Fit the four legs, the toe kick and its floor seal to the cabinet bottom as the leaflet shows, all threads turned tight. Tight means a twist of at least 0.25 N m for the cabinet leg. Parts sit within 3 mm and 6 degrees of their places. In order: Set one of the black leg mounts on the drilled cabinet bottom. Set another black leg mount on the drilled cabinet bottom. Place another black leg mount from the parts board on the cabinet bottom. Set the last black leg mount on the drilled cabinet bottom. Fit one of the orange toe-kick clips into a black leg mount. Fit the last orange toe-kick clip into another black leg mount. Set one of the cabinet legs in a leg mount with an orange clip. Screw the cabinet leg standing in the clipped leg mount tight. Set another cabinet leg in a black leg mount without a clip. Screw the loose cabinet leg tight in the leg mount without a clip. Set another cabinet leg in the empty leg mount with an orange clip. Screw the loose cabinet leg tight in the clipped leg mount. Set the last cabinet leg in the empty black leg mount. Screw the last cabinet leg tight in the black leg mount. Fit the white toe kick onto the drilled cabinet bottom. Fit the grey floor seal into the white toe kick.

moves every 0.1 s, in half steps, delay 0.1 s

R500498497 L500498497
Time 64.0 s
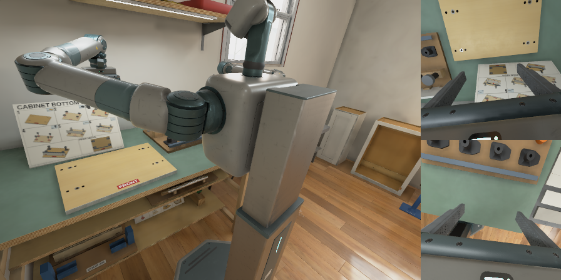C526 R522594526500600500573500568128e601537555 L379576477500600500427500432128e385527394

B500497496
B500489485
B500478470
B500467455
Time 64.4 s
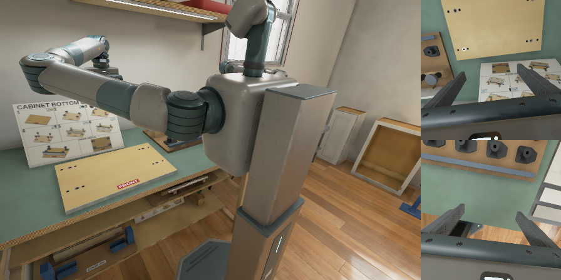C526 R530593529501600500576499565128e611537555 L385576486501600501424501435128e388527404

B500459444
B500452435
R504498498 B499448430
B498448428
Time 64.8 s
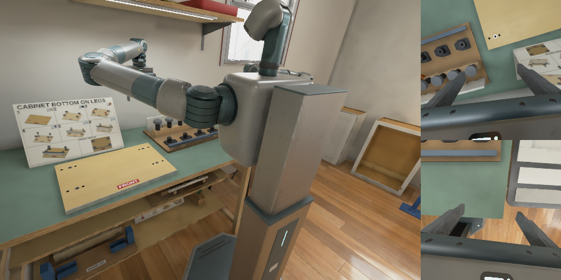C526 R572594543500600500587500549128e655537553 L421576529500600500413500451128e407527446

B498450429
B499453433
B499458442
B499467454
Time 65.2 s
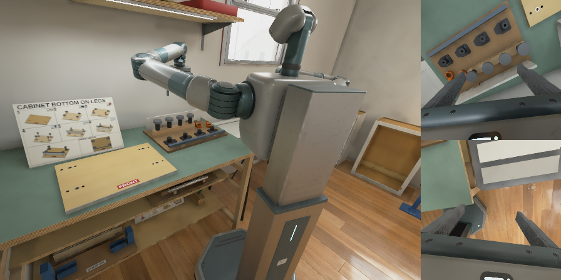C526 R621594548499600500596501529128e700537541 L470576566500600499404499470128e435527485

B500477467
B501488482
hold
hold
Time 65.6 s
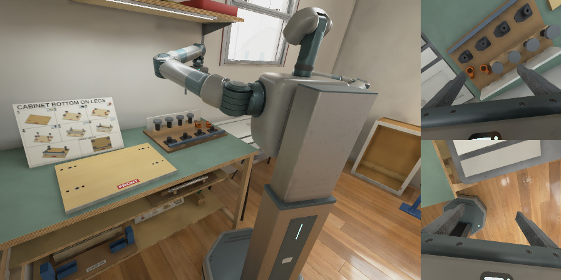C526 R630594547499600500597501525128e713537535 L481576572500600500403500475128e446527496

L499500497
hold
hold
hold
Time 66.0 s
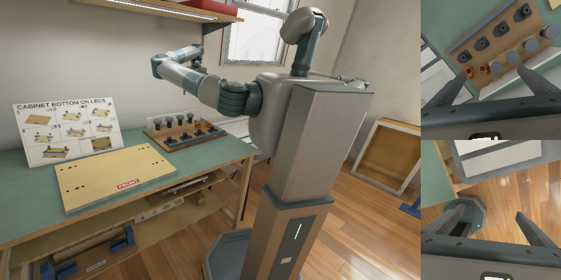C526 R630594547500600500597500525128e713537535 L481576572500600500403500475128e446527497

hold
hold
E502500
E518496
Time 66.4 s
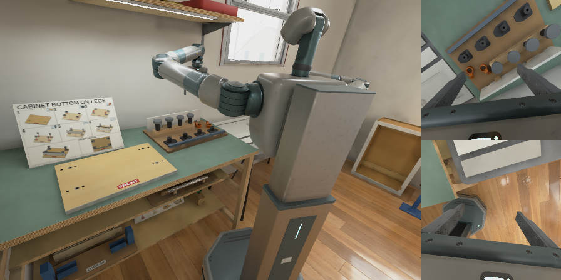C526 R630594547500600500597500525128e713537535 L480576572500600500403500475128e446527496

E547489
E582481
E609475
E621472
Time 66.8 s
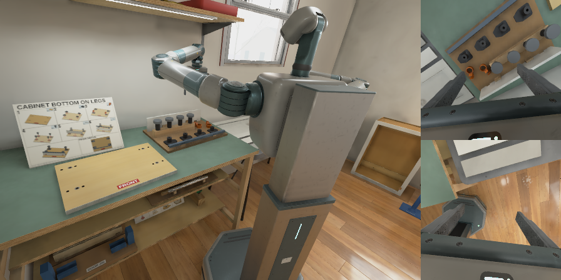C526 R630594547500600500597500525128e713537535 L481576572500600500403500475128e446527496

E616473
E593478
E558486
L501498497
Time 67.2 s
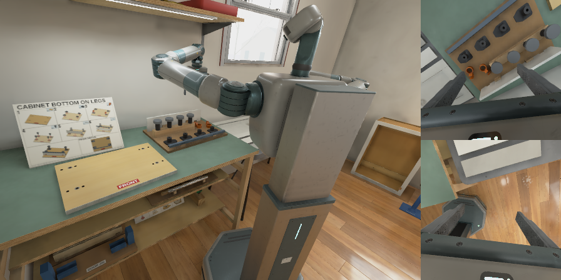C526 R630594547500600500597500525128e713537535 L481576572500600500403500475128e446527496

hold
hold
hold
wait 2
L487498477500492500500
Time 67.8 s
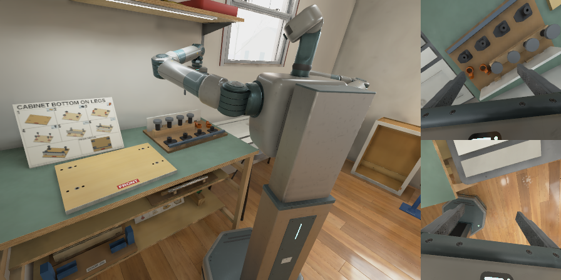C526 R630594547500600500597500525128e713537535 L481576572500600500403500475128e446527496

L471498454500482500500
L452498421500468500500
L436498398500458500500
L426498380500446500500
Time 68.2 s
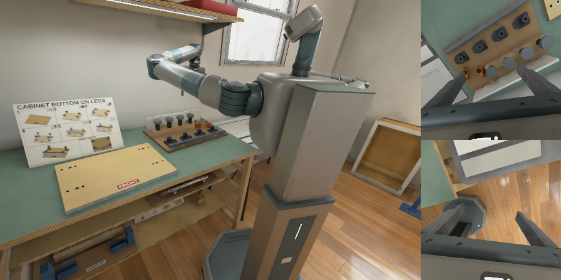C526 R630594547500600500597500525128e713537535 L473576560500600500409500458128e438528487

L420500374500440500500
L421506371500434500500
L422518373499430498460
L427542378499426498460
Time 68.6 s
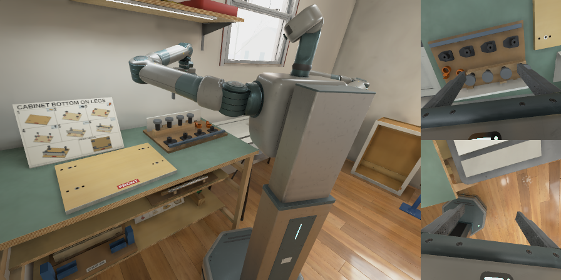C526 R630594547500600500597500525128e713537535 L461577542500600501428500431114e426530467

L432568389499426498460
L444596405497426499468e468534396
L454616422497426499500
L466630443498428501500
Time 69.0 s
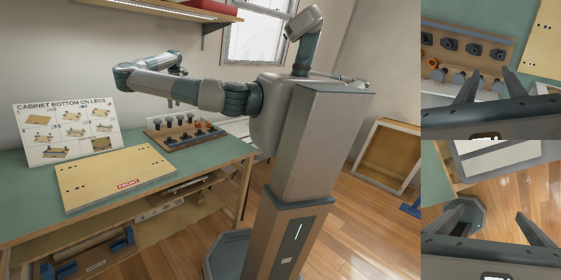C526 R629593547500600500597500525128e713537535 L451591526500600500463500407056e420536448

L475640457500432500500
L484642470500438500500
L490638478500442500500
L496620486500452500500
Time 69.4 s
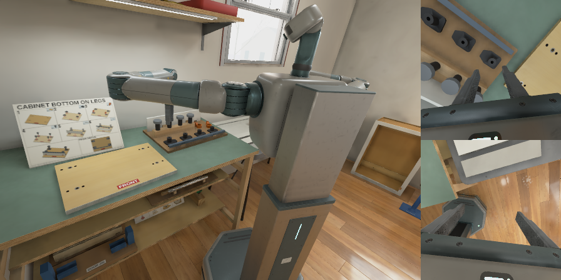C526 R629594547500600500597500525128e713537535 L447614520500600500499500400056e419543440

L498596492500464500500
L500560496
L501530497501490502500
hold
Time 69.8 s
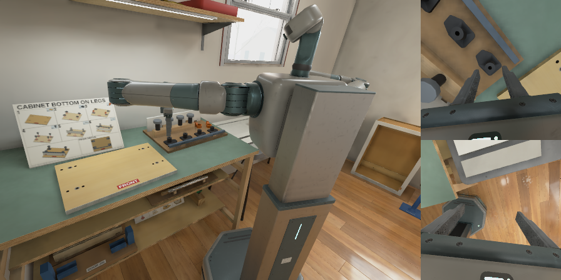C526 R629594547500600500597500525128e713537535 L447627519500600499515499401056e419548440

hold
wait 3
L502496499
L504494498
hold
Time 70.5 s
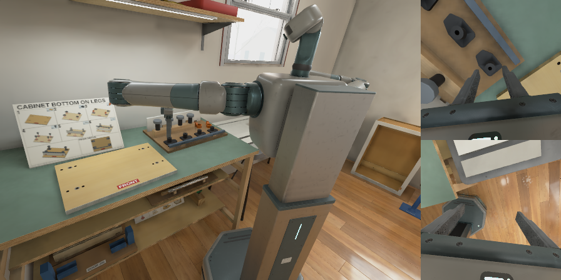C526 R629594547500600500597500525128e713537535 L447627519500600500515500401056e419548440

hold
hold
L502514499
L500532500
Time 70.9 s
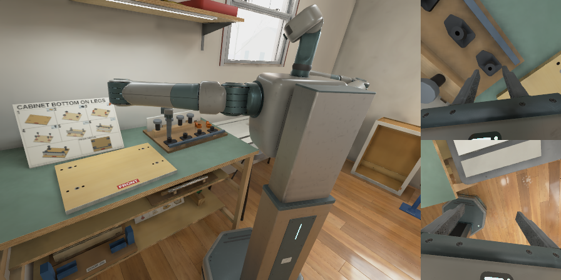C526 R629594547500600500597500525128e713537535 L447628519500600500515500401056e419548440

L500552500
L500558500e502516510
L502554499502500499500e502512510
L501542497
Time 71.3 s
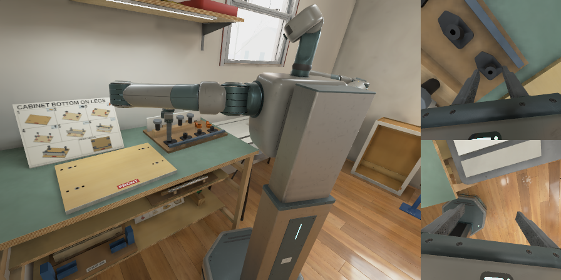C526 R629594547500600500597500525128e713537535 L447636520500600500515500401056e419550442

L501526497
hold
hold
L502500499500500500460
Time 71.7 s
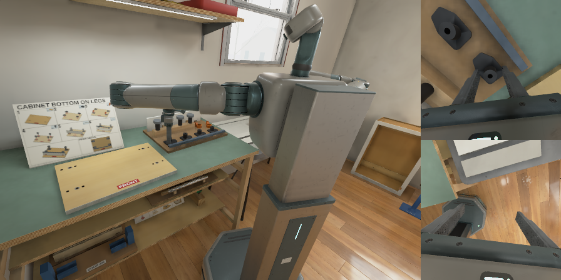C526 R629594547500600500597500525128e713537535 L447640520500600500515500401056e419551442

L502498499500500500460
L502498499500500500460
hold
L501498497500500500460
hold
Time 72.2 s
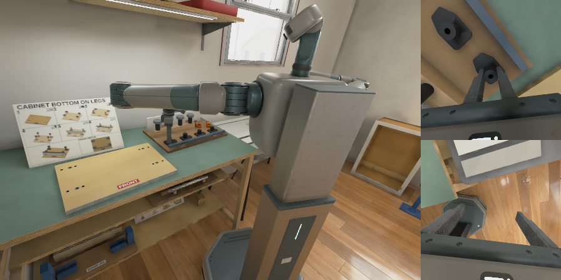C526 R629594547500600500597500525128e713537535 L447640520500600500515500401028e419551442

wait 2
L501478497500498500500
L498456492500494500500
L486440465500474500500
L467438431500454500500
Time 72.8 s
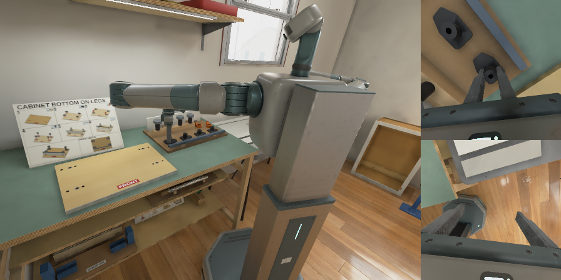C526 R629594547500600500597500525128e713537535 L447636519500600500517500402028e419549439

L449448396500430500500
L436462373500416500500
L431474364500406500500
L431484364500402500500
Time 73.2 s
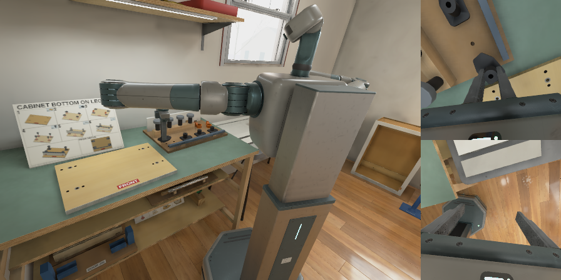C526 R629593547500600500597500525128e713537535 L438628503500600500553500415028e418545418

L435490367498402501500
L437494373498402501500
L439494376498402501500e529478380
L440496378500400500500e535482386
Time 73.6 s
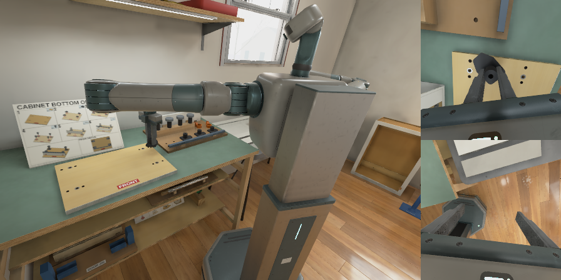C526 R629594547500600500597500525128e713537535 L427627482500600500590500457028e422541396

L441496380500400500500e540484388
L441498380500400500500e542484398
L442498382498402501500e543484409
L442498382498402501500e546488410
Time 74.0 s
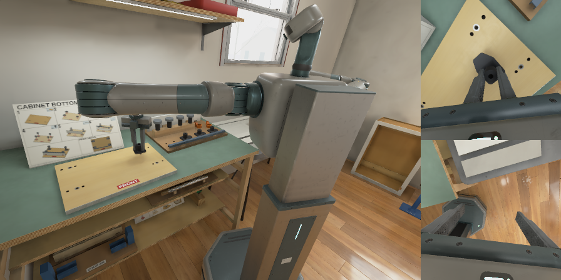C526 R629593547500600500597500525128e713537535 L416627460500600500598500519028e429538378

L442498382498402501500e549486412
L441498380500402500500e550486419
L439498376500402500500e551484425
L438496374499400503500e551488430
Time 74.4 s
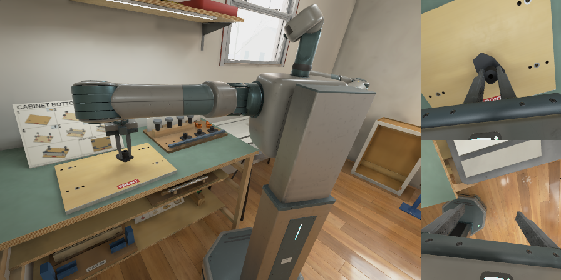C526 R629594547500600500597500525128e713537535 L407627443501600500578500563028e437536364

L436496369499400503500e547490440
L434498365498402501500e548492442
L430498363498406501500e541498452
L431498364498410501500
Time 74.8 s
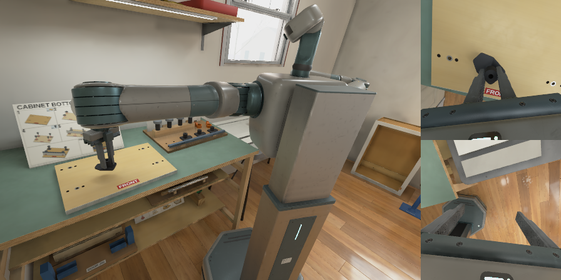C526 R629594547500600500597500525128e713537535 L395627419501600500525500597028e445535354

L441496380499424503500
L453498401499442503500
L472498436499464503500
L486496467
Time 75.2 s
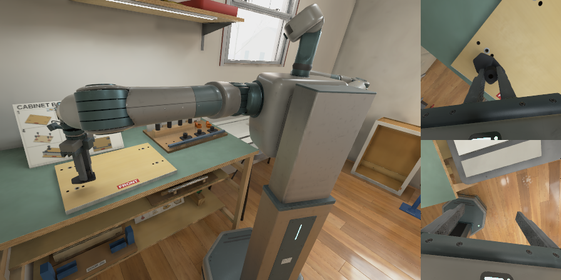C526 R629593547500600500597500525128e713537535 L386627403500600500490500600028e449534350

L497496488500494500500
hold
hold
L502498499
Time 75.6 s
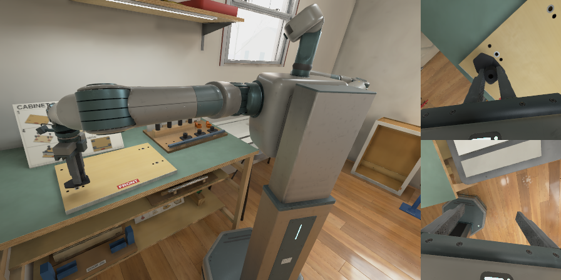C526 R629594547500600500597500525128e713537535 L385626400500600500485500599028e449534350

hold
hold
L481508511
L461520521500502500500
L452536525
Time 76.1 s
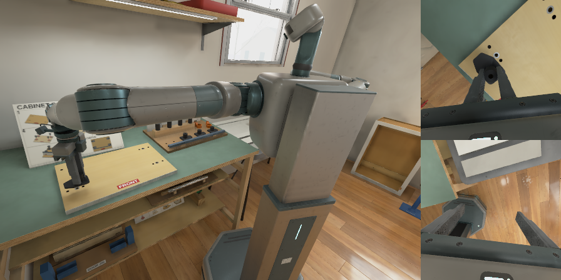C526 R629593547500600500597500525128e713537535 L383628401500600500486500599028e447535352

L457546521e461526543
L473542513e477524526
L487530506
L498520501
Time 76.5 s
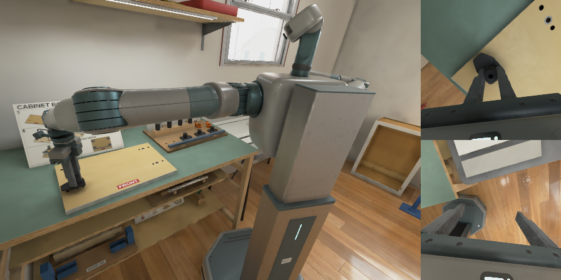C526 R629593547500600500597500525128e713537535 L377635404501600500486500599028e442539358

L501516497
L502520499
L502524499
hold
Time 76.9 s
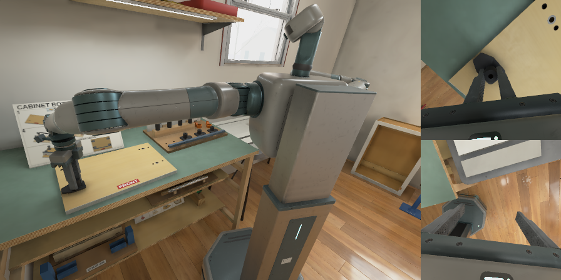C526 R629594547500600500597500525128e713537535 L377639404500600500486500599028e441539359

L502508499
hold
hold
L501502497500502500522
L501498497
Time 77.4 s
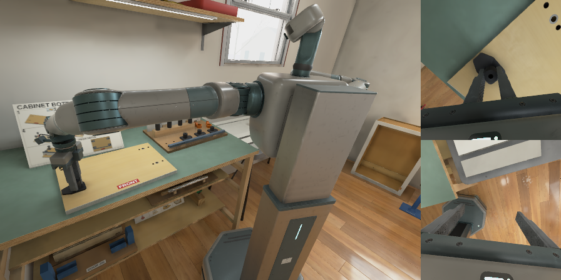C526 R630594547500600500597500525128e713537535 L377639404500600500486500599028e441540359

hold
hold
hold
hold
hold
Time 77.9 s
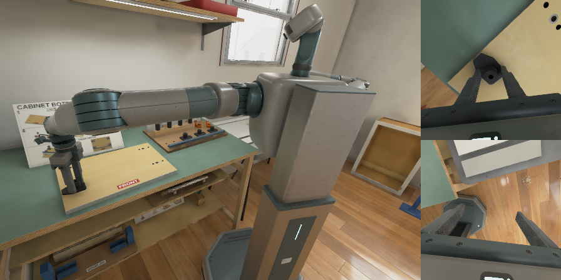C526 R629593547500600500597500525128e713537535 L377639404500600500487500599050e441539359

hold
L502470499
L507444506
L526430532500508500500e510482489
L548434564500516500500e505484496
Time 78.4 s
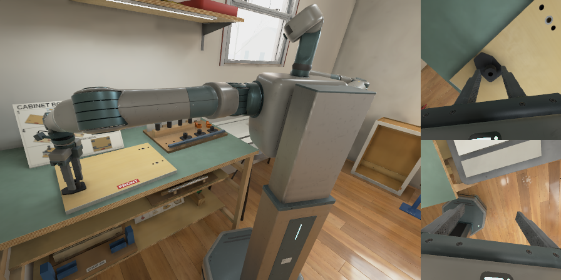C526 R629593547500600500597500525128e713537535 L378633406500600500488500599050e442537357

L570454597500526500500e494492507
L582472618500532500506e486494518
L590486630500536500500e475498532
L594494633500538500500e469500541
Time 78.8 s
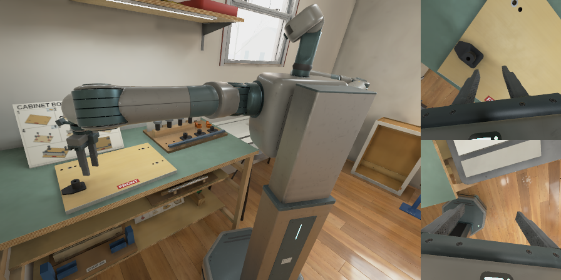C526 R629594547500600500597500525128e713537535 L390627423500600500504501600056e440536359

L596496632502542499500e461504554
L596496634501544497500e457508563
L596496634502544499500e453512573
L596498634502546499500e450516586
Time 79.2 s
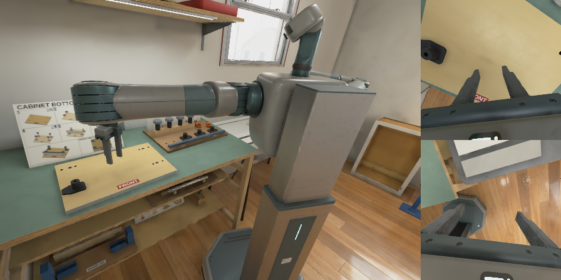C526 R629593547500600500597500525128e713537535 L405627445500600499528501596056e434537369

L596498632502546499500e450514595
L596498632501548497500e448518604
L596498632502548499500e451520616
L594496633502548499500e453522626
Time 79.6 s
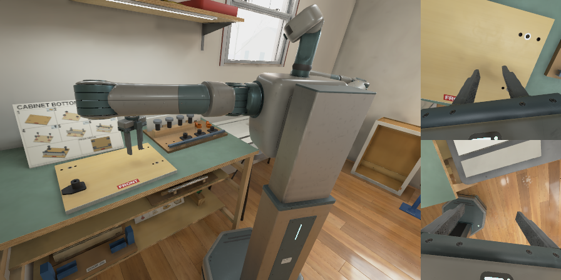C526 R629593547500600500597500525128e713537535 L420627467500600500553500585056e425540385

L594496633500548500500
L594498633500546500500
L596498632500546500500
L596498632502546499500
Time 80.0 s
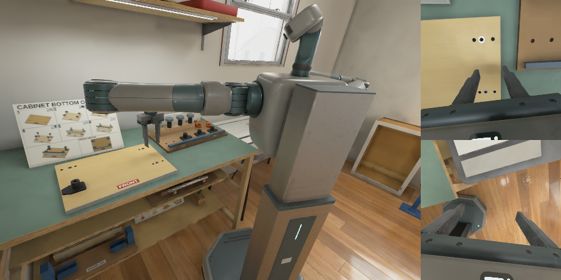C526 R629594547500600500597500525128e713537535 L435627489500600499573501568056e419543408

L596496634502546499500
L594498633502544499500
L594498633502542499500e509518664
L594498633502540499500e520512663
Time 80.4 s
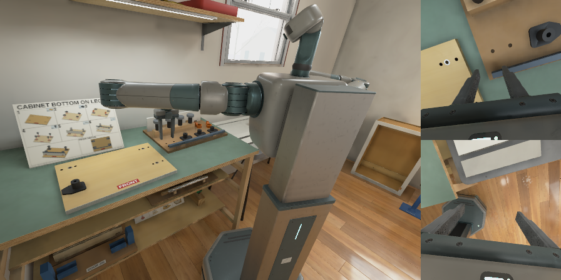C526 R629594547500600500597500525128e713537535 L450627511500600500588500547056e418547434

L593496631500538500500e530508665
L590498624500534500500
L579498606500528500500
L563498585503522501500
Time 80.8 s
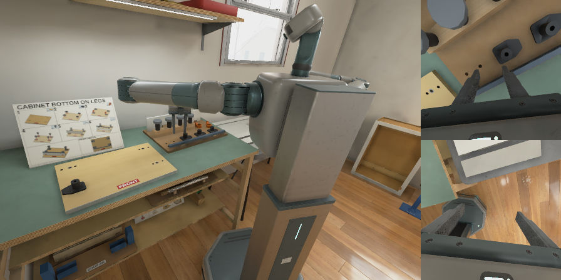C526 R630594547500600500597500525128e713537535 L466627534500600499596500527056e423548459

L541498554
hold
L508498507502502499500
hold
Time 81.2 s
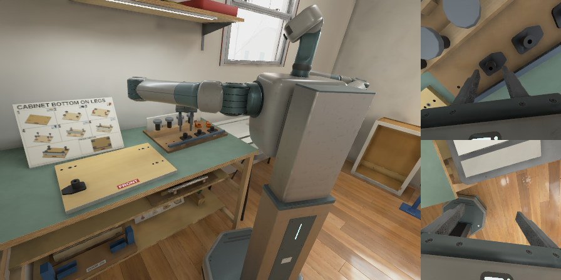C526 R630594547500600500597500525128e713537535 L470627539500600500597500523056e426549467

hold
hold
L499516498
L497532499
L496550497
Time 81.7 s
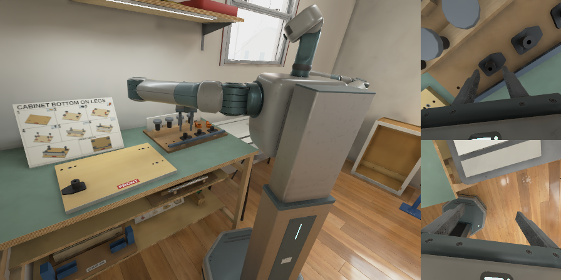C526 R630594547500600500597500525128e713537535 L470628539500600500597500523056e426550467

L499558498
L501554497
L501544497
L501526497
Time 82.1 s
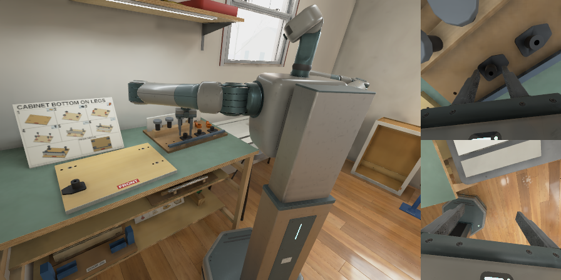C526 R629594547500600500597500525128e713537535 L470638539500600500597500523056e427554467

hold
hold
L500498500500500500460
L500498500500500500460
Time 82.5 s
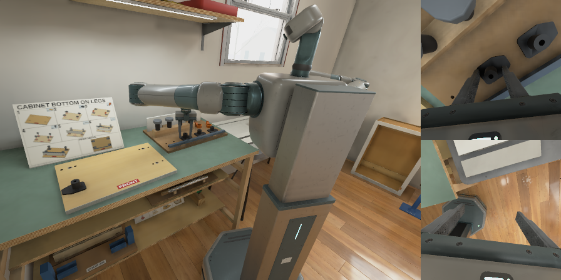C526 R630594547500600500597500525128e713537535 L470640539500600500597500523056e427555467

L502498499500500500460
L501498497500500500490
L501498497500500500490
L501498497500500500490
hold
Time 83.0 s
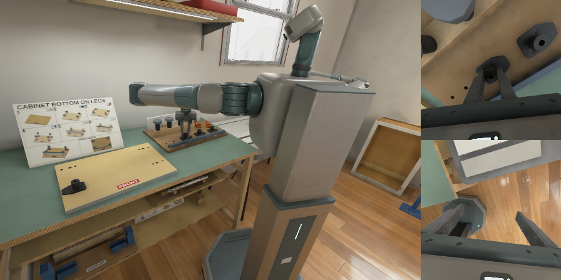C526 R630594547500600500597500525128e713537535 L470640539500600500597500523029e427555467

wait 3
L499478498
L496458495500496500500
L472442478500480500500e484466472
L444440456500462500500
L412450431500442500500
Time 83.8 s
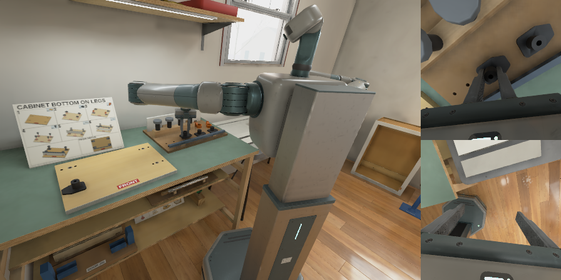C526 R630594547500600500597500525128e713537535 L466632537500600500595500532029e425551463

L391462414500428500500
L379474407500420500500
L372482403500414500500
L374490402498410501500
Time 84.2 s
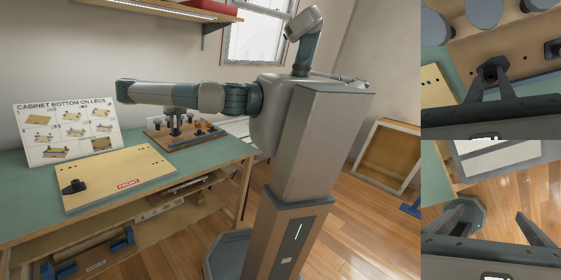C526 R629593547500600500597500525128e713537535 L450628525500600500577499564029e419548443

L375492404498406501500
L378496405498404501500
L380496406498404501500
L381498408501404502500
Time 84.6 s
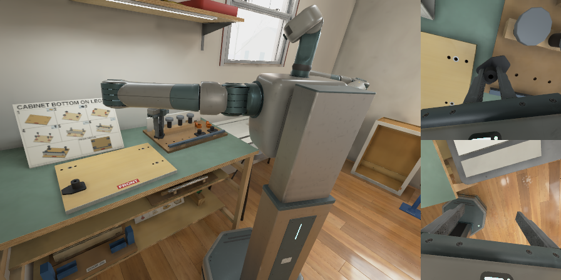C526 R629594547500600500597500525128e713537535 L426627507501600500527500596029e418546424

L385496411501406502500
L385498411499404503500
L385496411498404501500
L385498411498404501500
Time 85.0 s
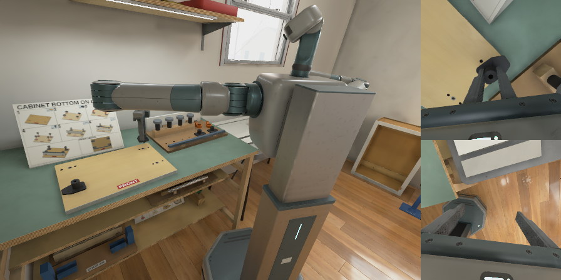C526 R629593547500600500597500525128e713537535 L410627495500600500480500598029e419544410

L385498411500406500500
L385498411501406502500
L381496408499406503500
L379496407499404503500
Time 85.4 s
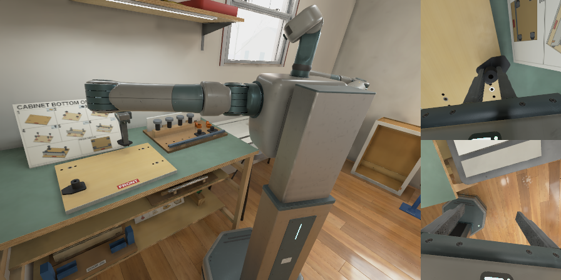C526 R629593547500600500597500525128e713537535 L388627478501600500427501569029e420542402

L376496406499404503500
L375496404499406503500
L374496402499410503500
L377496403499418503500
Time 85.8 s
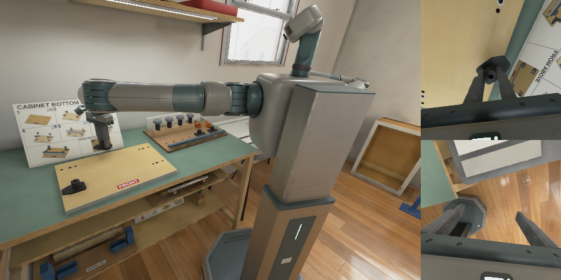C526 R629593547500600500597500525128e713537535 L367627463501600500402501521029e421541400

L381496408499424503500
L398498420499438503500
L419498437499452503500
L450496460499472503500
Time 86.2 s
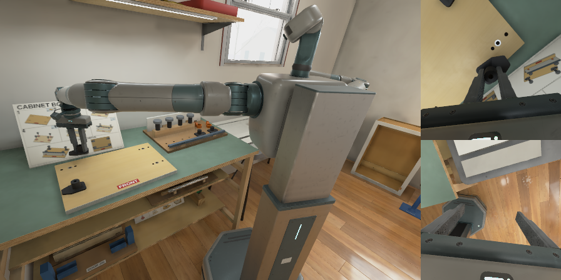C526 R629593547500600500597500525128e713537535 L349627450501600500401501483029e420543405

hold
L494496492500496500500
hold
L502498499500500500500
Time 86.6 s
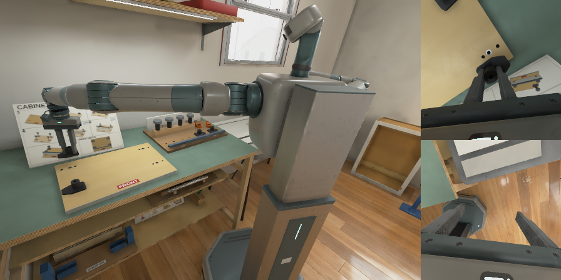C526 R629594547500600500597500525128e713537535 L346627447500600500403500477029e419544407

hold
hold
hold
hold
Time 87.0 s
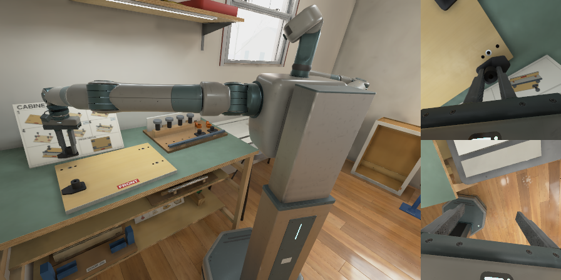C526 R629593547500600500597500525128e713537535 L346627447500600500403500477029e419544407

hold
L504496498
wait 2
L510506475
L515518453
L516534441
L515542447
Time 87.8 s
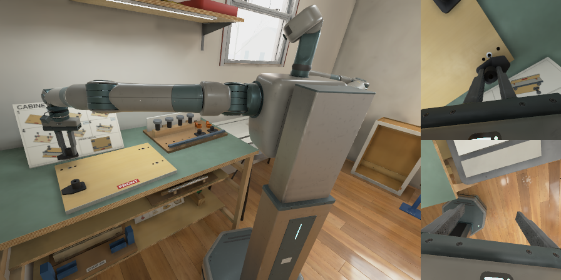C526 R629594547500600500597500525128e713537535 L347630442500600500403500477029e420543402

L511540466
L507530481
L504520494
L503516496
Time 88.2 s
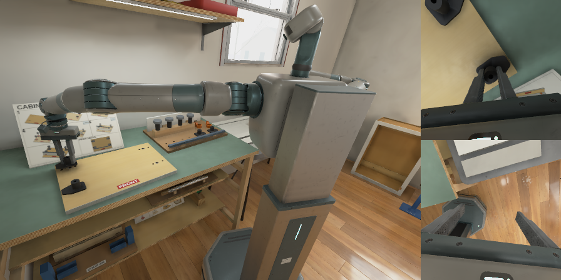C526 R629594547500600500597500525128e713537535 L348636438500600500403500477029e421543400

L502518499
L501522497
L504518498
hold
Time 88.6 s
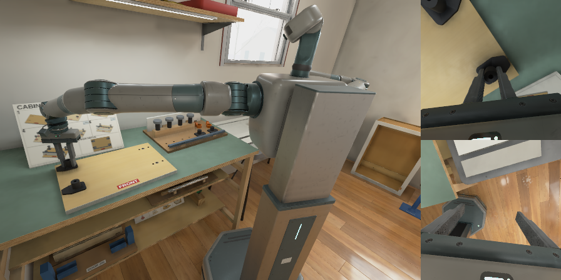C526 R629593547500600500597500525128e713537535 L348639437500600500403500477029e420543402

hold
hold
L502500499500500500521
L502498499
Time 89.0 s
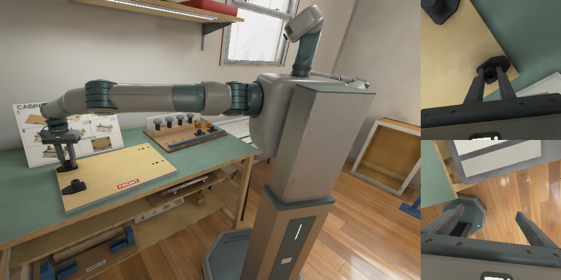C526 R629594547500600500597500525128e713537535 L348639437500600500403500477040e420544402

L502494499
hold
hold
hold
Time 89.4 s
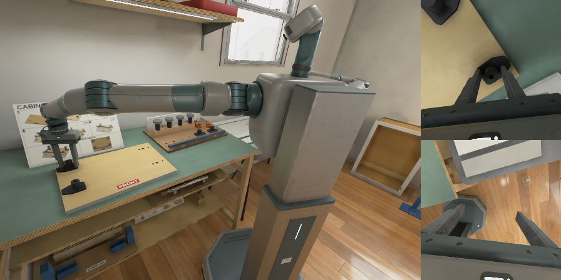C526 R629593547500600500597500525128e713537535 L348639437500600500403500477050e420543402

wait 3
L502498499
hold
hold
L502470499
L508442503500502500500
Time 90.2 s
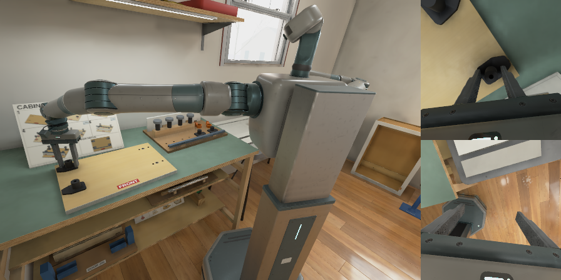C526 R629593547500600500597500525128e713537535 L348637438500600500403500477050e420543401

L530422521500508500500
L558420543500516500500
L589436571500522500500
L608454588500528500506
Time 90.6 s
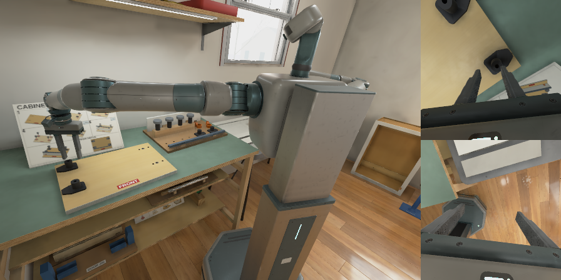C526 R629593547500600500597500525128e713537535 L355627444500600500401500484050e422539395

L620472598500532500500
L624484603500534500500e501502493
L627490604501536497500
L627492604501538497500
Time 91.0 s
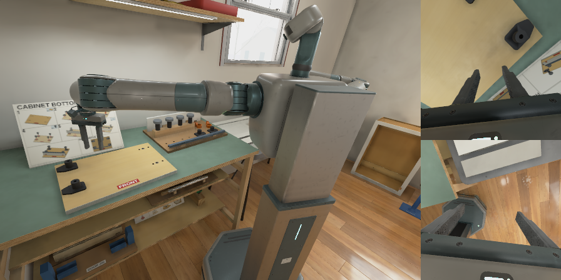C526 R629594547500600500597500525128e713537535 L377623462499600500400499505056e423538392

L628494603501538497500
L628496603502540499500
L629498605501542497500
L628498603499542498500
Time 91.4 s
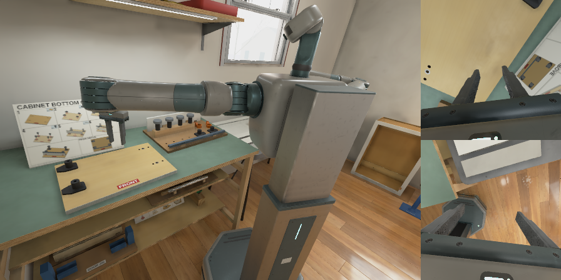C526 R629594547500600500597500525128e713537535 L395623477499600500403499525056e421540398

L628498603499542498500
L627498604502542499500
L627498604502542499500
L627498604502544499500
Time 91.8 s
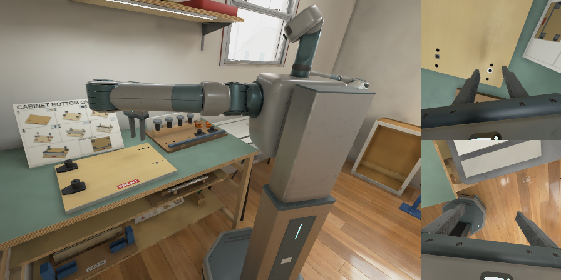C526 R629594547500600500597500525128e713537535 L416623495500600500412500547056e419544410

L627498604500544500500e492530614
L626498602500544500500
L626496602500542500500
L626496602501542497500
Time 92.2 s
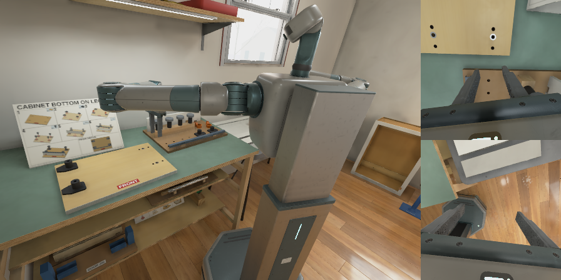C526 R629594547500600500597500525128e713537535 L436623512499600500426500568056e418549429

L627496604501540497500
L627498604502540499500e527528640
L627498604500540500500e535524645
L626498602500538500500e546520649
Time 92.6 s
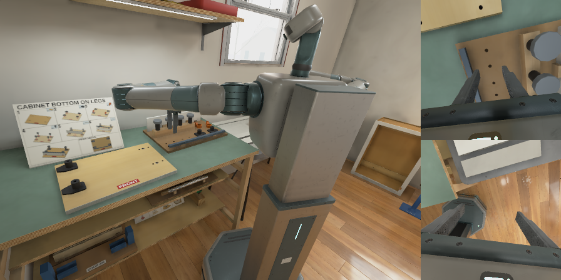C526 R629593547500600500597500525128e713537535 L459623531500600500446500584056e422554452

L626500602500536500500e553518645
L626502602502536499500
L623504601502534499500
L617508597502530499500
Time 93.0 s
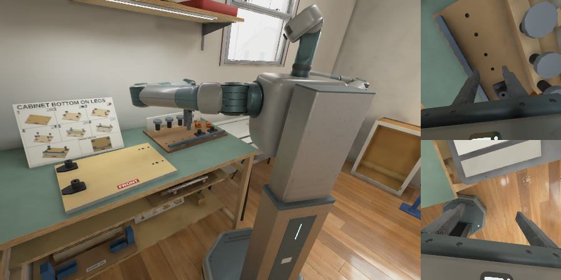C526 R630594547500600500597500525128e713537535 L479624548500600499464501593056e431557475

L601514583503524501500
L579518564503520501500
L549514539
hold
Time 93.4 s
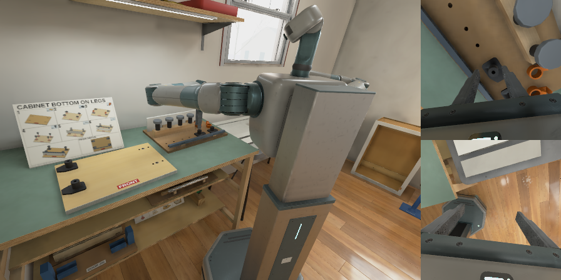C526 R630594547500600500597500525128e713537535 L491626558500600500474500596056e441560490

hold
hold
hold
hold
hold
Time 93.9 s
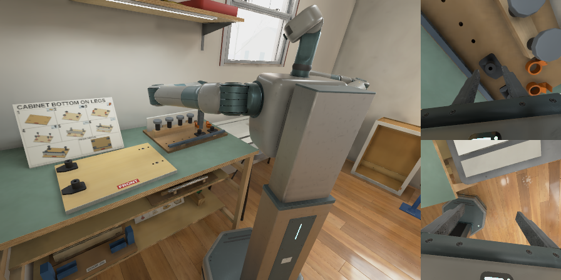C526 R630594547500600500597500525128e713537535 L492627559500600500474500597056e442560490

hold
L498498496
hold
L498500496
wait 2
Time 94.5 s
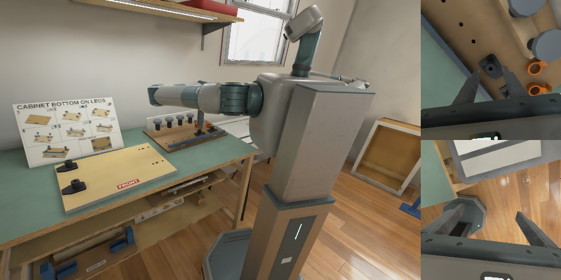C526 R630594547500600500597500525128e713537535 L492627559500600500474500597056e441560490

hold
L501514497
L501532497
L500550496
L501558497
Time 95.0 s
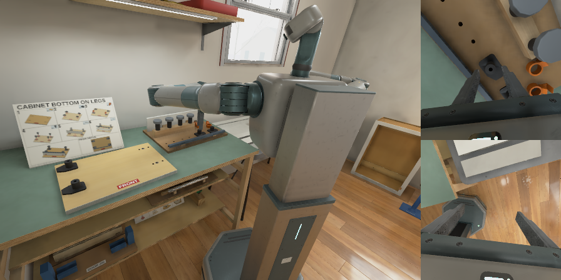C526 R630594547500600500597500525128e713537535 L492631559500600500474500597056e442562490

L499554498500500500500
L499544498
L499526498
hold
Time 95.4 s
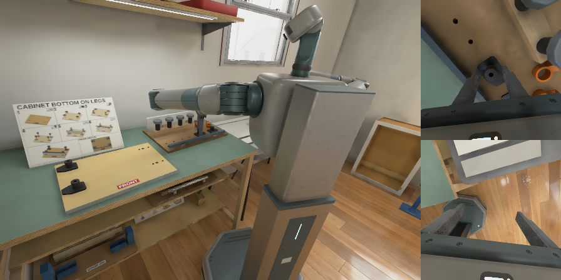C526 R630594547500600500597500525128e713537535 L492639559500600500474500597056e443566490

hold
L501500497500500500460
L501498497500500500460
L501498497500500500460
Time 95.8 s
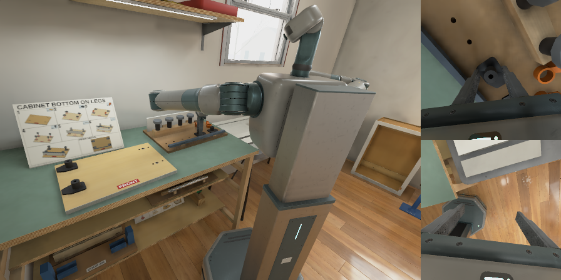C526 R630594547500600500597500525128e713537535 L492640559500600500474500597035e443567490

L499498498500500500490
L499498498500500500490
L499498498500500500490
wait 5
L499476498
L496456491e490472498
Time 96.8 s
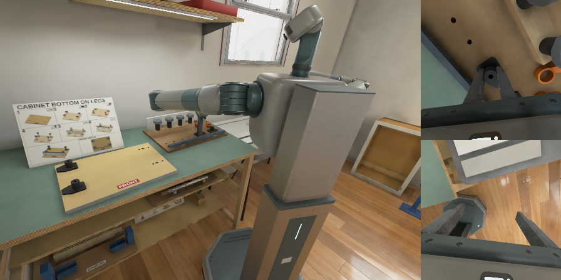C526 R630594547500600500597500525128e713537535 L492639559500600500474500597029e443566490

L482440462
L467438425
L449448387
L436462364
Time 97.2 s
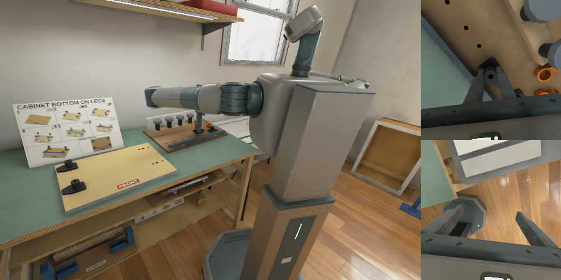C526 R630594547500600500597500525128e713537535 L488630550500600500474499597029e435561482

L429476350
L429486345
L430490343497502499500
L430494343
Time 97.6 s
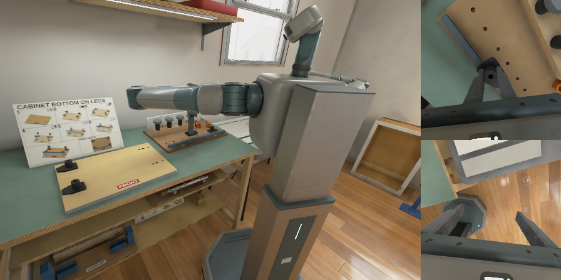C526 R629594547500600500597500525128e713537535 L476627525500600501475499597029e424557458

L428496344
L428498344
L428498344
L430498343
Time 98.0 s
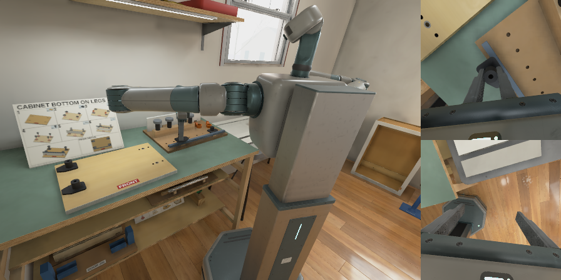C526 R629594547500600500597500525128e713537535 L462627497500600500475500597029e418551429

L432498346
L434498352
L444498372
L453498396
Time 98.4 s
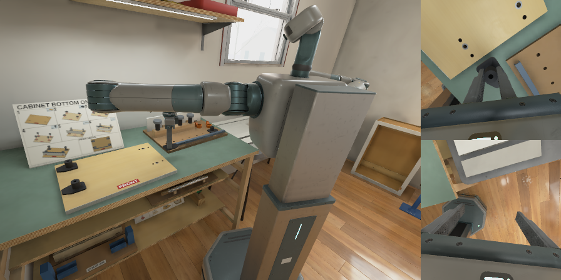C526 R629593547500600500597500525128e713537535 L453627476500600500475500597029e421541400

L471498434e521472428
Le512490464
hold
hold
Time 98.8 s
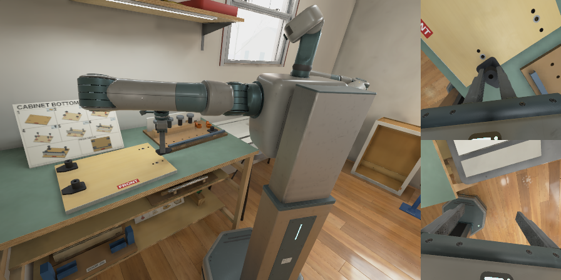C526 R629594547500600500597500525128e713537535 L449627468500600500475500597029e424537390

hold
hold
hold
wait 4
L487508482
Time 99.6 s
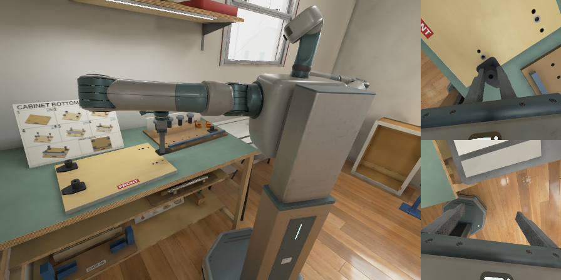C526 R629594547500600500597500525128e713537535 L449627468500600500475500597029e424537390

L473520466
L467536458
L471546463
L483542477
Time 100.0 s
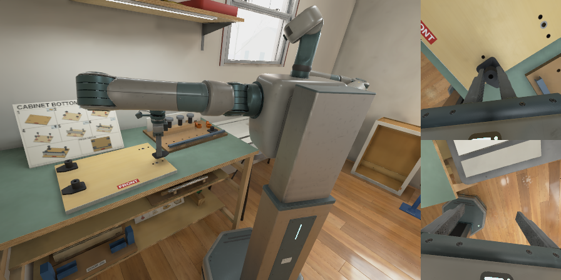C526 R629593547500600500597500525128e713537535 L444633462500600500475500597029e426535386

L492530488
L498522496
L502518499
L502520499
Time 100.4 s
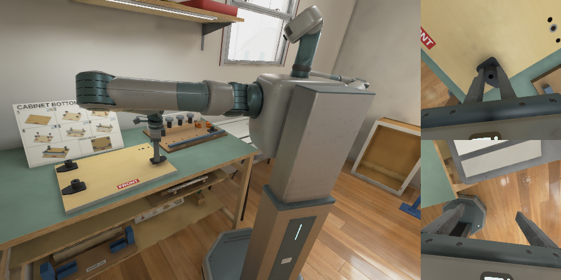C526 R629594547500600500597500525128e713537535 L443637462500600500475500597029e425535386

L503524496
hold
L502510499
hold
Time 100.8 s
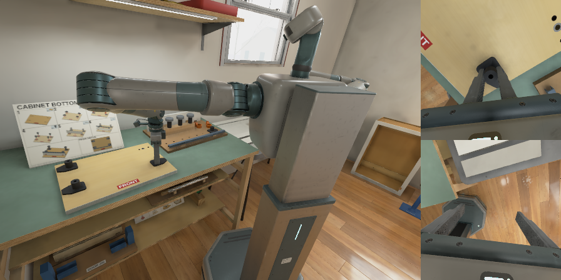C526 R629593547500600500597500525128e713537535 L443639462500600500475500597029e425535387

hold
hold
L502502499500500500521
L502498499
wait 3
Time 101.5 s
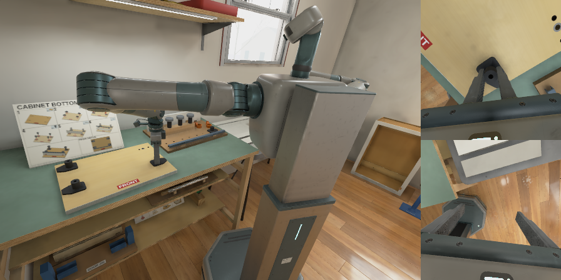C526 R629594547500600500597500525128e713537535 L443639462500600500475500597050e425535387

hold
hold
hold
L499470498
L504442503500502500500
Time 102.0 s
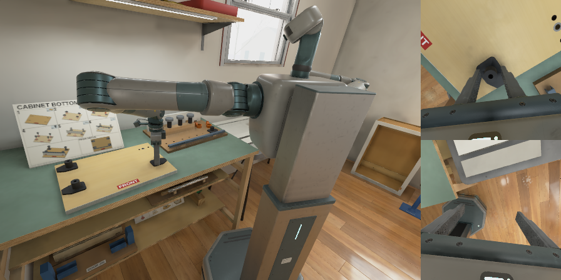C526 R629593547500600500597500525128e713537535 L443638462500600500475500597050e425535387

L521422530500510500500
L543422562500520500500
L561438597500532500500
L574458620500540500506
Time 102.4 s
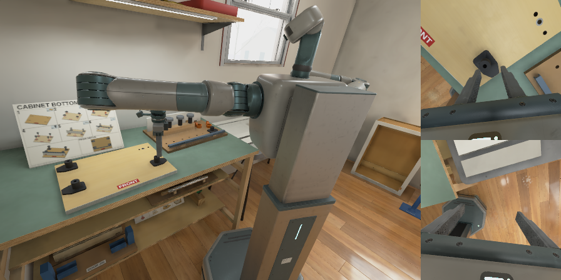C526 R630593547500600500597500525128e713537535 L448626470500600500484500599050e423537392

L583476633500546500500
L586484639500548500500e471564682
L587490638500550500500e486556690
L587492638500552500500e500546691
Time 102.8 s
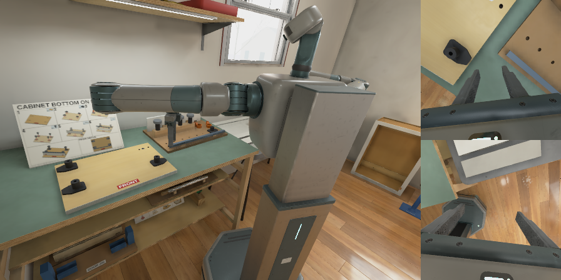C526 R629593547500600500597500525128e713537535 L461623492500600499511501599056e418548420

L587496638500554500500
L588496640502556499500
L588498640502558499500
L588496640503558501500
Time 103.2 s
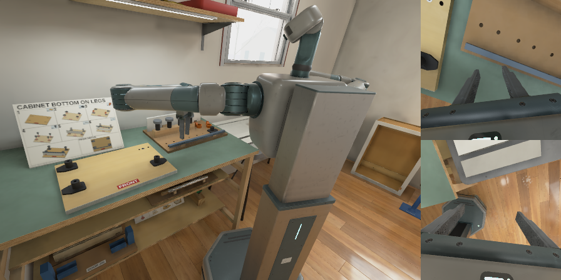C526 R629594547500600500597500525128e713537535 L476623515500600499541501591056e421555450

L587498638503556501500
L587498638503556501500e570514657
L586498639502554499500e577508649
L586498641502554499500e585506641
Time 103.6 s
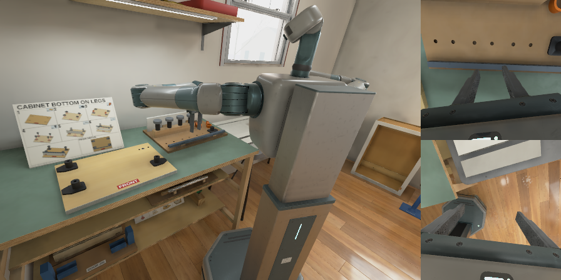C526 R630594547500600500597500525128e713537535 L491623541500600499571501571056e432558477

L586500639502552499500e593504635
L586502639503550501500
L584506635503546501500
L581508630503542501500
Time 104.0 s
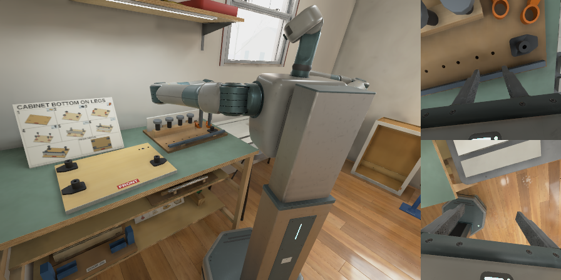C526 R630594547500600500597500525128e713537535 L504624561500600499586501551056e448558498

L568514612504534498500
L554518585504526498500
L531516552504516498500
hold
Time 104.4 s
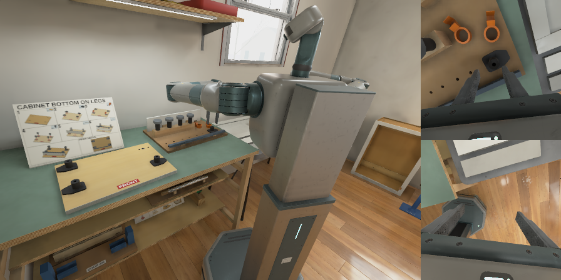C526 R630594547500600500597500525128e713537535 L514626577500600499593500536056e461559510

hold
L498500501
hold
hold
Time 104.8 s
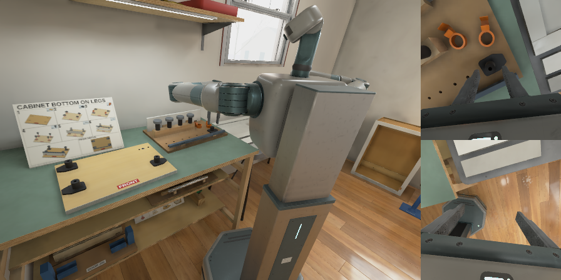C526 R630594547500600500597500525128e713537535 L514627578500600500594500535056e462559511

hold
hold
hold
L498498496
L497498495
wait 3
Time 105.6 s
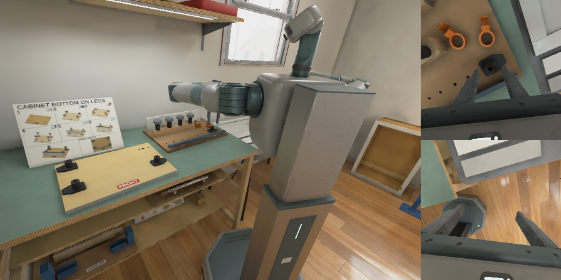C526 R630594547500600500597500525128e713537535 L514627578500600500594500535056e462559510

L496514497
L496532497
L496550497
L499558498
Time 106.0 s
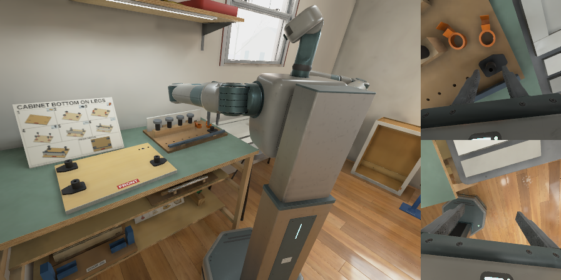C526 R630594547500600500597500525128e713537535 L514631578500600500594500535056e462561510

L499554498
L499544498
L499524498
L500512496
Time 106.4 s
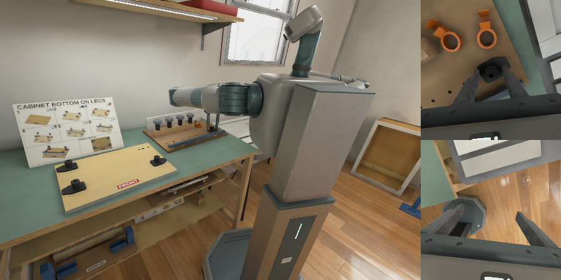C526 R630594547500600500597500525128e713537535 L514639578500600500594500535056e463565510

hold
L499500498500500500460
L499498498500500500460
L499498498500500500460
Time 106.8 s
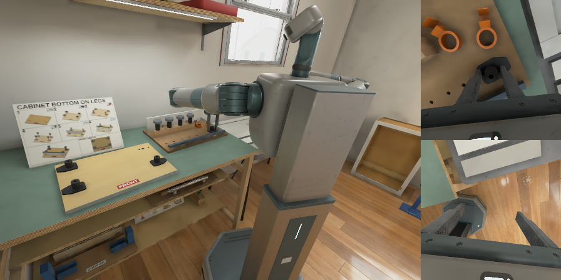C526 R630594547500600500597500525128e713537535 L514640578500600500594500535028e463566510

L499498498500500500490
L499498498500500500490
L499498498500500500490
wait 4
L498476496
L495454494
L475430474
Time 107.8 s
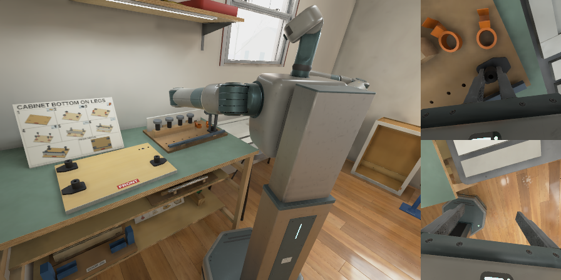C526 R630594547500600500597500525128e713537535 L514637578500600500594500535028e463564510

L449422449
L417430422
L395446399
L381464388
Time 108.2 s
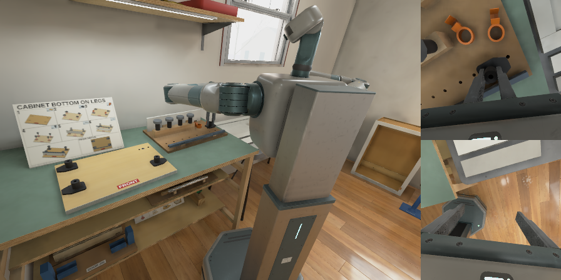C526 R630594547500600500597500525128e713537535 L505627570500600501594500535028e450559500

L376476382
L375486380e404480373
L375492380498502501500
L375496380
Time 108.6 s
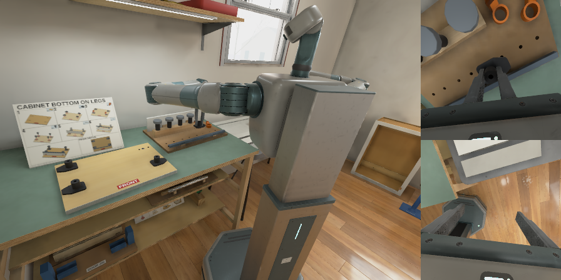C526 R630594547500600500597500525128e713537535 L485623552500600501594500535028e433556479

L377496381
L377498381
L377498381
L376498379
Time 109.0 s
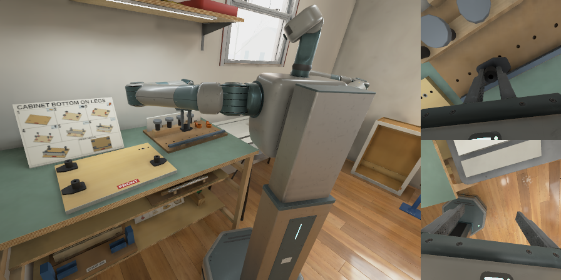C526 R629594547500600500597500525128e713537535 L465623533500600500594500534028e422553455

L377498381
L375498382
L376498384
L378498383
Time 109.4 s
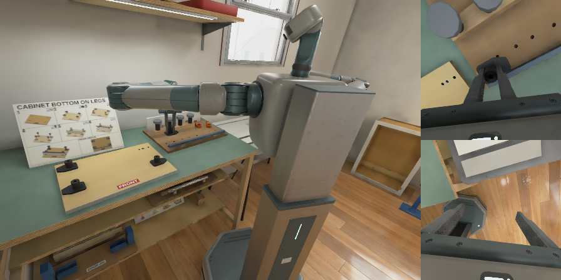C526 R629594547500600500597500525128e713537535 L444623513500600500594500534028e418549429

L384498387
L400496401
L418496421
L448496451
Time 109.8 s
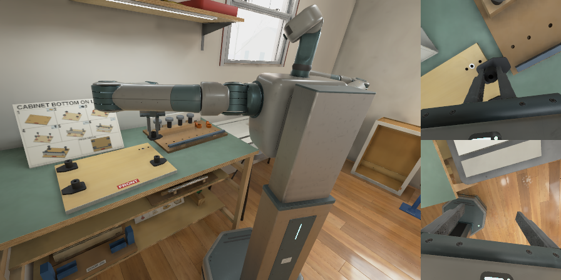C526 R629593547500600500597500525128e713537535 L426623496500600500594500534028e419544410

L475498474
L493498490
hold
hold
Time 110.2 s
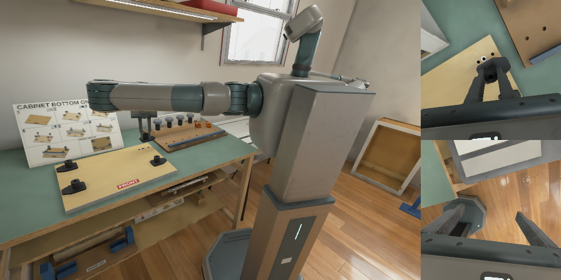C526 R629594547500600500597500525128e713537535 L421623492500600500594500534028e419543407

hold
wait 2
L504496500
hold
hold
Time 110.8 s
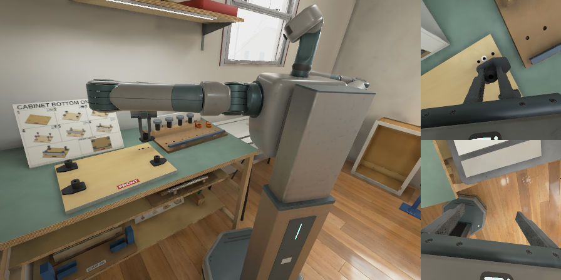C526 R629594547500600500597500525128e713537535 L421623491500600500594500534028e419543407

hold
L502498499
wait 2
L491508504
L478520510
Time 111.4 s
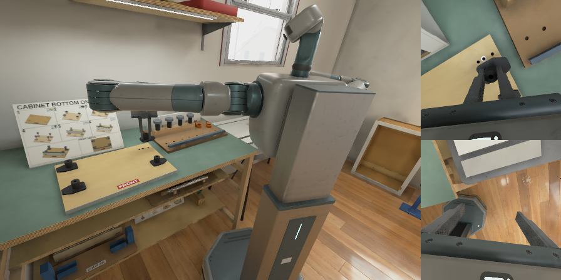C526 R629593547500600500597500525128e713537535 L421623492500600500594500534028e419543407

L469536515
L467548515
L475552512500498500500
L485548505
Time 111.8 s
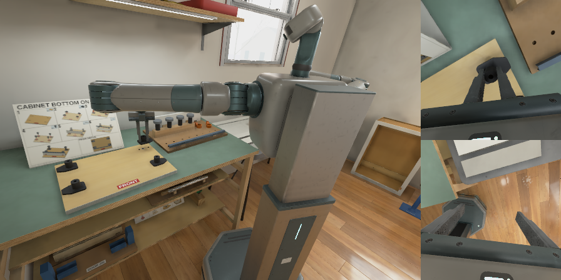C526 R629594547500600500597500525128e713537535 L415631495501600499594500534028e419545411

L494536501
L500526500
L502518499
L502516499
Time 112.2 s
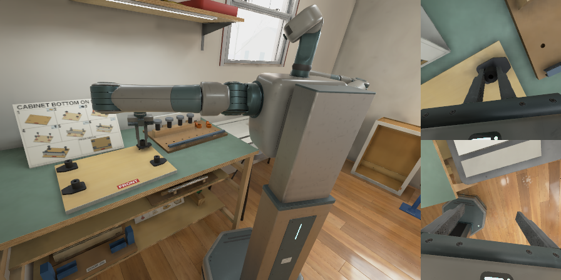C526 R629593547500600500597500525128e713537535 L414636495500600500594500535028e418547413

L502520499
L501524497
L502518499
hold
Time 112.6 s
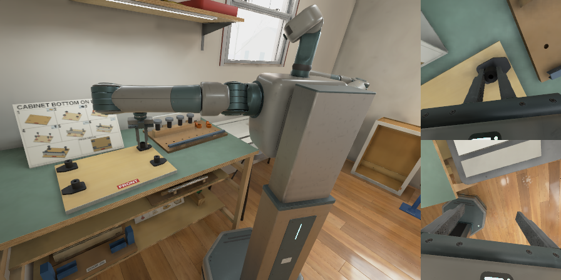C526 R629593547500600500597500525128e713537535 L414639495500600500594500535028e418547413

hold
hold
L502502499501500502522
L502498499
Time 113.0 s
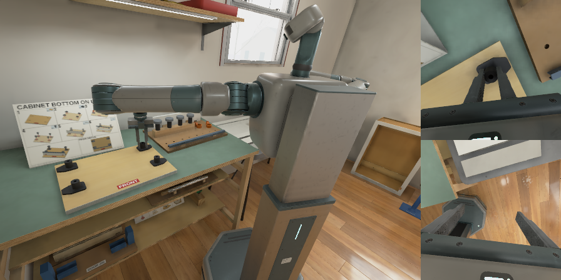C526 R629594547500600500597500525128e713537535 L414639495500600500594500535030e418547413

hold
L501496497500500500500
hold
L501496497
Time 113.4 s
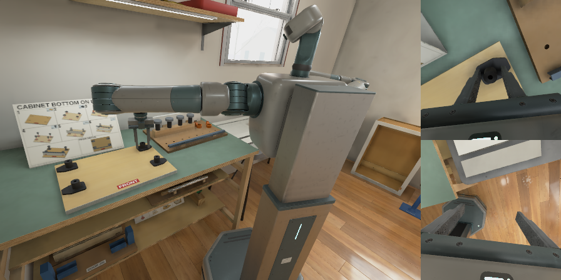C526 R629593547500600500597500525128e713537535 L415639495500600500594500535050e418547413

hold
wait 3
L502470499
L502440499500502500500
L505400502500512500500
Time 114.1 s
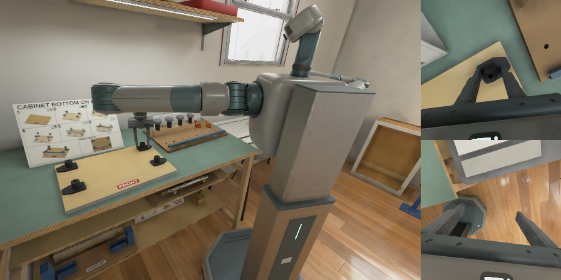C526 R629593547500600500597500525128e713537535 L414634495500600500594500534050e418547413

L511376510500526500500
L525366530500540500500
L545374552500550500500e493492550
L567404581500556500500e492500586
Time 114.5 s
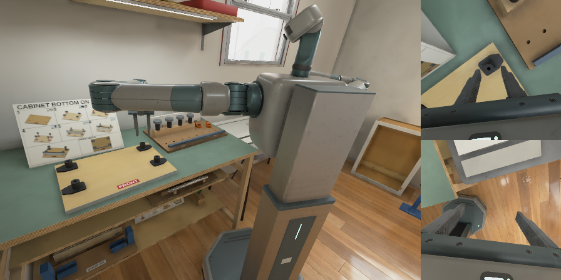C526 R629593547500600500597500525128e713537535 L419614500500600500599500513050e418544414

L583438605500560500500e495506615
L594470619500564500500e500510635
L598486624498566501500e508514647
L601494625500570500500
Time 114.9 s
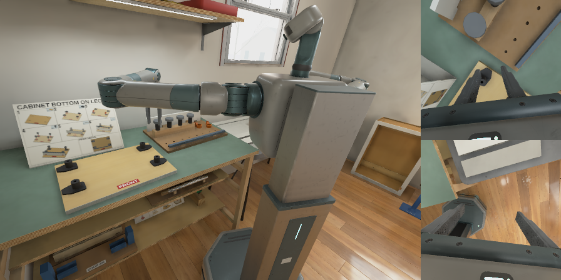C526 R629594547500600500597500525128e713537535 L431608517500600500598500481050e418545433

L601496625500570500500
L601498625502572499500
L601498625502572499500
L601498625500574500500
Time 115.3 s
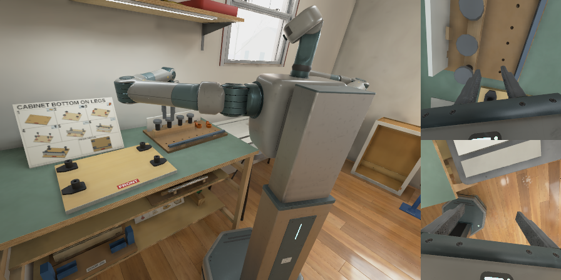C526 R629593547500600500597500525128e713537535 L448608538500600500583499444050e422548457

L601496625500574500500
L601498625503572501500
L601498625503570501500
L601498625502570499500
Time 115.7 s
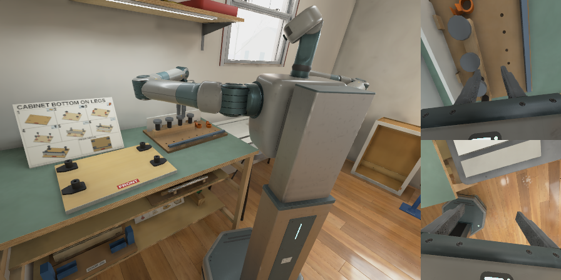C526 R630594547500600500597500525128e713537535 L466608561500600499549499413050e433549480

L601498625502568499500
L598506624502566499500
L595518621503562501500
L583550605503558501500
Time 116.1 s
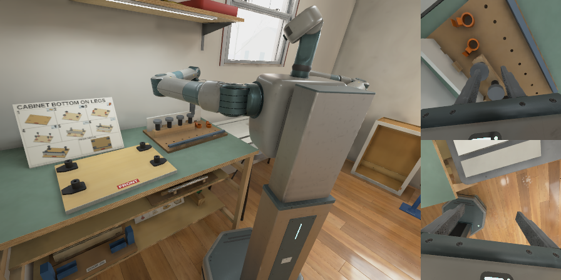C526 R630594547500600500597500525128e713537535 L482610582500600499513499401050e449549501

L566580584503554501500
L543596553503544501500
L522590527503534501500
L506562508
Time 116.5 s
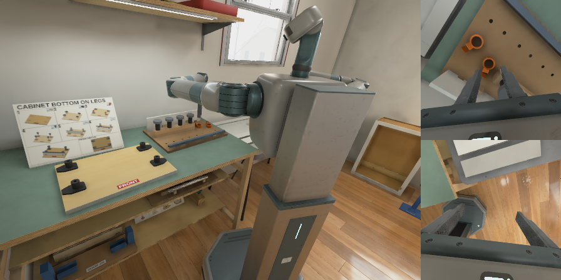C526 R630594547500600500597500525128e713537535 L490624591500600499489499401050e461555511

L500530500502510499500
L499510498
hold
hold
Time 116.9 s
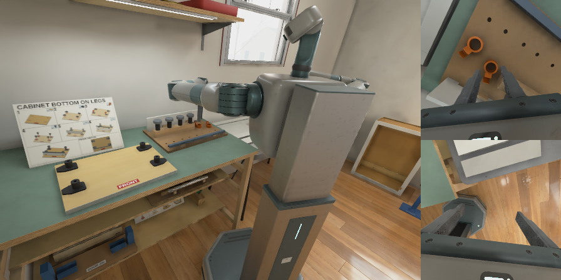C526 R630594547500600500597500525128e713537535 L490627591500600500486500401050e461557511

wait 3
L497498495
L496498495
hold
L498498496
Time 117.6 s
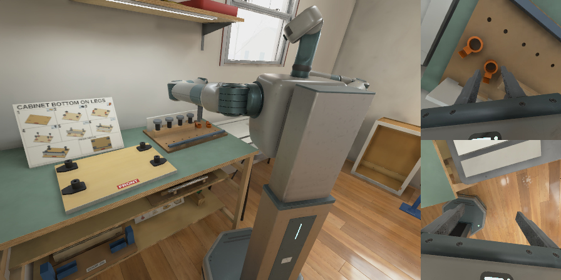C526 R630594547500600500597500525128e713537535 L489627591500600500486500401050e461557510

hold
hold
L499516498500498500500
L499534498500496500500
L499554498
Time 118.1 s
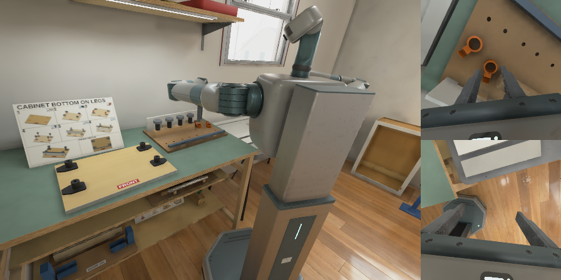C526 R630594547500600500597500525128e713537535 L489629591500600500487500401050e461558510

L499560498
L499558498
L499546498
L501528497
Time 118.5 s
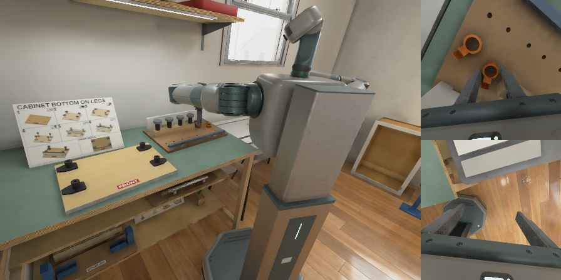C526 R630594547500600500597500525128e713537535 L489638591500600499488500401050e463563510

hold
hold
hold
L499498498500500500460
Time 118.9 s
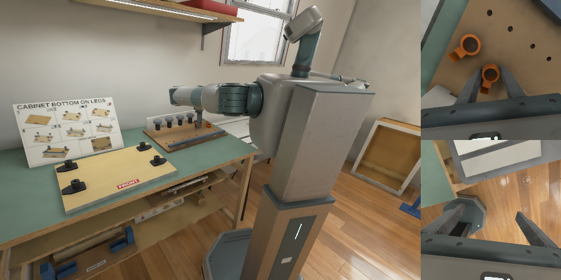C526 R630594547500600500597500525128e713537535 L489641591500600500488500401050e463564510

L499498498500500500460
L499498498500500500460
L499498498500500500490
L499498498500500500490
L501498497500500500490
hold
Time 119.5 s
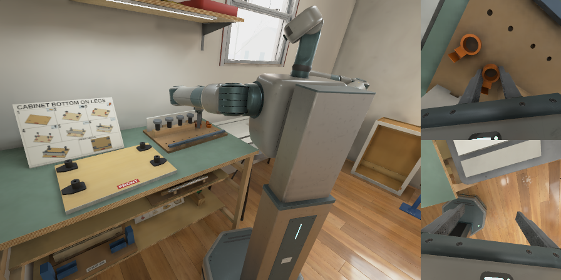C526 R630594547500600500597500525128e713537535 L489641591500600499488499401040e463564511

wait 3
L498470496502496499500
L498438496502490499500
L496396495500480500500
L495370489500470500500
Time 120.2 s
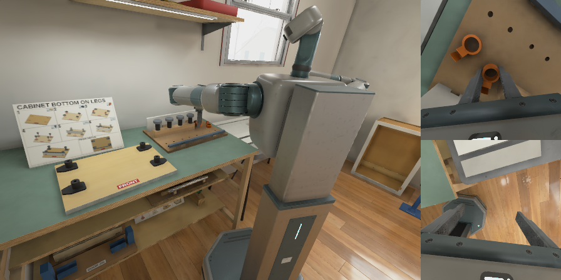C526 R630594547500600500597500525128e713537535 L489635591500600500491500400040e461560510

L488354479500462500500
L479356459500458500500
L459392427498454501500
L438436392498452501500
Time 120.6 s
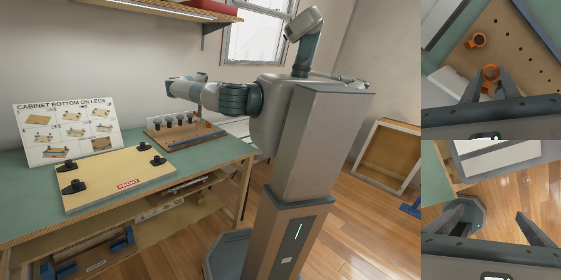C526 R630594547500600500597500525128e713537535 L486611586500600501515501401040e455549506

L424472368497450499500
L417490358499448498500e396500379
L417498353499446498500e404502373
L418500351497444499500e413502368
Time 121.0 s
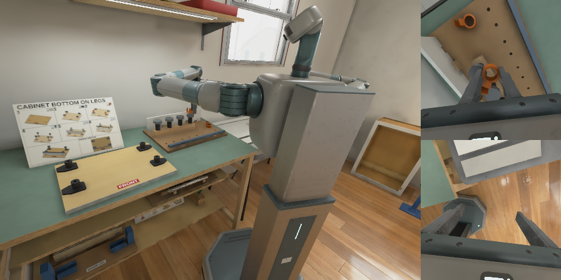C526 R630594547500600500597500525128e713537535 L475607568500600501540501408040e437548487

L419502352497444499500e422502362
L419502352497442499500e430496361
L417502353497440499500
L417500353499440498500
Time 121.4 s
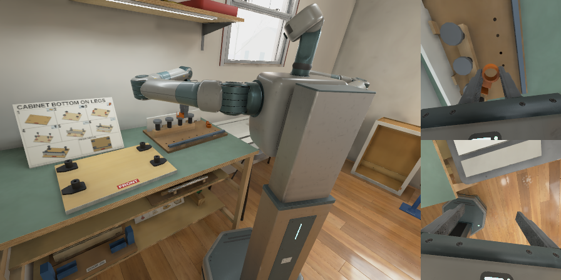C526 R630594547500600500597500525128e713537535 L462607544500600501567501425040e425548464

L417498353499440498500
L419500352497440499500
L419500352498438501500
L420498354498438501500
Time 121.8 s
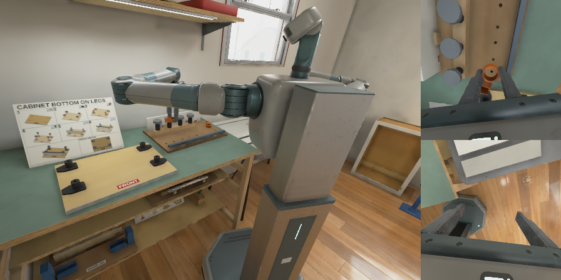C526 R629593547500600500597500525128e713538535 L446607517500600500590500456040e418546437

L421498356498438501500
L421498356500438500500
L421498356500438500500
L420498354500438500500
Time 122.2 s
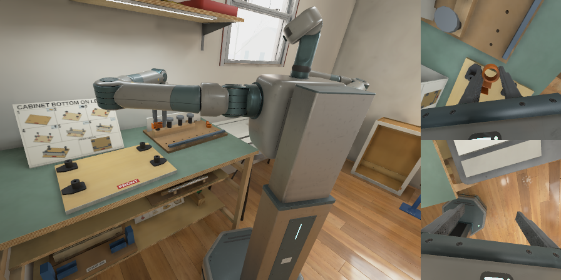C526 R629593547500600500597500525128e713538535 L435607497500600500599500486040e419543410

L421498356498440501500
L421498356498440501500
L421498356498440501500
L421496356500440500500
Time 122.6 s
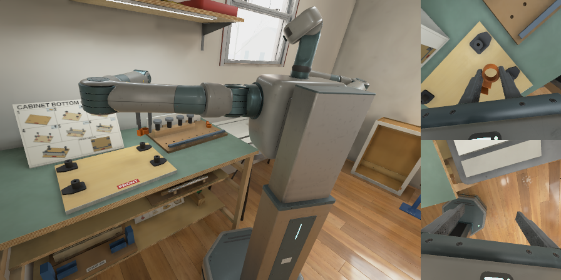C526 R629593547500600500597500525128e713538535 L421607474500600500598500521040e425538386

L421496356500442500500
L420496354498444501500e558476397
L420498354498444501500e557484406
L421498356498444501500e555486419
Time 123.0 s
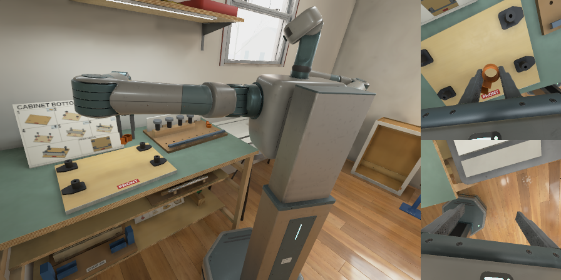C526 R629593547500600500597500525128e713537535 L408607450501600500586499551040e435533368

L421498356498446501500e553488426
L421498356498448501500e547490440
L421500356499450503500e542494449
L423508361499452503500
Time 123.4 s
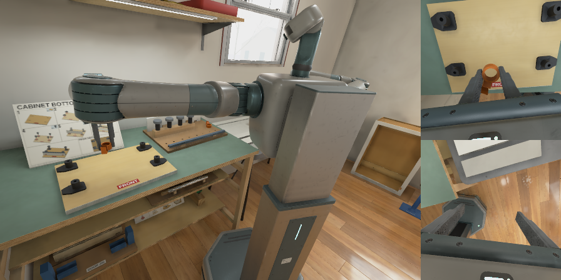C526 R629594547500600500597500525128e713537535 L393607424501600500563499577040e443532357

L436544384499456503500
L455580415499458503500
L473600448498466501500e499526498
L488594475498474501500
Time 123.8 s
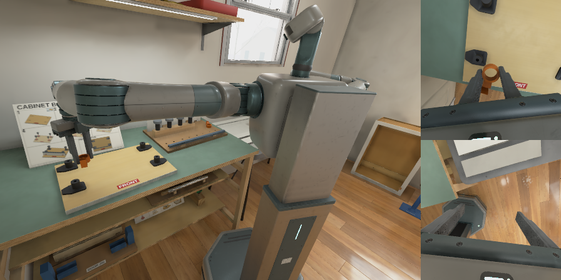C526 R629593547500600500597500525128e713537535 L384618408501600500543500590040e446533353

L496562491501484502500
L501530497501492502500
L503508496
hold
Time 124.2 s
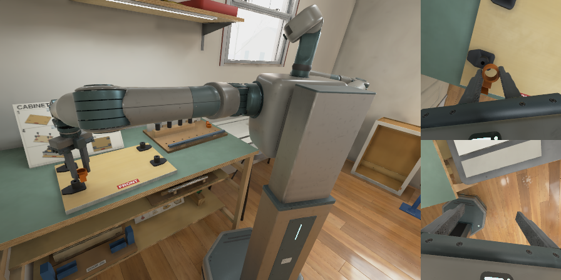C526 R629593547500600500597500525128e713537535 L383626407500600500536500593040e445535354

hold
hold
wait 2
L504496500
L505496502
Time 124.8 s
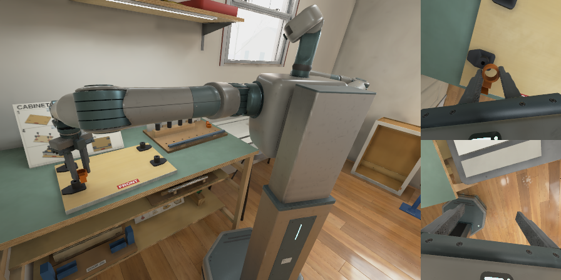C526 R629594547500600500597500525128e713537535 L383626407500600500536500593040e445535354

hold
hold
hold
L488500493500498500500
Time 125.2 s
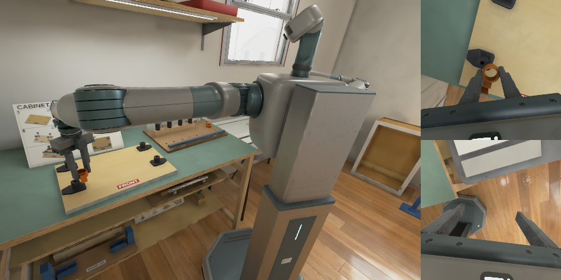C526 R629593547500600500597500525128e713537535 L383626407500600500536500593040e445535354

L473504486500496500500
L465510481
L467516482500496500500
L479518488
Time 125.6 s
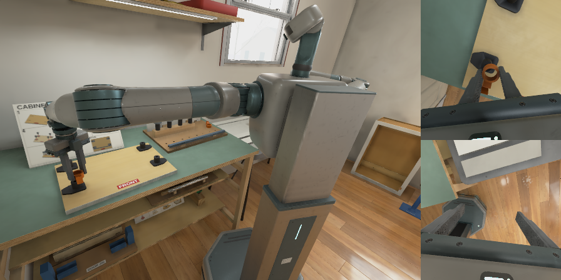C526 R629593547500600500597500525128e713537535 L378628405501600500534500594040e443536356

L490516494
L498518496
L501520497
hold
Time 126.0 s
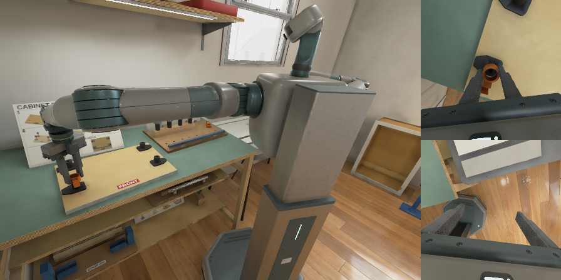C526 R629593547500600500597500525128e713537535 L377631404500600500534500594040e442537357

L502508499
hold
hold
L500506500
L499504503
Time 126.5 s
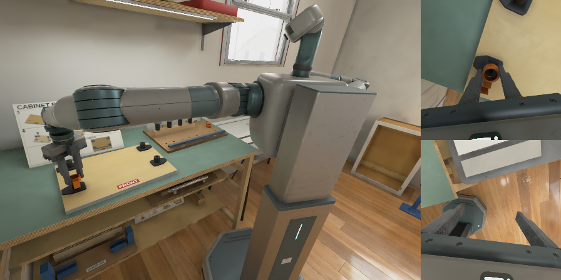C526 R630594547500600500597500525128e713537535 L377631404500600500534500594040e442537357

L498502501
L497502499
L500498496
L504496494e503504496
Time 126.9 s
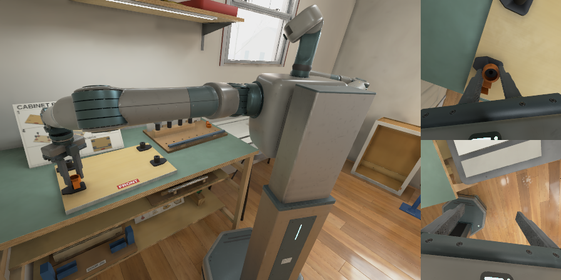C526 R629593547500600500597500525128e713537535 L376632404501600500534500594040e442537358

L506496495e506508493
L507496497e503502496
Le503504496
hold
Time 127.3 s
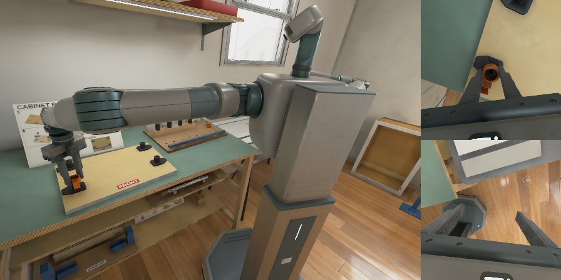C526 R629593547500600500597500525128e713537535 L377632404500600500534500594040e442538357

hold
L504498498
hold
hold
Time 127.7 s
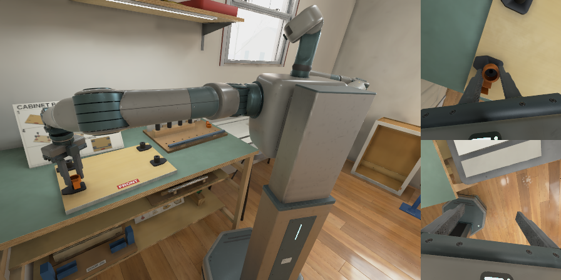C526 R629593547500600500597500525128e713537535 L377632404500600500534500594040e443538357

hold
L502514499
L502530499
L502540499
L502536499
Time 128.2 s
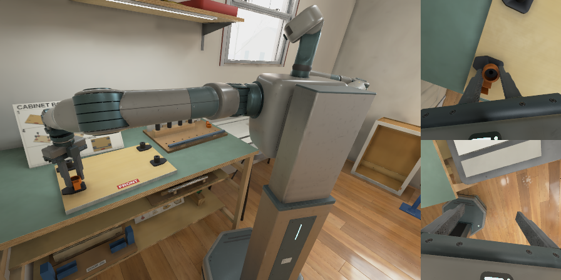C526 R629593547500600500597500525128e713537535 L377635404500600500534500594040e442539358

L502524499
hold
hold
hold
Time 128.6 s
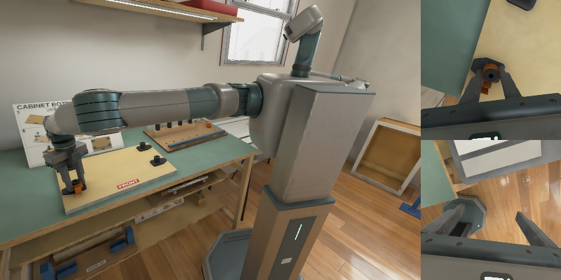C526 R629594547500600500597500525128e713537535 L377638404500600500534500594040e441539358

hold
L502500499500500500516
L502498499
L502496499
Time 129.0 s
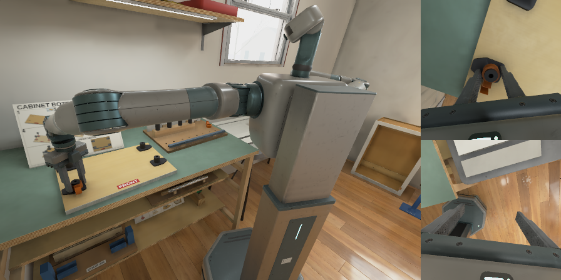C526 R629594547500600500597500525128e713537535 L377639404501600500534500594056e441540358

hold
hold
hold
hold
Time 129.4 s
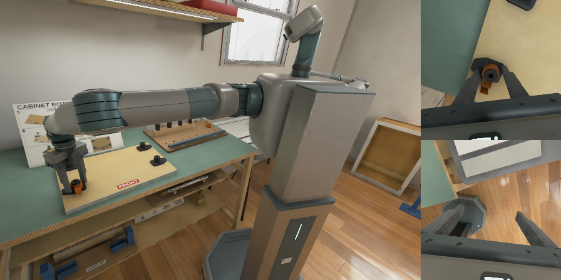C526 R629593547500600500597500525128e713537535 L377638404501600500534500594056e441539358

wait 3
L502470499
L506442504
L524420528e510478489
L544418561500504500500e509478491
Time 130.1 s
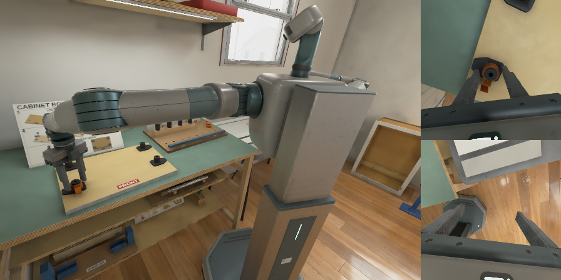C526 R629593547500600500597500525128e713537535 L377633404500600500534500594056e442537357

L568436596500506500500e499484503
L582458616500508500500e486490518
L590478630500508500500e475496532
L593488635500508500500e467504542
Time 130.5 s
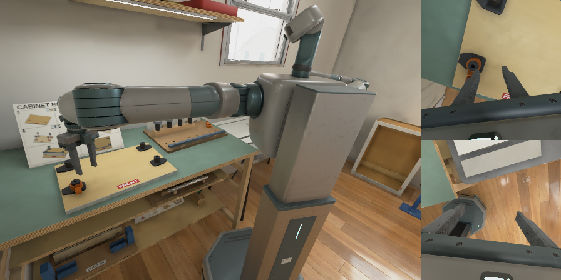C526 R629593547500600500597500525128e713537535 L388624420500600500537500593056e441535359

L596494636500508500500
L597496635502508499500
L597498635502508499500
L597498635502508499500
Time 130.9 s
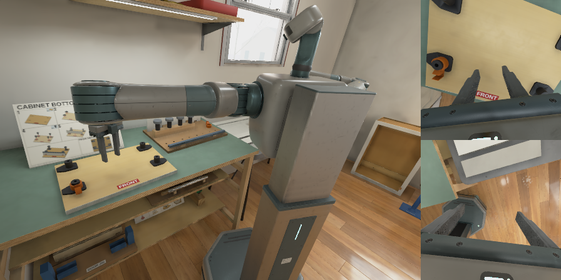C526 R629593547500600500597500525128e713537535 L403623442500600499541501591056e434536368

L595498636502510499500
L595498636501510497500
L595498634500510500500
L595498636500510500500
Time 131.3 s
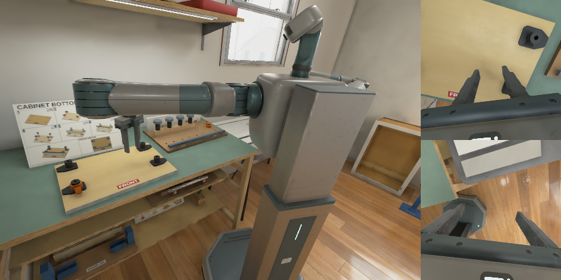C526 R629594547500600500597500525128e713537535 L420623468500600500546500589056e426538385

L597496635500510500500
L597496635502510499500
L595498634502510499500
L595498636502510499495e478524659
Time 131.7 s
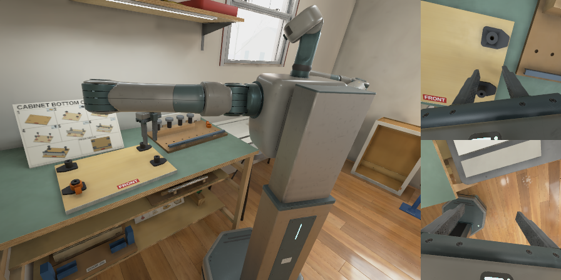C526 R629594547500600500597500525128e713537535 L433623488500600499551501586056e419543408

L595498636502510499500
L595496636502510499500
L595496634500510500500
L595498634500510500500
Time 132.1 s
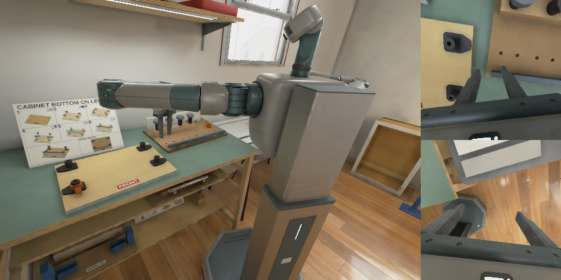C526 R629594547500600500597500525128e713537535 L449623510500600500555500583051e418547435

L595498636500510500500
L595498636502510499500e541510662
L595498636503510501500
L595496636503510501500
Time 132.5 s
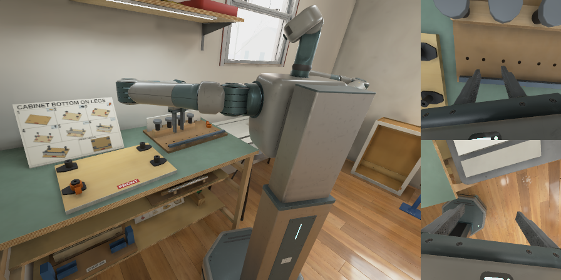C526 R629594547500600500597500525128e713537535 L464623533501600499560501580051e424549462

L595496634503510501500
L595496634502508499500
L595498634502508499500
L595498636503508501500
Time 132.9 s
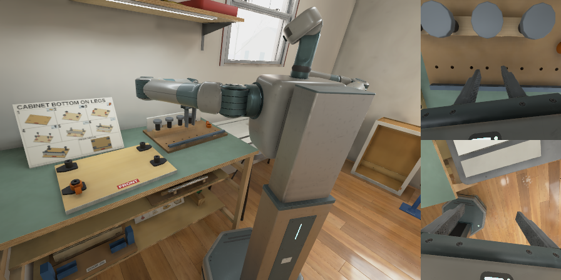C526 R630594547500600500597500525128e713538535 L479623555500600499564501577051e437550486

L595498636503508501500
L595500634503508501500
L591502632503508501500
L587508627503508501500
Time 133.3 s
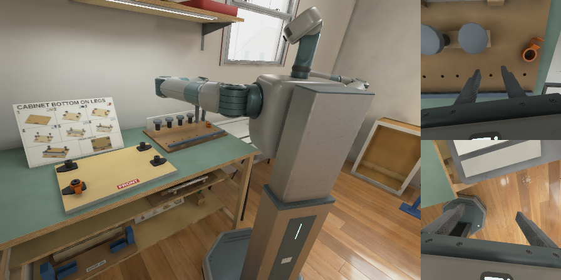C526 R630594547500600500597500525128e713537535 L495623578500600499567501574051e455551507

L573516607
L556522582503504501500
L532520549
hold
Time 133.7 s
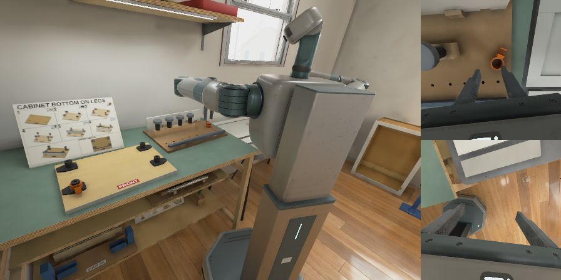C526 R630594547500600500597500525128e713537535 L507626595500600499570501572051e473553519

hold
hold
hold
hold
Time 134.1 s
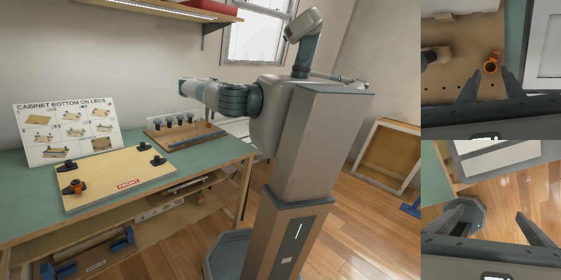C526 R630594547500600500597500525128e713537535 L508627597500600500570500571051e474553519

hold
hold
L497498495
hold
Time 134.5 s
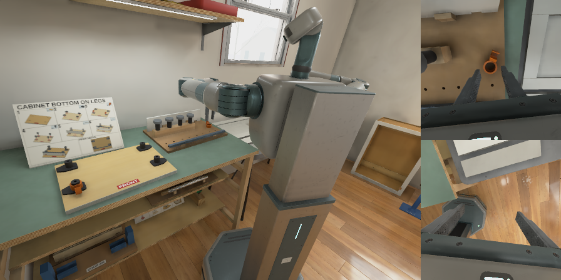C526 R630594547500600500597500525128e713538535 L508627597500600500570500571051e473553519

L496498495
hold
hold
hold
L498508496500524500500
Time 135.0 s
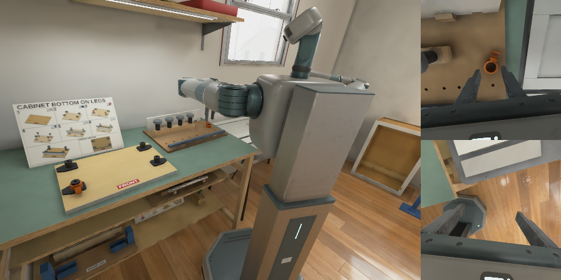C526 R630594547500600500597500525128e713538535 L508627597500600500570500571051e473553519

L500516496500546500500
L500522496500564500500
L501524497500568500500
L499536498500556500500
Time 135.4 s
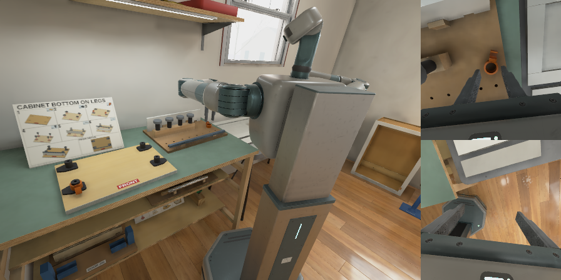C526 R630594547500600500597500525128e713538535 L508630597500600500585500552051e473555519

L499550498499540498500
L498554496
L498548496
L498532496
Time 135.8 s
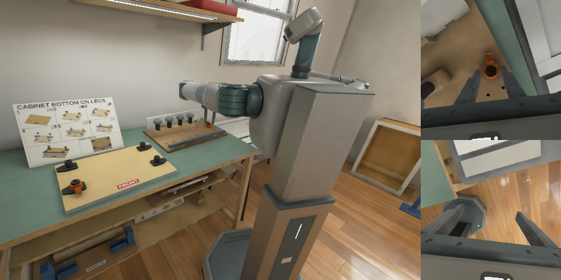C526 R630594547500600500597500525128e713538535 L508637597500600499595500532051e475559519

L499516498503500501460
L499504498503500501460
L498498496500500500460
L498498496500500500500
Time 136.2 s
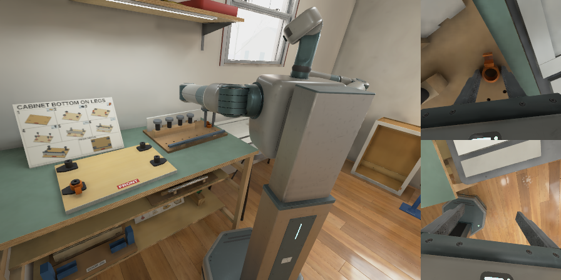C526 R630594547500600500597500525128e713538535 L508641597500600500595500532051e475560519

hold
hold
L499498498500500500460
hold
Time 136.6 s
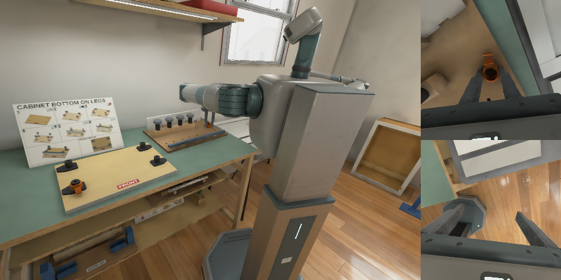C526 R630594547500600500597500525128e713538535 L508641597500600500595500532040e475560519

hold
hold
L496472491500506500500
L490446478500516500500
L472428445500534500500
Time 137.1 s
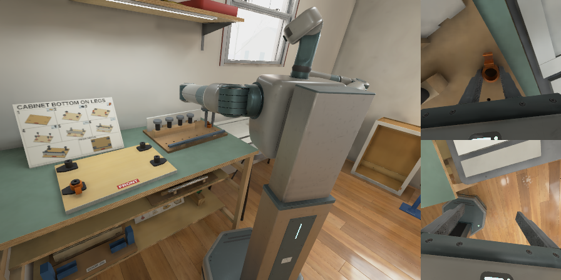C526 R630594547500600500597500525128e713538535 L508639596500600500595500530040e473559518

L454432407500552500500
L438446374499568498500
L428462357499578498500
L425476347497586499500
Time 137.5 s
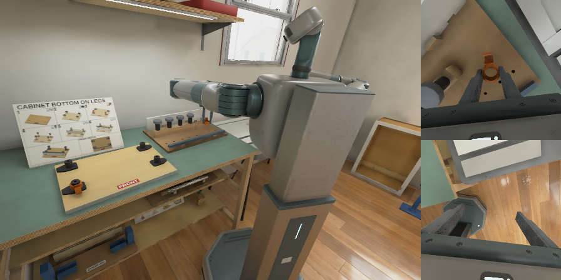C526 R630594547500600500597500525128e713538535 L500628582499600501600501501040e455553506

L425486345497592499500
L424492344497596499500
L425494345497598499500
L425498345497600499500
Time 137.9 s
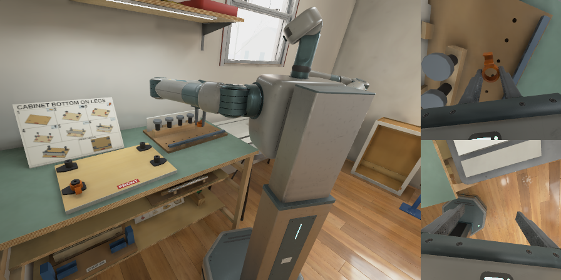C526 R630594547500600500597500525128e713538535 L488626558500600501588501452040e436552485

L425498347497600499500e425484365
L425500347498602501500
L428498348498602501500
L428500348498602501500
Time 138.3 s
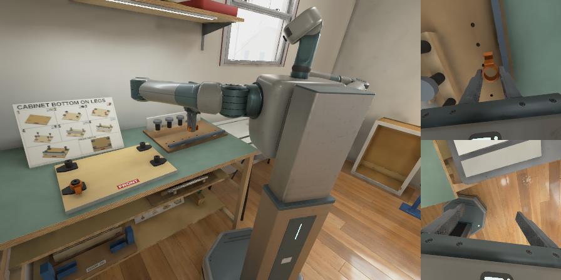C526 R629594547500600500597500525128e713538535 L474626530500600501541501409040e424549461

L428500348497600499500
L425500347497600499500
L425498347498598501500
L427498346498594501500
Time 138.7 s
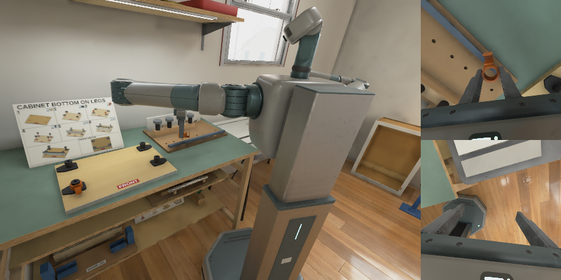C526 R629594547500600500597500525128e713538535 L462626506501600501486501401040e418547433

L427498346498590501500
L428498348498584501500
L432498355498578501500
L440498373498564501500
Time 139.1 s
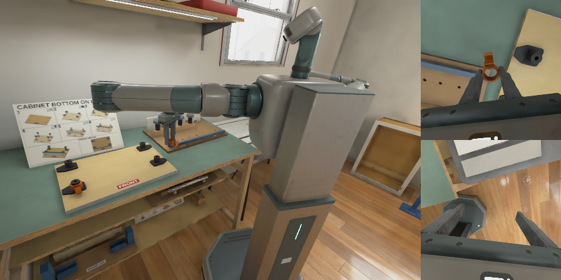C526 R629593547500600500597500525128e713538535 L451626484501600501446501416040e420544403

L452498399498550501500e532484385
L470498437498530501500e521494428
hold
L497498488500506500500
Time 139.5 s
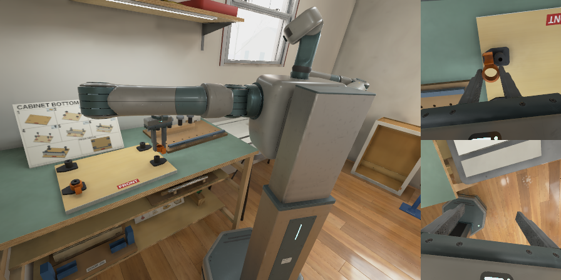C526 R629593547500600500597500525128e713538535 L443626469500600500425500434040e425542387

hold
hold
hold
hold
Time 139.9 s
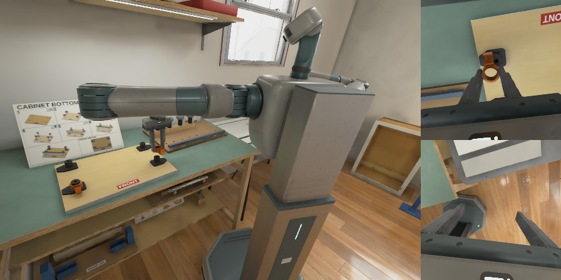C526 R629594547500600500597500525128e713538535 L443626468500600500424500435040e425542387

hold
hold
L503498501
hold
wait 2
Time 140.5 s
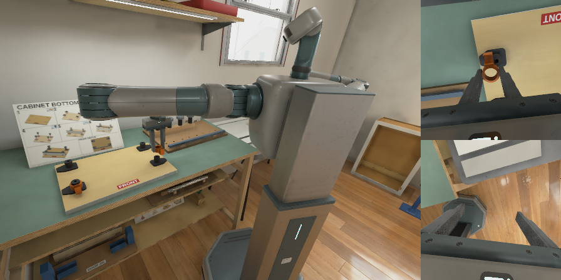C526 R629594547500600500597500525128e713538535 L443626468500600500424500435040e425542387

L501500484e503484492
L501504469500498500500
L499510461
L500516462
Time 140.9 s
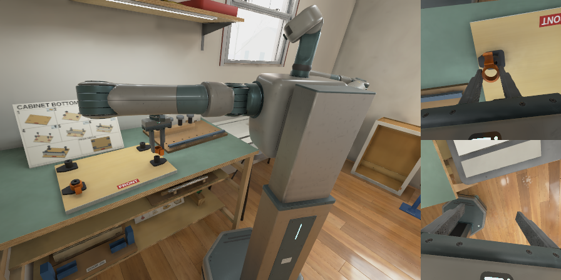C526 R629594547500600500597500525128e713537535 L443627464501600500425500434040e426540384

L501516473
L500518487
L501520493
L501522497
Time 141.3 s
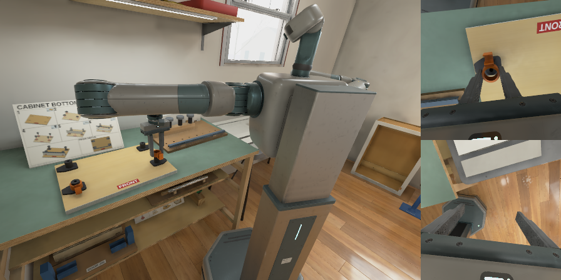C526 R629594547500600500597500525128e713537535 L443630462501600500425500434040e427539382

L501516497
hold
hold
hold
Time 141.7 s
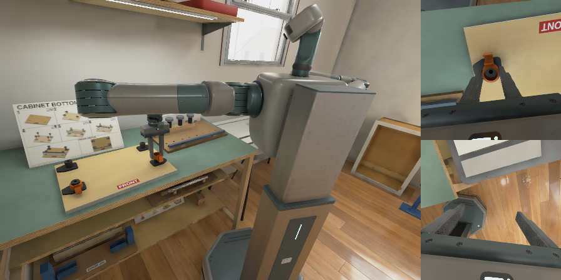C526 R629594547500600500597500525128e713537535 L443632462501600500425500434040e427539382

L502498499
hold
L502506499
L502520499
L502532499
L502536499
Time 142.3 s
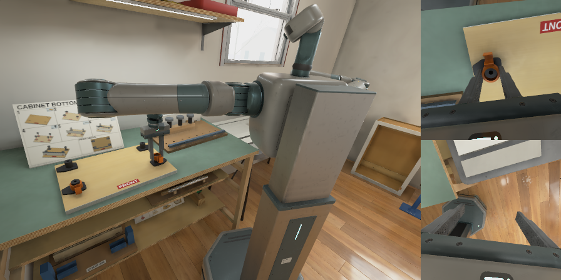C526 R629594547500600500597500525128e713537535 L443635462501600500425500434040e426539383

L502528499
hold
hold
L501502497
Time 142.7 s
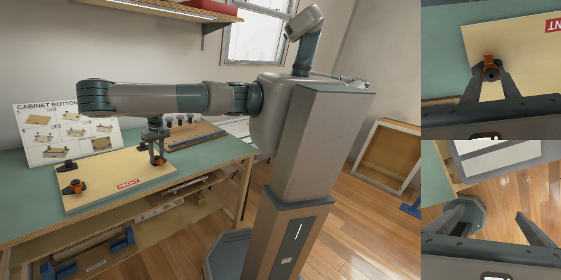C526 R629594547500600500597500525128e713537535 L443638462501600500425500434040e425539385

hold
hold
L501500497501498502516
L501498497
hold
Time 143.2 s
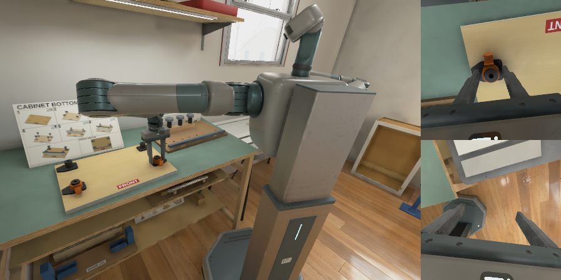C526 R629594547500600500597500525128e713537535 L443639462500600500425500434056e426539385

L502496499500500500500
L502496499
hold
hold
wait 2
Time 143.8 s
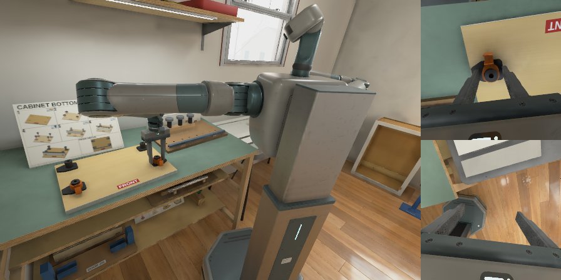C526 R629594547500600500597500525128e713537535 L443638462500600500425500434056e426539385

hold
L502472499
L500442500500496500500
L499410507500474500500e508504479
L497392517500446500500
L493392537500424500500
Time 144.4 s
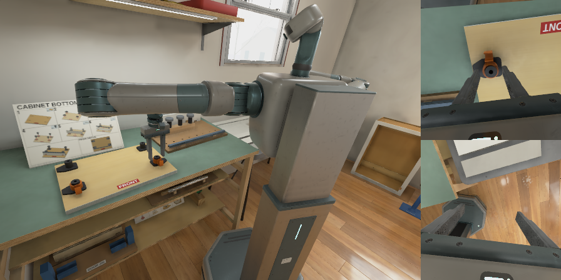C526 R629594547500600500597500525128e713537535 L443627463500600500434500425056e427539382

L488404554500412500500
L484424574500406500500
L482440584500404500510
L482456588500404500500
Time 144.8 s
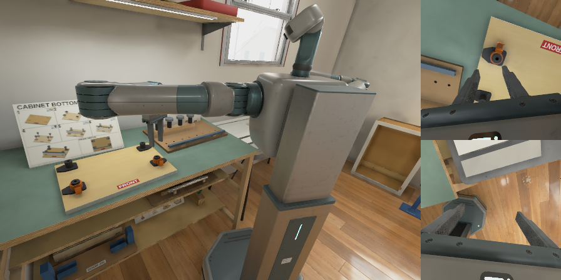C526 R629594547500600500597500525128e713537535 L441614472500600500473500404056e423540390

L482466588500404500500
L482476588500404500500
L480482589500404500500
L480488589501404502500
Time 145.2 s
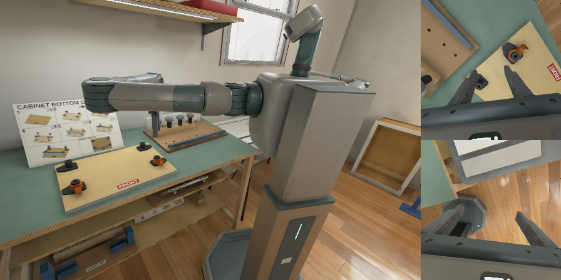C526 R629594547500600500597500525128e713537535 L437609488501600500533499406066e419541405

L480492589501404502500
L480496589501402502500
L480498589501402502500e492502590
L481498591501404502500e494498589
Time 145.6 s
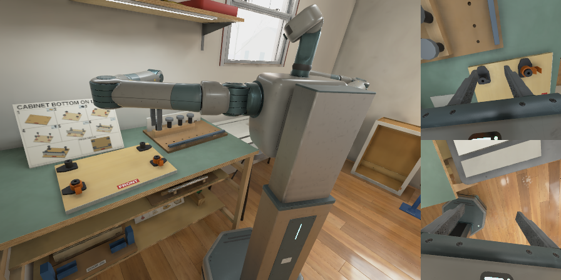C526 R629594547500600500597500525128e713537535 L434608501500600499573499432066e418542420

L480496594501404502500
L481496595501404502500
L478496599501404502500
L478498603501404502500
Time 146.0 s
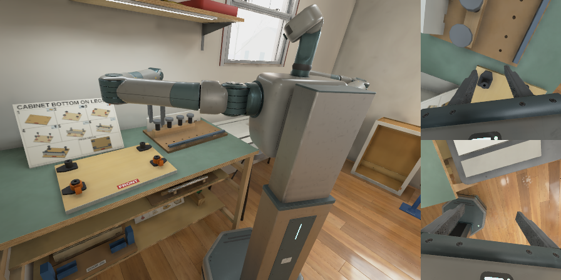C526 R629594547500600500597500525128e713537535 L430608519501600499599499486066e418542435

L477498606501406502500
L479498601501416502500
L481498586503430501500
L487498557503454501500
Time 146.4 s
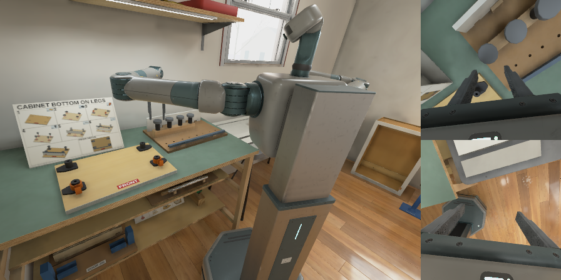C526 R629594547500600500597500525128e713537535 L426608534501600499595499530066e421543451

L494498529
hold
L500498500501498502500
hold
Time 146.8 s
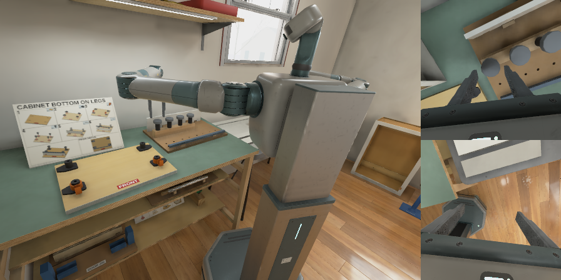C526 R629593547500600500597500525128e713537535 L425608540501600500589500545066e422543454

hold
L502522499e502502508
L502546499
L500560500
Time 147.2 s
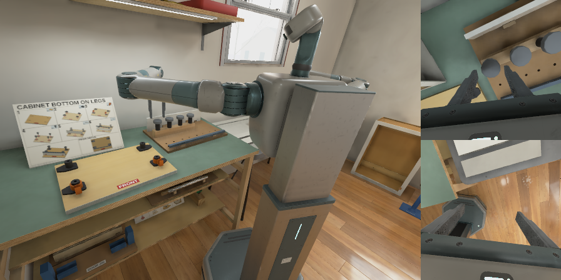C526 R629594547500600500597500525128e713537535 L425611540500600500590500545066e422544455

L500556500
L502538499
hold
hold
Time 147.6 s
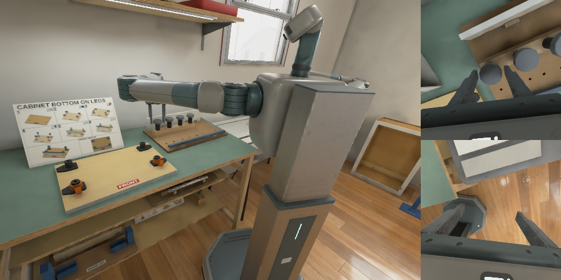C526 R629594547500600500597500525128e713537535 L425619540500600500590500544066e422546455

L501498497501500502460
L501498497501500502460
L501498497500500500460
L502498499500500500490
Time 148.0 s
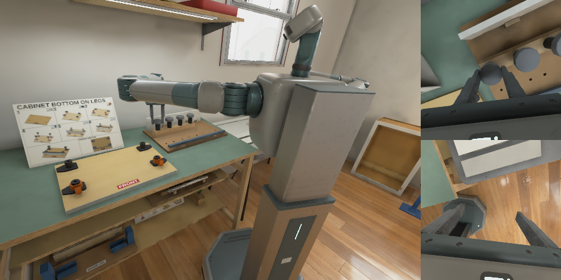C526 R629594547500600500597500525128e713537535 L425619540500600500590500545051e422546455

L502498499500500500490
L502498499500500500490
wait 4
L501468497
L501438497
L498410492500494500500
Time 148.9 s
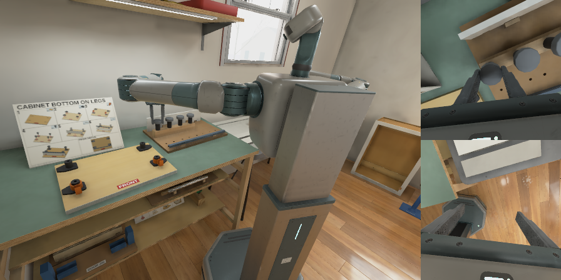C526 R629594547500600500597500525128e713537535 L425615540500600500590500544051e422545455

L494404478500484500500
L480416439500464500500
L465438397500442500500
L451462364500424500500
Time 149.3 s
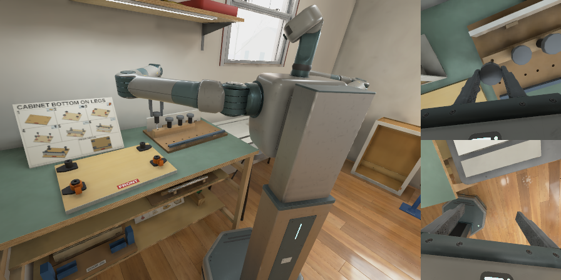C526 R630594547500600500597500525128e713537535 L423603535500600500584500555051e420541447

L447478350500412500500
L448488348499406498500
L450494351497402499500
L452496357497402499500
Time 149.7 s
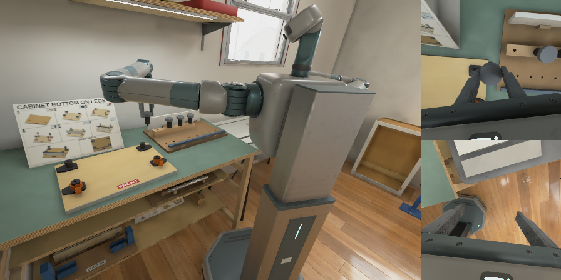C526 R629593547500600500597500525128e713537535 L413599508500600501541499591051e418541423

L452498361498402501500
L454498365500402500500
L454498365500402500500
L455496367500402500500
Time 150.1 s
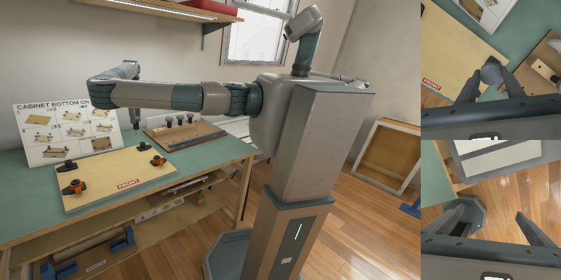C526 R629594547500600500597500525128e713537535 L406600489500600500493500600051e420540402

L455496368498402501500e528502396
L455496368498402501500e531506401
L455498368498402501500e533508407
L454496369500402500500e539506409
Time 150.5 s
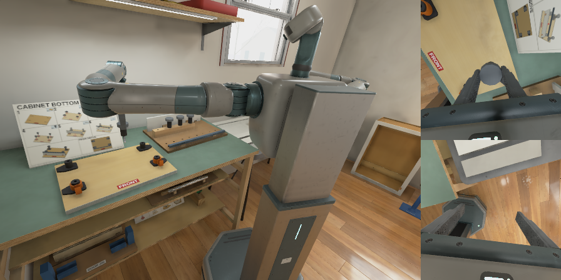C526 R629594547500600500597500525128e713537535 L398599467500600500441500581051e426541385

L455498367500402500500e541504414
L453498363500402500500e543502418
L451498359498402501500e545502421
L449498356498402501500e545502428
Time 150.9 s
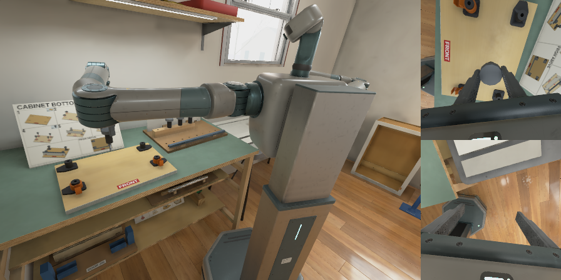C526 R629593547500600500597500525128e713537535 L390600446500600500407500538051e433541370

L450500351498402501500e545502432
L450504351500408500500e543500437
L451512355500414500500e541500447
L460524377500430500500e530504461
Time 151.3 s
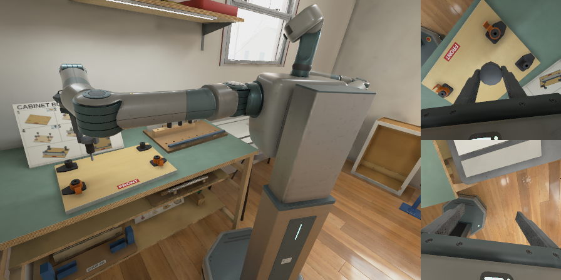C526 R629594547500600500597500525128e713537535 L380601419501600500402501478051e440542359

L470532408498446501500e521508475
L483526446498466501500
hold
hold
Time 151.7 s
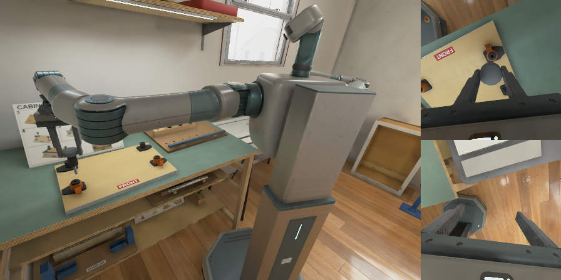C526 R629593547500600500597500525128e713537535 L376605407501600500410501456051e443543356

hold
hold
hold
L506506488
L510516480
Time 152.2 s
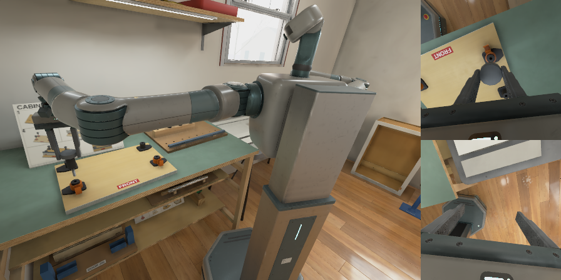C526 R629593547500600500597500525128e713537535 L376605407501600500411500454051e443543356

L510520480
L507518488
L505518496
L502520499
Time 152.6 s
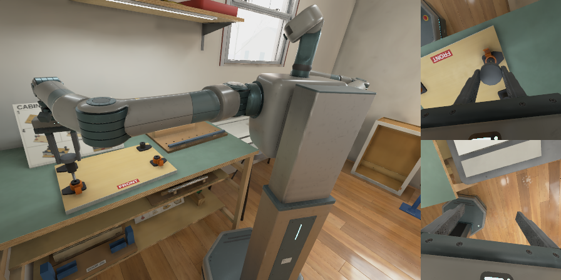C526 R629593547500600500597500525128e713537535 L377609404500600500411500454051e445543354

L502514499
L502506499
hold
hold
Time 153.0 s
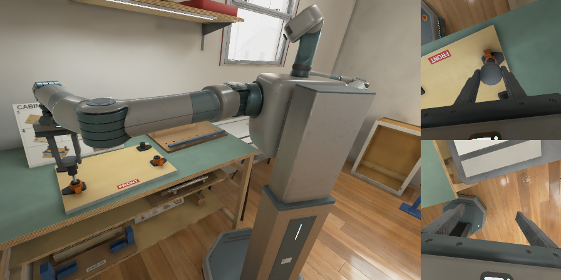C526 R629593547500600500597500525128e713537535 L377612404501600500411500454051e445544354

hold
L504512498
L502526499
L502536499
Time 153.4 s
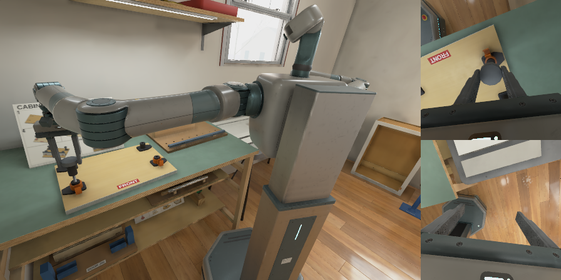C526 R629594547500600500597500525128e713537535 L377613404501600500411500454051e445544354

L501536497e499514503
L504532498
L504524498
hold
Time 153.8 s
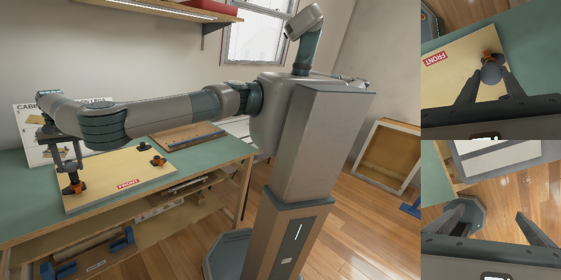C526 R629593547500600500597500525128e713536535 L377619404500600500411500454052e445546354

L504504498500508500500
L504504498500546500500
L503504496500588500500e500504500
L503504496500622500500
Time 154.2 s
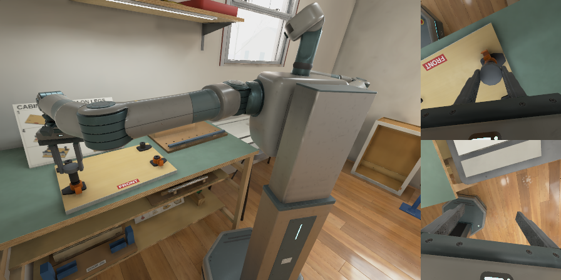C526 R629594547500600500597500525128e713536535 L377619404500600500404500473051e445545354

L503504496500636500500e500504500
L503504496500642500500
L501504497500644500500e500502500
L501504497500644500500
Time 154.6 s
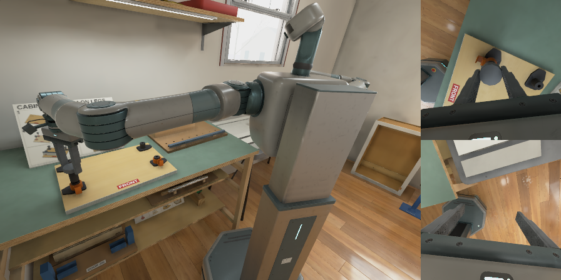C526 R629594547500600500597500525128e713536535 L377619404500600500412500548051e445545354

L501504497502644499500e500502500
L501504497502644499500
L501504497502644499500e500498500
L502504499502644499500
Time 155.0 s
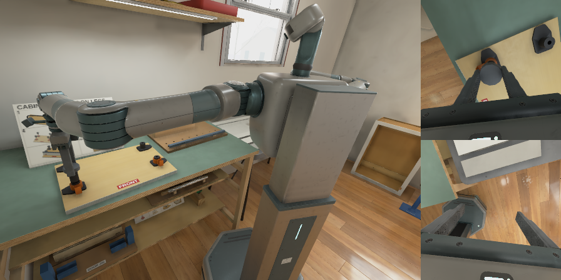C526 R630594547500600500597500525128e713537535 L377620404500600500474500597051e445545354

L502504499500644500500e500502500
L502504499500644500500
L502504499500644500500e500504500
L502504499499644498500
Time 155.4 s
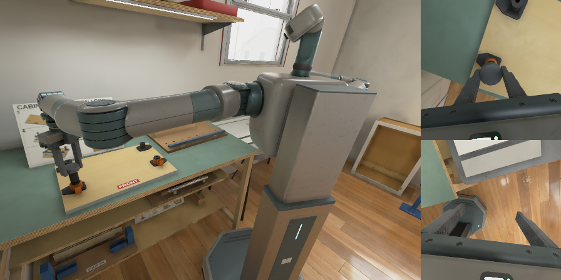C526 R629594547500600500597500525128e713537535 L377620404499600500552500586051e445544354

L502504499499646498500e497502504
L502504499499646498500
L502502499499644498500e497502504
L502502499499644498500
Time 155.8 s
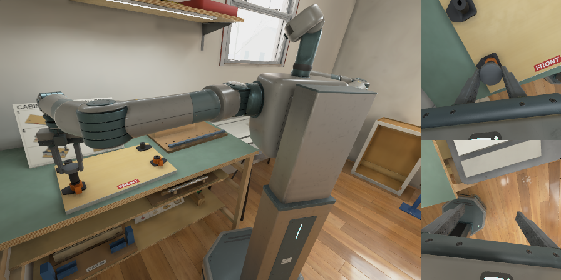C526 R629593547500600500597500525128e713537535 L377620404500600500598500521051e445544354

L502502499499644498500e497502504
L502502499499644498500
L504502498500644500500e500500500
L504502498500644500500
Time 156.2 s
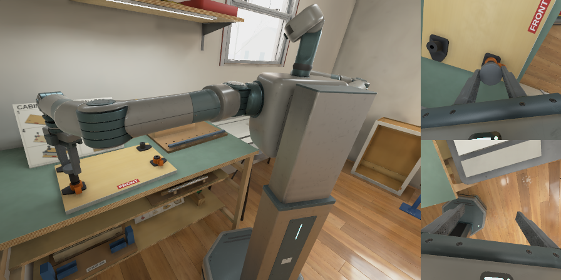C526 R629594547500600500597500525128e713537535 L377620404500600500583500445051e445544354

L504502498500646500500e500500500
L504502498498646501500
L504502498498644501500e500502500
L504502498500644500500
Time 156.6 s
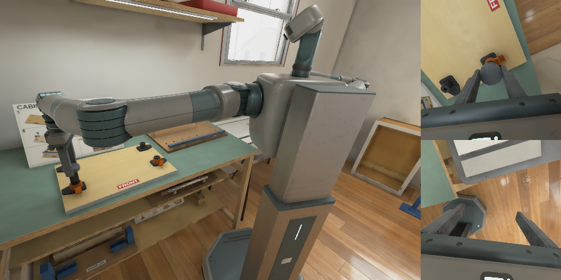C526 R629593547500600500597500525128e713537535 L377620404500600500517500401051e445544354

Re501502502 L504502498500636500500e498502501
L504502498500600500500
hold
L504502498500524500500
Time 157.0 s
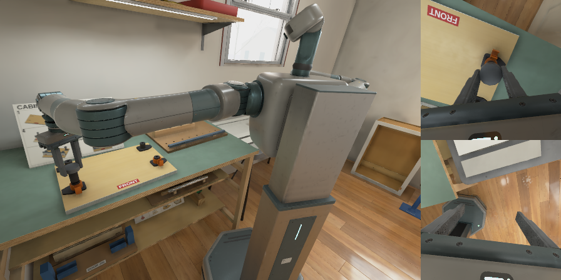C526 R629593547500600500597500525128e713537535 L377620404500600500457500410051e445543354

hold
hold
hold
hold
L504502498500500500510
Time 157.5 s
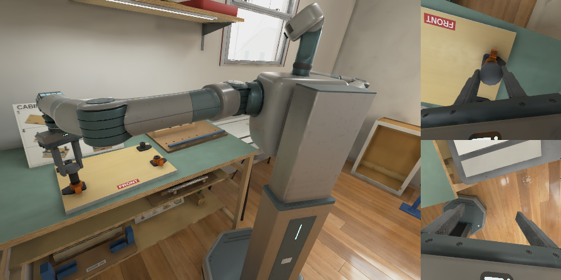C526 R629594547500600500597500525128e713537535 L377620404500600500455500411051e445544354

hold
hold
hold
L502496499500476500500
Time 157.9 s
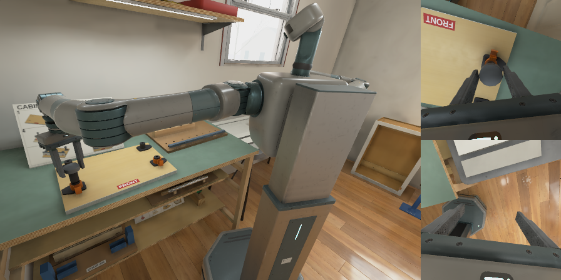C526 R629593547500600500597500525128e713537535 L377620404501600500455500411061e445544354

L502496499500432500500e500502500
Re502498499 L502498499498392501500
L502498499498368501500e502506499
L502498499500358500500
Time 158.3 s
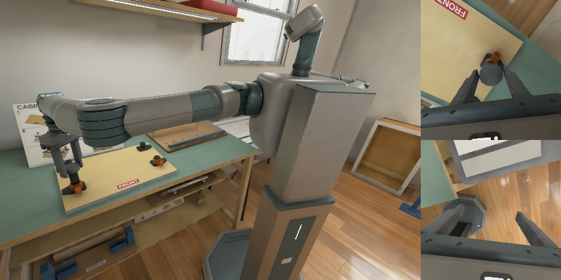C526 R629593547500600500597500525128e713537535 L377620404500600500501500400061e445544354

L504498498501356502500e503502496
L503498496500354500500
L504496498500354500500e502504499
L502496499500354500500
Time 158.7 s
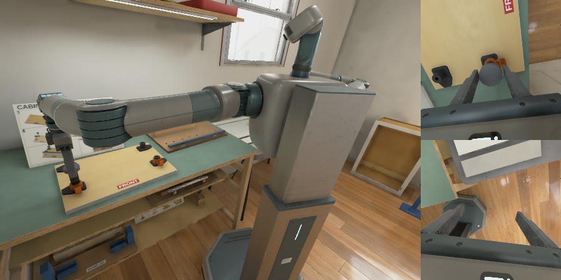C526 R629593547500600500597500525128e713537535 L377620404500600500581500441061e445544354

L502498499500354500500e502506499
L501500497500354500500
L502498499500354500500e502508499
L502496499500356500500
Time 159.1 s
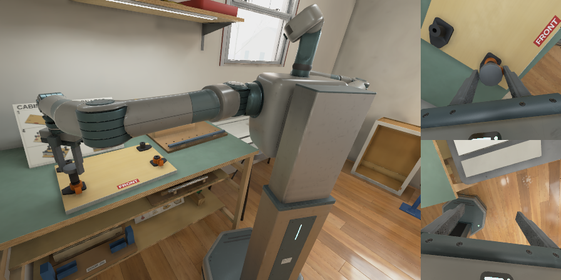C526 R629594547500600500597500525128e713537535 L377620404500600500600500509061e445544354

L502496499498356501500e502502499
L502498499498356501500
L502498499498354501500e502502499
L502498499501354502500
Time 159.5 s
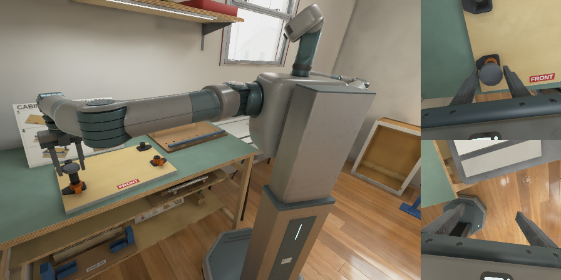C526 R629594547500600500597500525128e713537535 L377620404500600500553500585061e444544354

L504498498501354502500e500508500
L504498498500354500500
L504498498500354500500e500504500
L502498499500354500500e500502500
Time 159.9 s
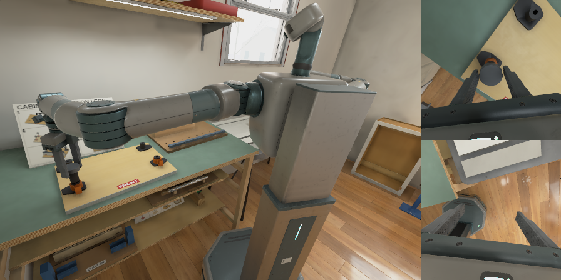C526 R629594547500600500597500525128e713537535 L377621404500600500474500596061e445545354

L502496499500356500500e500504500
L502494499500356500500e502508499
L502496499500354500500
L502498499500354500500e502506499
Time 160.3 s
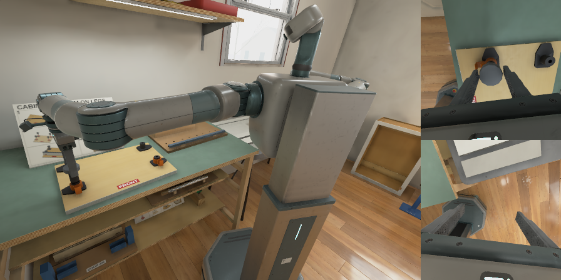C526 R629593547500600500597500525128e713537535 L377620404500600500417500555061e445546354

L502498499500354500500
L502498499500356500500e500502500
L504498498498356501500e500502500
L504498498500380500500
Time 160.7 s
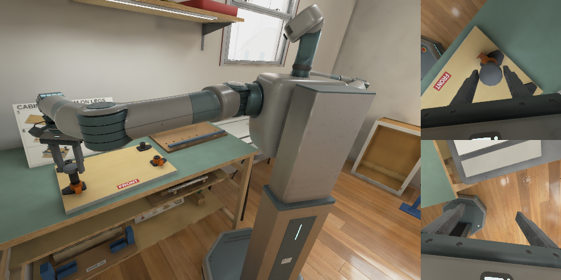C526 R629594547500600500597500525128e713537535 L377620404500600500405500468061e445546354

L504498498500422500500
hold
hold
L502498499500498500460
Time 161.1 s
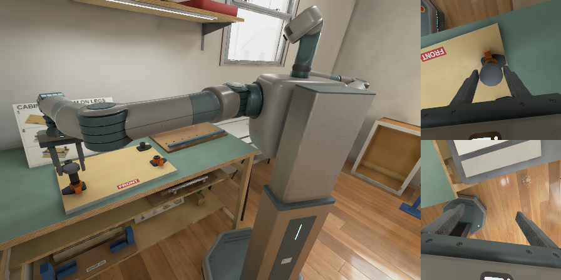C526 R629593547500600500597500525128e713538535 L377620404500600500416500446061e445546354

L502496499500500500460
L502496499500500500460
L502496499500500500490
L502496499500524500490
L502496499500568500490e497504504
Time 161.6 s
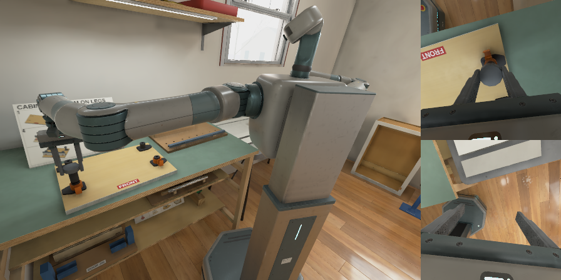C526 R629593547500600500597500525128e713538535 L377620404500600500416500446051e445546354

L502496499500610500500
L502496499500632500500e497502504
L502496499500642500500
L502496499500644500500e500496500
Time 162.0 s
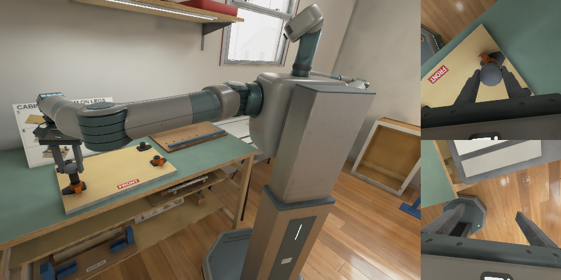C526 R629593547500600500597500525128e713537535 L377620404500600500400500501051e445546354

L502496499500646500500
L502496499500646500500e500498500
L502496499500646500500
L504496498500644500500e500500500
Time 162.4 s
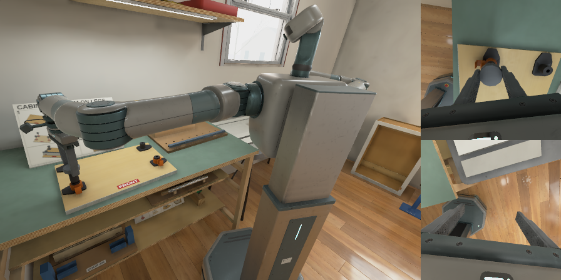C526 R629593547500600500597500525128e713537535 L377621404500600500441500581051e445545354

L504496498500644500500
L504496498500646500500e500500500
L504496498500646500500
L504496498500646500500e497504504
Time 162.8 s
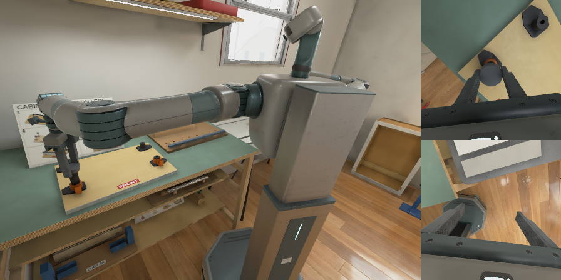C526 R629593547500600500597500525128e713538535 L377621404500600500508500600051e445544354

L504496498500646500500
L504496498500646500500e500502500
L504496498500646500500
Re498504501 L504496498500644500500e499502503
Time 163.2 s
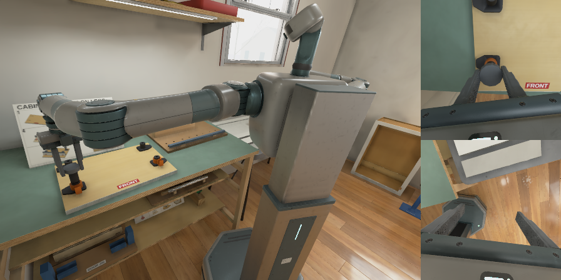C526 R629594547500600500597500525128e713538535 L377621404500600500579500562051e445544354

L504496498500644500500
L504496498500646500500e495502504
L503496496500646500500
L501496497500646500500e495500504
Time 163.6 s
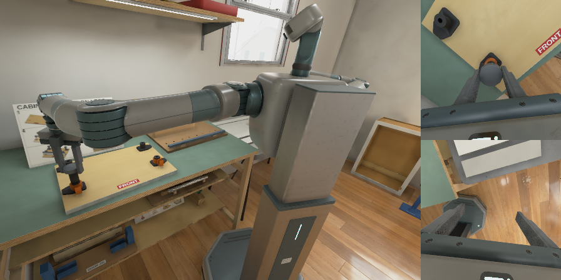C526 R629593547500600500597500525128e713538535 L377621404500600500599500484051e445544354

L501496497500646500500
L501494497500646500500e495498504
L501494497500646500500
L502494499500644500500e497504504
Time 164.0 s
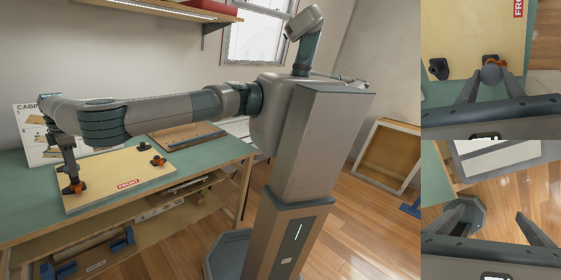C526 R629594547500600500597500525128e713538535 L377621404500600500556500417051e445544354

L502494499500644500500
L502494499500644500500e500502500
Re502498499 L502494499500622500500
L502494499500578500500
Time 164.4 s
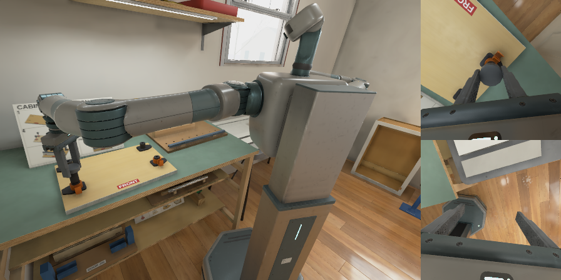C526 R629594547500600500597500525128e713538535 L377621404500600500470500405051e445544354

hold
hold
hold
hold
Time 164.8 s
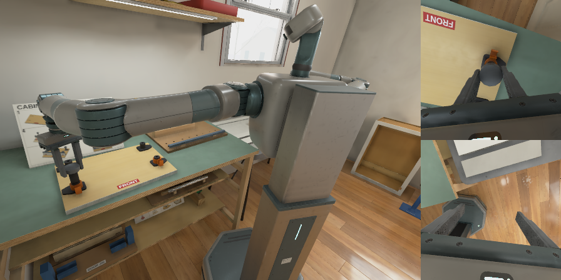C526 R629593547500600500597500525128e713537535 L377621404500600500455500411051e445543354

L502494499500500500510
hold
hold
hold
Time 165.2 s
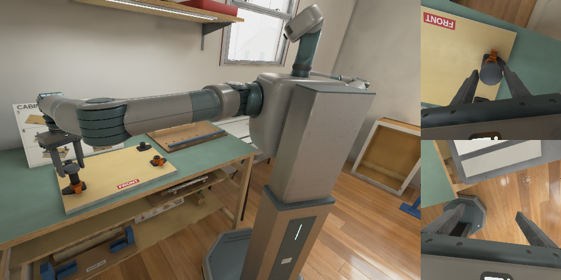C526 R629594547500600500597500525128e713537535 L377620404500600500455500411061e445543354

L503498496500494500500
L503498496500454500500e500504500
L504498498500410500500
L502498499500376500500e497506504
L502498499500362500500
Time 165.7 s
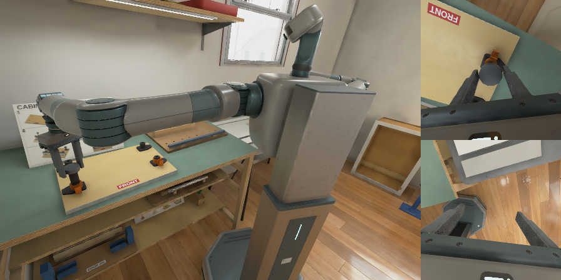C526 R629594547500600500597500525128e713537535 L377620404500600500483500401061e445543354

L502498499500358500500e502508499
L502498499500356500500
L502496499500354500500e500504500
L502496499500354500500
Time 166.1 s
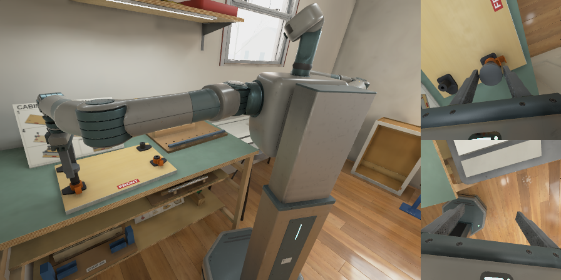C526 R629594547500600500597500525128e713537535 L377620404500600500567500426061e445544354

L504498498500354500500e500504500
L504498498500354500500
L504498498500354500500e500506500
L501496497498356501500
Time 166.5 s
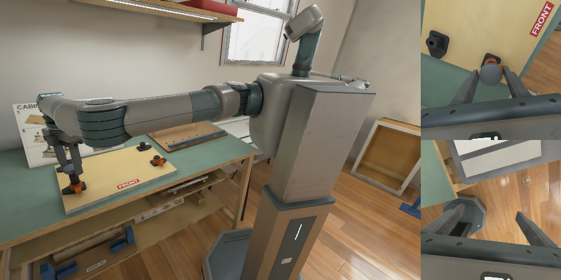C526 R629593547500600500597500525128e713537535 L377620404500600500599500489061e445544354

L501496497498356501500e502504499
L502496499500356500500
L502498499501354502500e500508500
L504498498500354500500
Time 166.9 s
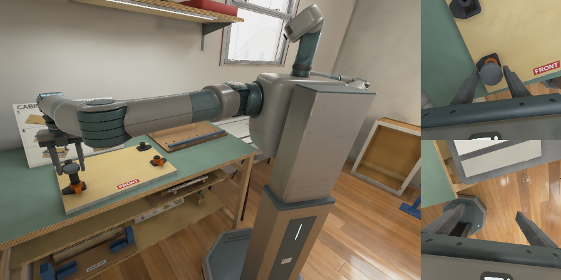C526 R629594547500600500597500525128e713537535 L377620404500600500576500565061e445544354

L504498498500354500500e500504500
L504498498500354500500
L502498499500354500500e502508499
L502496499498354501500
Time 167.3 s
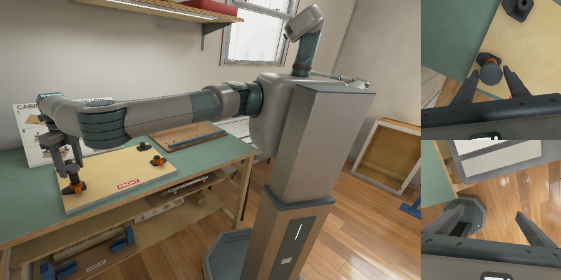C526 R629594547500600500597500525128e713537535 L377620404500600500504500600061e445545354

L502498499498356501500e502504499
L502498499500356500500
L502498499500356500500e502506499
L502496499500354500500
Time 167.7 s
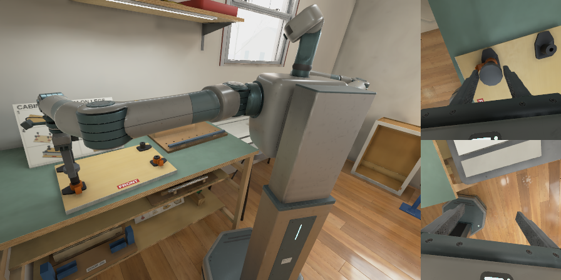C526 R629594547500600500597500525128e713537535 L377620404500600500423500564061e445545354

L502496499500354500500e502506499
L502498499500354500500
L502498499500354500500e502506499
L504498498500362500500
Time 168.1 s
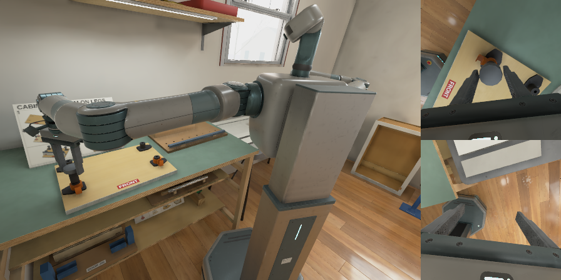C526 R629593547500600500597500525128e713537535 L377620404500600500400500497061e445546354

L504496498500400500500
hold
L502496499500478500500
L502498499500494500460
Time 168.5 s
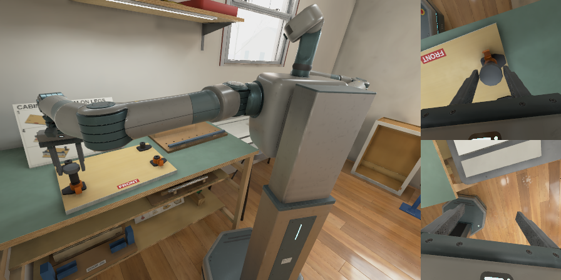C526 R629594547500600500597500525128e713537535 L377620404500600500416500446061e445545354

L502498499500498500460
L502498499500500500460e497508504
L502498499500500500490
L502498499500508500490
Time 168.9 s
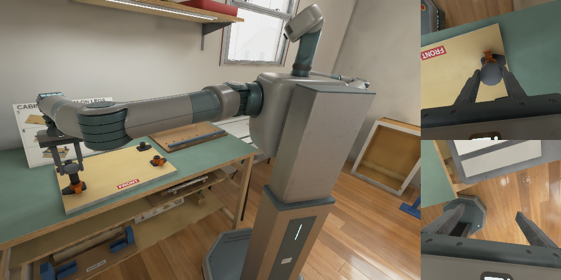C526 R629593547500600500597500525128e713536535 L377620404500600500416500445051e445546354

L502498499500546500490
L502498499500590500500e500498500
L502498499500624500500
L502498499500638500500e500498500
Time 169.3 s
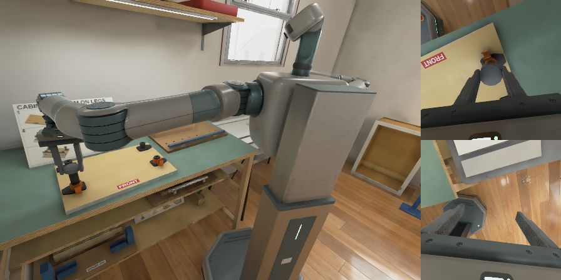C526 R629594547500600500597500525128e713537535 L377620404500600500404500472051e445546354

L502498499500644500500
L502498499500646500500e502502499
L502498499500646500500
L502498499500646500500e502504499
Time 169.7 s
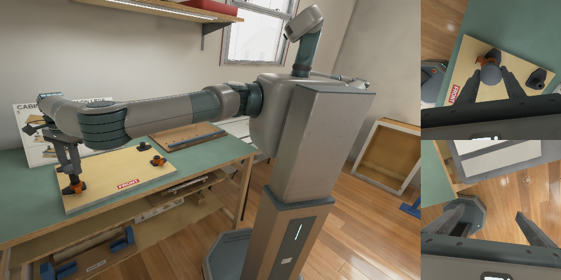C526 R629593547500600500597500525128e713537535 L377620404500600500419500559051e445545354

L502498499500646500500
L502498499500646500500e500498500
L502498499500646500500
L502498499500646500500e502502499
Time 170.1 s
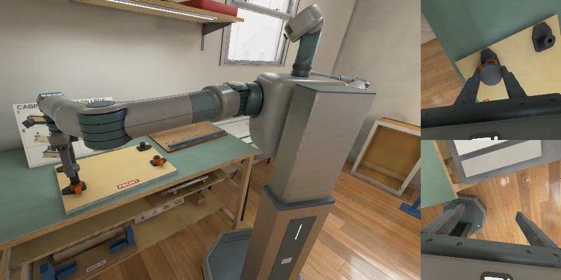C526 R629594547500600500597500525128e713537535 L377620404500600500478500597051e445545354

L502498499500646500500
L504498498500646500500e500500500
L504498498500646500500
L504496498500646500500e500502500
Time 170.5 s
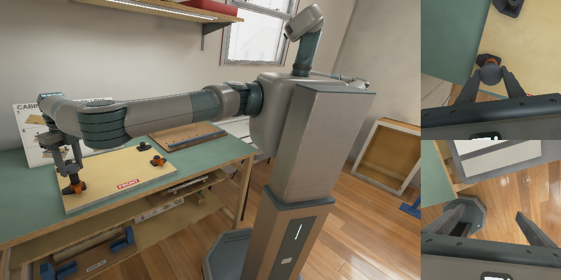C526 R629593547500600500597500525128e713537535 L377620404500600500557500582051e445544354

L502496499500646500500
L502496499500646500500e500502500
L502496499500646500500
L502496499500646500500e495498504
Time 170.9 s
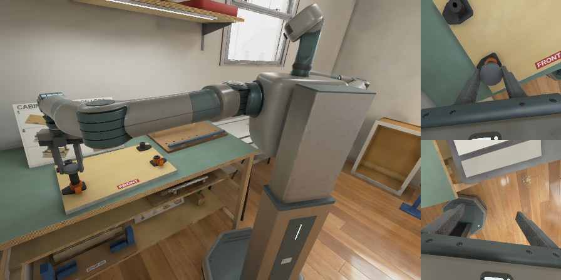C526 R629594547500600500597500525128e713537535 L377620404500600500599500514051e445544354

L502496499500646500500e495500504
L502496499500646500500
L502496499500646500500e495498504
L502496499500646500500e495498504
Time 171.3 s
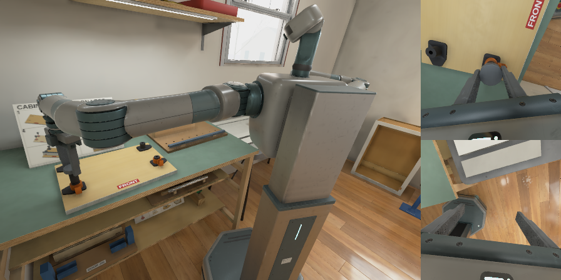C526 R629593547500600500597500525128e713537535 L377621404500600500571500429051e445544354

L502496499500646500500
L502496499500646500500e497502504
L502496499500646500500
L502496499500638500500e500500500
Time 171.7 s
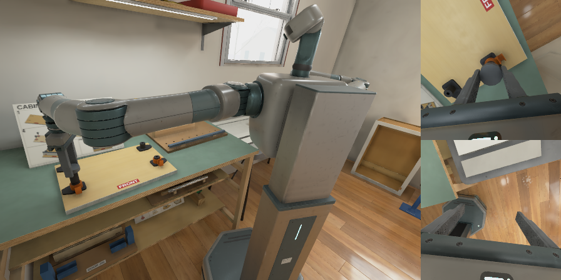C526 R629593547500600500597500525128e713536535 L377621404500600500496500400051e445544354

L502496499500600500500
hold
hold
hold
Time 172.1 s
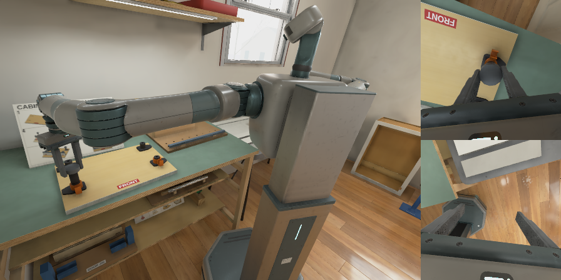C526 R629593547500600500597500525128e713537535 L377621404500600500455500410051e445544354

L502496499500502500500
hold
hold
L502496499500500500510
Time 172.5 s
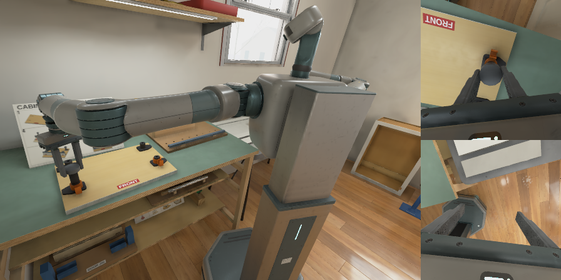C526 R629593547500600500597500525128e713537535 L377621404500600500454500411051e445543354

hold
hold
hold
L503498496500474500500
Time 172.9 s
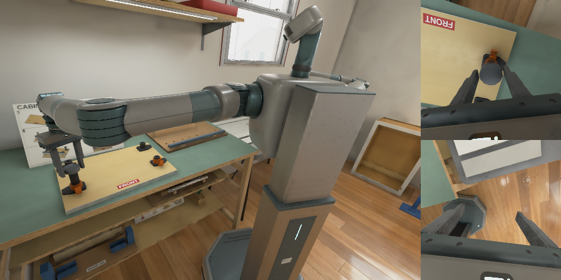C526 R629594547500600500597500525128e713537535 L377620405500600500454500411061e445543354

Re500498500 L503498496500432500500e500504500
L503496496500390500500
Re500496500 L502496499500368500500e500506500
L502496499500358500500
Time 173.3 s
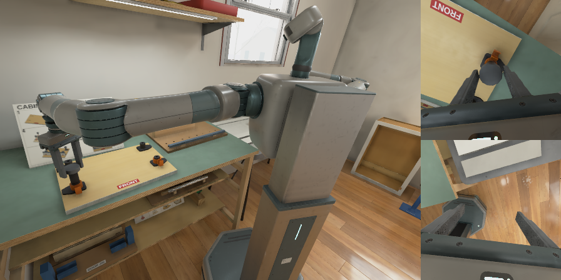C526 R629594547500600500597500525128e713537535 L377620404500600500491500400061e445543354

L502498499500356500500e497504504
Re498500501 L504498498500354500500
L504498498500354500500
L504498498500354500500
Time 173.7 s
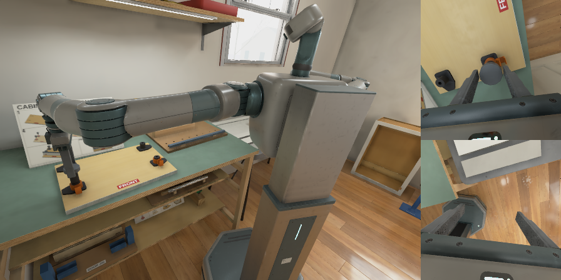C526 R629594547500600500597500525128e713537535 L377620404500600500567500425061e445545354

L502496499500356500500e500494500
Re499500503 L502498499500356500500e498500501
L502498499500356500500
L502498499500354500500e500502500
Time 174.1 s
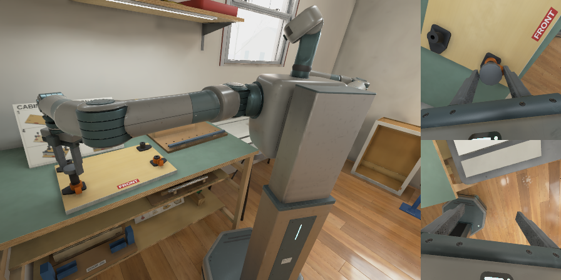C526 R629593547500600500597500525128e713537535 L377620404500600500600500498061e445544354

L504498498498354501500
Re498504501 L502496499498354501500e500506500
L502496499500354500500
L502498499500354500500e502504499
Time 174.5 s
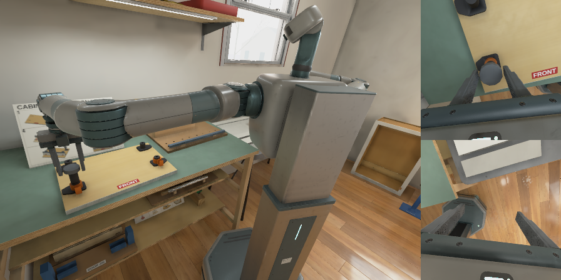C526 R629593547500600500597500525128e713537535 L377620404500600500562500579061e445544354

L502498499500354500500e502502499
L504498498500356500500e502508499
L502498499500356500500
L501498497498356501500e502502499
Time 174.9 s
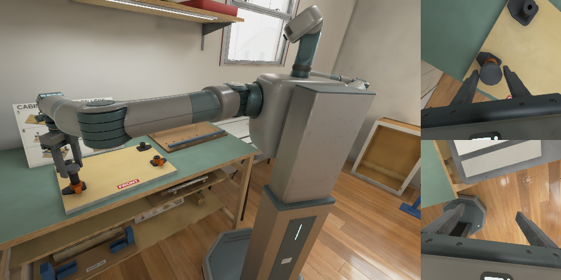C526 R629593547500600500597500525128e713537535 L377620404500600500495500600061e445545354

L502498499498354501500
L502496499498354501500e502502499
L502496499500354500500
L504496498500354500500e502510499
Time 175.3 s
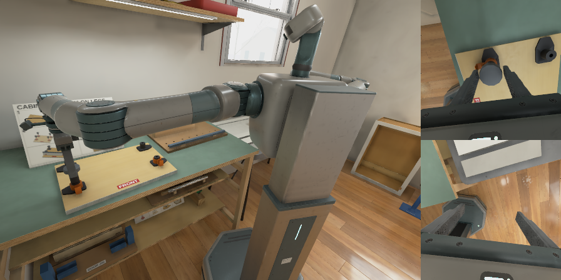C526 R629593547500600500597500525128e713537535 L377620404500600500423500564061e445545354

L504498498500354500500
L502498499500354500500e502508499
L502498499500356500500
L502498499500380500500e502506499
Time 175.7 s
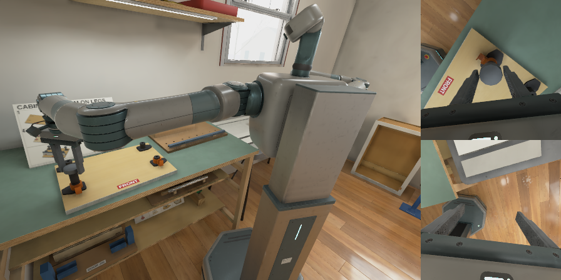C526 R629594547500600500597500525128e713537535 L377620404500600500401500487061e445546354

L502496499500424500500
L504498498500464500500
hold
L504498498500496500460
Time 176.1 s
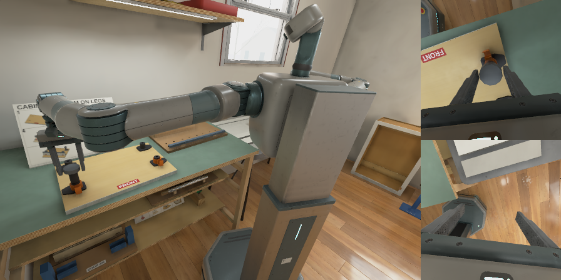C526 R629593547500600500597500525128e713537535 L377620404500600500415500447061e445546354

L502496499500500500460
L502496499500500500490
L502496499500500500490
L502496499500524500490
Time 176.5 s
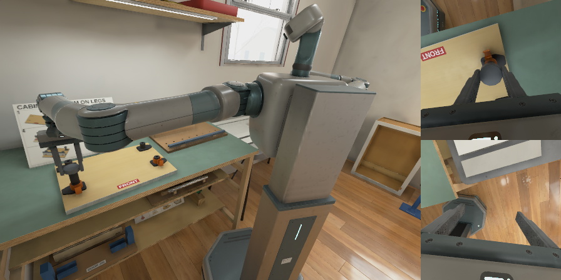C526 R629593547500600500597500525128e713537535 L377620404500600500416500446051e445546354

L502496499500568500500
L502496499500610500500e500494500
L502496499500632500500
L502496499500642500500e502500499
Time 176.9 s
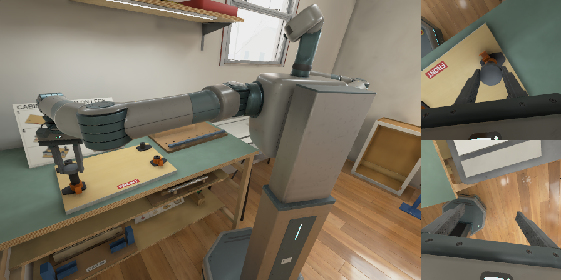C526 R629594547500600500597500525128e713537535 L377621404500600500400500492051e445545354

L502496499500644500500
L502496499500646500500e502500499
L502496499500646500500
L502496499500646500500e502504499
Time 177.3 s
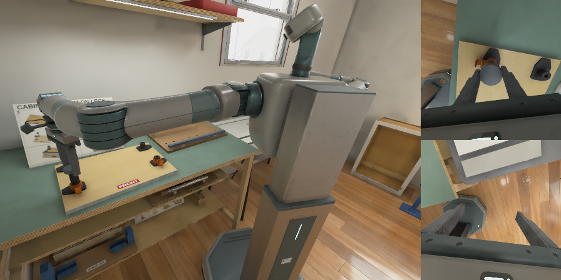C526 R629593547500600500597500525128e713537535 L377621404500600500426500567051e445545354

L502496499500644500500
L502496499500644500500e500498500
L502496499500646500500e500496500
L502496499500646500500
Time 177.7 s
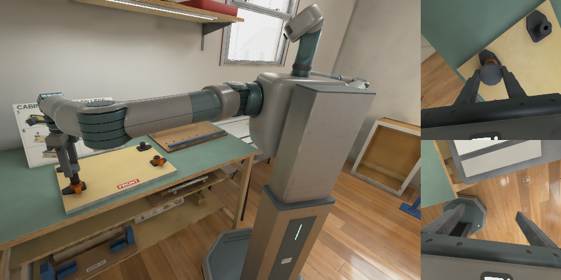C526 R629594547500600500597500525128e713537535 L377621404500600500498500600051e445545354

L504496498500646500500e500498500
L504496498500646500500
L504496498500646500500e500500500
R504500498 L504496498500646500500e500502500
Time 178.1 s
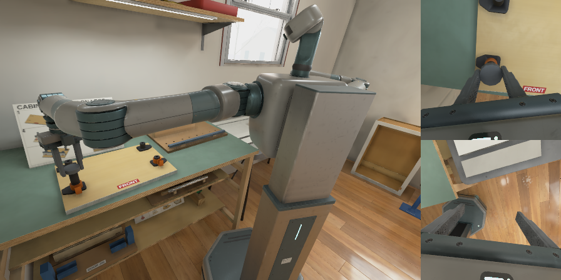C526 R629593547500600500597500525128e713537535 L377621404500600500572500569051e445544354

L504494498499644498500
L502494499499644498500e499502503
L502494499499646498500
L502494499499646498500e499502503
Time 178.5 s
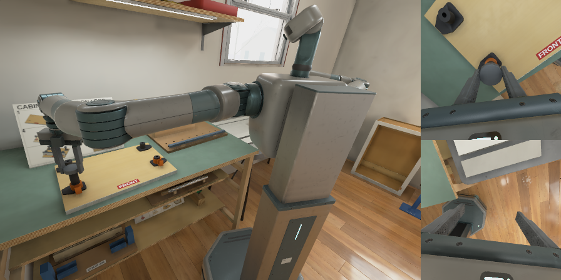C526 R629593547500600500597500525128e713537535 L377621404500600500599500484051e445544354

L501494497499646498500
L501494497499646498500e497498504
L501494497500646500500
L501494497500646500500e495496504
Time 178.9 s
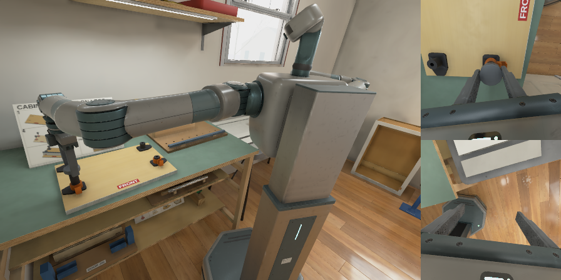C526 R629594547500600500597500525128e713537535 L377621404500600500563500423051e445544354

L501494497500644500500e495496504
L502494499500644500500e497498504
L502494499500644500500e497500504
L502494499500622500500
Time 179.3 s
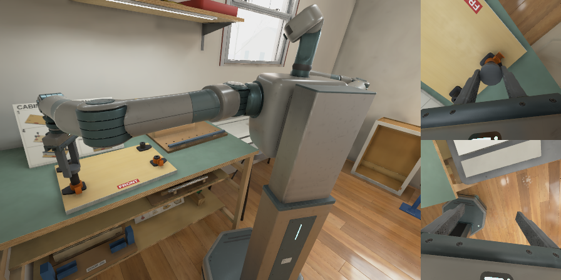C526 R629593547500600500597500525128e713537535 L377621404500600500487500401051e445544354

L502494499500578500500
hold
hold
hold
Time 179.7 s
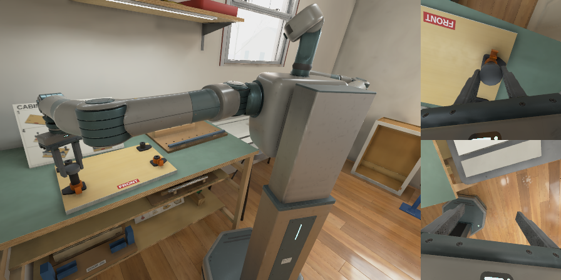C526 R629594547500600500597500525128e713537535 L377621404500600500455500411051e445543354

hold
L502494499500500500510
hold
hold
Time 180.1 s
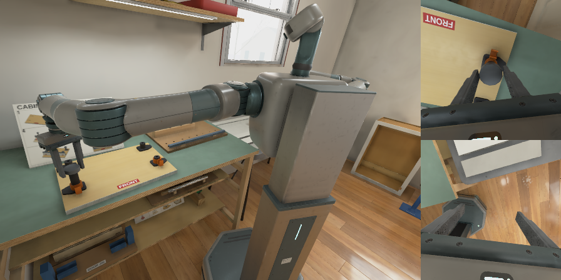C526 R629594547500600500597500525128e713537535 L377620404500600500455500411061e445543354

hold
L503498496500494500500
L503498496500458500500e500506500
L503498496500414500500
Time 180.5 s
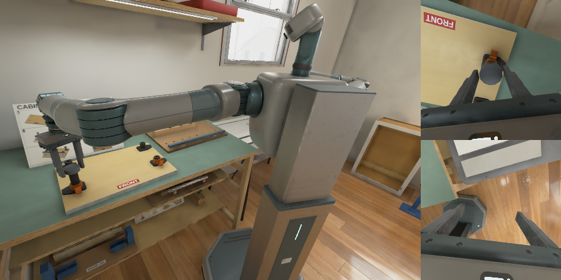C526 R629594547500600500597500525128e713537535 L377620404500600500465500406061e445543354

L502498499500382500500e500502500
L502496499498368501500e497502504
L502496499498364501500
L502496499500362500500e500500500
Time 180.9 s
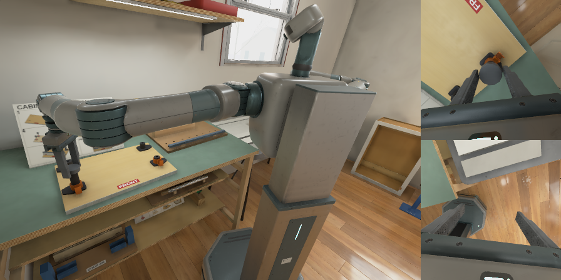C526 R629593547500600500597500525128e713536535 L377620404500600500528500404061e445544354

L504500498500360500500e500502500
L504498498500360500500
L502496499500362500500e502504499
L502496499500362500500
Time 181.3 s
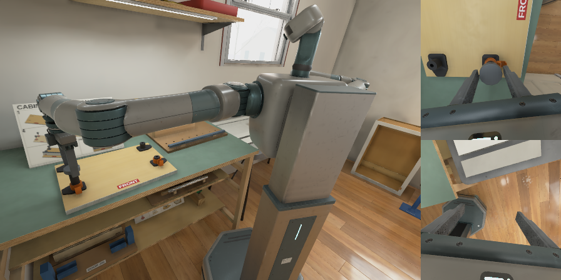C526 R629593547500600500597500525128e713537535 L377620404500600500592500461061e445544354

L502498499501362502500e500508500
L504498498500362500500
L504498498500362500500e500506500
L504498498500360500500
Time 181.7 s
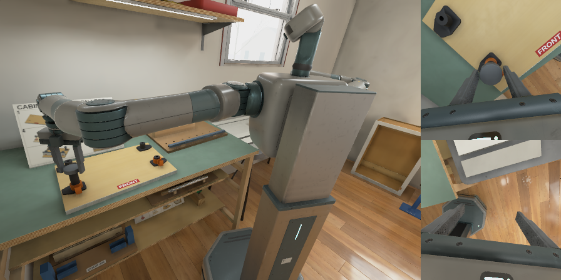C526 R629594547500600500597500525128e713537535 L377620404500600500596500528061e445544354

L502498499498360501500e502502499
L502496499498368501500
L502496499500406500500
L502496499500448500500
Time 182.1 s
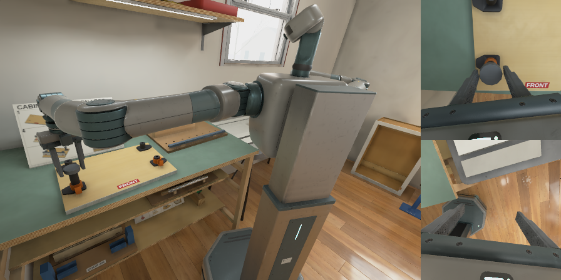C526 R629594547500600500597500525128e713537535 L377620404501600500550500587061e445544354

hold
L501498497501494502460
L502498499501498502460
L504498498500500500460
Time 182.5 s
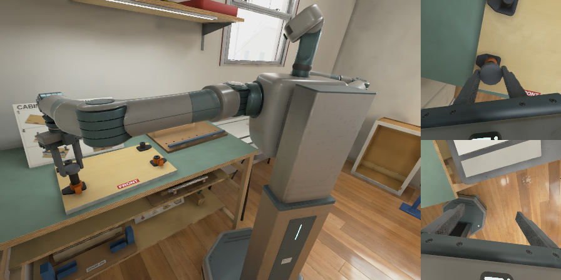C526 R629594547500600500597500525128e713537535 L377620404500600500545500589051e445544354

L504498498500500500490
L504498498500508500490e502510499
L504498498500546500490e500506500
L504498498500590500500
L504498498500624500500e500496500
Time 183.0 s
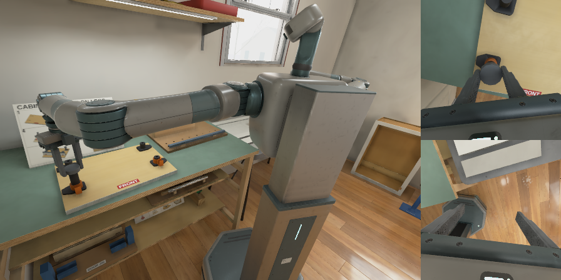C526 R629594547500600500597500525128e713537535 L377620404500600500563500578051e445544354

L502498499500638500500e502498499
L502498499500644500500
L502498499500646500500e502500499
L501498497500646500500
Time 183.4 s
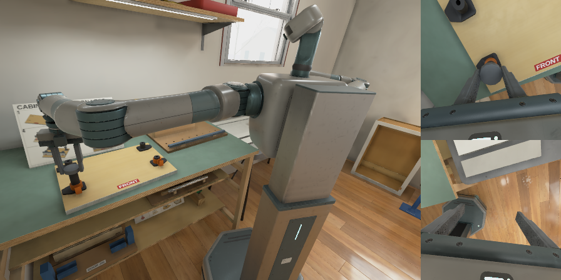C526 R629593547500600500597500525128e713537535 L377620404500600500600500510051e445544354

L501498497500646500500e502506499
L501498497500646500500
L501498497500646500500e500500500
L501498497500646500500
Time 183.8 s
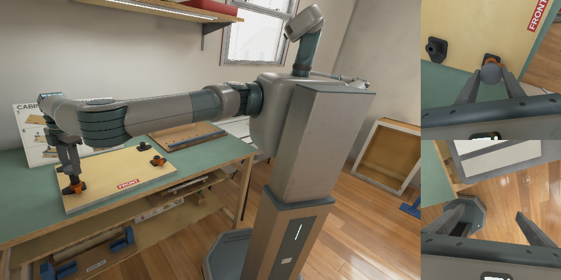C526 R629594547500600500597500525128e713537535 L377620404500600500581500442051e445544354

L501498497500638500500e500498500
L502498499500600500500
L502496499500556500500
hold
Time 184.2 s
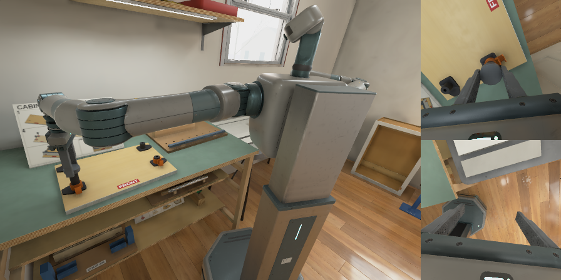C526 R629594547500600500597500525128e713537535 L377620404500600500526500404051e445544354

hold
hold
L501496497500508500500
hold
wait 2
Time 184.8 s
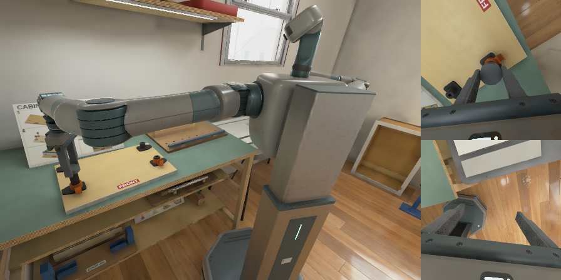C526 R629594547500600500597500525128e713537535 L377620404500600500522500402051e445543354

L502496499500506500515
hold
L502498499
hold
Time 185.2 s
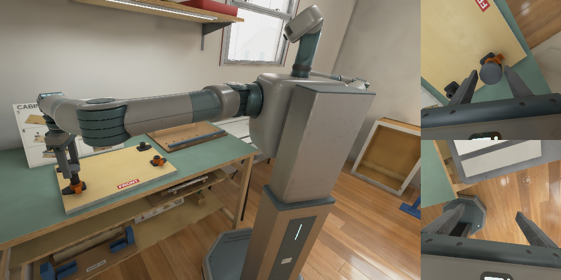C526 R629593547500600500597500525128e713537535 L377620404500600500520500402066e445543354

hold
hold
L504470498
L506446504500498500500e500492500
L520432537500486500500e495490504
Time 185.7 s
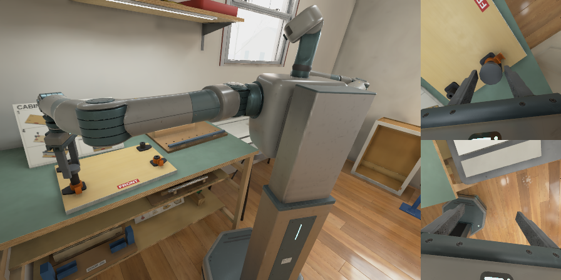C526 R629594547500600500597500525128e713537535 L377618404500600500519500402066e445543354

L536438576500472500500e483492519
L551456613500456500500e471492532
L559472634500446500500e463494544
L563484643500440500500e458496555
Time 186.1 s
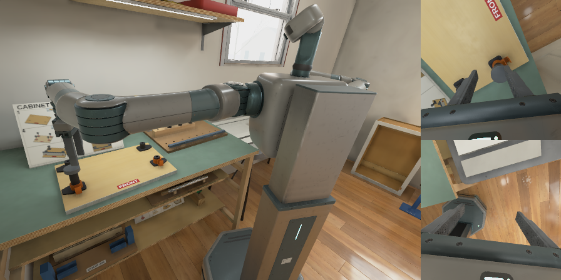C526 R629594547500600500597500525128e713537535 L383609420500600500539500408066e441541358

L566490644502436499500e453500564
L567492645502434499500e448502573
L567494645502430499500
L568496647502428499500
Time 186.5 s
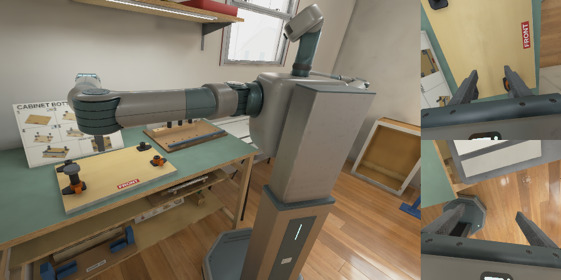C526 R629594547500600500597500525128e713537535 L394608444500600499570500428066e434541369

L568496647502424499500
L568498647502424499500
L567498645502422499500
L567498645500422500500
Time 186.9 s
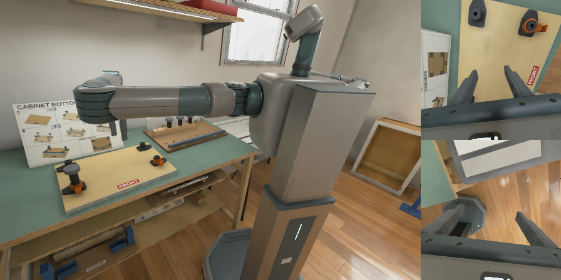C526 R629594547500600500597500525128e713537535 L404608468500600499593500464066e425541386

L568496647500422500500
L568496647501422502500
L567498645503422501500
L567498645503422501500
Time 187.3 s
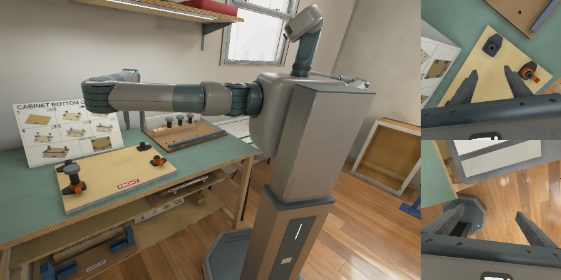C526 R629594547500600500597500525128e713537535 L413608490500600499600500502066e419541408

Re497500499 L567498645502424499500e489500649
L566498648500426500500
L565496646501428502500
L565494646501430502500
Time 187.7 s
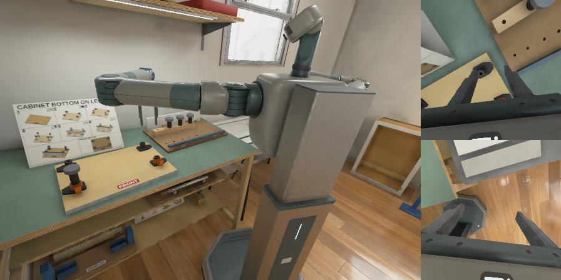C526 R629594547500600500597500525128e713537535 L425608517500600499588500548066e418541433

L567496645503434501500
L566498644503438501500
L562498636503444501500
L554498618501454502500
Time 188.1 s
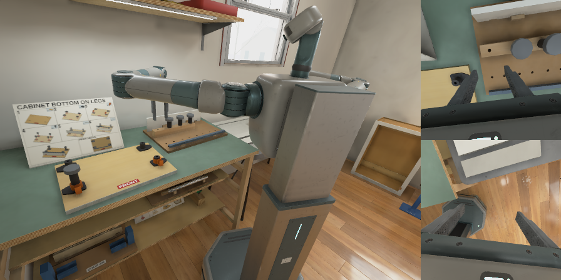C526 R629594547500600500597500525128e713537535 L435608541500600499565500576066e422541457

L545498594501464502500
L530498559
L516498528502490499500
hold
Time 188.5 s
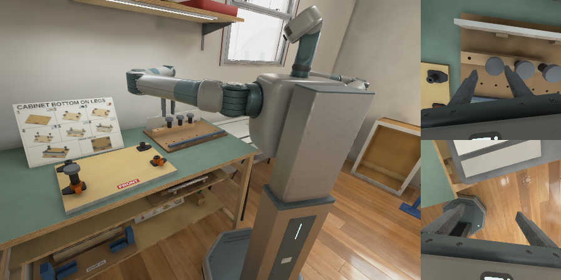C526 R630594547500600500597500525128e713537535 L441608553500600499553501585066e427542469

hold
hold
hold
L500522500501504502500
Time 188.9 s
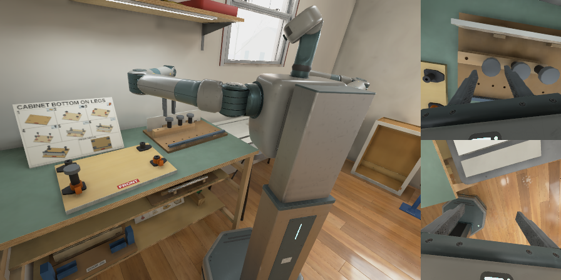C526 R630594547500600500597500525128e713537535 L441608554500600500553500585066e427542469

L498546501501508502500
L500560500
L500556500
L502538499
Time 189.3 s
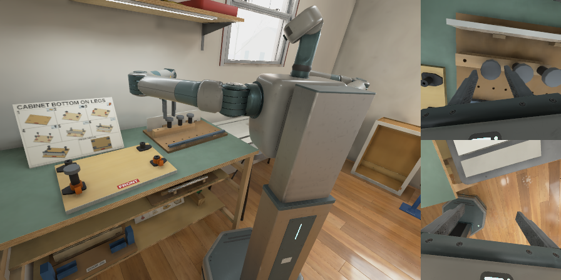C526 R630594547500600500597500525128e713537535 L441615554500600500555500583066e427545470

L501518497
hold
L501500497500500500460
L501498497500500500460
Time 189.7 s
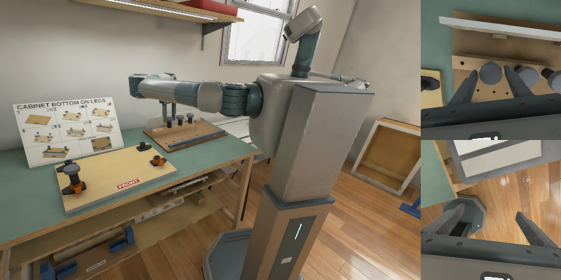C526 R630594547500600500597500525128e713537535 L441619554500600500556500583052e427546470

L502498499500500500460
L502498499500500500490
L502498499500500500490
L499498498500500500490
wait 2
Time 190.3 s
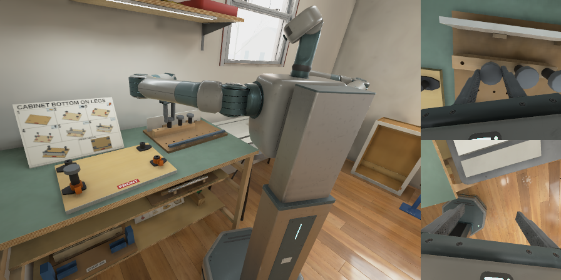C526 R630594547500600500597500525128e713537535 L441619554500600500556500583051e427546470

L501498497
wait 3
L502470499
L501440497e501472502
L497414495500496500500e498462501
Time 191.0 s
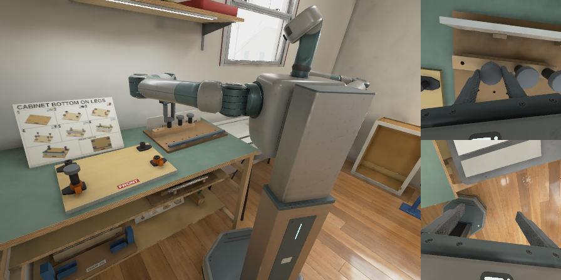C526 R629594547500600500597500525128e713537535 L441616554500600500556500583051e427545470

L490408483500490500500e496462491
L465422455500474500500e485468463
L435440420500456500500
L415462394500438500500
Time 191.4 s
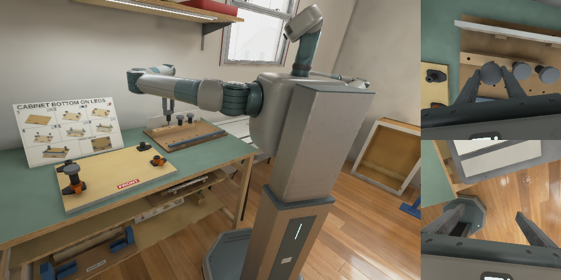C526 R630594547500600500597500525128e713536535 L438604550499600500548500588051e425539464

L406476381499428498500
L402486376499422498500
L401490374500418500500
L402492376498416501500
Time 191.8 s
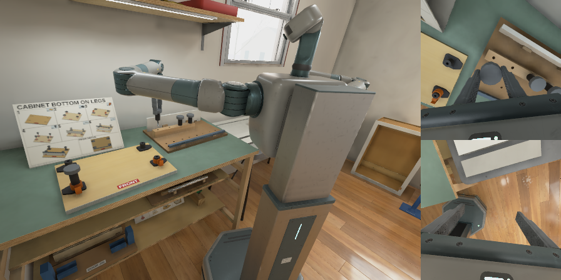C526 R629593547500600500597500525128e713536535 L420600529500600500504500600051e419539444

L402494376498412501500
L402496376498410501500
L401498374498408501500
L402498374500406500500
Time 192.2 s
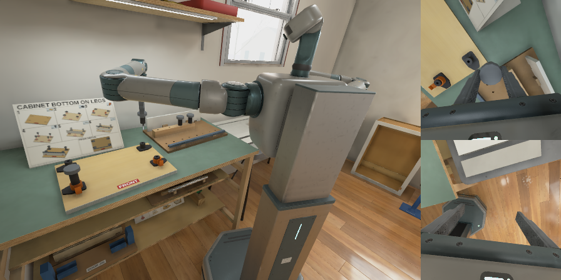C526 R629594547500600500597500525128e713536535 L406599512500600500461500592051e418540425

L403498375500406500500
L404496377500406500500
L402496378498406501500
L402496378498408501500
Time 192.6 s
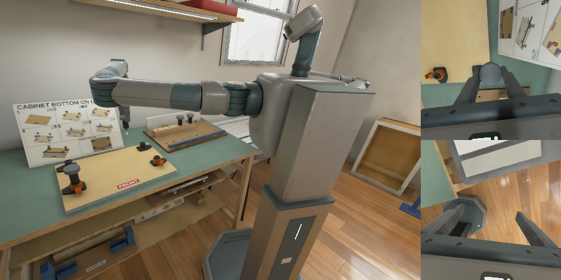C526 R629593547500600500597500525128e713536535 L389599491501600500419500559051e419540410

L402498376499408503500
L403498375499410503500
L403498375499412503500
L403500375498416501500
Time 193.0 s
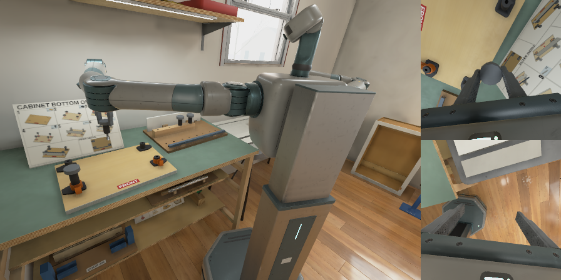C526 R629594547500600500597500525128e713536535 L373600471501600500401501511051e421540400

L402504376498418501500
L405508379498424501500
L410512385499432503500
L425520403499444503500
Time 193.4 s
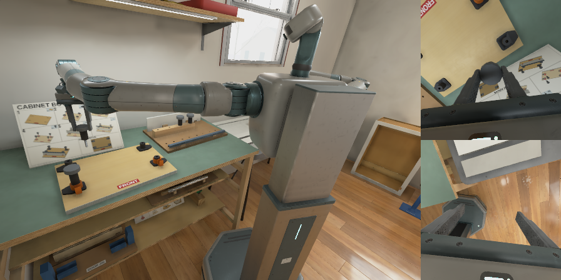C526 R629594547500600500597500525128e713536535 L356601452501600500406501465051e421540398

L443526425499458503500
L465522455499474503500
hold
hold
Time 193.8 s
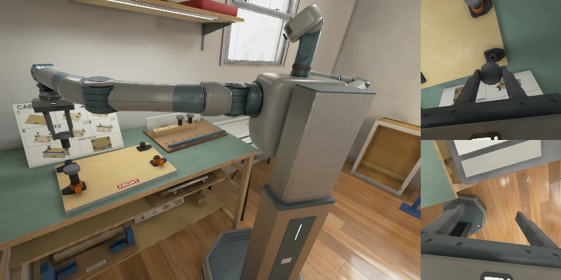C526 R629593547500600500597500525128e713536535 L347605440500600500417500444051e421540398

hold
hold
L509506491
L513514485
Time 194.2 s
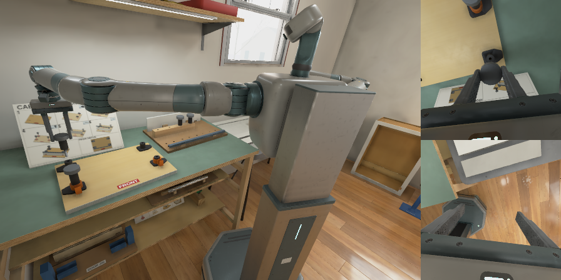C526 R629594547500600500597500525128e713536535 L347606439500600500417500444051e421540398

L513518485
L508516489
L505518496
L504520498
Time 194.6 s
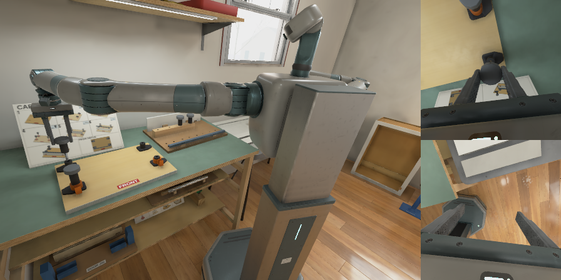C526 R629593547500600500597500525128e713536535 L348609438500600500417500444051e422540395

L502516499
hold
hold
hold
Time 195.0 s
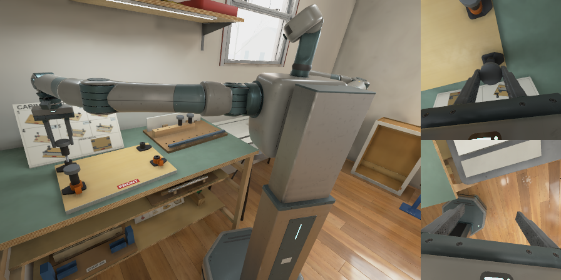C526 R629594547500600500597500525128e713536535 L348612438500600500417500444051e422540396

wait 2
L504510498
L504524498
L504534498
L502536499
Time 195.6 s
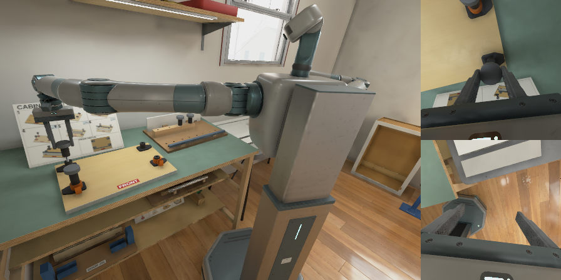C526 R629594547500600500597500525128e713536535 L348615438500600500417500444051e422541396

L502532499
L502524499
L502512499
L502504499500506500500
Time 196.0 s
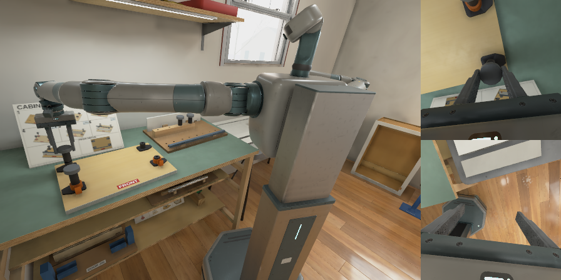C526 R629593547500600500597500525128e713536535 L348619438500600500417500444052e422541396

L502504499500544500500
L502504499500588500500
L502504499500622500500
L502504499500638500500
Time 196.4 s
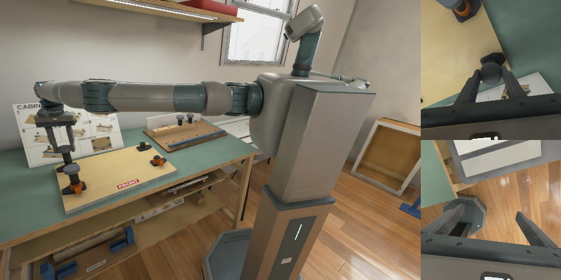C526 R630594547500600500597500525128e713536535 L348619438500600500401500487051e422541397

L502504499500642500500
L501504497500644500500
L501504497500644500500
L501504497500646500500
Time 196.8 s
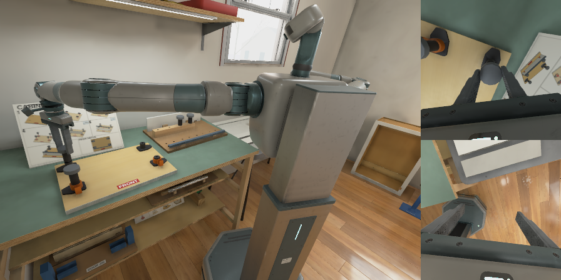C526 R630594547500600500597500525128e713536535 L348619438500600500416500554051e422540396

Re499500503 L500504500500646500500e498508505
L500504500500646500500
L500504500500644500500
L500504500500644500500
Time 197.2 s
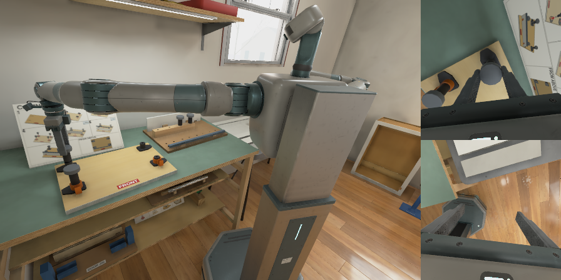C526 R630594547500600500597500525128e713536535 L348619438500600500482500598051e422541396

L500504500500644500500
L500504500500644500500
L500504500500644500500
L500504500500646500500
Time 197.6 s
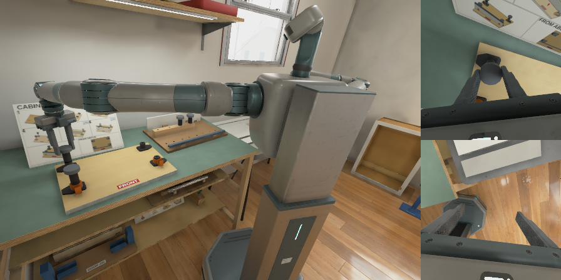C526 R630594547500600500597500525128e713536535 L348619437500600500566500575051e422541396

L500504500500646500500
L500502500500646500500
Re501500502 L500502500500644500500e498508505
L501502502500644500500
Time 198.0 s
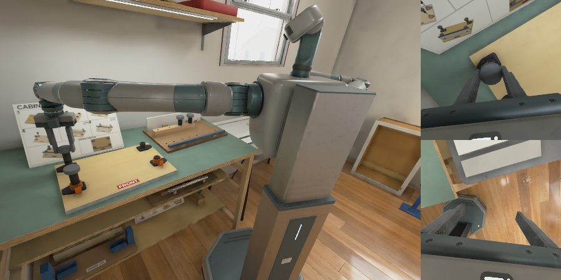C526 R629594547500600500597500525128e713536535 L348619437500600500600500504051e422541396

L501502502500644500500
L501502502500646500500
L501502502500646500500
L501502502500646500500
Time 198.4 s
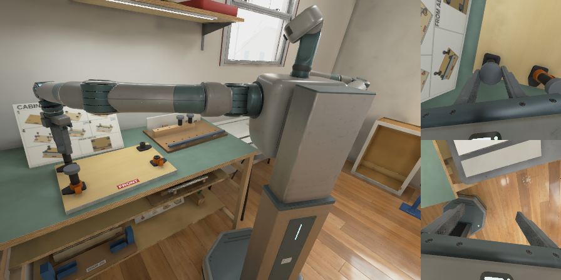C526 R629594547500600500597500525128e713536535 L348620437500600500578500438051e422541396

L503502501500644500500
L503502501500644500500
L503502501500644500500
L503502501500638500500
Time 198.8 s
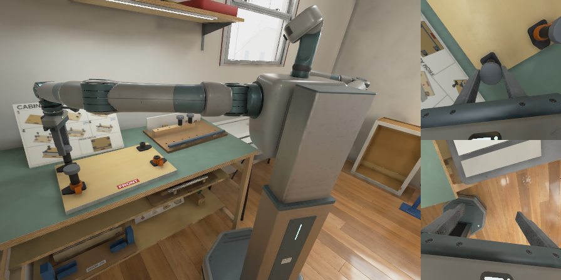C526 R629594547500600500597500525128e713536535 L348620437500600500509500400051e421541397

L503502501500600500500
L503502501500558500500
hold
hold
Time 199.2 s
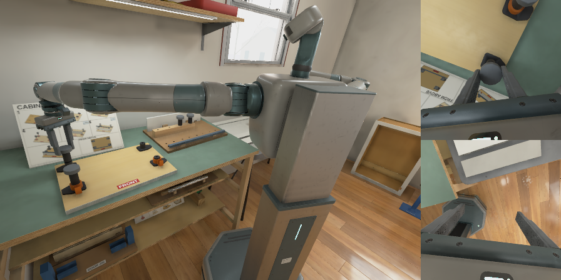C526 R629594547500600500597500525128e713536535 L348620438500600500467500406051e421541397

hold
hold
L502502499500500500510
hold
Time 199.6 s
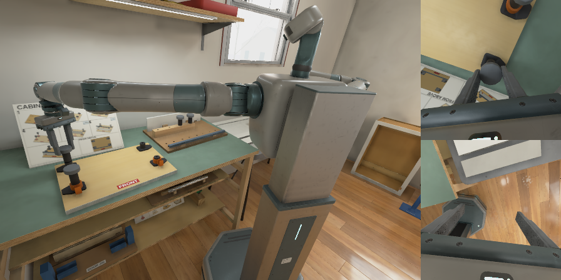C526 R629594547500600500597500525128e713536535 L348620438500600500466500406061e421541397

hold
hold
L504496498501492502500
L505496497501478502500
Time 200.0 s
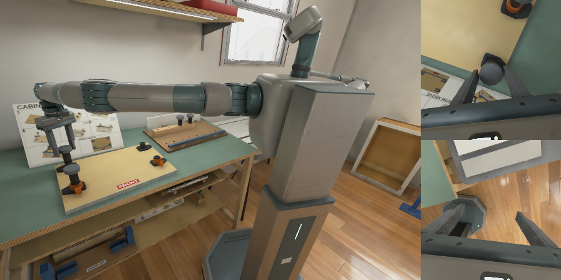C526 R629593547500600500597500525128e713536535 L348620438500600500467500406061e422541397

L505496497500448500500
L504496498500412500500
L502498499500382500500
L502498499500366500500
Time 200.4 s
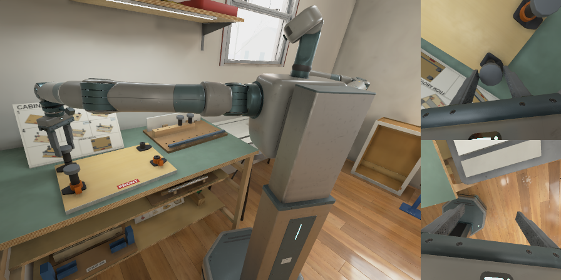C526 R629593547500600500597500525128e713536535 L348620438500600500507500400061e422540396

L504496498500360500500
L504496498500358500500
L504498498500358500500
L502498499501358502500
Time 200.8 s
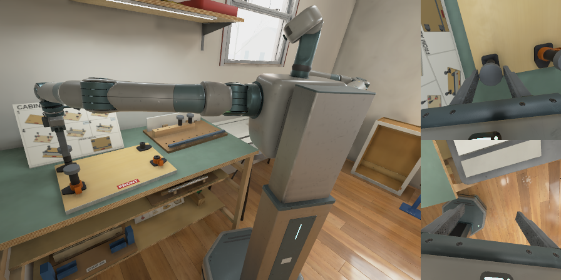C526 R629593547500600500597500525128e713536535 L348620438500600500582499443061e422540397

L502498499501358502500
L502496499500358500500
L502496499500358500500e498506501
L502496499500358500500
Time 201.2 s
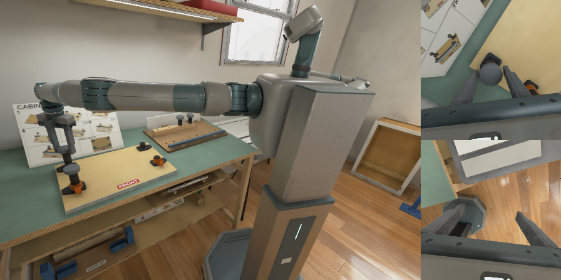C526 R629594547500600500597500525128e713536535 L348620438500600500598500520061e422540397

L504498498500360500500
L504496498500360500500
L504498498500358500500
L502496499500358500500
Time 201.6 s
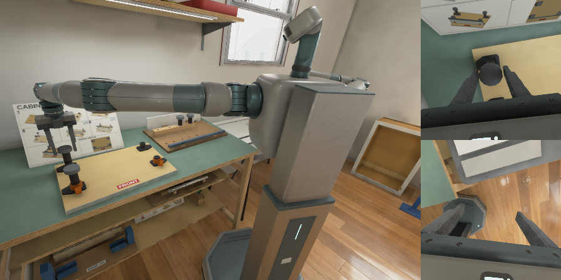C526 R629593547500600500597500525128e713537535 L348620438501600500554500584061e422540397

L502498499498358501500
L502498499498358501500
L502498499498358501500
L504496498501358502500
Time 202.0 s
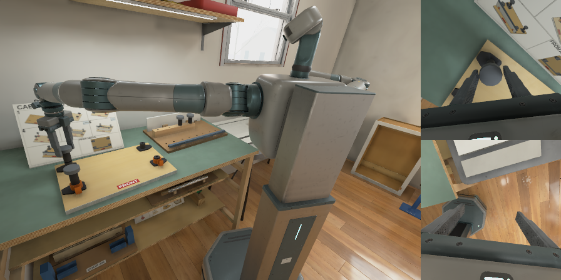C526 R629594547500600500597500525128e713537535 L348620438500600500487500599061e421540397

Re499500503 L504496498501358502500e499506498
L503496496500358500500
L502496499500358500500
L502498499500358500500
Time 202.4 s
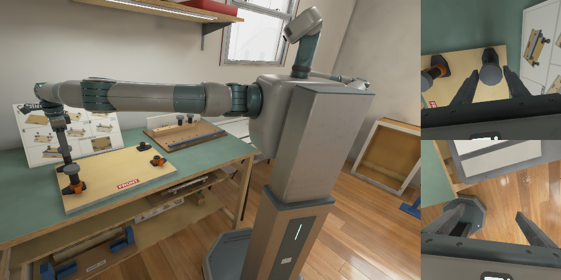C526 R629593547500600500597500525128e713537535 L348620438500600500420500559061e422540396

L502498499500358500500
L504498498500358500500
L504496498500358500500
L504496498500358500500
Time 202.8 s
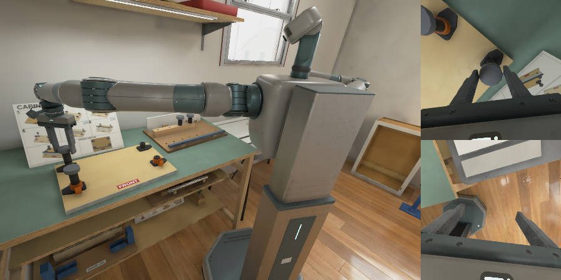C526 R629594547500600500597500525128e713537535 L348620438500600500404500474061e422540396

L502496499500382500500
L502496499500426500500
hold
L503498496500488500500
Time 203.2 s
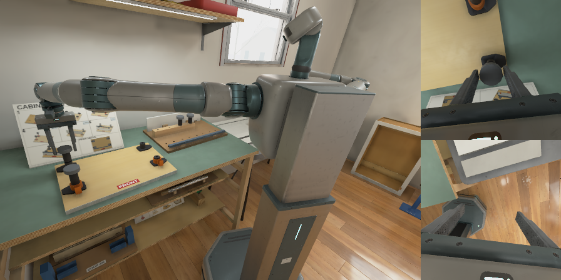C526 R629594547500600500597500525128e713537535 L348620438500600500422500437061e422539396

L503498496500496500460
L503498496500500500460
L502498499500500500460
L502498499500500500490
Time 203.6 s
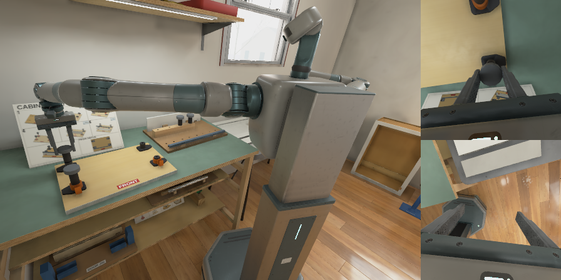C526 R629594547500600500597500525128e713537535 L348620438500600500423500436051e422539396

L502498499500524500490
L502498499500568500490
L502498499500610500500
L502498499500634500500
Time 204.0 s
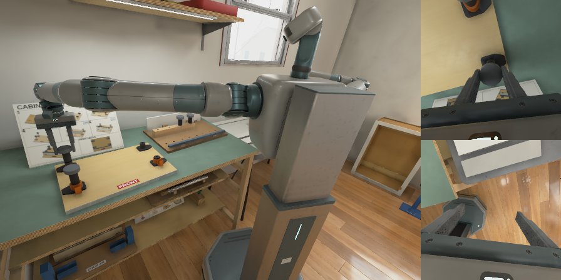C526 R629594547500600500597500525128e713537535 L348620437500600500408500461051e422539397

Re499500503 L502498499500642500500e500508500
L502496499500644500500
L502496499500644500500
L502496499500644500500
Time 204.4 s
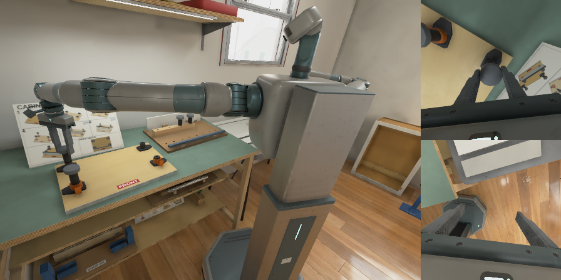C526 R629593547500600500597500525128e713536535 L348620437500600500412500548051e422540396

L502496499500646500500
L502496499500646500500
L504496498500646500500
L504496498500646500500
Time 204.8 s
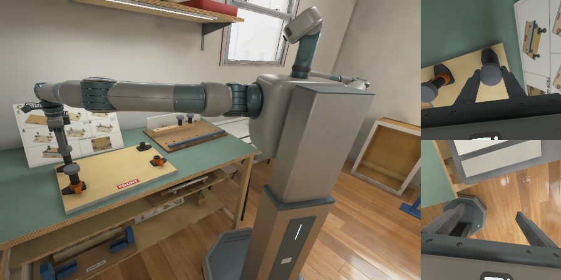C526 R629594547500600500597500525128e713537535 L348620438500600500476500597051e422540396

L504496498500646500500
L504496498500644500500
L502496499500644500500
L502496499500646500500
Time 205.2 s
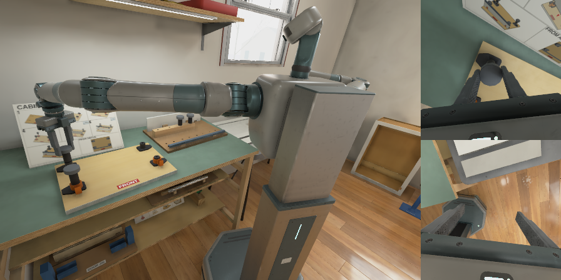C526 R629594547500600500597500525128e713537535 L348620438500600500554500584051e422539396

L502496499500646500500
L502496499500646500500
Re499500503 L502496499500644500500e499510503
L504496498500646500500
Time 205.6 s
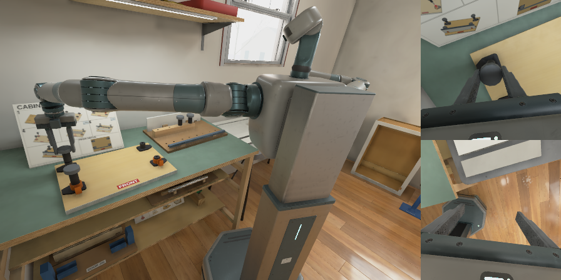C526 R629594547500600500597500525128e713536535 L348620438500600500596500527051e422539396

L504496498500646500500
L504496498500646500500
L502496499500644500500
L502496499500644500500
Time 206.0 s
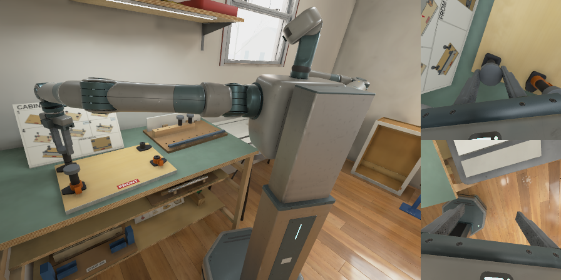C526 R629593547500600500597500525128e713536535 L348620438500600500580500440051e422540396

L502496499500646500500
L502496499500646500500
L502494499500646500500
L502494499500646500500
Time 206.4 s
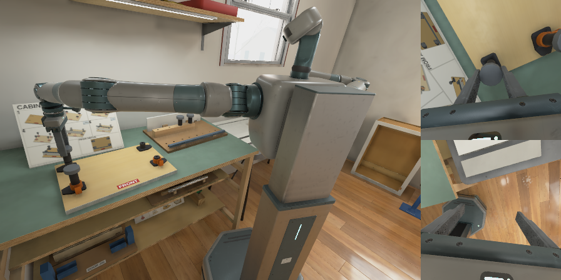C526 R629593547500600500597500525128e713536535 L348620438500600500520500402051e422540396

L502494499500620500500
L502494499500576500500
L502494499500536500500
hold
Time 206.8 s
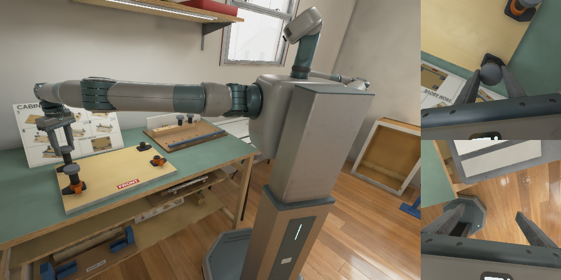C526 R629593547500600500597500525128e713536535 L348621438500600500467500405051e422540396

hold
hold
L502494499500500500510
hold
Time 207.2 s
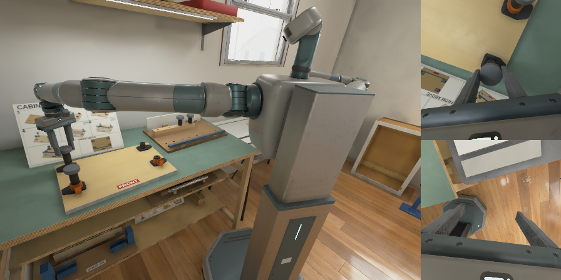C526 R629593547500600500597500525128e713536535 L348620438500600500466500406061e422540396

L504496498
hold
L504498498500492500500
L504498498500454500500
L502496499500410500500
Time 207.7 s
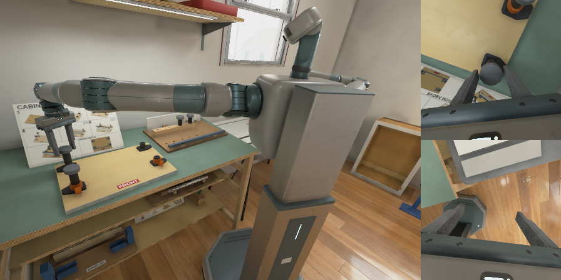C526 R629594547500600500597500525128e713536535 L348620438500600500469500405061e422540396

L502496499500376500500
L501498497500362500500
L504498498500356500500
L504496498500356500500
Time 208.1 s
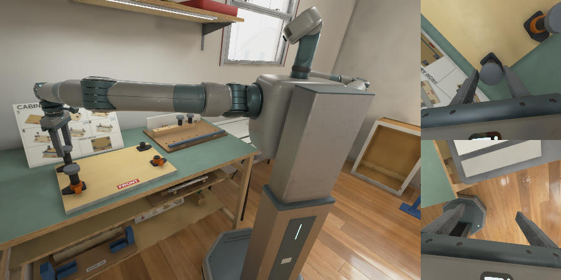C526 R629594547500600500597500525128e713536535 L348620438500600500544500410061e422539397

L504496498500354500500
L502496499500354500500
L502498499500354500500
L502498499500356500500
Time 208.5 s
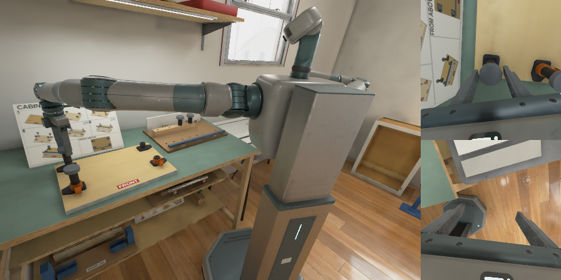C526 R629594547500600500597500525128e713536535 L348620438500600500592500461061e422539397

L502498499498356501500
L504496498498354501500e499506498
L504496498500354500500
L502496499501354502500
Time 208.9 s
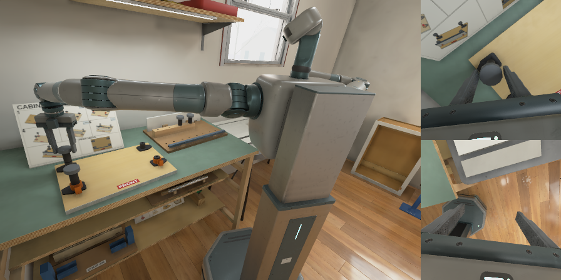C526 R629594547500600500597500525128e713536535 L348620438500600499591500541061e422539397

L501496497500354500500
L502498499500356500500
L504498498500356500500
L502498499500356500500
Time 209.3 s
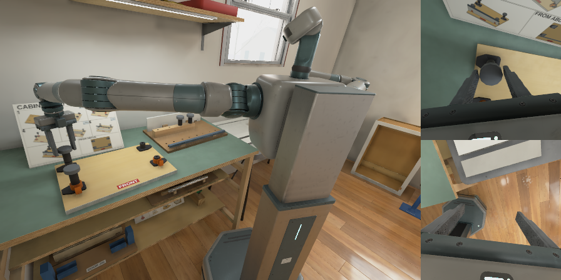C526 R629594547500600500597500525128e713536535 L348620438500600500532500595061e422539397

L504496498498354501500
L502496499498354501500
L504496498498354501500
L502498499500354500500
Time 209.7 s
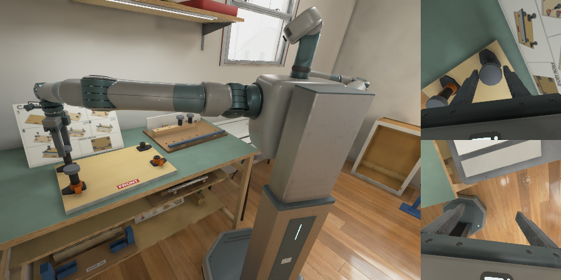C526 R629594547500600500597500525128e713536535 L348620438500600500444501583061e421539397

L504498498501354502500e497506499
L503498496500354500500
L504496498500356500500
L502496499500356500500
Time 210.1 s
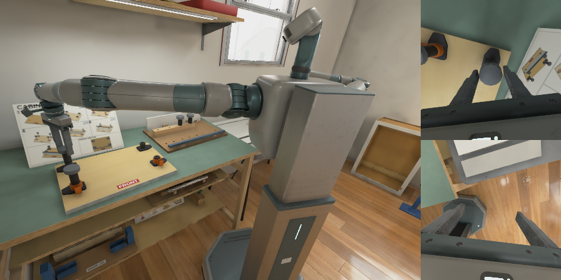C526 R629594547500600500597500525128e713537535 L348620438500600500403500525061e422539397

L502496499500354500500
L502496499500362500500
L504496498500400500500
L503498496500444500500
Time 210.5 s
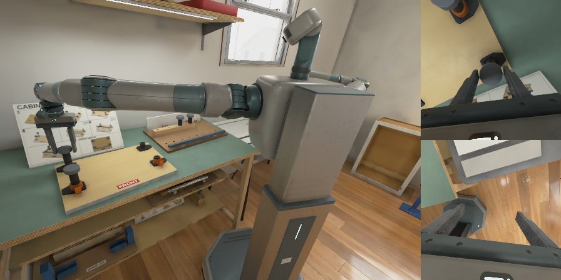C526 R629593547500600500597500525128e713537535 L348620438500600500415500448061e422538397

hold
L502498499500494500460
L502496499500500500460
L502496499500500500460
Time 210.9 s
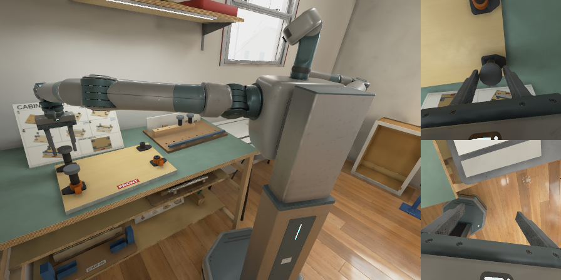C526 R629594547500600500597500525128e713537535 L348620438500600500424500435051e422538397

L502496499500500500490
L502496499500508500490
L502496499500546500490
L502496499500590500500
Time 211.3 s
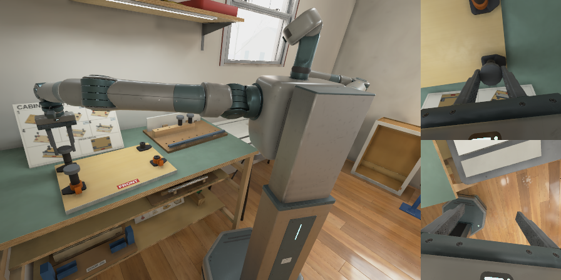C526 R629594547500600500597500525128e713537535 L348620438500600500420500440051e422538397

L502496499500624500500
L502496499500638500500
L502496499500644500500
L502496499500644500500
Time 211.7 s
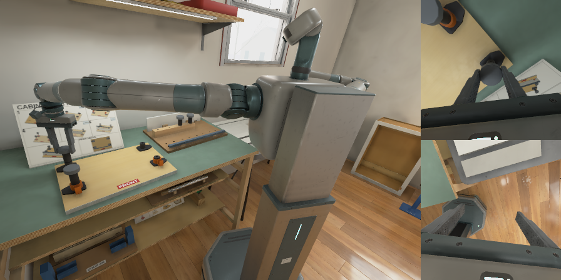C526 R629594547500600500597500525128e713537535 L348620437500600500400500509051e422538397

L502496499500646500500
L502496499500646500500e497508499
L504496498500646500500
L504496498500646500500
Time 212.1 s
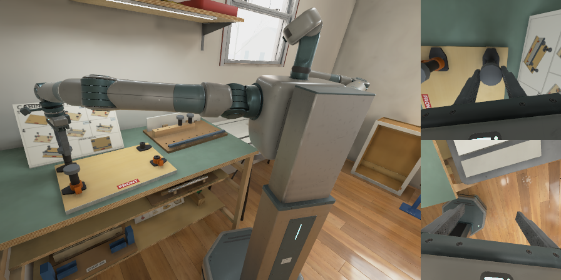C526 R629593547500600500597500525128e713537535 L348620437500600500438500578051e422539397

L504496498500648500500
L502496499500646500500
L502496499500646500500
L502496499500646500500
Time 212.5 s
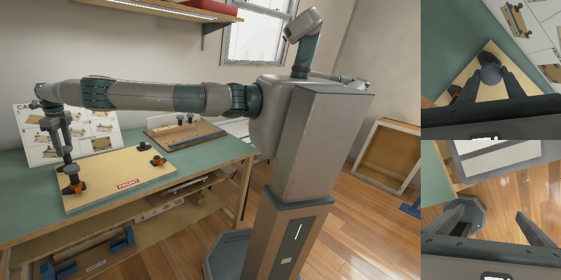C526 R629594547500600500597500525128e713537535 L348620438500600500516500599051e422539397

L502496499500646500500
L504494498500646500500
L504494498500646500500
L504494498500646500500
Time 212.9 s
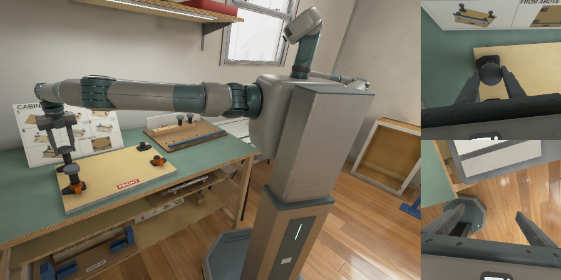C526 R629594547500600500597500525128e713537535 L348620438500600500583500555051e422538396

L504494498500646500500
L504494498500646500500e495512504
L502494499500646500500
L502494499500646500500
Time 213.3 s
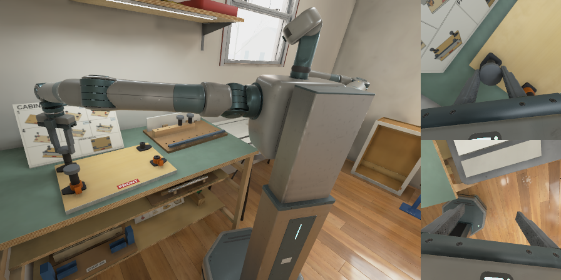C526 R629594547500600500597500525128e713537535 L348621438500600500594500467051e422539396

L502494499500646500500
L502494499500646500500
L502494499500646500500
L502494499500644500500
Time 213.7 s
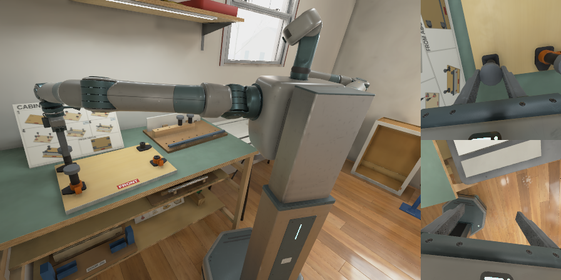C526 R629593547500600500597500525128e713537535 L348621438500600500549500413051e422539396

L502494499500644500500
L502494499500638500500
L502494499500600500500
L502494499500556500500
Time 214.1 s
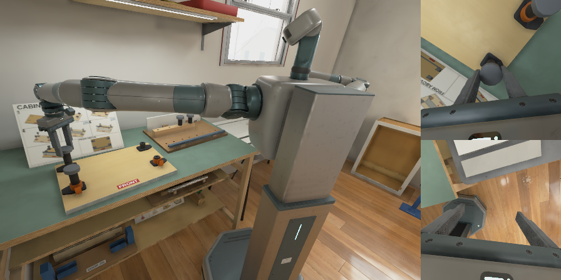C526 R629593547500600500597500525128e713537535 L348621438500600500476500403051e422539397

hold
hold
hold
hold
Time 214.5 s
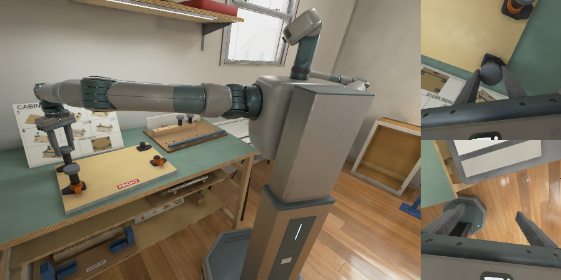C526 R629593547500600500597500525128e713537535 L348621438500600500466500406051e422539397

L502494499500500500510
hold
hold
hold
L504498498500476500500
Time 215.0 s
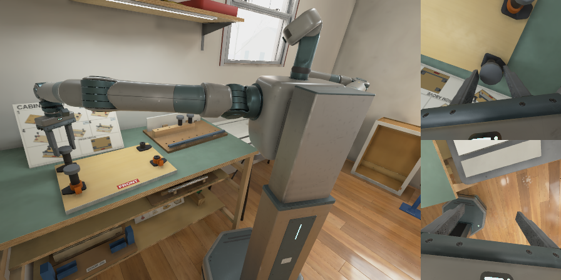C526 R629594547500600500597500525128e713537535 L348620438500600500466500406061e422539397

L504498498500432500500
L504496498500390500500
L504496498498366501500
L502496499498358501500
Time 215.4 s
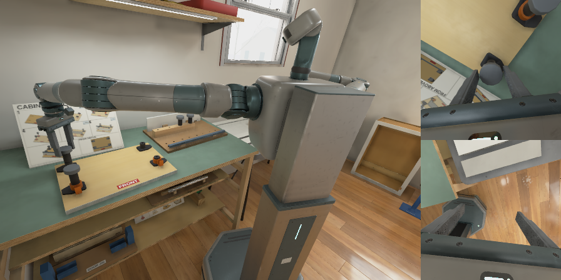C526 R629594547500600500597500525128e713537535 L348620438500600500505500400061e422539397

L502498499500356500500
L502498499500356500500
L503496496501354502500
L504496498501354502500
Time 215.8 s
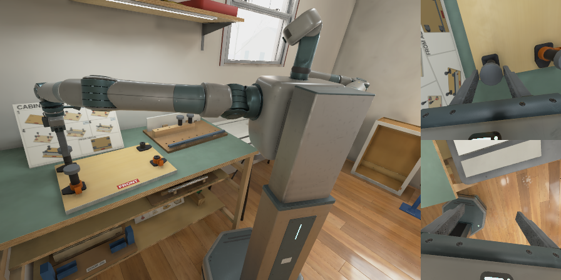C526 R629594547500600500597500525128e713537535 L348620438500600500582500443061e422539397

L503496496500354500500
L504496498500356500500
L502498499500356500500e499506503
L502498499500354500500
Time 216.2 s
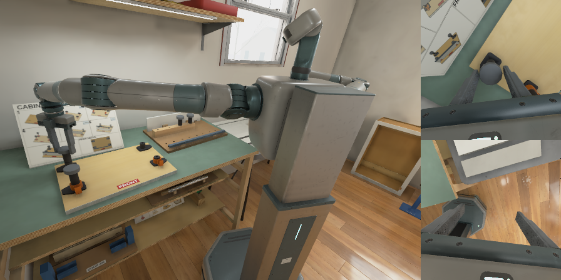C526 R629594547500600500597500525128e713537535 L348620437500600500598500521061e422538397

L502498499500354500500
L504496498500354500500
L504496498500354500500
L502496499498354501500
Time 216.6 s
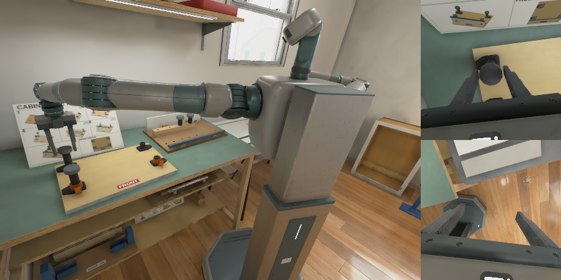C526 R629594547500600500597500525128e713537535 L348620438501600500559500581061e422538397

L502496499498356501500
L502498499498356501500
L504498498501356502500e498504496
L504496498501354502500
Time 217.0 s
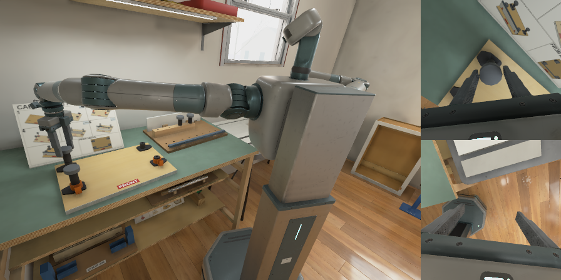C526 R629594547500600500597500525128e713537535 L348620438500600500482501598061e422538397

L504496498501354502500
L502496499500354500500
L502498499500354500500
L502498499500354500500
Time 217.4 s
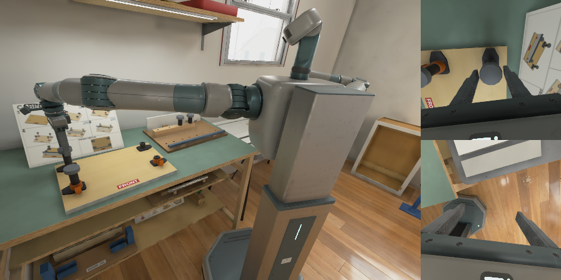C526 R629593547500600500597500525128e713537535 L348620438500600500415500553061e422538397

L504498498500354500500
L504496498500356500500
L504496498500356500500
L502496499500380500500
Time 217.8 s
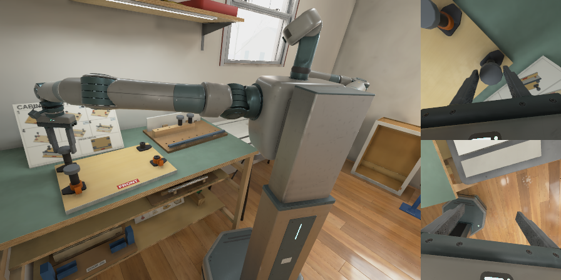C526 R629594547500600500597500525128e713537535 L348620438500600500407500465061e422537397

L502498499500422500500
hold
hold
L503496496500498500460
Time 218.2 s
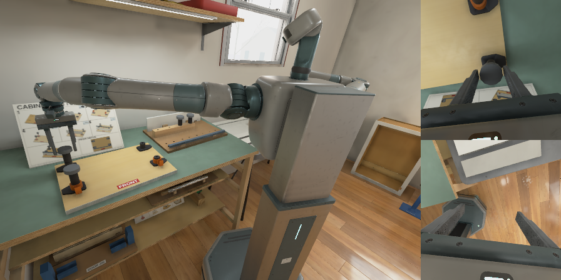C526 R629594547500600500597500525128e713537535 L348620438500600500424500435061e422537397

L503496496500500500460
L503496496500500500460
L504496498500500500490
L504496498500524500490
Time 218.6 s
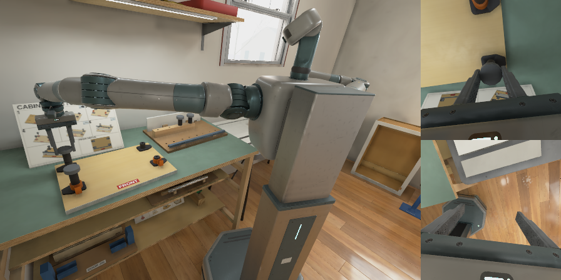C526 R629594547500600500597500525128e713537535 L348620438500600500424500435051e422537397

L504496498500568500490
L504496498500610500500
L504496498500634500500
L504496498500642500500e497514499
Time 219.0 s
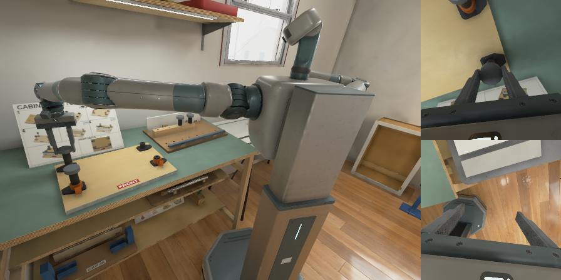C526 R629594547500600500597500525128e713537535 L348620438500600500405500469051e422537397

L504496498500644500500
L502496499500644500500
L502496499500646500500
L502496499500646500500
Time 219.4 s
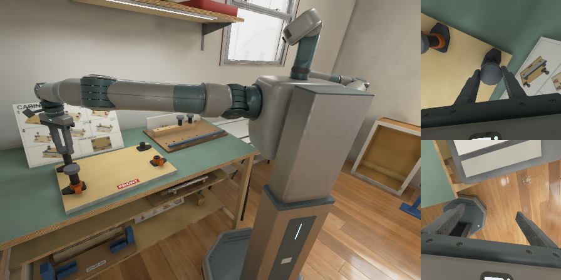C526 R629593547500600500597500525128e713537535 L348620438500600500412500548051e422538397

L502496499500646500500
L502496499500646500500
L502496499500646500500
L502496499500646500500
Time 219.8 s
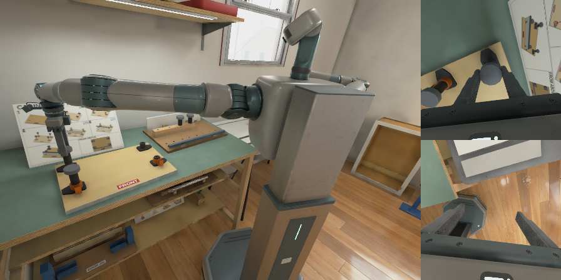C526 R629594547500600500597500525128e713537535 L348620438500600500475500597051e422538396

L502496499500646500500
L502496499500644500500
L502496499500644500500
L502496499500646500500
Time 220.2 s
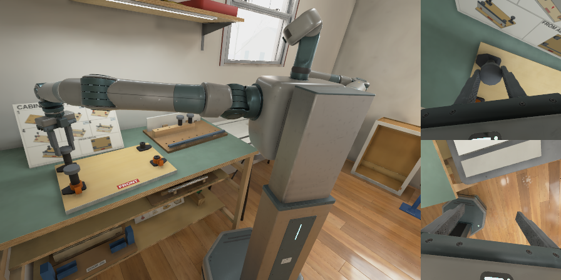C526 R629593547500600500597500525128e713537535 L348620438500600500554500584051e422538397

L502496499500646500500
L502494499500646500500
L502494499500646500500
L502494499500646500500
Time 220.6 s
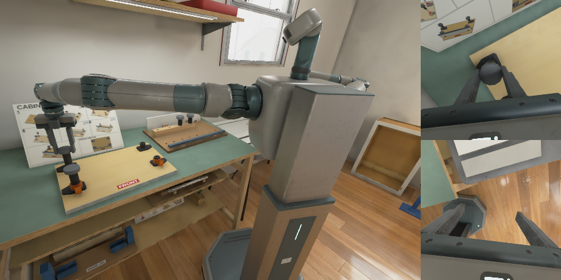C526 R629594547500600500597500525128e713537535 L348620437500600500598500518051e422538397

L502494499500646500500
L502494499500646500500
L502494499500646500500e497510504
L502494499500644500500
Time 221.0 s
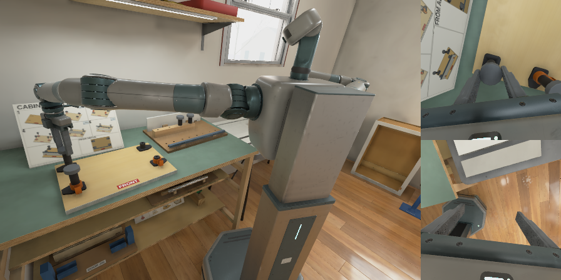C526 R629593547500600500597500525128e713537535 L348621438500600500580500440051e422538397

L502494499500644500500
L504494498500646500500
L504494498500646500500
L504494498500622500500
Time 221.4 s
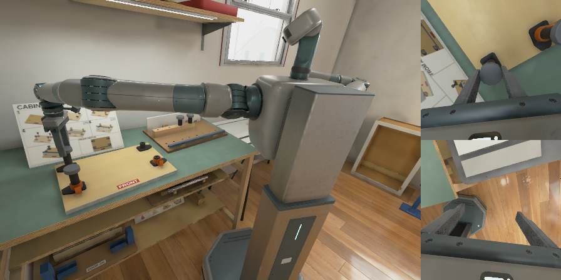C526 R629593547500600500597500525128e713537535 L348621438500600500510500401051e422539397

L504494498500578500500
hold
hold
hold
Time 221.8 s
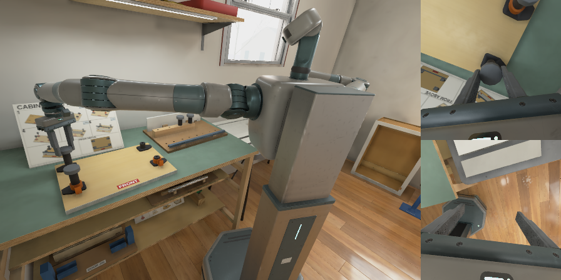C526 R629594547500600500597500525128e713537535 L348621438500600500467500406051e422539397

hold
L504494498500500500510
hold
hold
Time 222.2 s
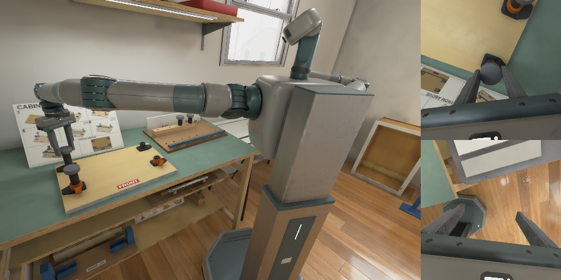C526 R629594547500600500597500525128e713537535 L348620438500600500466500406061e422538397

hold
L502498499500492500500
L502498499500456500500
L502498499500414500500
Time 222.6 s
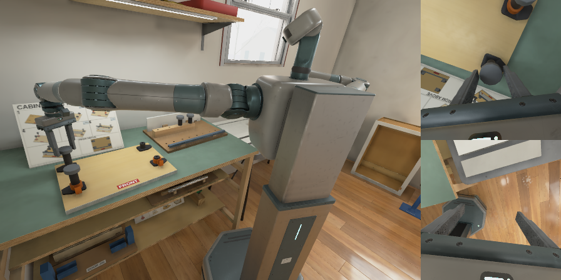C526 R629594547500600500597500525128e713537535 L348620438500600500469500405061e422539397

L502496499500382500500
L502496499500368500500
L502496499500364500500e500506500
L504498498500362500500
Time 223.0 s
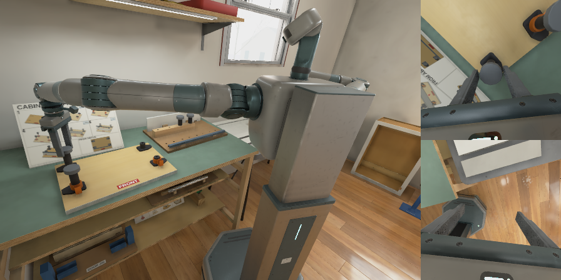C526 R629594547500600500597500525128e713537535 L348620438500600500531500405061e421539397

L504498498500362500500
L504498498498362501500
L502496499498362501500
L502496499499360503500
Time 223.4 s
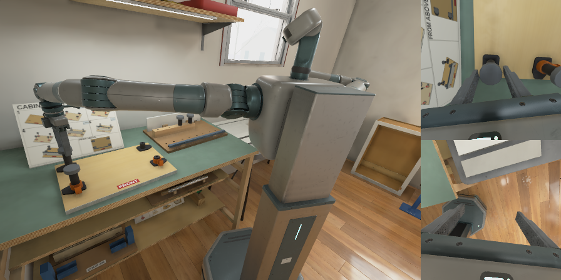C526 R629594547500600500597500525128e713537535 L348620438500600500589499455061e422539397

L502496499501360502500
L502496499501360502500
L503496496500362500500
L503498496500362500500
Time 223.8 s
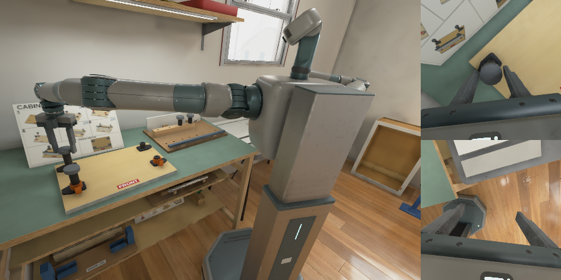C526 R629594547500600500597500525128e713537535 L348620438500600500591500541061e422538397

L504498498500362500500
L502498499500368500500e502508499
L502496499500404500500
hold
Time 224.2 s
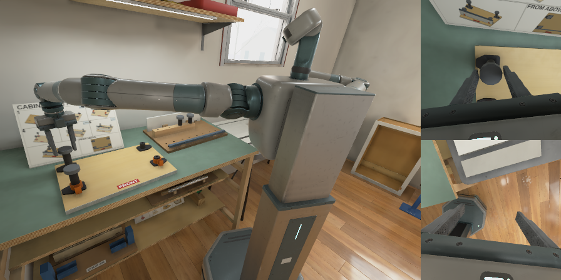C526 R629594547500600500597500525128e713537535 L348620437500600500547500588061e422539397

hold
L502498499501494502460
L504498498501498502460
L504496498500500500460
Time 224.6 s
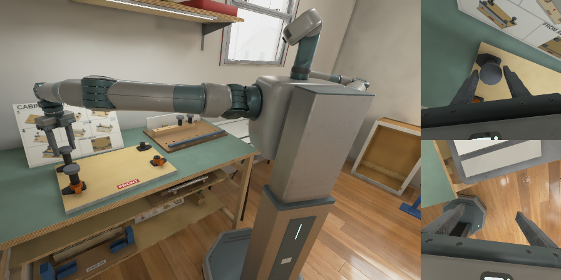C526 R629594547500600500597500525128e713537535 L348620438500600500533500594051e422539397

L504496498500500500490
L504496498500508500490
L504496498500546500490
L504496498500590500500
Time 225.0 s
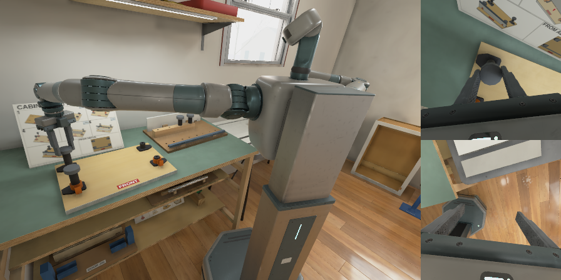C526 R629594547500600500597500525128e713537535 L348620438500600500539500592051e422539397

L504496498500624500500
L504496498500640500500
L504496498500644500500
L504496498500646500500
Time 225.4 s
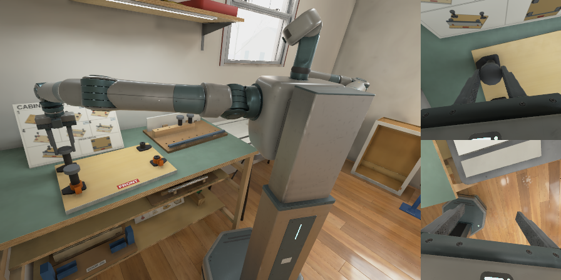C526 R629594547500600500597500525128e713537535 L348620438500600500591500542051e422539397

L504496498500646500500
L504496498500646500500
L504496498500646500500
L504496498500646500500
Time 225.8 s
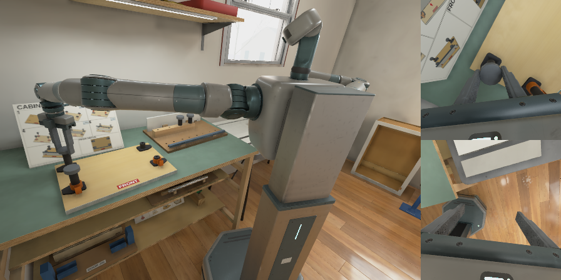C526 R629594547500600500597500525128e713537535 L348620438500600500593500462051e422538397

L501496497500646500500
L502496499500638500500
L502496499500600500500
L502496499500558500500
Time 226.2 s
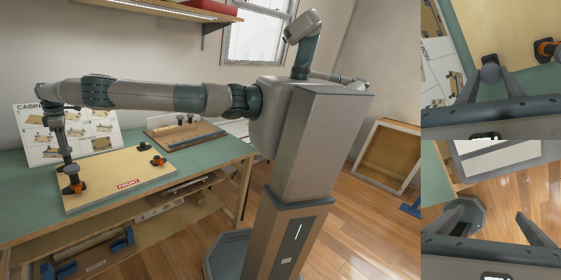C526 R629594547500600500597500525128e713537535 L348620438500600500542500409051e422538397

hold
hold
hold
hold
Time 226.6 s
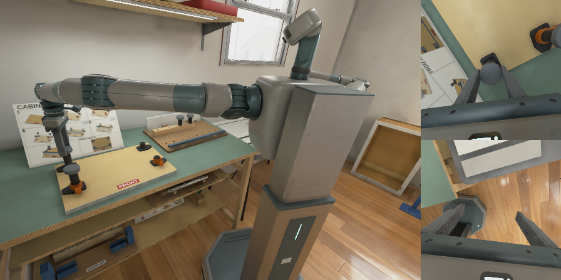C526 R629594547500600500597500525128e713537535 L348620438500600500534500406051e422538397

L502496499500506500515
hold
hold
hold
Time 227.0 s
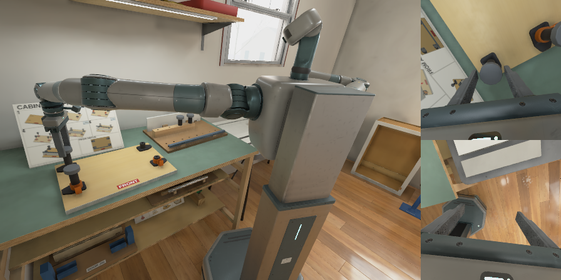C526 R629594547500600500597500525128e713537535 L348620438500600500532500405066e422538397

hold
hold
L503468496
L508442503500498500500e502500490
L531430534500490500500
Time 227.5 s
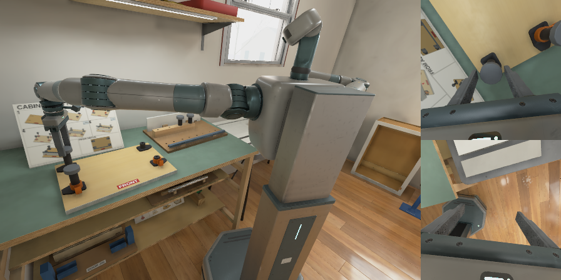C526 R629593547500600500597500525128e713537535 L348615438500600500532500405066e422538396

L562440570500478500500
L587458600500468500500
L601472616500462500500
L607484624500458500500
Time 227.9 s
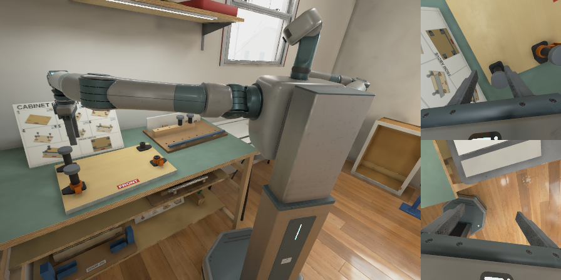C526 R629594547500600500597500525128e713537535 L362609454499600499548500412066e422536394

L610490625502456499500
L609494628502454499500
L611496627502452499500
L611496627502450499500
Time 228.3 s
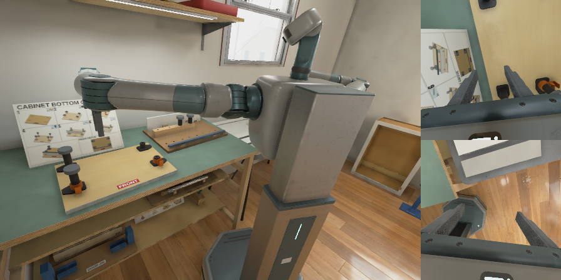C526 R629594547500600500597500525128e713537535 L377608472499600499567500425066e421539399

L611496627502448499500
L609496628502446499500
L609498628502446499500
L609498628502444499500
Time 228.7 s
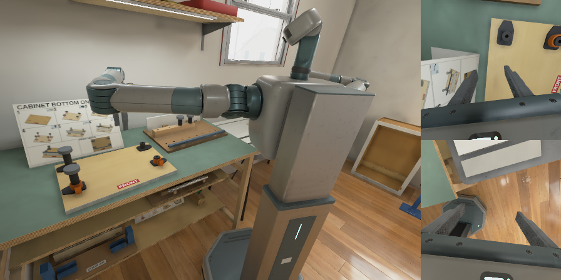C526 R629594547500600500597500525128e713537535 L397608496500600500588500452066e418547412

L611498627500444500500
L611496627500446500500e502548625
L611496627500446500500e508542629
L609496628502448499500
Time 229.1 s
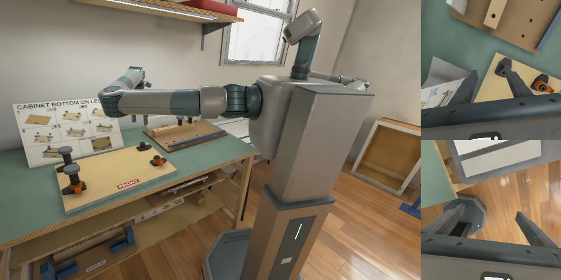C526 R629594547500600500597500525128e713537535 L415608517500600500598500481066e418555431

L609496628502448499500
L609496628502448499500
L611498627500450500500e538520641
L611498627500452500500e544506639
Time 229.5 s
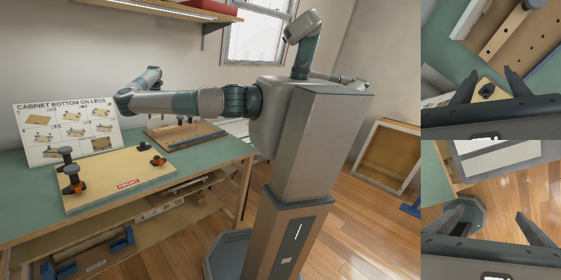C526 R629593547500600500597500525128e713537535 L432608539500600500600500510066e423560453

L609496628500454500500e550492638
L607496624501456502500e555482635
L603496619501460502500
L589496604501468502500
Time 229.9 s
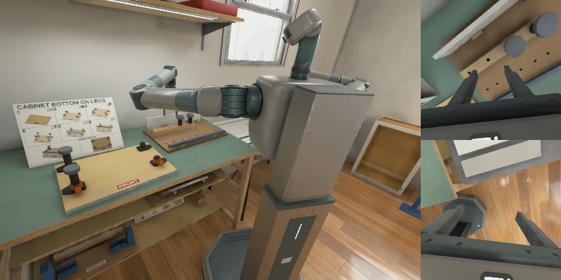C526 R630594547500600500597500525128e713537535 L447608557500600499595500531066e431558475

L572496583503476501500
L546498551
L523498525502492499500
hold
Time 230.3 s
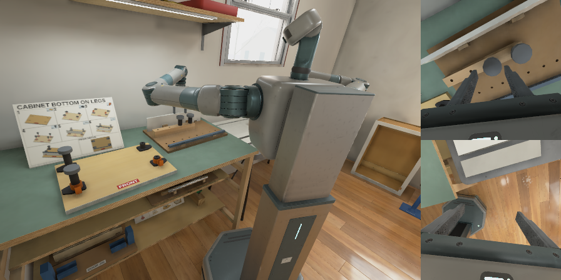C526 R630594547500600500597500525128e713537535 L457608568500600499591500541066e438558487

hold
hold
hold
Re499494503 L501524497500498500500e503508496
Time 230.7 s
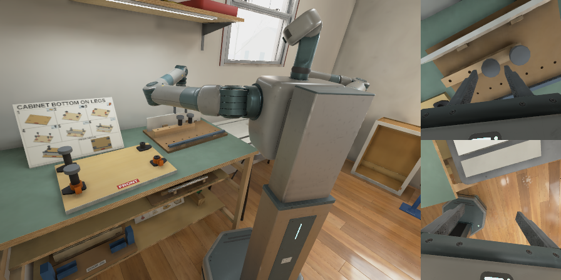C526 R630594547500600500597500525128e713537535 L457608568500600500591500542066e438558487

L501548497500494500500e504514498
L500562496e504524494
L500558496
L501540497
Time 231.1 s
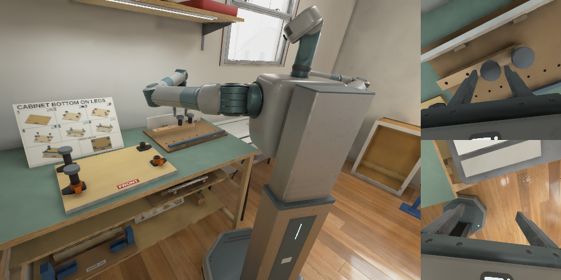C526 R630594547500600500597500525128e713536535 L457617568500600499590500544066e438561486

hold
hold
L501498497501500502460
L501498497501500502460
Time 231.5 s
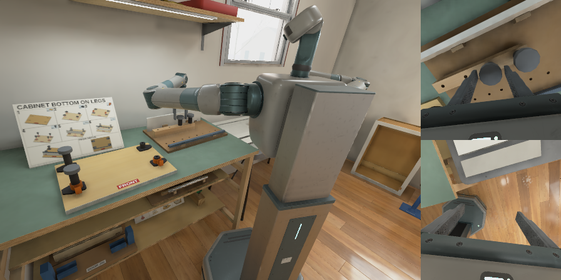C526 R630594547500600500597500525128e713536535 L457619568500600499590500544051e438562486

L501498497500500500460
L499498498502500499490
L499498498502500499490
L499498498500500500490
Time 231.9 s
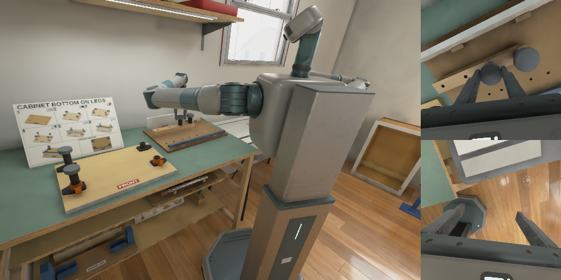C526 R630594547500600500597500525128e713536535 L457619568500600500590500544051e438562485

hold
hold
hold
hold
hold
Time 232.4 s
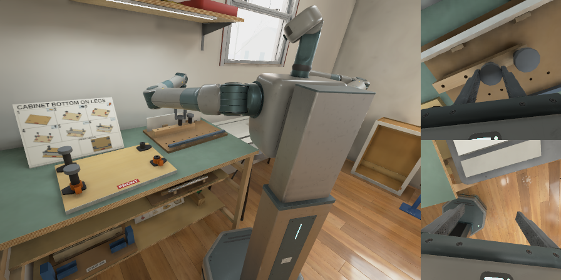C526 R630594547500600500597500525128e713536535 L457619568500600500590500544051e438562486

hold
hold
L500498496
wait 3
L499470498
L501440497
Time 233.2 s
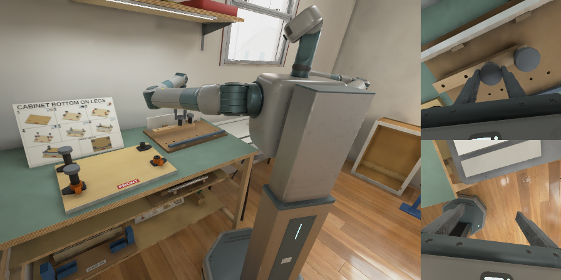C526 R630594547500600500597500525128e713536535 L457618568500600499590500544051e438562485

L499414494500496500500
L500408482500490500500e490450498
L494422445500472500500e469452462
L487440402500454500500e450462426
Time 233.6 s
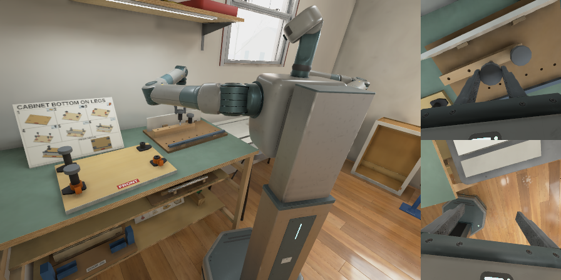C526 R630594547500600500597500525128e713536535 L457605565500600500587500549051e436555484

L484462368500436500500
L482476349499424498500
L484486344499416498500
L484490344499412498500
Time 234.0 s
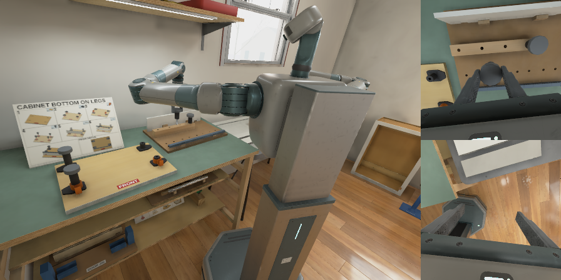C526 R629594547500600500597500525128e713536535 L453600540500600501557499582051e426552465

L486494345497408499500
L485496346497406499500
L485498348497406499500
L485498348499406498500
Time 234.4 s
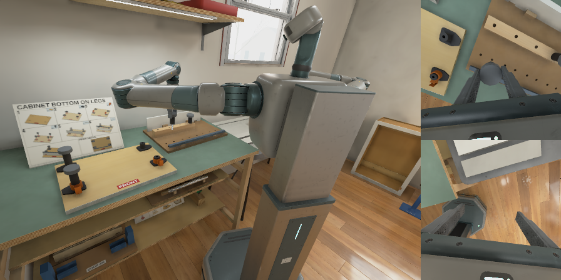C526 R630594547500600500597500525128e713536535 L451599519499600501514500599051e419550441

L485500348499406498500
L484500346499406498500
L484502344499408498500
L484504344499412498500
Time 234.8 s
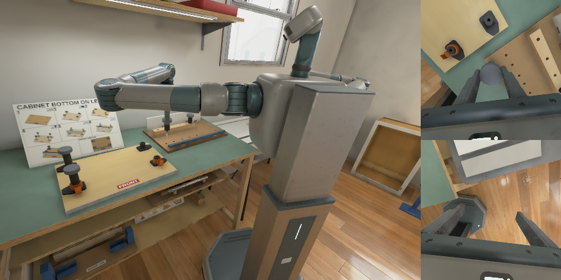C526 R629594547500600500597500525128e713536535 L447600491500600501456499590051e418544414

L485510348497418499500
L487514356497426499500
L489522379498438501500
L492526409500454500500
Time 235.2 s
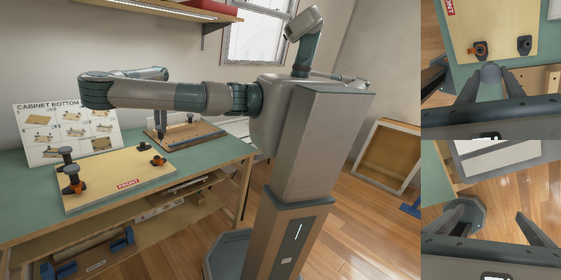C526 R629593547500600500597500525128e713536535 L445602470500600500427500568051e425533388

L496522444500472500500e525482441
Le512492474
hold
hold
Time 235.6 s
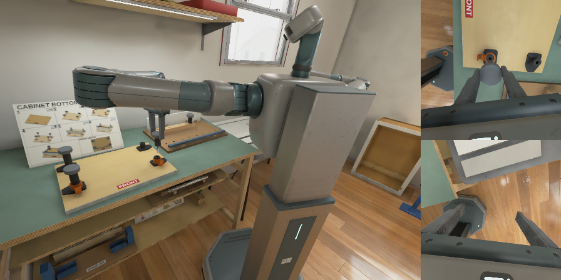C526 R629594547500600500597500525128e713536535 L444605464500600500419500558051e428530381

hold
hold
L498506490
L494516483
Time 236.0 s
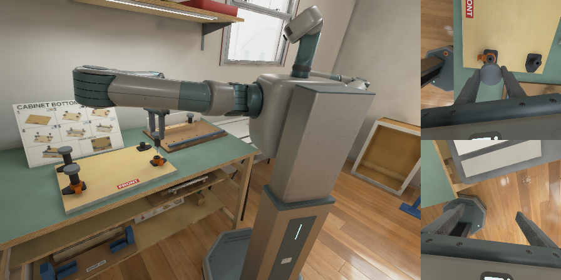C526 R629594547500600500597500525128e713536535 L444606463500600500419500558051e428530380

L494520483
L497518488
L500518496
L502520499
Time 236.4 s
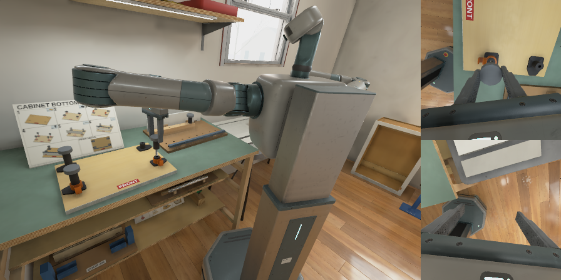C526 R629594547500600500597500525128e713536535 L443610461500600500419500558051e429529378

L502516499
hold
hold
hold
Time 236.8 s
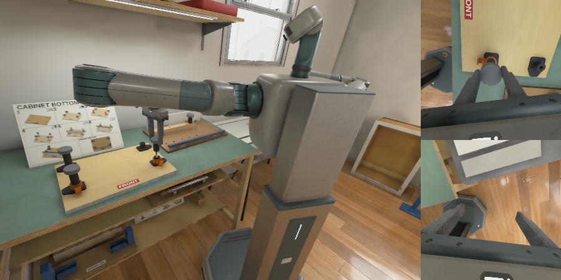C526 R629594547500600500597500525128e713536535 L443611462500600500419500558051e429529379

L501512497
L502526499
L502538499
L502538499
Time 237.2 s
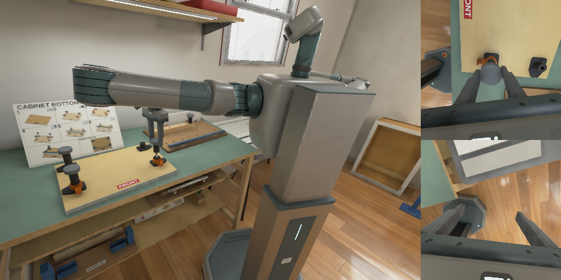C526 R629594547500600500597500525128e713536535 L443615462500600500419500558051e429529380

L501532497
L501524497
L504514498
L504506498500508500500
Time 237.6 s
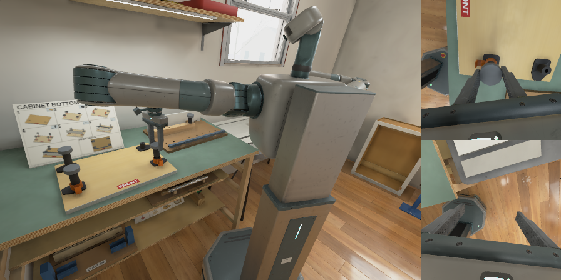C526 R629594547500600500597500525128e713536535 L443619462500600500419500558051e428530381

L504504498500544500500e497508504
L503504496500588500500
L503504496500622500500
L503504496500638500500
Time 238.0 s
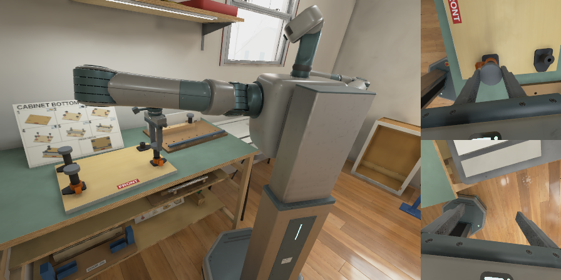C526 R630594547500600500597500525128e713536535 L443619462500600500446500584051e428530381

L504504498500642500500
L504504498500644500500e498504505
L504504498500644500500
L504504498500646500500
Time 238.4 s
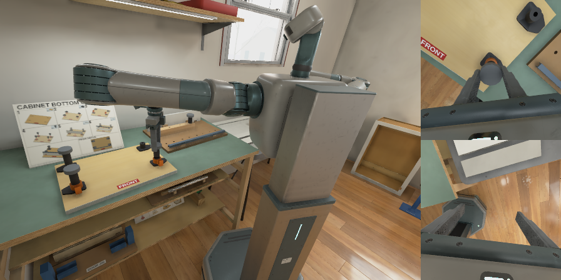C526 R629594547500600500597500525128e713536535 L443620462500600500532500595051e428529381

L504504498500646500500
L504504498500646500500e498502505
L504504498500644500500
L504504498500644500500
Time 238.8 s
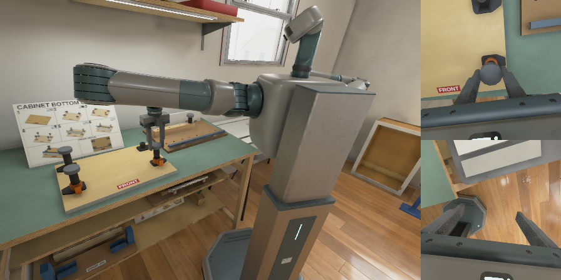C526 R629594547500600500597500525128e713536535 L443620462500600500586500551051e428529381

L504504498500644500500
L504504498500646500500e497502504
L504504498500646500500
L504504498500646500500
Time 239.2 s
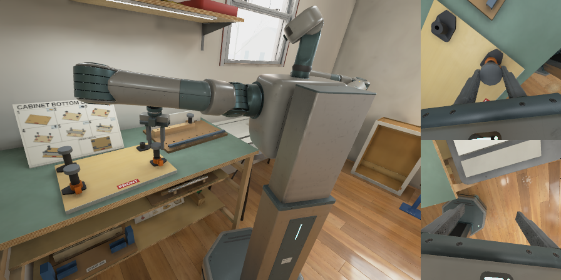C526 R629594547500600500597500525128e713536535 L443620461500600500596500473051e428529381

L504504498500646500500
L504502498500644500500e498502505
L504502498500644500500
L504502498500644500500
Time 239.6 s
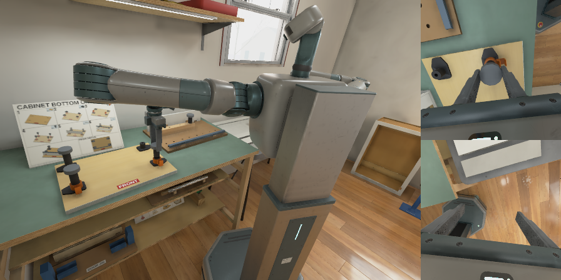C526 R629594547500600500597500525128e713536535 L443620462500600500547500412051e428528381

L504502498500646500500
L504502498500646500500e498502505
L504502498500646500500
L504502498500644500500
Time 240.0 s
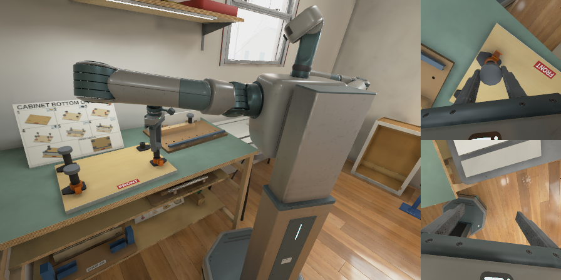C526 R629594547500600500597500525128e713536535 L443620462500600500468500405051e428528381

L504502498500644500500
L504502498500644500500e498502505
L504502498500646500500
L504502498500638500500
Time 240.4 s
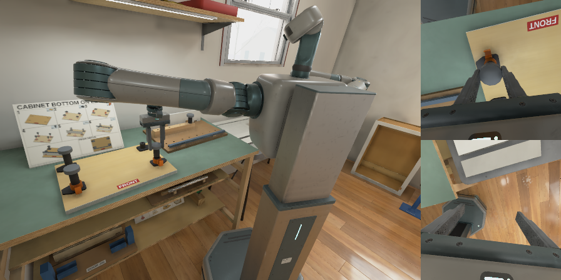C526 R629594547500600500597500525128e713536535 L443620462500600500406500467051e428527382

L504502498500600500500
L504502498500556500500
L504502498500524500500
hold
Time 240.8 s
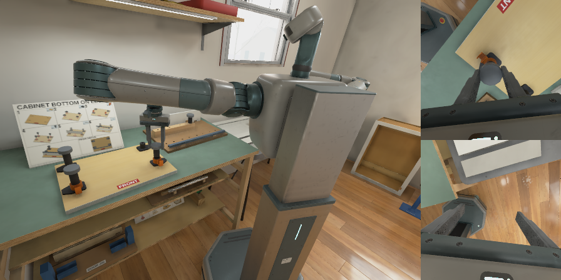C526 R629594547500600500597500525128e713536535 L443620462500600500400500500051e428527382

hold
hold
hold
L504502498500500500510
hold
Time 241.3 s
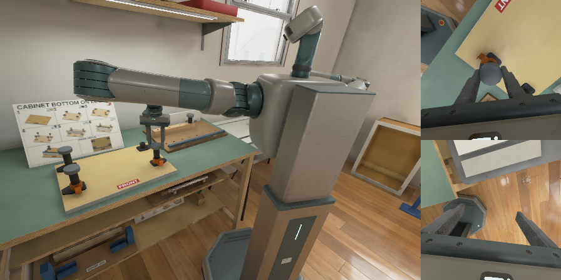C526 R629594547500600500597500525128e713536535 L443620462500600500400500501052e428527382

hold
hold
L501498497500476500500
L501498497500432500500e499508498
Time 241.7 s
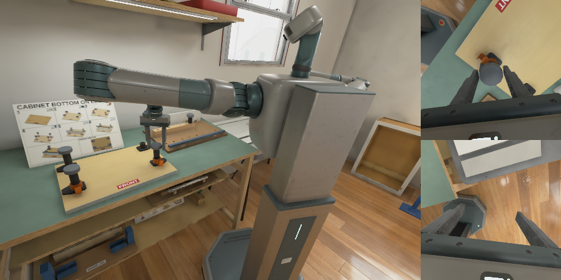C526 R629594547500600500597500525128e713536535 L443620462500600500400500500061e428527382

L501498497500392500500
L502498499500368500500
L502498499500358500500
L502498499500356500500
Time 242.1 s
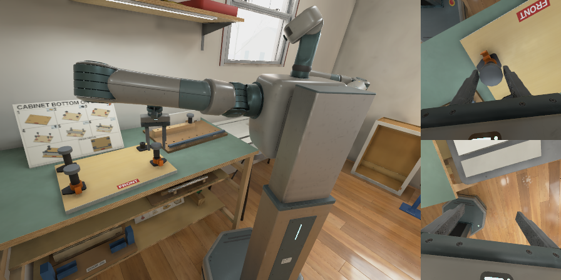C526 R629593547500600500597500525128e713536535 L443620461500600500422500437061e428528382

L502498499500354500500e498506501
L501498497500354500500
L501498497500354500500
L501498497500356500500
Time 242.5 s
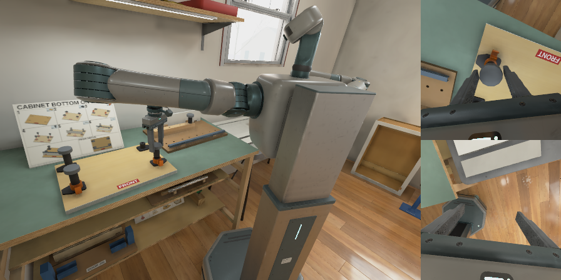C526 R629593547500600500597500525128e713536535 L443620462500600500483500401061e428528382

L502498499500356500500e499508503
L502498499500354500500
L502498499500354500500
L501498497501354502500
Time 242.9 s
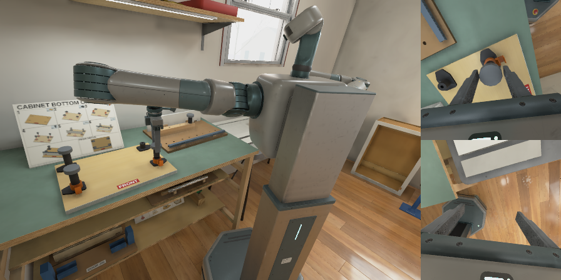C526 R629594547500600500597500525128e713536535 L443620462500600500561500420061e428529381

L502498499501356502500e498506501
L504498498500356500500
L502498499500354500500
L501500497500354500500
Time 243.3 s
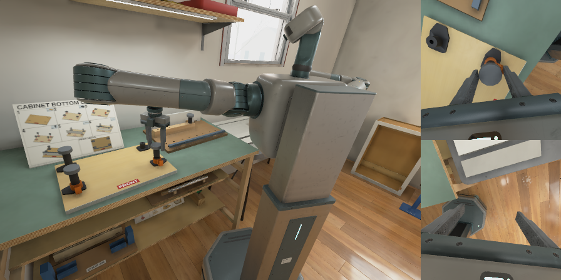C526 R629594547500600500597500525128e713536535 L443620461500600500600500500061e428529381

L502500499500354500500
L502498499500354500500e499508503
L502498499500354500500
L501498497500356500500
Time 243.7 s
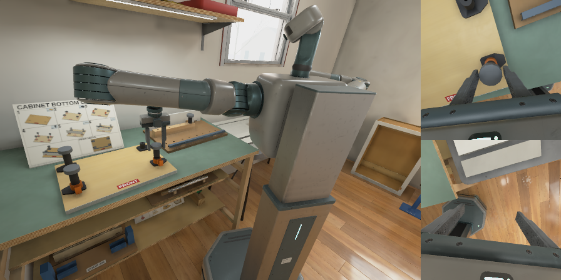C526 R629594547500600500597500525128e713536535 L443620462500600500575500567061e428529381

L501498497500356500500
L502498499500354500500e498506501
L502498499498354501500
L502498499498354501500
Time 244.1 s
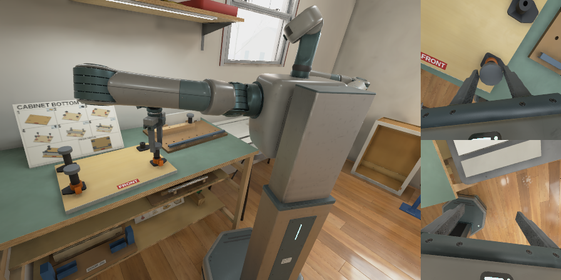C526 R629593547500600500597500525128e713536535 L443620461500600500492500600061e428530381

L502498499500356500500
L501498497500354500500e500506500
L501498497500380500500
L501498497500422500500
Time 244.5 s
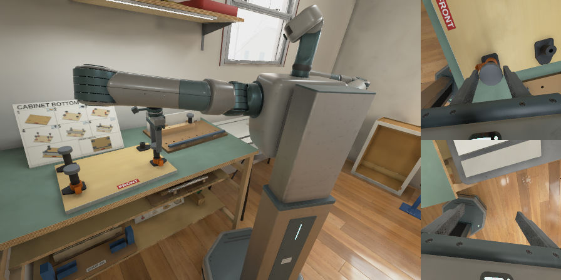C526 R629594547500600500597500525128e713536535 L443620461500600500429500570061e428530381

hold
hold
L504498498500498500460
L504498498500500500460
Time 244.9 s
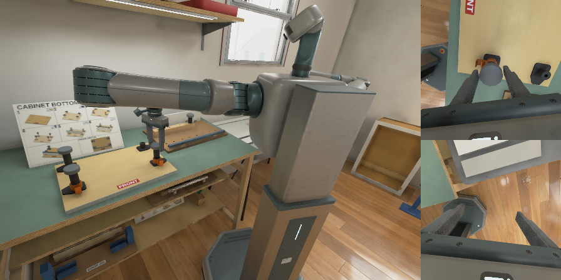C526 R629594547500600500597500525128e713536535 L443620461500600500414500551061e428530381

L504498498500500500460
L504498498500500500490
L504498498500526500490
L504498498500570500490
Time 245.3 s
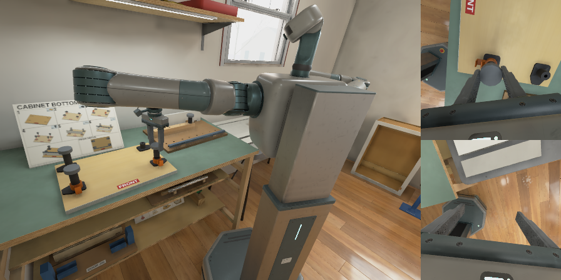C526 R629594547500600500597500525128e713536535 L443620461500600500414500551051e428530381

L504498498500610500500
L504498498500634500500
L504498498500642500500e498502501
L504498498500646500500
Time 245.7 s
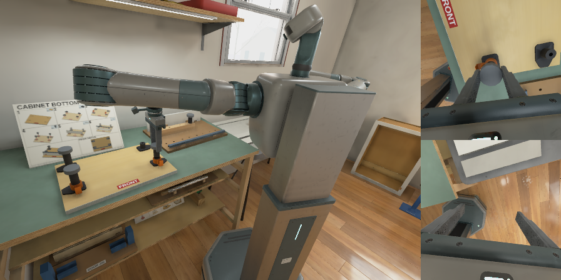C526 R629594547500600500597500525128e713536535 L443620461500600500466500594051e428530381

L504498498500648500500
L504498498500648500500
L504498498500648500500
L504498498500648500500e498502501
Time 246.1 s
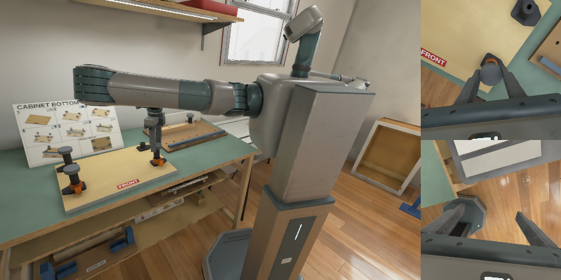C526 R629594547500600500597500525128e713536535 L443620461500600500536500593051e428529381

L504498498500648500500
L504498498500648500500
L504498498500648500500
L504498498500646500500e499500498
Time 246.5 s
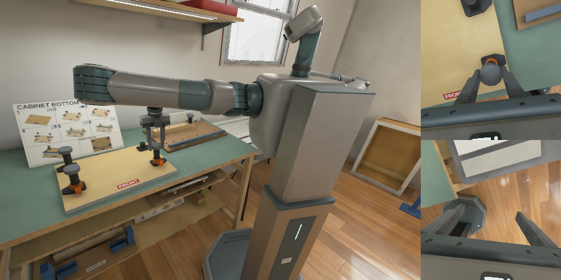C526 R629594547500600500597500525128e713536535 L443620462500600500593500536051e428529382

L504498498500646500500
L504498498499646498500
L504496498499648498500
L504496498499648498500e498500501
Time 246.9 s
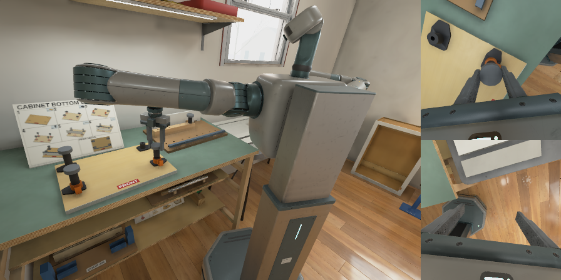C526 R629594547500600500597500525128e713536535 L443620462500600500585500447051e428529382

L504496498499646498500
L503496496499646498500
L503496496499646498500
L504496498499646498500e498502505
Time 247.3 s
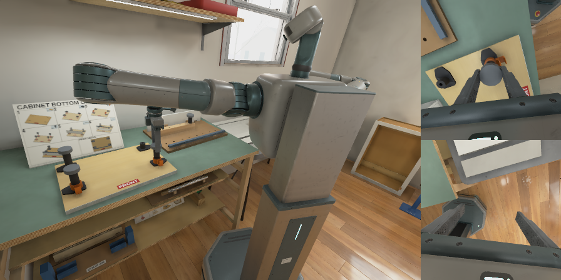C526 R629594547500600500597500525128e713536535 L443620462500600500528500404051e428528381

L504496498500646500500
L504496498500646500500
L504496498498646501500
L504496498498646501500e496504502
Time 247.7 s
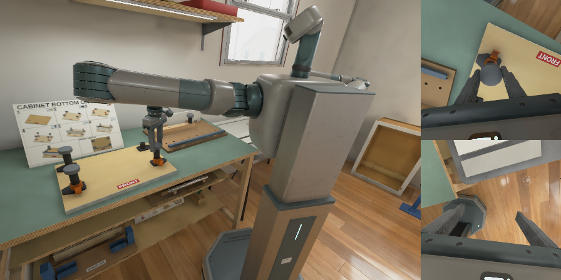C526 R629593547500600500597500525128e713536535 L443621461500600500449500414051e428527381

L504496498498646501500
L502496499498646501500
L502496499500622500500
L504496498500578500500
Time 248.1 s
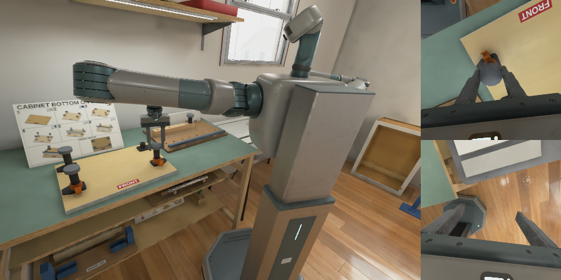C526 R629593547500600500597500525128e713536535 L443621461500600500401500487051e428527382

hold
hold
hold
hold
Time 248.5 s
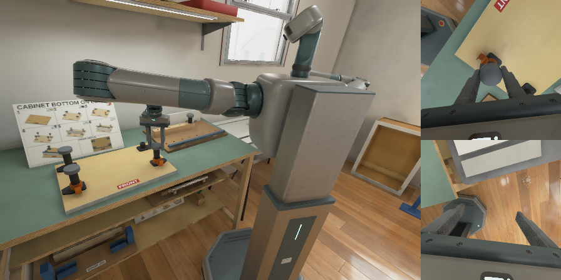C526 R629594547500600500597500525128e713536535 L443621461500600500400500503051e428527382

L504496498500500500510
hold
hold
hold
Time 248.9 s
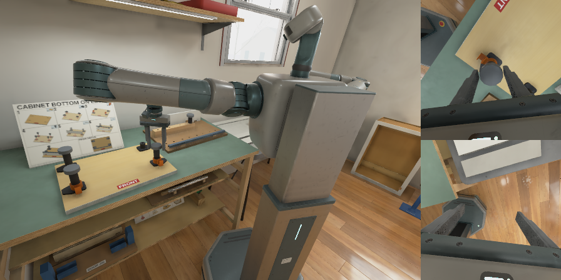C526 R629594547500600500597500525128e713536535 L443620461500600500400500503061e428527382

L499498498500492500500
L499498498500456500500
L501498497498412501500
L502498499498376501500e496510502
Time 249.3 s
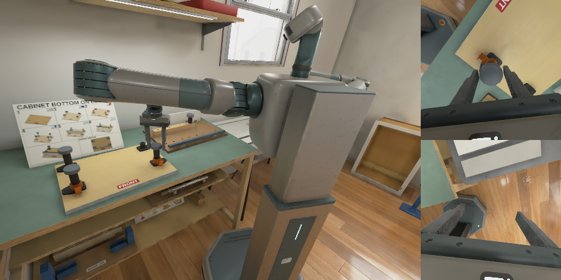C526 R629594547500600500597500525128e713536535 L443620461500600500401500483061e428527382

L502498499500362500500
L502498499500356500500
L501498497500356500500
L501498497500354500500
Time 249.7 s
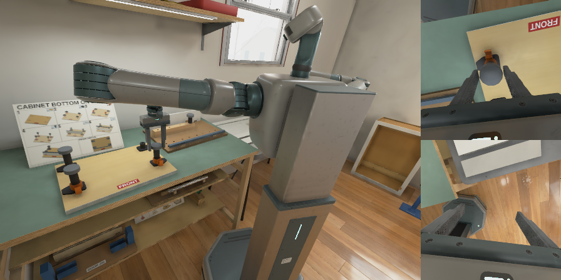C526 R629594547500600500597500525128e713536535 L443620461500600500435500424061e428528382

L502498499500354500500e499508503
L502498499500354500500
L502498499500354500500
L501498497500356500500
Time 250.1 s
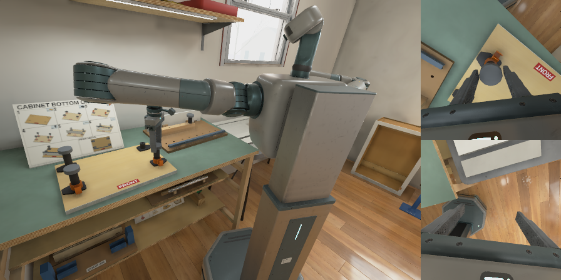C526 R629594547500600500597500525128e713536535 L443620462500600500511500401061e428528381

L502498499500356500500e499506503
L502498499500354500500
L502498499500354500500
L501498497500354500500
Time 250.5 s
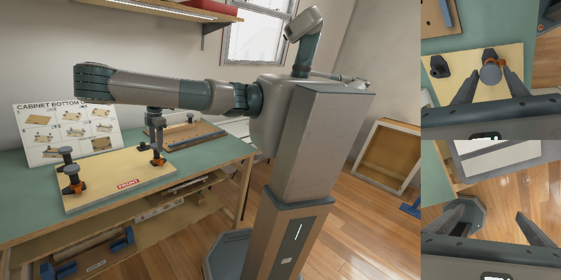C526 R629594547500600500597500525128e713536535 L443620462501600500580500441061e428529381

L501498497498354501500e497508504
L502498499498356501500
L502498499501356502500
L502498499501356502500
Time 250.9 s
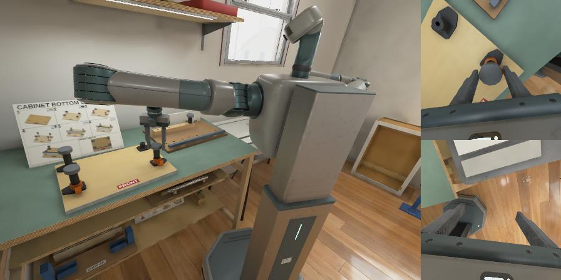C526 R629593547500600500597500525128e713536535 L443620461500600500598500519061e428529381

L504498498501354502500
L504498498500354500500e498508501
L502498499500354500500
L501498497500354500500
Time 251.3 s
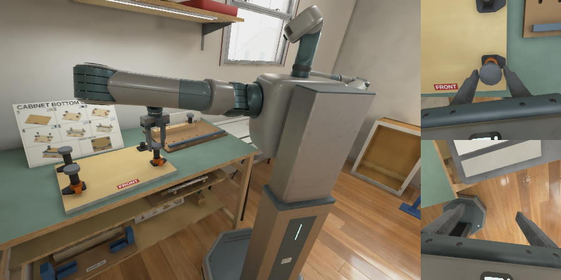C526 R629594547500600500597500525128e713536535 L443620461500600500544500590061e428530381

L501498497500354500500
L501498497500354500500
L502498499500354500500e498510501
L502498499500356500500
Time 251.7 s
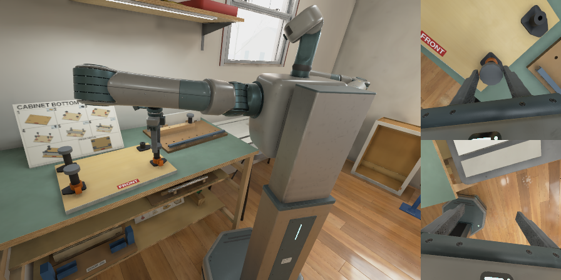C526 R629594547500600500597500525128e713536535 L443620461500600500474500597061e428530381

L502498499500362500500
L502500499500400500500
hold
L502498499
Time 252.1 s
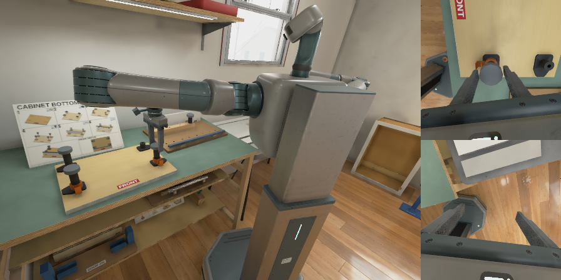C526 R629594547500600500597500525128e713536535 L443620461500600500418500557061e428530381

L501498497500494500460
L501498497500498500460
L503498496500500500460
L501498497500500500490
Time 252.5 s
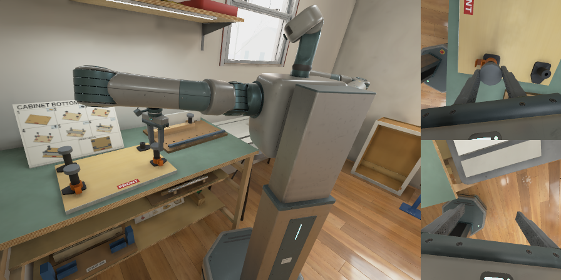C526 R629594547500600500597500525128e713536535 L443620462500600500415500553051e428530381

L501498497500508500490
L501498497500546500490
L501498497500590500500
L501498497500624500500
L501498497500638500500e499502503
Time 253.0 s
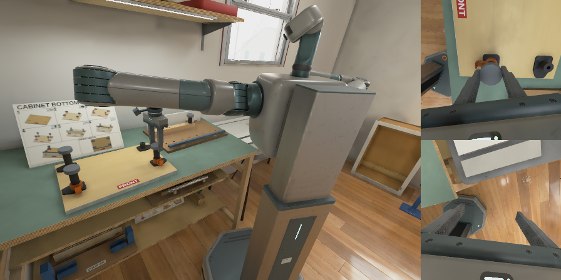C526 R629594547500600500597500525128e713536535 L443620462500600500442500581051e428530381

L501498497500644500500
L501498497500644500500
L501498497500646500500
L502498499500646500500e497502504
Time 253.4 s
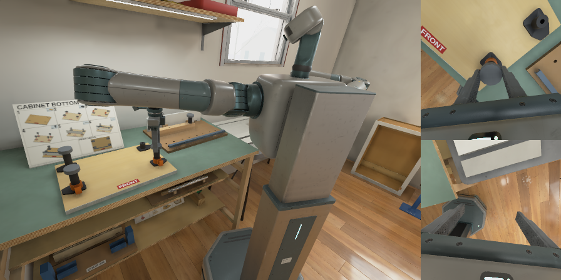C526 R629594547500600500597500525128e713536535 L443620461500600500509500600051e428529381

L502498499500646500500
L502498499500646500500
L502498499500646500500
L502498499500646500500e498502501
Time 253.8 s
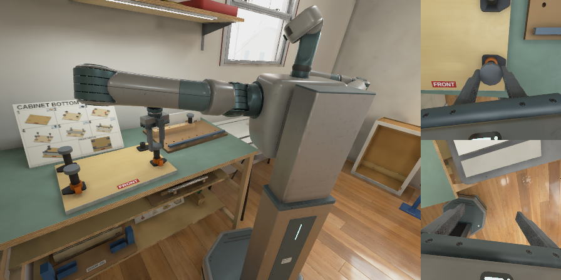C526 R629593547500600500597500525128e713536535 L443620461500600500579500561051e428529381

L502496499500646500500
L502496499500644500500
L502496499500644500500
L502496499500646500500
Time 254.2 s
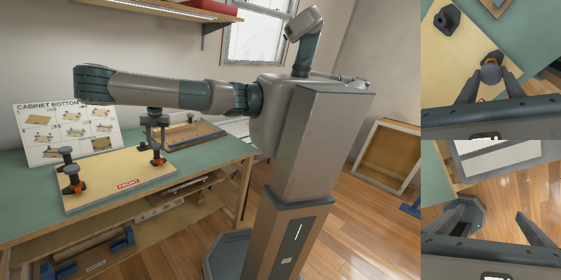C526 R629594547500600500597500525128e713536535 L443620461500600500599500484051e428529381

L502496499500646500500e499502503
L504496498500646500500
L504496498500646500500
L504496498500646500500
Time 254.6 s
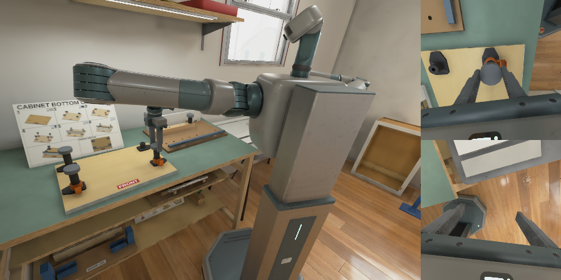C526 R629594547500600500597500525128e713536535 L443621461500600500555500417051e428528381

L504496498500646500500
L504496498500646500500e499504503
L504496498500646500500
L504496498500646500500
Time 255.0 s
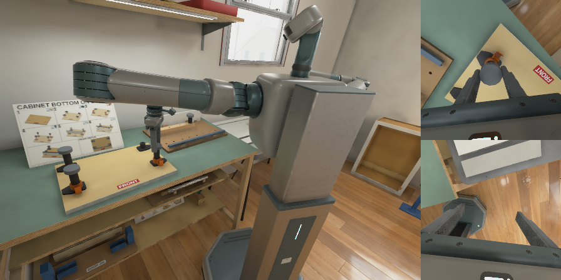C526 R629594547500600500597500525128e713536535 L443621462500600500476500403051e428528381

L504496498500646500500
L504496498500644500500
L504496498500644500500e499502503
L504496498500638500500
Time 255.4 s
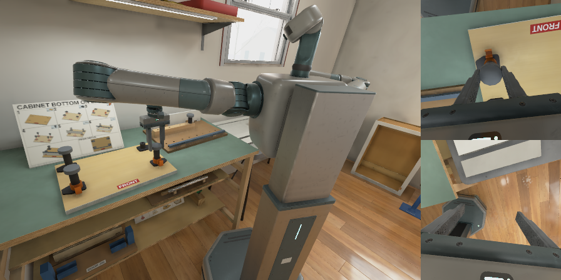C526 R629594547500600500597500525128e713536535 L443621462500600500408500460051e428527382

L503496496500600500500
L503496496500556500500
hold
hold
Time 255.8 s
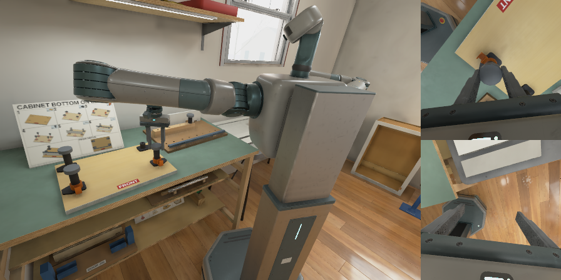C526 R629594547500600500597500525128e713536535 L443621462500600500400500502051e428527382

hold
hold
L503496496500500500510
hold
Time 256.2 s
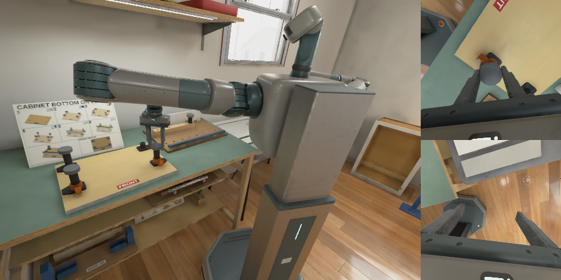C526 R629594547500600500597500525128e713536535 L443621461500600500400500504061e428527382

hold
hold
L500498500500474500500
L500498500500432500500
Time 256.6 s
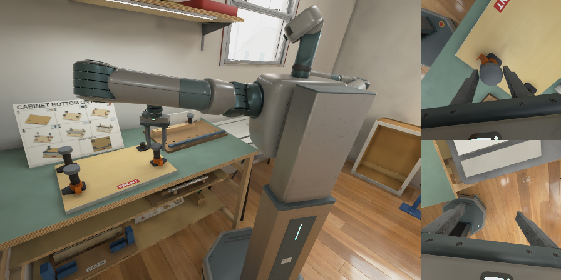C526 R629594547500600500597500525128e713536535 L443620461500600500400500497061e428527381

L502498499500390500500
L502498499500368500500e498508501
L502498499500358500500
L502498499500356500500
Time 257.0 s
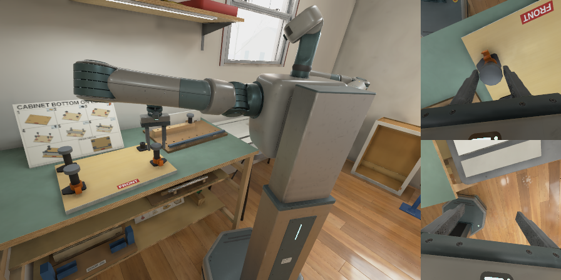C526 R629594547500600500597500525128e713536535 L443620462500600500427500431061e428528381

L501498497500354500500
L501498497500354500500
L501498497500354500500e499508498
L502498499500356500500
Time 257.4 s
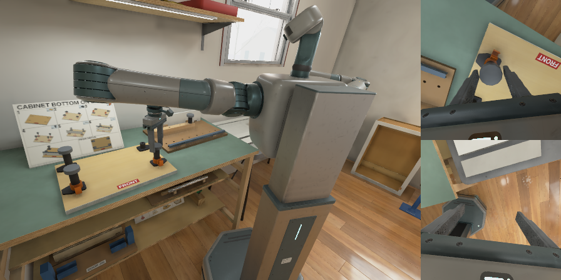C526 R629594547500600500597500525128e713536535 L443620461500600500501500400061e428528381

L502498499500356500500
L502498499500356500500
L502498499500354500500
L502498499500354500500
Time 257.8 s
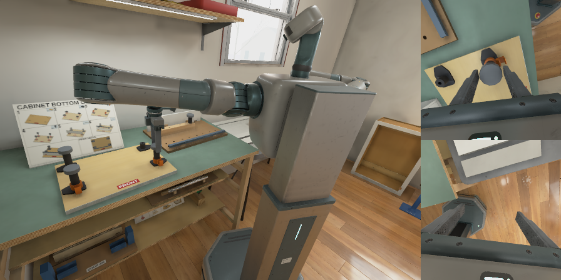C526 R629594547500600500597500525128e713536535 L443620461500600500566500425061e428528382

L502498499500354500500e498508501
L501498497500354500500
L501498497500354500500
L501498497500354500500
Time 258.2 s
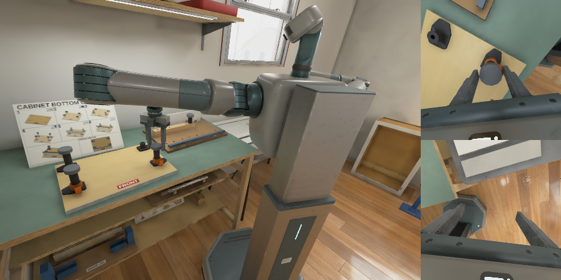C526 R629594547500600500597500525128e713536535 L443620461500600500600500498061e428529381

L504498498500356500500
L504498498501356502500e499508498
L502498499501356502500
L502498499500354500500
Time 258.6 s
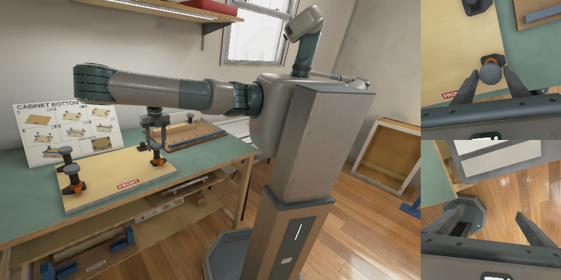C526 R629594547500600500597500525128e713536535 L443620461500600500562500579061e428529381

L502498499500354500500
L502498499500354500500
L502498499500354500500
L501498497500354500500e500508500
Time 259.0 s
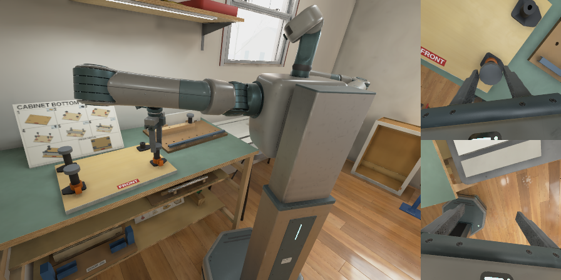C526 R629594547500600500597500525128e713536535 L443620462500600500484500599061e428529381

L501498497500354500500
L501498497500356500500
L502498499500380500500
L502498499500424500500
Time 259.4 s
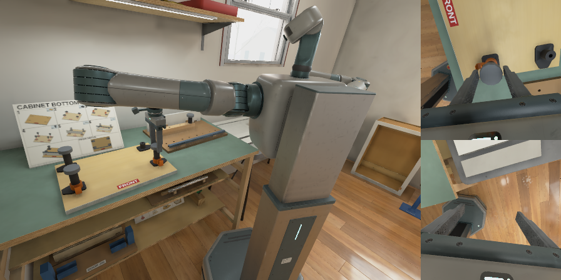C526 R629594547500600500597500525128e713536535 L443620461500600500421500561061e428530381

hold
L502498499500488500500
L501498497500496500460
L501498497500498500460
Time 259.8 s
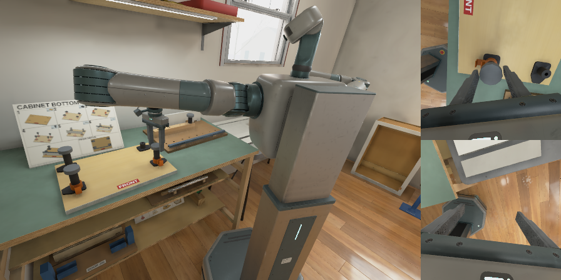C526 R629594547500600500597500525128e713536535 L443620462500600500415500553051e428530381

L501498497500500500460
L501498497500500500490
L501498497500526500490
L501498497500568500490
L501498497500608500500e498504501
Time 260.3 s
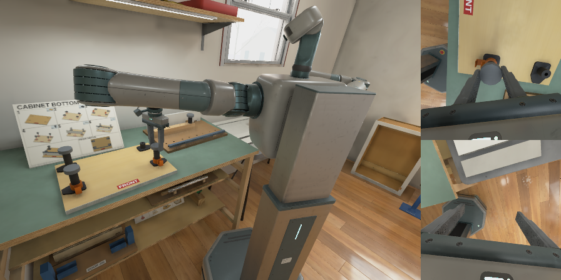C526 R629594547500600500597500525128e713536535 L443620462500600500423500563051e428530381

L501498497500632500500
L502498499500642500500
L502498499500644500500
L502498499500646500500
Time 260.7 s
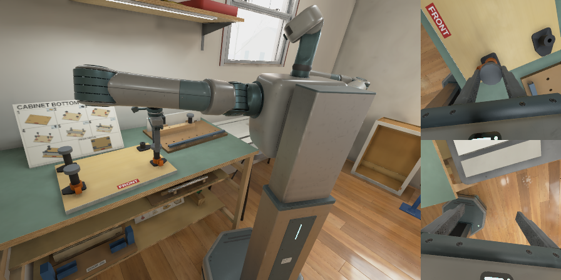C526 R629594547500600500597500525128e713536535 L443620461500600500488500599051e428530381

L502498499500646500500e498502501
L502498499500646500500
L502498499500646500500
L502498499500646500500
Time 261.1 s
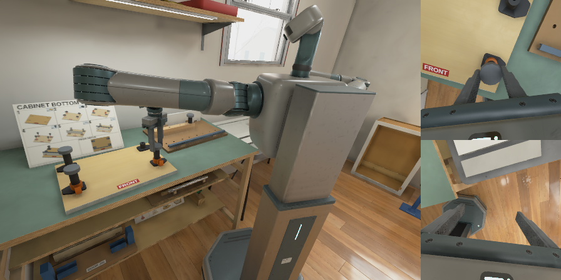C526 R629594547500600500597500525128e713536535 L443620461500600500557500582051e428529381

L502498499500646500500
L502498499500646500500e498502501
L502498499500646500500
L502498499500646500500
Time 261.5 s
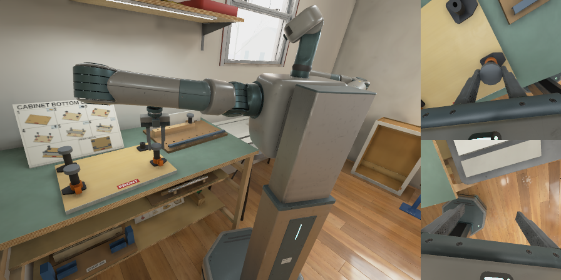C526 R629594547500600500597500525128e713536535 L443620461500600500599500514051e428529381

L502498499500644500500
L502498499500644500500e499502503
L502498499500646500500
L502498499500646500500
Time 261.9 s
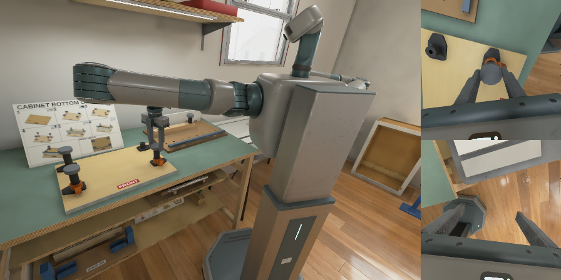C526 R629594547500600500597500525128e713536535 L443620461500600500578500438051e428529381

L504498498500646500500
L504496498500646500500
L504496498500646500500e499502503
L504496498500646500500
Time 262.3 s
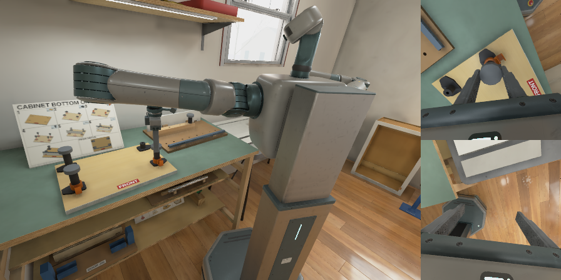C526 R629594547500600500597500525128e713536535 L443620461500600500497500400051e428528382

L504496498500646500500
L504496498500646500500
L504496498500644500500e499502503
L504496498500644500500
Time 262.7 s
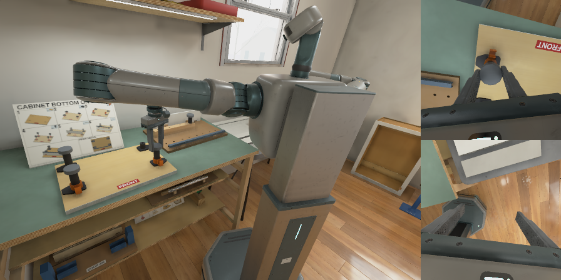C526 R629594547500600500597500525128e713536535 L443621462500600500432500427051e428527382

L504496498500646500500
L504496498500622500500
L504496498500578500500
hold
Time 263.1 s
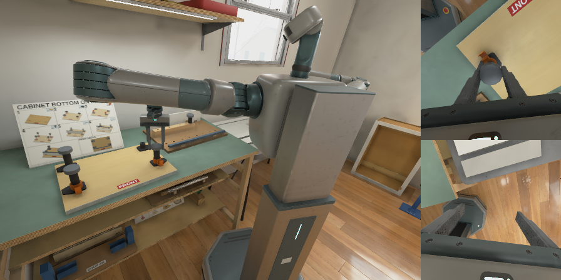C526 R629594547500600500597500525128e713536535 L443621462500600500400500494051e428527382

hold
hold
hold
L503496496500500500510
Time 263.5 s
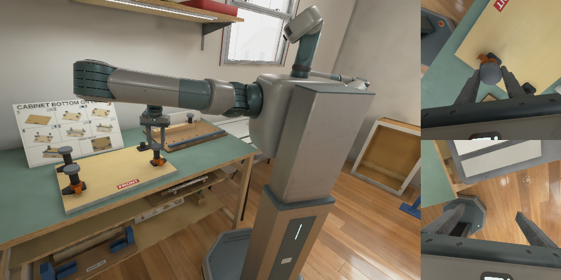C526 R629594547500600500597500525128e713536535 L443621462500600500400500503051e428527382

hold
hold
hold
L500498500500492500500
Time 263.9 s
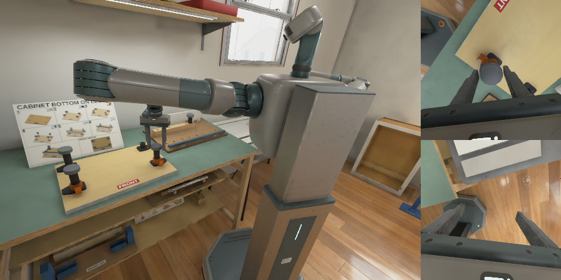C526 R630594547500600500597500525128e713536535 L443620461500600500400500503061e428527382

L500498500500456500500
L502498499500414500500e498508501
L502498499500382500500
L502498499500368500500
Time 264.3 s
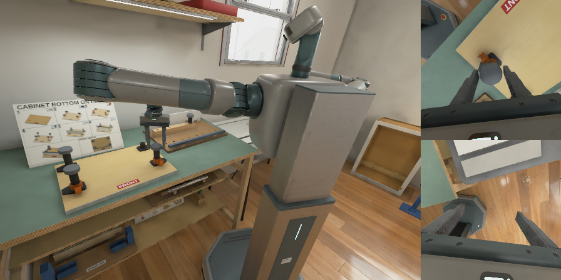C526 R629594547500600500597500525128e713536535 L443620461500600500403500475061e428527382

L502498499500364500500
L501498497500362500500
L501498497500362500500e499508503
L501498497500362500500
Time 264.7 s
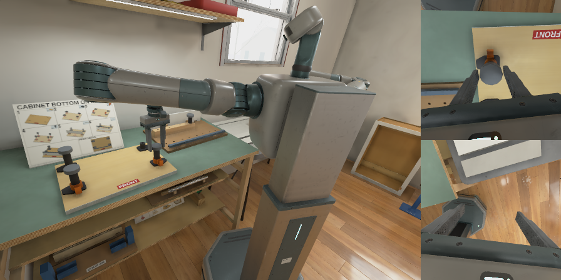C526 R629594547500600500597500525128e713536535 L443620461500600500456500410061e428528382

L502498499500362500500
L502498499500362500500
L502500499500360500500
L502498499500360500500e498508501
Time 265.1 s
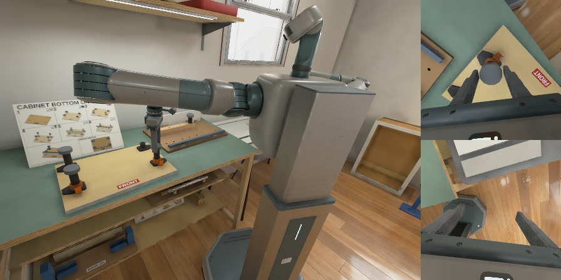C526 R629594547500600500597500525128e713536535 L443620461500600500532500405061e428528382

L502498499500360500500
L501498497500362500500
L501498497500362500500
L501498497501370502500
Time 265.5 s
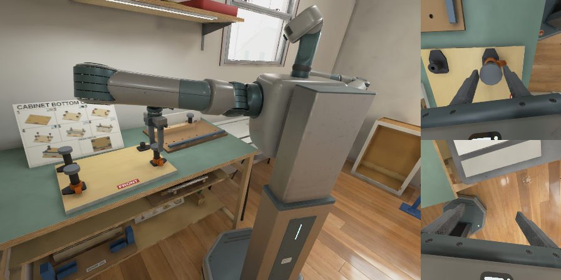C526 R629594547500600500597500525128e713536535 L443620461500600500590499456061e428529381

L502498499501404502500
hold
hold
L502498499500494500460
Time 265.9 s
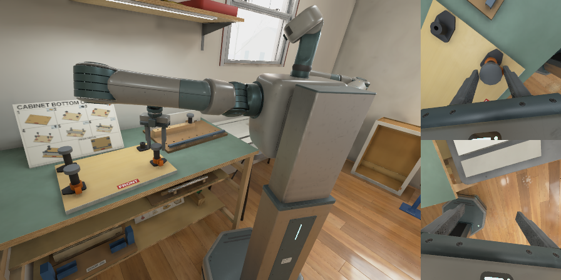C526 R629594547500600500597500525128e713536535 L443620461500600500600500496061e428528381

L502498499500498500460
L502498499500500500460
L502498499500500500490
L502498499500508500490e498508501
L502498499500546500490e498508501
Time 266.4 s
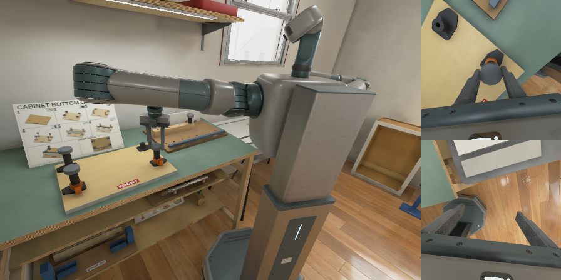C526 R629594547500600500597500525128e713536535 L443620461500600500600500496051e428528381

L502498499500590500500
L502498499500622500500
L501498497500636500500
L501498497500642500500e500502500
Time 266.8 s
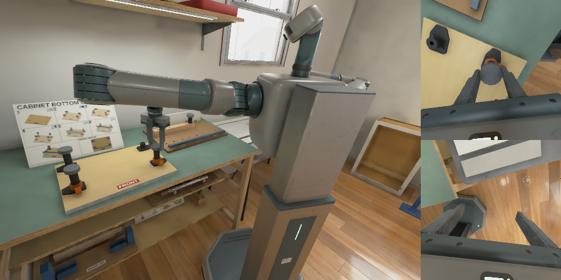C526 R629594547500600500597500525128e713536535 L443620461500600500587500451051e428528381

L501498497500644500500
L502498499500644500500
L502498499500644500500
L502498499500644500500
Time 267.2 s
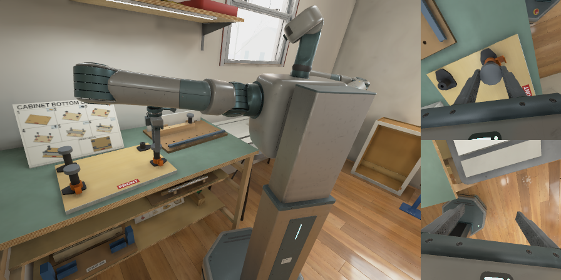C526 R629594547500600500597500525128e713536535 L443620461500600500524500403051e428528381

L502498499500644500500
L502498499500644500500e498504501
L502496499500636500500
L502496499500598500500
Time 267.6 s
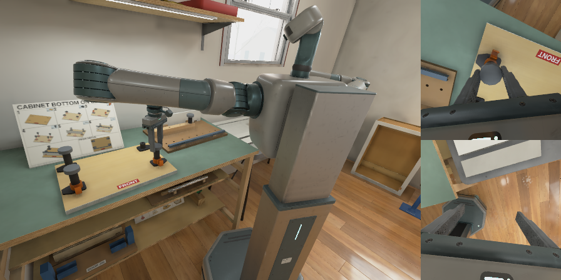C526 R629594547500600500597500525128e713536535 L443620461500600500446500416051e428528381

L502496499500556500500
hold
hold
hold
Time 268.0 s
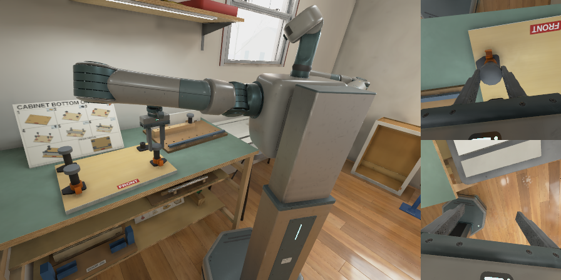C526 R629594547500600500597500525128e713536535 L443620461500600500423500436051e428528381

hold
L502496499500506500515
hold
hold
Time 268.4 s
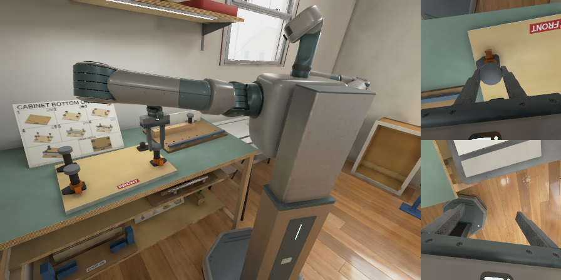C526 R629594547500600500597500525128e713536535 L443620462500600500422500437066e428528382

hold
hold
hold
L501470497
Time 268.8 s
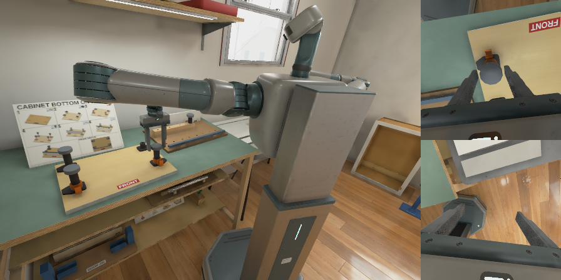C526 R629594547500600500597500525128e713536535 L443620462500600500422500438066e428528382

L504444505500496500500
L512432543500474500500
L524440588500446500500
L531460627500422500500
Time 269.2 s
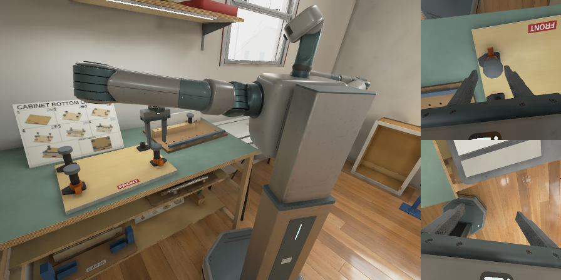C526 R630593547500600500597500525128e713536535 L445611467500600500430500429066e426530385

L537476644500408500500
L536486647500402500500
L538490641500400500500
L538492637501400502500
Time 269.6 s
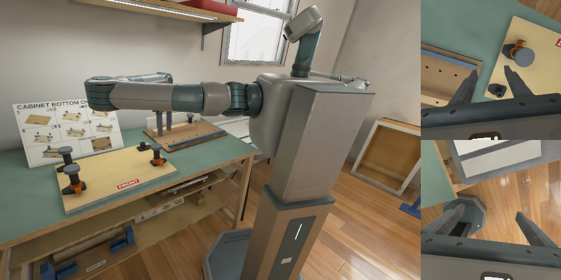C526 R629594547500600500597500525128e713536535 L450608491501600500475500403066e418545412

L538494632501400502500e497564658
L535496630501400502500e508552653
L532498629501398502500e517540647
L533498626501398502500
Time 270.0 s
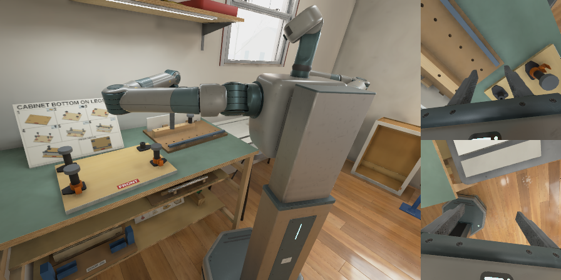C526 R629594547500600500597500525128e713536535 L456608513500600499531499405066e419554437

L532498624503398501500
L532496624503400501500
L533498626503400501500e539510625
L534498628501400502500e547500626
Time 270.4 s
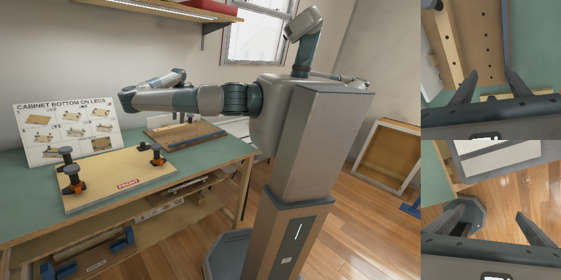C526 R629594547500600500597500525128e713536535 L461608533500600499578499437066e424559459

L535498630501398502500e553496625
L535498634501398502500e559490625
L535498639503400501500e565482624
L535496645503402501500e575478626
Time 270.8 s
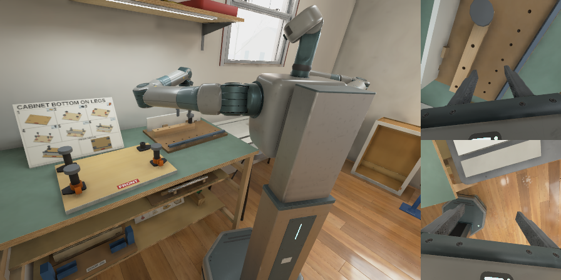C526 R630594547500600500597500525128e713536535 L467608558501600499600499497066e433557479

L535496645503406501500
L532498629504420503500
L528498606504438503500
L516498567504462503500
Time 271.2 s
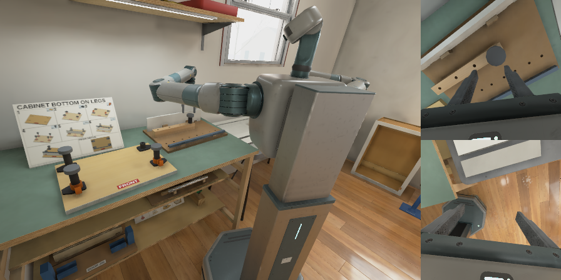C526 R630594547500600500597500525128e713536535 L472608579500600499592500539066e446554498

hold
L500498509
hold
hold
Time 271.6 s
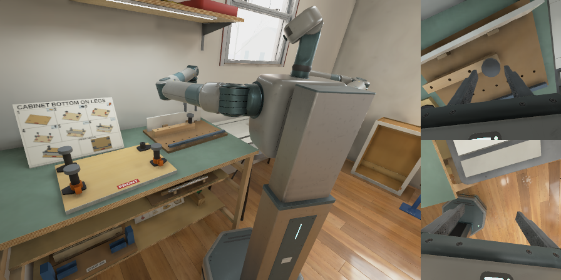C526 R630594547500600500597500525128e713536535 L473608582500600500590500544066e449554501

hold
hold
L501522497
L499546498
L499562498
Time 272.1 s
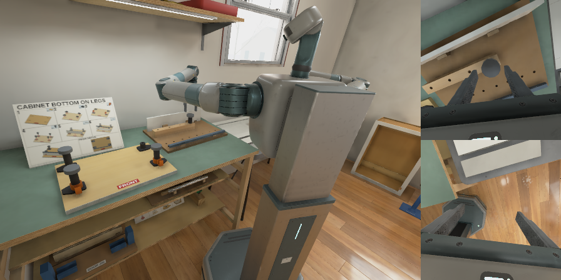C526 R630594547500600500597500525128e713536535 L473610582500600500590500544066e449555501

L500558500
L501540497
hold
hold
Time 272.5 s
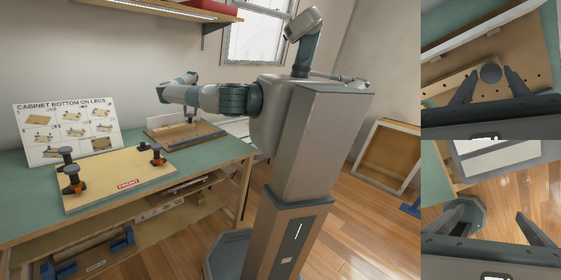C526 R630594547500600500597500525128e713536535 L473619582500600500590500544066e450559500

L500500496500500500460
L499500498500498500460
L499498498500498500460
L499498498500500500490
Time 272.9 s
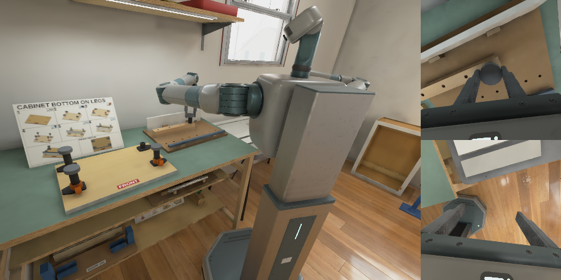C526 R630594547500600500597500525128e713536535 L473619582500600500590500544051e450559500

L499498498500500500490
L501498497500500500490
hold
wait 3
L499470498
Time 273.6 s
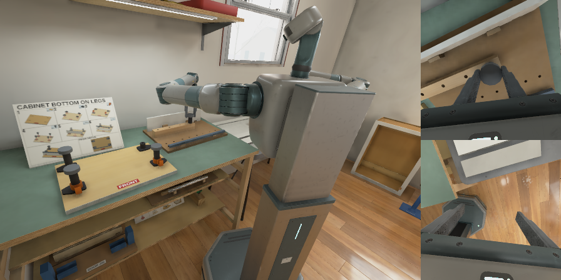C526 R630594547500600500597500525128e713536535 L473619582500600500590500544051e450559500

L498440496
L497414493500496500500
L489406481500486500500
L466420447500466500500
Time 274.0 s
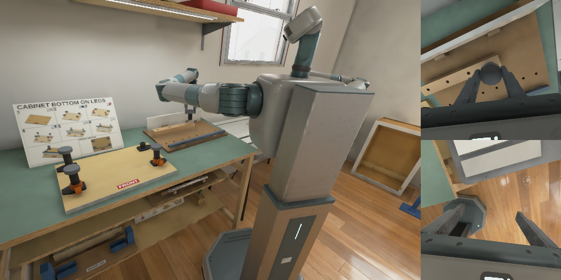C526 R630594547500600500597500525128e713536535 L472606581500600500588500548051e449554500

L440440411500442500500e433464428
L423464384499424498500e415476396
L415478372499412498500
L417486371499406498500
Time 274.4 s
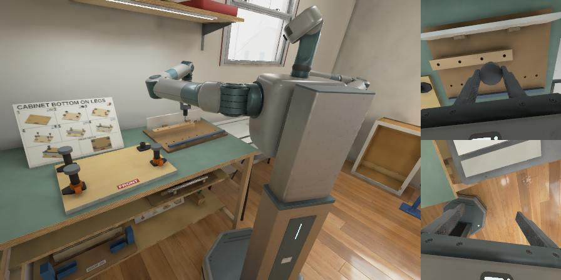C526 R630593547500600500597500525128e713536535 L462600566500600501565500576051e436550485

L420492374499404498500
L423494379497404499500
L424496381497404499500
L425496383497404499500
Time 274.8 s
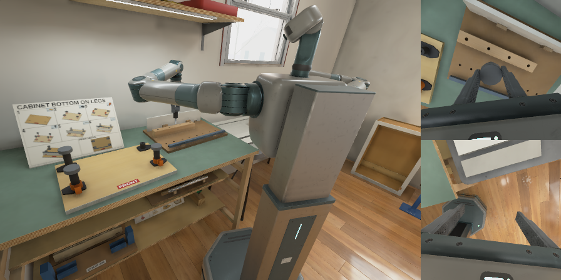C526 R630594547500600500597500525128e713536535 L449599546500600500517500599051e426550466

L426498385500402500500
L425500383500402500500
L425500383500404500500
L423502379498404501500
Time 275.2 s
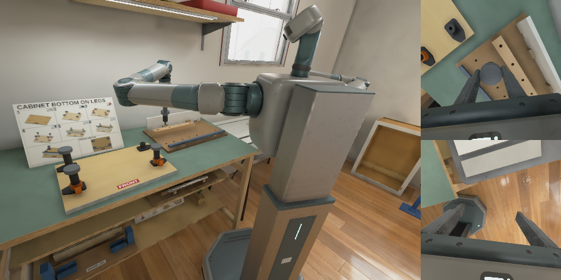C526 R629594547500600500597500525128e713536535 L436600527500600501462499593051e420549445

L422504378498404501500
L420508374498408501500
L422512378500414500500
L432520395500428500500
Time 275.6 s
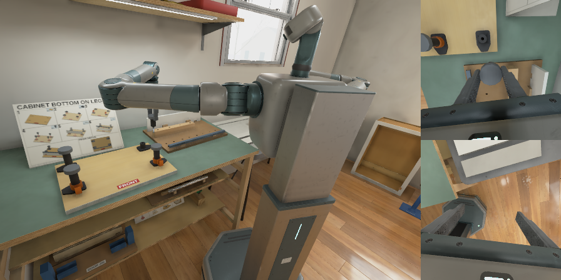C526 R629594547500600500597500525128e713536535 L423601507500600500421500561051e418546423

L448526418500446500500
L470522450500466500500
hold
hold
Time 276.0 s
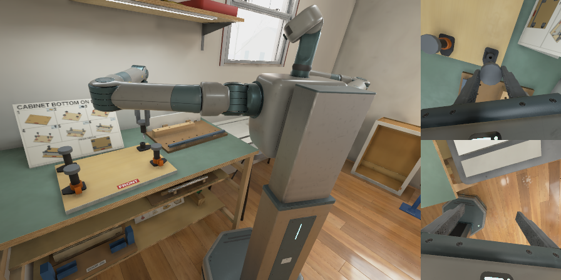C526 R629593547500600500597500525128e713536535 L416605497500600500408500540051e418543412

L501498497
hold
hold
L499506489
L496514482
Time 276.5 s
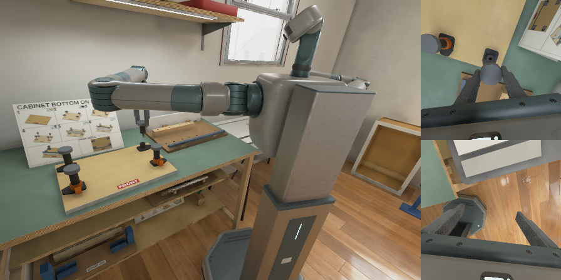C526 R629594547500600500597500525128e713536535 L415606497500600500408500539051e419543411

L496518482
L497518488
L500520496
L502520499
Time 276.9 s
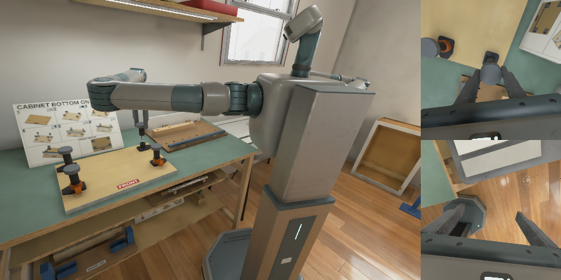C526 R629593547500600500597500525128e713536535 L414609494500600500408500539051e419543409

L502514499
hold
hold
hold
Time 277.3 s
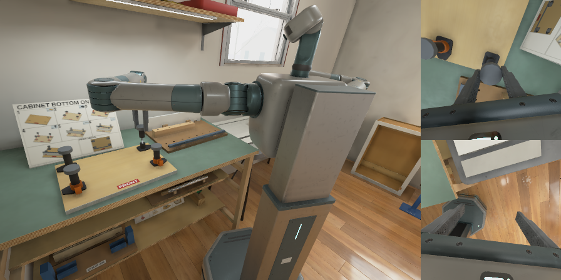C526 R629594547500600500597500525128e713536535 L414611495500600500408500539051e419543409

hold
L502498499
hold
L503498501
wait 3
L504512498
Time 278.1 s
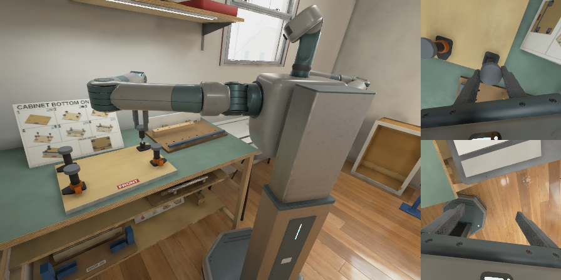C526 R629594547500600500597500525128e713536535 L415611495500600500408500539051e419543410

L504526498
L502536499
L502536499
L502532499
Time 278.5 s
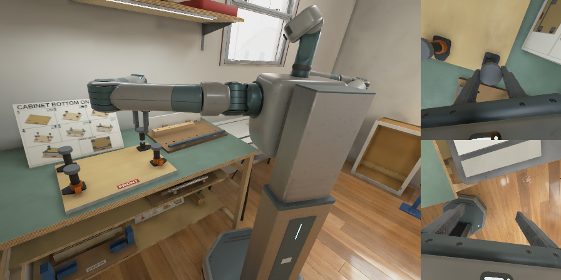C526 R629594547500600500597500525128e713536535 L415617495500600500408500539051e419544410

L502524499
L502514499
L502504499500508500500
L502504499500546500500
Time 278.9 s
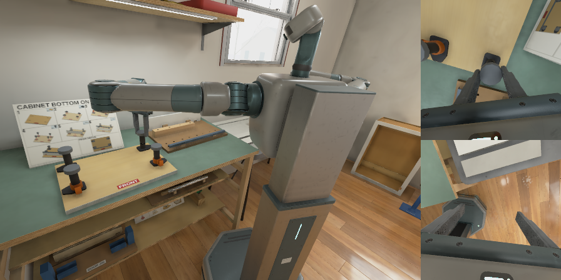C526 R630593547500600500597500525128e713536535 L415619495500600500408500540051e419544410

L502504499500588500500
L502504499500622500500
L502504499500638500500
L502504499500642500500
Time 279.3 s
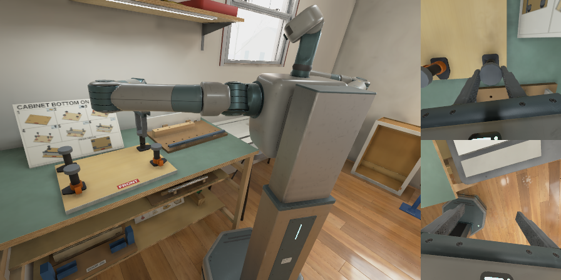C526 R630594547500600500597500525128e713536535 L415619495500600500444500583051e419544410

L502504499500644500500
L503504501500644500500
L503504501500646500500
L503504501500646500500
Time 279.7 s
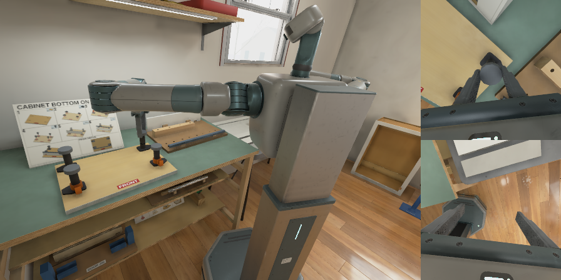C526 R630594547500600500597500525128e713536535 L415619495500600500521500598051e419544410

L503504501500646500500
L503504501500644500500
L503504501500644500500
L503504501500644500500
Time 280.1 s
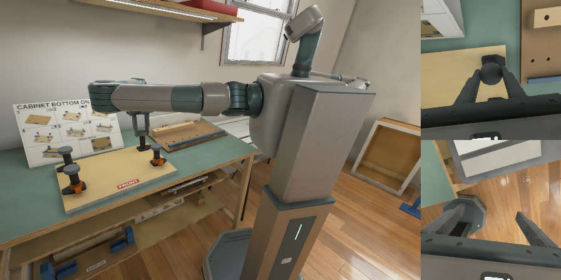C526 R629594547500600500597500525128e713536535 L415619495500600500585500552051e419545410

L503504501500646500500
L503504501500646500500
L503504501500646500500
L503504501500646500500
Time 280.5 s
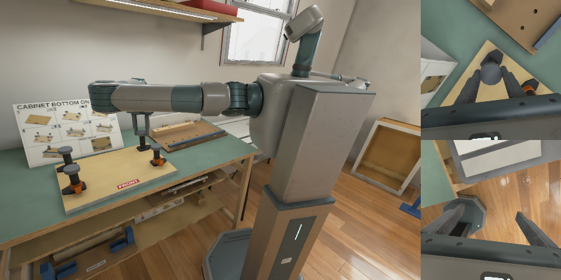C526 R629594547500600500597500525128e713536535 L415619495500600500597500474051e419545410

L503504501500644500500
L503504501500644500500
L503502501500644500500
L503502501500646500500
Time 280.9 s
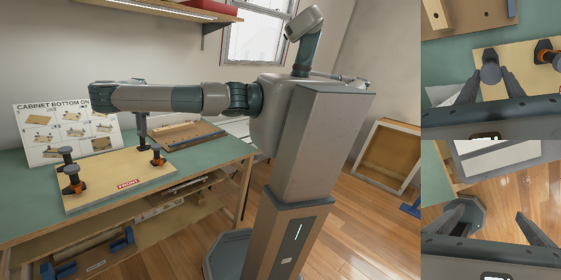C526 R629594547500600500597500525128e713536535 L415620495500600500548500412051e419545410

L503502501500646500500
L503502501500646500500
L503502501500646500500
L503502501500644500500
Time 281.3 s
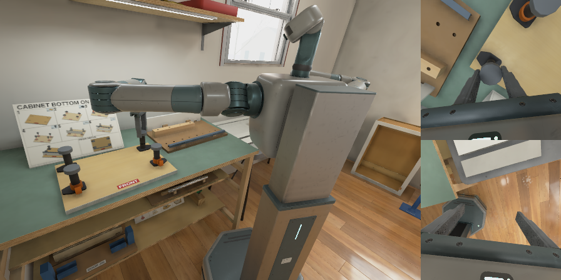C526 R629594547500600500597500525128e713536535 L415620495500600500469500405051e419545410

L503502501500644500500
L503502501500644500500
L503502501500638500500
L503502501500600500500
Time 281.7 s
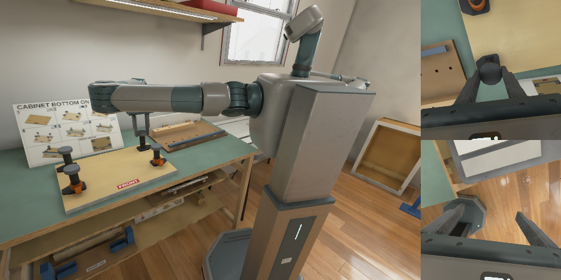C526 R629594547500600500597500525128e713536535 L415620495500600500407500463051e419545410

L503502501500558500500
hold
hold
hold
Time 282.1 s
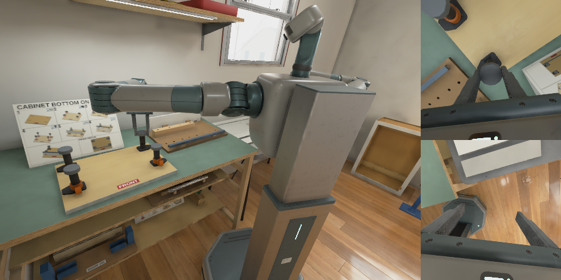C526 R629593547500600500597500525128e713536535 L415620495500600500402500479051e419545410

hold
L503502501500500500510
hold
hold
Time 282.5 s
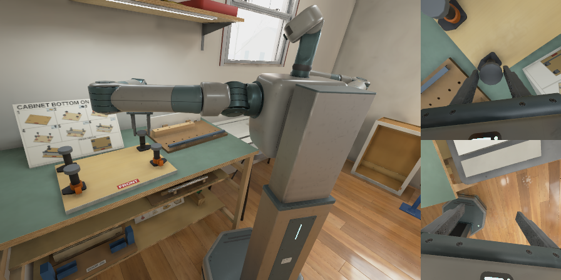C526 R629594547500600500597500525128e713536535 L415620495500600500402500479061e419545410

hold
L502496495500476500500
L503498496500432500500
L501498497500392500500
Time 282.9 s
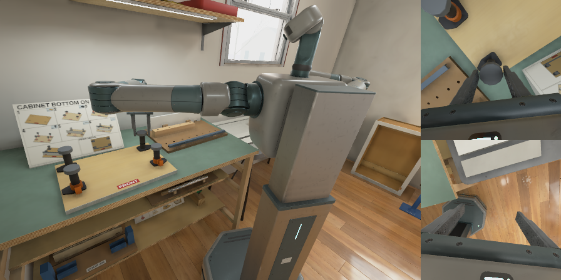C526 R629593547500600500597500525128e713536535 L415620495500600500406500467061e419545410

L502498499500368500500
L502498499500358500500
L502496499500356500500
L502496499500354500500
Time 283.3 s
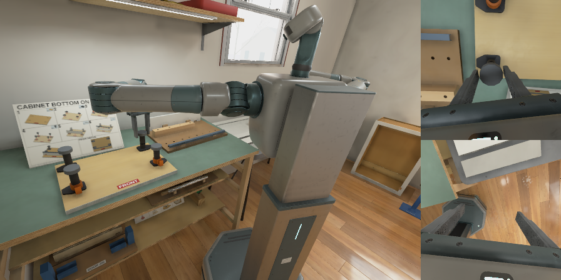C526 R629594547500600500597500525128e713536535 L415620495500600500464500407061e419545410

L502498499500354500500
L502498499500354500500
L501498497500356500500
L501498497500356500500
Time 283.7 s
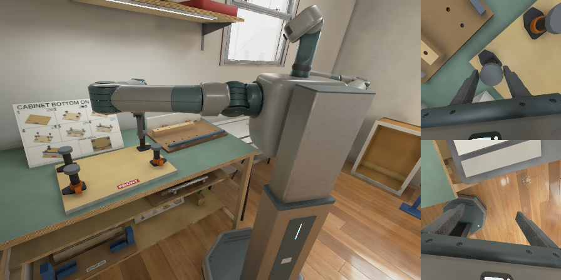C526 R629594547500600500597500525128e713536535 L415620495500600500535500406061e419545410

L502498499500354500500
L502498499500354500500
L504498498500354500500
L504498498500354500500
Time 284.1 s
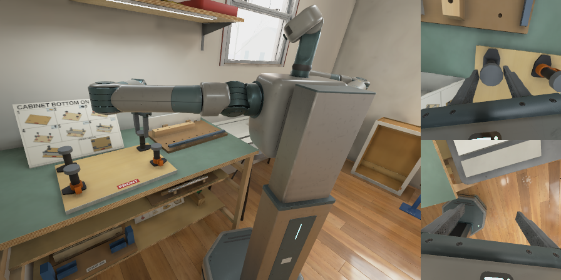C526 R629594547500600500597500525128e713536535 L415620495501600500596499472061e419546410

L504498498501354502500
L502496499499356503500
L501496497500356500500
L502496499500356500500
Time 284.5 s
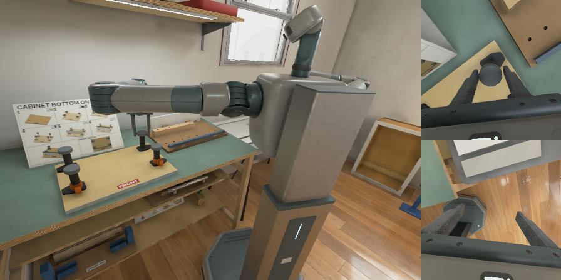C526 R629594547500600500597500525128e713536535 L415620495500600500591500541061e419546410

L501498497500354500500
L502498499500354500500
L501498497500354500500
L502498499500354500500
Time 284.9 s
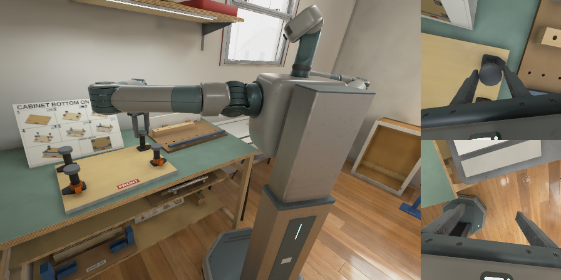C526 R629594547500600500597500525128e713536535 L415620495500600500531500595061e419546410

L502498499500354500500
L502498499500354500500
L502498499500356500500
L503498496498356501500
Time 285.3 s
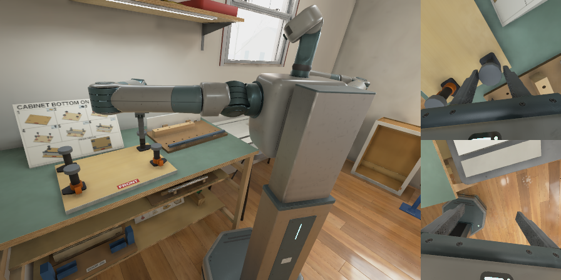C526 R629594547500600500597500525128e713536535 L415620495500600500443500582061e419546410

L503498496498356501500
L504498498500378500500
L502496499500422500500
hold
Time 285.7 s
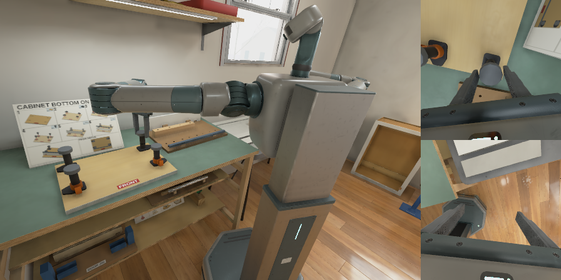C526 R629594547500600500597500525128e713536535 L415620495500600500407500536061e419546410

hold
L502498499500498500460
L502498499500500500460
L502498499500500500460
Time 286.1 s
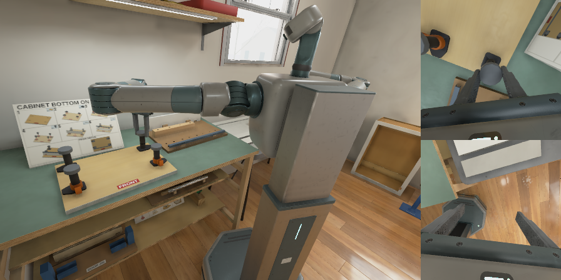C526 R629594547500600500597500525128e713536535 L415620495500600500405500531051e419546410

L502498499500500500490
L502498499500524500490
L502498499500568500490
L502498499500610500500
L502498499500634500500
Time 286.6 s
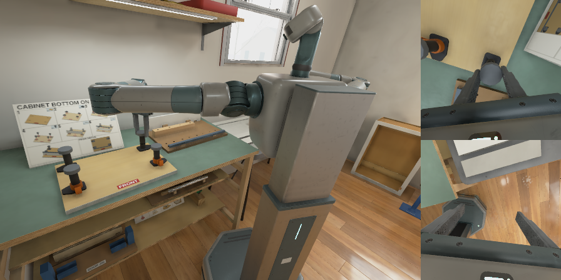C526 R629594547500600500597500525128e713536535 L415620495500600500418500557051e419546410

L502498499500642500500
Re497500499 L502498499500644500500e499494503
L500498500500644500500
L500498500500646500500
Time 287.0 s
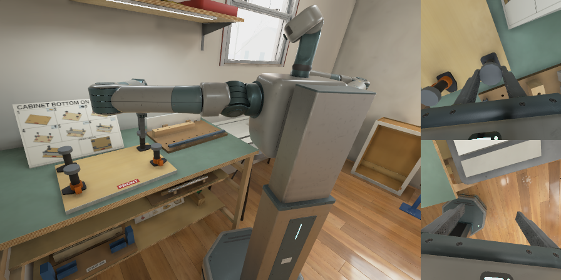C526 R629593547500600500597500525128e713536535 L415620495500600500475500597051e419545410

L500498500500646500500
L500498500500646500500
L500498500500646500500
L501498502500646500500
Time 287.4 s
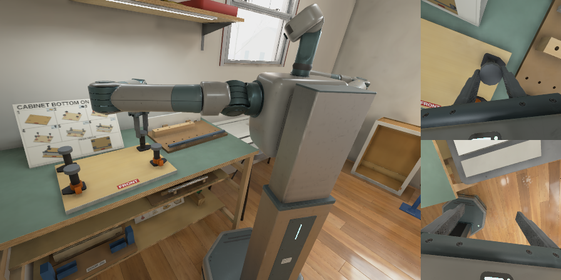C526 R629594547500600500597500525128e713536535 L415620495500600500554500584051e419545410

L501498502500646500500
L501498502500646500500
L501498502500646500500
L501498502500644500500
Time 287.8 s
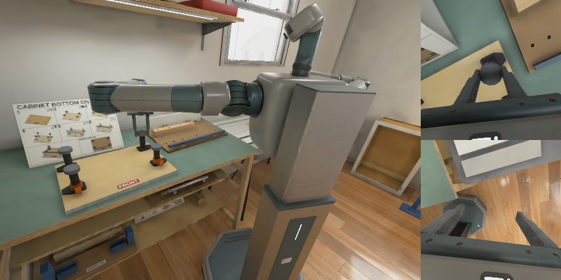C526 R629593547500600500597500525128e713536535 L415620494500600500600500508051e419545410

L502496504499644498500
L504496503499646498500
L504496503500646500500
L504496503500646500500
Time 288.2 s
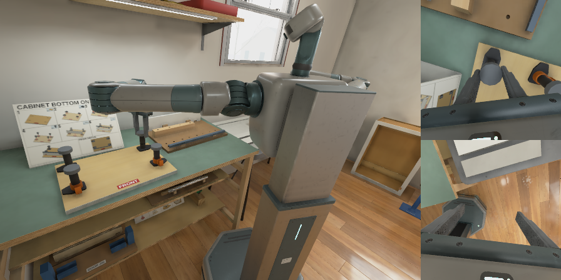C526 R629593547500600500597500525128e713536535 L414620494500600500574500432051e419545410

L504496503500646500500
L505496502500646500500
L505496502500646500500
L504496500500646500500
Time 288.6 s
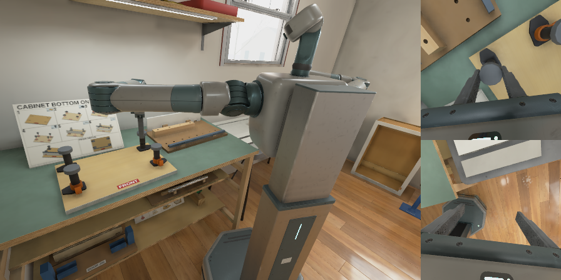C526 R629593547500600500597500525128e713536535 L414620495500600500500500400051e419545410

L504496500500646500500
L504496500500646500500
L504496500500646500500
L504496500500646500500
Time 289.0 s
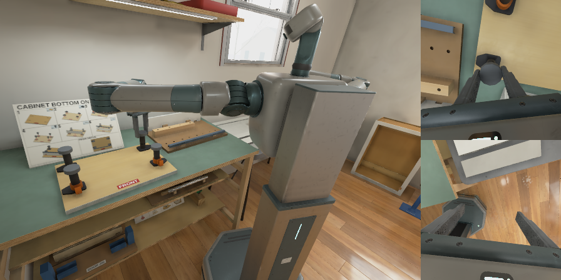C526 R629594547500600500597500525128e713536535 L414620495500600500427500432051e419545410

L504496500500620500500
L504496498500576500500
L504496498500536500500
hold
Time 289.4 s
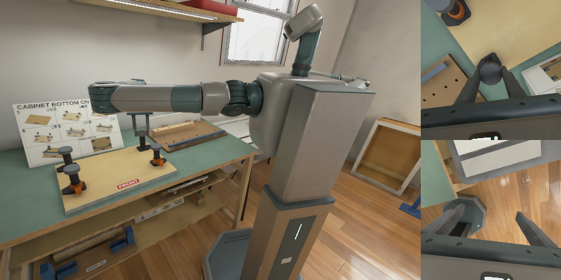C526 R629593547500600500597500525128e713536535 L415620495500600500403500476051e419545410

hold
hold
L504496498500500500510
hold
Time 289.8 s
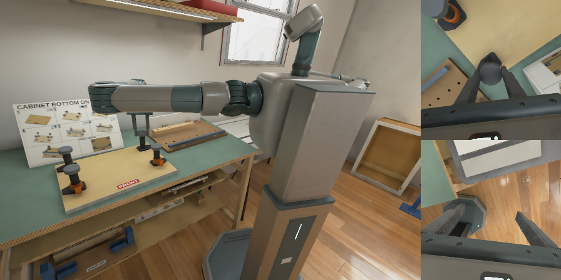C526 R629594547500600500597500525128e713536535 L415620495500600500402500479061e419545410

hold
hold
L502498499500494500500
L502498499500454500500
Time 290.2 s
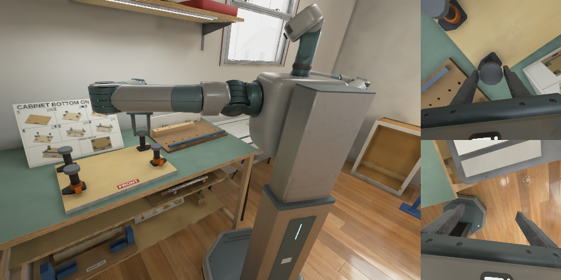C526 R629594547500600500597500525128e713536535 L415620495500600500403500477061e419545410

L502498499500410500500
L501498497500376500500
L501496497500362500500
L501496497500358500500
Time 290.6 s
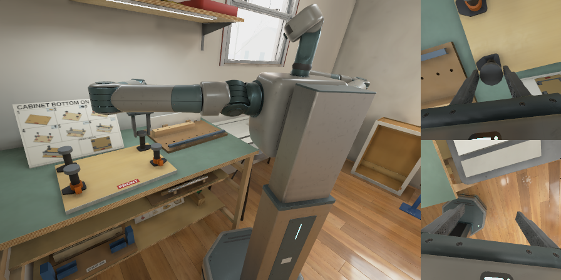C526 R629594547500600500597500525128e713536535 L415620495500600500430500429061e419545410

L502496499500356500500
L502498499498354501500
L502498499498354501500
L502498499500354500500
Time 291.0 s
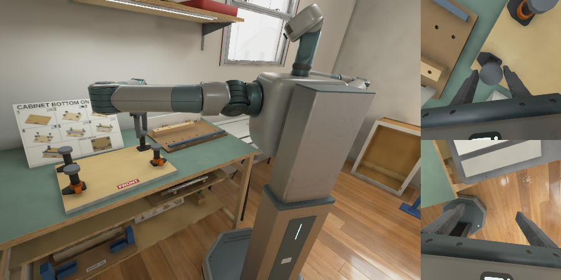C526 R629594547500600500597500525128e713536535 L415620495500600500515500401061e419546410

L504498498500354500500
L503498496501356502500
L502498499500356500500
L502498499500354500500
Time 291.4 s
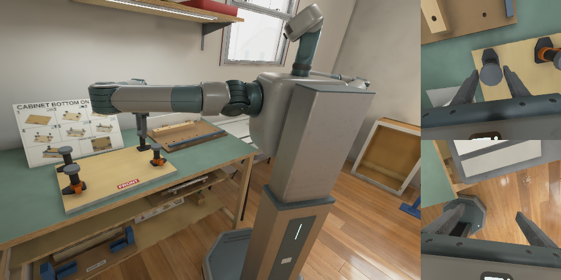C526 R629594547500600500597500525128e713536535 L415620495500600500576500435061e419546410

L502498499500354500500
L502498499500354500500
L501498497501356502500
L503496496501354502500
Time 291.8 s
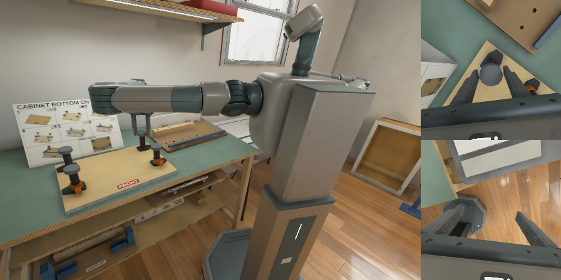C526 R629594547500600500597500525128e713536535 L415620495500600500599500512061e419546410

L503496496500354500500
L502496499500354500500
L502498499500354500500
L502498499500356500500
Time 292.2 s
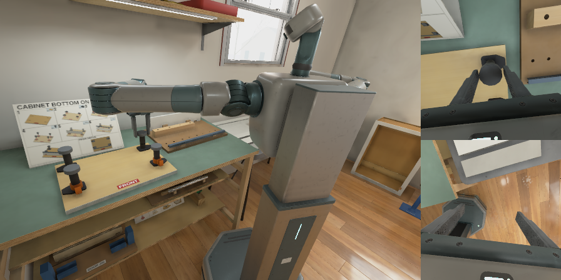C526 R629594547500600500597500525128e713536535 L415620495500600500559500581061e419546410

L502498499500356500500
L502498499500356500500
L502498499500354500500
L501498497498354501500
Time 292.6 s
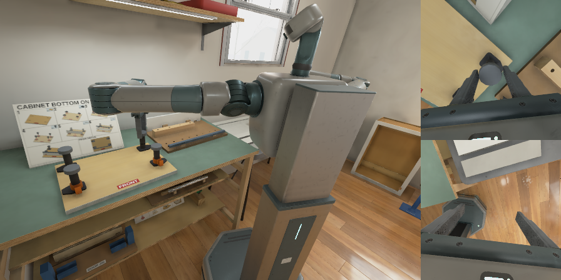C526 R629594547500600500597500525128e713536535 L415620495500600500471500596061e419546410

L501498497500354500500
L502498499500354500500
L504496498500362500500
L504496498500400500500
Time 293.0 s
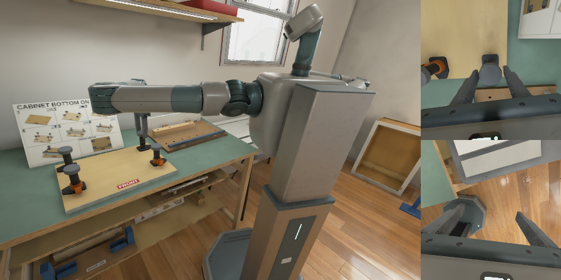C526 R629594547500600500597500525128e713536535 L415620495500600500411500546061e419546410

hold
hold
L501498497500494500460
L501498497500498500460
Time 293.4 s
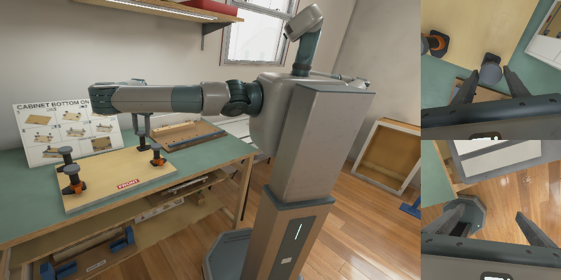C526 R629594547500600500597500525128e713536535 L415620495500600500405500532056e419546410

L502498499500500500460
L502498499500500500490
L502498499500508500490
L502498499500546500490
L502498499500590500500
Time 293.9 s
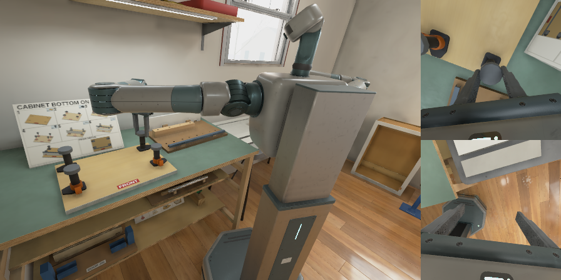C526 R629594547500600500597500525128e713536535 L415620495500600500407500537051e419546410

L502498499500624500500
L501498497500638500500
L501498497500642500500
L500498500500644500500
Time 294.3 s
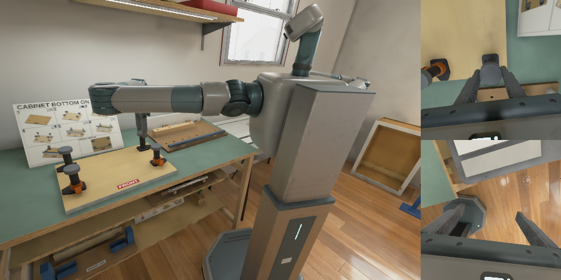C526 R629594547500600500597500525128e713536535 L415620495500600500447500585051e419546410

L500498500500646500500
L500498500500646500500
L500498500500646500500
L500498500500646500500e497498504
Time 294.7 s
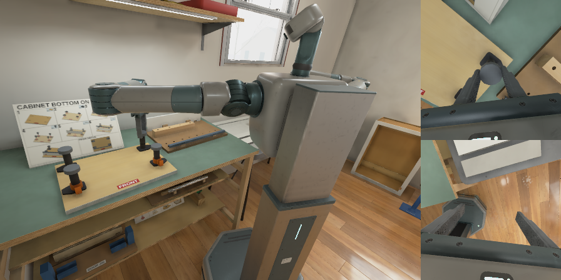C526 R629593547500600500597500525128e713536535 L415620495500600500535500594051e419546410

L501498502500646500500
L501498502500646500500
L501496502500646500500
L501496502500646500500
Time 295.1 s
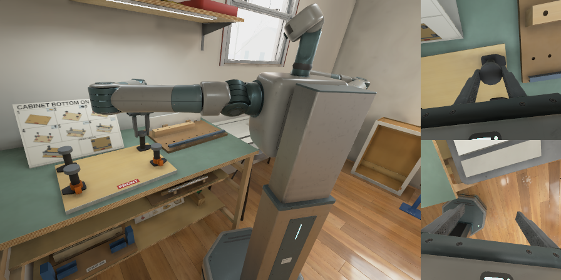C526 R629593547500600500597500525128e713536535 L415620494500600500588500547051e419546410

L501496502500644500500
L502496504500644500500
L504496503500646500500
L504496503500646500500
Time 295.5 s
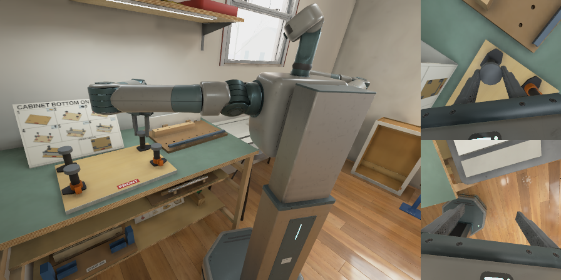C526 R629593547500600500597500525128e713536535 L414620494500600500595500468051e419546410

L504496503500646500500
L504496503500646500500
L504496503500646500500
L505496502500646500500
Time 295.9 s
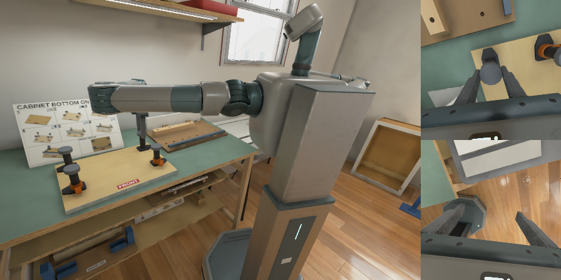C526 R629593547500600500597500525128e713536535 L414620495500600500540500409051e419546410

L505496502500646500500
L504496500500646500500
L504496500500646500500
L504496500500646500500
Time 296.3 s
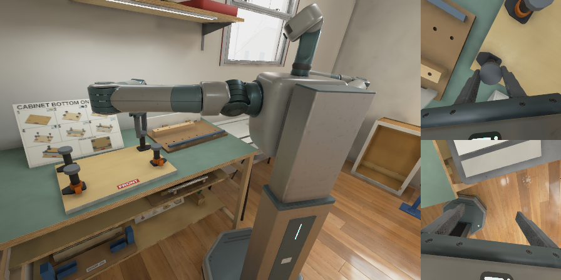C526 R629594547500600500597500525128e713536535 L414620495500600500451500413051e419546410

L504496500500646500500
L504496500500638500500
L504496498500600500500
hold
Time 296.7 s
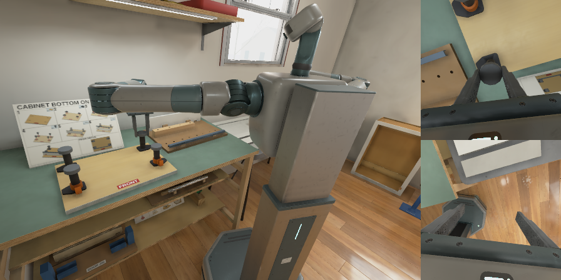C526 R629594547500600500597500525128e713536535 L414621495500600500407500464051e419546410

hold
hold
hold
hold
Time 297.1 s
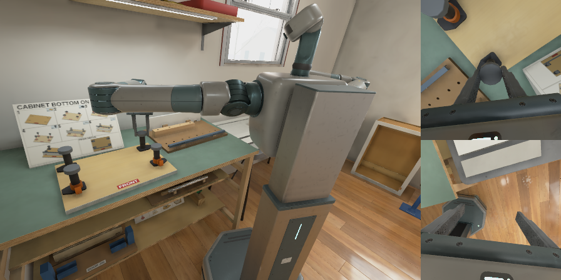C526 R629594547500600500597500525128e713536535 L415621495500600500402500479051e419546410

L504496498500500500510
hold
hold
hold
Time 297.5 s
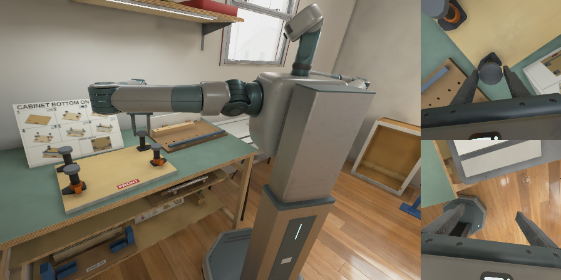C526 R629594547500600500597500525128e713536535 L415620495500600500402500479061e419546410

L502498499500476500500
L502498499500432500500
L502496499500392500500
L502496499500368500500
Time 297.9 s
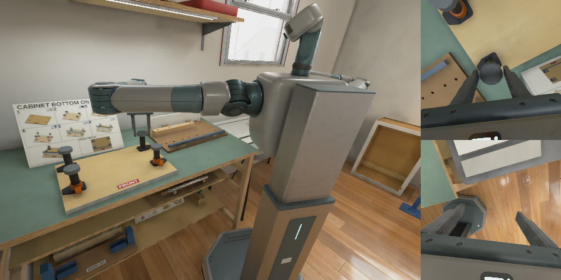C526 R629594547500600500597500525128e713536535 L415620495500600500412500452061e419546410

L502496499500358500500
L501498497500356500500
L501498497500354500500
L501498497500354500500
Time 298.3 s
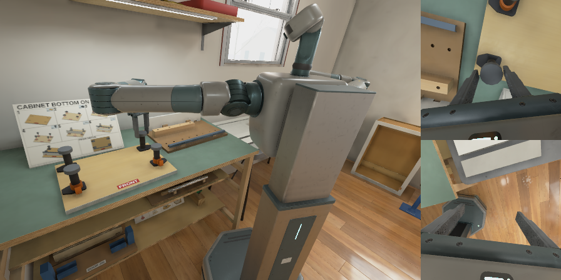C526 R629594547500600500597500525128e713536535 L415620495500600500474500403061e419546410

L502498499500354500500
L504498498500356500500
L504498498500356500500
L504498498500354500500
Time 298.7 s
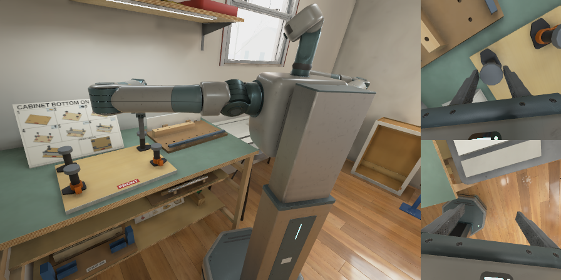C526 R629594547500600500597500525128e713536535 L415620495500600500561500421061e419546410

L502498499500354500500
L501498497500354500500
L501498497500354500500
L501498497500354500500e497498504
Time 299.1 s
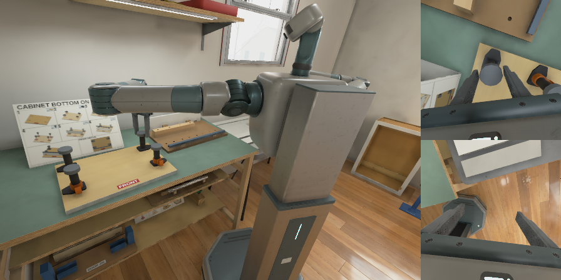C526 R629594547500600500597500525128e713536535 L415620495500600500600500492061e419546410

L502496499500356500500
L502496499501356502500
L502498499500356500500
L502498499500354500500
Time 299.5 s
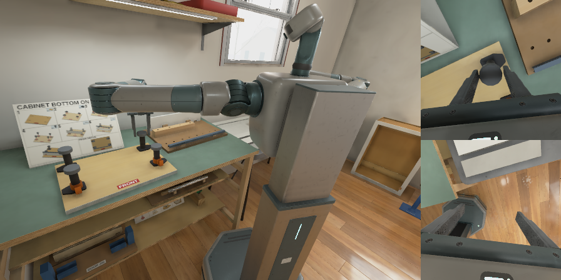C526 R629594547500600500597500525128e713536535 L415620495500600500574500567061e419546410

L502498499500354500500
L504496498500354500500
L504496498500354500500
L501496497500354500500
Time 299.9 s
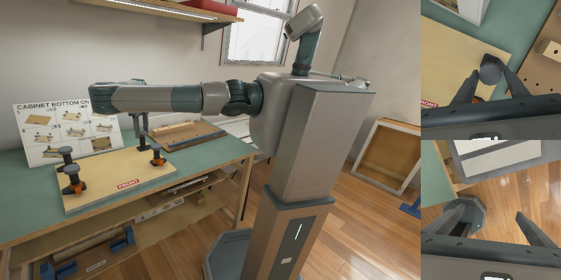C526 R629594547500600500597500525128e713536535 L415620495500600500501500600061e419546410

L501498497498354501500
L501498497498356501500
L502498499498356501500
L502498499500356500500
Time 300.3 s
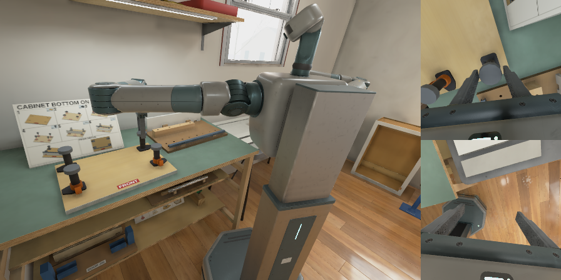C526 R629594547500600500597500525128e713536535 L415620495500600500428500569061e419546410

L502498499500378500500
L504498498500422500500
hold
hold
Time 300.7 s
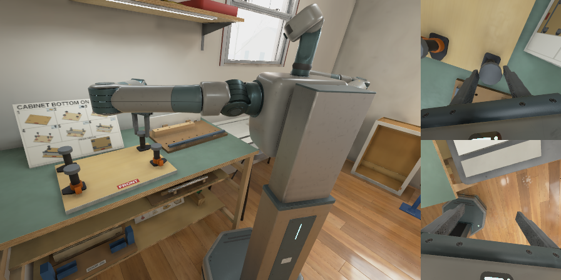C526 R629594547500600500597500525128e713536535 L415620495500600500405500532061e419546410

L501498497500498500460
L501498497500500500460
L501498497500500500460
L501498497500500500490
L501498497500524500490
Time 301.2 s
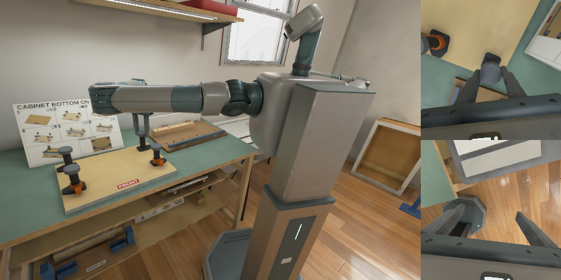C526 R629594547500600500597500525128e713536535 L415620495500600500405500531051e419546410

L501498497500568500490
L501498497500610500500
L501498497500632500500
L501498497500642500500
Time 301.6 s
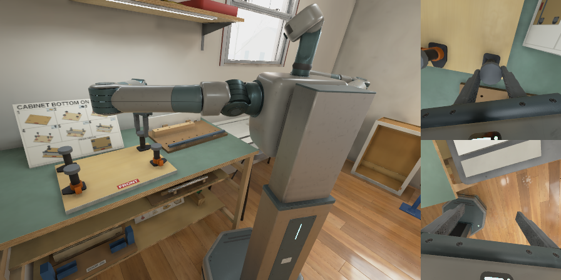C526 R630594547500600500597500525128e713536535 L415620495500600500431500572051e419546410

L500498500500644500500
L500498500500646500500
L500496500500646500500
L500496500500646500500
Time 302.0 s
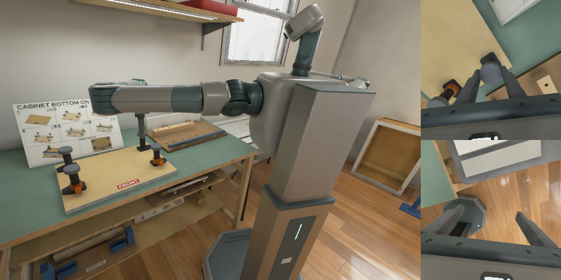C526 R629593547500600500597500525128e713536535 L415620495500600500505500600051e419546410

L500496500500646500500
L500496500500644500500
L500496500500644500500
L501496502500646500500
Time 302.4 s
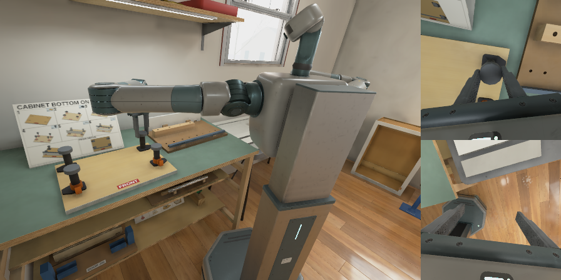C526 R629593547500600500597500525128e713536535 L415620494500600500576500564051e419546410

L501496502499646498500
L501496502499646498500
L502496504499646498500
L502496504499646498500
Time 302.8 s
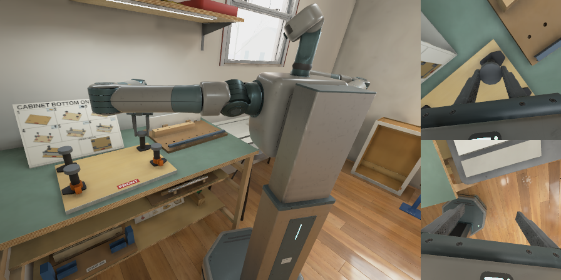C526 R629593547500600500597500525128e713536535 L415620494500600500599500488051e419546410

L504496503499646498500e497502508
L504496503499646498500
L504496503499646498500
L504496503499646498500
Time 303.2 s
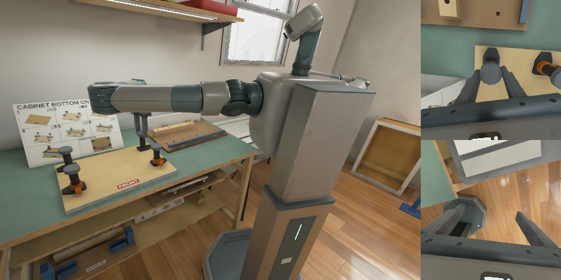C526 R629593547500600500597500525128e713536535 L414620494500600500566500425051e419545410

L505496502500644500500
L505496502500644500500
L505496502498646501500
L505496502498646501500
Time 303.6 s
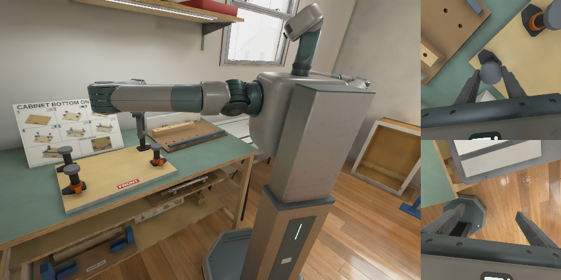C526 R629594547500600500597500525128e713536535 L414621495500600500491500400051e419545410

L504496500498646501500
L504496500498646501500
L504494500498646501500
L504494498498622501500
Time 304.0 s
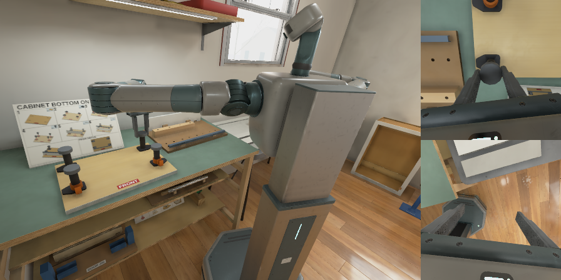C526 R629594547500600500597500525128e713536535 L414621495500600500415500448051e419546410

L504494498500578500500
hold
hold
hold
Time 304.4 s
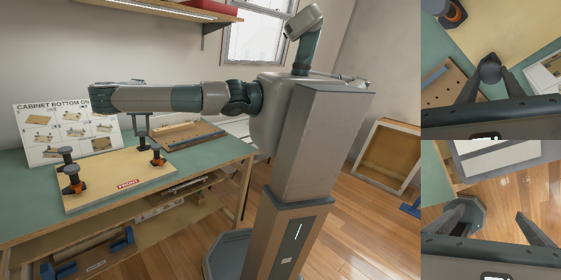C526 R629594547500600500597500525128e713536535 L415621495500600500402500479051e419546410

hold
L504494498500500500510
hold
hold
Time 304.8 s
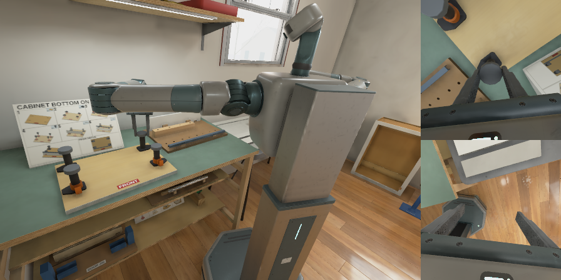C526 R629593547500600500597500525128e713535535 L415620495500600500402500479061e419546410

hold
L502500499500492500500
L502500499500456500500
L501498497498414501500
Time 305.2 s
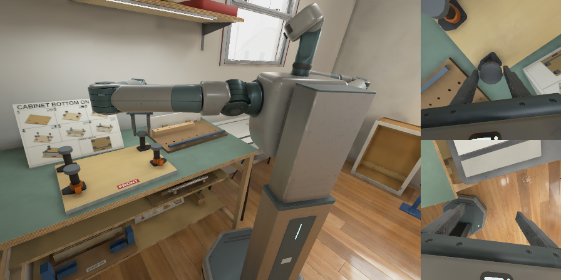C526 R629594547500600500597500525128e713536535 L415620495500600500404500473061e419546410

L501498497498382501500
L502498499500368500500
L502498499501364502500
L504496498501362502500
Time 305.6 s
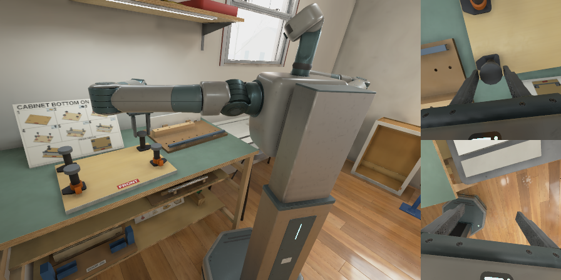C526 R629594547500600500597500525128e713536535 L415620495500600500443500418061e419546410

L504496498500362500500
L501496497500362500500
L501498497500362500500
L502498499500362500500
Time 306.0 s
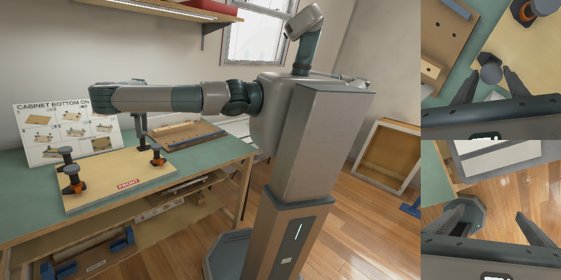C526 R629594547500600500597500525128e713536535 L415620495500600500508500400061e419546410

L502498499500360500500
L502498499500360500500
L501498497500360500500
L504498498501362502500
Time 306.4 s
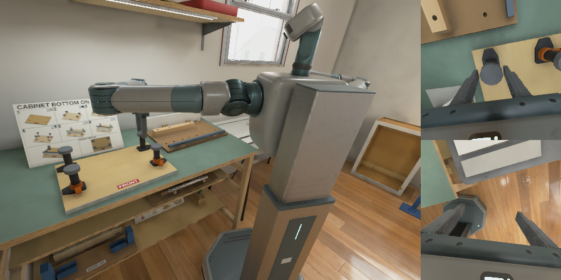C526 R629594547500600500597500525128e713536535 L415620495500600500582499443061e419546410

L504496498501362502500
L502496499501370502500
L501496497500404500500
L501498497
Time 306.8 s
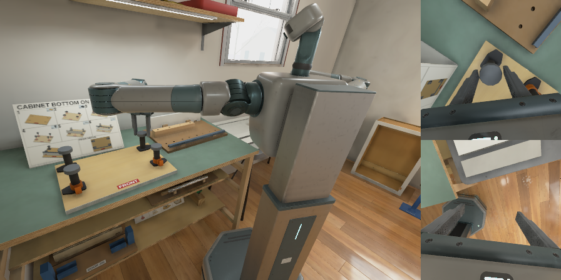C526 R629594547500600500597500525128e713536535 L415620495500600500600500506061e419546410

hold
L502498499500494500460
L502498499500498500460
L502498499500500500460
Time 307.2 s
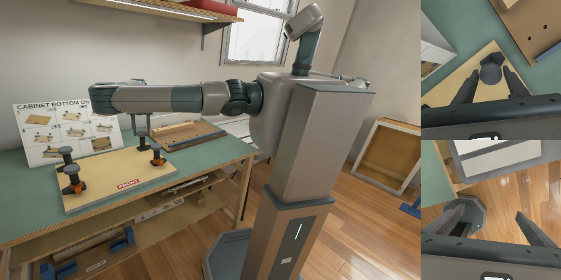C526 R629594547500600500597500525128e713536535 L415620495500600500598500521051e419546410

L502498499500500500490
L502498499500508500490
L502498499500546500490
L502498499500590500500
L502498499500624500500
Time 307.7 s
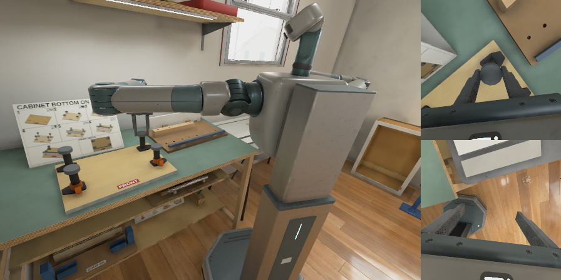C526 R629594547500600500597500525128e713536535 L415620495500600500600500501051e419546410

L502498499500638500500
L502498499500644500500
L502498499500644500500
L502498499500646500500
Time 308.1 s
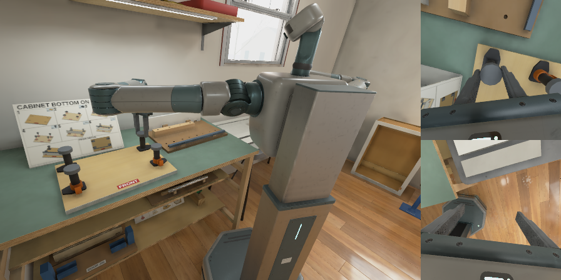C526 R629594547500600500597500525128e713536535 L415620495500600500577500437051e419546410

L502498499500646500500
L500498500500646500500
L500498500500646500500
L500496500500644500500e497498504
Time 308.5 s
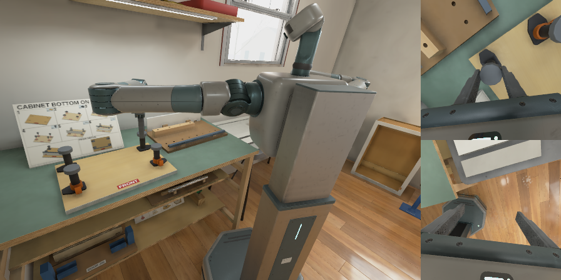C526 R629594547500600500597500525128e713536535 L415620495500600500506500400051e419546410

L500496500500638500500
L500496500500600500500
hold
hold
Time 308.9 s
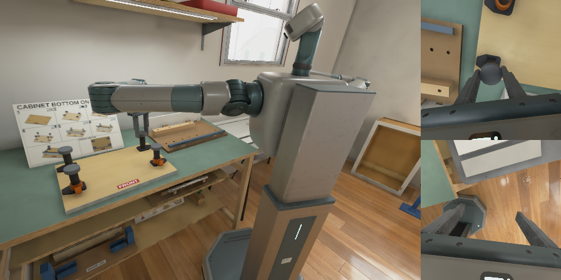C526 R629594547500600500597500525128e713536535 L415620495500600500442500418051e419545410

L501496502500512500500
hold
hold
L501496502500506500500
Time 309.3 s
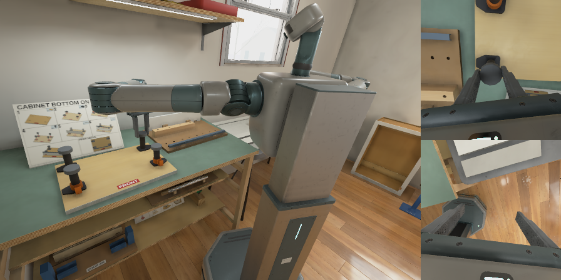C526 R629593547500600500597500525128e713536535 L415620495500600500439500421051e419546410

L501496502500506500515
hold
hold
hold
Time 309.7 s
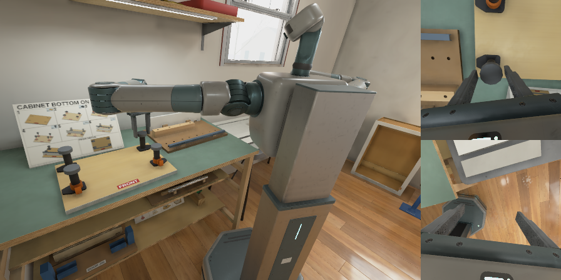C526 R629594547500600500597500525128e713536535 L415620495500600500437500422066e419546410

hold
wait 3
L503498496
hold
hold
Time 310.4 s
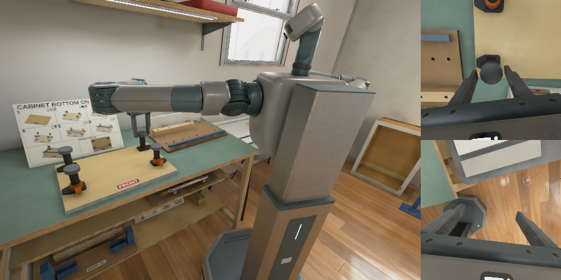C526 R629594547500600500597500525128e713536535 L415620495500600500436500423066e419546410

hold
hold
L501468497
L503442505500496500500
L516434543500484500500
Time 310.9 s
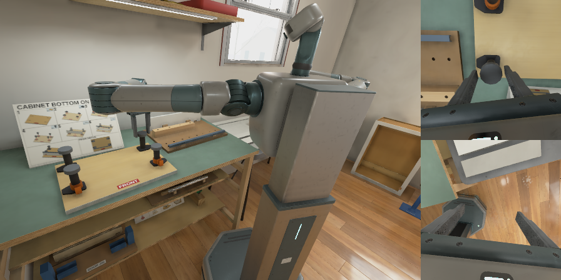C526 R629593547500600500597500525128e713536535 L415615495500600500437500422066e419545410

L531446589500468500500e495560597
L544466630500452500500
L550478651500442500500
L553486659500436500500
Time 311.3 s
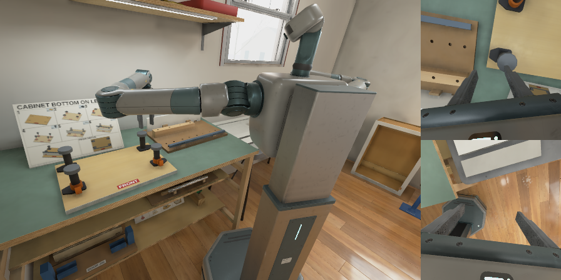C526 R629594547500600500597500525128e713536535 L421610516501600500460500408066e419556428

L555490658501432502500e530542676
L557492657501428502500e537518666
L556494655501426502469e543498661
L555496658501424502500e554494660
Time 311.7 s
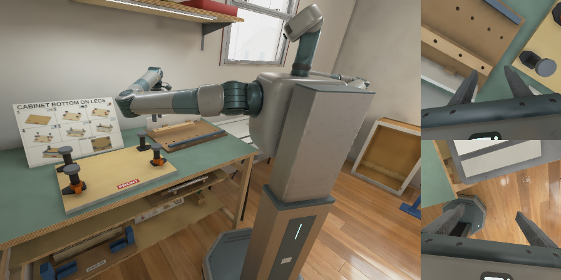C526 R629593547500600500597500525128e713536535 L429609538501600499494499400058e424561456

L553498659501424502500e563482661
L554498660501426502500e574478657
L551498659502430504500
L552498657504434503500
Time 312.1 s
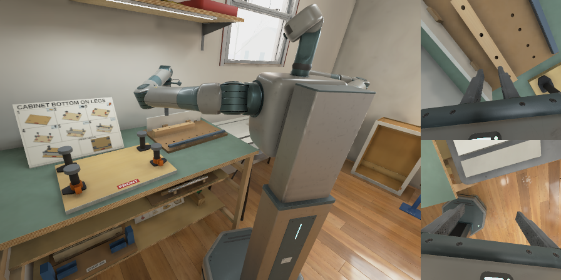C526 R630594547500600500597500525128e713536535 L438609568501600499540498408035e435558482

L551502649504440503500
L544504630503450501500
L535506603503462501500
L521506563
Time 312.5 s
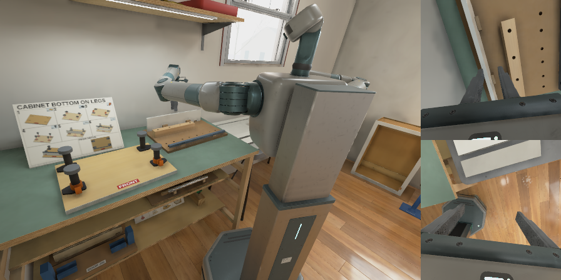C526 R630594547500600500597500525128e713536535 L445609588501600499562499422035e453553504

L509504529502488504500
L499502507
L497500499503498501500
hold
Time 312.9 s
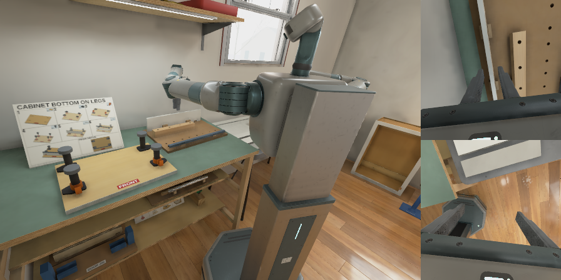C526 R630594547500600500597500525128e713536535 L446610592500600499566500425035e457552507

hold
hold
hold
L499522498
L499544498
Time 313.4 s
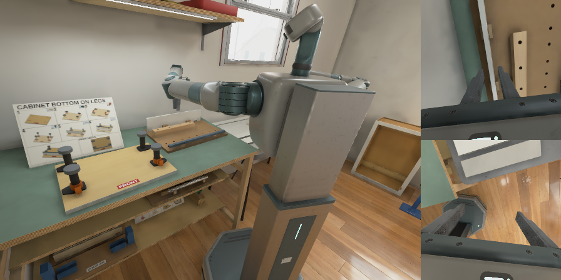C526 R630594547500600500597500525128e713536535 L446610592500600500566500425035e456553507

L499570498
L499580498
L501576497
L501560497
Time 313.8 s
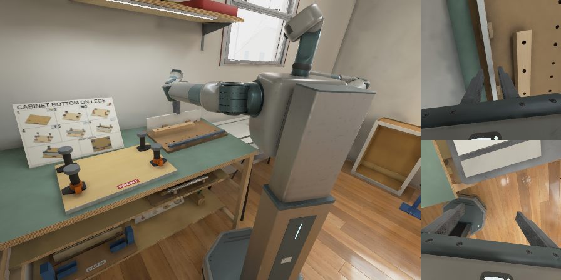C526 R630594547500600500597500525128e713536535 L446621592500600500566500425035e458559507

L500538496
hold
hold
L500500496500500500465
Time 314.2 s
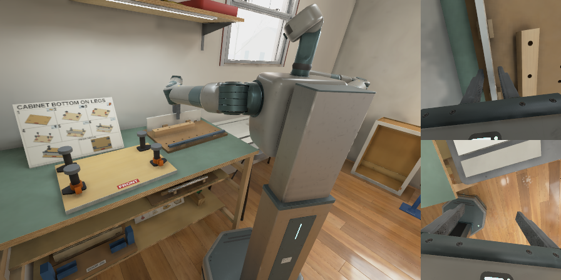C526 R630594547500600500597500525128e713536535 L446628592500600500566500425035e458561507

hold
L501498497
hold
hold
hold
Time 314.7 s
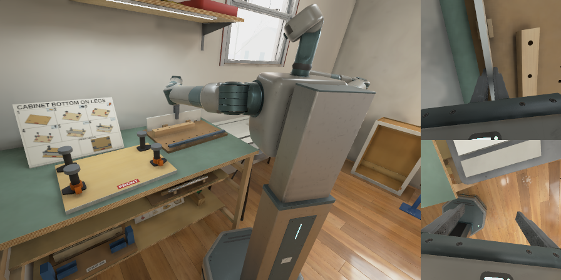C526 R630594547500600500597500525128e713536535 L446628592500600500566500425012e458561507

L501476497
L501450497
L499418494
L499392489
L498378472
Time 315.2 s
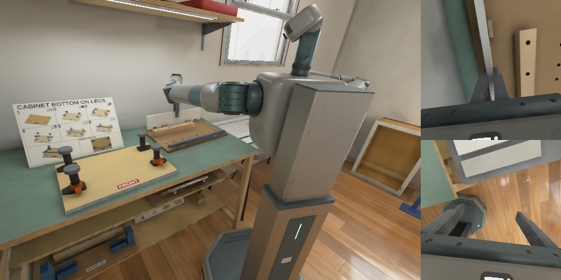C526 R630594547500600500597500525128e713536535 L446620592500600500566500425012e456556507

L494372454
L487382426
L482394407e427462430
L480414388e416460407
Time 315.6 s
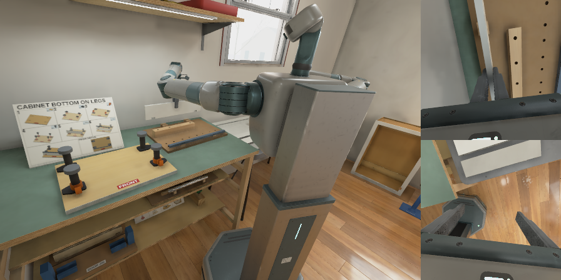C526 R630594547500600500597500525128e713536535 L444599582499600500566501425012e446550498

L478430373e412448393
L478450364
L480464359
L479476357
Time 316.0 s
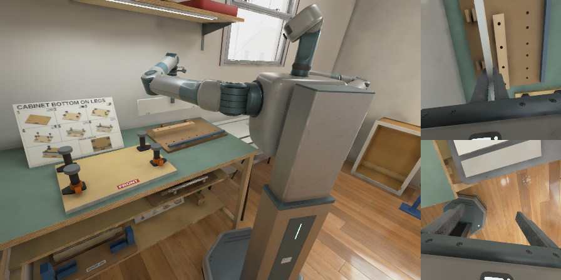C526 R630594547500600500597500525128e713536535 L441590565499600501566501425012e432544479

L476484356
L476490356497502499500
L475494355
L478496355
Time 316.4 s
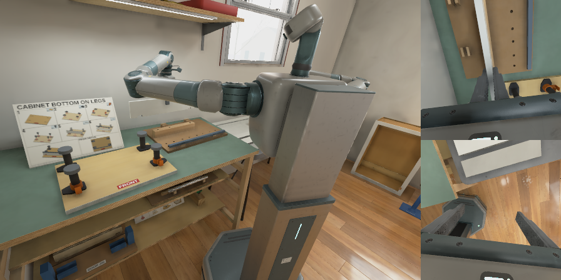C526 R629594547500600500597500525128e713536535 L437588542500600501566501425012e423544458

L476496356
L478496355
L478496355
L478496355
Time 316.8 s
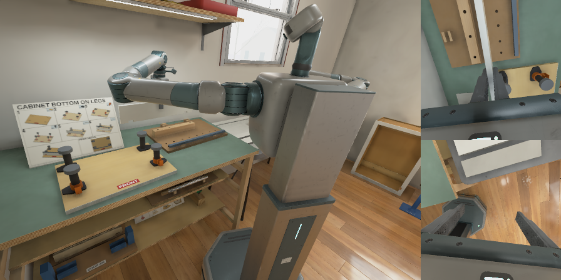C526 R629594547500600500597500525128e713536535 L432588516500600500565500424012e418543435

L476496356
L476496356
L476496356
L479496357
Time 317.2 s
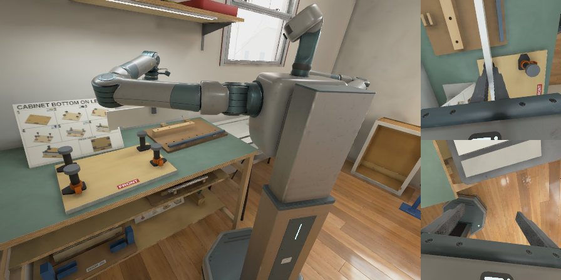C526 R629594547500600500597500525128e713536535 L428588496500600500565500424012e419540410

L479494357
L480494359
L479496357e551476361
L478498360
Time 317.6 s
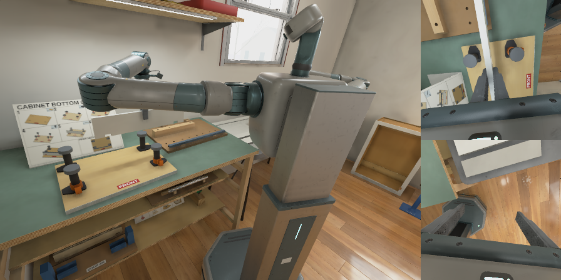C526 R629593547500600500597500525128e713536535 L424588473500600500565500424012e425535386

L477500358
L478504360
L480508359
L481514361e584490387
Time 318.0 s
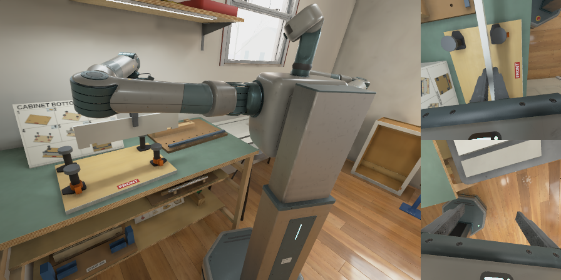C526 R629593547500600500597500525128e713536535 L420589447500600500565500424012e437531364

L481522367500500500500e582498402
L484534392e569506421
L487542422
L495534456
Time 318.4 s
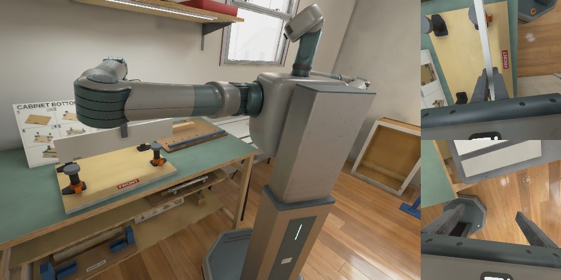C526 R629593547500600500597500525128e713536535 L417595428500600501565500424012e449531350

L499518479
L501504493
hold
hold
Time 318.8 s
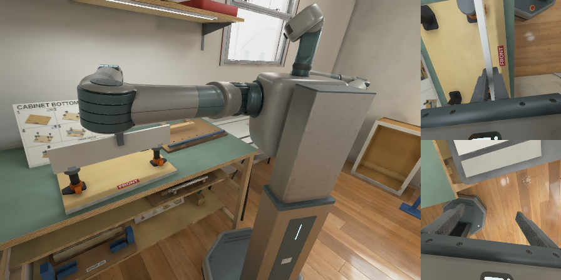C526 R629594547500600500597500525128e713536535 L416598426500600500565500424012e451532348

hold
L502518499
L502542499
L501570497
L501584497e494518505
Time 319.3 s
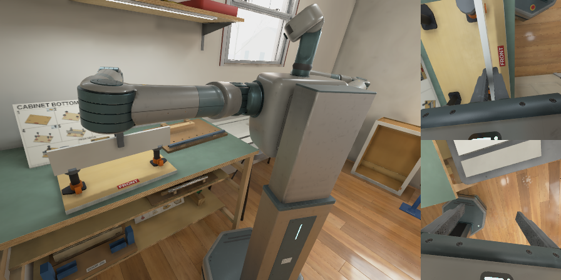C526 R629594547500600500597500525128e713536535 L416602426500600500565500424012e451532348

L503584496e494518505
L504572498e494516505
L504550498e493512508
L502530499
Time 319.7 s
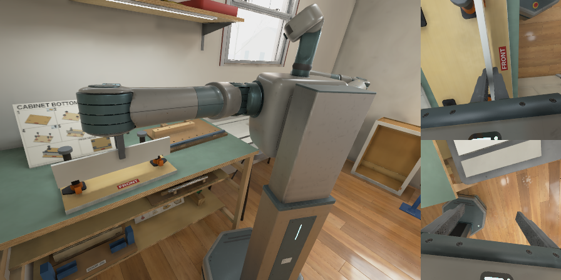C526 R629594547500600500597500525128e713536535 L416617426500600500565500424012e450535349

L502522499
L504520498
L504514498
hold
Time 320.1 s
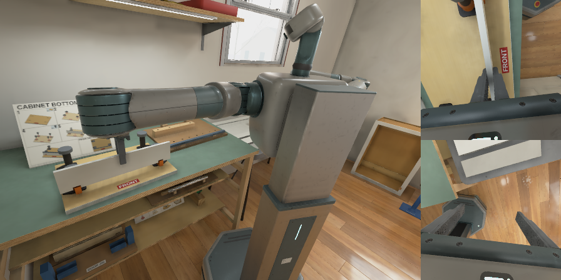C526 R629594547500600500597500525128e713536535 L416621426500600500565500424012e449536350

hold
hold
hold
L502510499
L502524499
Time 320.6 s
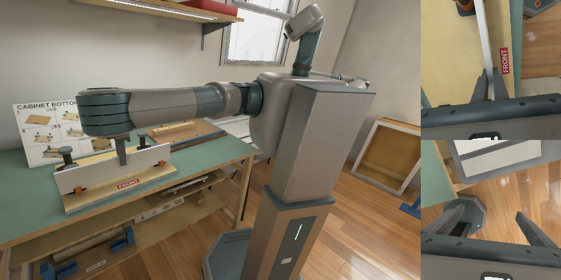C526 R629594547500600500597500525128e713536535 L416622426500600500565500424012e449536350

L502530499
L502528499
hold
L504506498
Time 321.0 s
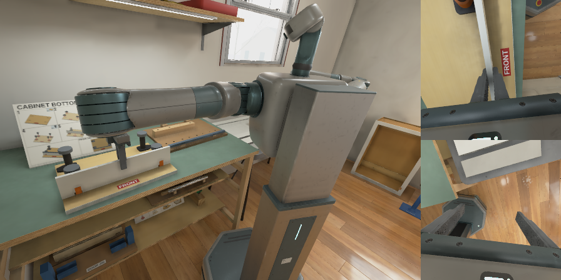C526 R629593547500600500597500525128e713536535 L416627426500600500565500424012e448536351

hold
hold
hold
L502500499500500500528
L502498499
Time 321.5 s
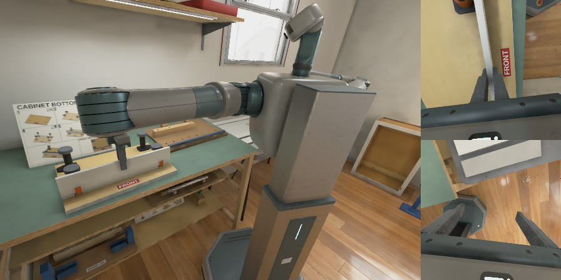C526 R629594547500600500597500525128e713536535 L416627426500600500565500424012e448536351

hold
hold
hold
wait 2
L504470498e504502498
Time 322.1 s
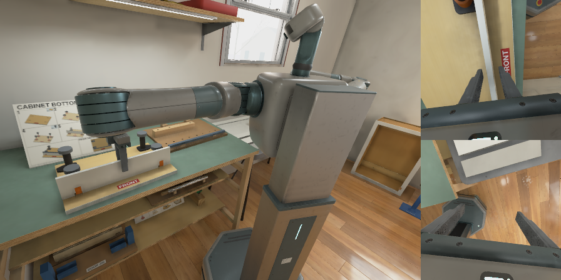C526 R629594547500600500597500525128e713536535 L416627426500600500565500424040e448536351

L504444500e506498495
L515418517e502492499
L530414541e487488515
L553432574e465494539
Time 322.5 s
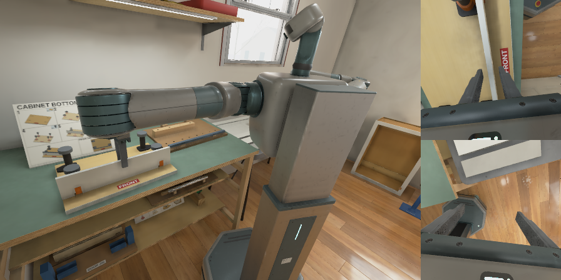C526 R629593547500600500597500525128e713536535 L417618427500600500565500424040e449535350

L573456603e443500567
L586478621e428510585
L591488627e420514607
L592492629
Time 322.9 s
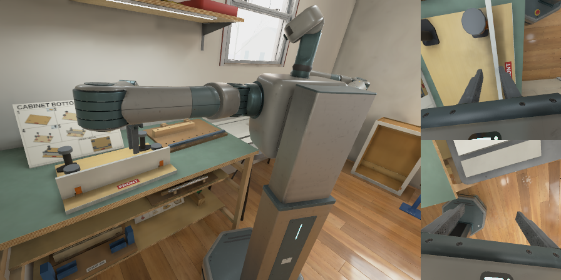C526 R629593547500600500597500525128e713536535 L428611444500600500565500424040e438536362

L592496629
L595496630
L595498630500500500495
L595498630
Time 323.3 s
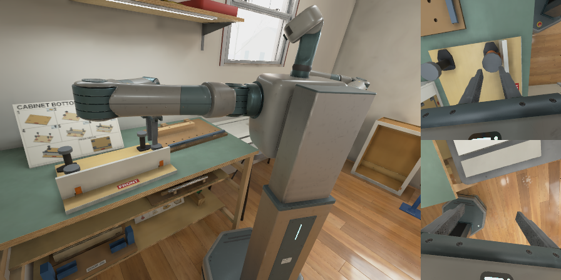C526 R629594547500600500597500525128e713536535 L443611465500600500565500424040e425539386

L593498631
L593498631e461522689
L593498631502498499500e475514691
L595500630
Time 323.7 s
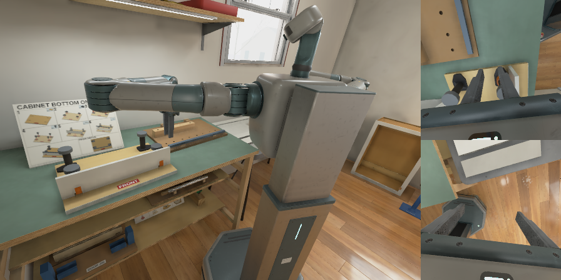C526 R629593547500600500597500525128e713536535 L460611490500600499565500424035e418543417

L592500629
L592504629
L592508629
L594518628
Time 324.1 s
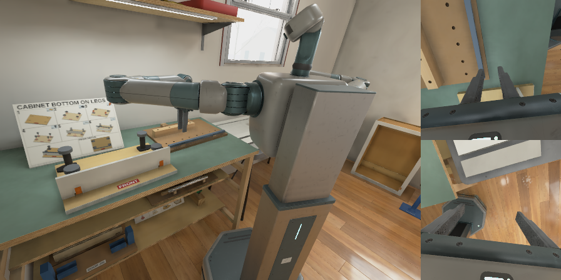C526 R630594547500600500597500525128e713536535 L475612511500600499566500425035e420545447

L590528625
L585546619
L576562605e559536625
L556572577e546536587
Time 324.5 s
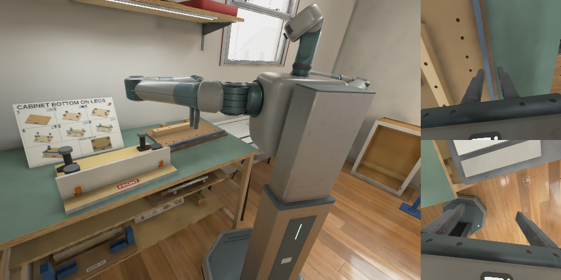C526 R630594547500600500597500525128e713536535 L487617529500600499566499425035e429550472

L536572547
L515554522
hold
hold
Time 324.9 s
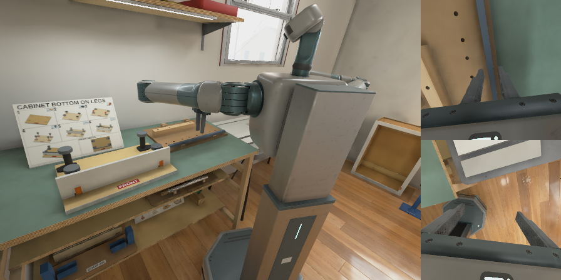C526 R630594547500600500597500525128e713536535 L493628538500600499566500425035e433555479

L501502497
hold
hold
hold
hold
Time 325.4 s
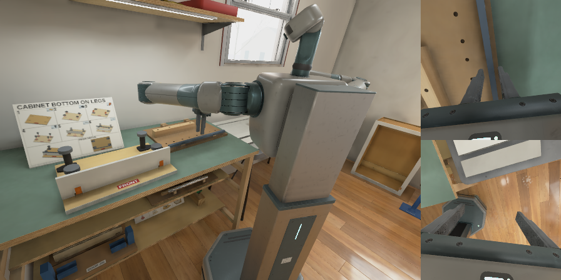C526 R630594547500600500597500525128e713536535 L493628538500600500566500425035e433555479

hold
L499498498
L497498499
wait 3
L501522497
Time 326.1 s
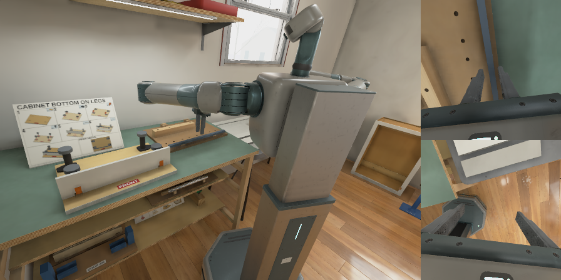C526 R630594547500600500597500525128e713536535 L493628538500600500566500425035e433555479

L501544497
L501558497
L501554497
L501536497
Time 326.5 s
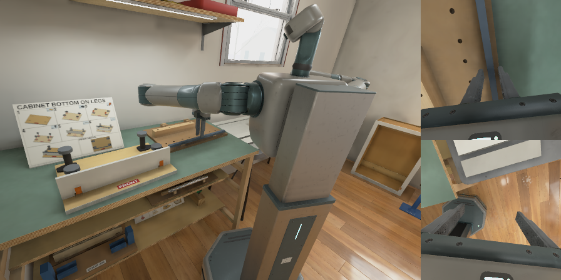C526 R630594547500600500597500525128e713536535 L493636538500600500566500425035e433559479

L501518497
hold
L499500498500500500465
hold
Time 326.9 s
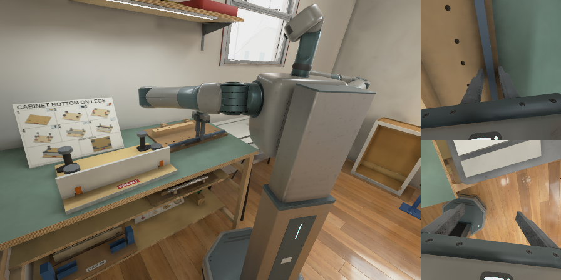C526 R630594547500600500597500525128e713536535 L493639538500600500566500425020e434560478

hold
hold
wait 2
L501474497
L500446496
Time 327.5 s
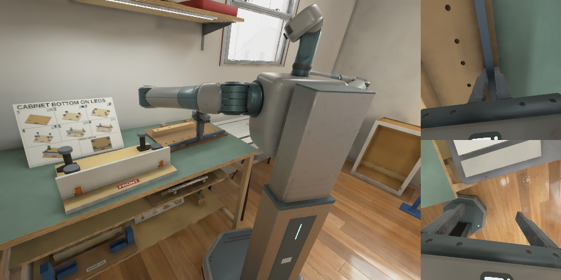C526 R630594547500600500597500525128e713536535 L493637538500600500566500425017e434560478

L496410491
L491390480
L478380464e474438468
L467384445e468434451
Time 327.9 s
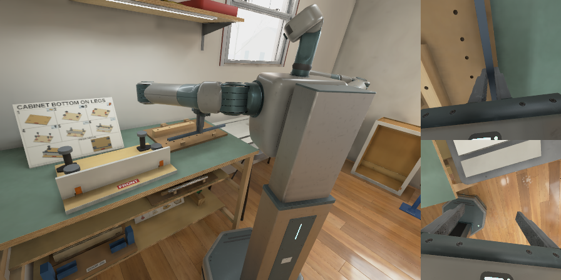C526 R630594547500600500597500525128e713536535 L492622535500600500566500425017e431552476

L454398422e460446426
L445414407e454456402
L437432395
L431448387
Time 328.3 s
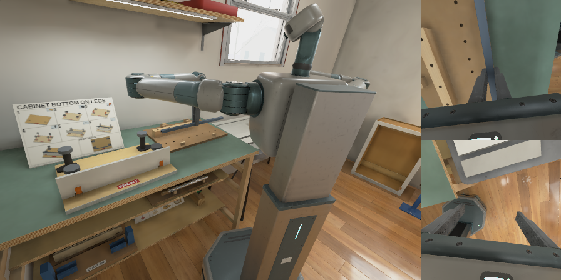C526 R630594547500600500597500525128e713536535 L482606520500600500566500425017e424544461

L429462383
L427474379
L427484378
L427490378
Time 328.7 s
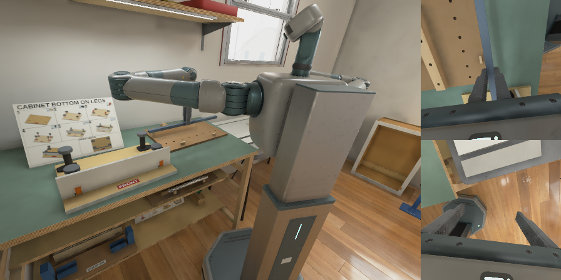C526 R630594547500600500597500525128e713536535 L471602503500600500566500425017e418542437

L427496378
L428498377
L428498377500502500500
L428498377
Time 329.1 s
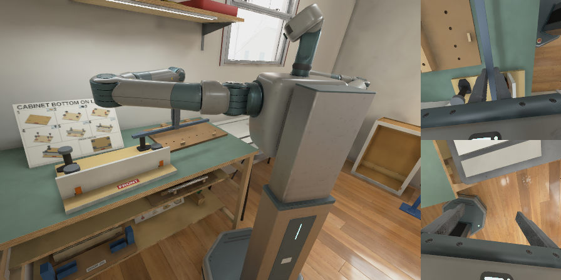C526 R629594547500600500597500525128e713536535 L459602483500600500566500425017e419540408

L427498378e544492335
L427498379e554496344
L427498379
L429500379
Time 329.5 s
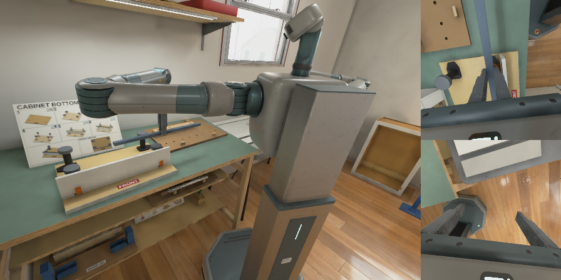C526 R629594547500600500597500525128e713536535 L445602461500600501565500424017e427539380

L428500377
L428502377e580498380
L428504377e582498393
L429508379e581500404
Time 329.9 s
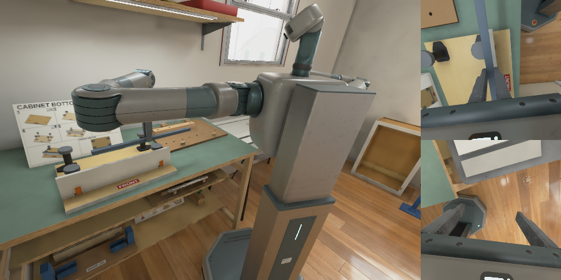C526 R629594547500600500597500525128e713536535 L435603444501600501565500424017e441538359

L427512379e579500414
L432520384e572502428
L444532405e554508450
L459542428e536510469
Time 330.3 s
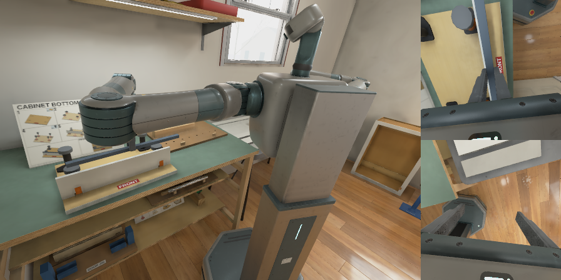C526 R629593547500600500597500525128e713536535 L422607424501600501565500424017e453539346

L478534457
hold
hold
hold
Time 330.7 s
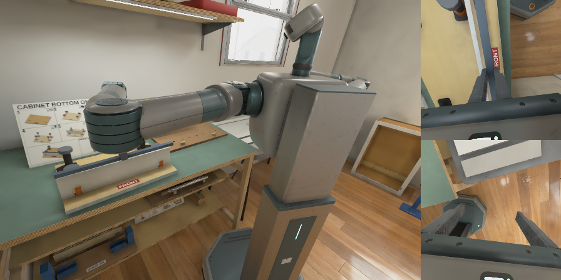C526 R629594547500600500597500525128e713536535 L420611420500600500565500424017e456540343

hold
hold
hold
L503498501
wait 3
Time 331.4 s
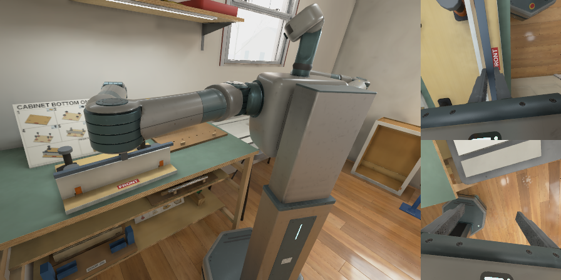C526 R629594547500600500597500525128e713536535 L420611420500600500565500424017e456540343

hold
L492504511511500510500
L483512521522500518500
L481520525531500527500
L483524521533500527500e560552458
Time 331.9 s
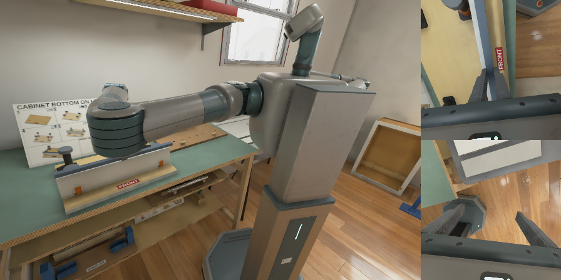C526 R629594547500600500597500525128e713536535 L418613424490599511564515425017e460543340

L489524514525500521500e551548467
L495520509e528536484
L496514506e507514497
L494508507e494506505
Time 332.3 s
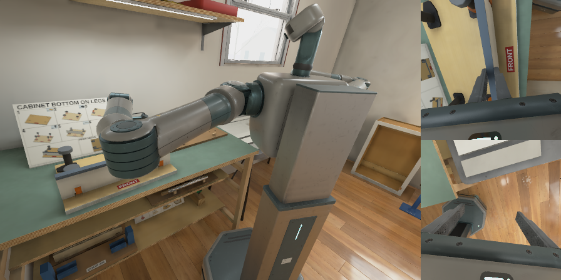C526 R629594547500600500597500525128e713536535 L416617425483597520563526427017e466549336

L493502508
L493500508499500498500
L495500504492500493500
L498502501482500486500
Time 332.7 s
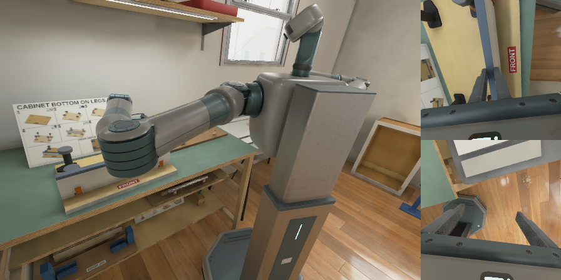C526 R629594547500600500597500525128e713536535 L416617426485597518563524426017e463549338

L498504501475500479500
L500506500471500476500
L504510498476500478500
L505510496485500487500
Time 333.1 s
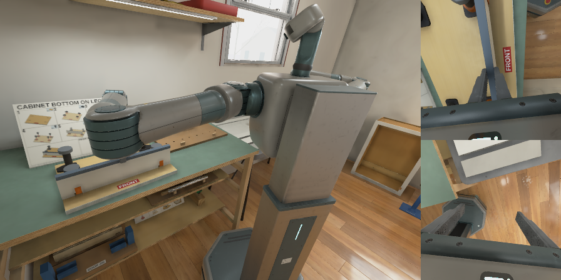C526 R629594547500600500597500525128e713536535 L416618426497600504565504424017e452543347

L505508496493500494500e484498517
L505504496496500497500e493508508
Le495508504
hold
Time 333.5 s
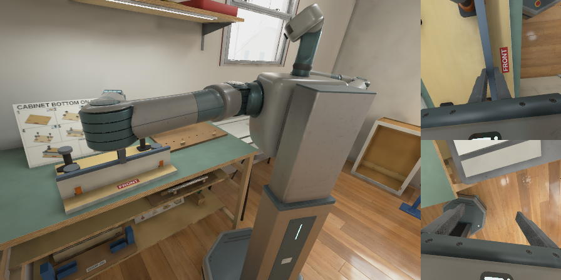C526 R630593547500600500597500525128e713536535 L416619426500600500565500424017e450543349

hold
hold
L502500499500500500523
L502498499
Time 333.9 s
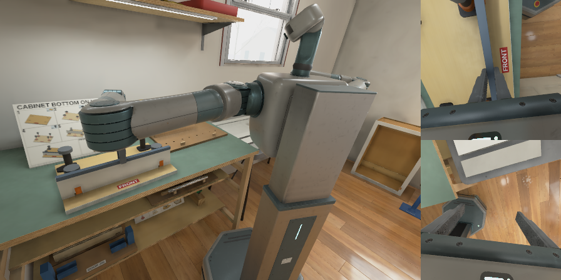C526 R629594547500600500597500525128e713536535 L416619426500600499565500424037e450543349

hold
hold
hold
hold
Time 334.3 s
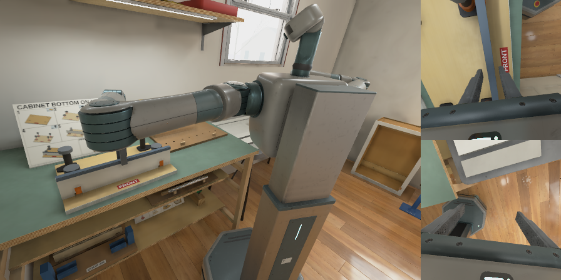C526 R629594547500600500597500525128e713536535 L416619426500600499565500424040e450543349

hold
hold
L501476497
L501450497500500500540
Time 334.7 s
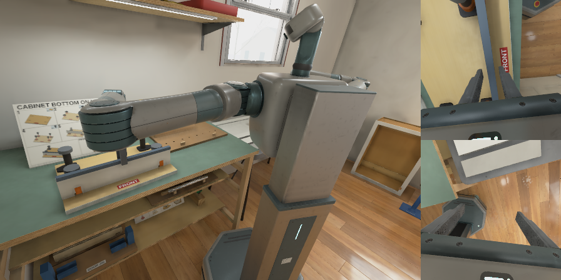C526 R629594547500600500597500525128e713536535 L416618426500600499565500424040e450543349

L498420490500500500540
L493404481500500500540e508488489
L483398464500500500540
L473400448500500500540
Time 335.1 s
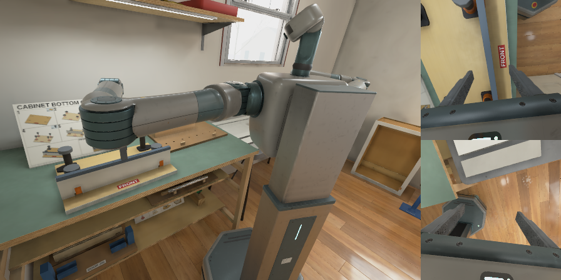C526 R629594547500600500597500525128e713536535 L414604424500600500565500424117e451540347

L465412430
L461424421e532458474
L465438426e531454477
L470450437500500500500
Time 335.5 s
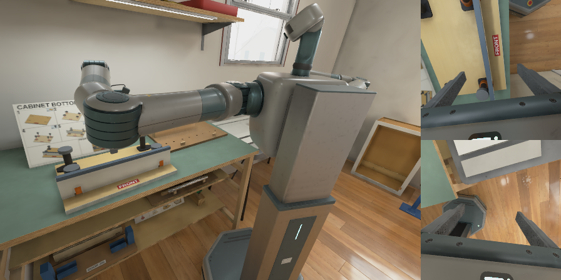C526 R629594547500600500597500525128e713536535 L408590411500600500565500424128e456535343

L481468460
L490482478
hold
hold
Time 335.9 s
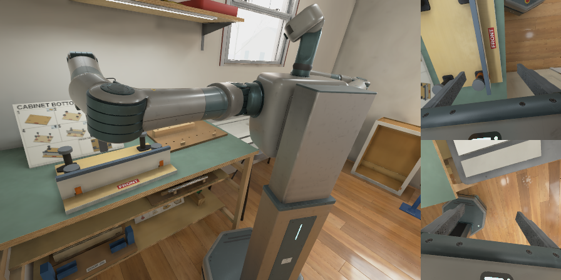C526 R629594547500600500597500525128e713536535 L406588407500600500565500424128e458532342

hold
hold
hold
hold
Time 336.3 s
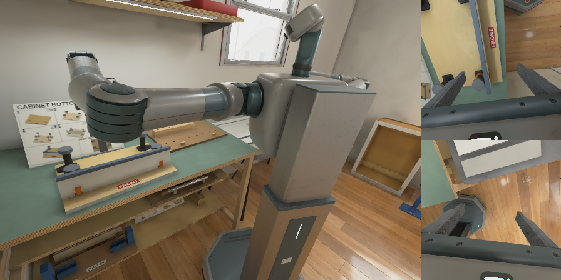C526 R629594547500600500597500525128e713536535 L406587407500600500565500424128e458532342

hold
hold
hold
hold
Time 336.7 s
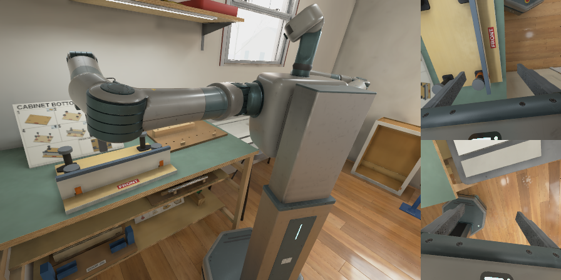C526 R629594547500600500597500525128e713536535 L406588407500600500565500424128e458532342

done
